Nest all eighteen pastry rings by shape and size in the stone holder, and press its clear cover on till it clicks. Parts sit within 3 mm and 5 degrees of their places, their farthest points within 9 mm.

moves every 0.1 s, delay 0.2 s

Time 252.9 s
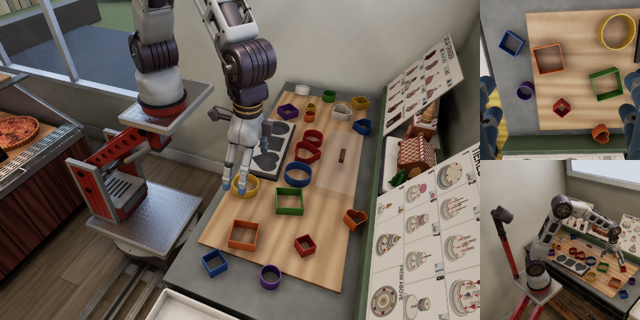C542 R501620380499600500538501592126t518426647i518574647m482574647r482426647e460504445

hold
B500500506
B500500520
B500500537
B500500551
B500500559
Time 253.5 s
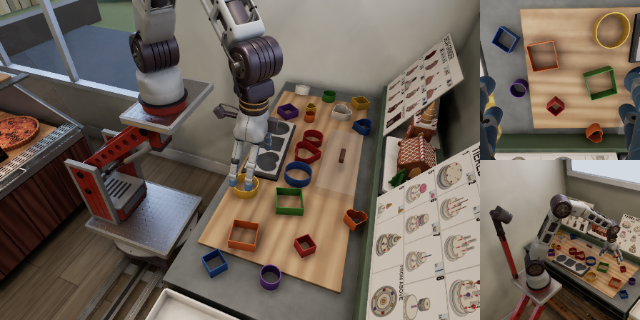C542 R507620385499600500534501594126t518426647i518574647m482574647r482426647e461504447

B500500559
B500500551
B500500537
B500500519
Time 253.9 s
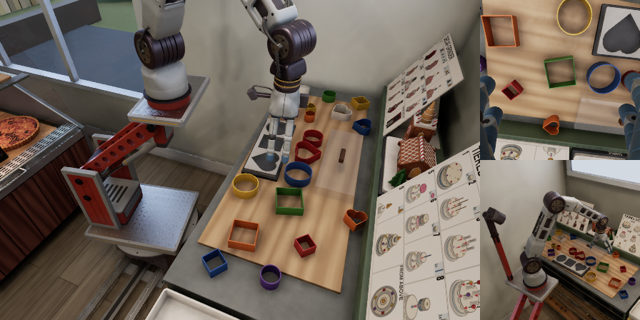C542 R526620408499600499518501598126t518426647i518574647m482574647r482426647e471504461

hold
hold
hold
hold
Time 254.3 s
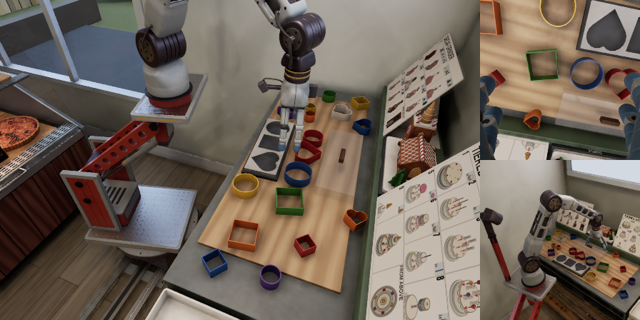C542 R531620416499600499513501599126t518426647i518574647m482574647r482426647e474504468

hold
R501501500
R502507500e504506500
R503515500e507512501
R503522499e508516501
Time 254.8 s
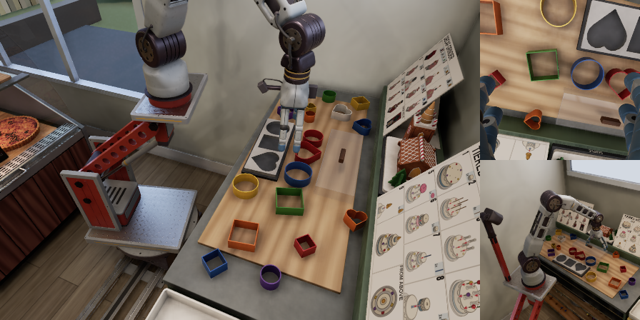C542 R531621415500600499513501599126t518426647i518574647m482574647r482426647e474504468

R499522500e507516501
R498520500e505515502
R497514500e502513504
R497506500
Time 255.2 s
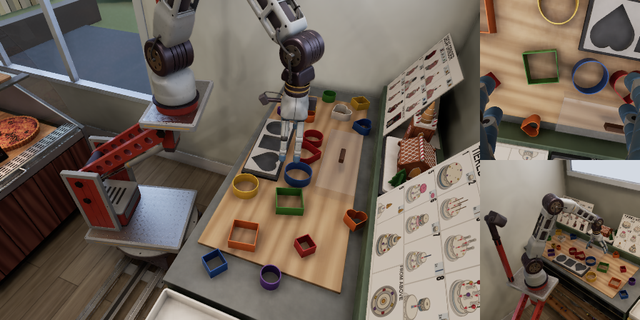C542 R532630415499600499513501599126t518426647i518574647m482574647r482426647e477511468

hold
hold
R501501500
hold
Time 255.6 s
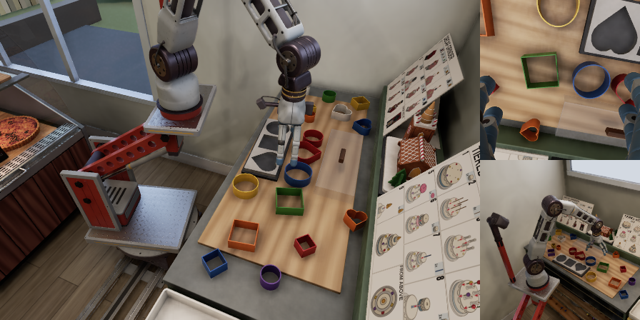C542 R531632415500600499513501599126t518426647i518574647m482574647r482426647e477514469

Rt500502500i500498500m500498500r500502500
R501501502500501500500t500505500i500495500m500495500r500505500
R503502506500503500500t500508500i500492500m500492500r500508500
R506505515500507500500t500510500i500490500m500490500r500510500
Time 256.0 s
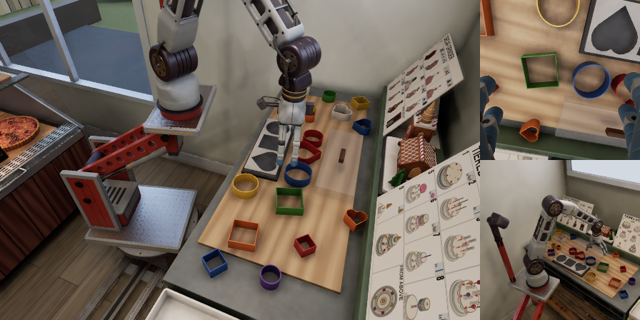C542 R531632415499600499513501599126t518427647i518572647m482572647r482428647e477514469

R509509525500512500500t500510500i500490500m500490500r500510500
R513512535500517500500t500508500i500489500m500489500r500511500
R516514541500520500500t500506500i500489500m500489500r500511500
R517516545500521500500t500505500i500489500m500489500r500511500
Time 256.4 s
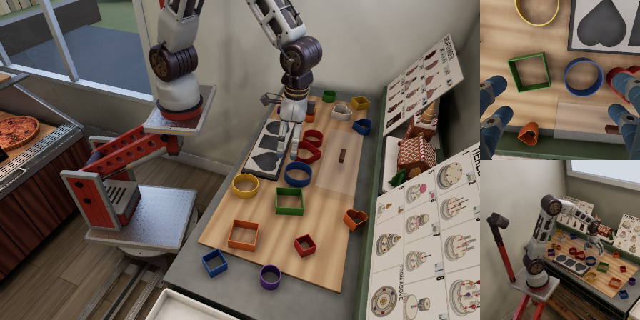C542 R534635424499600499527501596104t518440647i518560647m482560647r482440647e479514471

R517516546501522500500t500506500i500489500m500489500r500511500
R518516547501523500500t500507500i500489500m500489500r500511500
R518516546500523500500t500508500i500489500m500489500r500511500
R518516546500522499500t500508500i500489500m500489500r500511500
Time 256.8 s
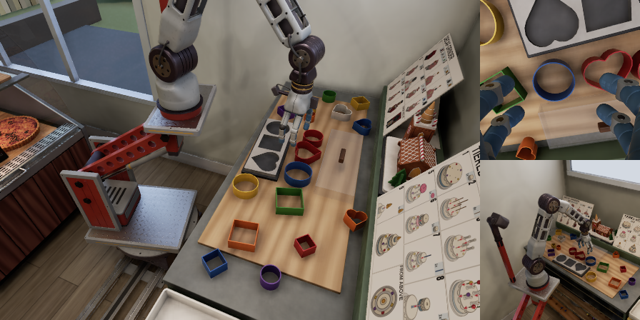C542 R542642443499600499556501583083t518447647i518547647m482547647r482453647e484514477

R517516546501522499500t500509500i500495500m500495500r500505500
R517516547501523500500t500509500i500495500m500495500r500505500
R518516546501523500500t500509500
R518516546500522500500t500505500
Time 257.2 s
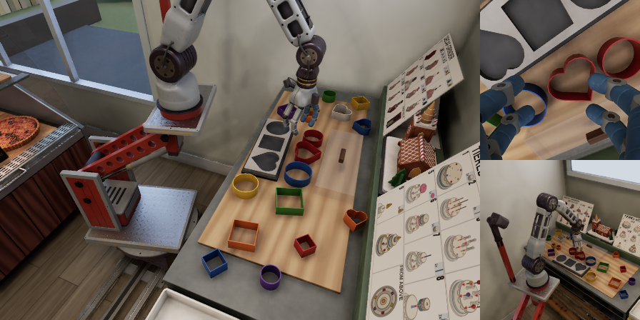C542 R550649463500600499581501559062t518458647i518536647m482536647r482464647e491516484

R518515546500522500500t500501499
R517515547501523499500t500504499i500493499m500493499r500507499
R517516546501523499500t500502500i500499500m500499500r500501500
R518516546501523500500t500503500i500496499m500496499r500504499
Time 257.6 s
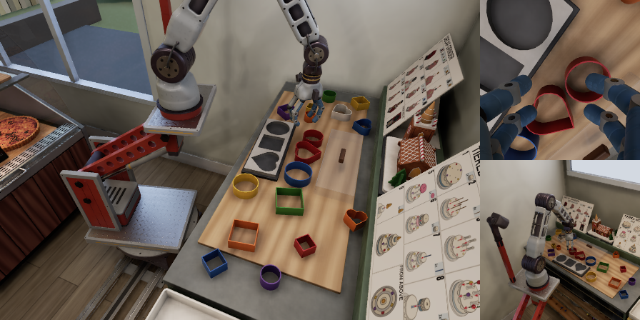C542 R559656484499600499596501529054t518464647i518534647m482534647r482466647e500519492

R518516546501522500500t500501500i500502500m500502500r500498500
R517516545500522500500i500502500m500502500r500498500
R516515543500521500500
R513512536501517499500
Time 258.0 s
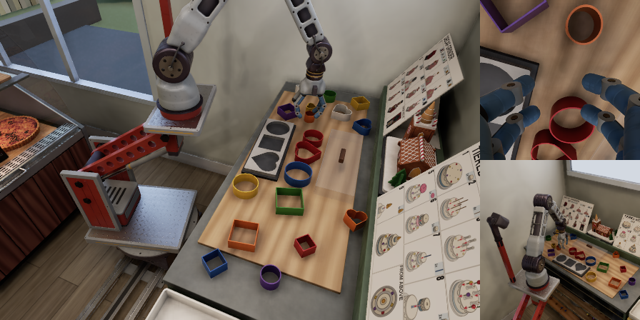C542 R567663504500600500600500495048t518467646i518531646m482531646r482469646e508525502

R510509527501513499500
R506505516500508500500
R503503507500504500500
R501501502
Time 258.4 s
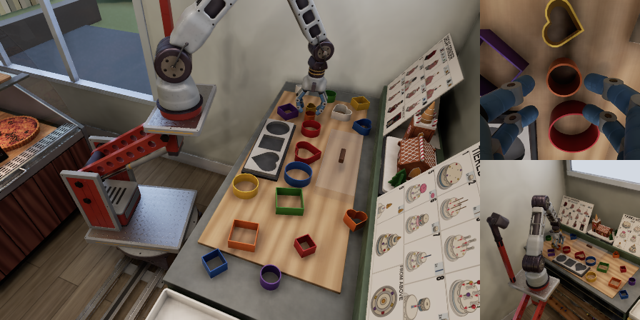C542 R572668518500600500596500472049t518467646i518532647m482532647r482467647e514531511

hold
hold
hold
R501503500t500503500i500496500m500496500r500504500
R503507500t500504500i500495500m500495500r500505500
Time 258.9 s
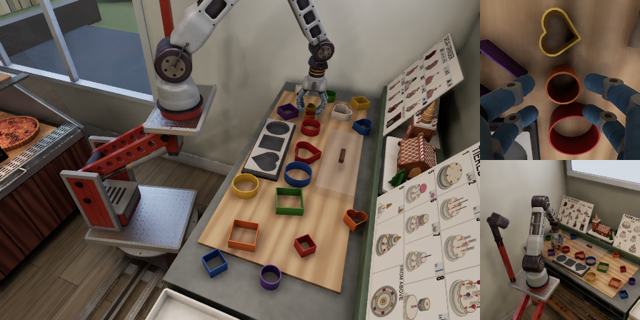C542 R573668519500600500595500470049t518467646i518532647m482532647r482467647e515531512

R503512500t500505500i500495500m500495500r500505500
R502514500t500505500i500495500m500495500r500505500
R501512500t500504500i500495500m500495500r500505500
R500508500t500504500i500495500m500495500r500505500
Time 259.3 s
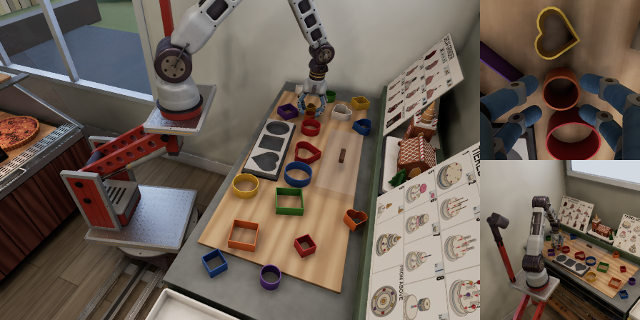C542 R573672519500600500595500470040t518472646i518528647m482528647r482472647e517533512

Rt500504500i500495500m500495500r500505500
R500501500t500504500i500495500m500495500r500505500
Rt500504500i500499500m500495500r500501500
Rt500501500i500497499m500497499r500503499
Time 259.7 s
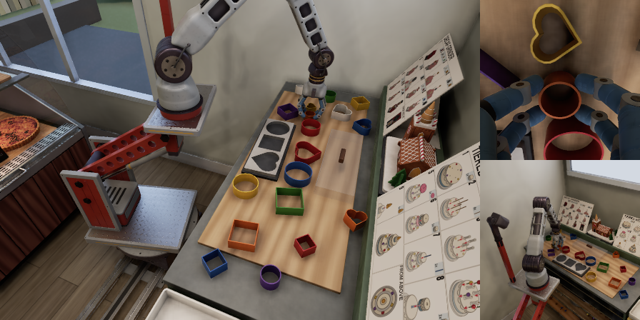C542 R574675519500600500595500470030t518477646i518523647m482523647r482477647e519536513

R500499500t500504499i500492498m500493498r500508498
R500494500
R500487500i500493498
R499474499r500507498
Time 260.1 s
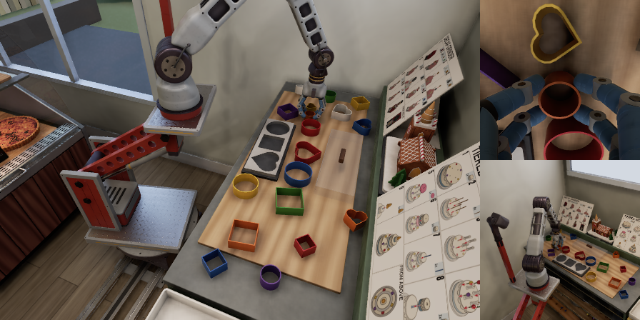C542 R573675519500600500595500470027t519478647i518521647m482521647r482478647e519536513

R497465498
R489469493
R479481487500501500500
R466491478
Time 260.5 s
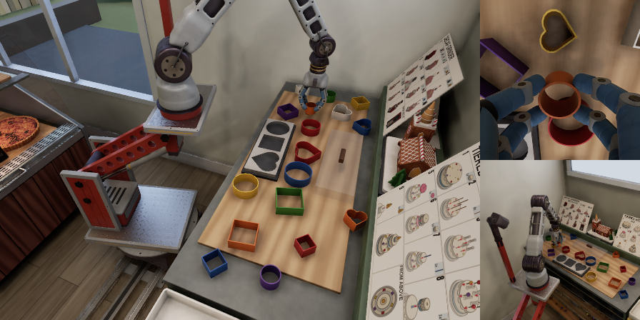C542 R573663519501600500595499470027t519478647i518521647m482521647r482478647e513529512

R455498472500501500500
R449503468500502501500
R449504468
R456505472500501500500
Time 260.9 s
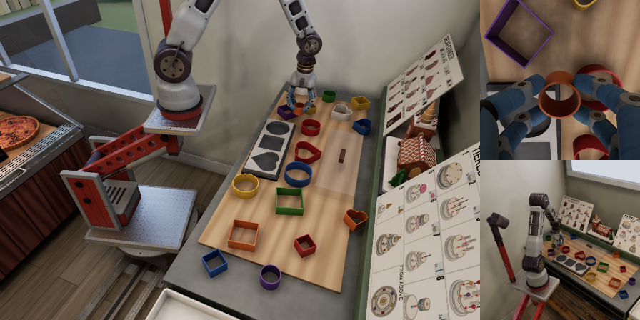C542 R556660509501600500595499468027t519478647i518521647m482521647r482478647e503521507

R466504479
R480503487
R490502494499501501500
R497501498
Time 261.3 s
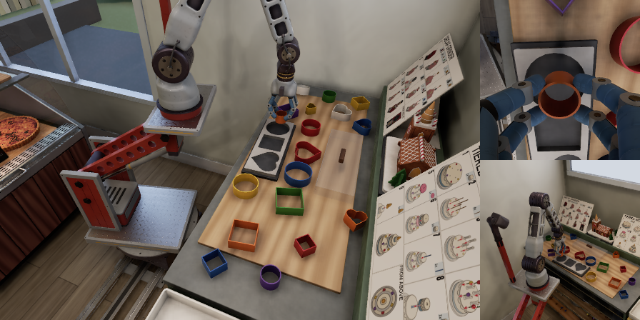C542 R538662497501600501594499467027t519478647i518521647m482521647r482478647e494515500

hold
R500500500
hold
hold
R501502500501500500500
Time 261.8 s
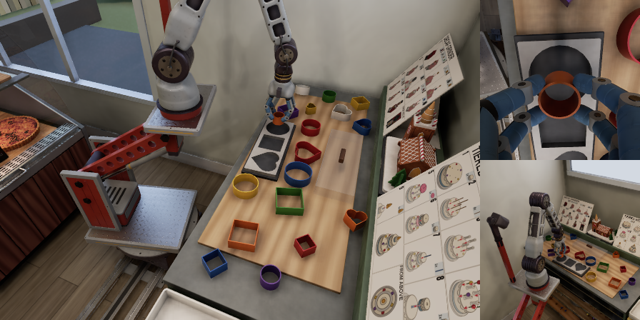C542 R537662497500600500594500466027t519478647i518521647m482521647r482478647e494515500

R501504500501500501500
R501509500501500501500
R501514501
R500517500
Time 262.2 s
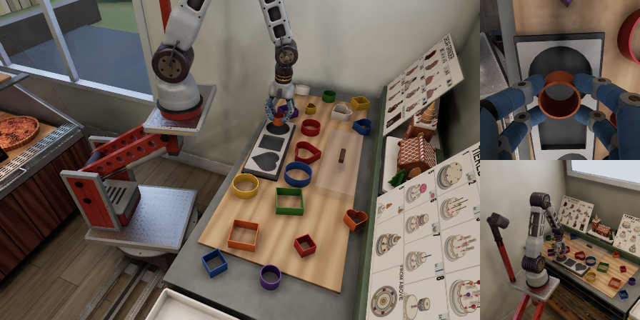C542 R537663497499600501594501466027t519478647i518521647m482521647r482478647e495516499

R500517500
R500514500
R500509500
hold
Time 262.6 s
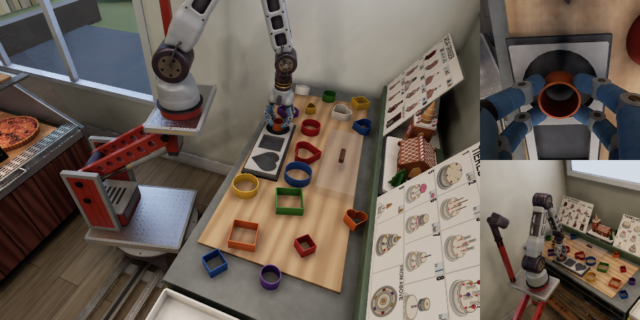C542 R537670497499600501594501466027t519478647i518521647m482521647r482478647e501520499

R500501500
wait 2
R500501500t500502499i500497499m500497499r500504499
Rt500501500i500499500m500499500r500501500
R500501500t500499500i500501500m500501500r500499500
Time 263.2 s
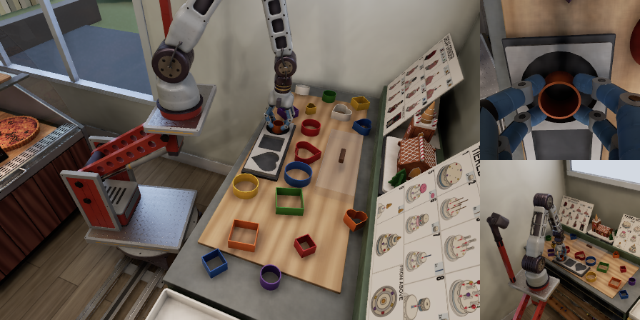C542 R537672497499600501594501466027t519478647i518521647m482521647r482478647e503522499

Rt500499500
Rt500499500i500501500m500501500r500499500
R500500500t500498500i500501500m500502500r500499500
R500498500t500494500i500506500m500506500r500495500
R500495500t500492500i500509500m500509500r500491500
R500486499t500490500i500511500m500511500r500490500
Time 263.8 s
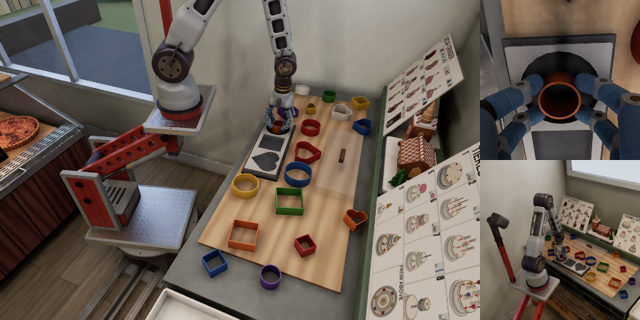C542 R537672497499600501594501466031t519476647i518523647m482523647r482476647e504522499

R500477497t500491500i500510500m500510500r500490500
R499478491
R498486481
R496494465
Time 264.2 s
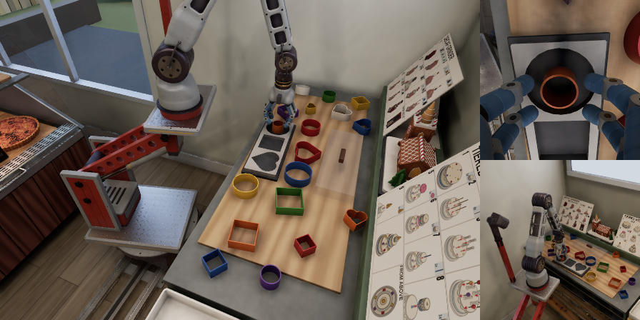C542 R537666497499600501594501466053t519465647i518534647m482534647r482466647e498518499

R494498451500499500500
R493501441
R492501437
R492500435499500500500
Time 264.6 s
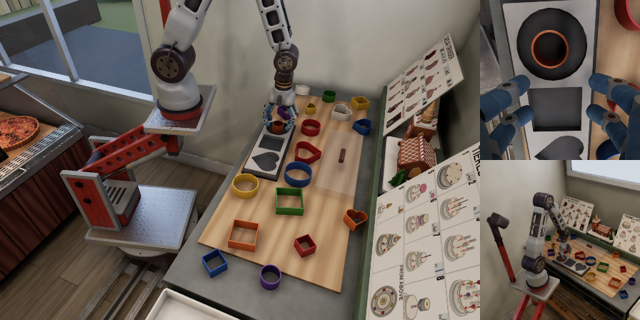C542 R535663482499600502594501467059t519462647i518537647m482537647r482463647e494516491

R491500434
R492500433
R492500434
R492500434499499500500
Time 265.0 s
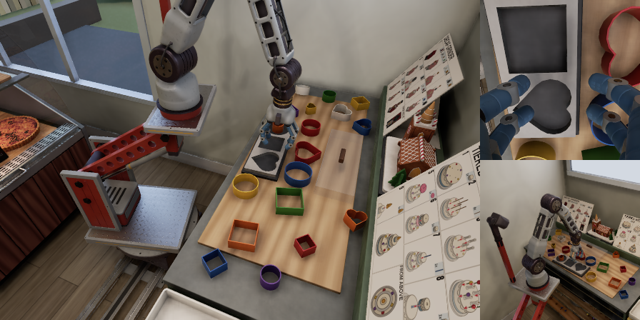C542 R531663454499600502594501467059t519462647i518537647m482537647r482463647e491518476

R492501434
R492500434
R492500435
R492500435499500499500
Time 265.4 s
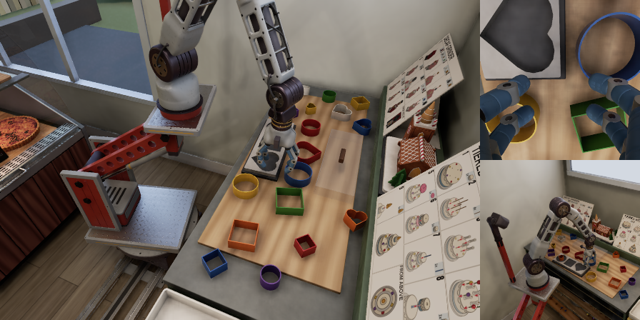C542 R527663425499600502595501468059t519462647i518537647m482537647r482463647e489522460

R492501435
R492500435499499500500
R492501435
R492502434
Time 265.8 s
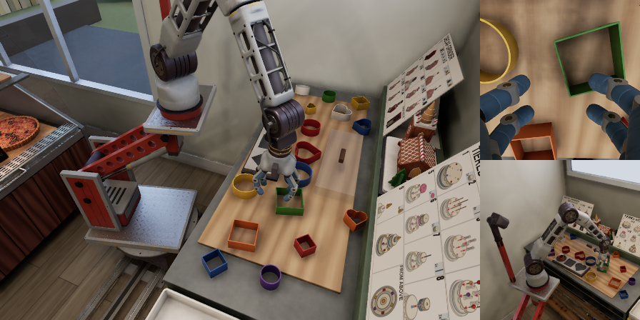C542 R523663397500600501595500468059t519462647i518537647m482537647r482463647e486530446

R492504434
R492510436
R492516439498500499500
R494519449
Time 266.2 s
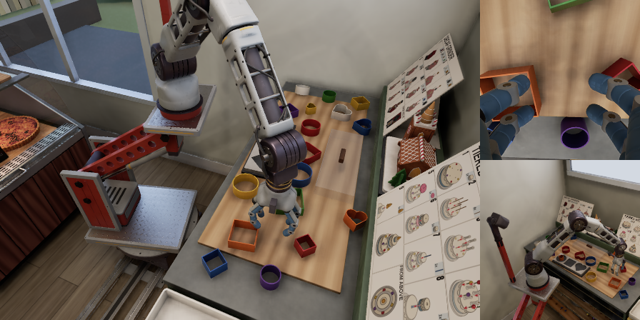C542 R519664364500600501595501469059t519462647i518537647m482537647r482463647e483546427

R495517461499499500500
R497512476
R498506488
R500502496
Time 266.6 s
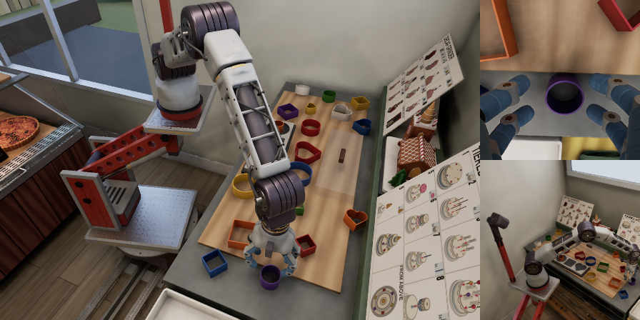C542 R516671345500600501595500469059t519462647i518537647m482537647r482463647e483558418

hold
hold
R502503502t500502500i500498500m500498500r500502500
R503506502t500505500i500495500m500495500r500505500
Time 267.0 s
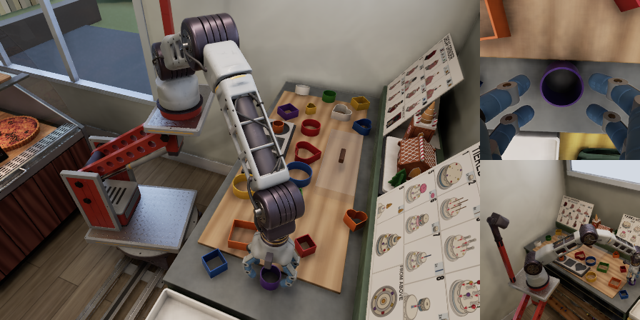C542 R516672342500600500595500469059t519462647i518537647m482537647r482463647e482561416

R503510502t500505500
R501512501t500505500i500495500m500495500r500506500
R500510501t500505500i500495500m500494500r500506500
R500506500t500505500i500495500m500494500r500506500
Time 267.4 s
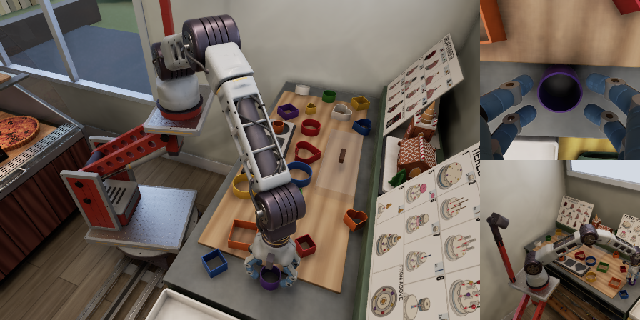C542 R517675343500600500595500469051t519466647i518534647m482533647r482466647e483563415

R500503500t500506500i500494500m500494500r500506500
Rt500506500i500494500m500494500r500506500
Rt500501500i500494500m500499500r500503500
Rt500503498i500495498m500494498r500506498
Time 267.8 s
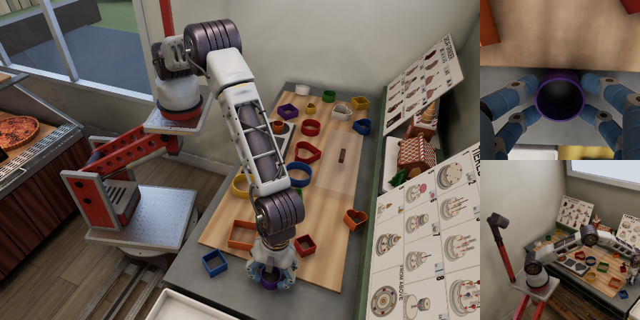C542 R517678343500600500595500469040t519472647i518528647m482527647r482472647e484564415

R500499500t500505498i500492497m500491497r500508497
R500495500i500493498m500492498
R500487500
R500473500
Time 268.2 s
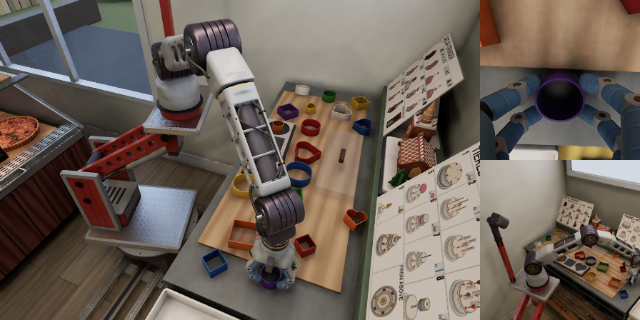C542 R517678343500600500595500469037t519473646i518526647m482526647r482474647e484564415

R500462501
R501460507
R502464516
R504477531
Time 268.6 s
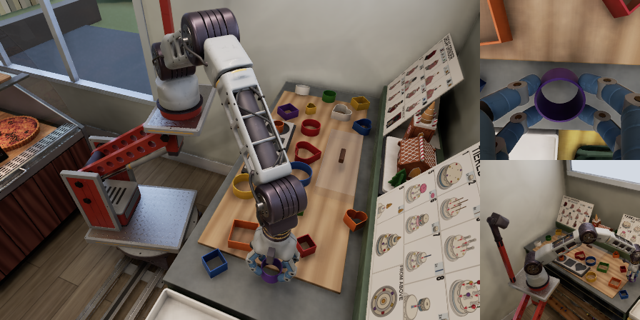C542 R517667343500600500595500469037t519474646i518526647m482526647r482474646e482558418

R506490546500501500500
R508497557
R507498563
R508500566
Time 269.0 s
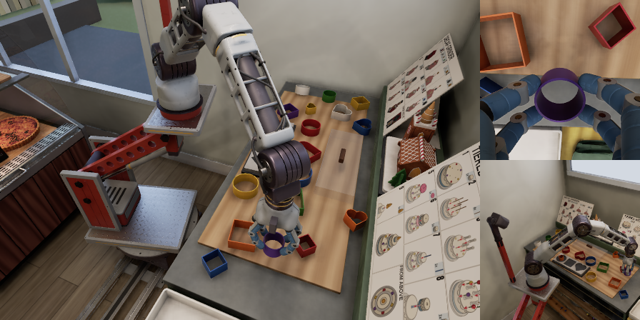C542 R519657356500600499595500469037t519474646i518526647m482526647r482474646e482544427

R508500566
R508500566
R508500566501501500500
R508500566
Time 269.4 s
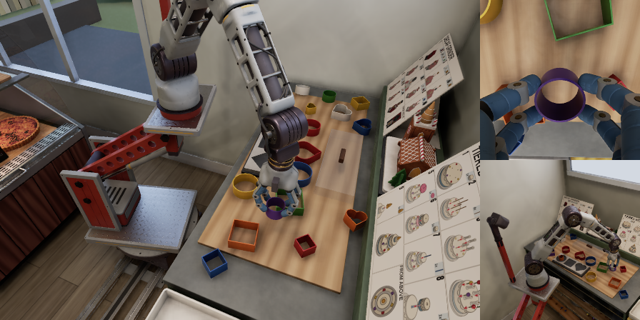C542 R522657384500600499595499469037t519474646i518526647m482526647r482474646e483531443

R508500566
R508499566
R508499566
R508500566
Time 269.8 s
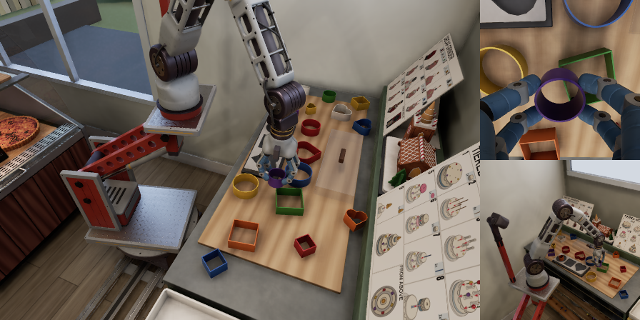C542 R526657413500600499595499468037t519474646i518526647m482526647r482474646e485522458

R508500565501501500500
R508500565
R508500566
R509501566
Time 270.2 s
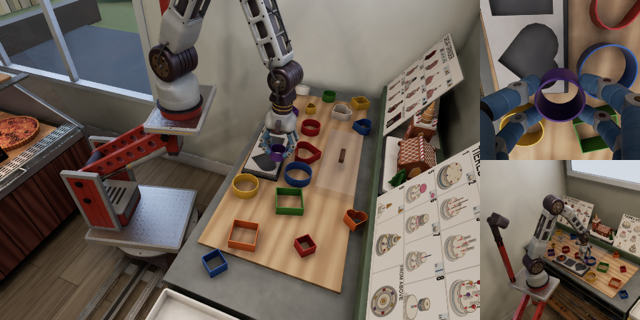C542 R530657442500600499595499467037t519474646i518526647m482526647r482474646e486516473

R509502566
R508506565
R507509562501501501500
R507510552
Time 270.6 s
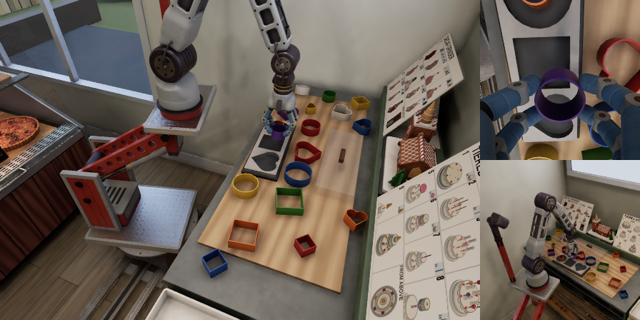C542 R534657471501600499594499467037t519474646i518526647m482526647r482474646e488514487

R506509540501500500500
R504507525
R503504512
R501501504
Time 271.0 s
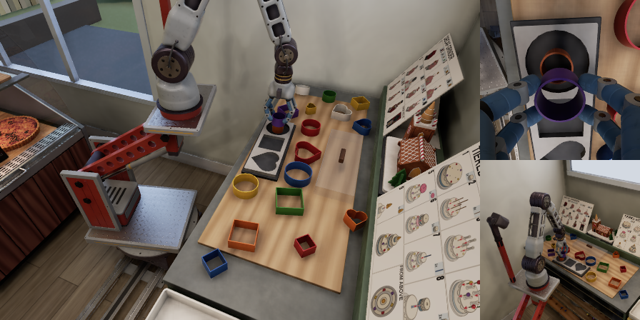C542 R537661494500600499594500466037t519474646i518526647m482526647r482474646e493515498

hold
hold
hold
R500503499500500499500
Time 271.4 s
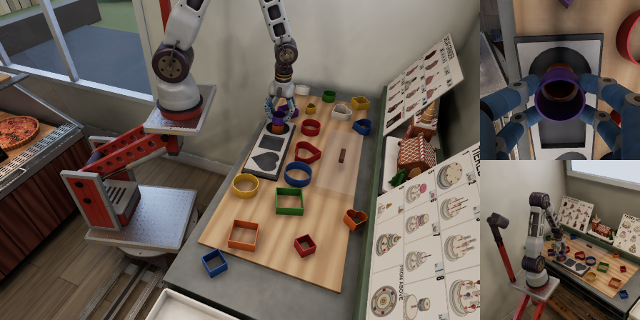C542 R537662497500600500594500466037t519474646i518526647m482526647r482474646e494516500

R500506499
R500510499
R500514500
R500517500
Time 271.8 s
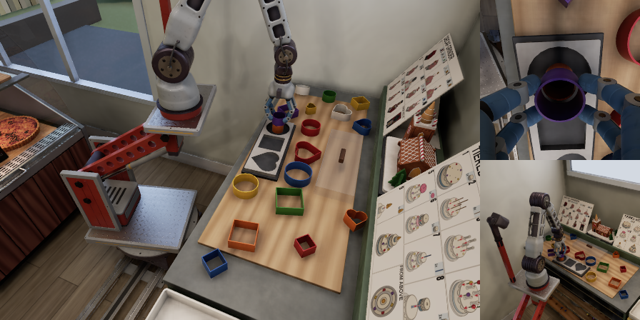C542 R537664497501600500594499466037t519474646i518526647m482526647r482474646e496517500

R500517500
R500513500
R499509500
R500504500
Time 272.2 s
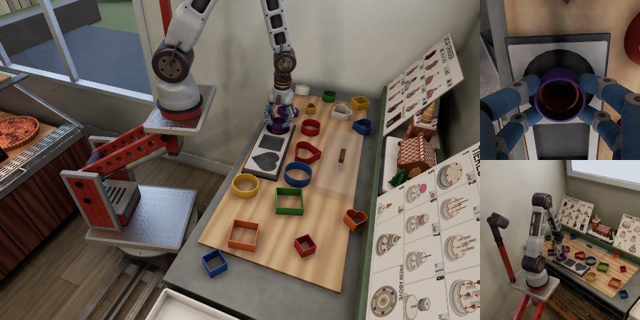C542 R537670497501600500594499466037t519474646i518526647m482526647r482474646e501520499

hold
hold
hold
R500501500t500502499i500496499m500496499r500503499
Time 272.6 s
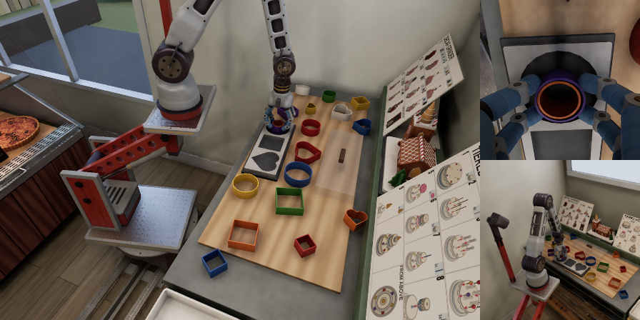C542 R537672497501600500594499466037t519474646i518526647m482526647r482474646e503522499

Rt500499500i500499500m500499500r500501500
R500501500i500501500m500501500r500499500
R500502500m500501500
R500501500t500499500i500501500m500501500r500499500
Ri500502500m500501500r500499500
R500498500t500495500i500506500m500506500r500495500
R500495500t500492500i500509500m500509500r500491500
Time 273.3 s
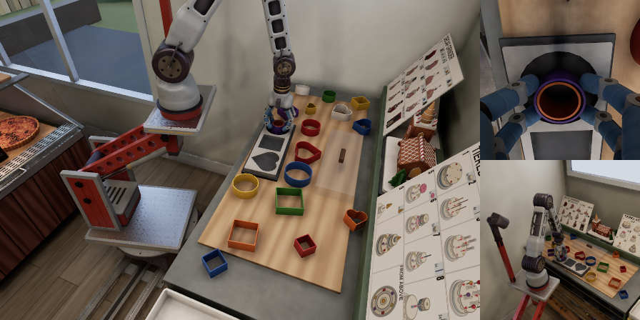C542 R537673497501600500594499466040t519472646i518528647m482528647r482472647e504522499

R500485500t500489500i500510500m500511500r500489500
R501477501t500491500i500509500m500510500r500490500
R506479507
R514487513
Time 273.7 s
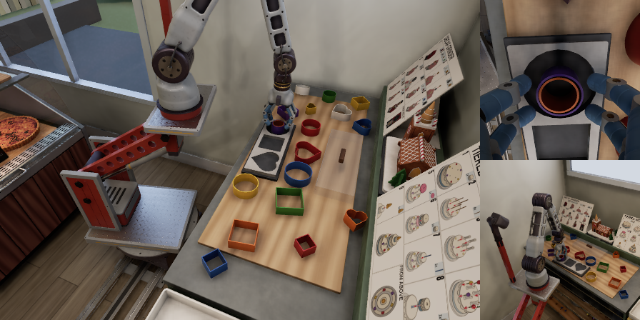C542 R537668497501600500594499466059t519462646i518537647m482537647r482463647e501520499

R524494523
R533498532
R539500539500499500500
R542500542
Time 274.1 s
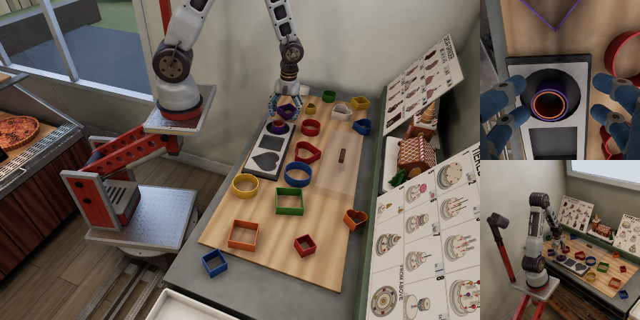C542 R545663505501600500594499466066t519459646i518541647m482542647r482459647e498518503

R544500544501499500500
R544501544
R544501544
R544500544500499500500
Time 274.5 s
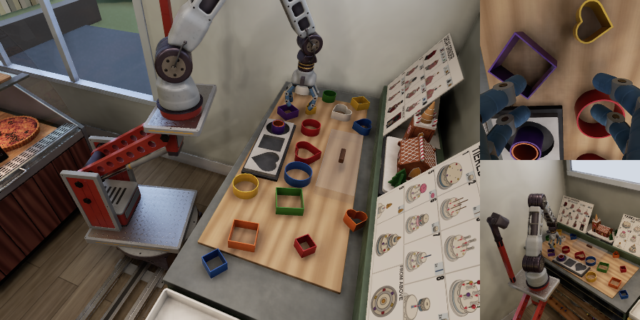C542 R564663523500600500595500468067t519459646i518541647m482542647r482458647e506524512

R544501543
R544503543
R543506542
R541509541501499500500
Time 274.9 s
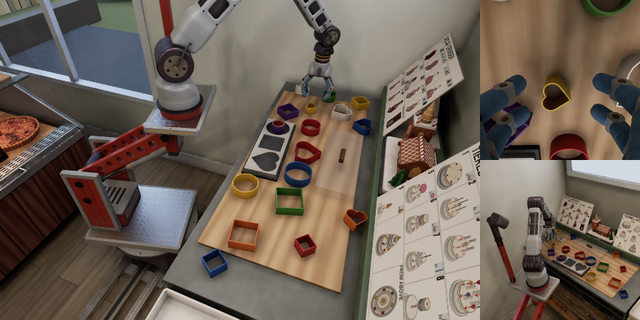C542 R584663542500600499595500468067t519459646i518541647m482542647r482458647e516535523

R535511535
R527511526
R516507516
R508504508
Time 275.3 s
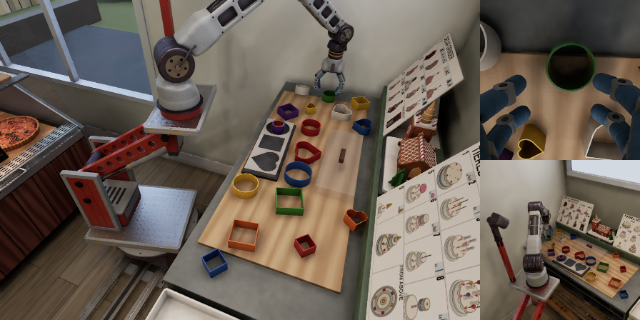C542 R600667558499600500595501469067t519459646i518541647m482542647r482458647e526550532

hold
R501501500
hold
hold
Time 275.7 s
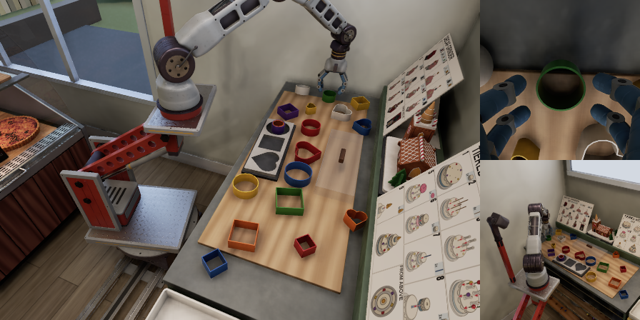C542 R604669561500600500595500469067t519459646i518541647m482542647r482458647e529556534

R500503500t500502500i500498500m500498500r500502500
R501507500t500505500i500495500m500495500r500505500
R501511500
R500513500t500505500i500495500m500495500r500505500
R500511500t500505500i500495500m500495500r500505500
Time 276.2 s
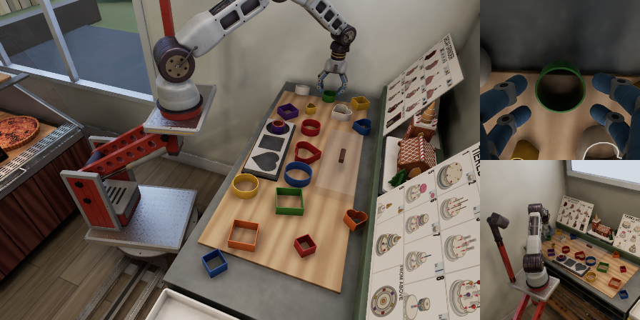C542 R604670561500600500595500469063t519461646i518540647m482540647r482460647e530557534

R500507500t500505500i500495500m500495500r500505500
R500503500t500505500i500495500m500495500r500505500
Rt500505500i500495500m500495500r500505500
Rt499500500i500495500m500499500r500505500
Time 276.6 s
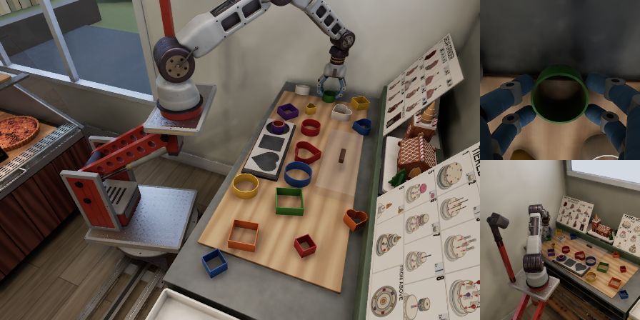C542 R604675561500600500595500469051t519467646i518534647m482534647r482466647e531559535

Rt500501499i500497499m500497499r500502499
Rt500505499i500492498m500492498r500507498
R500495500i500493498
R500487500r500507499
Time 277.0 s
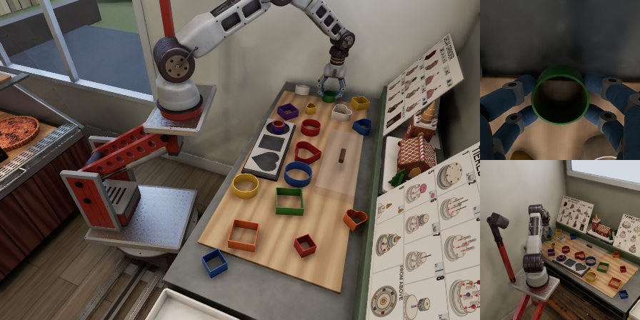C542 R604675561500600500595500469048t518468647i518532647m482532647r482469647e531559535

R499473499
R498463497
R492463492
R484472485
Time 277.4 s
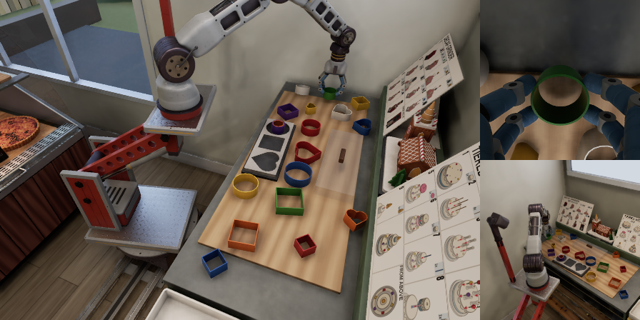C542 R604669561500600500595500469046t519469646i518531646m482531646r482469646e529556534

R474483475
R466494466
R460499460
R458500458500501500500
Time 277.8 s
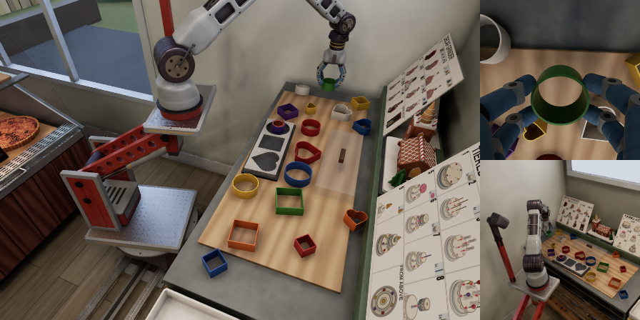C542 R597657554500600500595500469046t519469646i518531646m482531646r482469646e522543529

R457499458
R457499458499501501500
R457500458
R457501458
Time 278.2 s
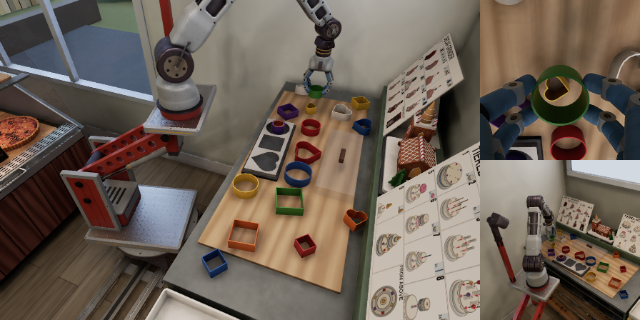C542 R579657537501600501595499468046t519469646i518531646m482531646r482469646e511529520

R457501457500501500500
R457502458
R458505459
R460508460499501501500
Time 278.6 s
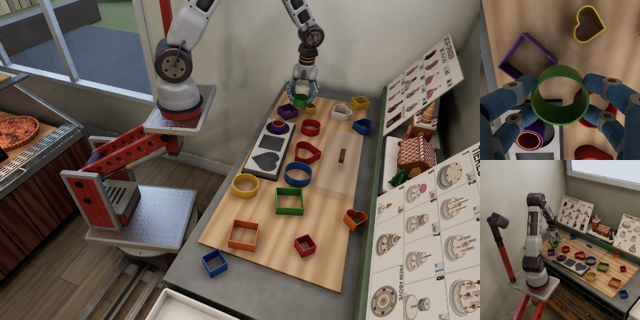C542 R559657518501600500595500467046t519469646i518531646m482531646r482469646e501520510

R466510466
R473510475
R484507485
R492503492
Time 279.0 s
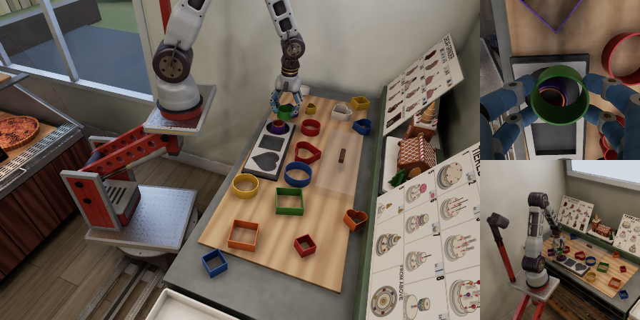C542 R542660502500600500594500466046t519469646i518531646m482531646r482469646e494516502

R498501497
hold
hold
hold
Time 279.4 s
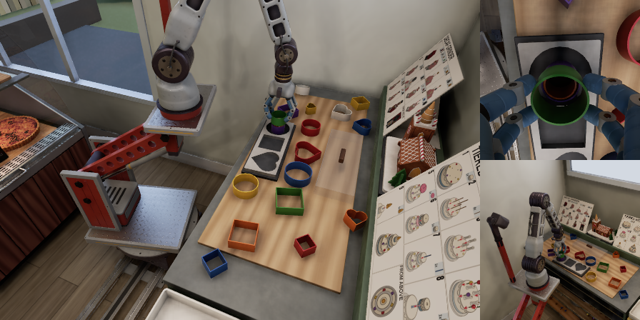C542 R537662497500600500594500466046t519469646i518531646m482531646r482469646e494516500

R500502500501500500500
R501505500502500501500
R501510499
R500514499
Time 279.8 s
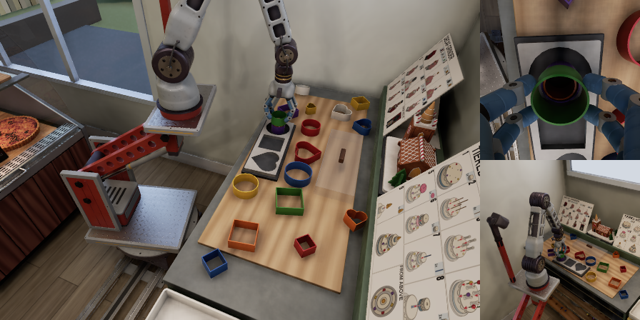C542 R537663497500600501594501467046t519469646i518531646m482531646r482469646e494516500

R500517500
R500517500
R500513500
R499509500
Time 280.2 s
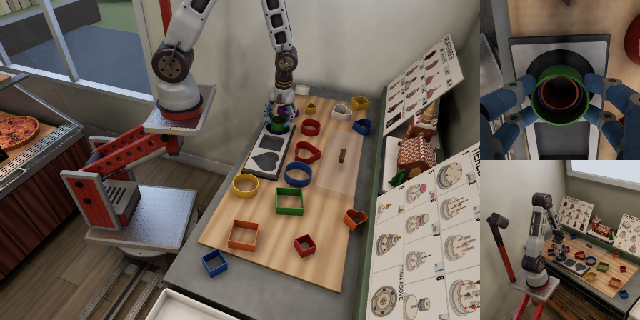C542 R537669497499600502594502467046t519469646i518531646m482531646r482469646e500519499

hold
R500501500
hold
hold
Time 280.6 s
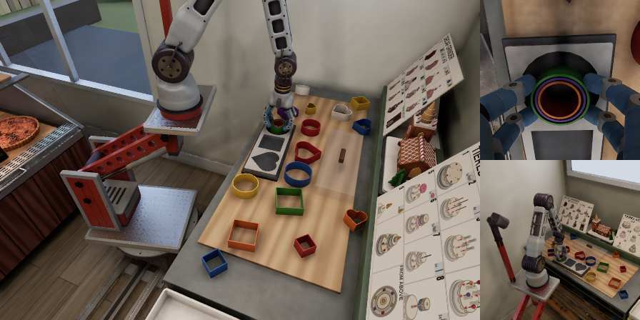C542 R537672497499600502594502467046t519469646i518531646m482531646r482469646e504522499

R500501500t500503500i500497500m500497500r500503500
Rt500499500i500499500m500499500r500501500
R500501500i500501500m500501500r500499500
hold
Rt500499500i500501500m500501500r500499500
R500500500i500501500m500502500r500499500
R500498500t500495500i500505500m500505500r500495500
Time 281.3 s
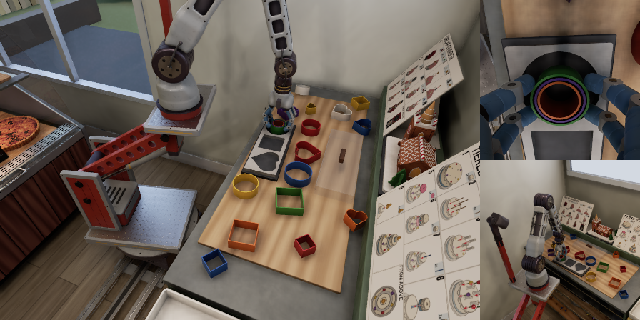C542 R537673497499600502594502467049t519467647i518532647m482533647r482467647e504522499

R500495500t500492500i500508500m500508500r500492500
R500485501t500490500i500511500m500511500r500489500
R501477502t500491500i500510500m500509500r500490500
R504479508499500500500r500494500
R508487517
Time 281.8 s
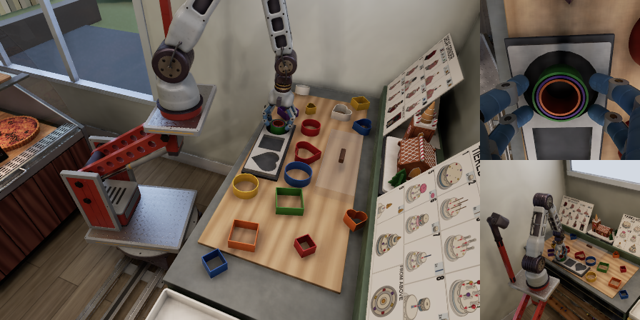C542 R537670497499600502594502466064t519460647i518540647m482540647r482460647e501520499

R514494531498499501500
R519498542497500502500
R523500551496500502500
R525500555496499501500
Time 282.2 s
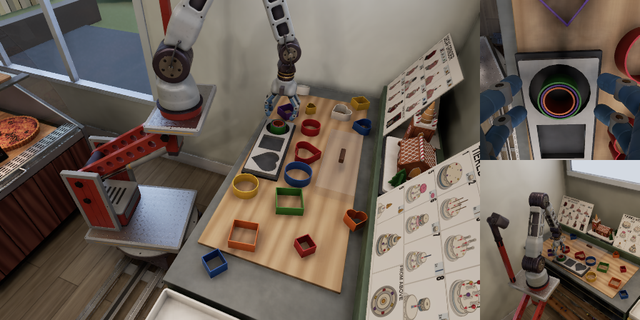C542 R541663505498600500594501467076t519454647i518546647m482545647r482454647e497517504

R526501557497499501500
R526501556497499501500
R525500556497499501500
R525500557496499501500
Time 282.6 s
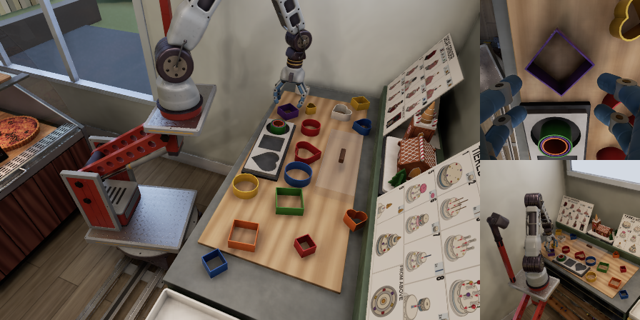C542 R552663528496600493594502467076t519454647i518546647m482546647r482454647e503523519

R526501557496500502500
R525501557497500502500
R525502555497499501500
R524503553497499501500
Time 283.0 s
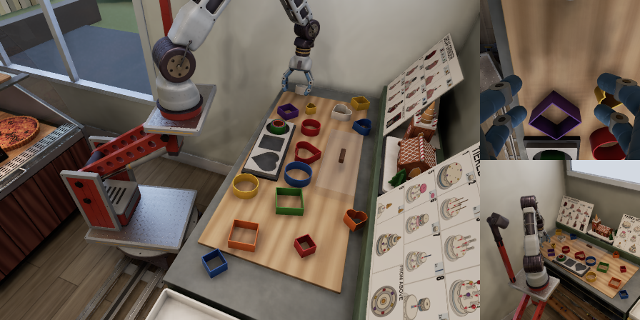C542 R563663552494599487595502468076t519454647i518546647m482546647r482454647e509532534

R520507545497499501500
R515509534
R510511520499500500500
R505511510
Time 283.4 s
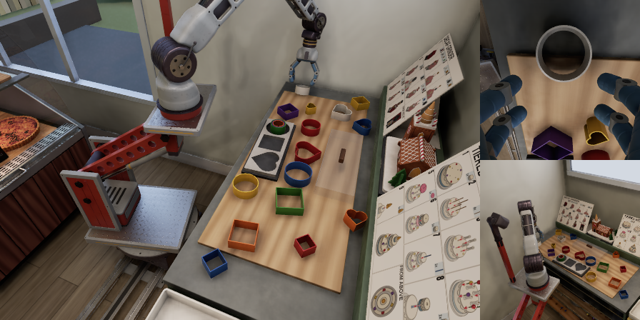C542 R574664575492598482595502469076t519454647i518546647m482546647r482454647e515545547

R502508504
hold
R500501499
hold
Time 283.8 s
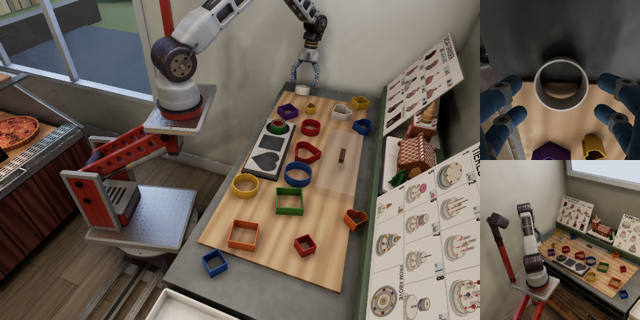C542 R577669581492598480595502469076t519454647i518546647m482546647r482454647e518552552

hold
hold
R500504501t500503500i500497500m500496500r500503500
R500508501499500500500t500505500i500495500m500495500r500505500
R500512499m500495500
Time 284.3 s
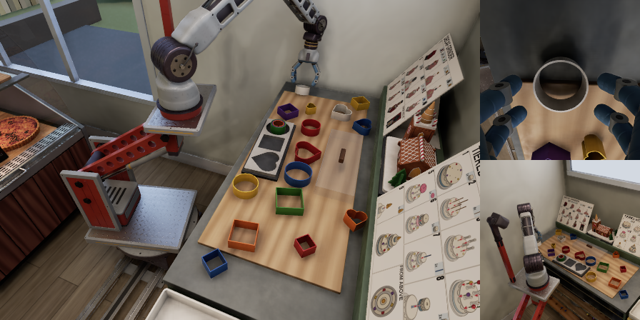C542 R577669580492598481595502469076t519454647i518546647m482546647r482454647e518552551

R499514497t500505500i500495500m500495500r500505500
R499512496t500505500i500495500m500495500r500505500
R499507498t500505500i500495500m500495500r500505500
R500503499t500505500i500495500m500495500r500505500
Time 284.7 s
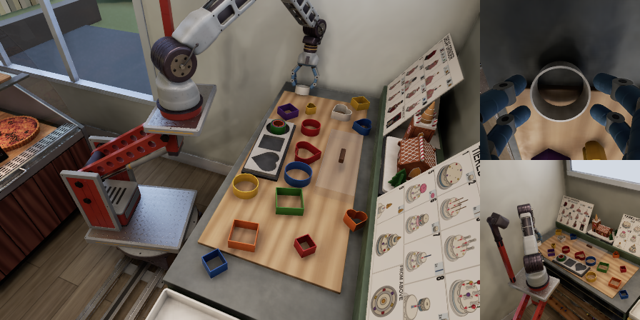C542 R577674580492598480595502469066t519459647i518541647m482540647r482459647e519555552

Rt500505500i500495500m500495500r500505500
Rt499500500i500499500m500501500r500501500
Rt500503499i500495499m500495499r500505499
Rt500505499i500493499m500492499r500507499
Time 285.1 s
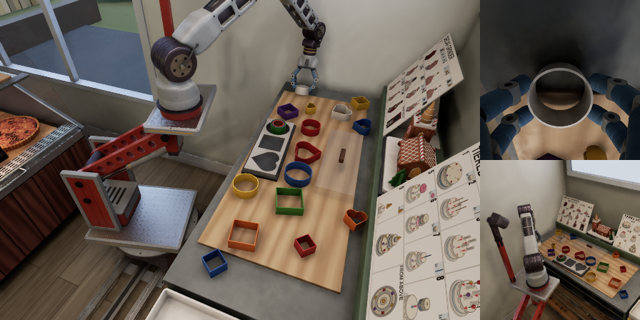C542 R576675579492598480595502469056t519464647i518537647m482536647r482464647e520555553

R500495500
R500487500m500493499
R500473500
R500463499
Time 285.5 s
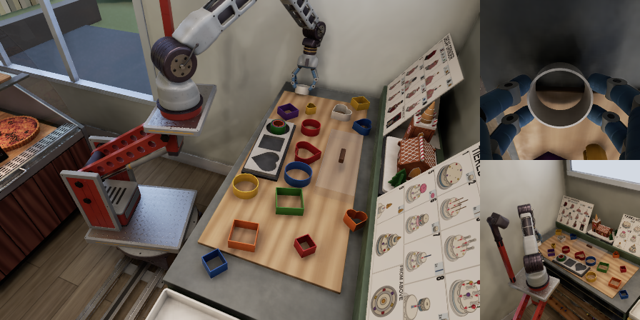C542 R576674579492598480595502469055t519464646i518536647m482535646r482464647e519555552

R497462494
R493470486501500500500
R487482473503500499500
R483493460504500498500
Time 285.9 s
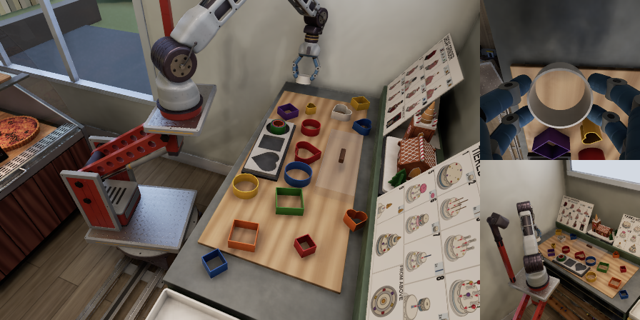C542 R575659577492598480595501469055t519464646i518536647m482535646r482464647e515547549

R478498451505501498500
R475500446505501498500
R474500443505501498500
R474499442505501498500
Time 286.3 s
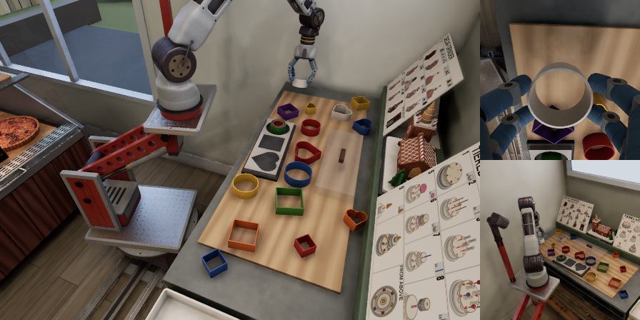C542 R567656559495599487595501468055t519464646i518536647m482535646r482464647e509533538

R474499443505501498500
R474500443505500498500
R474501443505500498500
R474502443505501498500
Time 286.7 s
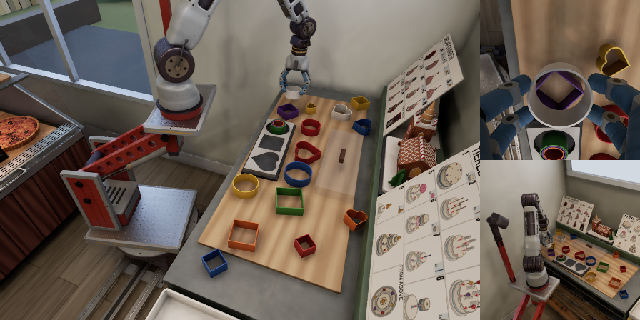C542 R555656535498600495595500468055t519464646i518536647m482535646r482464647e500522522

R475505444505501498500
R476508446505500498500
R480510455504500499500
R484510465503500499500
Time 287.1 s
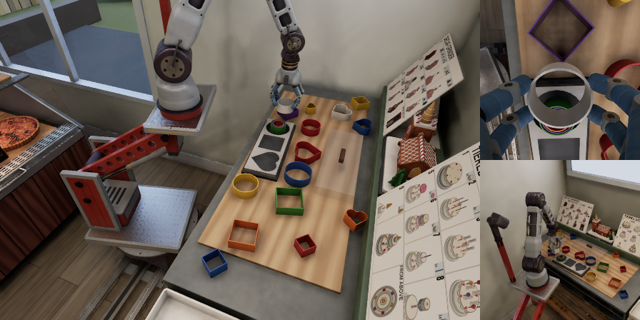C542 R544658510502600504594500467055t519464646i518536647m482535646r482464647e494516507

R490507479
R495503489500500500500
hold
hold
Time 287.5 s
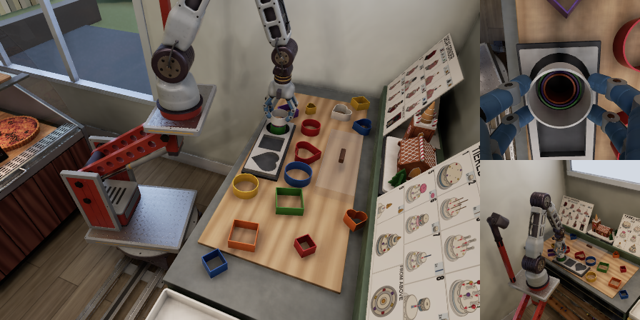C542 R537662498503600508594500467055t519464646i518536647m482535646r482464647e493515497

hold
R500502500
R500505500499500501500
R500510500
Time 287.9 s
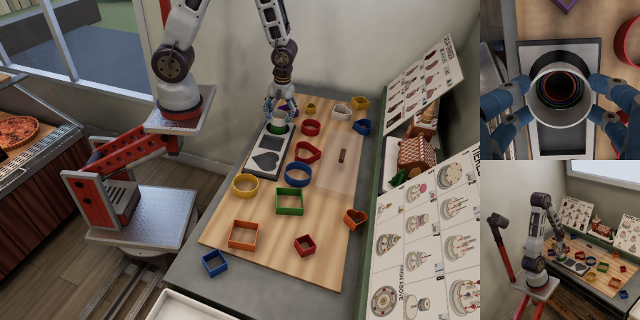C542 R537662497503600508594500467055t519464646i518536647m482535646r482464647e493515497

R500514500
R500517500
R500517500
R500514500
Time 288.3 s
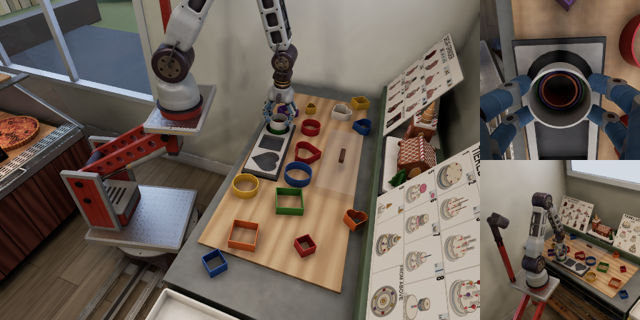C542 R537667497502600507594501467055t519464646i518536647m482535646r482464647e497518497

R500509500
R500504500
hold
hold
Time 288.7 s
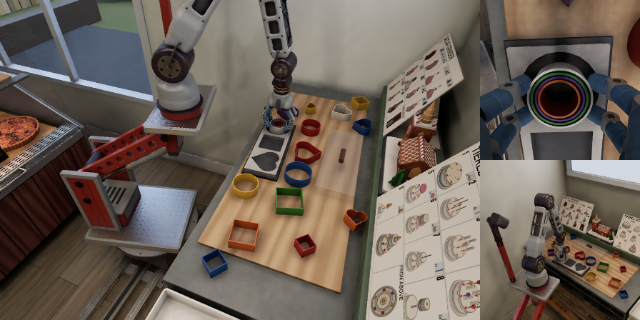C542 R537672497502600507594501467055t519464646i518536647m482535646r482464647e503521496

Rt500502500i500497500m500497500r500503500
R500501500t500501500i500499500m500499500r500501500
Rt500499500i500501500m500501500r500499500
R500501500
Rt500499500i500501500m500501500r500499500
R500500500t500498500i500502500m500501500r500498500
R500498500t500495500i500505500m500505500r500495500
R500495500t500492500i500508500m500508500r500492500
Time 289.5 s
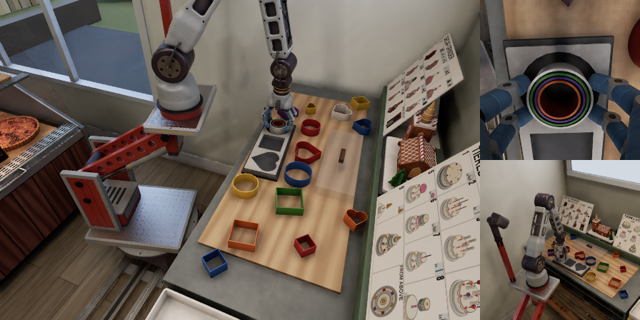C542 R537672497502600507594500467059t519463647i518537647m482537646r482463647e503521496

R500486500t500490500i500510500m500511500r500490500
R502477500t500492500i500509500m500509500r500491500
R508479501m500506500
R517487502
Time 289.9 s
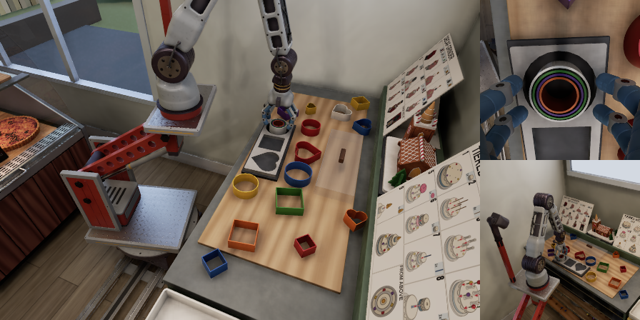C542 R537668497502600507594500467077t519453647i518546647m482546647r482454647e500520497

R529495503498499501500
R540501504497499501500
R548507505497499501500
R550510505497499500500
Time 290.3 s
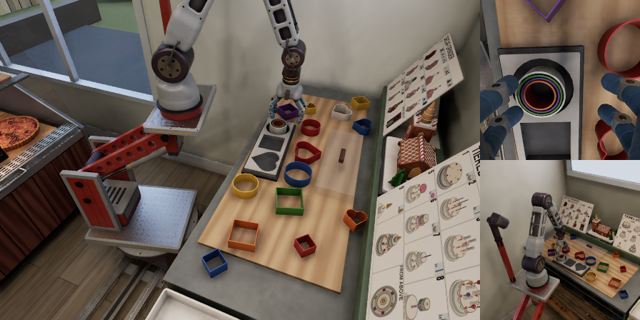C542 R547663498501600505595500467084t519450647i518550647m482550647r482450647e498518498

R544512504497499500500
R533512503498499500500
R520508502499499500500
R510504501
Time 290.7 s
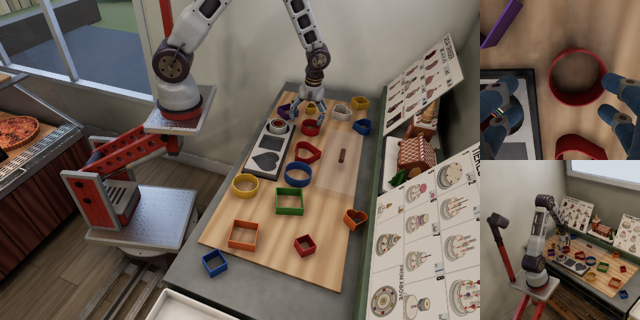C542 R567667499500600501595500469084t519450647i518550647m482550647r482450647e511527500

hold
R501501500
hold
hold
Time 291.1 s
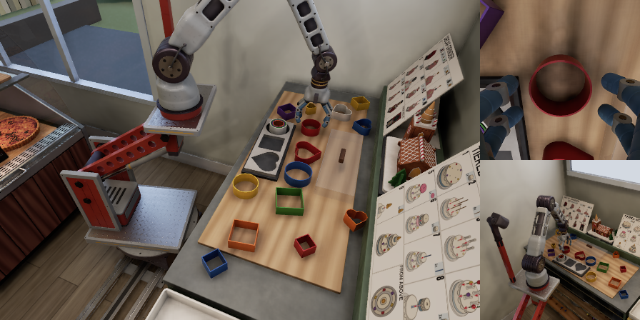C542 R571669500500600500595500469084t519450647i518550647m482550647r482450647e515531501

R499503499t500503500i500498500m500498500r500501500
R500507499t500507500i500495500m500495500r500504500
R500511500t500506500
R500512500t500503500i500495500m500495500r500504500
R500511500i500495500m500495500r500505500
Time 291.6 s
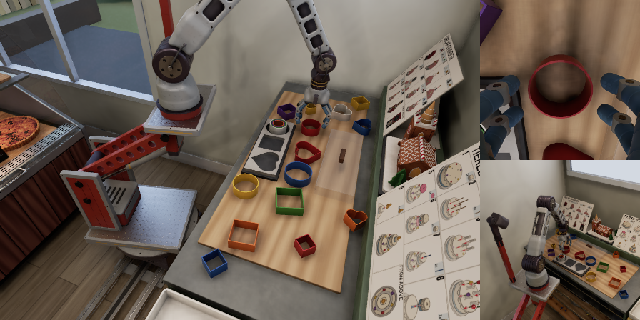C542 R571671499500600500595500469079t519453647i518548647m482548647r482451647e516532501

R500507500i500495500m500495500
R500503500t500503500i500495500m500495500r500505500
Rt500504500i500495500m500495500r500505500
Rt500505500i500495500m500495500r500505500
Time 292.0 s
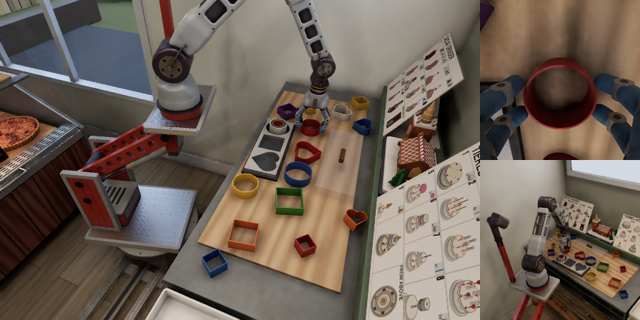C542 R571675500500600500595500469070t519456647i518542647m482542647r482457647e518534501

Rt500501500i500498500m500498500r500501500
R500499500t500504499i500493499m500493499r500507499
R500494500
R500487500
R499474500
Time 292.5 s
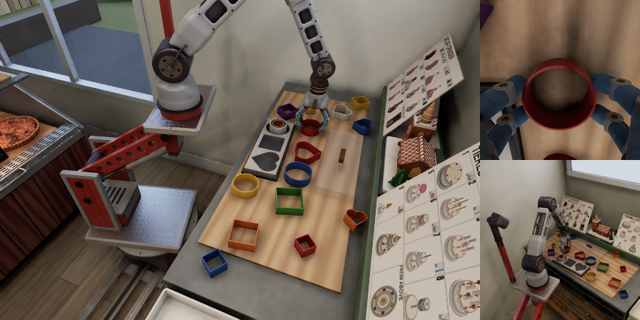C542 R571675499500600500595500469065t519459647i518540647m482540647r482459647e518534501

R497465500
R490470499
R481482498
R469492497499501500500
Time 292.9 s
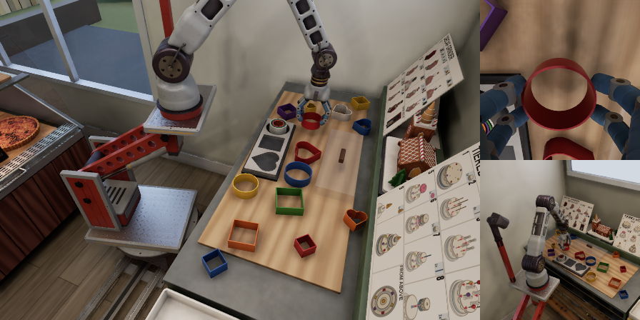C542 R570665499500600500595500469064t519459646i518539646m482539646r482459647e512528501

R459498497
R453502497500502500500
R453503496
R459504496500501501500
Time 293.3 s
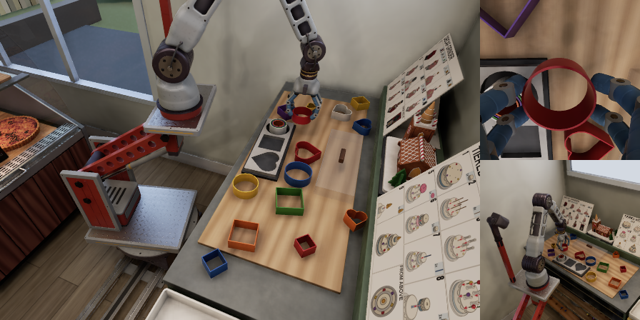C542 R557660499501600499595499469064t519459646i518539646m482539646r482459647e502521501

R468504498
R481502499
R491501499
hold
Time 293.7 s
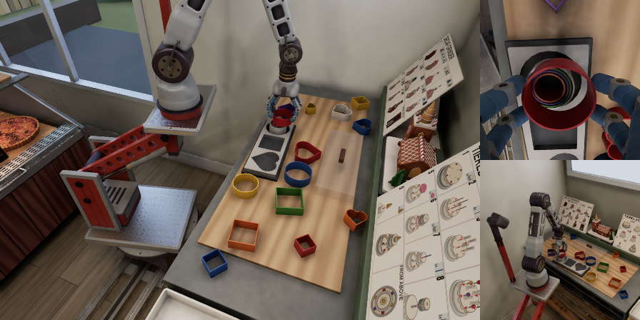C542 R540662497500600500594500467064t519459646i518539646m482539646r482459647e495516500

R499500500
hold
hold
R501502500
R501504500501501500500
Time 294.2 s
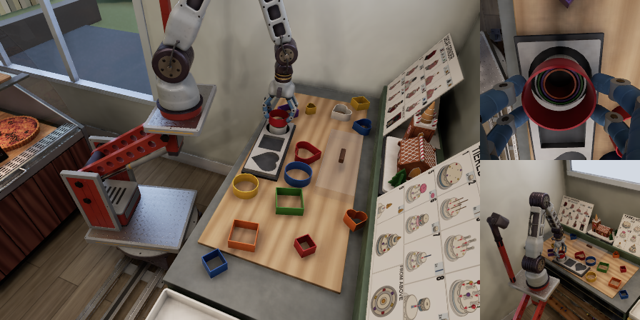C542 R537662497500600500594500467064t519459646i518539646m482539646r482459647e494516500

R501509500
R500514500
R500518500
R500517500
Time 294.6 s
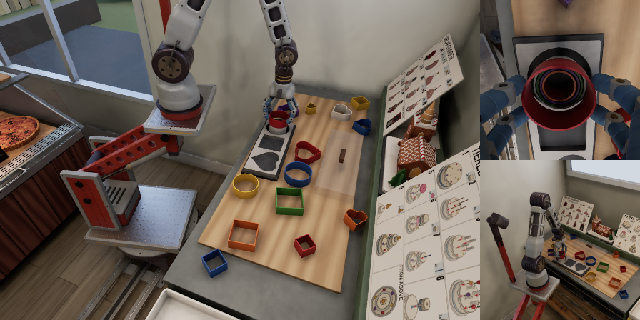C542 R538665497500600501594500466064t519459646i518539646m482539646r482459647e498518499

R500513500
R500508500
R500504500
hold
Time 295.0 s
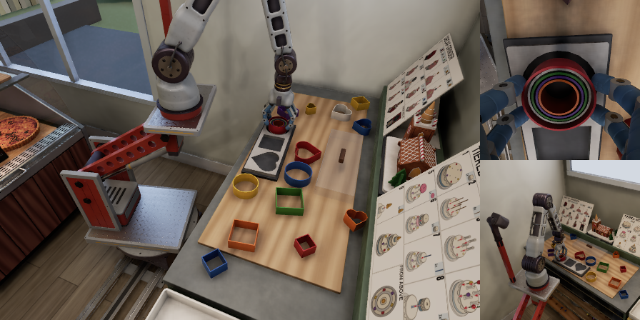C542 R538671497500600501594500466064t519459646i518539646m482539646r482459647e502521499

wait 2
R500501500t500502500i500497500m500497500r500503500
R500502500t500499500i500499500m500499500r500501500
R500502500i500501500m500501500r500499500
hold
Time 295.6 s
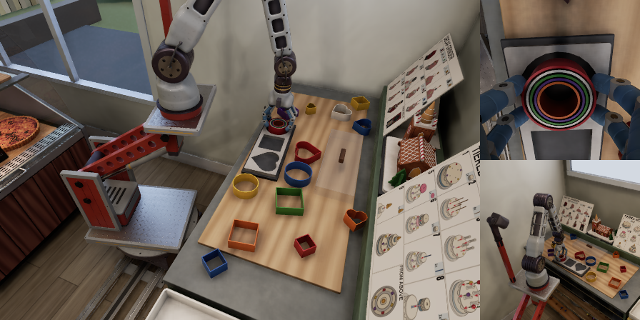C542 R538672497500600501594500466064t519459646i518539646m482539646r482459647e504522499

Rt500499500i500501500m500501500r500499500
R500500500i500502500m500502500r500499500
R500498500t500495500i500506500m500506500r500495500
R500494499t500492500i500509500m500510500r500492500
R500485499t500490500i500511500m500511500r500490500
R499477498t500492500i500509500m500509500r500492500
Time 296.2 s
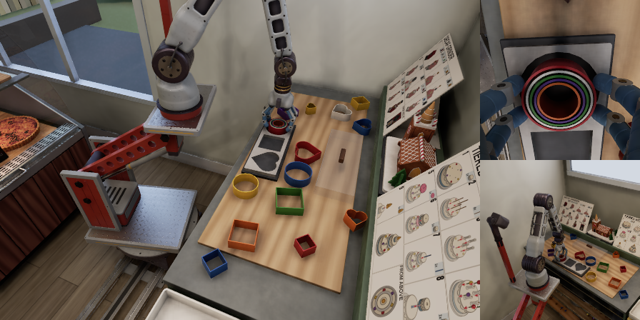C542 R538672497500600501594500466070t519456646i518542646m482542646r482456647e504522499

R496479492
R492487482500499500500
R486494467
R480498454
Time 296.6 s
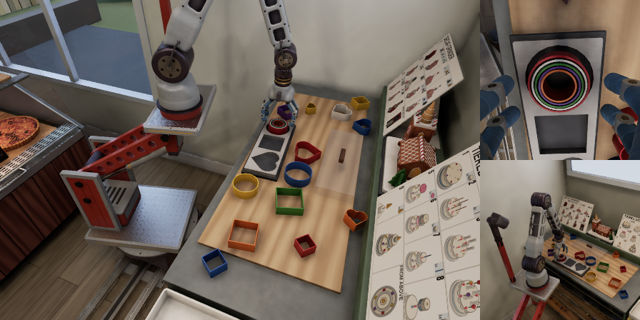C542 R537664496500600501594500466092t519446646i518553647m482553647r482446647e496517498

R477499445
R474500440499499500500
R473500438
R473500438
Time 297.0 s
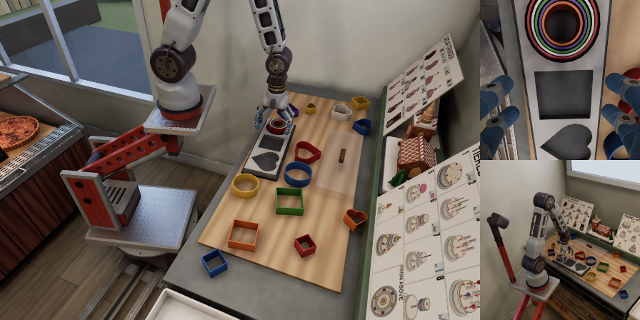C542 R529663477500600501594500467093t519445646i518554647m482554647r482446647e490515488

R473501437
R473504437499499500500
R474507439
R475510442
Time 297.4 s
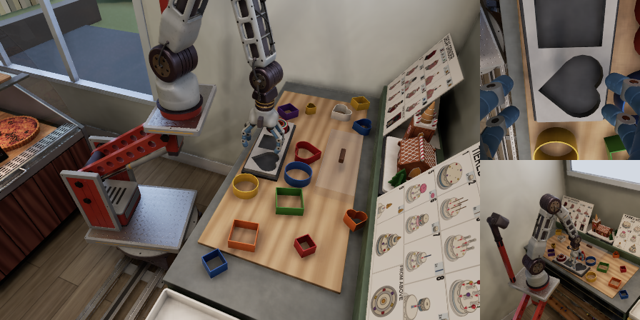C542 R516663450500600501595500468093t519445646i518554647m482554647r482446647e484515473

R478512450
R483512461499499501500
R491508476
R496504488
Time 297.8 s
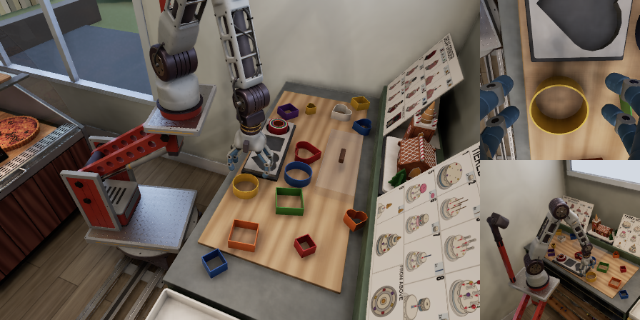C542 R505667426501600501595500468093t519445646i518554647m482554647r482446647e479519458

hold
R499501499499500500500
hold
hold
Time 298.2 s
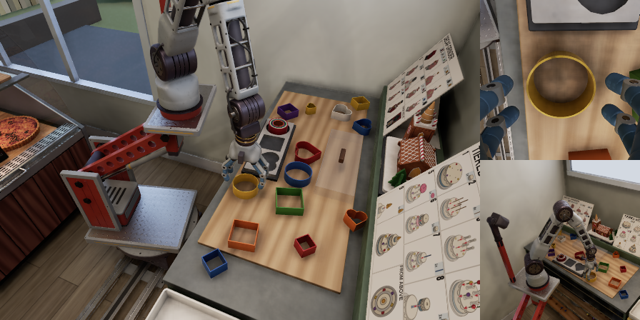C542 R503669419500600501595500469093t519445646i518554647m482554647r482446647e478522453

R501503500t499506500i500498500m500498500r500501500
R502507500t499509500i500495500m500495500r500505500
R502511500
R501513500t500502500i500495500m500495500r500505500
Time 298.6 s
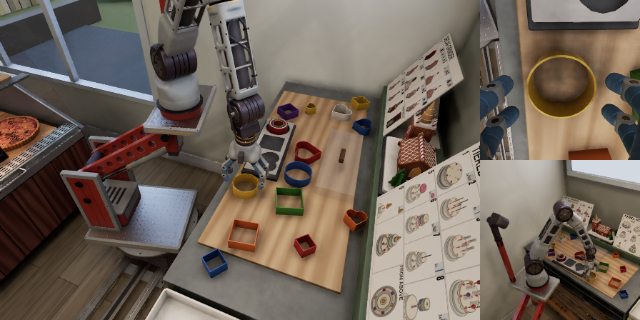C542 R502669419500600500595500469091t519446646i518554647m482554647r482446647e479522453

R500511500i500495500m500495500r500505500
R500507501i500495500m500495500r500505500
R500503500t500501500i500495500m500495500r500505500
Rt500503500i500495500m500495500r500505500
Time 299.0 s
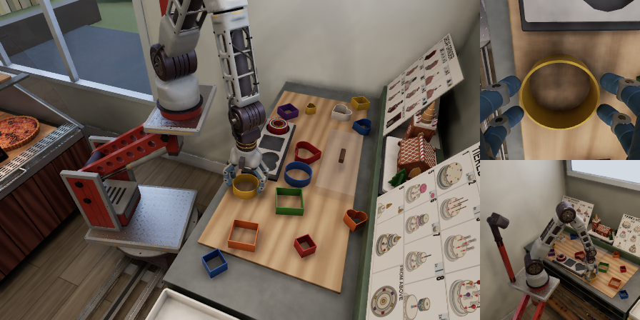C542 R503674419500600500595500469079t518453646i518548647m482548647r482452647e481525449

Rt500504500i500495500m500495500r500501500
Rt500499500i500499500m500500501
Rt500503500i500495500m500494500r500506500
R500495501t500504500i500493500m500492500r500509500
R500487501t500505500
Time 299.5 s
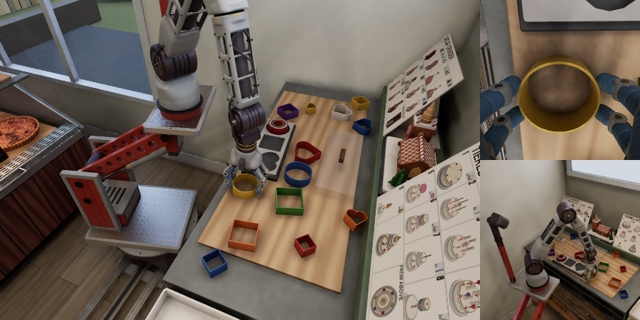C542 R503675419500600500595500469074t518454646i518544647m482545647r482454647e482526449

R500473501
R501463503
R505464511
R510473521
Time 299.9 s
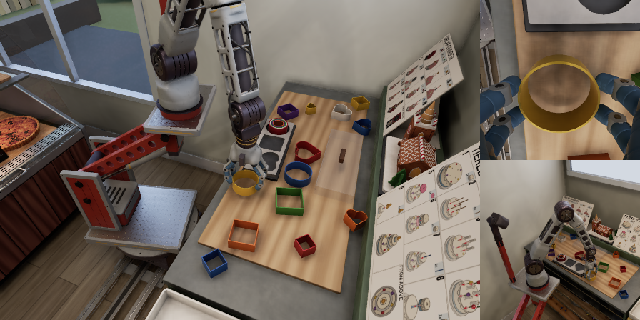C542 R503669419500600500595500469073t518454646i518543647m482544647r482455647e479522453

R516485536
R521495548501501500500
R524499556
R525500559500501500500
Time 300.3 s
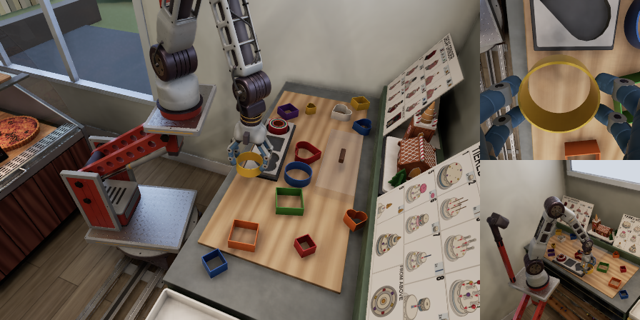C542 R507657429500600499595500469073t518454646i518543647m482544647r482455647e475514466

R526500560
R526500560
R526501561501501500500
R526503561
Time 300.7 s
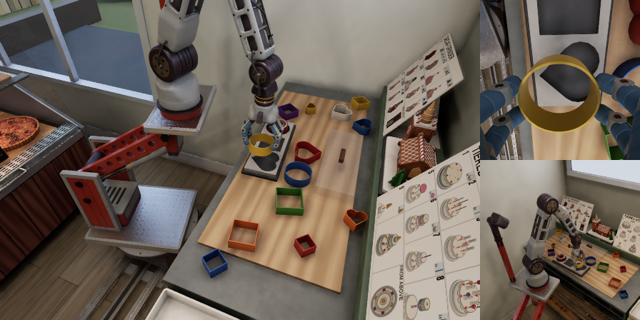C542 R518657454500600499595500468073t518454646i518543647m482544647r482455647e480512479

R526506560
R525509557
R521510548501501499500
R516509537
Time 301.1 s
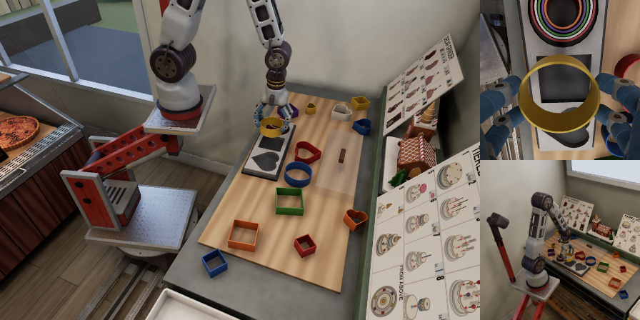C542 R530658480499600499594500467073t518454646i518543647m482544647r482455647e487512491

R511507523
R505504511
R502501503
hold
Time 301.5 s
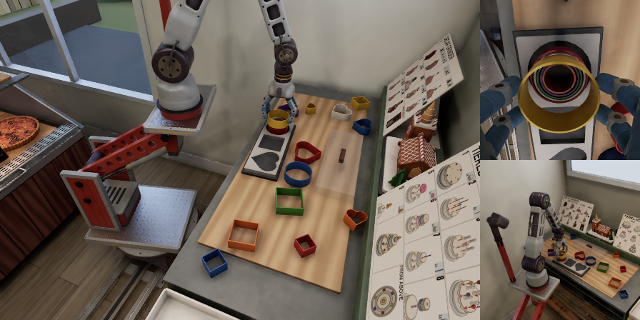C542 R537662496500600499594500466073t518454646i518543647m482544647r482455647e494515500

R500500500
hold
R500501500
R500502500
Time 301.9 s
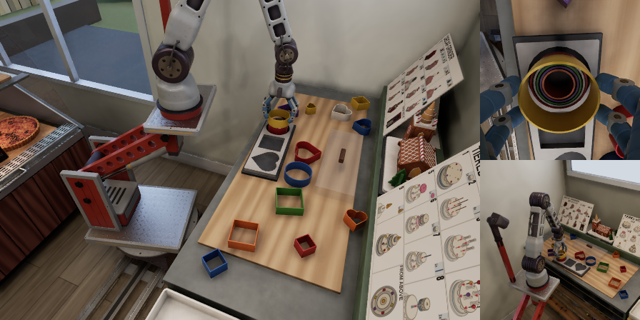C542 R538662497500600500594500466073t518454646i518543647m482544647r482455647e494516500

R500503501
R499509501
R500515500
R500517499
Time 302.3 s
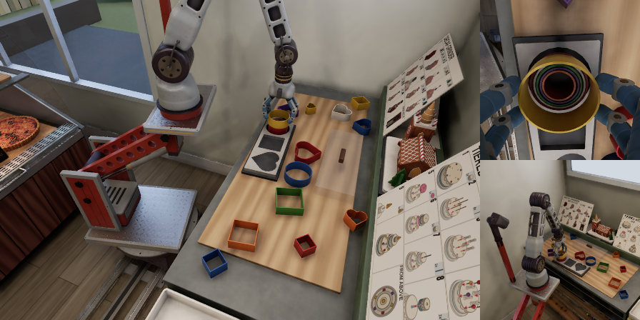C542 R538663497500600500594500466073t518454646i518543647m482544647r482455647e495516500

R500516499
R500513500
R500509500
hold
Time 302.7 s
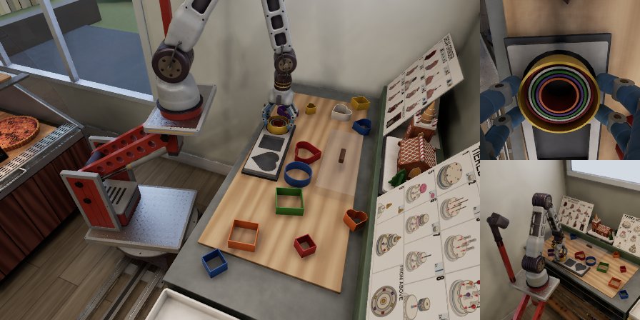C542 R537670497500600500594500466073t518454646i518543647m482544647r482455647e501520499

R500501500
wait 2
R500501500t500502500i500497500m500497500r500504500
Rt500500499i500500501m500500501r500500501
R500501500t500499500i500501500m500501500r500499500
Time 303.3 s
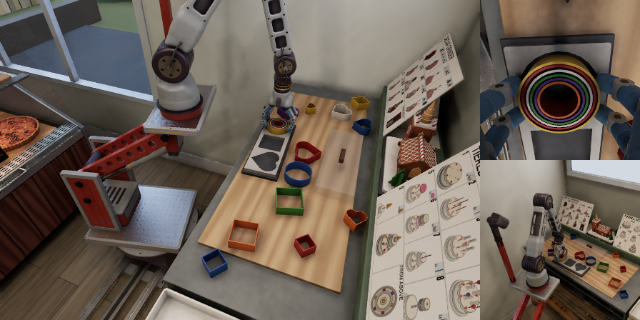C542 R538672497500600500594500466073t518454646i518543647m482544647r482455647e503521499

hold
Rt500499501i500501500m500501500r500499500
Rt500499500i500501500m500501500r500499500
R500498500t500495500i500505500m500505500r500495500
R500495500t500492500i500509500m500509500r500492500
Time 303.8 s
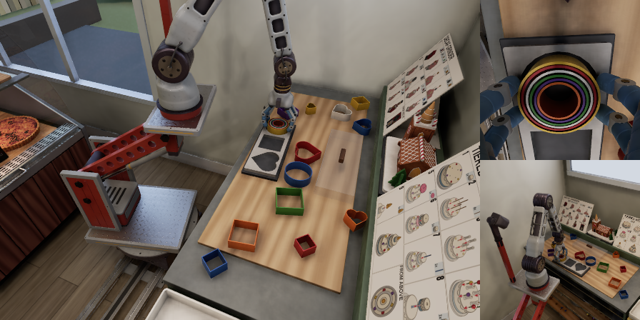C542 R538672497500600500594500466077t518453647i518545647m482545647r482453647e504522499

R500485500t500490500i500512500m500512500r500489500
R500477498501499501500m500509499
R501478493501495500500
R503487485500490500500
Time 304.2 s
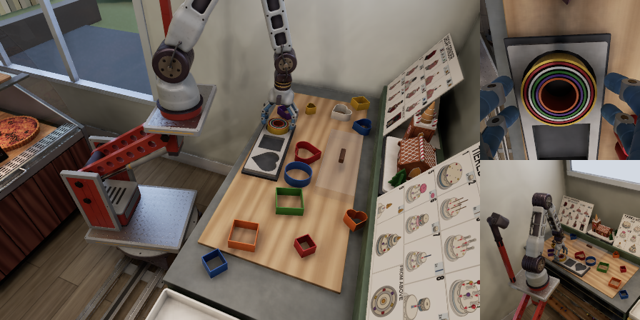C542 R537668497500600500594500467096t518443647i518555647m482555647r482444647e501520499

R505494473499482500500m500501500
R507498462500475500500
R508500455500469500500
R509500451500466500500
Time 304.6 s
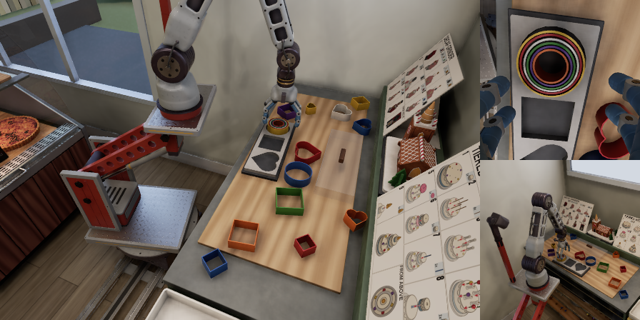C542 R539663488500600500599500487100t518441647i518558647m482559647r482441647e495517496

R508500449499466500500
R508500449499466499500
R509501449499465499500
R509503449499465500500
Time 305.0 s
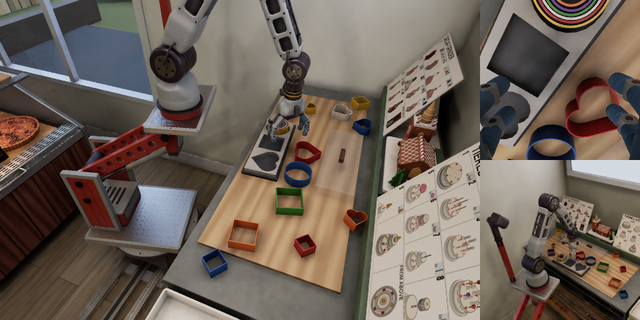C542 R542663467500600500593500536100t518441647i518558647m482559647r482441647e497519484

R509506450499466500500
R508508452500468500500
R507509460500473500500
R505509469499478499500
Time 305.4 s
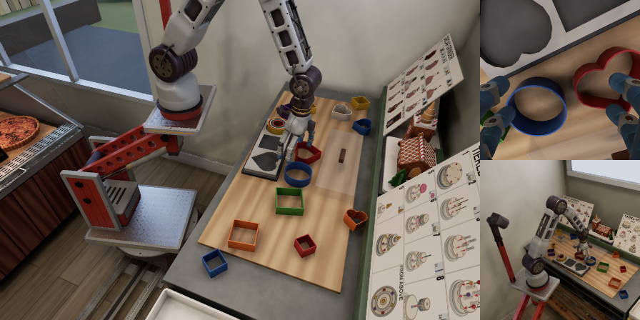C542 R546664445500600500564500577100t518441647i518558647m482559647r482441647e499523472

R503506482499486499500
R502503491499494500500
R501501497499498500500
hold
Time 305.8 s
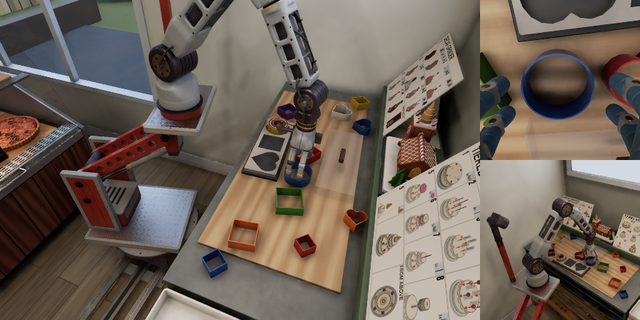C542 R548668433500600500540500592100t518441647i518558647m482559647r482441647e501529464

hold
hold
R500504501t500504500i500498500m500497500r500502500
R500508501t500506500i500496500m500495500r500504500
R501513500m500495500
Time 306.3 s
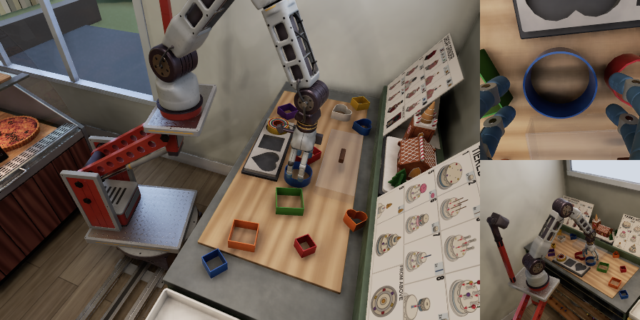C542 R548668432500600500539500592100t518441647i518558647m482559647r482441647e501529464

R500516500i500496500m500495500r500504500
R500514500i500496500m500495500r500504500
R500508500t500501500i500496500m500495500r500504500
R500504500t500502500i500496500m500495500r500504500
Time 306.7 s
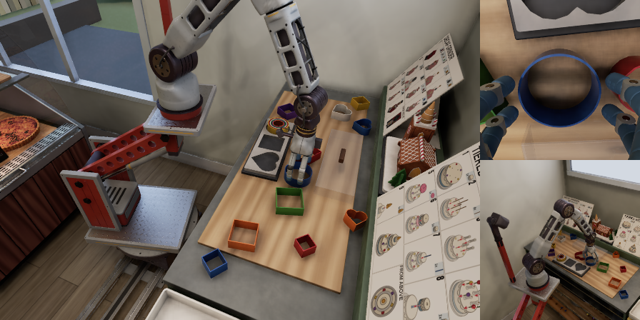C542 R548674433500600500539500592090t518447647i518553647m482553647r482446647e505533461

Rt500503500i500496500m500495500r500504500
Rt500503500i500496500m500495500r500504500
Rt500499500i500496500m500499500r500499500
R500499500t500501500i500499500m500498500r500501500
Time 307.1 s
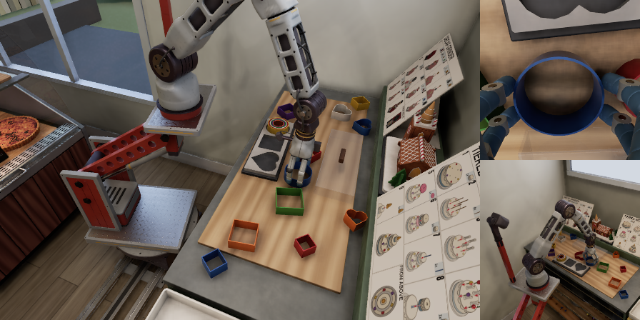C542 R548675433500600500539500592084t518449646i518549647m482549646r482449647e505533461

R500494500t500505500i500494500m500492500r500507500
R500487500r500509500
R500474501i500494500
R500464504500498500500r500507500
R498466512500493500500
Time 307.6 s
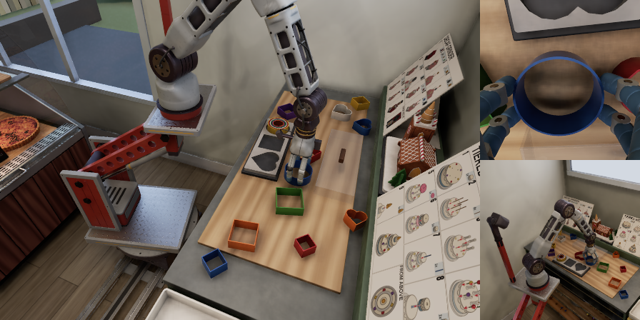C542 R548672433500600500539500592082t518449646i518548647m482548646r482450647e504532462

R496476522500486500500
R494488536500478500500
R492496548501471501500
R491500555500467501500
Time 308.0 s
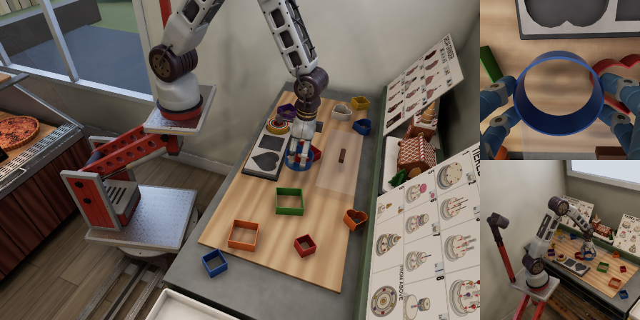C542 R547659438500600499529500596082t518449646i518548647m482548646r482450647e496523469

R490500558500465500500
R490501560501464500500
R490502559501464500500
R490504558500465500500
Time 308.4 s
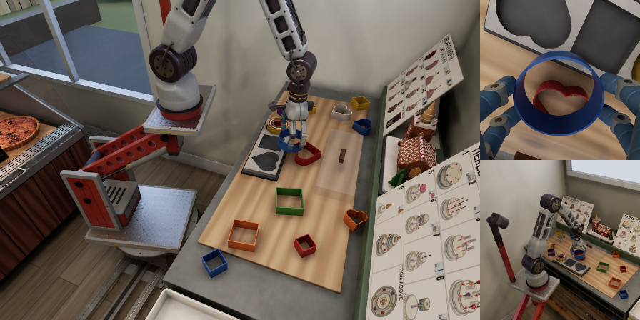C542 R543658461500600499481501598082t518449646i518548647m482548646r482450647e494518482

R490506555500466500500
R492507547501471500500
R494507536501478500500
R496505522501487500500
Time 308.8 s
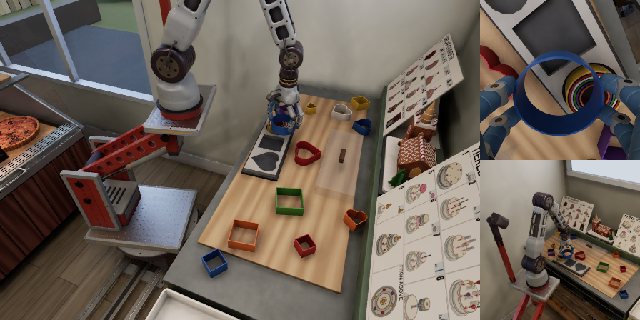C542 R539660486500600499433501574082t518449646i518548647m482548646r482450647e493515494

R498502511501494500500
hold
hold
hold
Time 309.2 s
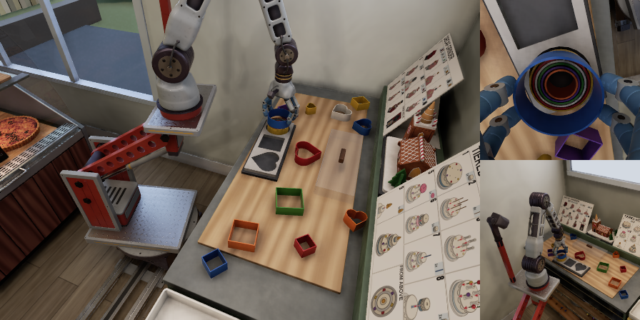C542 R537662497500600500418500557082t518449646i518548647m482548646r482450647e494516500

R500502500500500501500
R500505500
R500510500
R500514499
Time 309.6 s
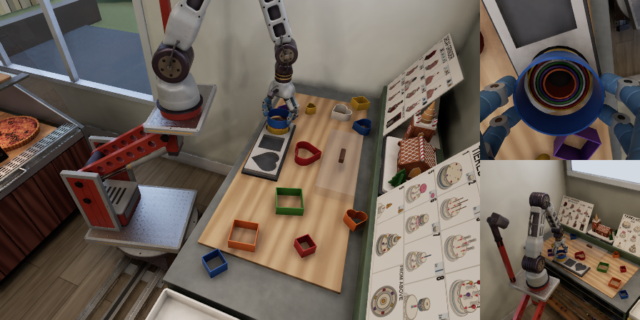C542 R537663498499600500418499557082t518449646i518548647m482548646r482450647e495516500

R500516499
R499516500
R500513500
R500509500
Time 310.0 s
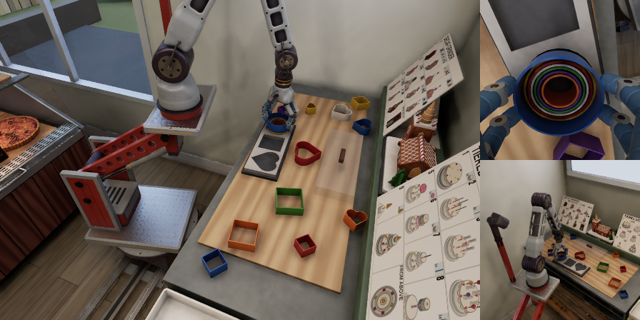C542 R537668497499600500418499557082t518449646i518548647m482548646r482450647e500519499

R500504500
hold
R500500500
hold
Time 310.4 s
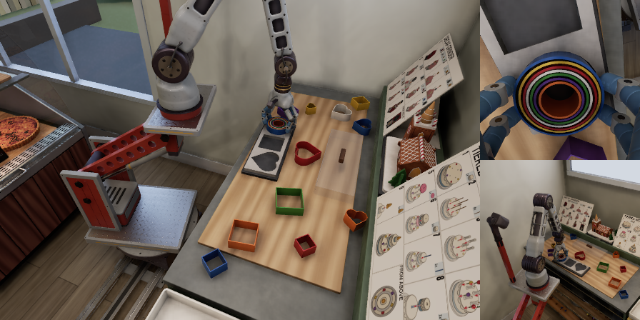C542 R537672497499600500418499557082t518449646i518548647m482548646r482450647e504522499

Rt500503500i500496500m500494500r500505500
R500501500t500501500i500498500m500498500r500502500
Rt500499500i500501500m500501500r500499500
R500501500
R500501500t500499500i500501500m500501500r500499500
Rt500499500i500501500m500501500r500499500
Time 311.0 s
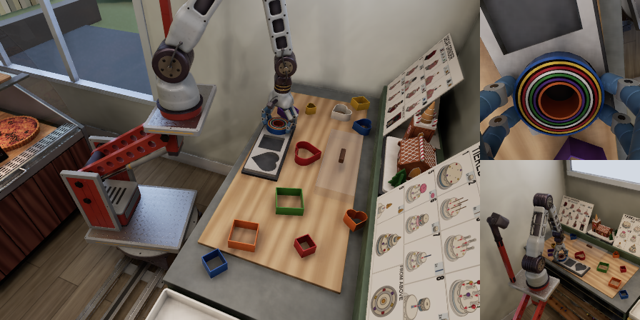C542 R537672497499600500418499557083t518449646i518548647m482548646r482450647e504522499

R500499500t500497500i500503500m500503500r500497500
R500497500t500494500i500507500m500508500r500494500
R500495500t500495500i500507500
R500490500t500498500r500497500
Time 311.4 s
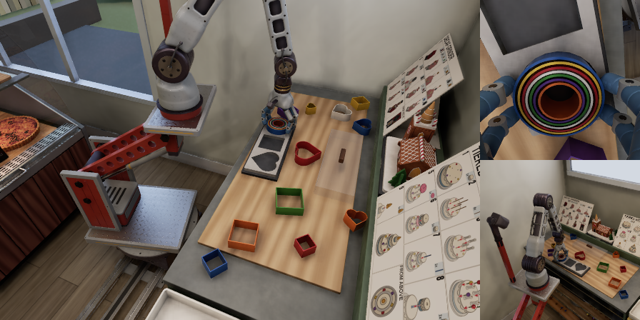C542 R537673497499600500418499557087t518447646i518550647m482550646r482448647e504522499

R500485500
R500482500
R500485500
R500491500
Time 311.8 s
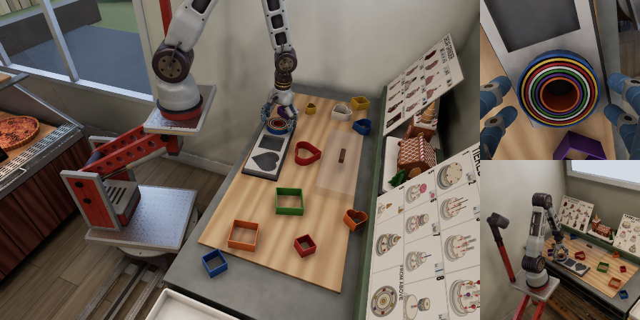C542 R537668497499600500418499557097t518443646i518556647m482557646r482443647e500519500

hold
hold
hold
R502500502t500507500i500497500m500496500r500503500
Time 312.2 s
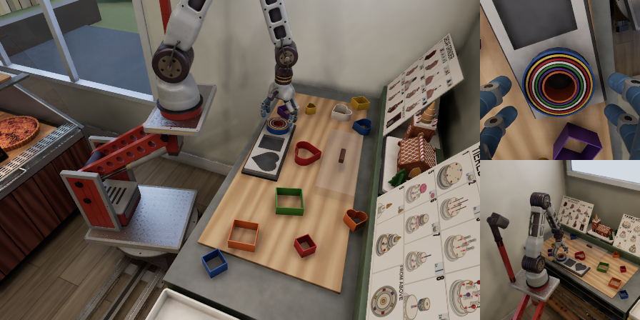C542 R537664497499600500418499557097t518443646i518557647m482557646r482443647e496517500

R505500505t500510500i500494500m500493500r500507500
R513502512500499500500t500512500i500491500m500490500r500510500
R522503520500498500500i500489500m500489500r500511500
R530504530500498500500i500489500m500488500r500511500
R537505536500498500500t500503500i500489500m500488500r500511500
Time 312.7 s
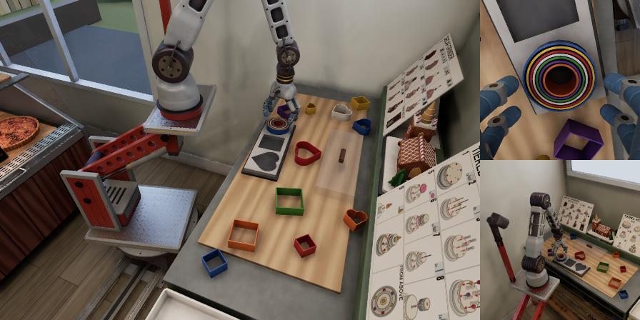C542 R540664500499600500418499557082t518453646i518551647m482551646r482449647e498518501

R540506539500498500500t500504500i500489500m500488500r500512500
R541505540500498499500t500506500i500495500m500495500r500505500
R541505540501497499500t500508500i500495500m500495500r500505500
R540505538t500505500i500496500r500503500
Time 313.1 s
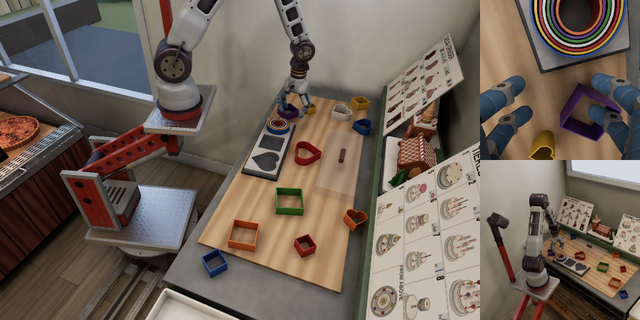C542 R556666514499600499416499554064t518458646i518538647m482537646r482463647e506524510

R533505532501498499500t500505500
R525503525500498499500t500502500i500496499m500496500r500504499
R516502515t500507499i500489498m500489498r500511498
R508501507t500502500i500499500m500500501r500501500
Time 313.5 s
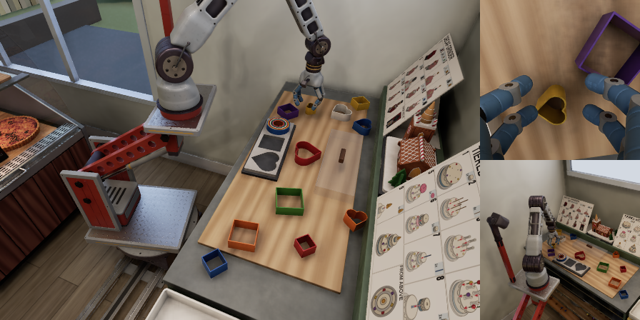C542 R572668530500600500414500551051t518466646i518533647m482532646r482467647e515532518

Rm500503501r500497501
R500500501i500505501
hold
Rr500499500
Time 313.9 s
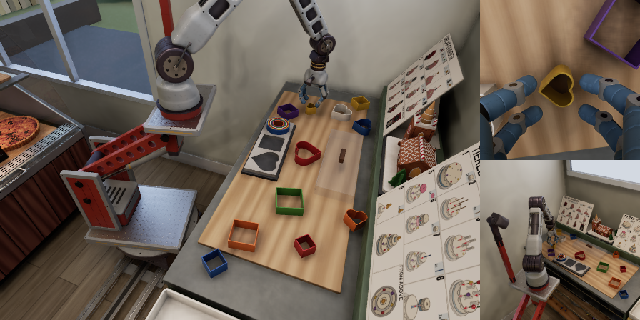C542 R577669535500600500413500550044t518469646i518529646m482529647r482471646e517535521

R500501500t500501500i500498500m500497499r500502500
R499504500500499500500t500505500i500495500m500494500r500505500
R499507501i500495500r500505500
R499511501500499500500t500505500i500495500m500495500r500505500
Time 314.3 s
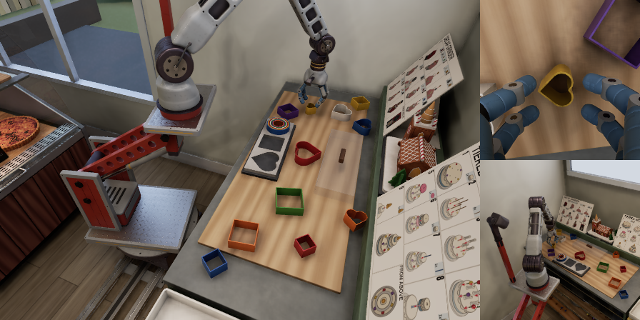C542 R577669535500600500413500550045t518469646i518530647m482530647r482469647e517535521

R500513500t500504500i500495500m500494500r500505500
R500512500t500504500i500495500m500494500r500505500
R500508500t500504500i500495500m500494500r500505500
Rt500504500i500495500m500494500r500505500
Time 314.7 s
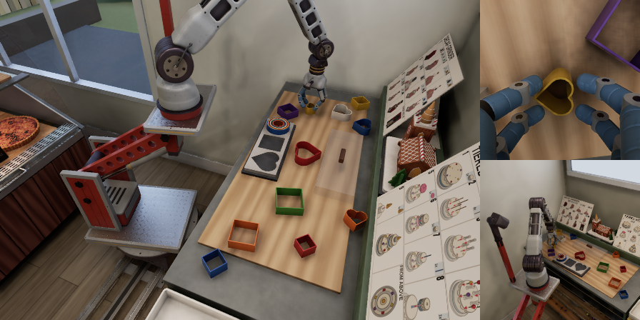C542 R577674535500600500413500549032t518476646i518524647m482523647r482475647e519537521

Rt500504500i500495500m500494500r500505500
Rt500499500i500495500m500499500r500506500
Rt500502499i500496498m500495498r500504498
Rt500505498i500493497m500492496r500507497
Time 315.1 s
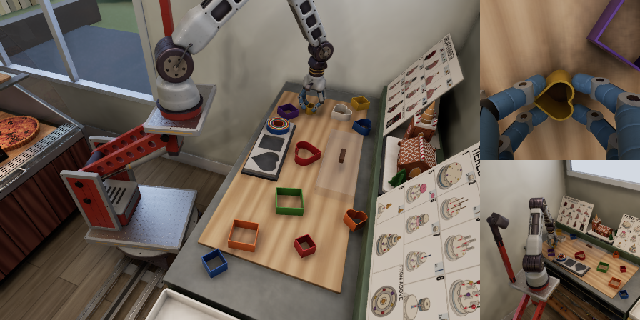C542 R577675535500600500413500549025t518479647i518520647m482519648r482480647e520539522

R500495500i500495498m500493498r500505498
R500487500t500504499i500497499m500495498
R499473499
R499463498500502500500
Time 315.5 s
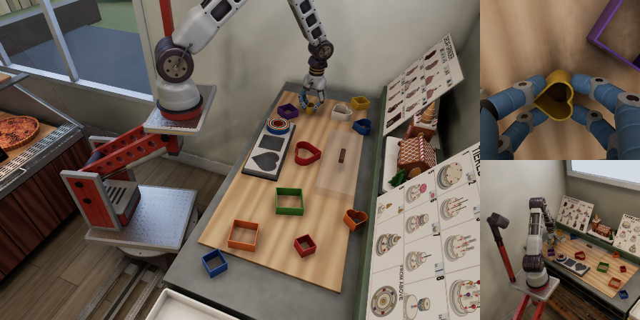C542 R577674535500600500413500549023t518479646i518519646m482518647r482480647e520538522

R496463493500507500500i500496499
R491471486500514501500
R485483476500523501500
R481494468500531500500
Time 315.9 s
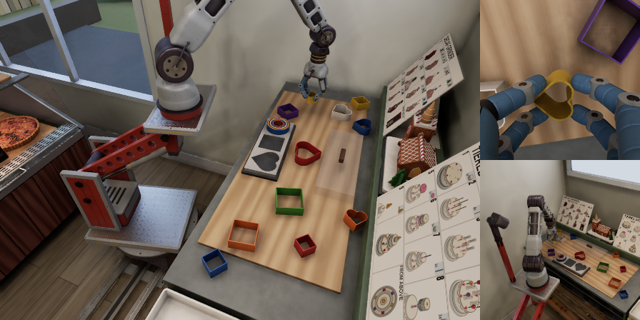C542 R575659533500600500417501555024t518479646i518519646m482518646r482480647e512530519

R478499463500535500500i500495498r500506498
R476500460500537500500t500504499i500494498m500493498
R476500459500539501500
R476500460500539501500t500505499
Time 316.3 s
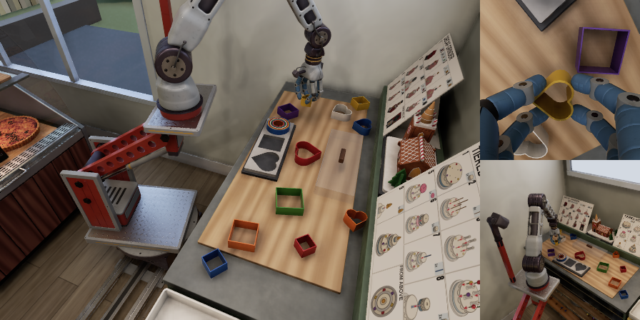C542 R566657519500600500451500587023t518479646i518519646m482518646r482481647e505523512

R475500460500538500500
R475500460499538500500
R476500460499539501500
R476500460500539501500
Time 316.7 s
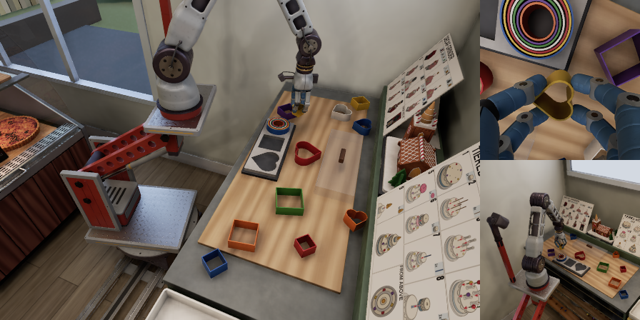C542 R555657501501600501508499600023t519480646i518519646m482518646r482481646e499519503

R476500459500538500500
R475500460499538501500
R475500460499539501500
R476500460500539500500
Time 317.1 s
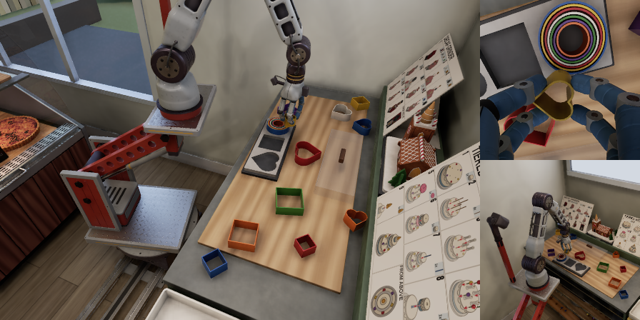C542 R544657483500600501562499578023t519480646i518519646m482518646r482481646e494516494

R476501460500538500500
R476502460499538501500
R476505461499538501500
R477509462500536500500
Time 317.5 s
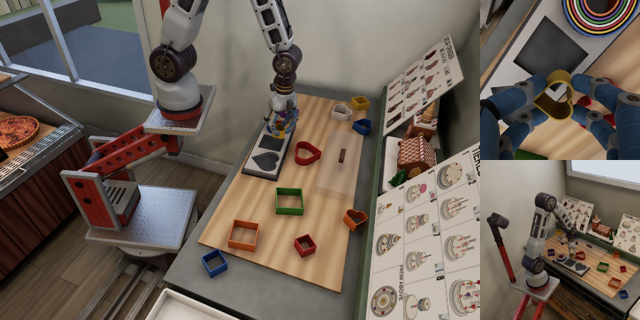C542 R533657466500600501595500531023t519480646i518519646m482518646r482481646e488514485

R480510468500530500500
R485510476499524501500
R491507486499515501500
R496504492499507500500
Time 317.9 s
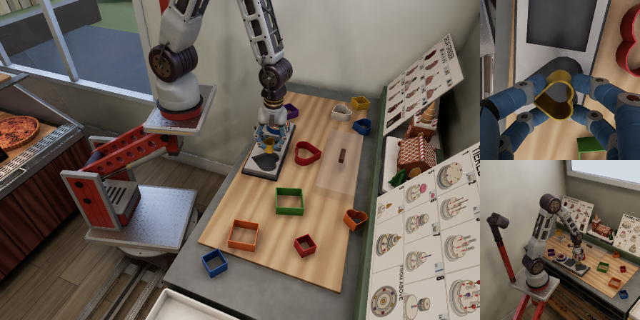C542 R524661451500600501598500481023t519480646i518519646m482518646r482481646e485515476

hold
hold
hold
R500500500502500502500
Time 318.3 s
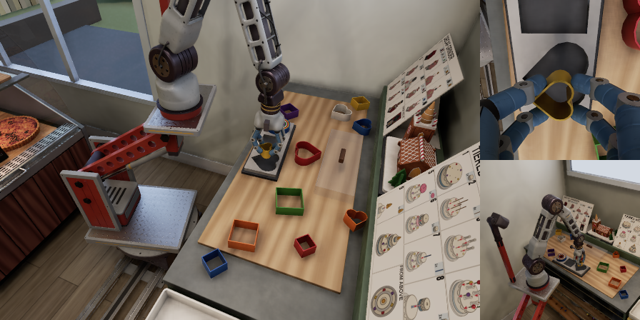C542 R522662448500600500596500471023t519480646i518519646m482518646r482481646e486516473

R500502500504500504500
R500509500503500504500
R500515500
R500517500
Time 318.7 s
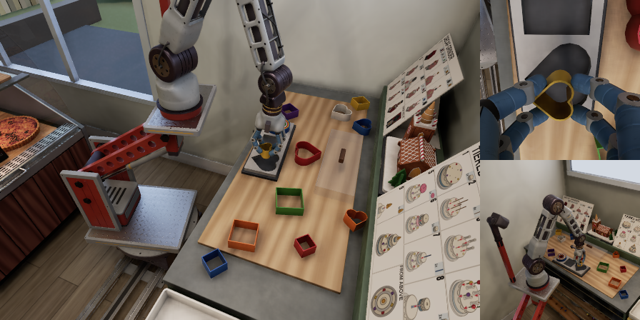C542 R522663448496600503596504471023t519480646i518519646m482518646r482481646e487517472

R500516500
R500513500
R500508500i501495499m501494499r501507498
R500504500
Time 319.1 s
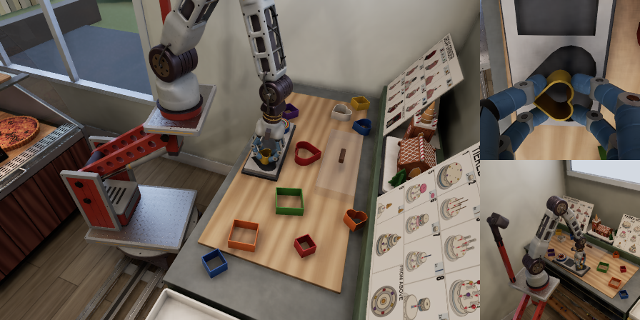C542 R522670448495600504596506471023t519480646i518519646m482518646r482481646e492521468

R500501500
hold
hold
R499500500499500498500
R498500500498501496500
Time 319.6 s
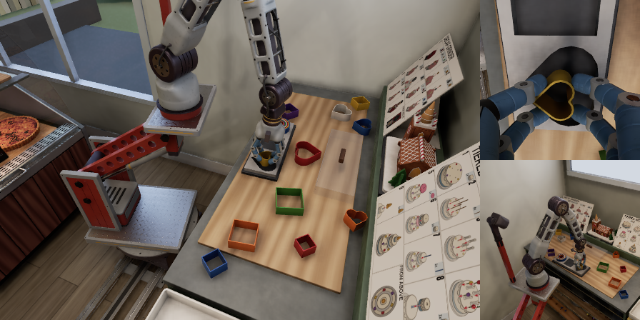C542 R522672448495600504596505471023t519480646i518519647m482518647r482481646e494522467

R499501500498501496500
R499502500499501497500i501494498m501493498r501506498
hold
hold
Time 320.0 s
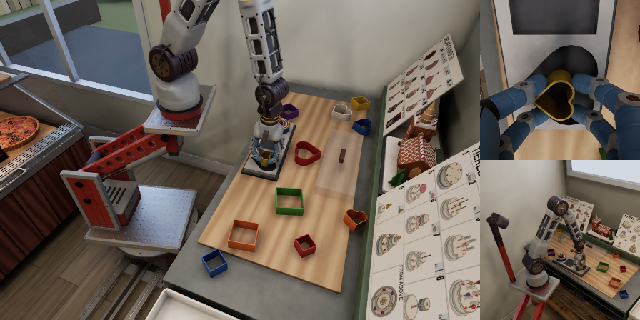C542 R521672448500600501595501470023t519480646i518519647m482518647r482481646e493522467

hold
R500501500t500502499i500497499m500496499r500503499
R501502500t500501500i500500501m500499500r500501500
R501502500t500499500i500501500m500501500r500499500
R500501501m500501500
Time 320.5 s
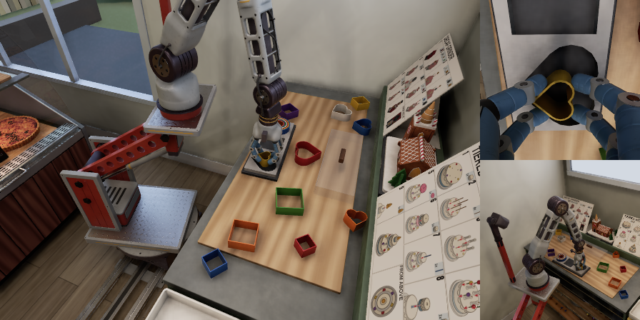C542 R521672448501600501595499470023t519480646i518519647m482518647r482481646e493522467

Rt500499500i500501500m500501500r500499500
R500500500t500498500i500501500m500501500r500498500
R500498500t500494500i500505500m500505500r500494500
R500494500t500491500i500508500m500510500r500491500
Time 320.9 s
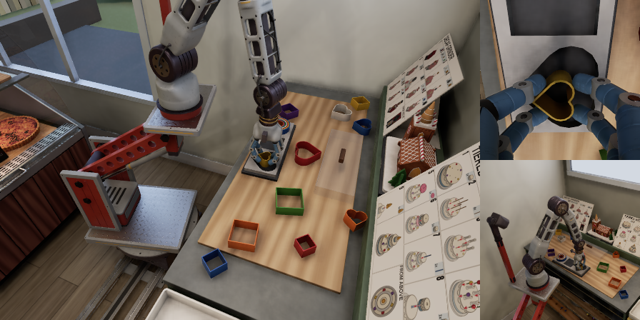C542 R521673448501600501595499470026t519479647i518521647m482520647r482480647e493522467

R500485500500499500500t500490500i500511500m500512499r500489500
R502477498500498500500t500490500i500511500m500512499r500489500
R507478493500495499500t500492500i500510500m500510500r500490500
R515486485499490498500m500507500
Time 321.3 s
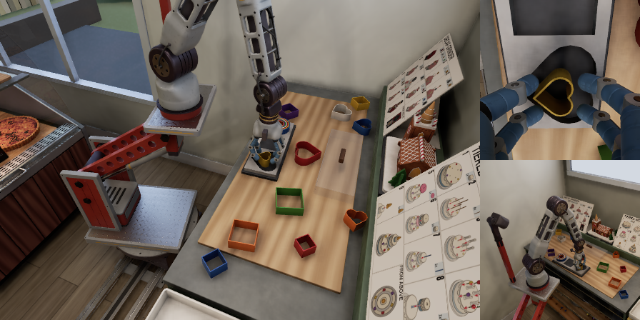C542 R521670448501600501595499470042t519470647i518528647m482528647r482471647e491520469

R526494474498481497500
R535498464498474496500
R542501456497469496500
R546500453495466495500
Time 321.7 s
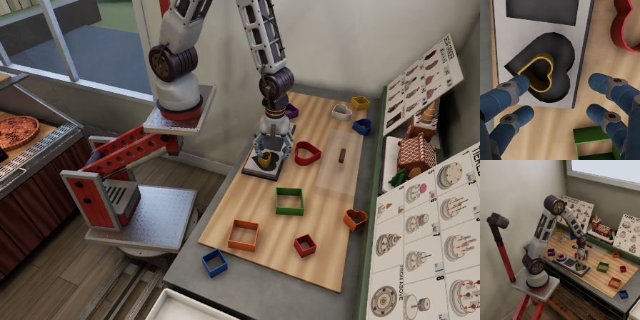C542 R528663442504600500599496487059t519462647i518537647m482538647r482462647e488518469

R548501452494465495500
R548500451494464495500
R548502451493464496500
R547502451492465496500
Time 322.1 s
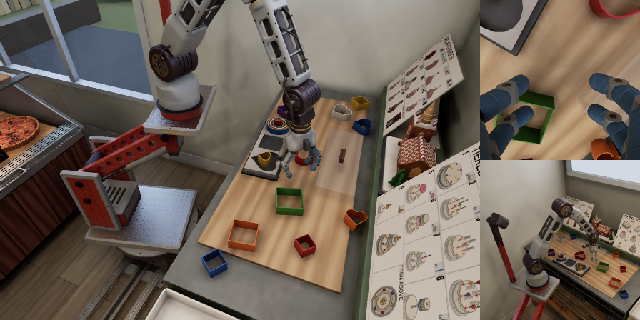C542 R548663421510599498593491536060t519462647i518538647m482538647r482462647e495527460

R547506452492466496500
R545509455492467496500
R538510462492472497500
R529509470493479497500
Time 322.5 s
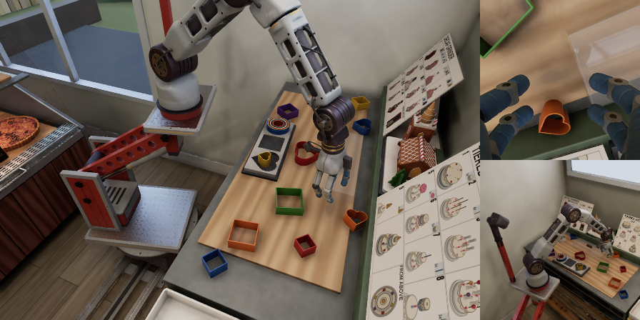C542 R568664399517598495561493579060t519462647i518538647m482538647r482462647e504540449

R518507482496487498500
R509504491498494499500
R503501497499498499500
hold
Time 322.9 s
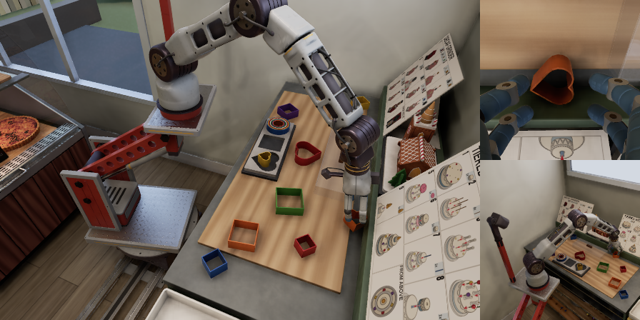C542 R581668386522597493532499595060t519462647i518538647m482538647r482462647e510553442

hold
hold
R500503501499499501500t500502500i500498500m500498500r500502500
R500508501t500505500i500495500m500495500r500505500
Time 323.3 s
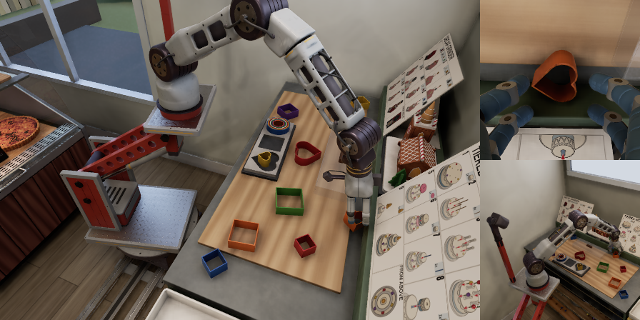C542 R582668385523597493530500595060t519462647i518538647m482538647r482462647e510554442

R500513501499500501500
R500515500500500501500t500505500i500495500m500495500r500505500
R500512500t500505500i500494500m500495500r500505500
R499508500t500505500i500494500m500495500r500505500
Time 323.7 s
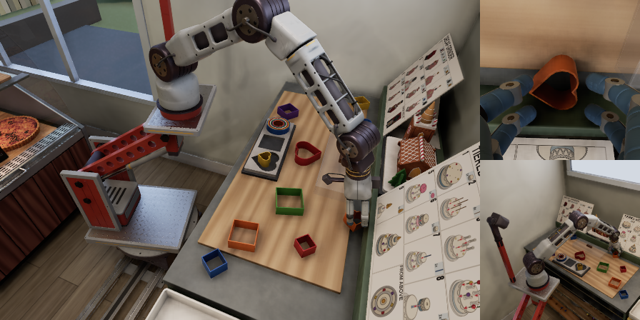C542 R582672386522597492530501595051t519466647i518534647m482534647r482466647e511555441

R500503500t500505500i500494500m500494500r500505500
Rt500505500i500494500m500494500r500505500
R500500500t500505500i500494500m500494500r500505500
Rt500501500i500499500m500494500r500501500
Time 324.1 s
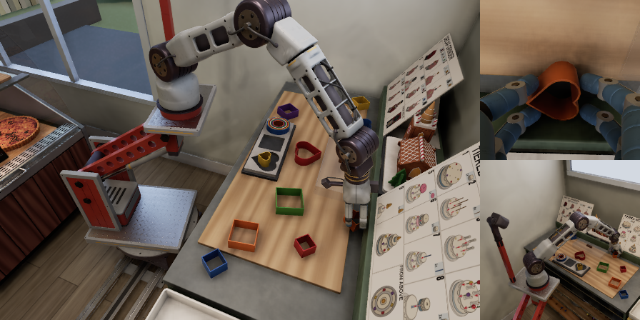C542 R582675385521597493529501596039t519472647i518527647m482528647r482471647e512558441

R500499500t500503499i500494498m500495499r500505499
R499494500t500505498i500491497m500493497r500508497
R497487501i500492498m500494498r500508498
R497474502
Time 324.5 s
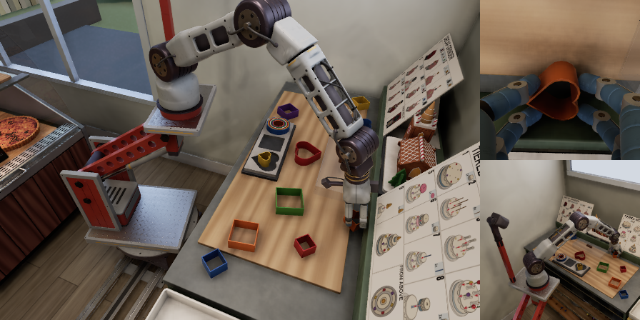C542 R582675386521597493529501596036t519473647i518525647m482526647r482472647e512558441

R496464503500502501500
R491464509500507501500
R483472518501513501500
R472484529502521502500
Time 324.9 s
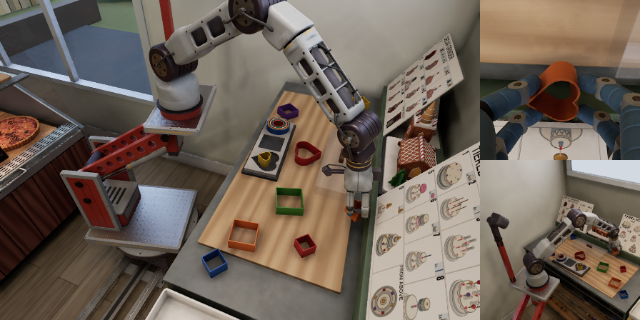C542 R580662387521597492532501595035t519474646i518525647m482526647r482473646e509551443

R463495539503528503500
R458500545503532503500
R455500547502535503500
R454500548501536502500
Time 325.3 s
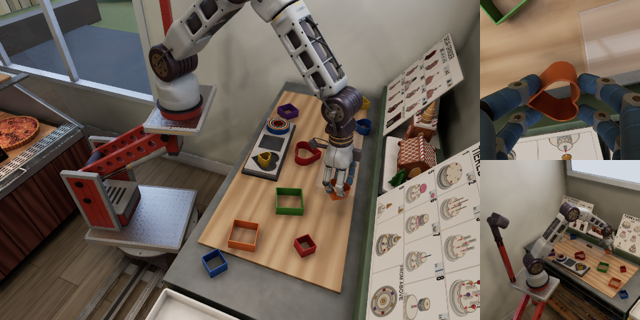C542 R567657401515598488562500578035t519474646i518525647m482526647r482473646e503537453

R454500549500536502500
R455501549499536502500
R456502548498536501500
R457505546497535500500
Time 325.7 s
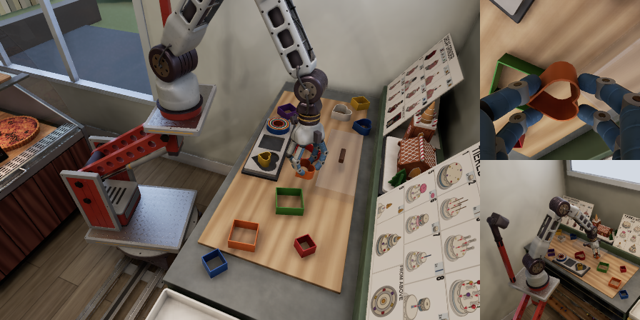C542 R547657422505598483594501535035t519474646i518525647m482526647r482473646e495524465

R459508543497533500500
R466510536497529500500
R473509529497523500500
R482507519499515500500
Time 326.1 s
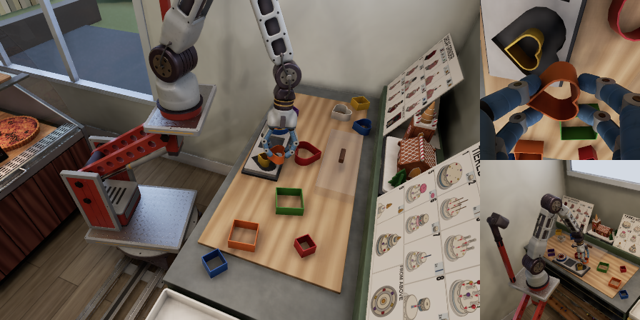C542 R529660442496597478599501486035t519474646i518525647m482526647r482473646e490517477

R491504510500508500500
R497502503
hold
hold
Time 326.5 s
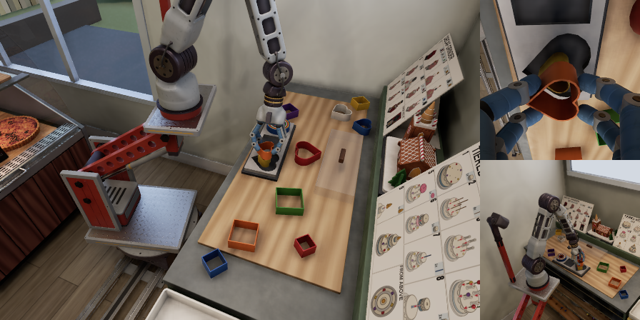C542 R522662449492597477595500468035t519474646i518525647m482526647r482473646e490516480

R500500500
hold
R500502500
R501504499
R501509499
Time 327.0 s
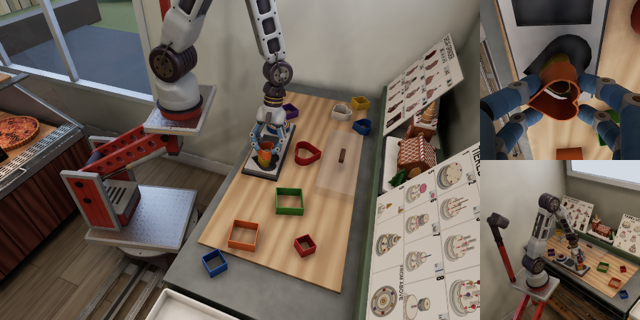C542 R522662449492597477595500467035t519474646i518525647m482526647r482473646e491516480

R500513500
R500516500499501500500
R500517500
R500514500
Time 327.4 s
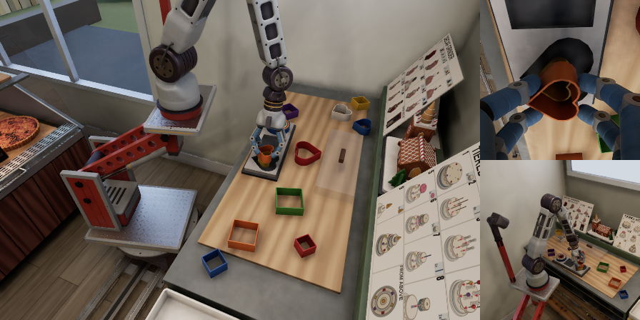C542 R522667449492597477594500467035t519474646i518525647m482526647r482473646e494518479

R500509500
R500505500
hold
hold
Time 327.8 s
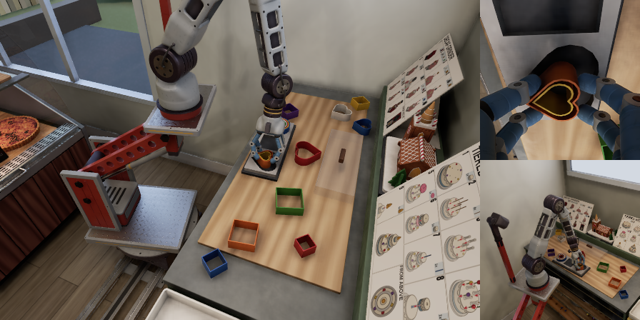C542 R522672449492597476594500467035t519474646i518525647m482526647r482473646e499522477

R500500500t499504499i500494498m500495499r500506499
Rt500501500i500498500m500498500r500502500
R500501500t500499500i500501500m500501500r500499500
hold
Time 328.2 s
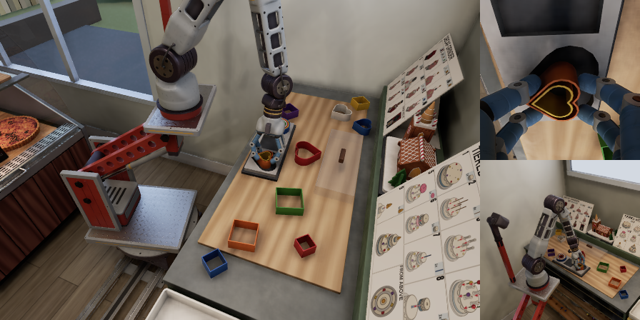C542 R522672449492597476594500467035t519474646i518525647m482526647r482473647e499523476

Rt500499500i500501500m500501500r500499500
R500500500t500499500i500501500m500501500r500499500
R500498500t500497500i500503500m500503500r500497500
R500495500t500493500i500507500m500506500r500493500
R500486500t500490500i500510500m500509500r500491500
R502477501501499500500t500489500i500511500m500511500r500489500
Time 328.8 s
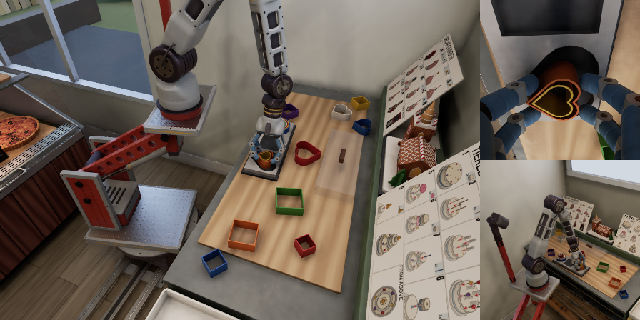C542 R522671449492597476594500467044t519469647i518530647m482530647r482469647e499522477

R509479505501496501500t500489500i500512500m500512500r500489500
R518487509502492501500t500490500i500512500m500512500r500489500
R532494516503486502500r500493500
R544498522504481503500
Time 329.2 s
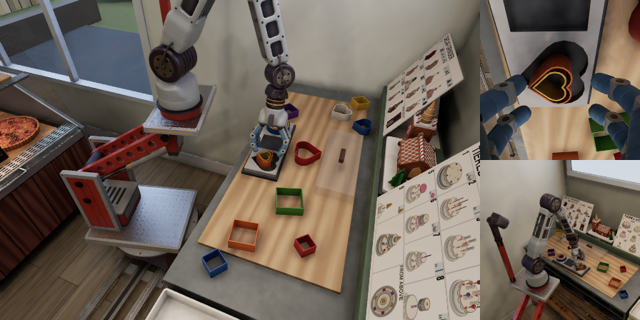C542 R525664450492597477596501471068t519457647i518542647m482541647r482458647e493518480

R555501528505477504500
R559500530506475503500
R561500530506474503500
R560500530506473503500
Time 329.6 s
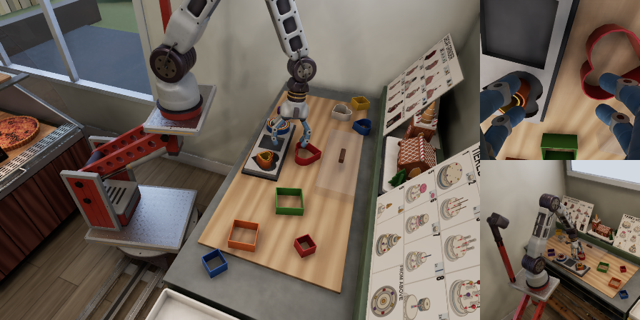C542 R545663460493598481600507501079t519453647i518548647m482547647r482453647e500521485

R560501531506473502500
R560500531506473501500
R561500530505473501500
R561500530505474500500
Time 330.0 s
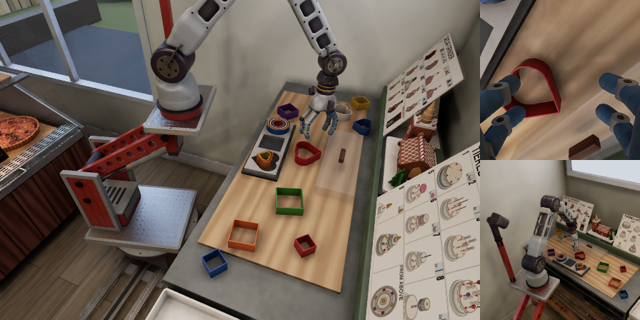C542 R572663473495599488591509540079t519453647i518548647m482547647r482453647e512529491

R560502530505474500500
R560503530505473500500
R560507530505473499500
R557510529505475498500
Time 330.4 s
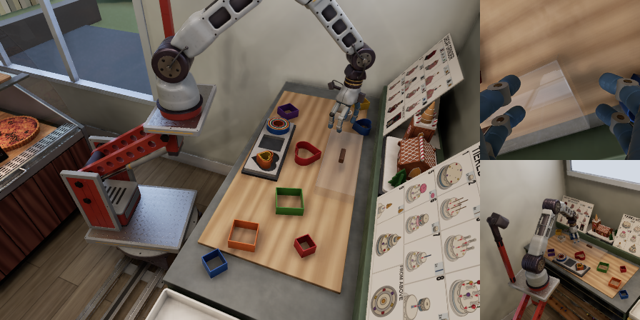C542 R599663487497600493568507573079t519453647i518548647m482547647r482453647e525541496

R548512524504479498500
R537511518503484499500
R523508510501490499500
R511505505501495499500
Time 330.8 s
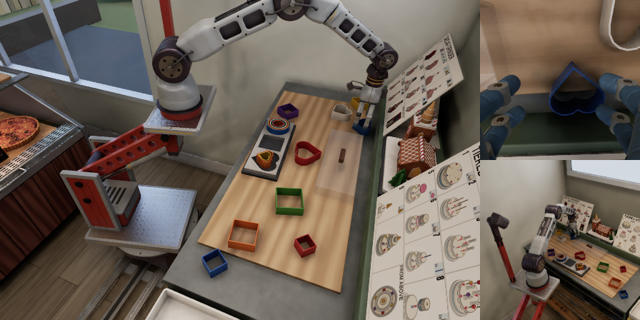C542 R622667498499600499539501592079t519453647i518548647m482547647r482453647e537560500

R504501502
R501500500500500499500
hold
hold
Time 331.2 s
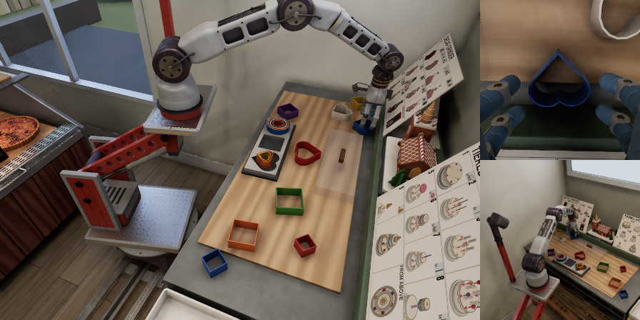C542 R626669500500600500532500595079t519453647i518548647m482547647r482453647e541568501

R501504499t499502500i500499500m500499500r500501500
R501507499500499500500t499506500i500496500m500496500r500505500
R500511499
R500512500t500504500i500496500m500496500r500505500
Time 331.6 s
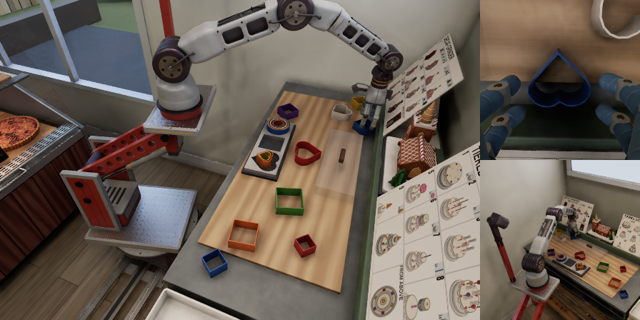C542 R627670500500600500532500595078t518454647i518548647m482547647r482453647e541568502

R500511500t500504500i500496500m500495500r500505500
R500507500t500504500i500496500r500505500
R500503500t500505500i500496500m500495500r500505500
Rt500505500i500495500m500495500r500505500
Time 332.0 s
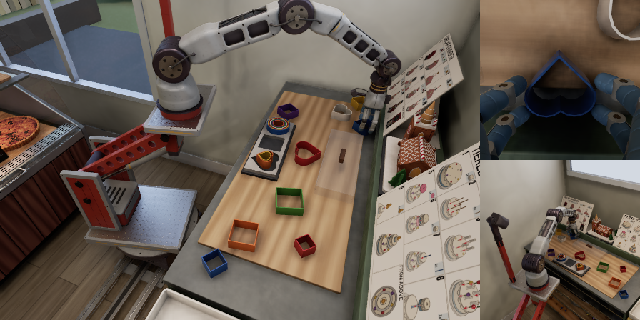C542 R627675500500600500531500595067t518460647i518543647m482542647r482459647e542570501

Rt500505500i500495500m500495500r500505500
Rt501500500i500495500m500500499r500505500
Rt500501500i500499500m500499500r500501500
R500495500t500505499i500494499m500493499r500506499
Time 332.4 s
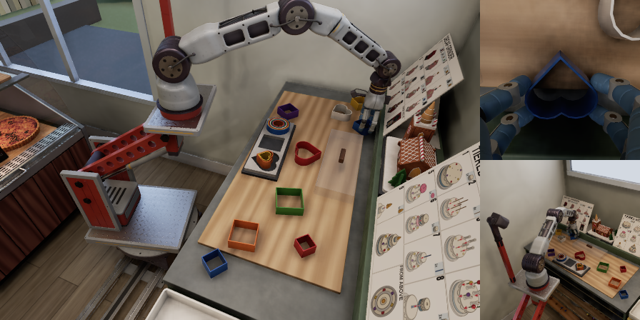C542 R627675500500600500531500595059t518464647i518539647m482538647r482464647e542571501

R500487500t500506499i500493499m500491499r500507499
R499473500m500492499
R497463498i500493499
R489463494
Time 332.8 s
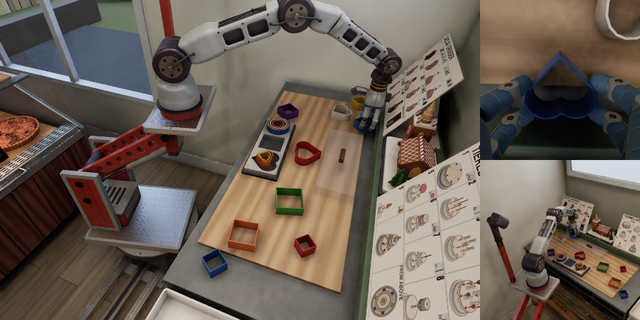C542 R626671500500600500531500595058t519464646i518538647m482538647r482465647e541569501

R479471489
R465482481
R453493475
R445499471
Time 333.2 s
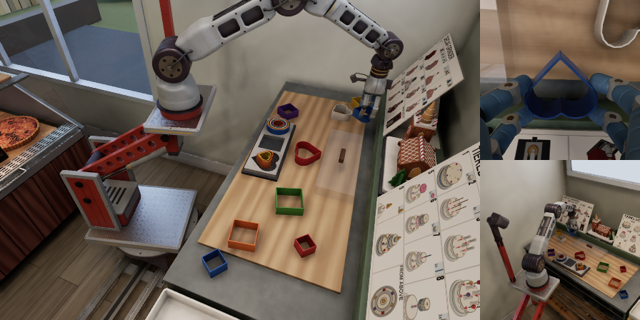C542 R620657497501600500531500595057t519464646i518538647m482537647r482465647e535557500

R442500470
R441500468
R441500469
R441500469
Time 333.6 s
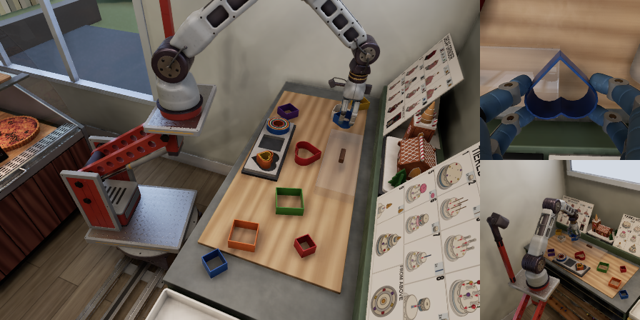C542 R595656484501600500531500595057t519464646i518538647m482537647r482465647e522539494

R441499469
R441499469
R441500469
R442501469499501501500
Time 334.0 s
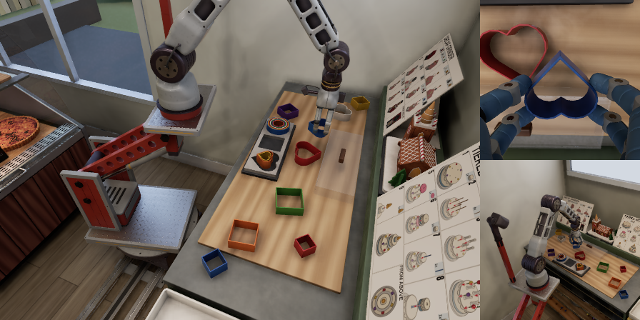C542 R569656471501600500531499595057t519464646i518538647m482537647r482465647e508526487

R442502469
R443505469
R445509471
R453510476
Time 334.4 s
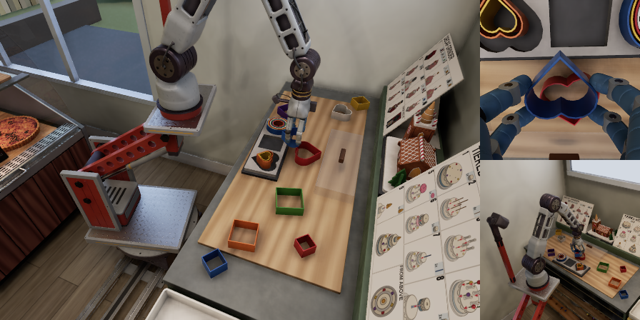C542 R543657458500600500532500595057t519464646i518538647m482537647r482465647e495518481

R464509481
R478507488
R490504495
R497501498
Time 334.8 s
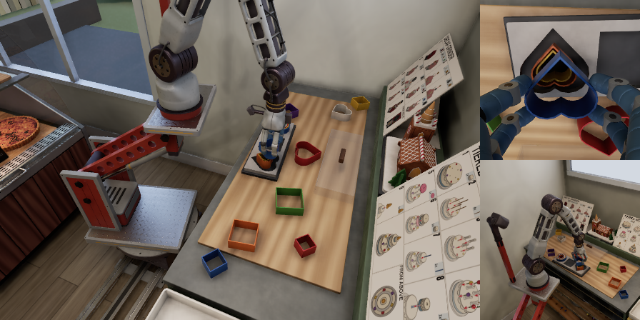C542 R525661448500600500532500595057t519464646i518538647m482537647r482465647e487516474

hold
R500500500
hold
hold
R500503501
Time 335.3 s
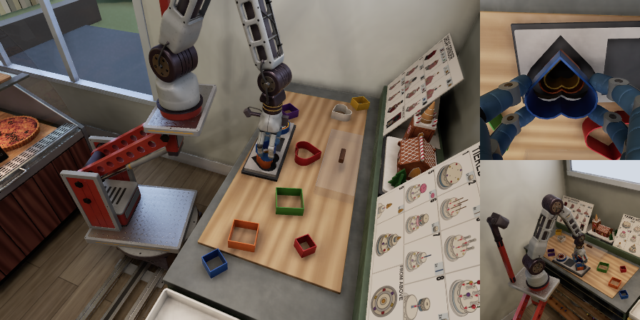C542 R523662447500600500532500595057t519464646i518538647m482537647r482465647e486516473

R500506501500501501500
R500510501
R500513500
R500516500
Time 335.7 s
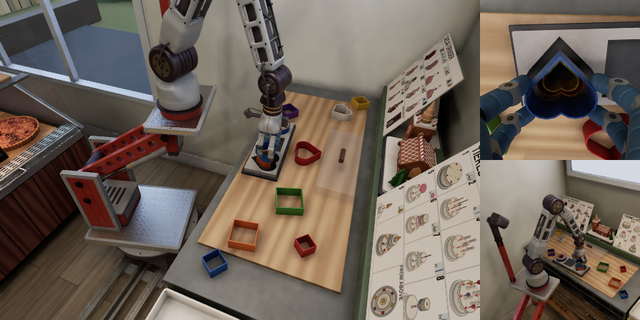C542 R523664448499600500533500595057t519464646i518538647m482537647r482465647e487517472

R500517500
R499514500
R500509500i501494499m501493499r501507499
R500504500i501494499m501493499r501507498
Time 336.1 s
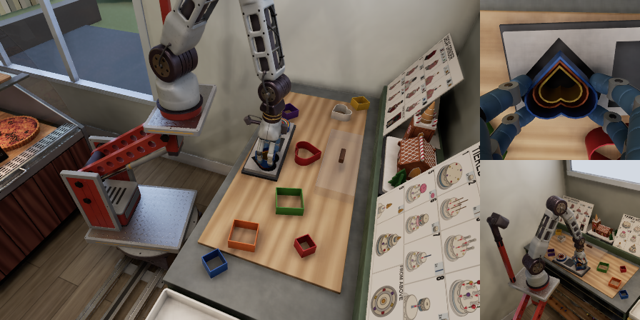C542 R523671448499600500533500595057t519464646i518538647m482537647r482465647e492521469

R500501500i501494499m501494499r501507498
Ri501493499m501494499r501506499
Ri501493499m501493499r501506499
R500500500t500503500i501495500m501495500r501505500
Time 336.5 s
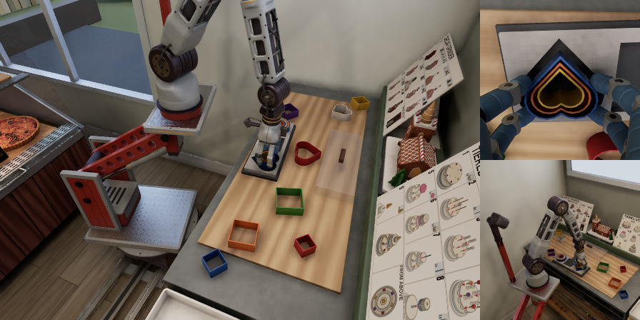C542 R523672448499600500532500595058t519465646i518538647m482538646r482465646e494522468

R500501500t500501500i500498500m500498500r500502500
Rt500499500i500501500m500501500r500500499
R500501500r500499500
R500501500t500499500i500501500m500501500
Rt500499500i500501500m500501500r500499500
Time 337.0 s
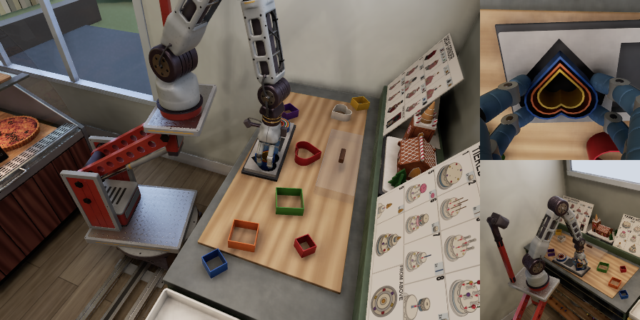C542 R523673448499600500532500595060t519463647i518539647m482539646r482464646e494522468

R500499500t500497500i500503500m500503500r500497500
R500498500t500493500i500507500m500507500r500493500
R500495500t500490500i500509500m500509500r500490500
R501485500t500489500i500511500m500511500r500488500
R502477502i500507500m500507500
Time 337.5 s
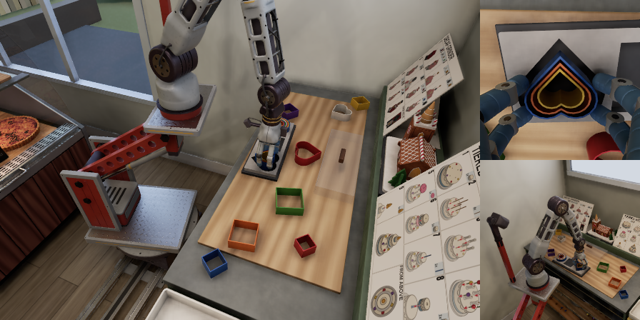C542 R523672448499600500532500595067t519460647i518542647m482542646r482461646e494522468

R506479507500502500500i500503500m500503500
R513487512500504500500
R524494522500508500500
R533498531500511500500
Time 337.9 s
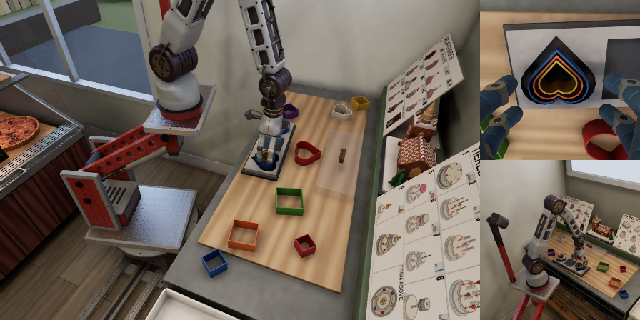C542 R524665449499600500534501594087t519449647i518552647m482551647r482449646e489518472

R539500537501512500500
R542500540501514500500
R544501541500515500500
R545501542500514499500
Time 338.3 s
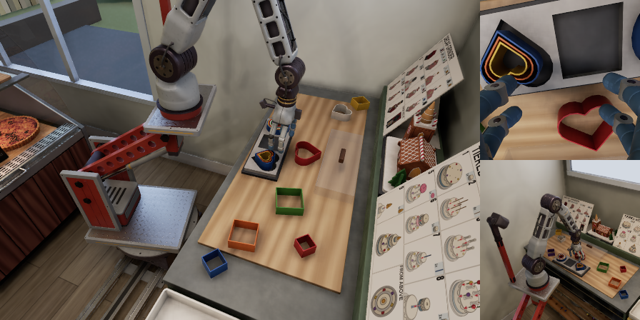C542 R538663461499600500547501588087t519449647i518552647m482551647r482449646e495519480

R545500541501514499500
R544500541501515500500
R544500541500515500500
R544500542500514499500
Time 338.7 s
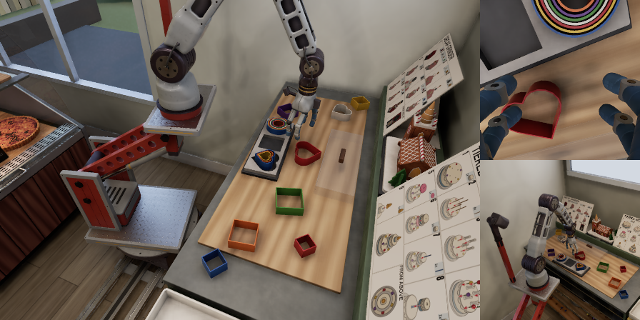C542 R557663479499600500565501576087t519449647i518552647m482551647r482449646e505523490

R544500541501514499500
R544501541501514499500
R544501541500514499500
R543503541500514500500
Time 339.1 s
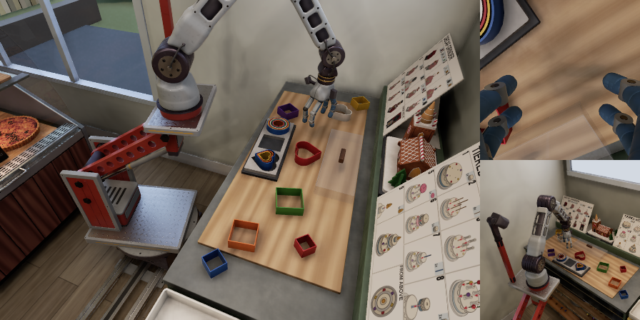C542 R577663497499600500580501559087t519449647i518552647m482551647r482449646e514530500

R543507541501514500500
R541510539501514499500
R534511532500512499500
R527511525500508499500
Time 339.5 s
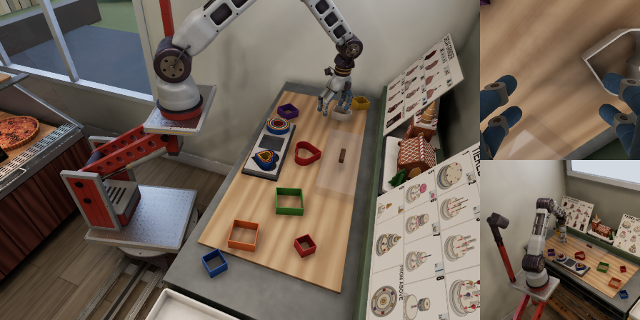C542 R596664515499600500591501541087t519449647i518552647m482551647r482449646e525542509

R517508515500505499500
R508504507
R503501503
hold
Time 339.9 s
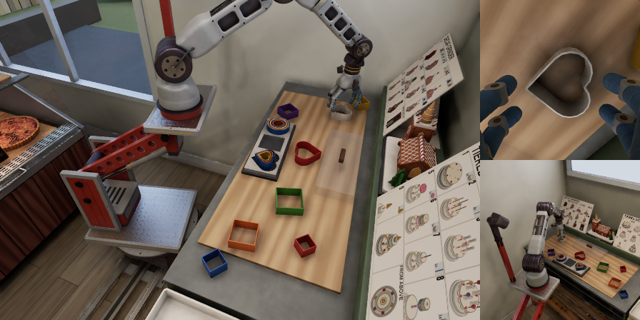C542 R608669526500600500596501528087t519449647i518552647m482551647r482449646e532553515

hold
hold
R500503499t500506500i500497500m500496500r500504500
R499507499t500507500i500496500m500495500r500506500
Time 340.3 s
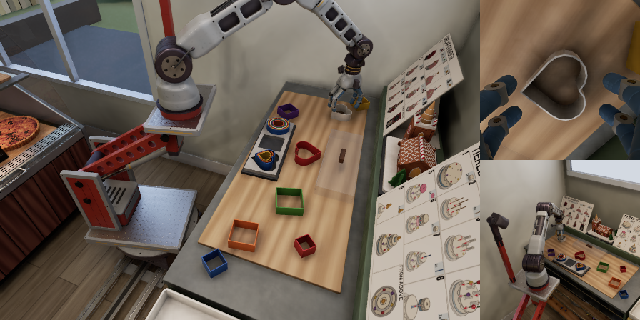C542 R609669526500600500596500527087t519449647i518552647m482551647r482449646e532553516

R499511499i500496500m500495500
R500512500t500502500i500496500m500495500r500506500
R500511500i500496500m500495500r500505500
R500507500i500496500m500495500r500505500
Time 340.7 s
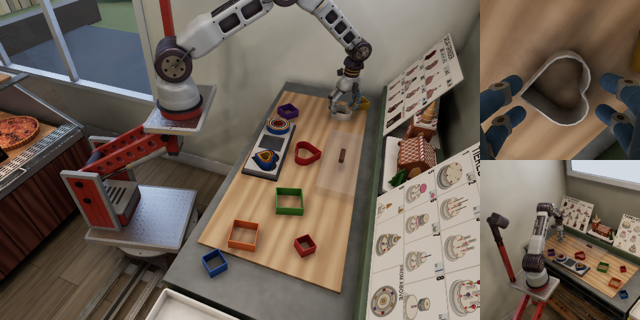C542 R609673526500600500596500527076t519455647i518548647m482546647r482455646e533555516

Rt500502500i500495500m500495500r500505500
Rt500504500i500495500m500495500r500505500
R500500500t500505500i500495500m500495500r500505500
Rt500505500i500495500m500495500r500505500
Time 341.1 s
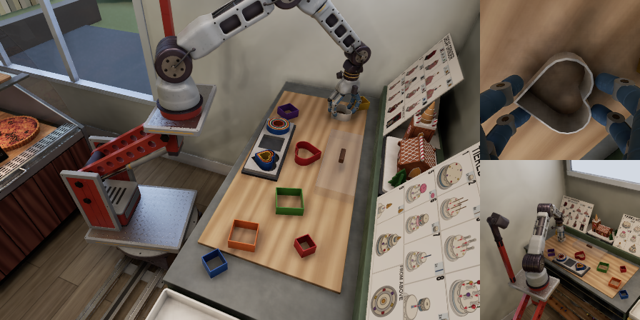C542 R609675526500600500596500528071t519456647i518543647m482541647r482460646e534556516

R500499500t499500500i500495500m500499500r500501500
R500495500t500502500i500497500m500497500r500503500
R500487500t500505499i500493499m500492499r500507499
R499474499i500494499
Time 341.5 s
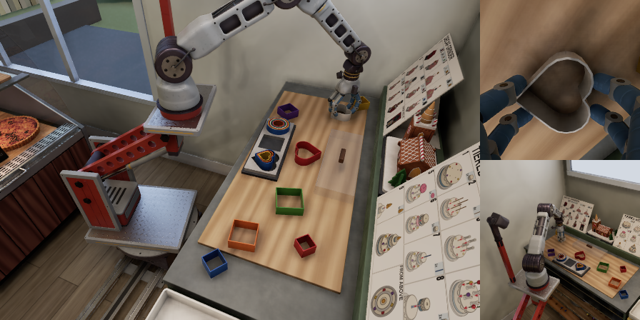C542 R609675526500600500596500528065t518458647i518540647m482539647r482462646e534556516

R497463498
R491463491500502500500
R483471483500504500500
R471483472500506501500
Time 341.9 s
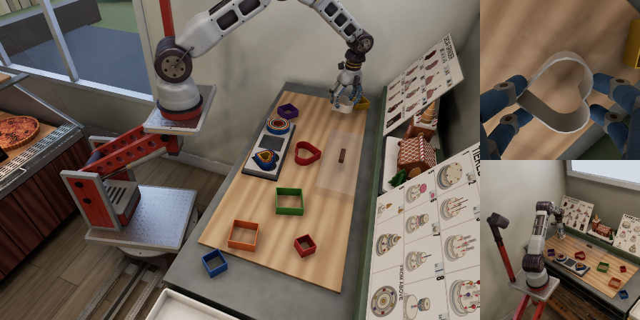C542 R607661524500600500596500526063t519460646i518539647m482538647r482463646e528547514

R460494464500507501500
R454499458500509500500
R452499456500510500500
R451500454500510501500
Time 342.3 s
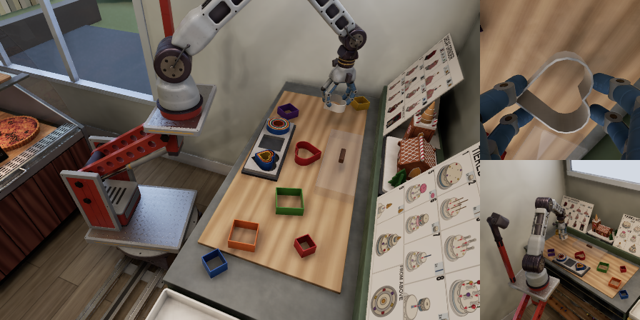C542 R594657512500600500598500518063t519460646i518539647m482538647r482463646e521537509

R451500454500510501500
R451500454500509500500
R451500455499509500500
R450500455499510501500
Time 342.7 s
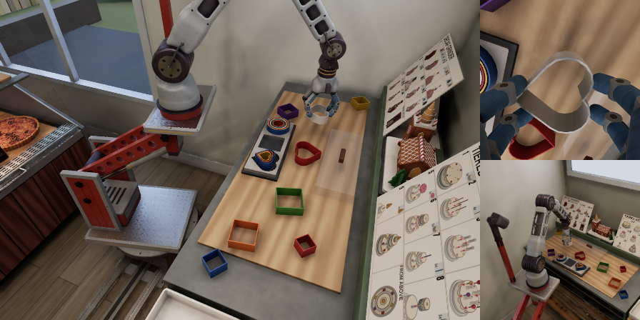C542 R572656493500600501600500503063t519460646i518539647m482538647r482463646e509526499

R450499455500510501500
R451500454500510501500
R452502455499510501500
R452506455499509501500
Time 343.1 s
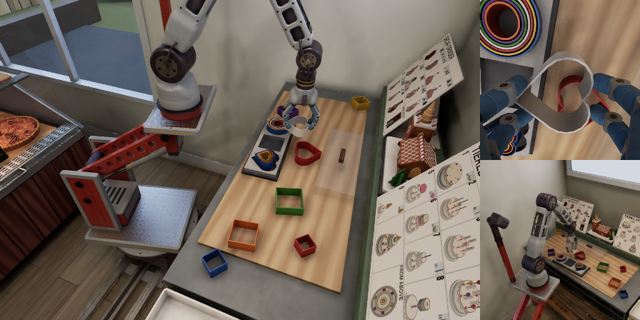C542 R550656473501600501599499488063t519460646i518539647m482538647r482463646e497518489

R453509457499509500500
R461510464499508500500
R470509473500506501500
R483507483500503501500
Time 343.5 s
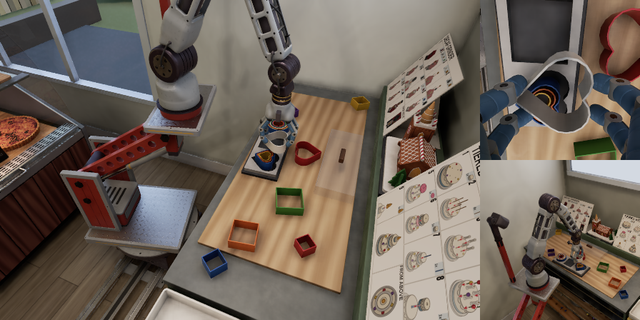C542 R529659454501600500597499474063t519460646i518539647m482538647r482463646e488515479

R491504491499502500500
hold
hold
hold
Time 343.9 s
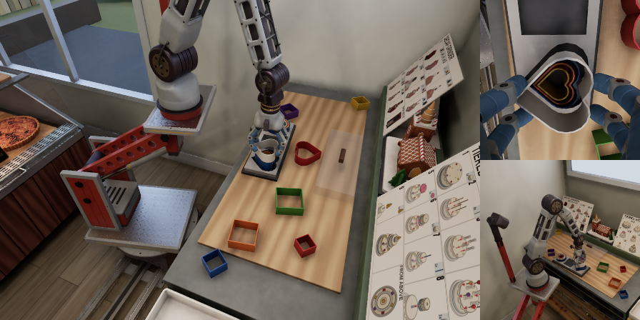C542 R522662448501600500595499469063t519460646i518539647m482538647r482463646e485516473

hold
R500502500
R500505499
R500510499
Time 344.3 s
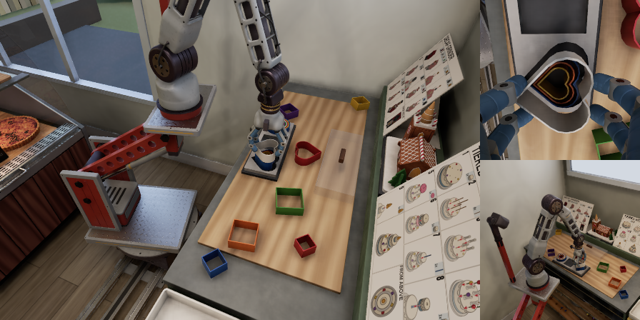C542 R522662448500600500595500469063t519460646i518539647m482538647r482463646e485516473

R500514500
R500516500
R500517500
R500514499
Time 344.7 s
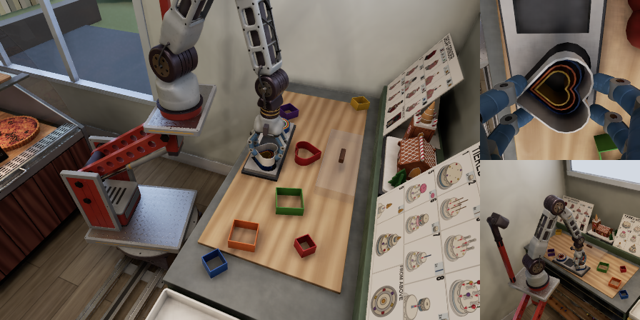C542 R522667448500600500595500469063t519460646i518539647m482538647r482463646e489518471

R500509500
hold
R500501500
hold
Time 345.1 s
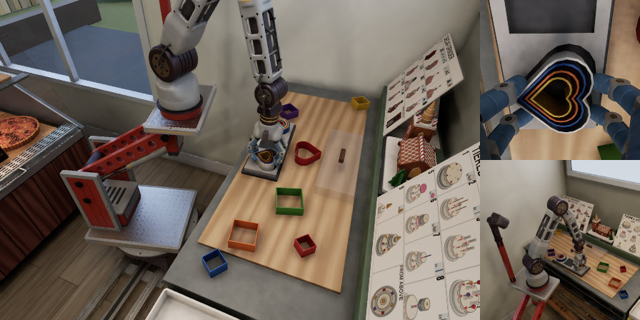C542 R522672448500600500595500469063t519460646i518539647m482538647r482463646e493522468

hold
R500501500t500503500i500496500m500495500r500505500
Rt500501500i500499500m500498500r500502500
R500501500t500499500i500501500m500501500r500499500
R500501500
Rt500499500i500501500m500501500r500499500
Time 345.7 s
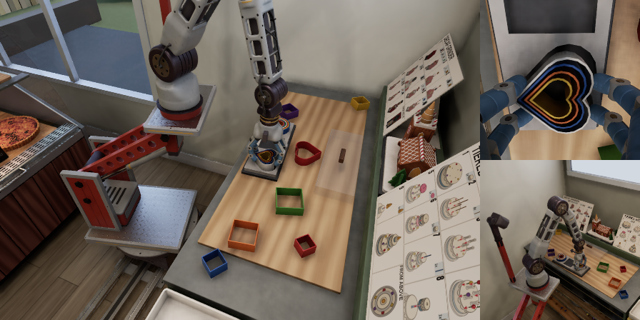C542 R522672448500600500595500469065t519459646i518540647m482539647r482463646e493522467

R500500500t500499500i500501500m500501500r500499500
R500498500t500497500i500503500m500503500r500497500
R500495500t500493500i500506500m500507500r500490500
R500485500t500491500i500509500m500510500r500488500
R501477501500502500500t500490500i500511500m500512500r500487500
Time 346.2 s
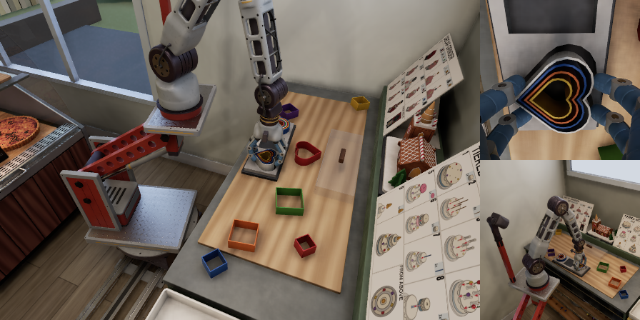C542 R522672448500600500595500469068t519457646i518541647m482541647r482461646e493522468

R505479502500506500500t500490500i500512500m500512500r500489500
R511487504500511500500t500489500i500512500m500511500r500489500
R518494506501521500500t500491500i500510500m500509500r500491500
R524498509501529500500t499495500r500494500
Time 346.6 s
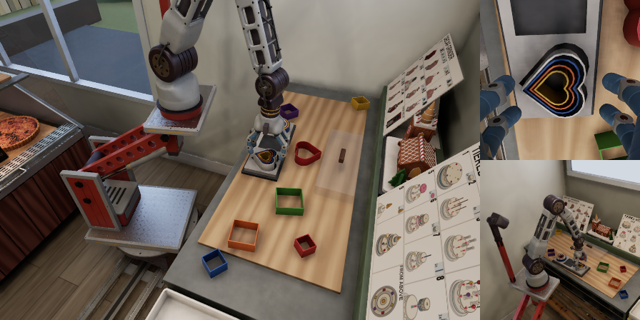C542 R523665448501600500594499466092t519445646i518553647m482554647r482447647e488517472

R530500511500535500500
R532500512500538500500
R533501512501539500500
R533502512501540500500
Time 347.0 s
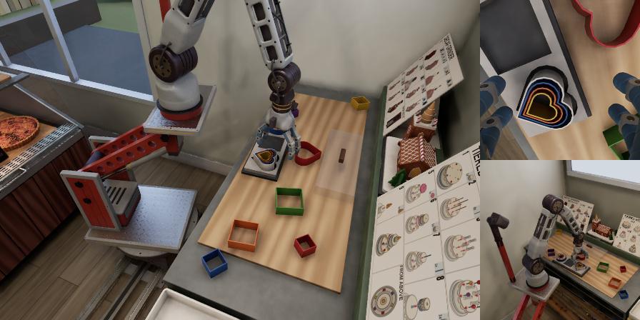C542 R533663452500600500573499431110t518437647i518563647m482562647r482438647e492518475

R533506512500539500500
R531508511500537500500
R526510509500532500500
R520509507500525500500
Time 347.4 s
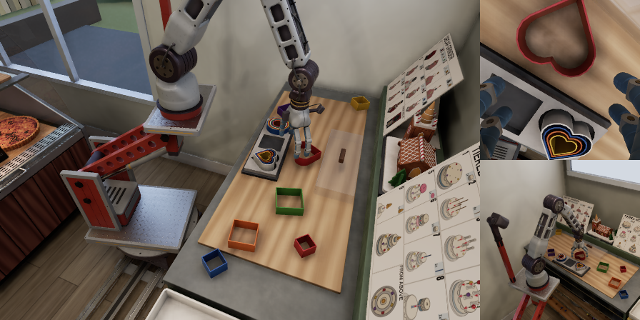C542 R547664457500600500522500402110t518437647i518563647m482562647r482438647e500523478

R512506505500515500500
R506503503500507500500
hold
hold
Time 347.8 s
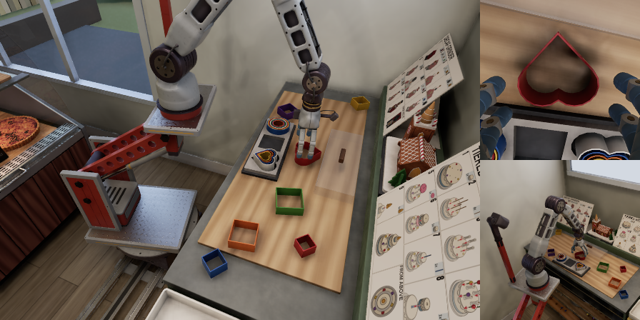C542 R556668460500600500484500401110t518437647i518563647m482562647r482438647e507527479

hold
R500504499t500506500i500498500m500498500r500503500
R499508499t500507500i500496500m500496500r500505500
R499513499
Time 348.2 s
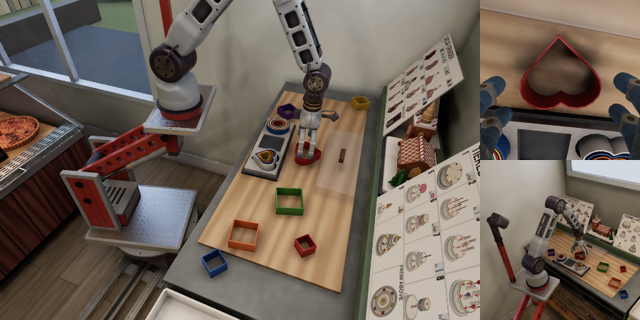C542 R557668460500600500482500402110t518437647i518563647m482562647r482438647e507528479

R499516499500499499500i500496500m500496500r500505500
R500514500i500496500m500496500r500505500
R500508500t500501500i500496500m500496500r500505500
R500503500t500502500i500496500m500496500r500505500
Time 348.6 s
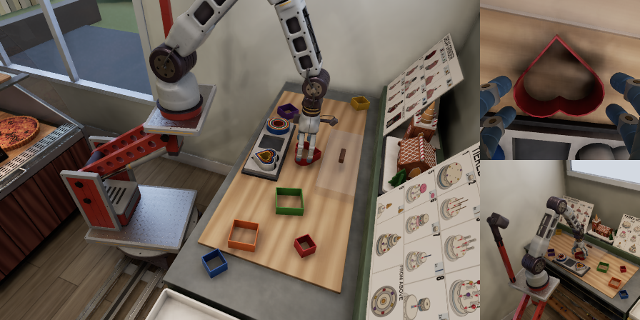C542 R557673459500600500483500401099t518443647i518559647m482558647r482443647e510530477

R500501500t500503500i500496500m500496500r500505500
Rt500503500i500496500m500496500r500505500
Rt500503500i500501500m500496500r500501500
R500499500t500503500i500501500m500501500
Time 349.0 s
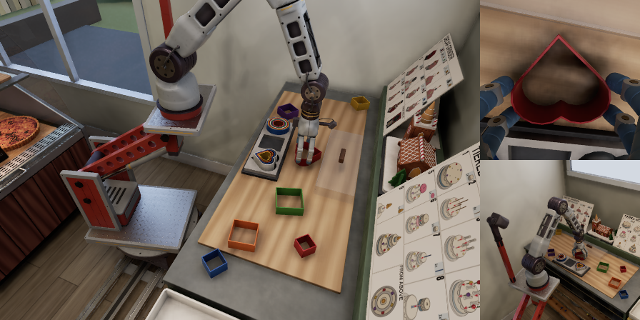C542 R557675460500600500483500401092t518446647i518554647m482553647r482449647e511532477

R500494500t500501500i500497500m500498500r500503500
R500487500t500503500i500491500m500492500r500509500
R500474500m500491500
R499465500500498500500i500493501
R497470499500492500500t500504501
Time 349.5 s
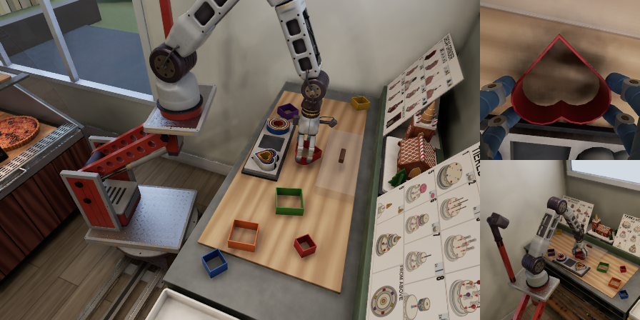C542 R557673460500600500483500401090t518447646i518554647m482552647r482449646e510530477

R495482498500486501500
R491492496500477501500
R488497495500469500500i500494500
R487499494500464500500
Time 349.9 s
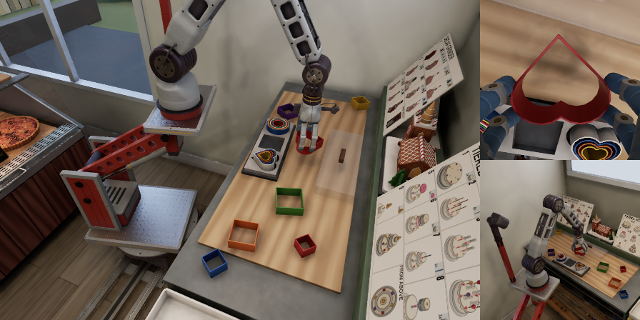C542 R555661459500600500495500400089t518448647i518553647m482551646r482450646e502523480

R486500494500462500500
R485501494500461500500
R485500494500461500500
R486500494500461500500
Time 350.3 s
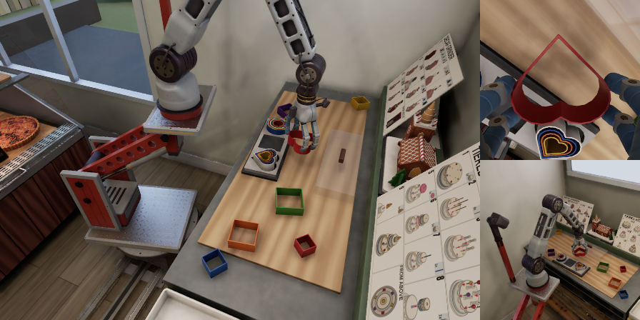C542 R550660457500600500545500411089t518448647i518553647m482551646r482450646e498521479

R486500494500460500500
R485500494500460500500
R485500494500461500500
R486500494500461500500
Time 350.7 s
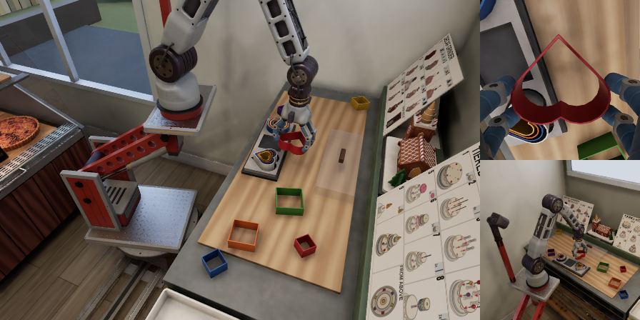C542 R543660454500600500587500452089t518448647i518553647m482551646r482450646e495520477

R486499494500460500500
R485500494500460500500
R485500494500461500500
R486500494500461500500
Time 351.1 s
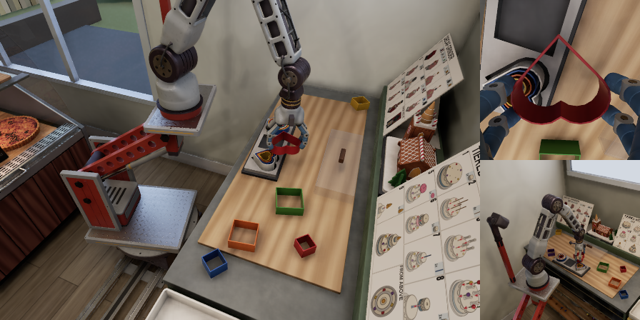C542 R537660452500600500600500509089t518448647i518553647m482551646r482450646e492518476

R486501494499460500500
R486502494499461500500
R486503494500463500500
R488504495500469500500
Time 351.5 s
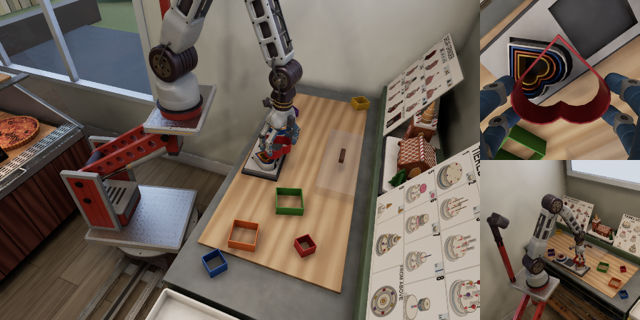C542 R530660449500600500577500564089t518448647i518553647m482551646r482450646e489517475

R491504496500476500500
R495503498500485500500
R497501499500493500500
R499500500500497500500
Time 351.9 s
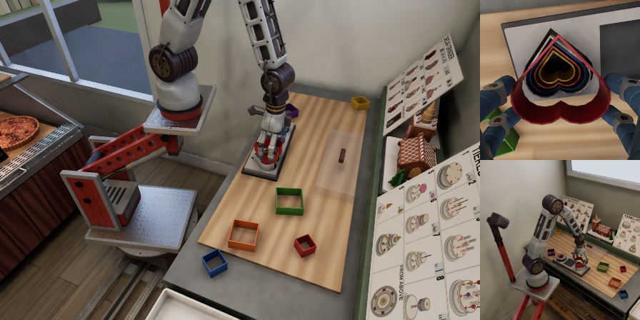C542 R525662447500600500540500592089t518448647i518553647m482551646r482450646e487517473

hold
hold
hold
R500502500500500503500
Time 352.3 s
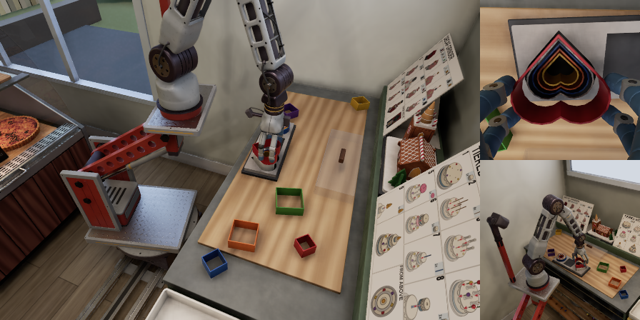C542 R525662447500600500533500594089t518448647i518553647m482551646r482450646e487517472

R500504500500499505500
R500509500500499504500
R500514501
R500517501
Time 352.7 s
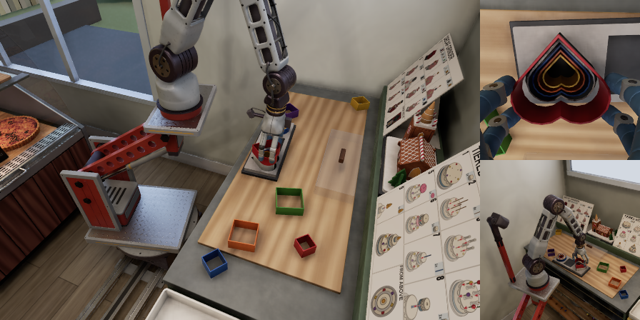C542 R524663447496600500532501595089t518448647i518553647m482551646r482450646e489518472

R500517500
R500513500
R500509500
hold
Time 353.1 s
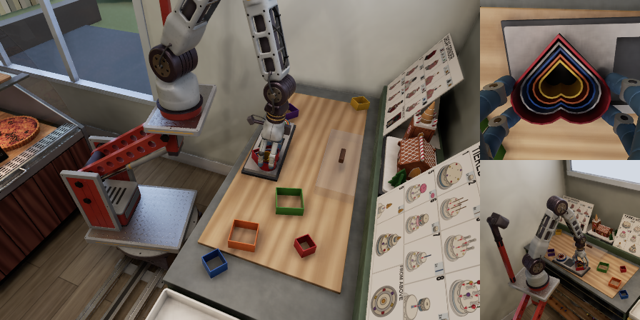C542 R524671447495600500532501595089t518448647i518553647m482551646r482450646e494522469

hold
hold
R500501500t500502500i500497500m500497500r500504500
R500502500t499500500i500500501m500500501r500500501
Rt500499500i500501500m500501500r500499500
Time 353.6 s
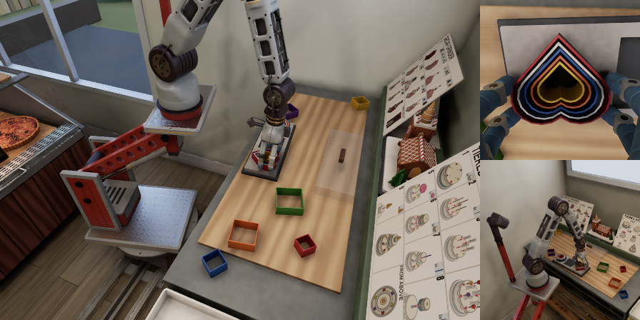C542 R524672447495600500532501595089t518448647i518553647m482551646r482450646e496523468

R500501500t500499500r500499500
Rt500499500i500501500m500501500r500499500
R500500500t500498500r500499500
R500497500t500495500i500505500m500505500r500495500
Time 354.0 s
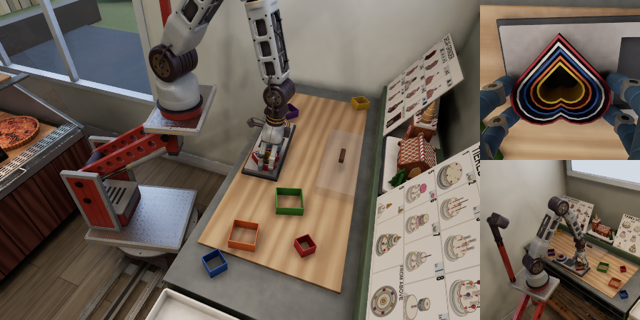C542 R524673447495600500532501595092t518447647i518555647m482553647r482448647e496524468

R500494500t500494500i500506500m500507500r500492500
R500489500
R500484500i500501500m500503500
R500483500
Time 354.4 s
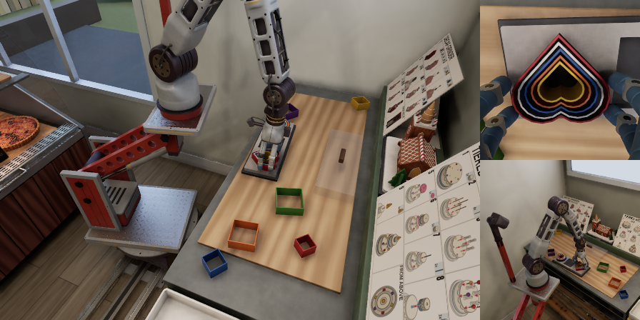C542 R524671447495600500532501595101t518442647i518559647m482557647r482444647e495523468

R501485500
R500491500
R500497500
hold
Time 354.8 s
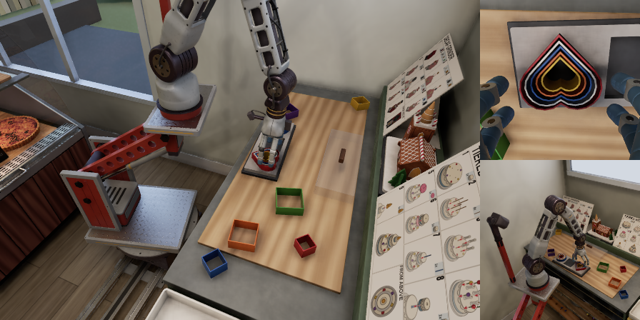C542 R524665447495600500532501595104t518440647i518560647m482560647r482440647e490519471

hold
R501500497500501500500t500504500i500498500m500497500r500503500
R502500493500502500500t500507500i500494500m500493500r500507500
R504501482500505500500t500510500i500491500m500490500r500510500
R506503469499509499500t500509500i500489500m500489500r500511500
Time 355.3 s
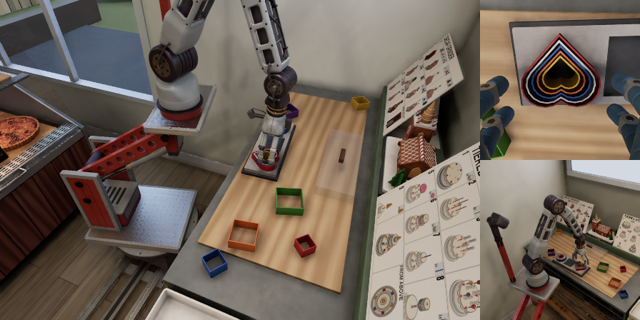C542 R525664447495600500533501595103t518441647i518560647m482560647r482440647e490519471

R509504455499513499500i500489500m500489500r500511500
R511504446499516499500t500504500i500489500m500489500r500511500
R513504441499518499500t500504500i500489500m500489500r500511500
R513504440499518499500t500506500i500496500m500495500r500505500
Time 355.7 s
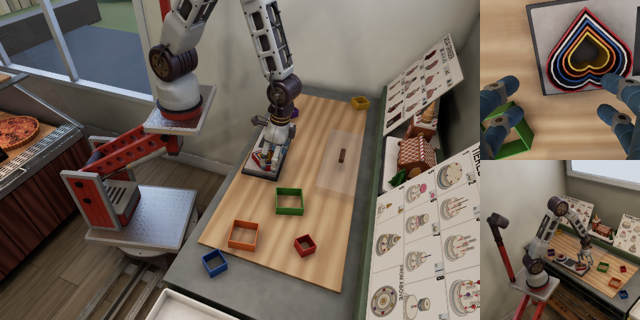C542 R527665434496600500544502590080t518452647i518548647m482547647r482453647e491522464

R513504439499518499500t500508500i500495500m500496500r500504500
R513504439499518499500t500504500i500499500m500499500r500501500
R513504439499518499500t500504499i500487498m500488498r500512498
R513505439499517499500t500501500i500499500m500499500r500501500
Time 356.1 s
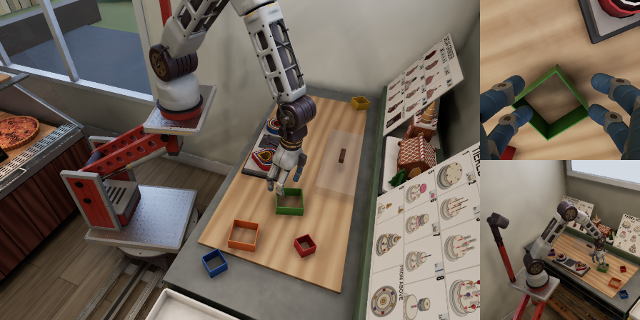C542 R533666407497600500567502574065t518458647i518539647m482539647r482461647e493531450

R513505440499517498500t500502500i500498500m500499500r500501500
R512504444500517498500t500502500i500504501m500504501r500496501
R510503453500514499500i500502500
R508503463499511499500
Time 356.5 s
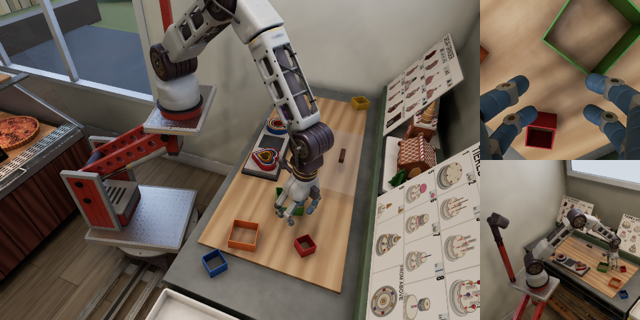C542 R538668381499600500584501554057t518462647i518534647m482534646r482466646e495544436

R505501477499507499500m500501500
R503500489
R502500496
hold
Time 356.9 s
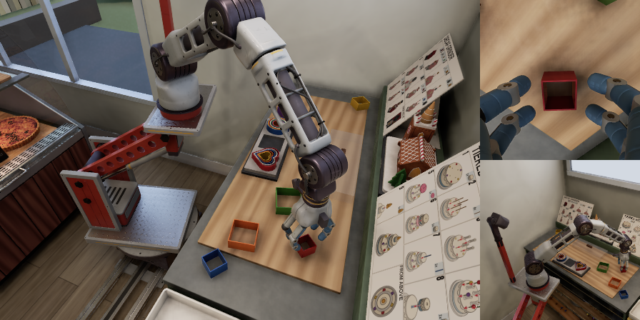C542 R541669364500600501592500538057t518463647i518536647m482536647r482464647e496554428

hold
hold
R500503501t500504500i500496500m500496500r500504500
R500507501t500505500i500495500m500495500r500505500
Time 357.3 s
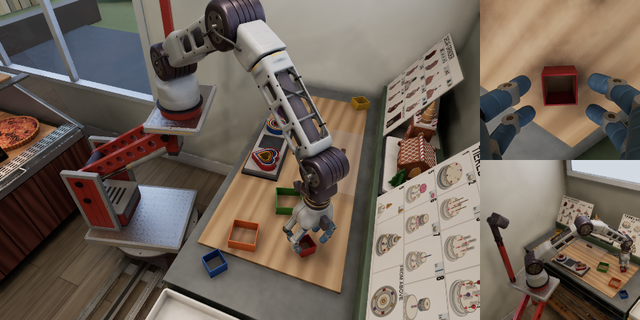C542 R542669363500600500593499538057t518463647i518536647m482536647r482464647e496555427

R500511501500499501500t500505500i500495500m500495500r500505500
R500513501t500505500i500495500m500495500r500505500
R500511500t500505500i500495500m500495500r500505500
R500506500t500505500i500495500m500495500r500505500
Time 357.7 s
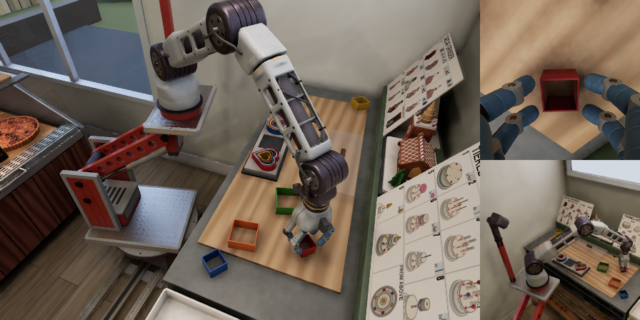C542 R542673363500600500592500539047t518468647i518532647m482532647r482469647e497557427

Rt500505500i500495500m500495500r500505500
R500501500t500501500i500499500m500499500r500502500
Rt500504498i500494498m500494498r500507498
Rt500505499i500492498m500492498
R500500500t500505499r500507498
R500495500
R500487500
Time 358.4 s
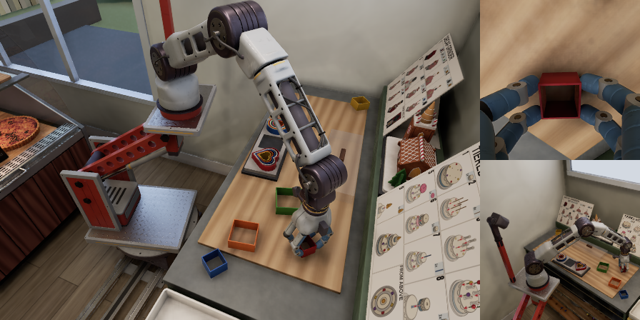C542 R542675363500600500592500539038t518473646i518527646m482527647r482473647e497558426

R500473501
R500463503
R498463512500502500500
R497471523500505500500
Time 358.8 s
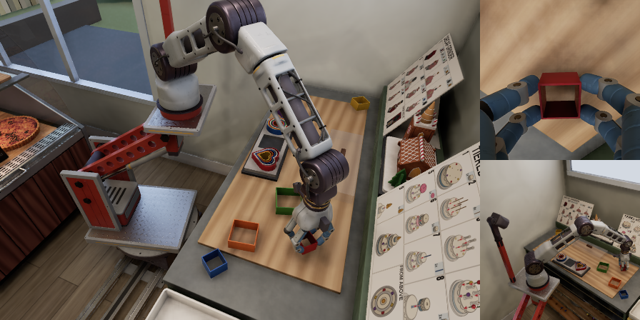C542 R542669364500600500592500539038t518473647i518527646m482527647r482473647e496555428

R495482538500508500500
R494494550501510500500
R493499558501511500500
R492500562500511500500
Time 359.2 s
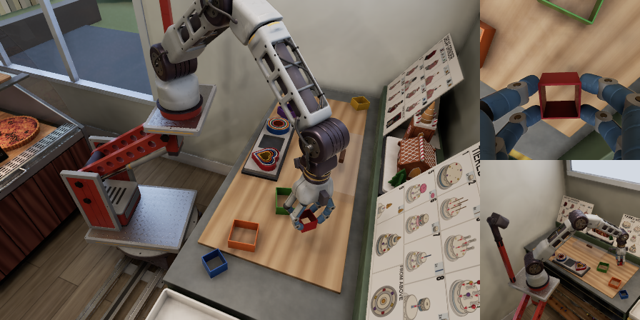C542 R540657373500600500595500532038t518473647i518527646m482527647r482473647e493542436

R491499563500512500500
R491500563501512501500
R492500563501512501500
R492500563501512500500
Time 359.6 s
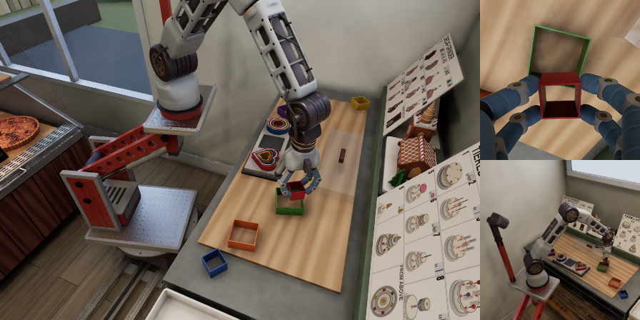C542 R537656400501600499599500516038t518473647i518527646m482527647r482473647e491529451

R492499563501512500500
R492500563501512500500
R492501563500512500500
R492502563500512501500
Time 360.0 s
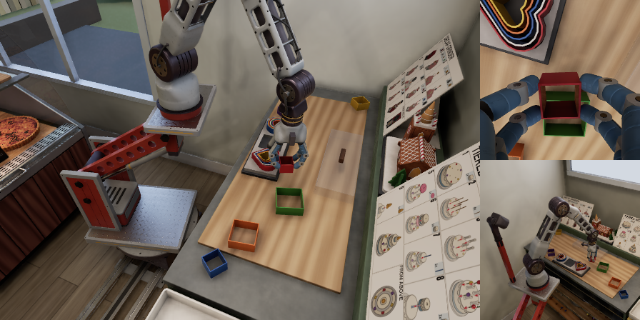C542 R534656428500600500600500497038t518473647i518527646m482527647r482473647e488520465

R492505562501512501500
R492509559501512500500
R493510550501510500500
R495509538501507500500
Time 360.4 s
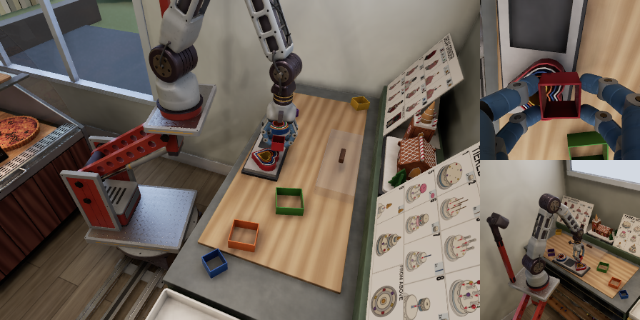C542 R531658456500600499598500479038t518473647i518527646m482527647r482473647e487515479

R497507523501504500500
R499504511501502500500
R500502504
hold
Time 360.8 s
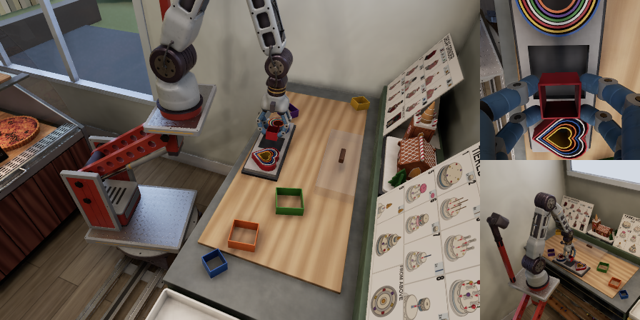C542 R529661473500600500595500468038t518473647i518527646m482527647r482473647e489514487

hold
hold
R501501499
R501504499
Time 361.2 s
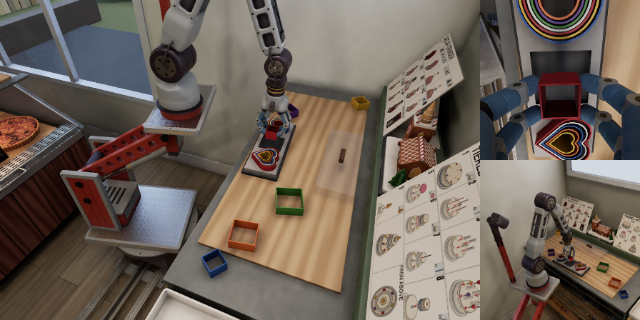C542 R529662474500600500595500468038t518473647i518527646m482527647r482473647e490515487

R501510499500501500500
R500514500
R500516500
R500517500
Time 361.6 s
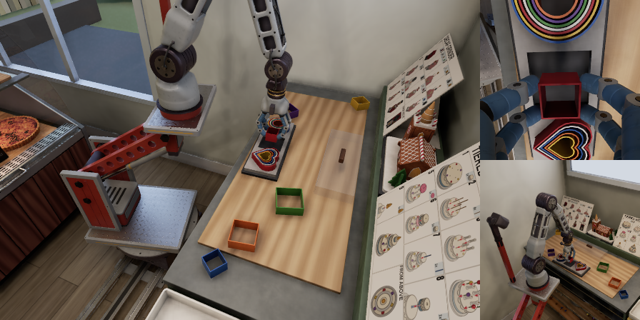C542 R529665473500600500594500467038t518473647i518527646m482527647r482473647e492516486

R500514500
R500509500
hold
hold
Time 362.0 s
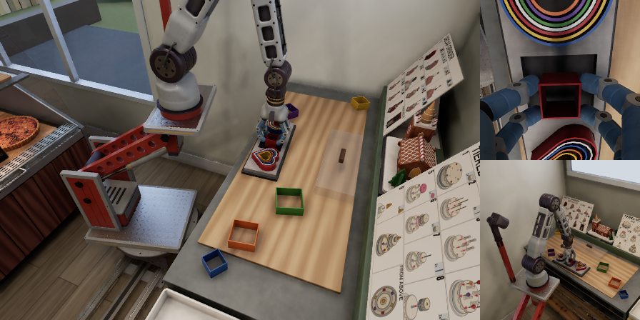C542 R529671474500600500594500467038t518473647i518527646m482527647r482473647e498520484

hold
hold
R500501500t500503499i500495499m500495499r500505499
R500502500t500501500i500498500m500498500r500502500
Rt500499500i500501500m500501500r500499500
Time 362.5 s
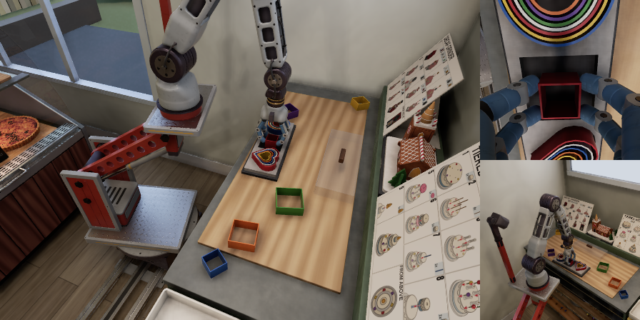C542 R529672474500600500594500467038t518473647i518527646m482527647r482473647e499520484

R500501500
Rt500499500i500501500m500501500r500499500
R500499500t500499500i500501500m500501500r500499500
R500497500t500497500i500503500m500503500r500497500
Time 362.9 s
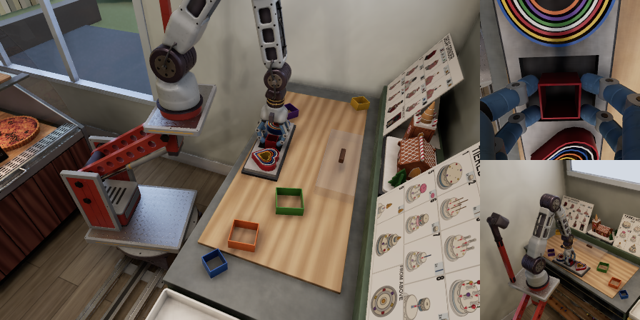C542 R529673474500600500594500467041t518472647i518529647m482529647r482472647e499521483

R500495500t500494500i500506500m500506500r500494500
R500485500t500491500i500509500m500509500r500491500
R499477498t500491500i500509500m500509500r500491500
R497479491500501500500r500493500
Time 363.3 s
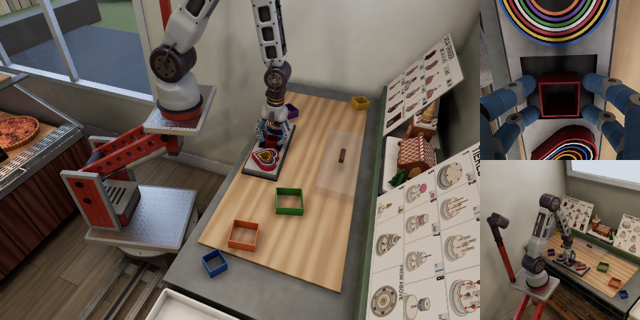C542 R529671474500600500594500467049t518467647i518532647m482533647r482468647e498520484

R494487482500503500500
R488494469500505500500
R483498456500507500500
R479500447500509500500
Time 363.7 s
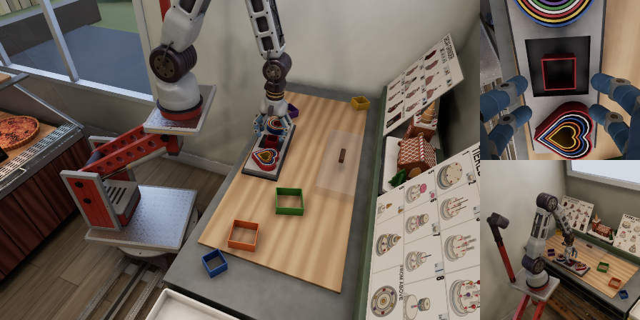C542 R527663468500600500593500464064t518460647i518540647m482540647r482460647e490515484

R477500442500510500500
R477500440499510500500
R477500440499510501500
R477501441499510501500
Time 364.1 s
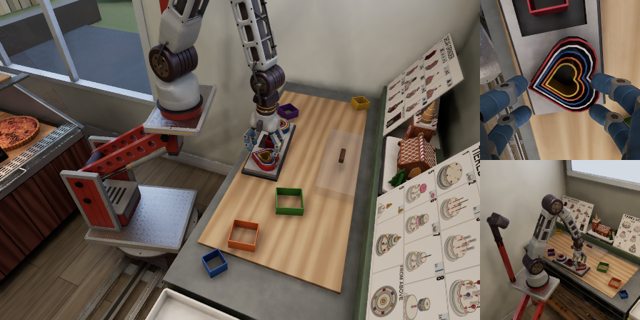C542 R517663444501600501588500452064t518460647i518540647m482540647r482460647e484516472

R477501440499510500500
R477500441499510500500
R477500441499510500500
R477500441500510501500
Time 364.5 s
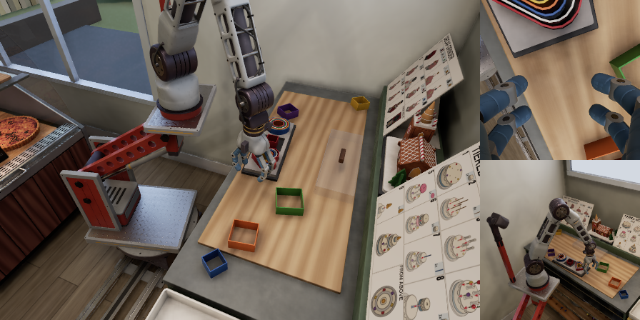C542 R507663419501600501579500439064t518460647i518540647m482540647r482460647e478519458

R477500440500510501500
R477501440499510500500
R477501441499509500500
R477502441499509500500
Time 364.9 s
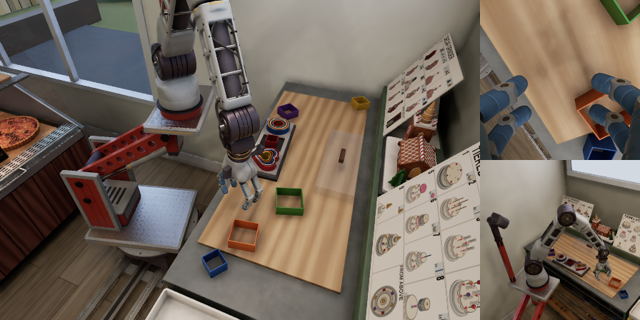C542 R496663393500600501569501428064t518460647i518540647m482540647r482460647e472524445

R477504442499510500500
R479510446499510501500
R482516452500508501500
R487518465500505500500
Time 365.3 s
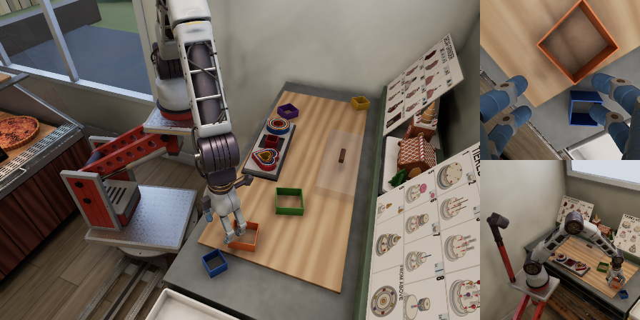C542 R486664367501600500558500418064t518460647i518540647m482540647r482460647e466533432

R491517478499504500500
R496512489
R499506496
R500502500
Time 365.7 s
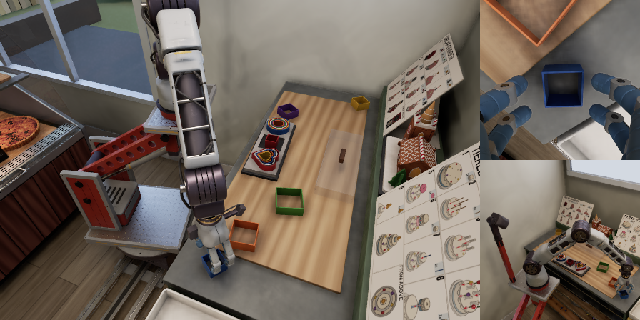C542 R481671354500600501551501414064t518460647i518540647m482540647r482460647e464544421

hold
hold
hold
R501503500t500504500i500496500m500496500r500503500
R501506499500499500500t500505500i500495500m500495500r500505500
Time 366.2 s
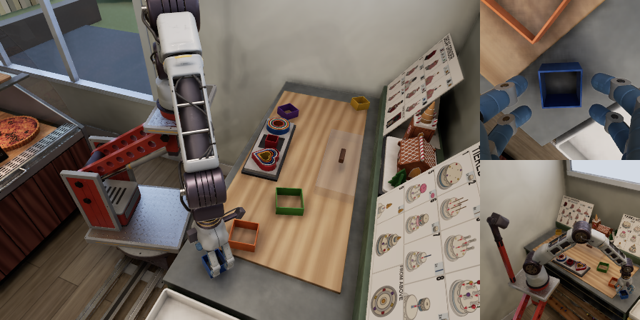C542 R480672353500600500551500414064t518460647i518540647m482540647r482460647e464545420

R501510499t500505500i500495500m500495500r500505500
R501512500t500505500i500495500m500495500r500505500
R501511500t500505500i500495500m500495500r500505500
R500507500t500505500i500495500m500495500r500505500
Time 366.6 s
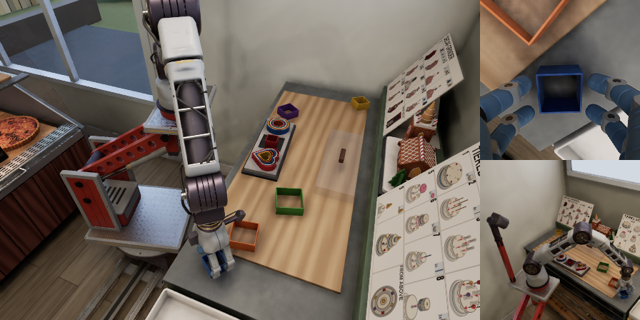C542 R481676353500600500552500414055t518465647i518535647m482535647r482464647e464547419

Rt500505500i500495500m500495500r500505500
Rt500501500i500499500m500499500r500505500
Rt500504499i500495499m500495499r500505499
R500501500t500505498i500492498m500492498r500507498
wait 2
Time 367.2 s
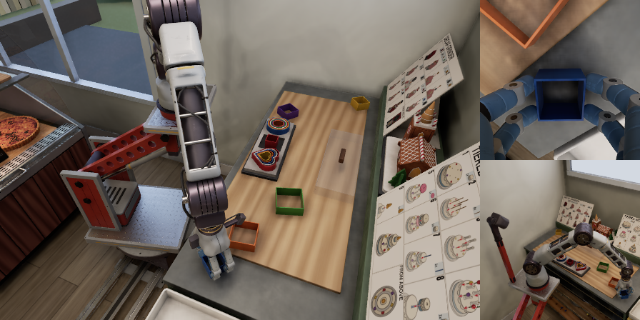C542 R481678353500600500552500414046t518469647i518532647m482531647r482469647e465549417

R500494500
R500487500
R500473500
R500463501500499500500
R502459506500498500500
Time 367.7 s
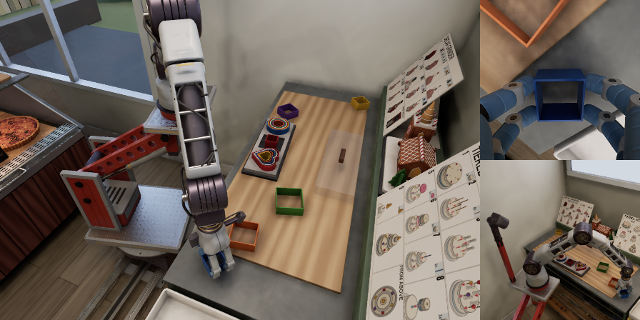C542 R481675353500600500552500414046t518469646i518531646m482531646r482469646e464547418

R506464514500498500500
R511476527500496500500
R515489539500493500500
R519497549501492500500
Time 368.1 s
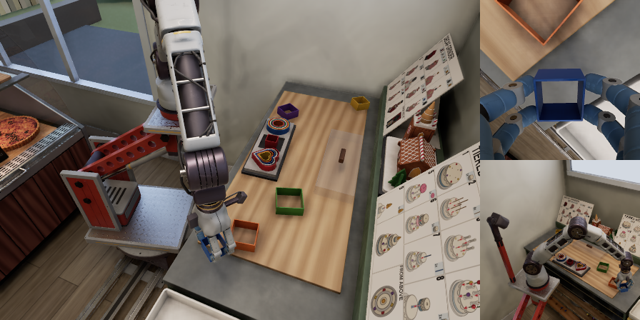C542 R482659356500600500553500415046t518469646i518531646m482531646r482469646e463537427

R521499554501491500500
R522500557500490500500
R522500558500490500500
R522500557501491500500
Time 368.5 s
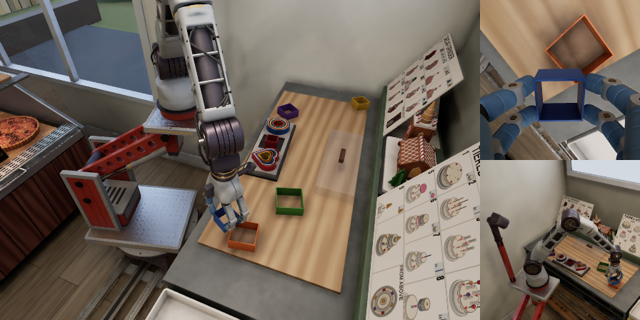C542 R490656376500600500563500422046t518469646i518531646m482531646r482469646e467527438

R522500557501491500500
R522500557501490500500
R522500557501490500500
R522500557500491500500
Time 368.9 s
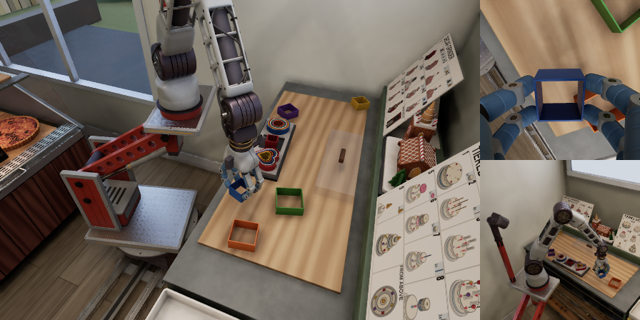C542 R500656401500600499574500432046t518469646i518531646m482531646r482469646e472520452

R522499557500491500500
R522500557501490499500
R522500557501490499500
R522501557501490500500
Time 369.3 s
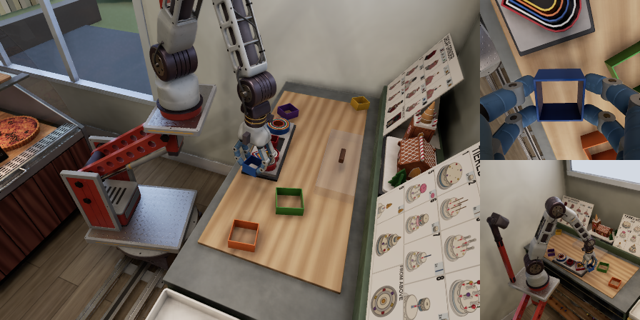C542 R510656426499600499583500444046t518469646i518531646m482531646r482469646e476515465

R522502557501491500500
R522506556501491500500
R521509554501491500500
R517510545501492500500
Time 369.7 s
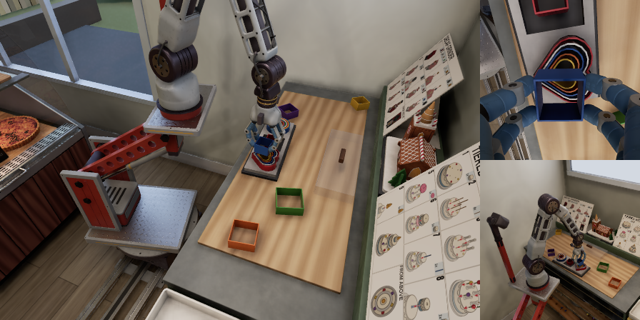C542 R520657451500600499590500457046t518469646i518531646m482531646r482469646e481513477

R513509535501494499500
R509507521
R505504510501499500500
R502502503500499500500
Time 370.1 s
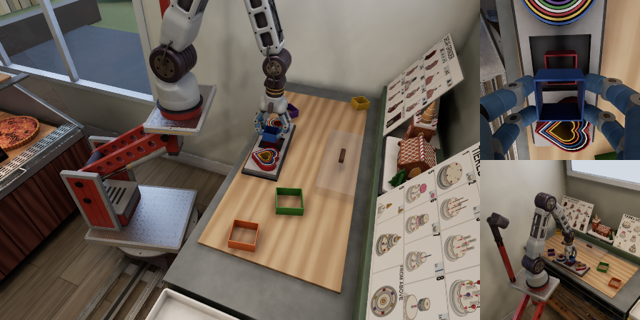C542 R528661471500600500595500468046t518469646i518531646m482531646r482469646e488514486

hold
R500500500
hold
hold
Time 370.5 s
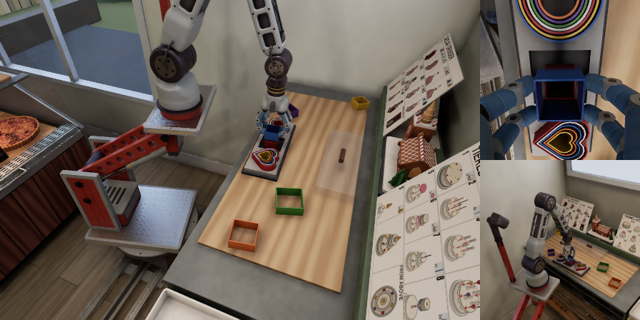C542 R529662474500600500595500469046t518469646i518531646m482531646r482469646e490515487

R500502500501501500500
R500504499
R500509499
R500514500
R500517500
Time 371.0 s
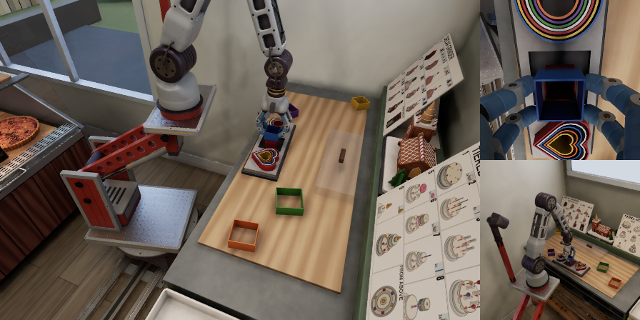C542 R529663473500600501595500468046t518469646i518531646m482531646r482469646e490515486

R500517500
R500513500
R500509500
hold
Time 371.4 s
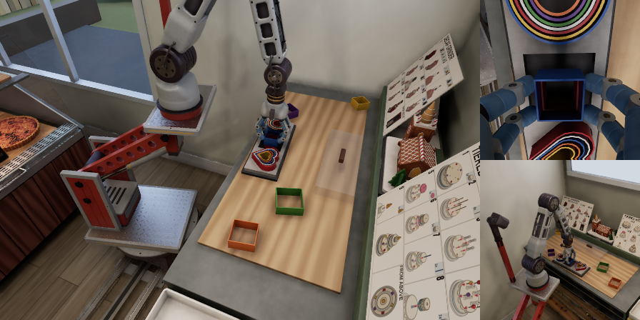C542 R529670473500600501595500468046t518469646i518531646m482531646r482469646e497519484

hold
hold
hold
R500501500t500504500i500495499m500495499r500505499
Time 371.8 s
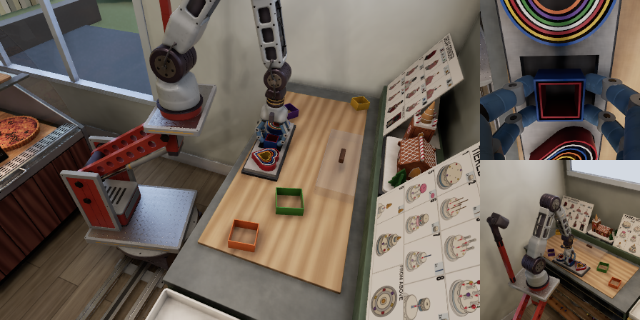C542 R529672473500600501595500468046t518469646i518531646m482531646r482469646e499520483

Rt500501500i500498500m500498500r500502500
R500501500t500499500i500501500m500501500r500499500
R500501500
Rt500499500i500501500m500501500r500499500
R500499500t500499500i500501500m500501500r500499500
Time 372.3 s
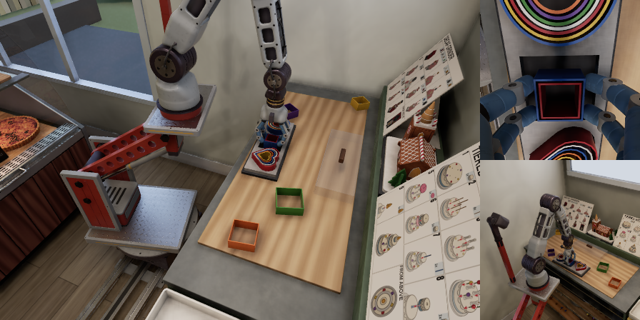C542 R529672473500600501595500468048t518468647i518532647m482531647r482468647e499521483

R500498500t500497500i500503500m500503500r500497500
R500495501t500494500i500507500m500507500r500494500
R501485501t500491500i500510500m500510500r500491500
R502477501t500491500i500509500m500509500r500491500
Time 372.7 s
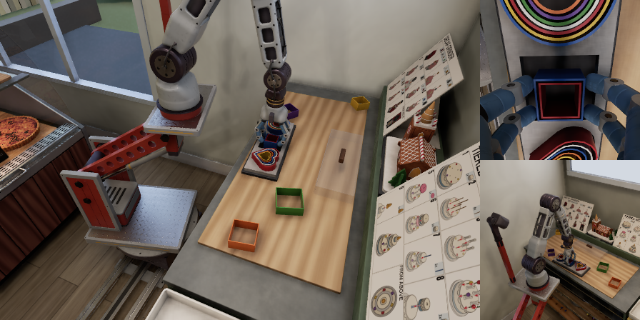C542 R529672473500600501595500468051t518466646i518533647m482533647r482466647e499521483

R508479505500499500500m500506500
R516487512500497500500
R529494520500496500500
R541498528500494500500m500501500
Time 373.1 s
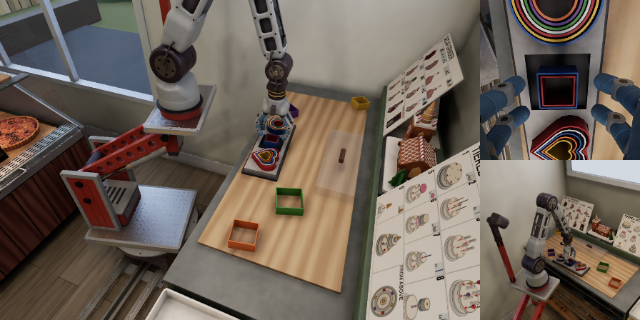C542 R531664474500600500595500469071t518456646i518543647m482543647r482457647e493516486

R549501534500493500500
R553500537500492500500
R555500538501491500500
R555500538501492500500
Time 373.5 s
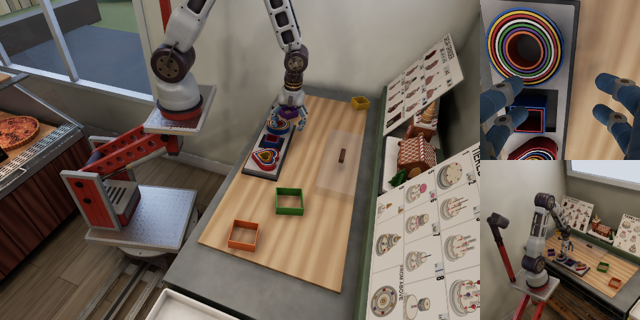C542 R547663486500600500597500477072t518456646i518544647m482544647r482456647e499519493

R555501538500492499500
R554500538500492499500
R554500538501492499500
R555501538501492500500
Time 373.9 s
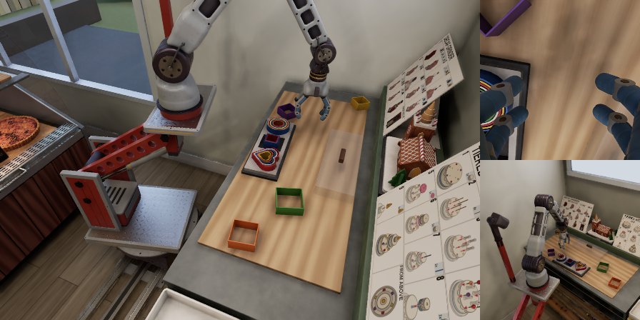C542 R571663502500600500599500490072t518456646i518544647m482544647r482456647e511528502

R555501538500491500500
R554500537500491499500
R554501537501492499500
R555503537501492499500
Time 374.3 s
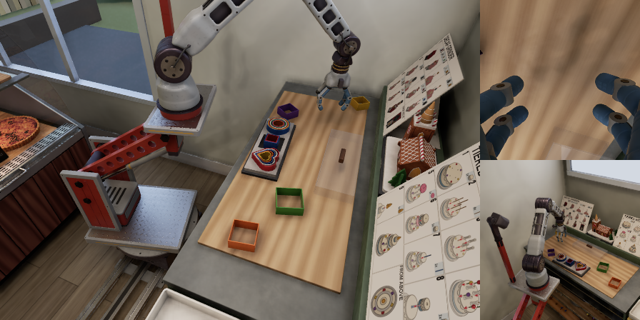C542 R596663518499600500600501502072t518456646i518544647m482544647r482456647e524541511

R552506535500492499500
R548508533500493499500
R542510529501494499500
R536511524501495498500
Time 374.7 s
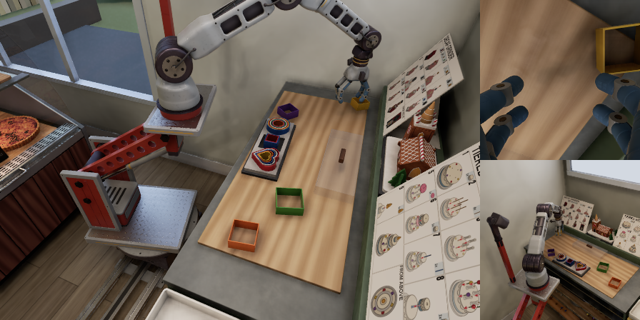C542 R619664534499600500599501514072t518456646i518544647m482544647r482456647e536561519

R525508516500496498500
R513505509
R505501504
R502500501
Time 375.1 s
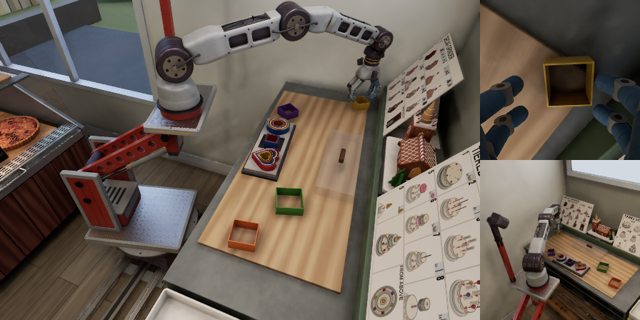C542 R634669544499600500598501522072t518456646i518544647m482544647r482456647e544586525

hold
hold
hold
hold
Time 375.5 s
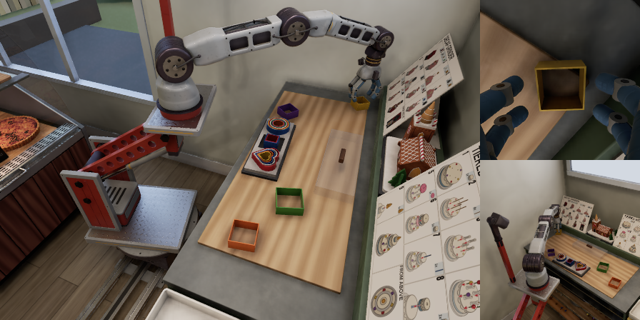C542 R635669545500600500598500522072t518456646i518544647m482544647r482456647e544589525

R501503500500499500500t500503500i500497500m500498500r500503500
R502507501t500505500i500495500m500495500r500505500
R501512501t500505500i500495500r500505500
R500513500t500505500i500495500m500495500r500505500
R500511500t500505500i500495500m500495500r500505500
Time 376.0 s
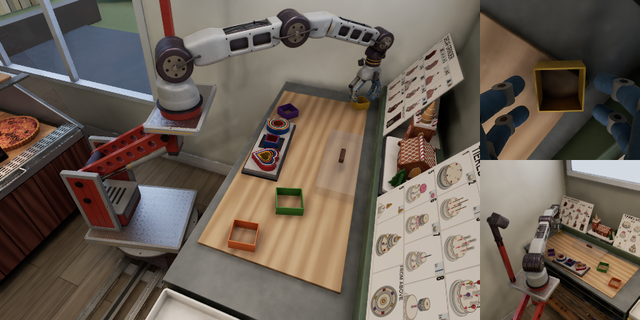C542 R636670545500600500597500523068t518458646i518542647m482543647r482458647e545591526

R501507500t500505500i500495500m500495500r500505500
R500503500t500505500i500495500m500495500r500505500
Rt501500500i500499500m500495500r500505500
R500501500t500502500i500496500m500496500r500503500
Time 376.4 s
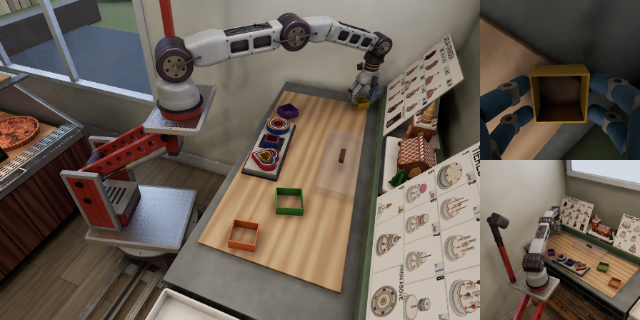C542 R636675545500600500597500523056t518464647i518537647m482537647r482464647e545594526

Rt500505499i500492499m500493499r500507499
R500500500
R500495500
R500487500
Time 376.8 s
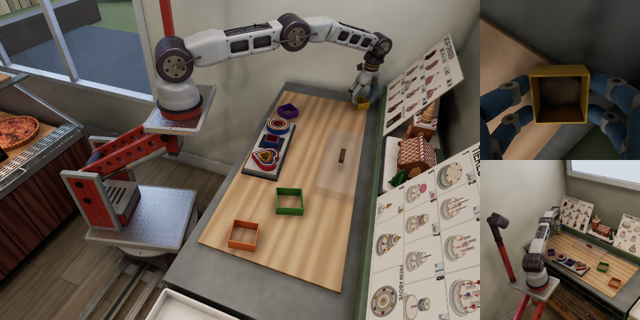C542 R636675545500600500597500523055t518465647i518536647m482535647r482465647e545594526

R499473499
R498463498
R491462493500501500500
R482471487500503501500
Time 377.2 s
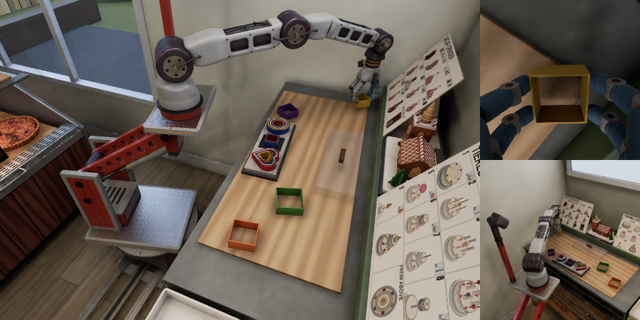C542 R636669545500600500597500523054t518465646i518535647m482535647r482465647e545590525

R471482480500505500500
R464494476500506500500
R456498470500506500500
R450501465500507501500
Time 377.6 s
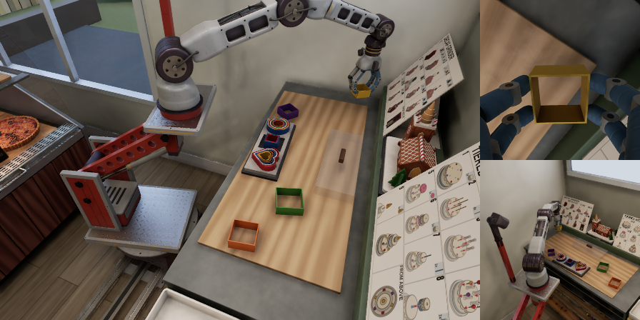C542 R628657540500600500598500519054t518465646i518535647m482535647r482465647e539568522

R446500463500508501500
R445500463500508501500
R445500462500508501500
R445501462499509501500
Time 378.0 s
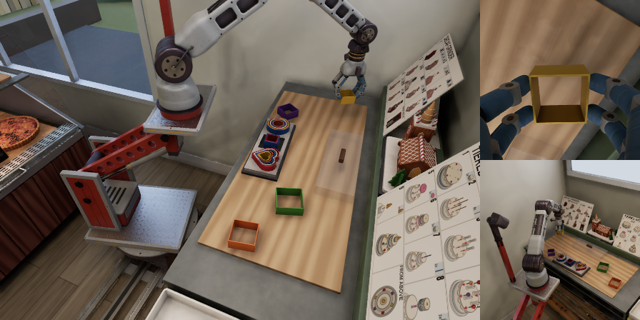C542 R607656526501600500600499509054t518465646i518535647m482535647r482465647e527545515

R445501463499509501500
R445500463500508501500
R446500462500508501500
R446500462499508501500
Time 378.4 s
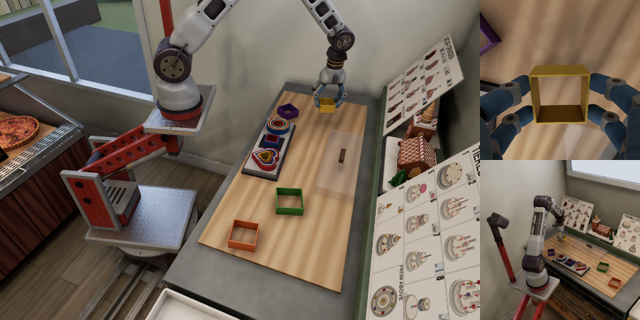C542 R583656510501600500600499496054t518465646i518535647m482535647r482465647e514530506

R446500463499508501500
R446501463500508501500
R447504463500508501500
R448508464499508501500
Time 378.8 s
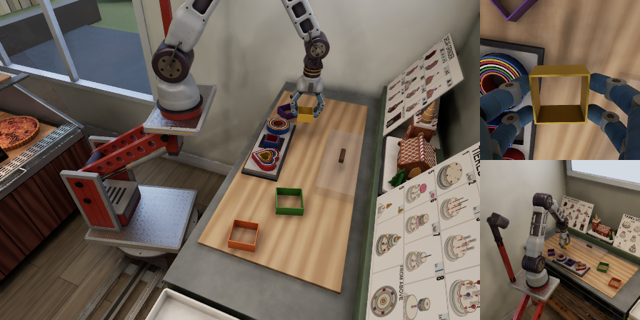C542 R559657494501600500599499484054t518465646i518535647m482535647r482465647e501520498

R454510468499507501500
R463510474500506500500
R475508482500504500500
R486504491
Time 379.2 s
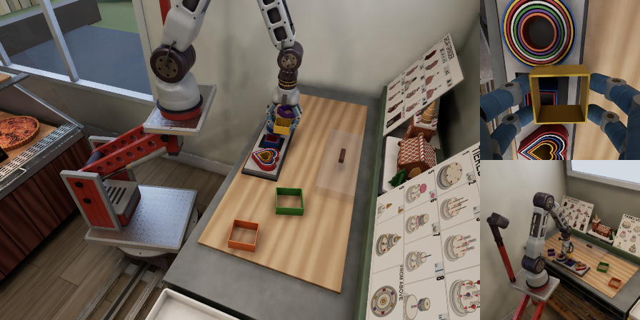C542 R536660478500600500596500472054t518465646i518535647m482535647r482465647e491515490

R495502497
hold
hold
hold
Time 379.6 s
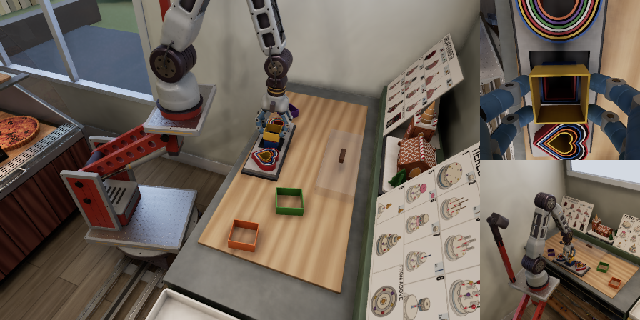C542 R529662474500600500595500469054t518465646i518535647m482535647r482465647e489514487

R500502499500501500500
R499504499
R499509500
R500514500
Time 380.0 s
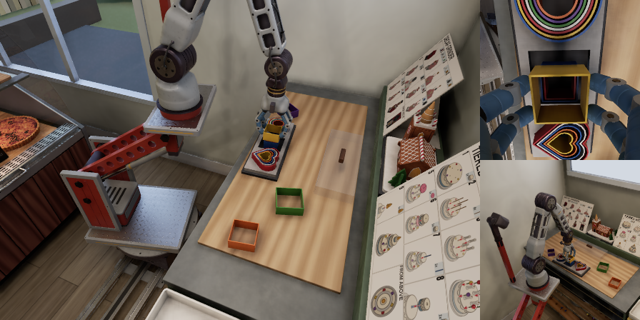C542 R529663473500600500595500468054t518465646i518535647m482535647r482465647e490515486

R501517500
R500517500
R500513500
R500509500
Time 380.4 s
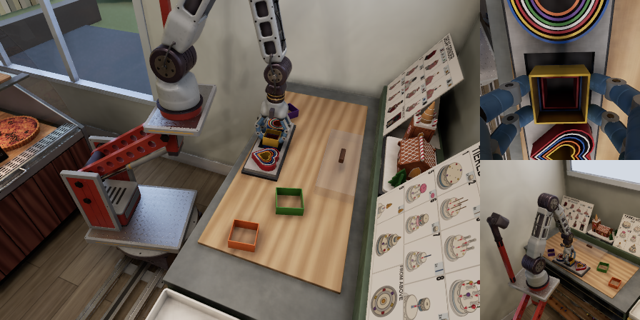C542 R529669473500600500595500468054t518465646i518535647m482535647r482465647e495518485

hold
hold
hold
hold
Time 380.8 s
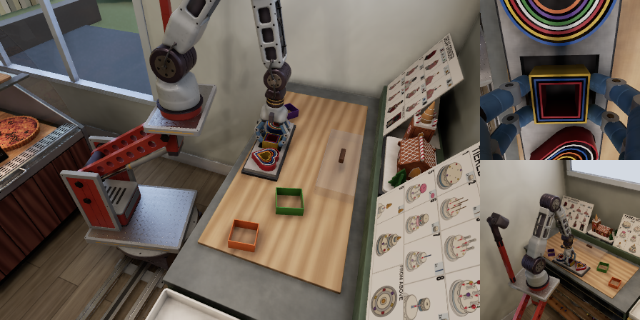C542 R529672473500600500595500468054t518465646i518535647m482535647r482465647e499521483

R500501500t500503499i500495499m500495499r500505499
Rt500501500i500498500m500498500r500502500
R500501500t500499500i500501500m500501500r500499500
R500501500
Rt500499500i500501500m500501500r500499500
R500500500t500499500i500501500m500501500r500499500
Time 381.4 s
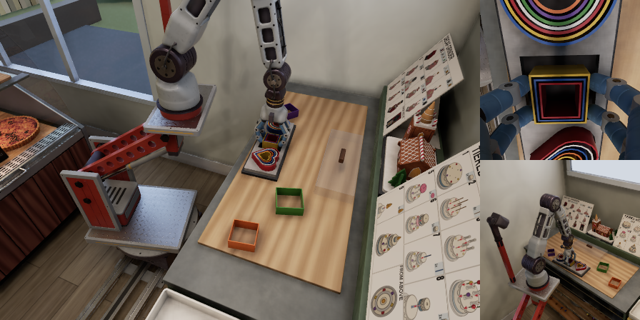C542 R529672473500600500595500468056t518464646i518536647m482536647r482464647e499521483

R500498500t500497500i500503500m500503500r500497500
R500495500t500494500i500506500m500506500r500494500
R501485500t500491500i500509500m500509500r500491500
R501477502500501500500t500491500i500509500m500509500r500491500
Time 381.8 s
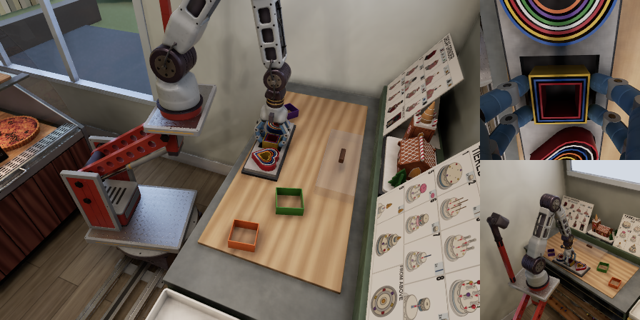C542 R529672473500600500595500468059t518463646i518537647m482537647r482463647e499521483

R503479508500504500500m500507500
R506487516500507501500
R511494528500511501500
R516498540500515500500i500501500r500499500
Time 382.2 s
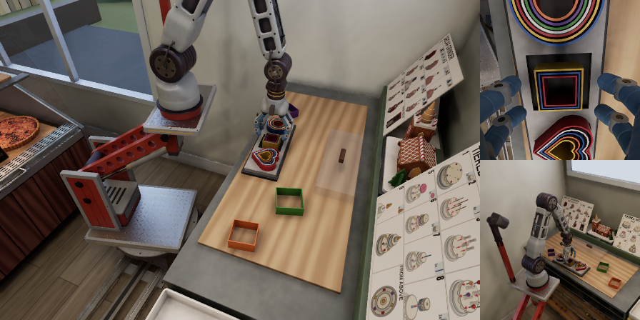C542 R529664475501600500594500466078t518453646i518547647m482547647r482453647e492516487

R519500548500518500500
R521500552500520500500
R521501554501521500500
R521503554501521500500
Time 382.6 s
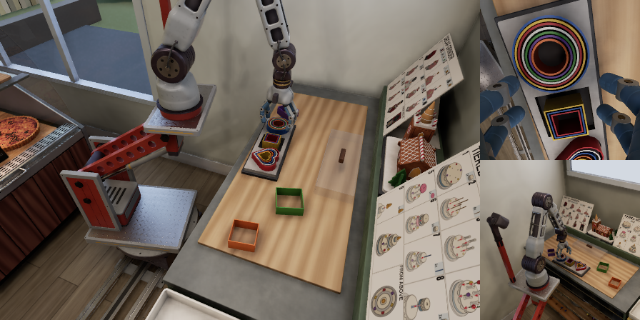C542 R536663491500600500585500447080t518452646i518548647m482548647r482452647e494516496

R521507552501520500500
R520510550500519500500
R517512542500517500500
R513511533501513499500
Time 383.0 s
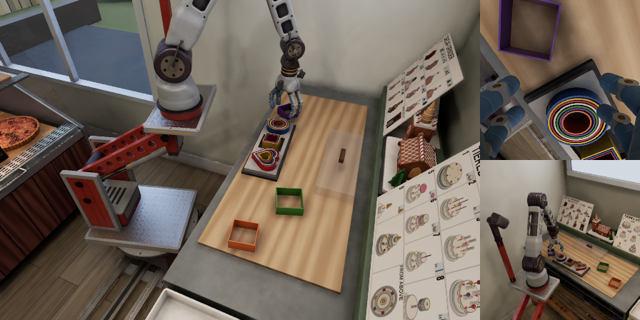C542 R546664514500600500564500423080t518452646i518548647m482549647r482452647e500519509

R508508520501508499500
R503504510501504500500
hold
hold
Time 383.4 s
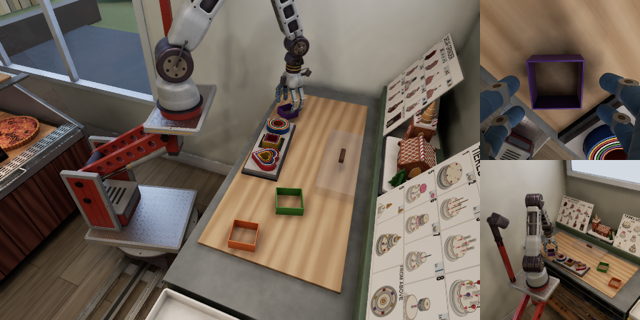C542 R552669529500600500548500412080t518452646i518548647m482549647r482452647e506524518

hold
R501500500
R501501500t500502500i500499500m500499500r500501500
R500504500t500505500i500495500m500495500r500505500
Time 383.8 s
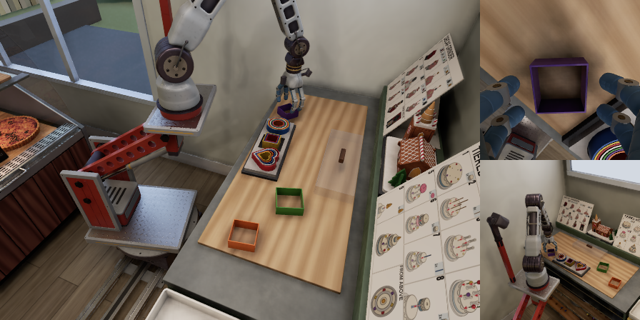C542 R552669529500600500547500412080t518452646i518548647m482549647r482452647e506525518

R499507499
R499511499t500504500i500495500m500495500r500505500
R499513500t500503500i500495500m500495500r500505500
R500511500t500504500i500495500m500495500r500505500
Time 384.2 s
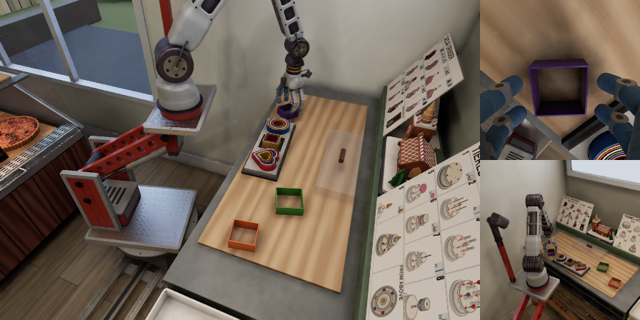C542 R552671529500600500547500412073t518456646i518545647m482545647r482455647e507526518

R500507500t500505500i500495500m500495500r500505500
R500504500t500505500i500495500m500495500r500505500
Rt500501500i500498500m500498500r500502500
Rt500504499i500492499m500492499r500507499
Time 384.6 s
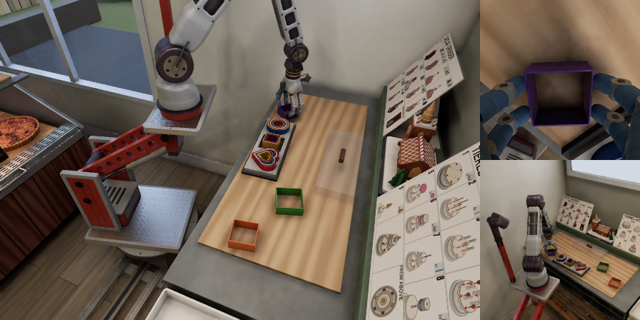C542 R552675529500600500547500412064t518460647i518540647m482540647r482460647e510528519

hold
R500499500t500504500
R500494500
R500487500500499500500m500494499
R500474499i500494499
R499464497500499500500
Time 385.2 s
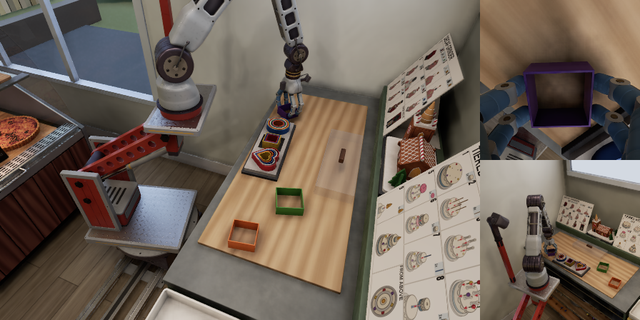C542 R552674529500600500547500412062t518460647i518539646m482539647r482461647e510528519

R495467488500495500500
R491477477500491500500
R485488461500486500500
R480496448499481500500
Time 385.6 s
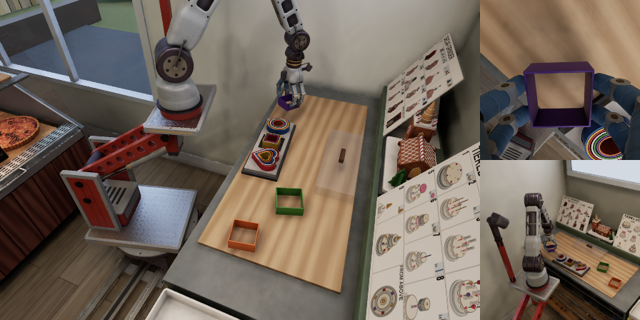C542 R551662527500600500550500414062t518460647i518539646m482539646r482461647e500520516

R476501439499477500500
R475502436500476500500
R475504436500476500500
R476506439499477500500
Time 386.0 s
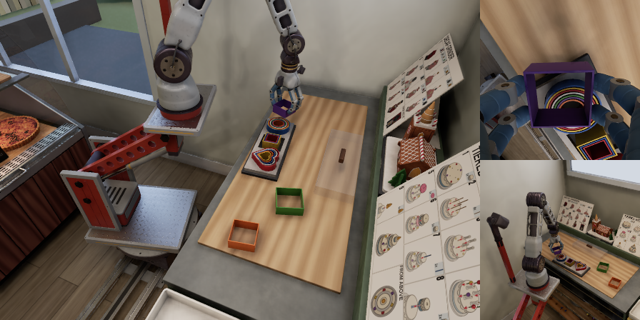C542 R542659506500600500572500430062t518460647i518539646m482539646r482461647e494515504

R479507448499480500500
R484506460499484500500
R491504476499490500500
R496503488499496500500
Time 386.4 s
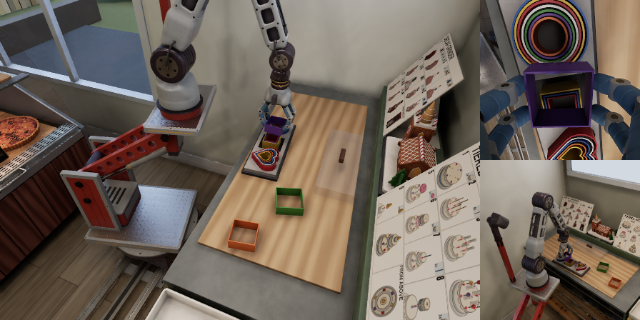C542 R532661480500600501591500458062t518460647i518539646m482539646r482461647e490514490

hold
hold
R500500500
hold
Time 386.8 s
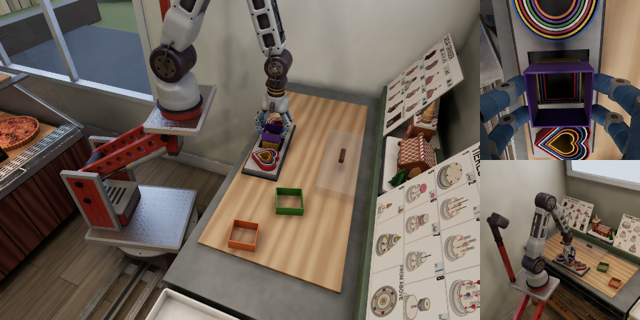C542 R529662473500600500594500466062t518460647i518539646m482539646r482461647e490515487

R500500500500499501500
R500501500
R500504500501499501500
R500509500501500501500
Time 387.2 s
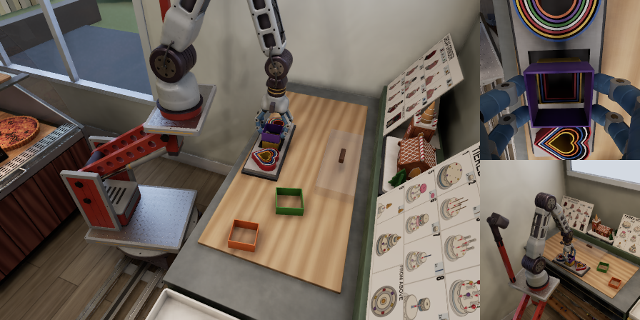C542 R529662473500600500594500467062t518460647i518539646m482539646r482461647e490515487

R500514500
R500517500
R500517500
R500513500
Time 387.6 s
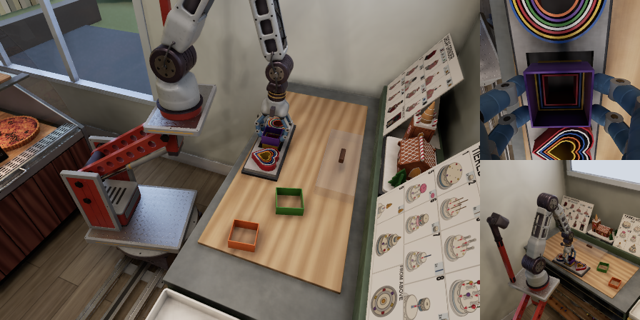C542 R529667473498600501594502467062t518460647i518539646m482539646r482461647e494517485

R500508500
R500504500
hold
hold
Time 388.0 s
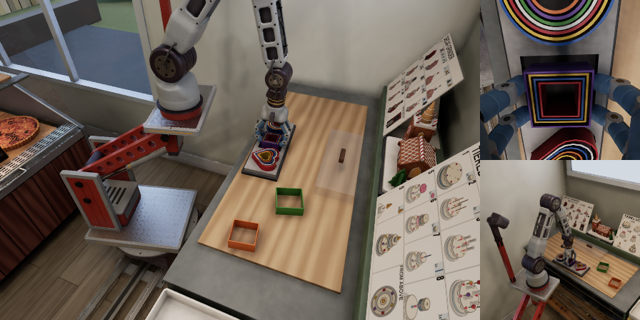C542 R529672473499600501594502467062t518460647i518539646m482539646r482461647e499521483

R500501500i500495500m500495500r500505500
Rt500501500i500498500m500498500r500502500
R500501500t500499500i500501500m500501500r500499500
R500501500
Rt500499500i500501500m500501500r500499500
R500499500t500499500i500501500m500501500r500499500
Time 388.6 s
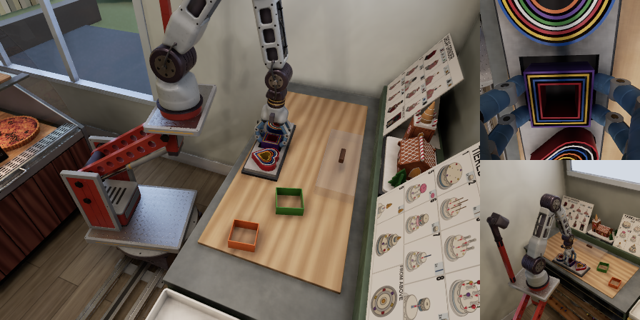C542 R529672473499600501594502467064t518460647i518540646m482540646r482460647e500521483

R499498501t500497500i500503500m500503500r500497500
R499495500t500494500i500507500m500506500r500494500
R500486500t500491500i500510500m500509500r500491500
R500477498t500491500i500509500m500509500r500491500
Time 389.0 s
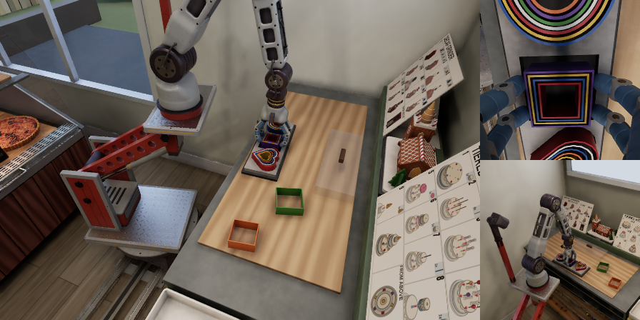C542 R529672473499600501594502467067t518458647i518541646m482541646r482459647e499521483

R498479492i500506500
R495486482500499500500
R492494468
R489498456500499500500r500499500
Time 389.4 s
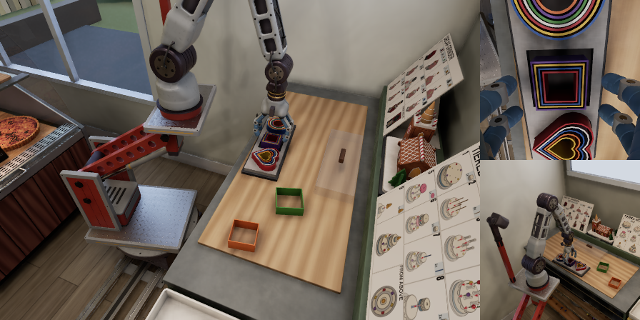C542 R528665472499600501594501467087t518448647i518551647m482551646r482449647e492516485

R486500447500498500500
R484500442
R484501440499498500500
R484500440499498500500
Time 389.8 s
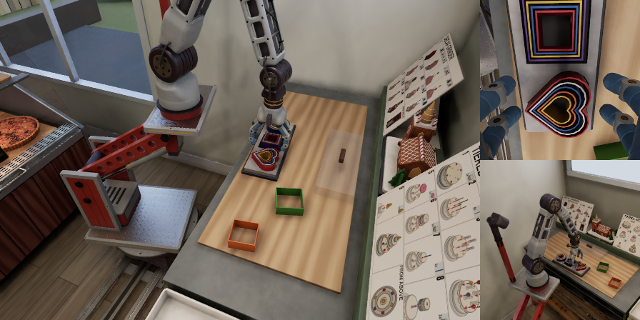C542 R524663454499600501595501469089t518447647i518552647m482552646r482448647e488516475

R484500441499498500500
R485501441499498500500
R485500441499498500500
R484500440
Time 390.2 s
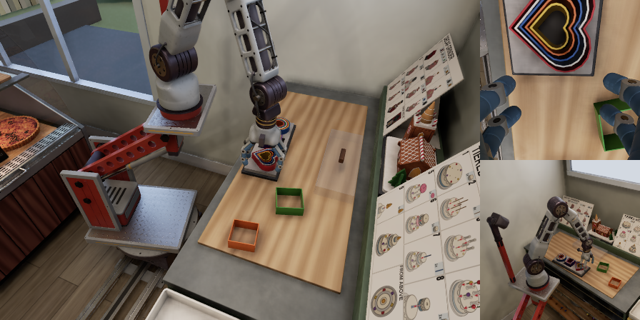C542 R515663425499600501596501472089t518447647i518552647m482552646r482448647e482520458

R484501440499499500500
R485503441499498500500
R485507442499498500500
R485510445499498500500
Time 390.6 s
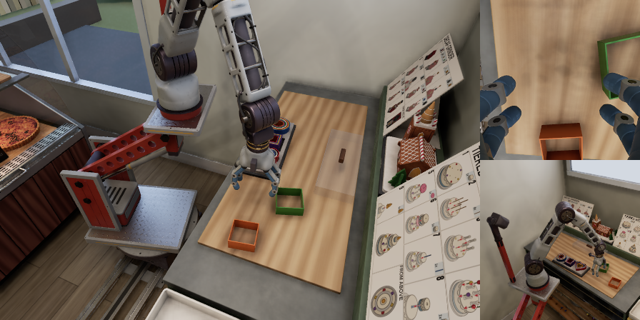C542 R509663402500600501597501474089t518447647i518552647m482552646r482448647e479525448

R487512454
R490511464499499499500
R495508478
R497504489
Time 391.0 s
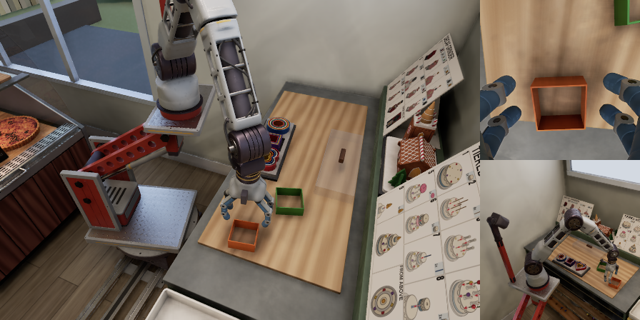C542 R502667379500600501597501477089t518447647i518552647m482552646r482448647e476534434

hold
hold
hold
R500503500500499500500t500504500i500496500m500496500r500503500
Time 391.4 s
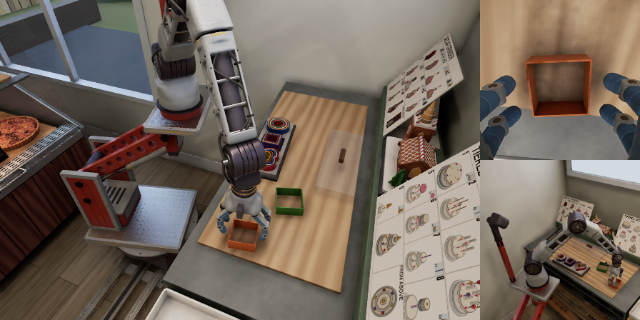C542 R500669372500600500597500477089t518447647i518552647m482552646r482448647e475537430

R500507500t500506500i500495500m500494500r500504500
R500511500500499500500i500495500r500504500
R500513500i500495500m500494500r500505500
R500511500i500495500m500495500r500505500
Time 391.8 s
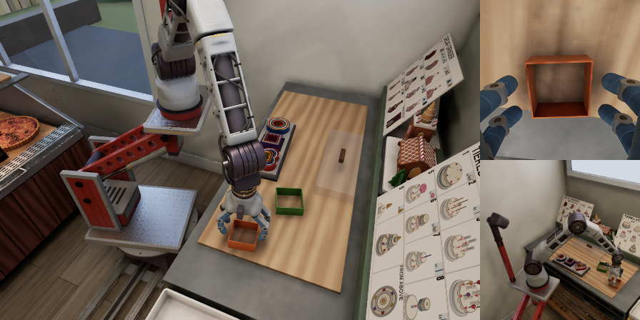C542 R500671372500600500598500478083t518451647i518549647m482549646r482450647e475538430

R500507500t500501500i500495500m500495500r500505500
Rt500502500i500495500m500495500r500505500
Rt500503500i500495500m500499500r500500499
Rt500504500i500499500r500499500
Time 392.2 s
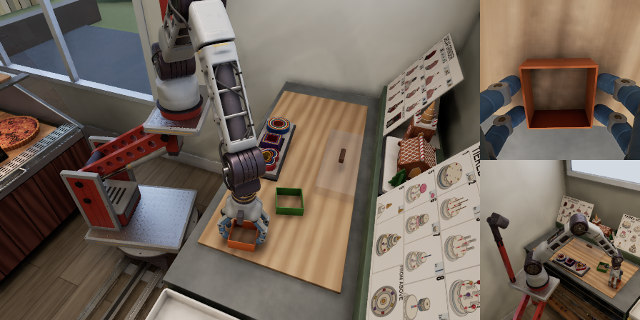C542 R501675372500600500598500479075t518453647i518544647m482543646r482455647e476540428

Rt500501500i500498500m500498500r500502500
Rt500504500i500493500m500492500r500509500
R500495500i500492500m500491500
R500487500r500507500
R500473501m500493500
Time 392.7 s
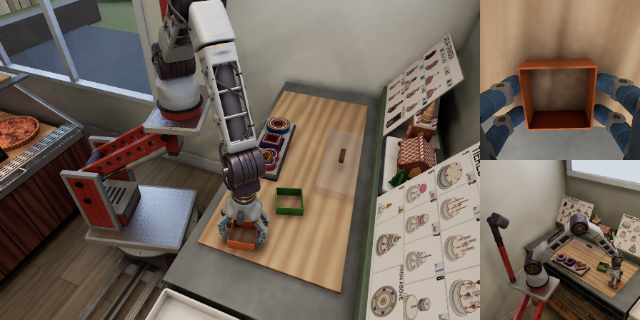C542 R501675372500600500598500479071t518455647i518542647m482542646r482455647e476540428

R501463503
R503463511
R506472521
R510484535500501501500
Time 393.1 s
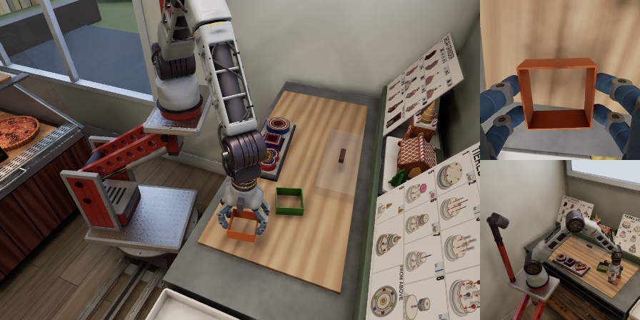C542 R501662373501600500598499479070t518455647i518541647m482541647r482455647e474534433

R512494546500502501500
R515499553500502500500
R515500557501502500500
R516500559501502500500
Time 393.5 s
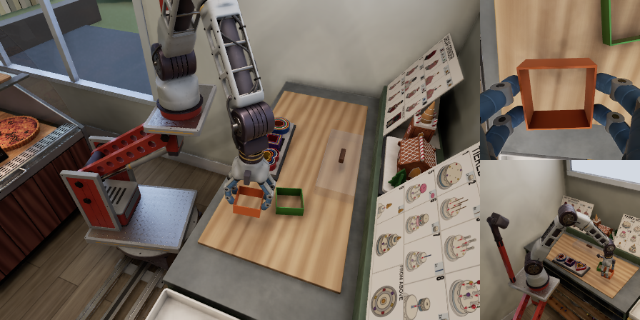C542 R505657390500600499597500477070t518455647i518541647m482541647r482455647e474525444

R516500558
R516500558500502500500
R515500558
R515499558501502500500
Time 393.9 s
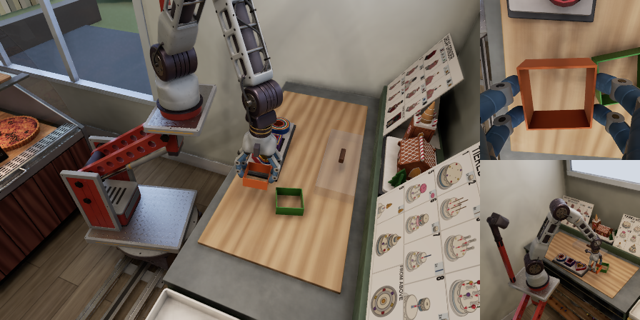C542 R514657419500600499597500474070t518455647i518541647m482541647r482455647e478517461

R516500558501502500500
R516501558501502500500
R515502558501502500500
R516505557
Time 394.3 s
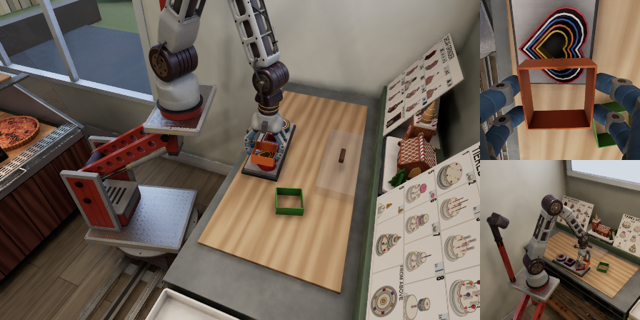C542 R520657441499600499596500472070t518455647i518541647m482541647r482455647e481514471

R515509555501501499500
R512511546501502499500
R510510536
R506507522
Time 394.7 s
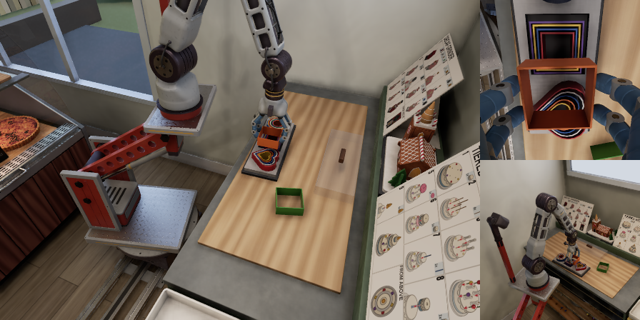C542 R526660465500600499595500469070t518455647i518541647m482541647r482455647e485513482

R503503510
R501501503
R501501501
hold
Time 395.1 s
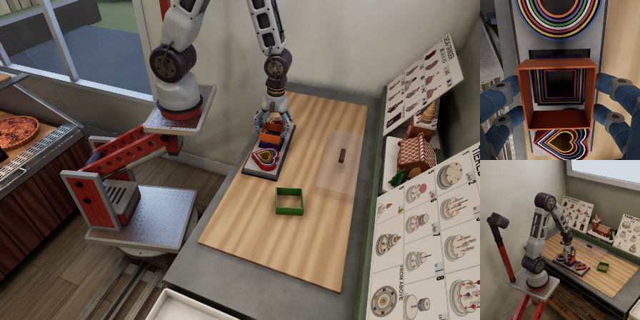C542 R529662474500600500595500468070t518455647i518541647m482541647r482455647e490515487

hold
R501501499
R501504499499501499500
R500509499
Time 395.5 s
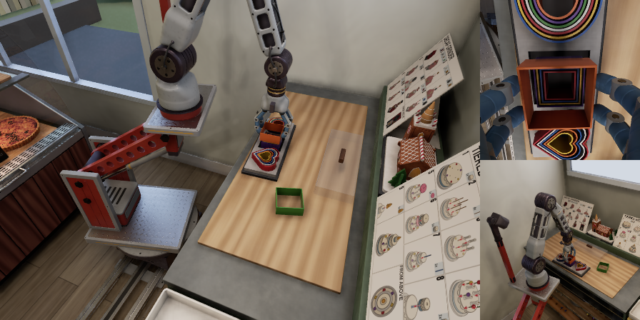C542 R529662474500600500595500468070t518455647i518541647m482541647r482455647e490515487

R500514500500500500500
R501517500
R500517500
R500513500
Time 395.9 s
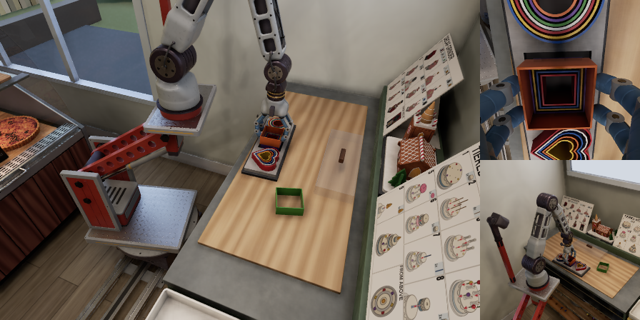C542 R529667473501600500595499468070t518455647i518541647m482541647r482455647e493517486

R500508499
R500504500
hold
R500500500
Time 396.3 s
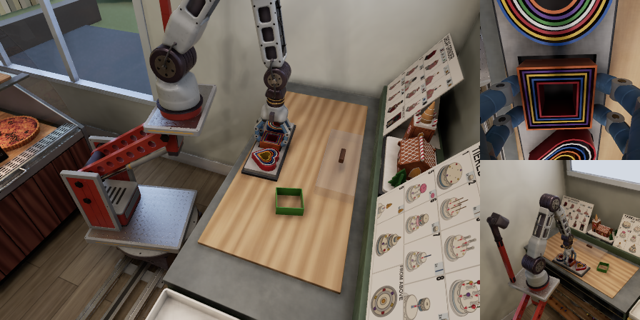C542 R529672473501600500595499468070t518455647i518541647m482541647r482455647e499520484

hold
Rt500503500i500495500m500495500r500506500
Rt500501500i500498500m500498500r500502500
R500501500t500499500i500501500m500501500r500499500
hold
R500501500t500499500i500501500m500501500r500499500
Rt500499500i500501500m500501500r500499500
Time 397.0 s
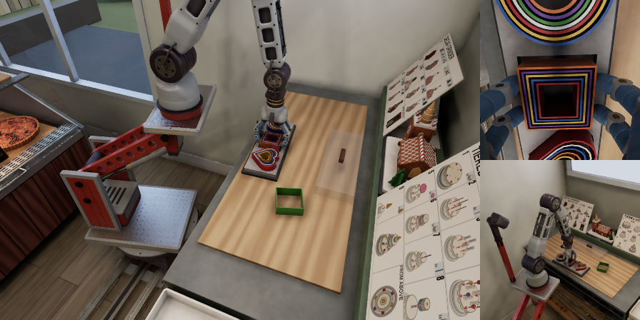C542 R529672473501600500595499468072t518454647i518542647m482542647r482454647e499521484

R500500500t500497500i500503500m500503500r500497500
R500498500t500494500i500509500m500508500r500494500
R500495500t500491500i500512500m500512500r500491500
R500485500t500492500i500511500m500511500r500492500
R500477498t500496500
R501479490500499500500r500498500
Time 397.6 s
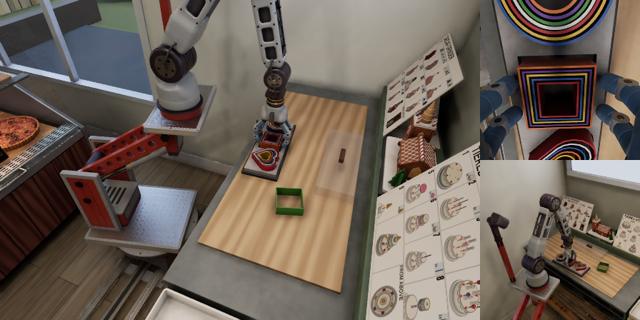C542 R529671473501600500595499468087t518447647i518550647m482550647r482448647e498520484

R503487480500498500500
R504494465500496500500
R506498451500495500500
R507500440500494501500
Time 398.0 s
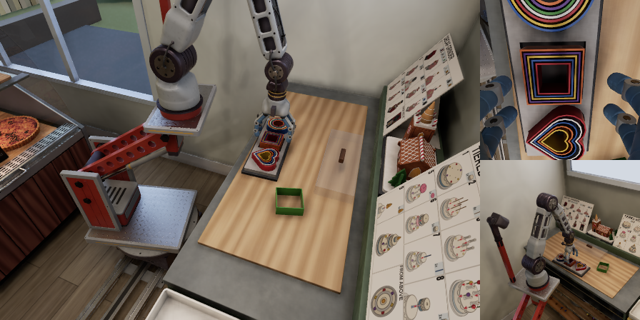C542 R530663469501600500595499469097t518444647i518556647m482556647r482443647e491516484

R507500435500494501500
R507502433499493500500
R507503433499493500500
R508507435499494500500
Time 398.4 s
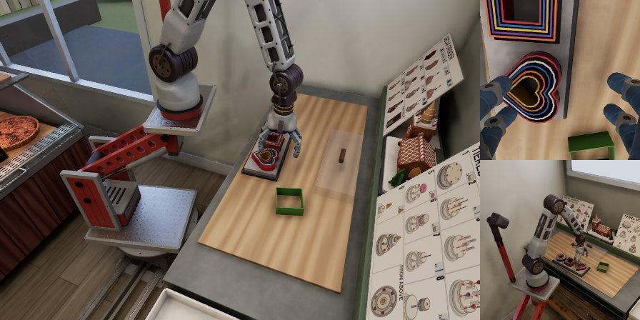C542 R532663444500600500597500478097t518444647i518556647m482556647r482443647e491520471

R508510438499494500500
R506512447500494500500
R504511459500496500500
R503508475499498500500
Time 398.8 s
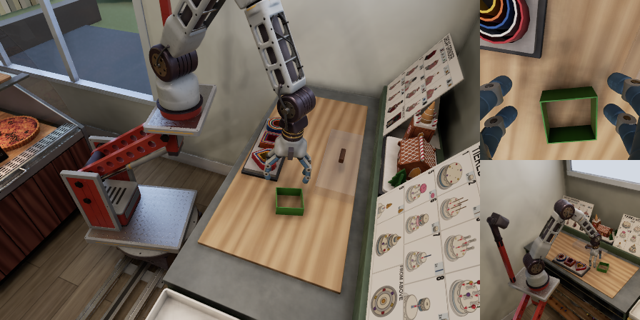C542 R535665416500600500599500487097t518444647i518556647m482556647r482443647e493528455

R502505489
R501502496
hold
hold
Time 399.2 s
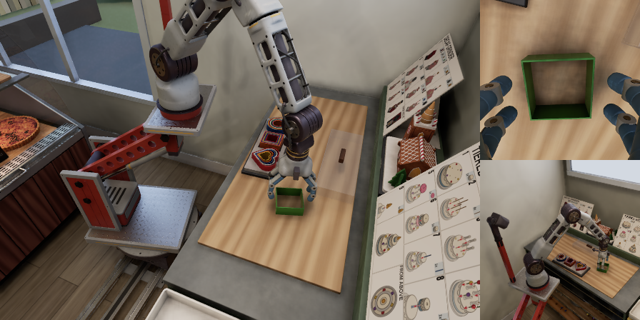C542 R536669403500600500600500492097t518444647i518557647m482556647r482443647e495534447

hold
R499503501500499500500t500505500i500498500m500498500r500503500
R499506500500498500500t500506500i500496500m500496500r500504500
R499511500r500505500
R499513500i500496500m500496500r500505500
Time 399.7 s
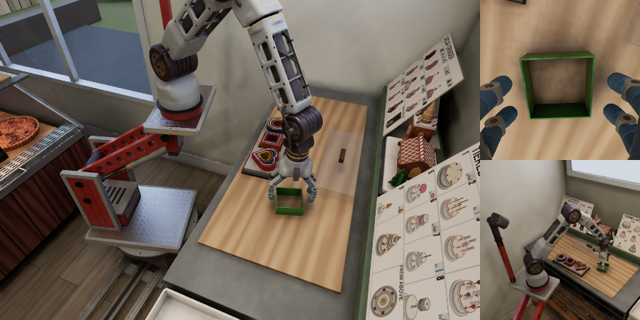C542 R536670403500600500600500492096t518444647i518556647m482556647r482444647e495535447

R500511500i500496500m500496500r500505500
R500507500i500496500m500496500r500505500
Rt500502500i500496500m500496500r500505500
Rt500503500i500496500m500496500r500505500
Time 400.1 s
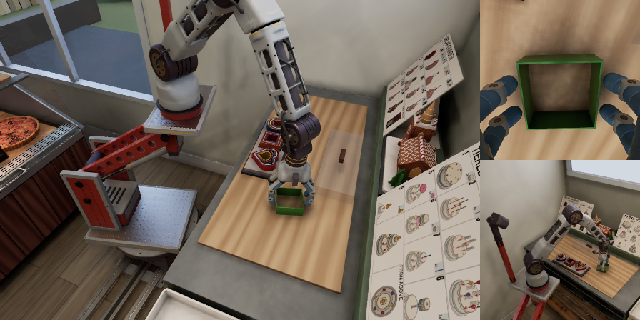C542 R536674403500600500600500493086t518449647i518552647m482551647r482450647e497537445

Rt500503500i500496500m500496500r500501500
R500500500t500503500i500501500m500501500r500499500
R500499500t500503500i500501500
R500494500t500502500i500495500m500495500r500506500
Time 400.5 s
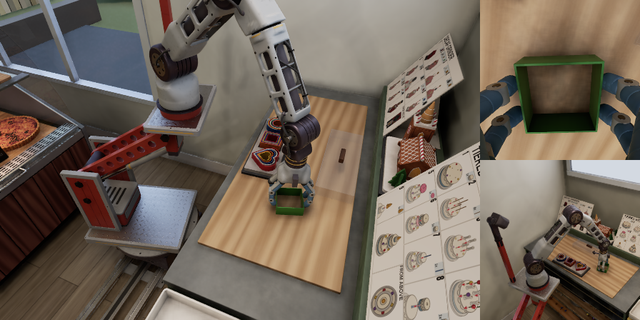C542 R536675403500600500600500493080t518452647i518548647m482548647r482453647e497538445

R500487500t500503500i500491500m500491500r500509500
R500474501i500491500
R500464504
R498465513500501500500t500504500
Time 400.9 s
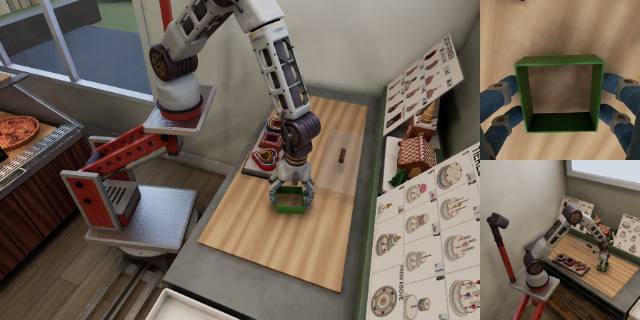C542 R536671403500600500600500493079t518453647i518547647m482548647r482453647e495534447

R497475524500502500500
R496486539500504500500
R495496552500506500500
R493500560501507501500
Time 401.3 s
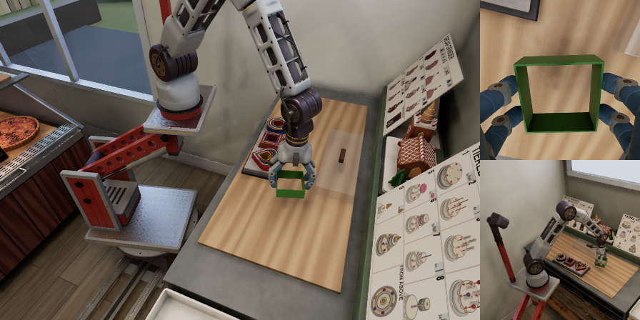C542 R535659409500600500600500492078t518453647i518547647m482547647r482453647e490527454

R492500564501507501500
R492500565501507500500
R493501565500507500500
R493505563500507500500
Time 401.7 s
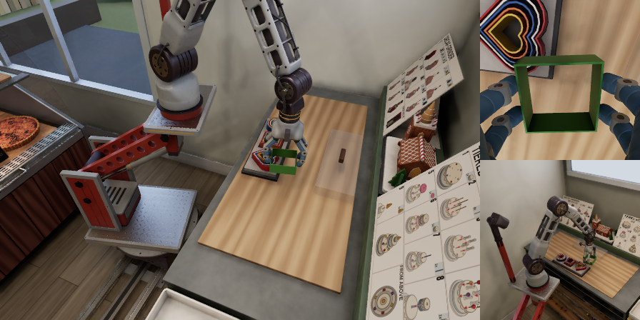C542 R533658434500600500598500482078t518453647i518547647m482547647r482453647e489519468

R493507561501507500500
R494508551501505500500
R495507539501504500500
R497505524501503500500
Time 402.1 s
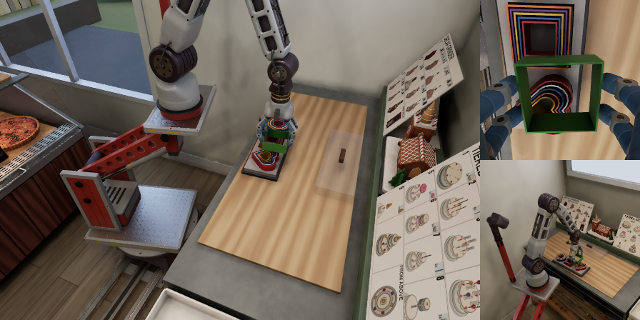C542 R530660461500600499596500472078t518453647i518547647m482547647r482453647e488515482

R499503512
hold
hold
hold
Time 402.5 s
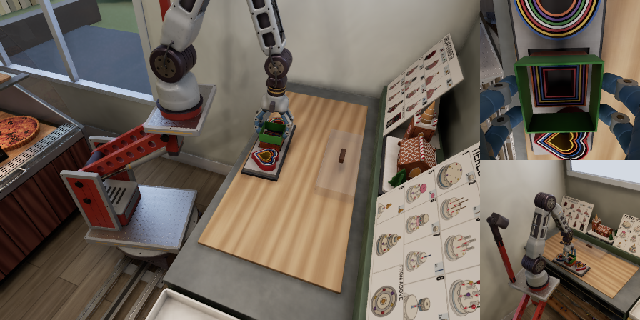C542 R529662473500600499595500468078t518453647i518547647m482547647r482453647e489514487

R500500500
hold
R500502500
R500504500
R500509501499500500500
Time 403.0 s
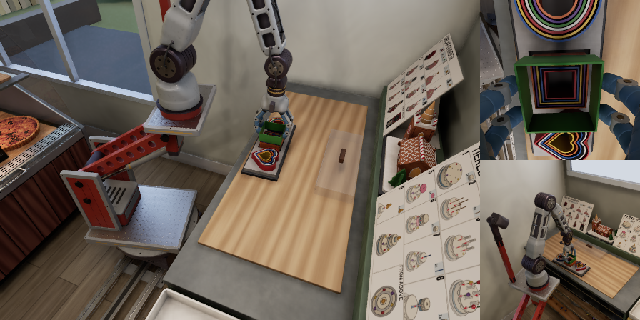C542 R529662474500600500595500468078t518453647i518547647m482547647r482453647e490515487

R499514501
R500517500
R500517499
R500513500
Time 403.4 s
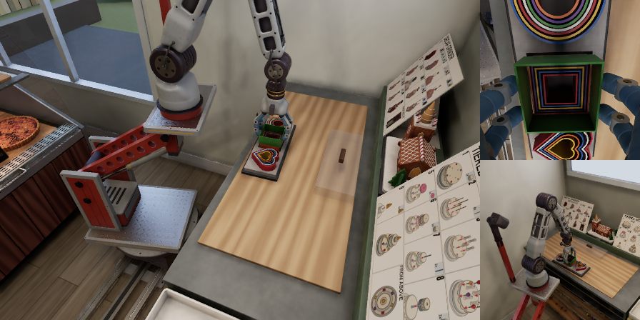C542 R529666474500600499595500468078t518453647i518547647m482547647r482453647e493517486

R500508500
R500504500
hold
hold
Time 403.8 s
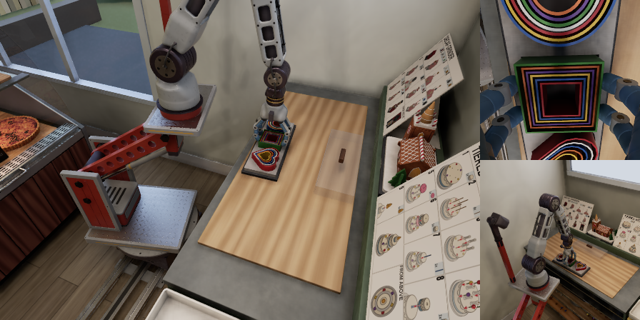C542 R529672474500600499595500468078t518453647i518547647m482547647r482453647e499520484

R500500500t500503500i500495500m500495500r500506500
R500501500t500501500i500498500m500498500r500502500
Rt500499500i500501500m500501500r500499500
R500501500
R500500500t500499500i500501500m500501500r500499500
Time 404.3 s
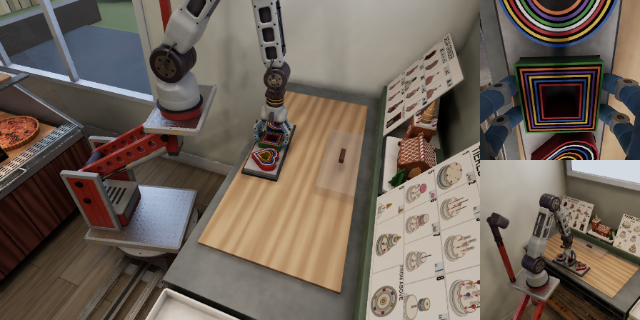C542 R529672474500600499595500468079t518452647i518548647m482548647r482453647e499521484

R500499500t500499500i500501500m500501500r500499500
R500497500t500497500i500503500m500503500r500497500
R500495500t500494500i500506500m500506500r500494500
R500490500
R500485500r500496500
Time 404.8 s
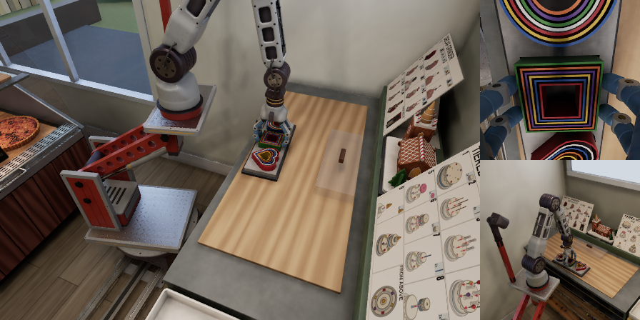C542 R529672474500600499595500468083t518450647i518549647m482550647r482451647e499520484

R500483500
R500485500
R500491500
R500497500
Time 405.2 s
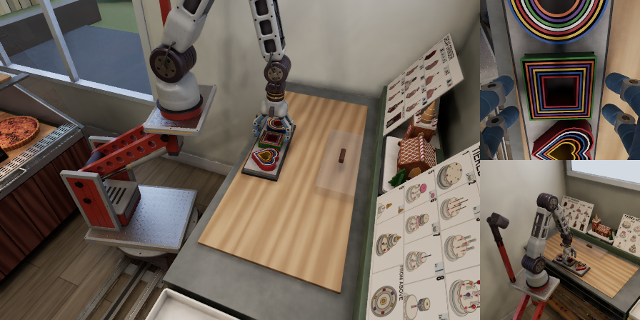C542 R529666474500600499595499468093t518445647i518554647m482555647r482446647e493517486

hold
hold
R502496499t500506500i500497500m500497500r500503500
R505492498t500510500i500494500m500494500r500507500
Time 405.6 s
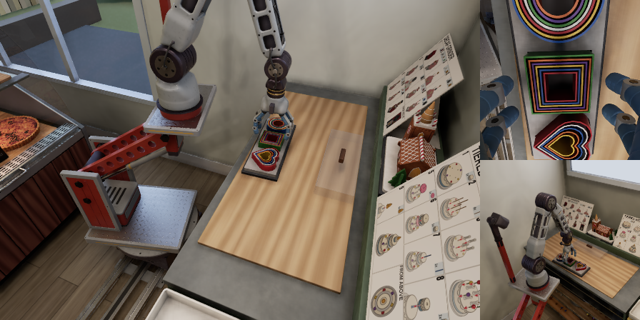C542 R529664474500600499595499468093t518445647i518554647m482555647r482445647e491515487

R513489494t500512500i500491500m500491500r500510500
R521489490500501501500i500489500m500489500r500511500
R531493486i500489500m500489500r500511500
R538498483501501500500t500503500i500489500m500489500r500511500
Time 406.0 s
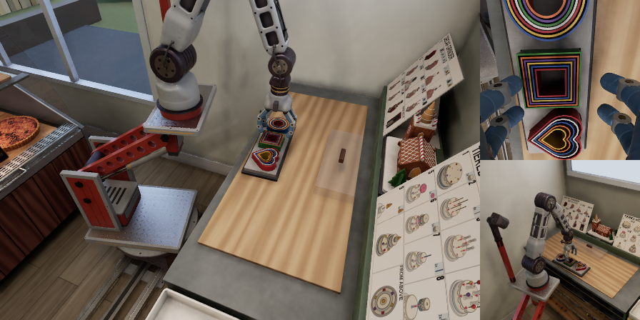C542 R533660472500600499595500467075t518456647i518548647m482548647r482453647e490515487

R542500481t500504500i500489500m500489500r500512500
R542500480500501499500t500506500i500488500m500488500r500512500
R543501480t500508500i500489500m500489500r500506500
R542500480500501500500t500510500i500495500m500495500r500505500
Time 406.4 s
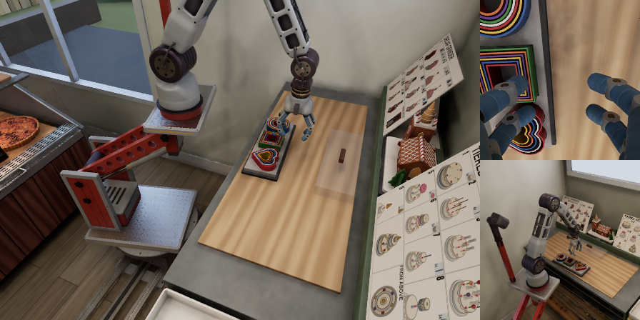C542 R549659464500600500594500466058t518461647i518534647m482535647r482466647e496519483

R542501480500502500500t500504500r500501500
R543502480t500507498i500489497m500489497r500512497
R542505481t500502500i500498500m500498500r500502500
R540506482500501499500t500502500i500498500m500498500r500501500
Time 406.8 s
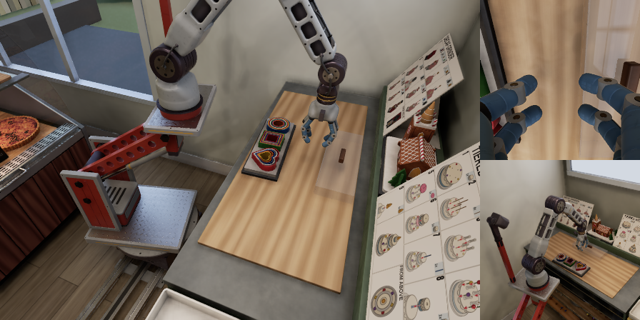C542 R568659455499600500593500464041t518470647i518527647m482527647r482472647e506527479

R534507485t500508499i500492498m500492498r500508498
R526507488t500502500i500502500m500502500r500499500
R516505492
R508503496
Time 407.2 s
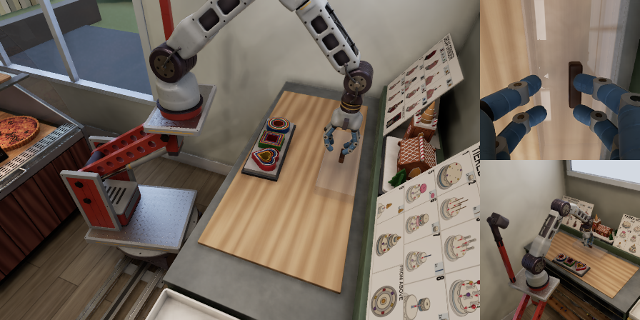C542 R584662447500600500593500463027t518476646i518519645m482520645r482480645e516537474

Rr500497501
R500500500
hold
hold
R500503501t500502500i500499500m500499500r500502500
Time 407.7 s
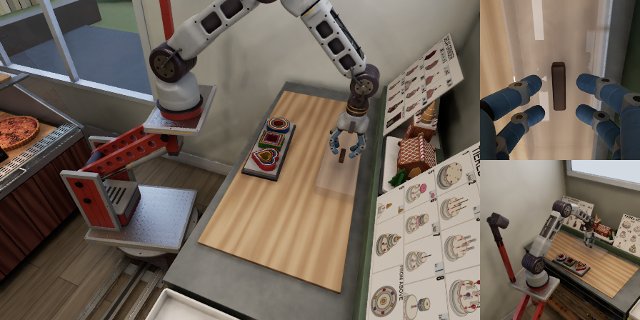C542 R587663446500600500593500463034t518474647i518525646m482525646r482475647e519541473

R500507501t500505500i500496500m500496500r500505500
R500511501
R499513500t500505500i500496500m500496500r500505500
R500511500t500505500i500496500m500496500r500505500
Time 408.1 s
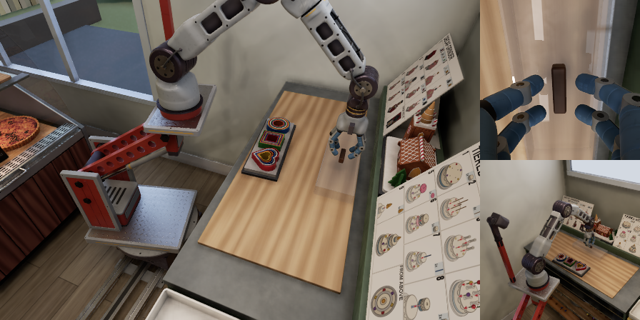C542 R587665446500600500593500463029t518478647i518523646m482523646r482477647e519541473

R500507500t500505500i500496500m500496500r500505500
R500503500t500505500i500496500m500496500r500505500
Rt500505500i500496500m500496500r500505500
R500500500t500505500i500496500m500496500r500505500
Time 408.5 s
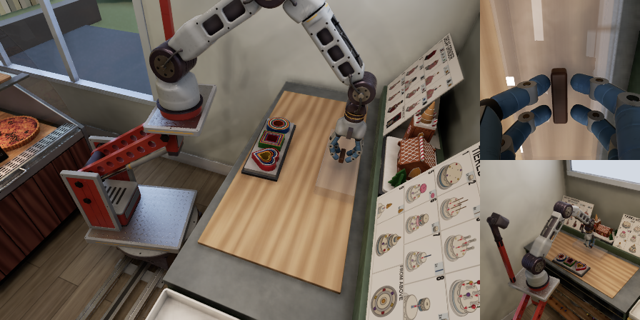C542 R587669446500600500593500463017t518484647i518518646m482518646r482484647e521544472

Rt500499500i500496500m500496500r500505500
Rt500503499i500496499m500496499r500504499
R500499500t500510496i500486495m500487495r500514494
R500495500t500517492i500478489m500478489r500523488
R499486501t500518491i500475487m500475487r500526486
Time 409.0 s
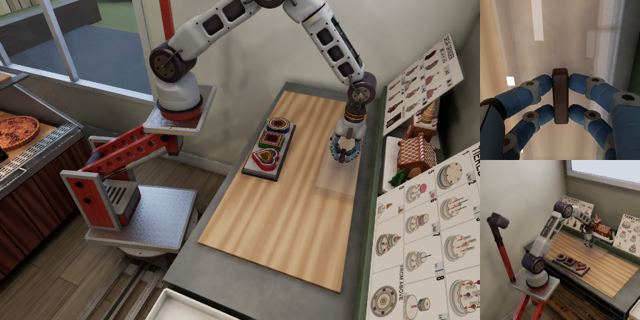C542 R587669446500600500593500463013t518486647i518515647m482515647r482487647e521544472

R496478502r500524487
R489472505m500476488
R482470508
R471475512
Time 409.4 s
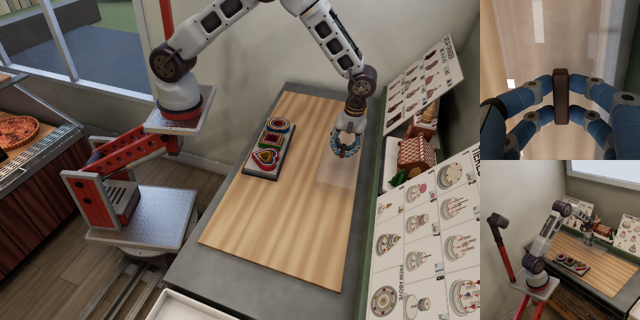C542 R586662447500600500593500463010t518488646i518514646m482514646r482488646e519541473

R463484516500499501500
R458492518
R456497519500499500500
R454499520500499500500
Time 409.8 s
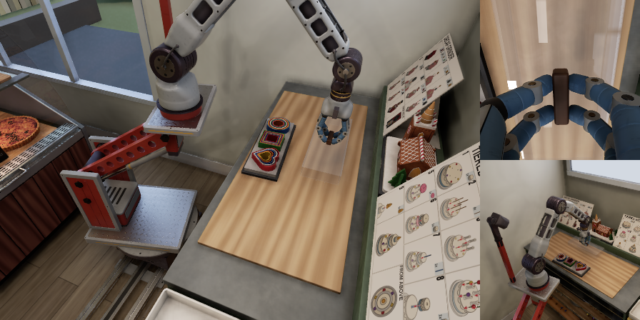C542 R572653453500600500593500464010t518488646i518514646m482514646r482488646e508529477

R454499520
R455499520501499501500
R455499519501498501500
R457501518
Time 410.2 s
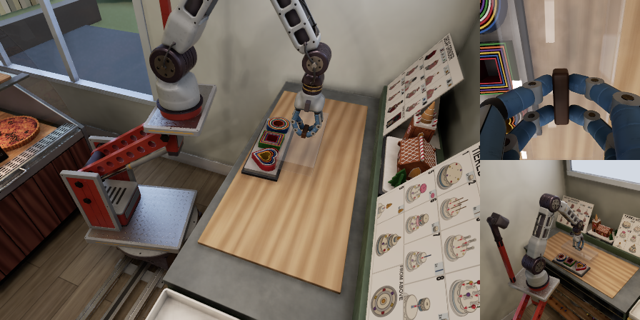C542 R552653462501600499594499465010t518488646i518514646m482514646r482488646e497519482

R459503518500499500500
R466504515
R475503510
R486503506
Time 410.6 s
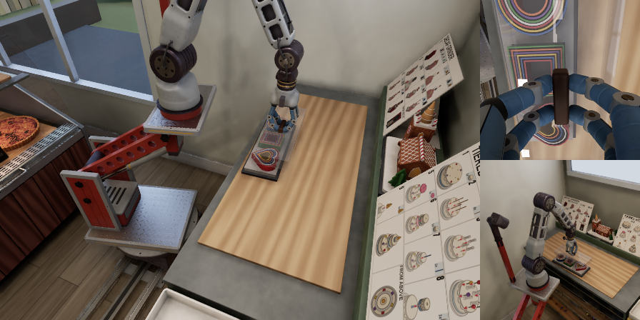C542 R534654470501600500594499467010t518488646i518514646m482514646r482488646e486513487

R493501503
R498500501
hold
hold
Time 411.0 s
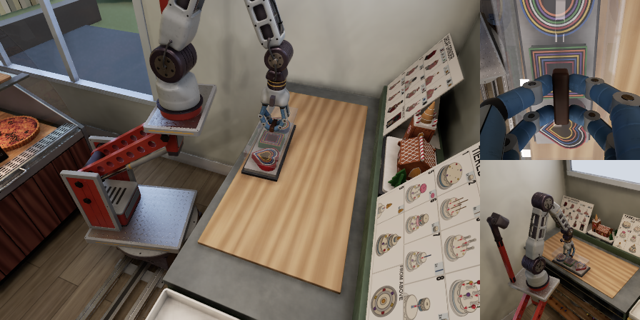C542 R528655472500600500594500467010t518488646i518514646m482514646r482488646e483511488

R500503500
R499507500501499500500
R499511500
R499513499
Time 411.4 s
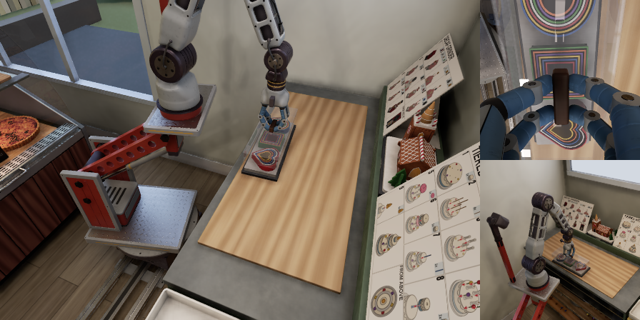C542 R528657472500600500594500467010t518488646i518514646m482514646r482488646e484512488

R500511499
R500507500
R500503500
R500501500
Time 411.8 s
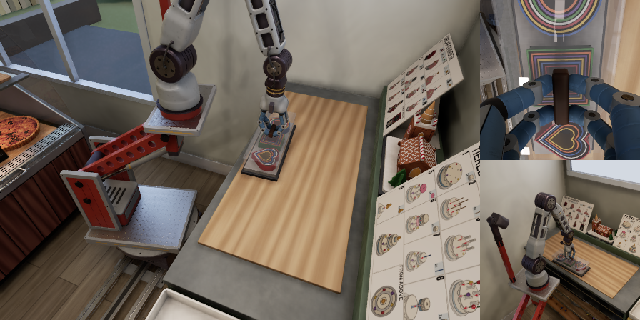C542 R528662472500600501595500468010t518488646i518514646m482514646r482488646e488514486

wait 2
R500500500
R500501500
R500503500
R500505500
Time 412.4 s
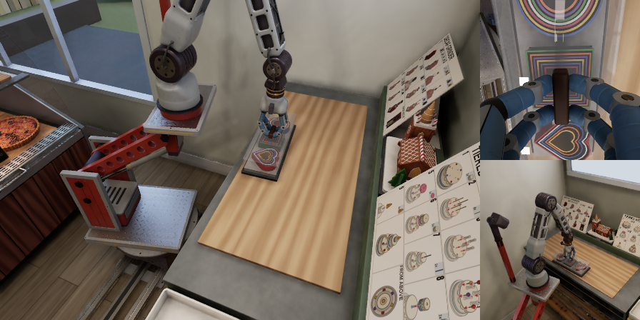C542 R528662472500600501595500468010t518488646i518514646m482514646r482488646e490515486

R500506500
R500506500
R500506500
R500506500
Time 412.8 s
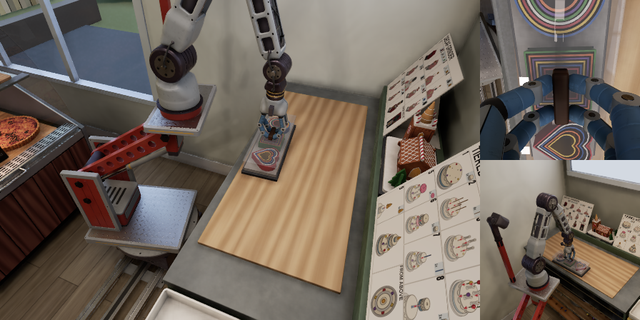C542 R528665472500600501595500468010t518488646i518514646m482514646r482488646e492516485

R500506500
R500508500500501500500
R500509500
R500509500
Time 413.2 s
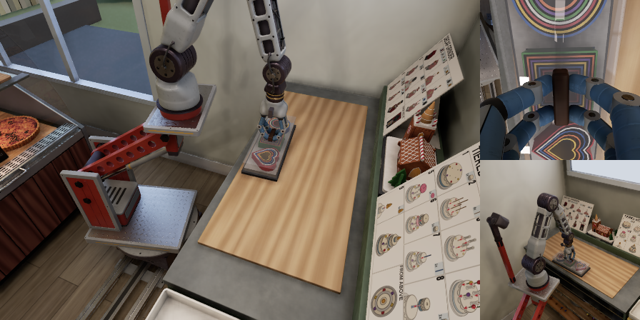C542 R528666472500600501595500468010t518488646i518514646m482514645r482488646e493517484

R500510500
hold
R500507501
R500504501
R500501500
R500499500
R500498500
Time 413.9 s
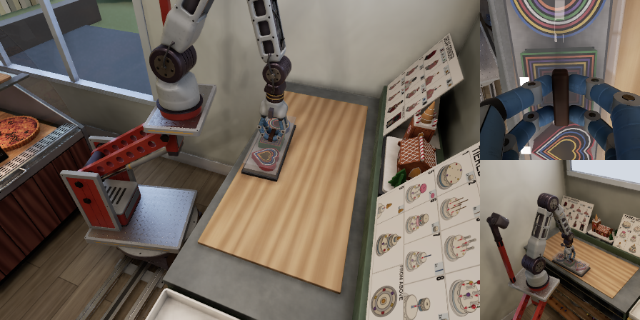C542 R528667472501600501594500467010t518488645i518514645m482514645r482488645e493517484

R500497501
hold
R500497500
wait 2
R500498501t500509496i500487495m500487495r500513495
R500499501t500501500i500499500m500499500r500501500
R500500500t500499500i500501500m500501500r500499500
hold
Rt500499499i500500499m500500499r500500499
Ri500501500m500501500r500499500
R500499500t500495500i500505500m500505500r500495500
R500498500t500490500i500509500m500510500r500489500
R500496500t500488501i500512501m500512501r500487501
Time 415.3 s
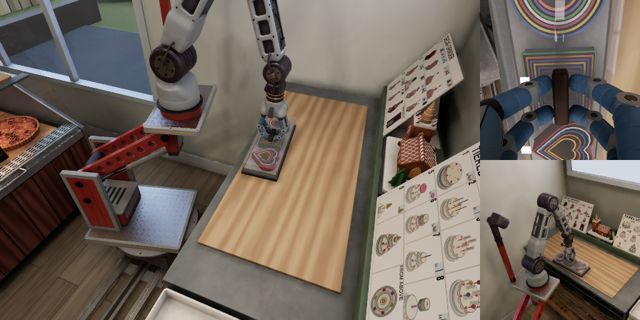C542 R528666472500600501594500467015t518485646i518516646m482517646r482486646e493517484

R500492500t500488501i500512501m500513501r500487501
R500485501t500489501i500512501m500512501r500488501
R500477501t500488500i500512500m500512500r500488500
R500470500t500491500i500509500m500509500r500490500
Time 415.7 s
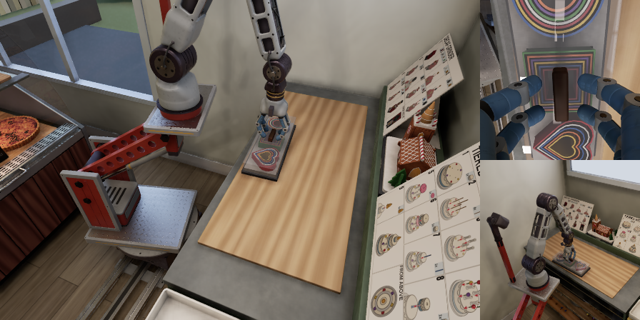C542 R528664472500600501594500467039t518473646i518528647m482529646r482473647e491516485

R500466500m500505500
R500466500m500501500
R500469500
R500474500
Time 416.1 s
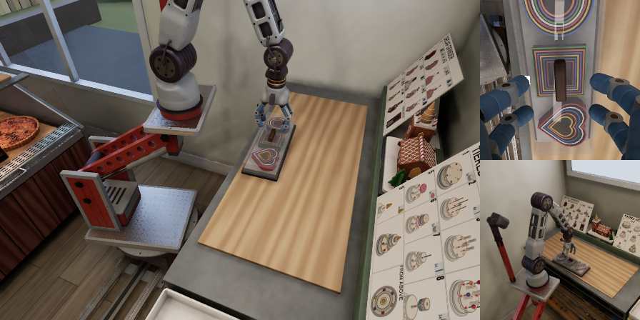C542 R528652472501600501594500467062t518461647i518539647m482540647r482461647e480510489

R500480500
R500488500
R501494500
hold
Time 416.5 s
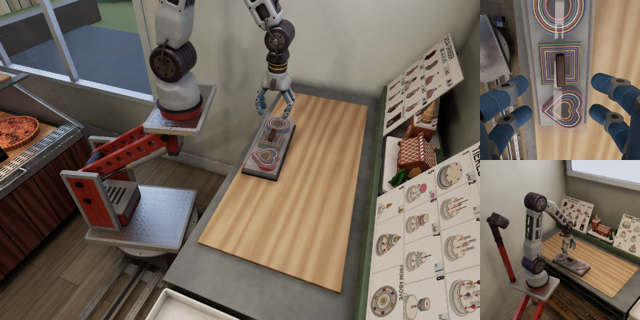C542 R528640472500600501594500467063t518461647i518540647m482540647r482460647e470506493

R500499500
hold
hold
hold
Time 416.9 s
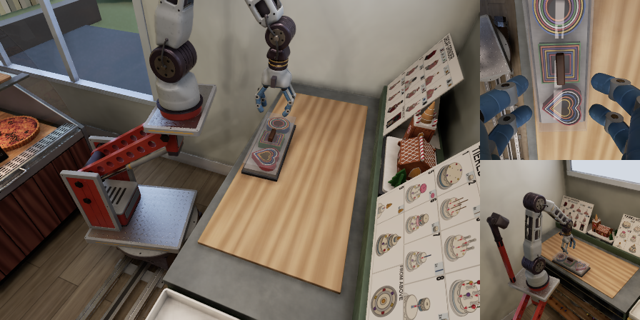C542 R528638472500600501594500467063t518461647i518540647m482540647r482460647e468506493

hold
hold
hold
hold
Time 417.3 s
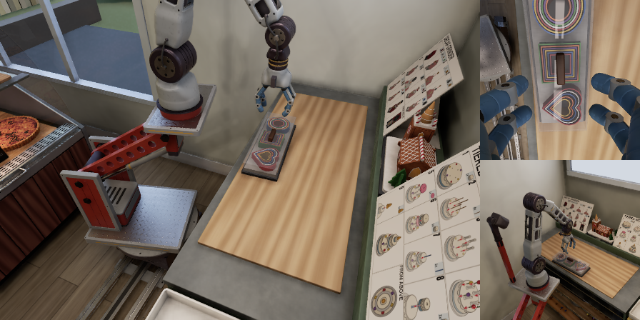C542 R528638472500600501594500467063t518461647i518540647m482540647r482460647e468506493

hold
hold
hold
hold
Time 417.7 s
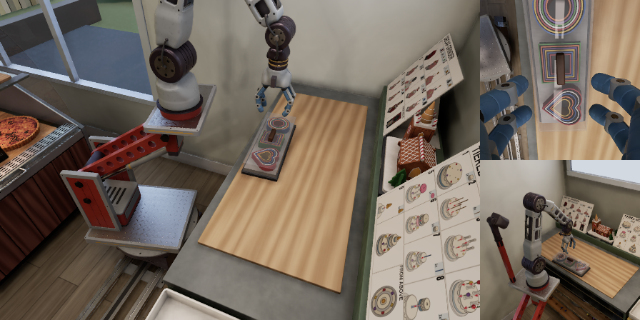C542 R528638472500600501594500467063t518461647i518540647m482540647r482460647e468506493

done
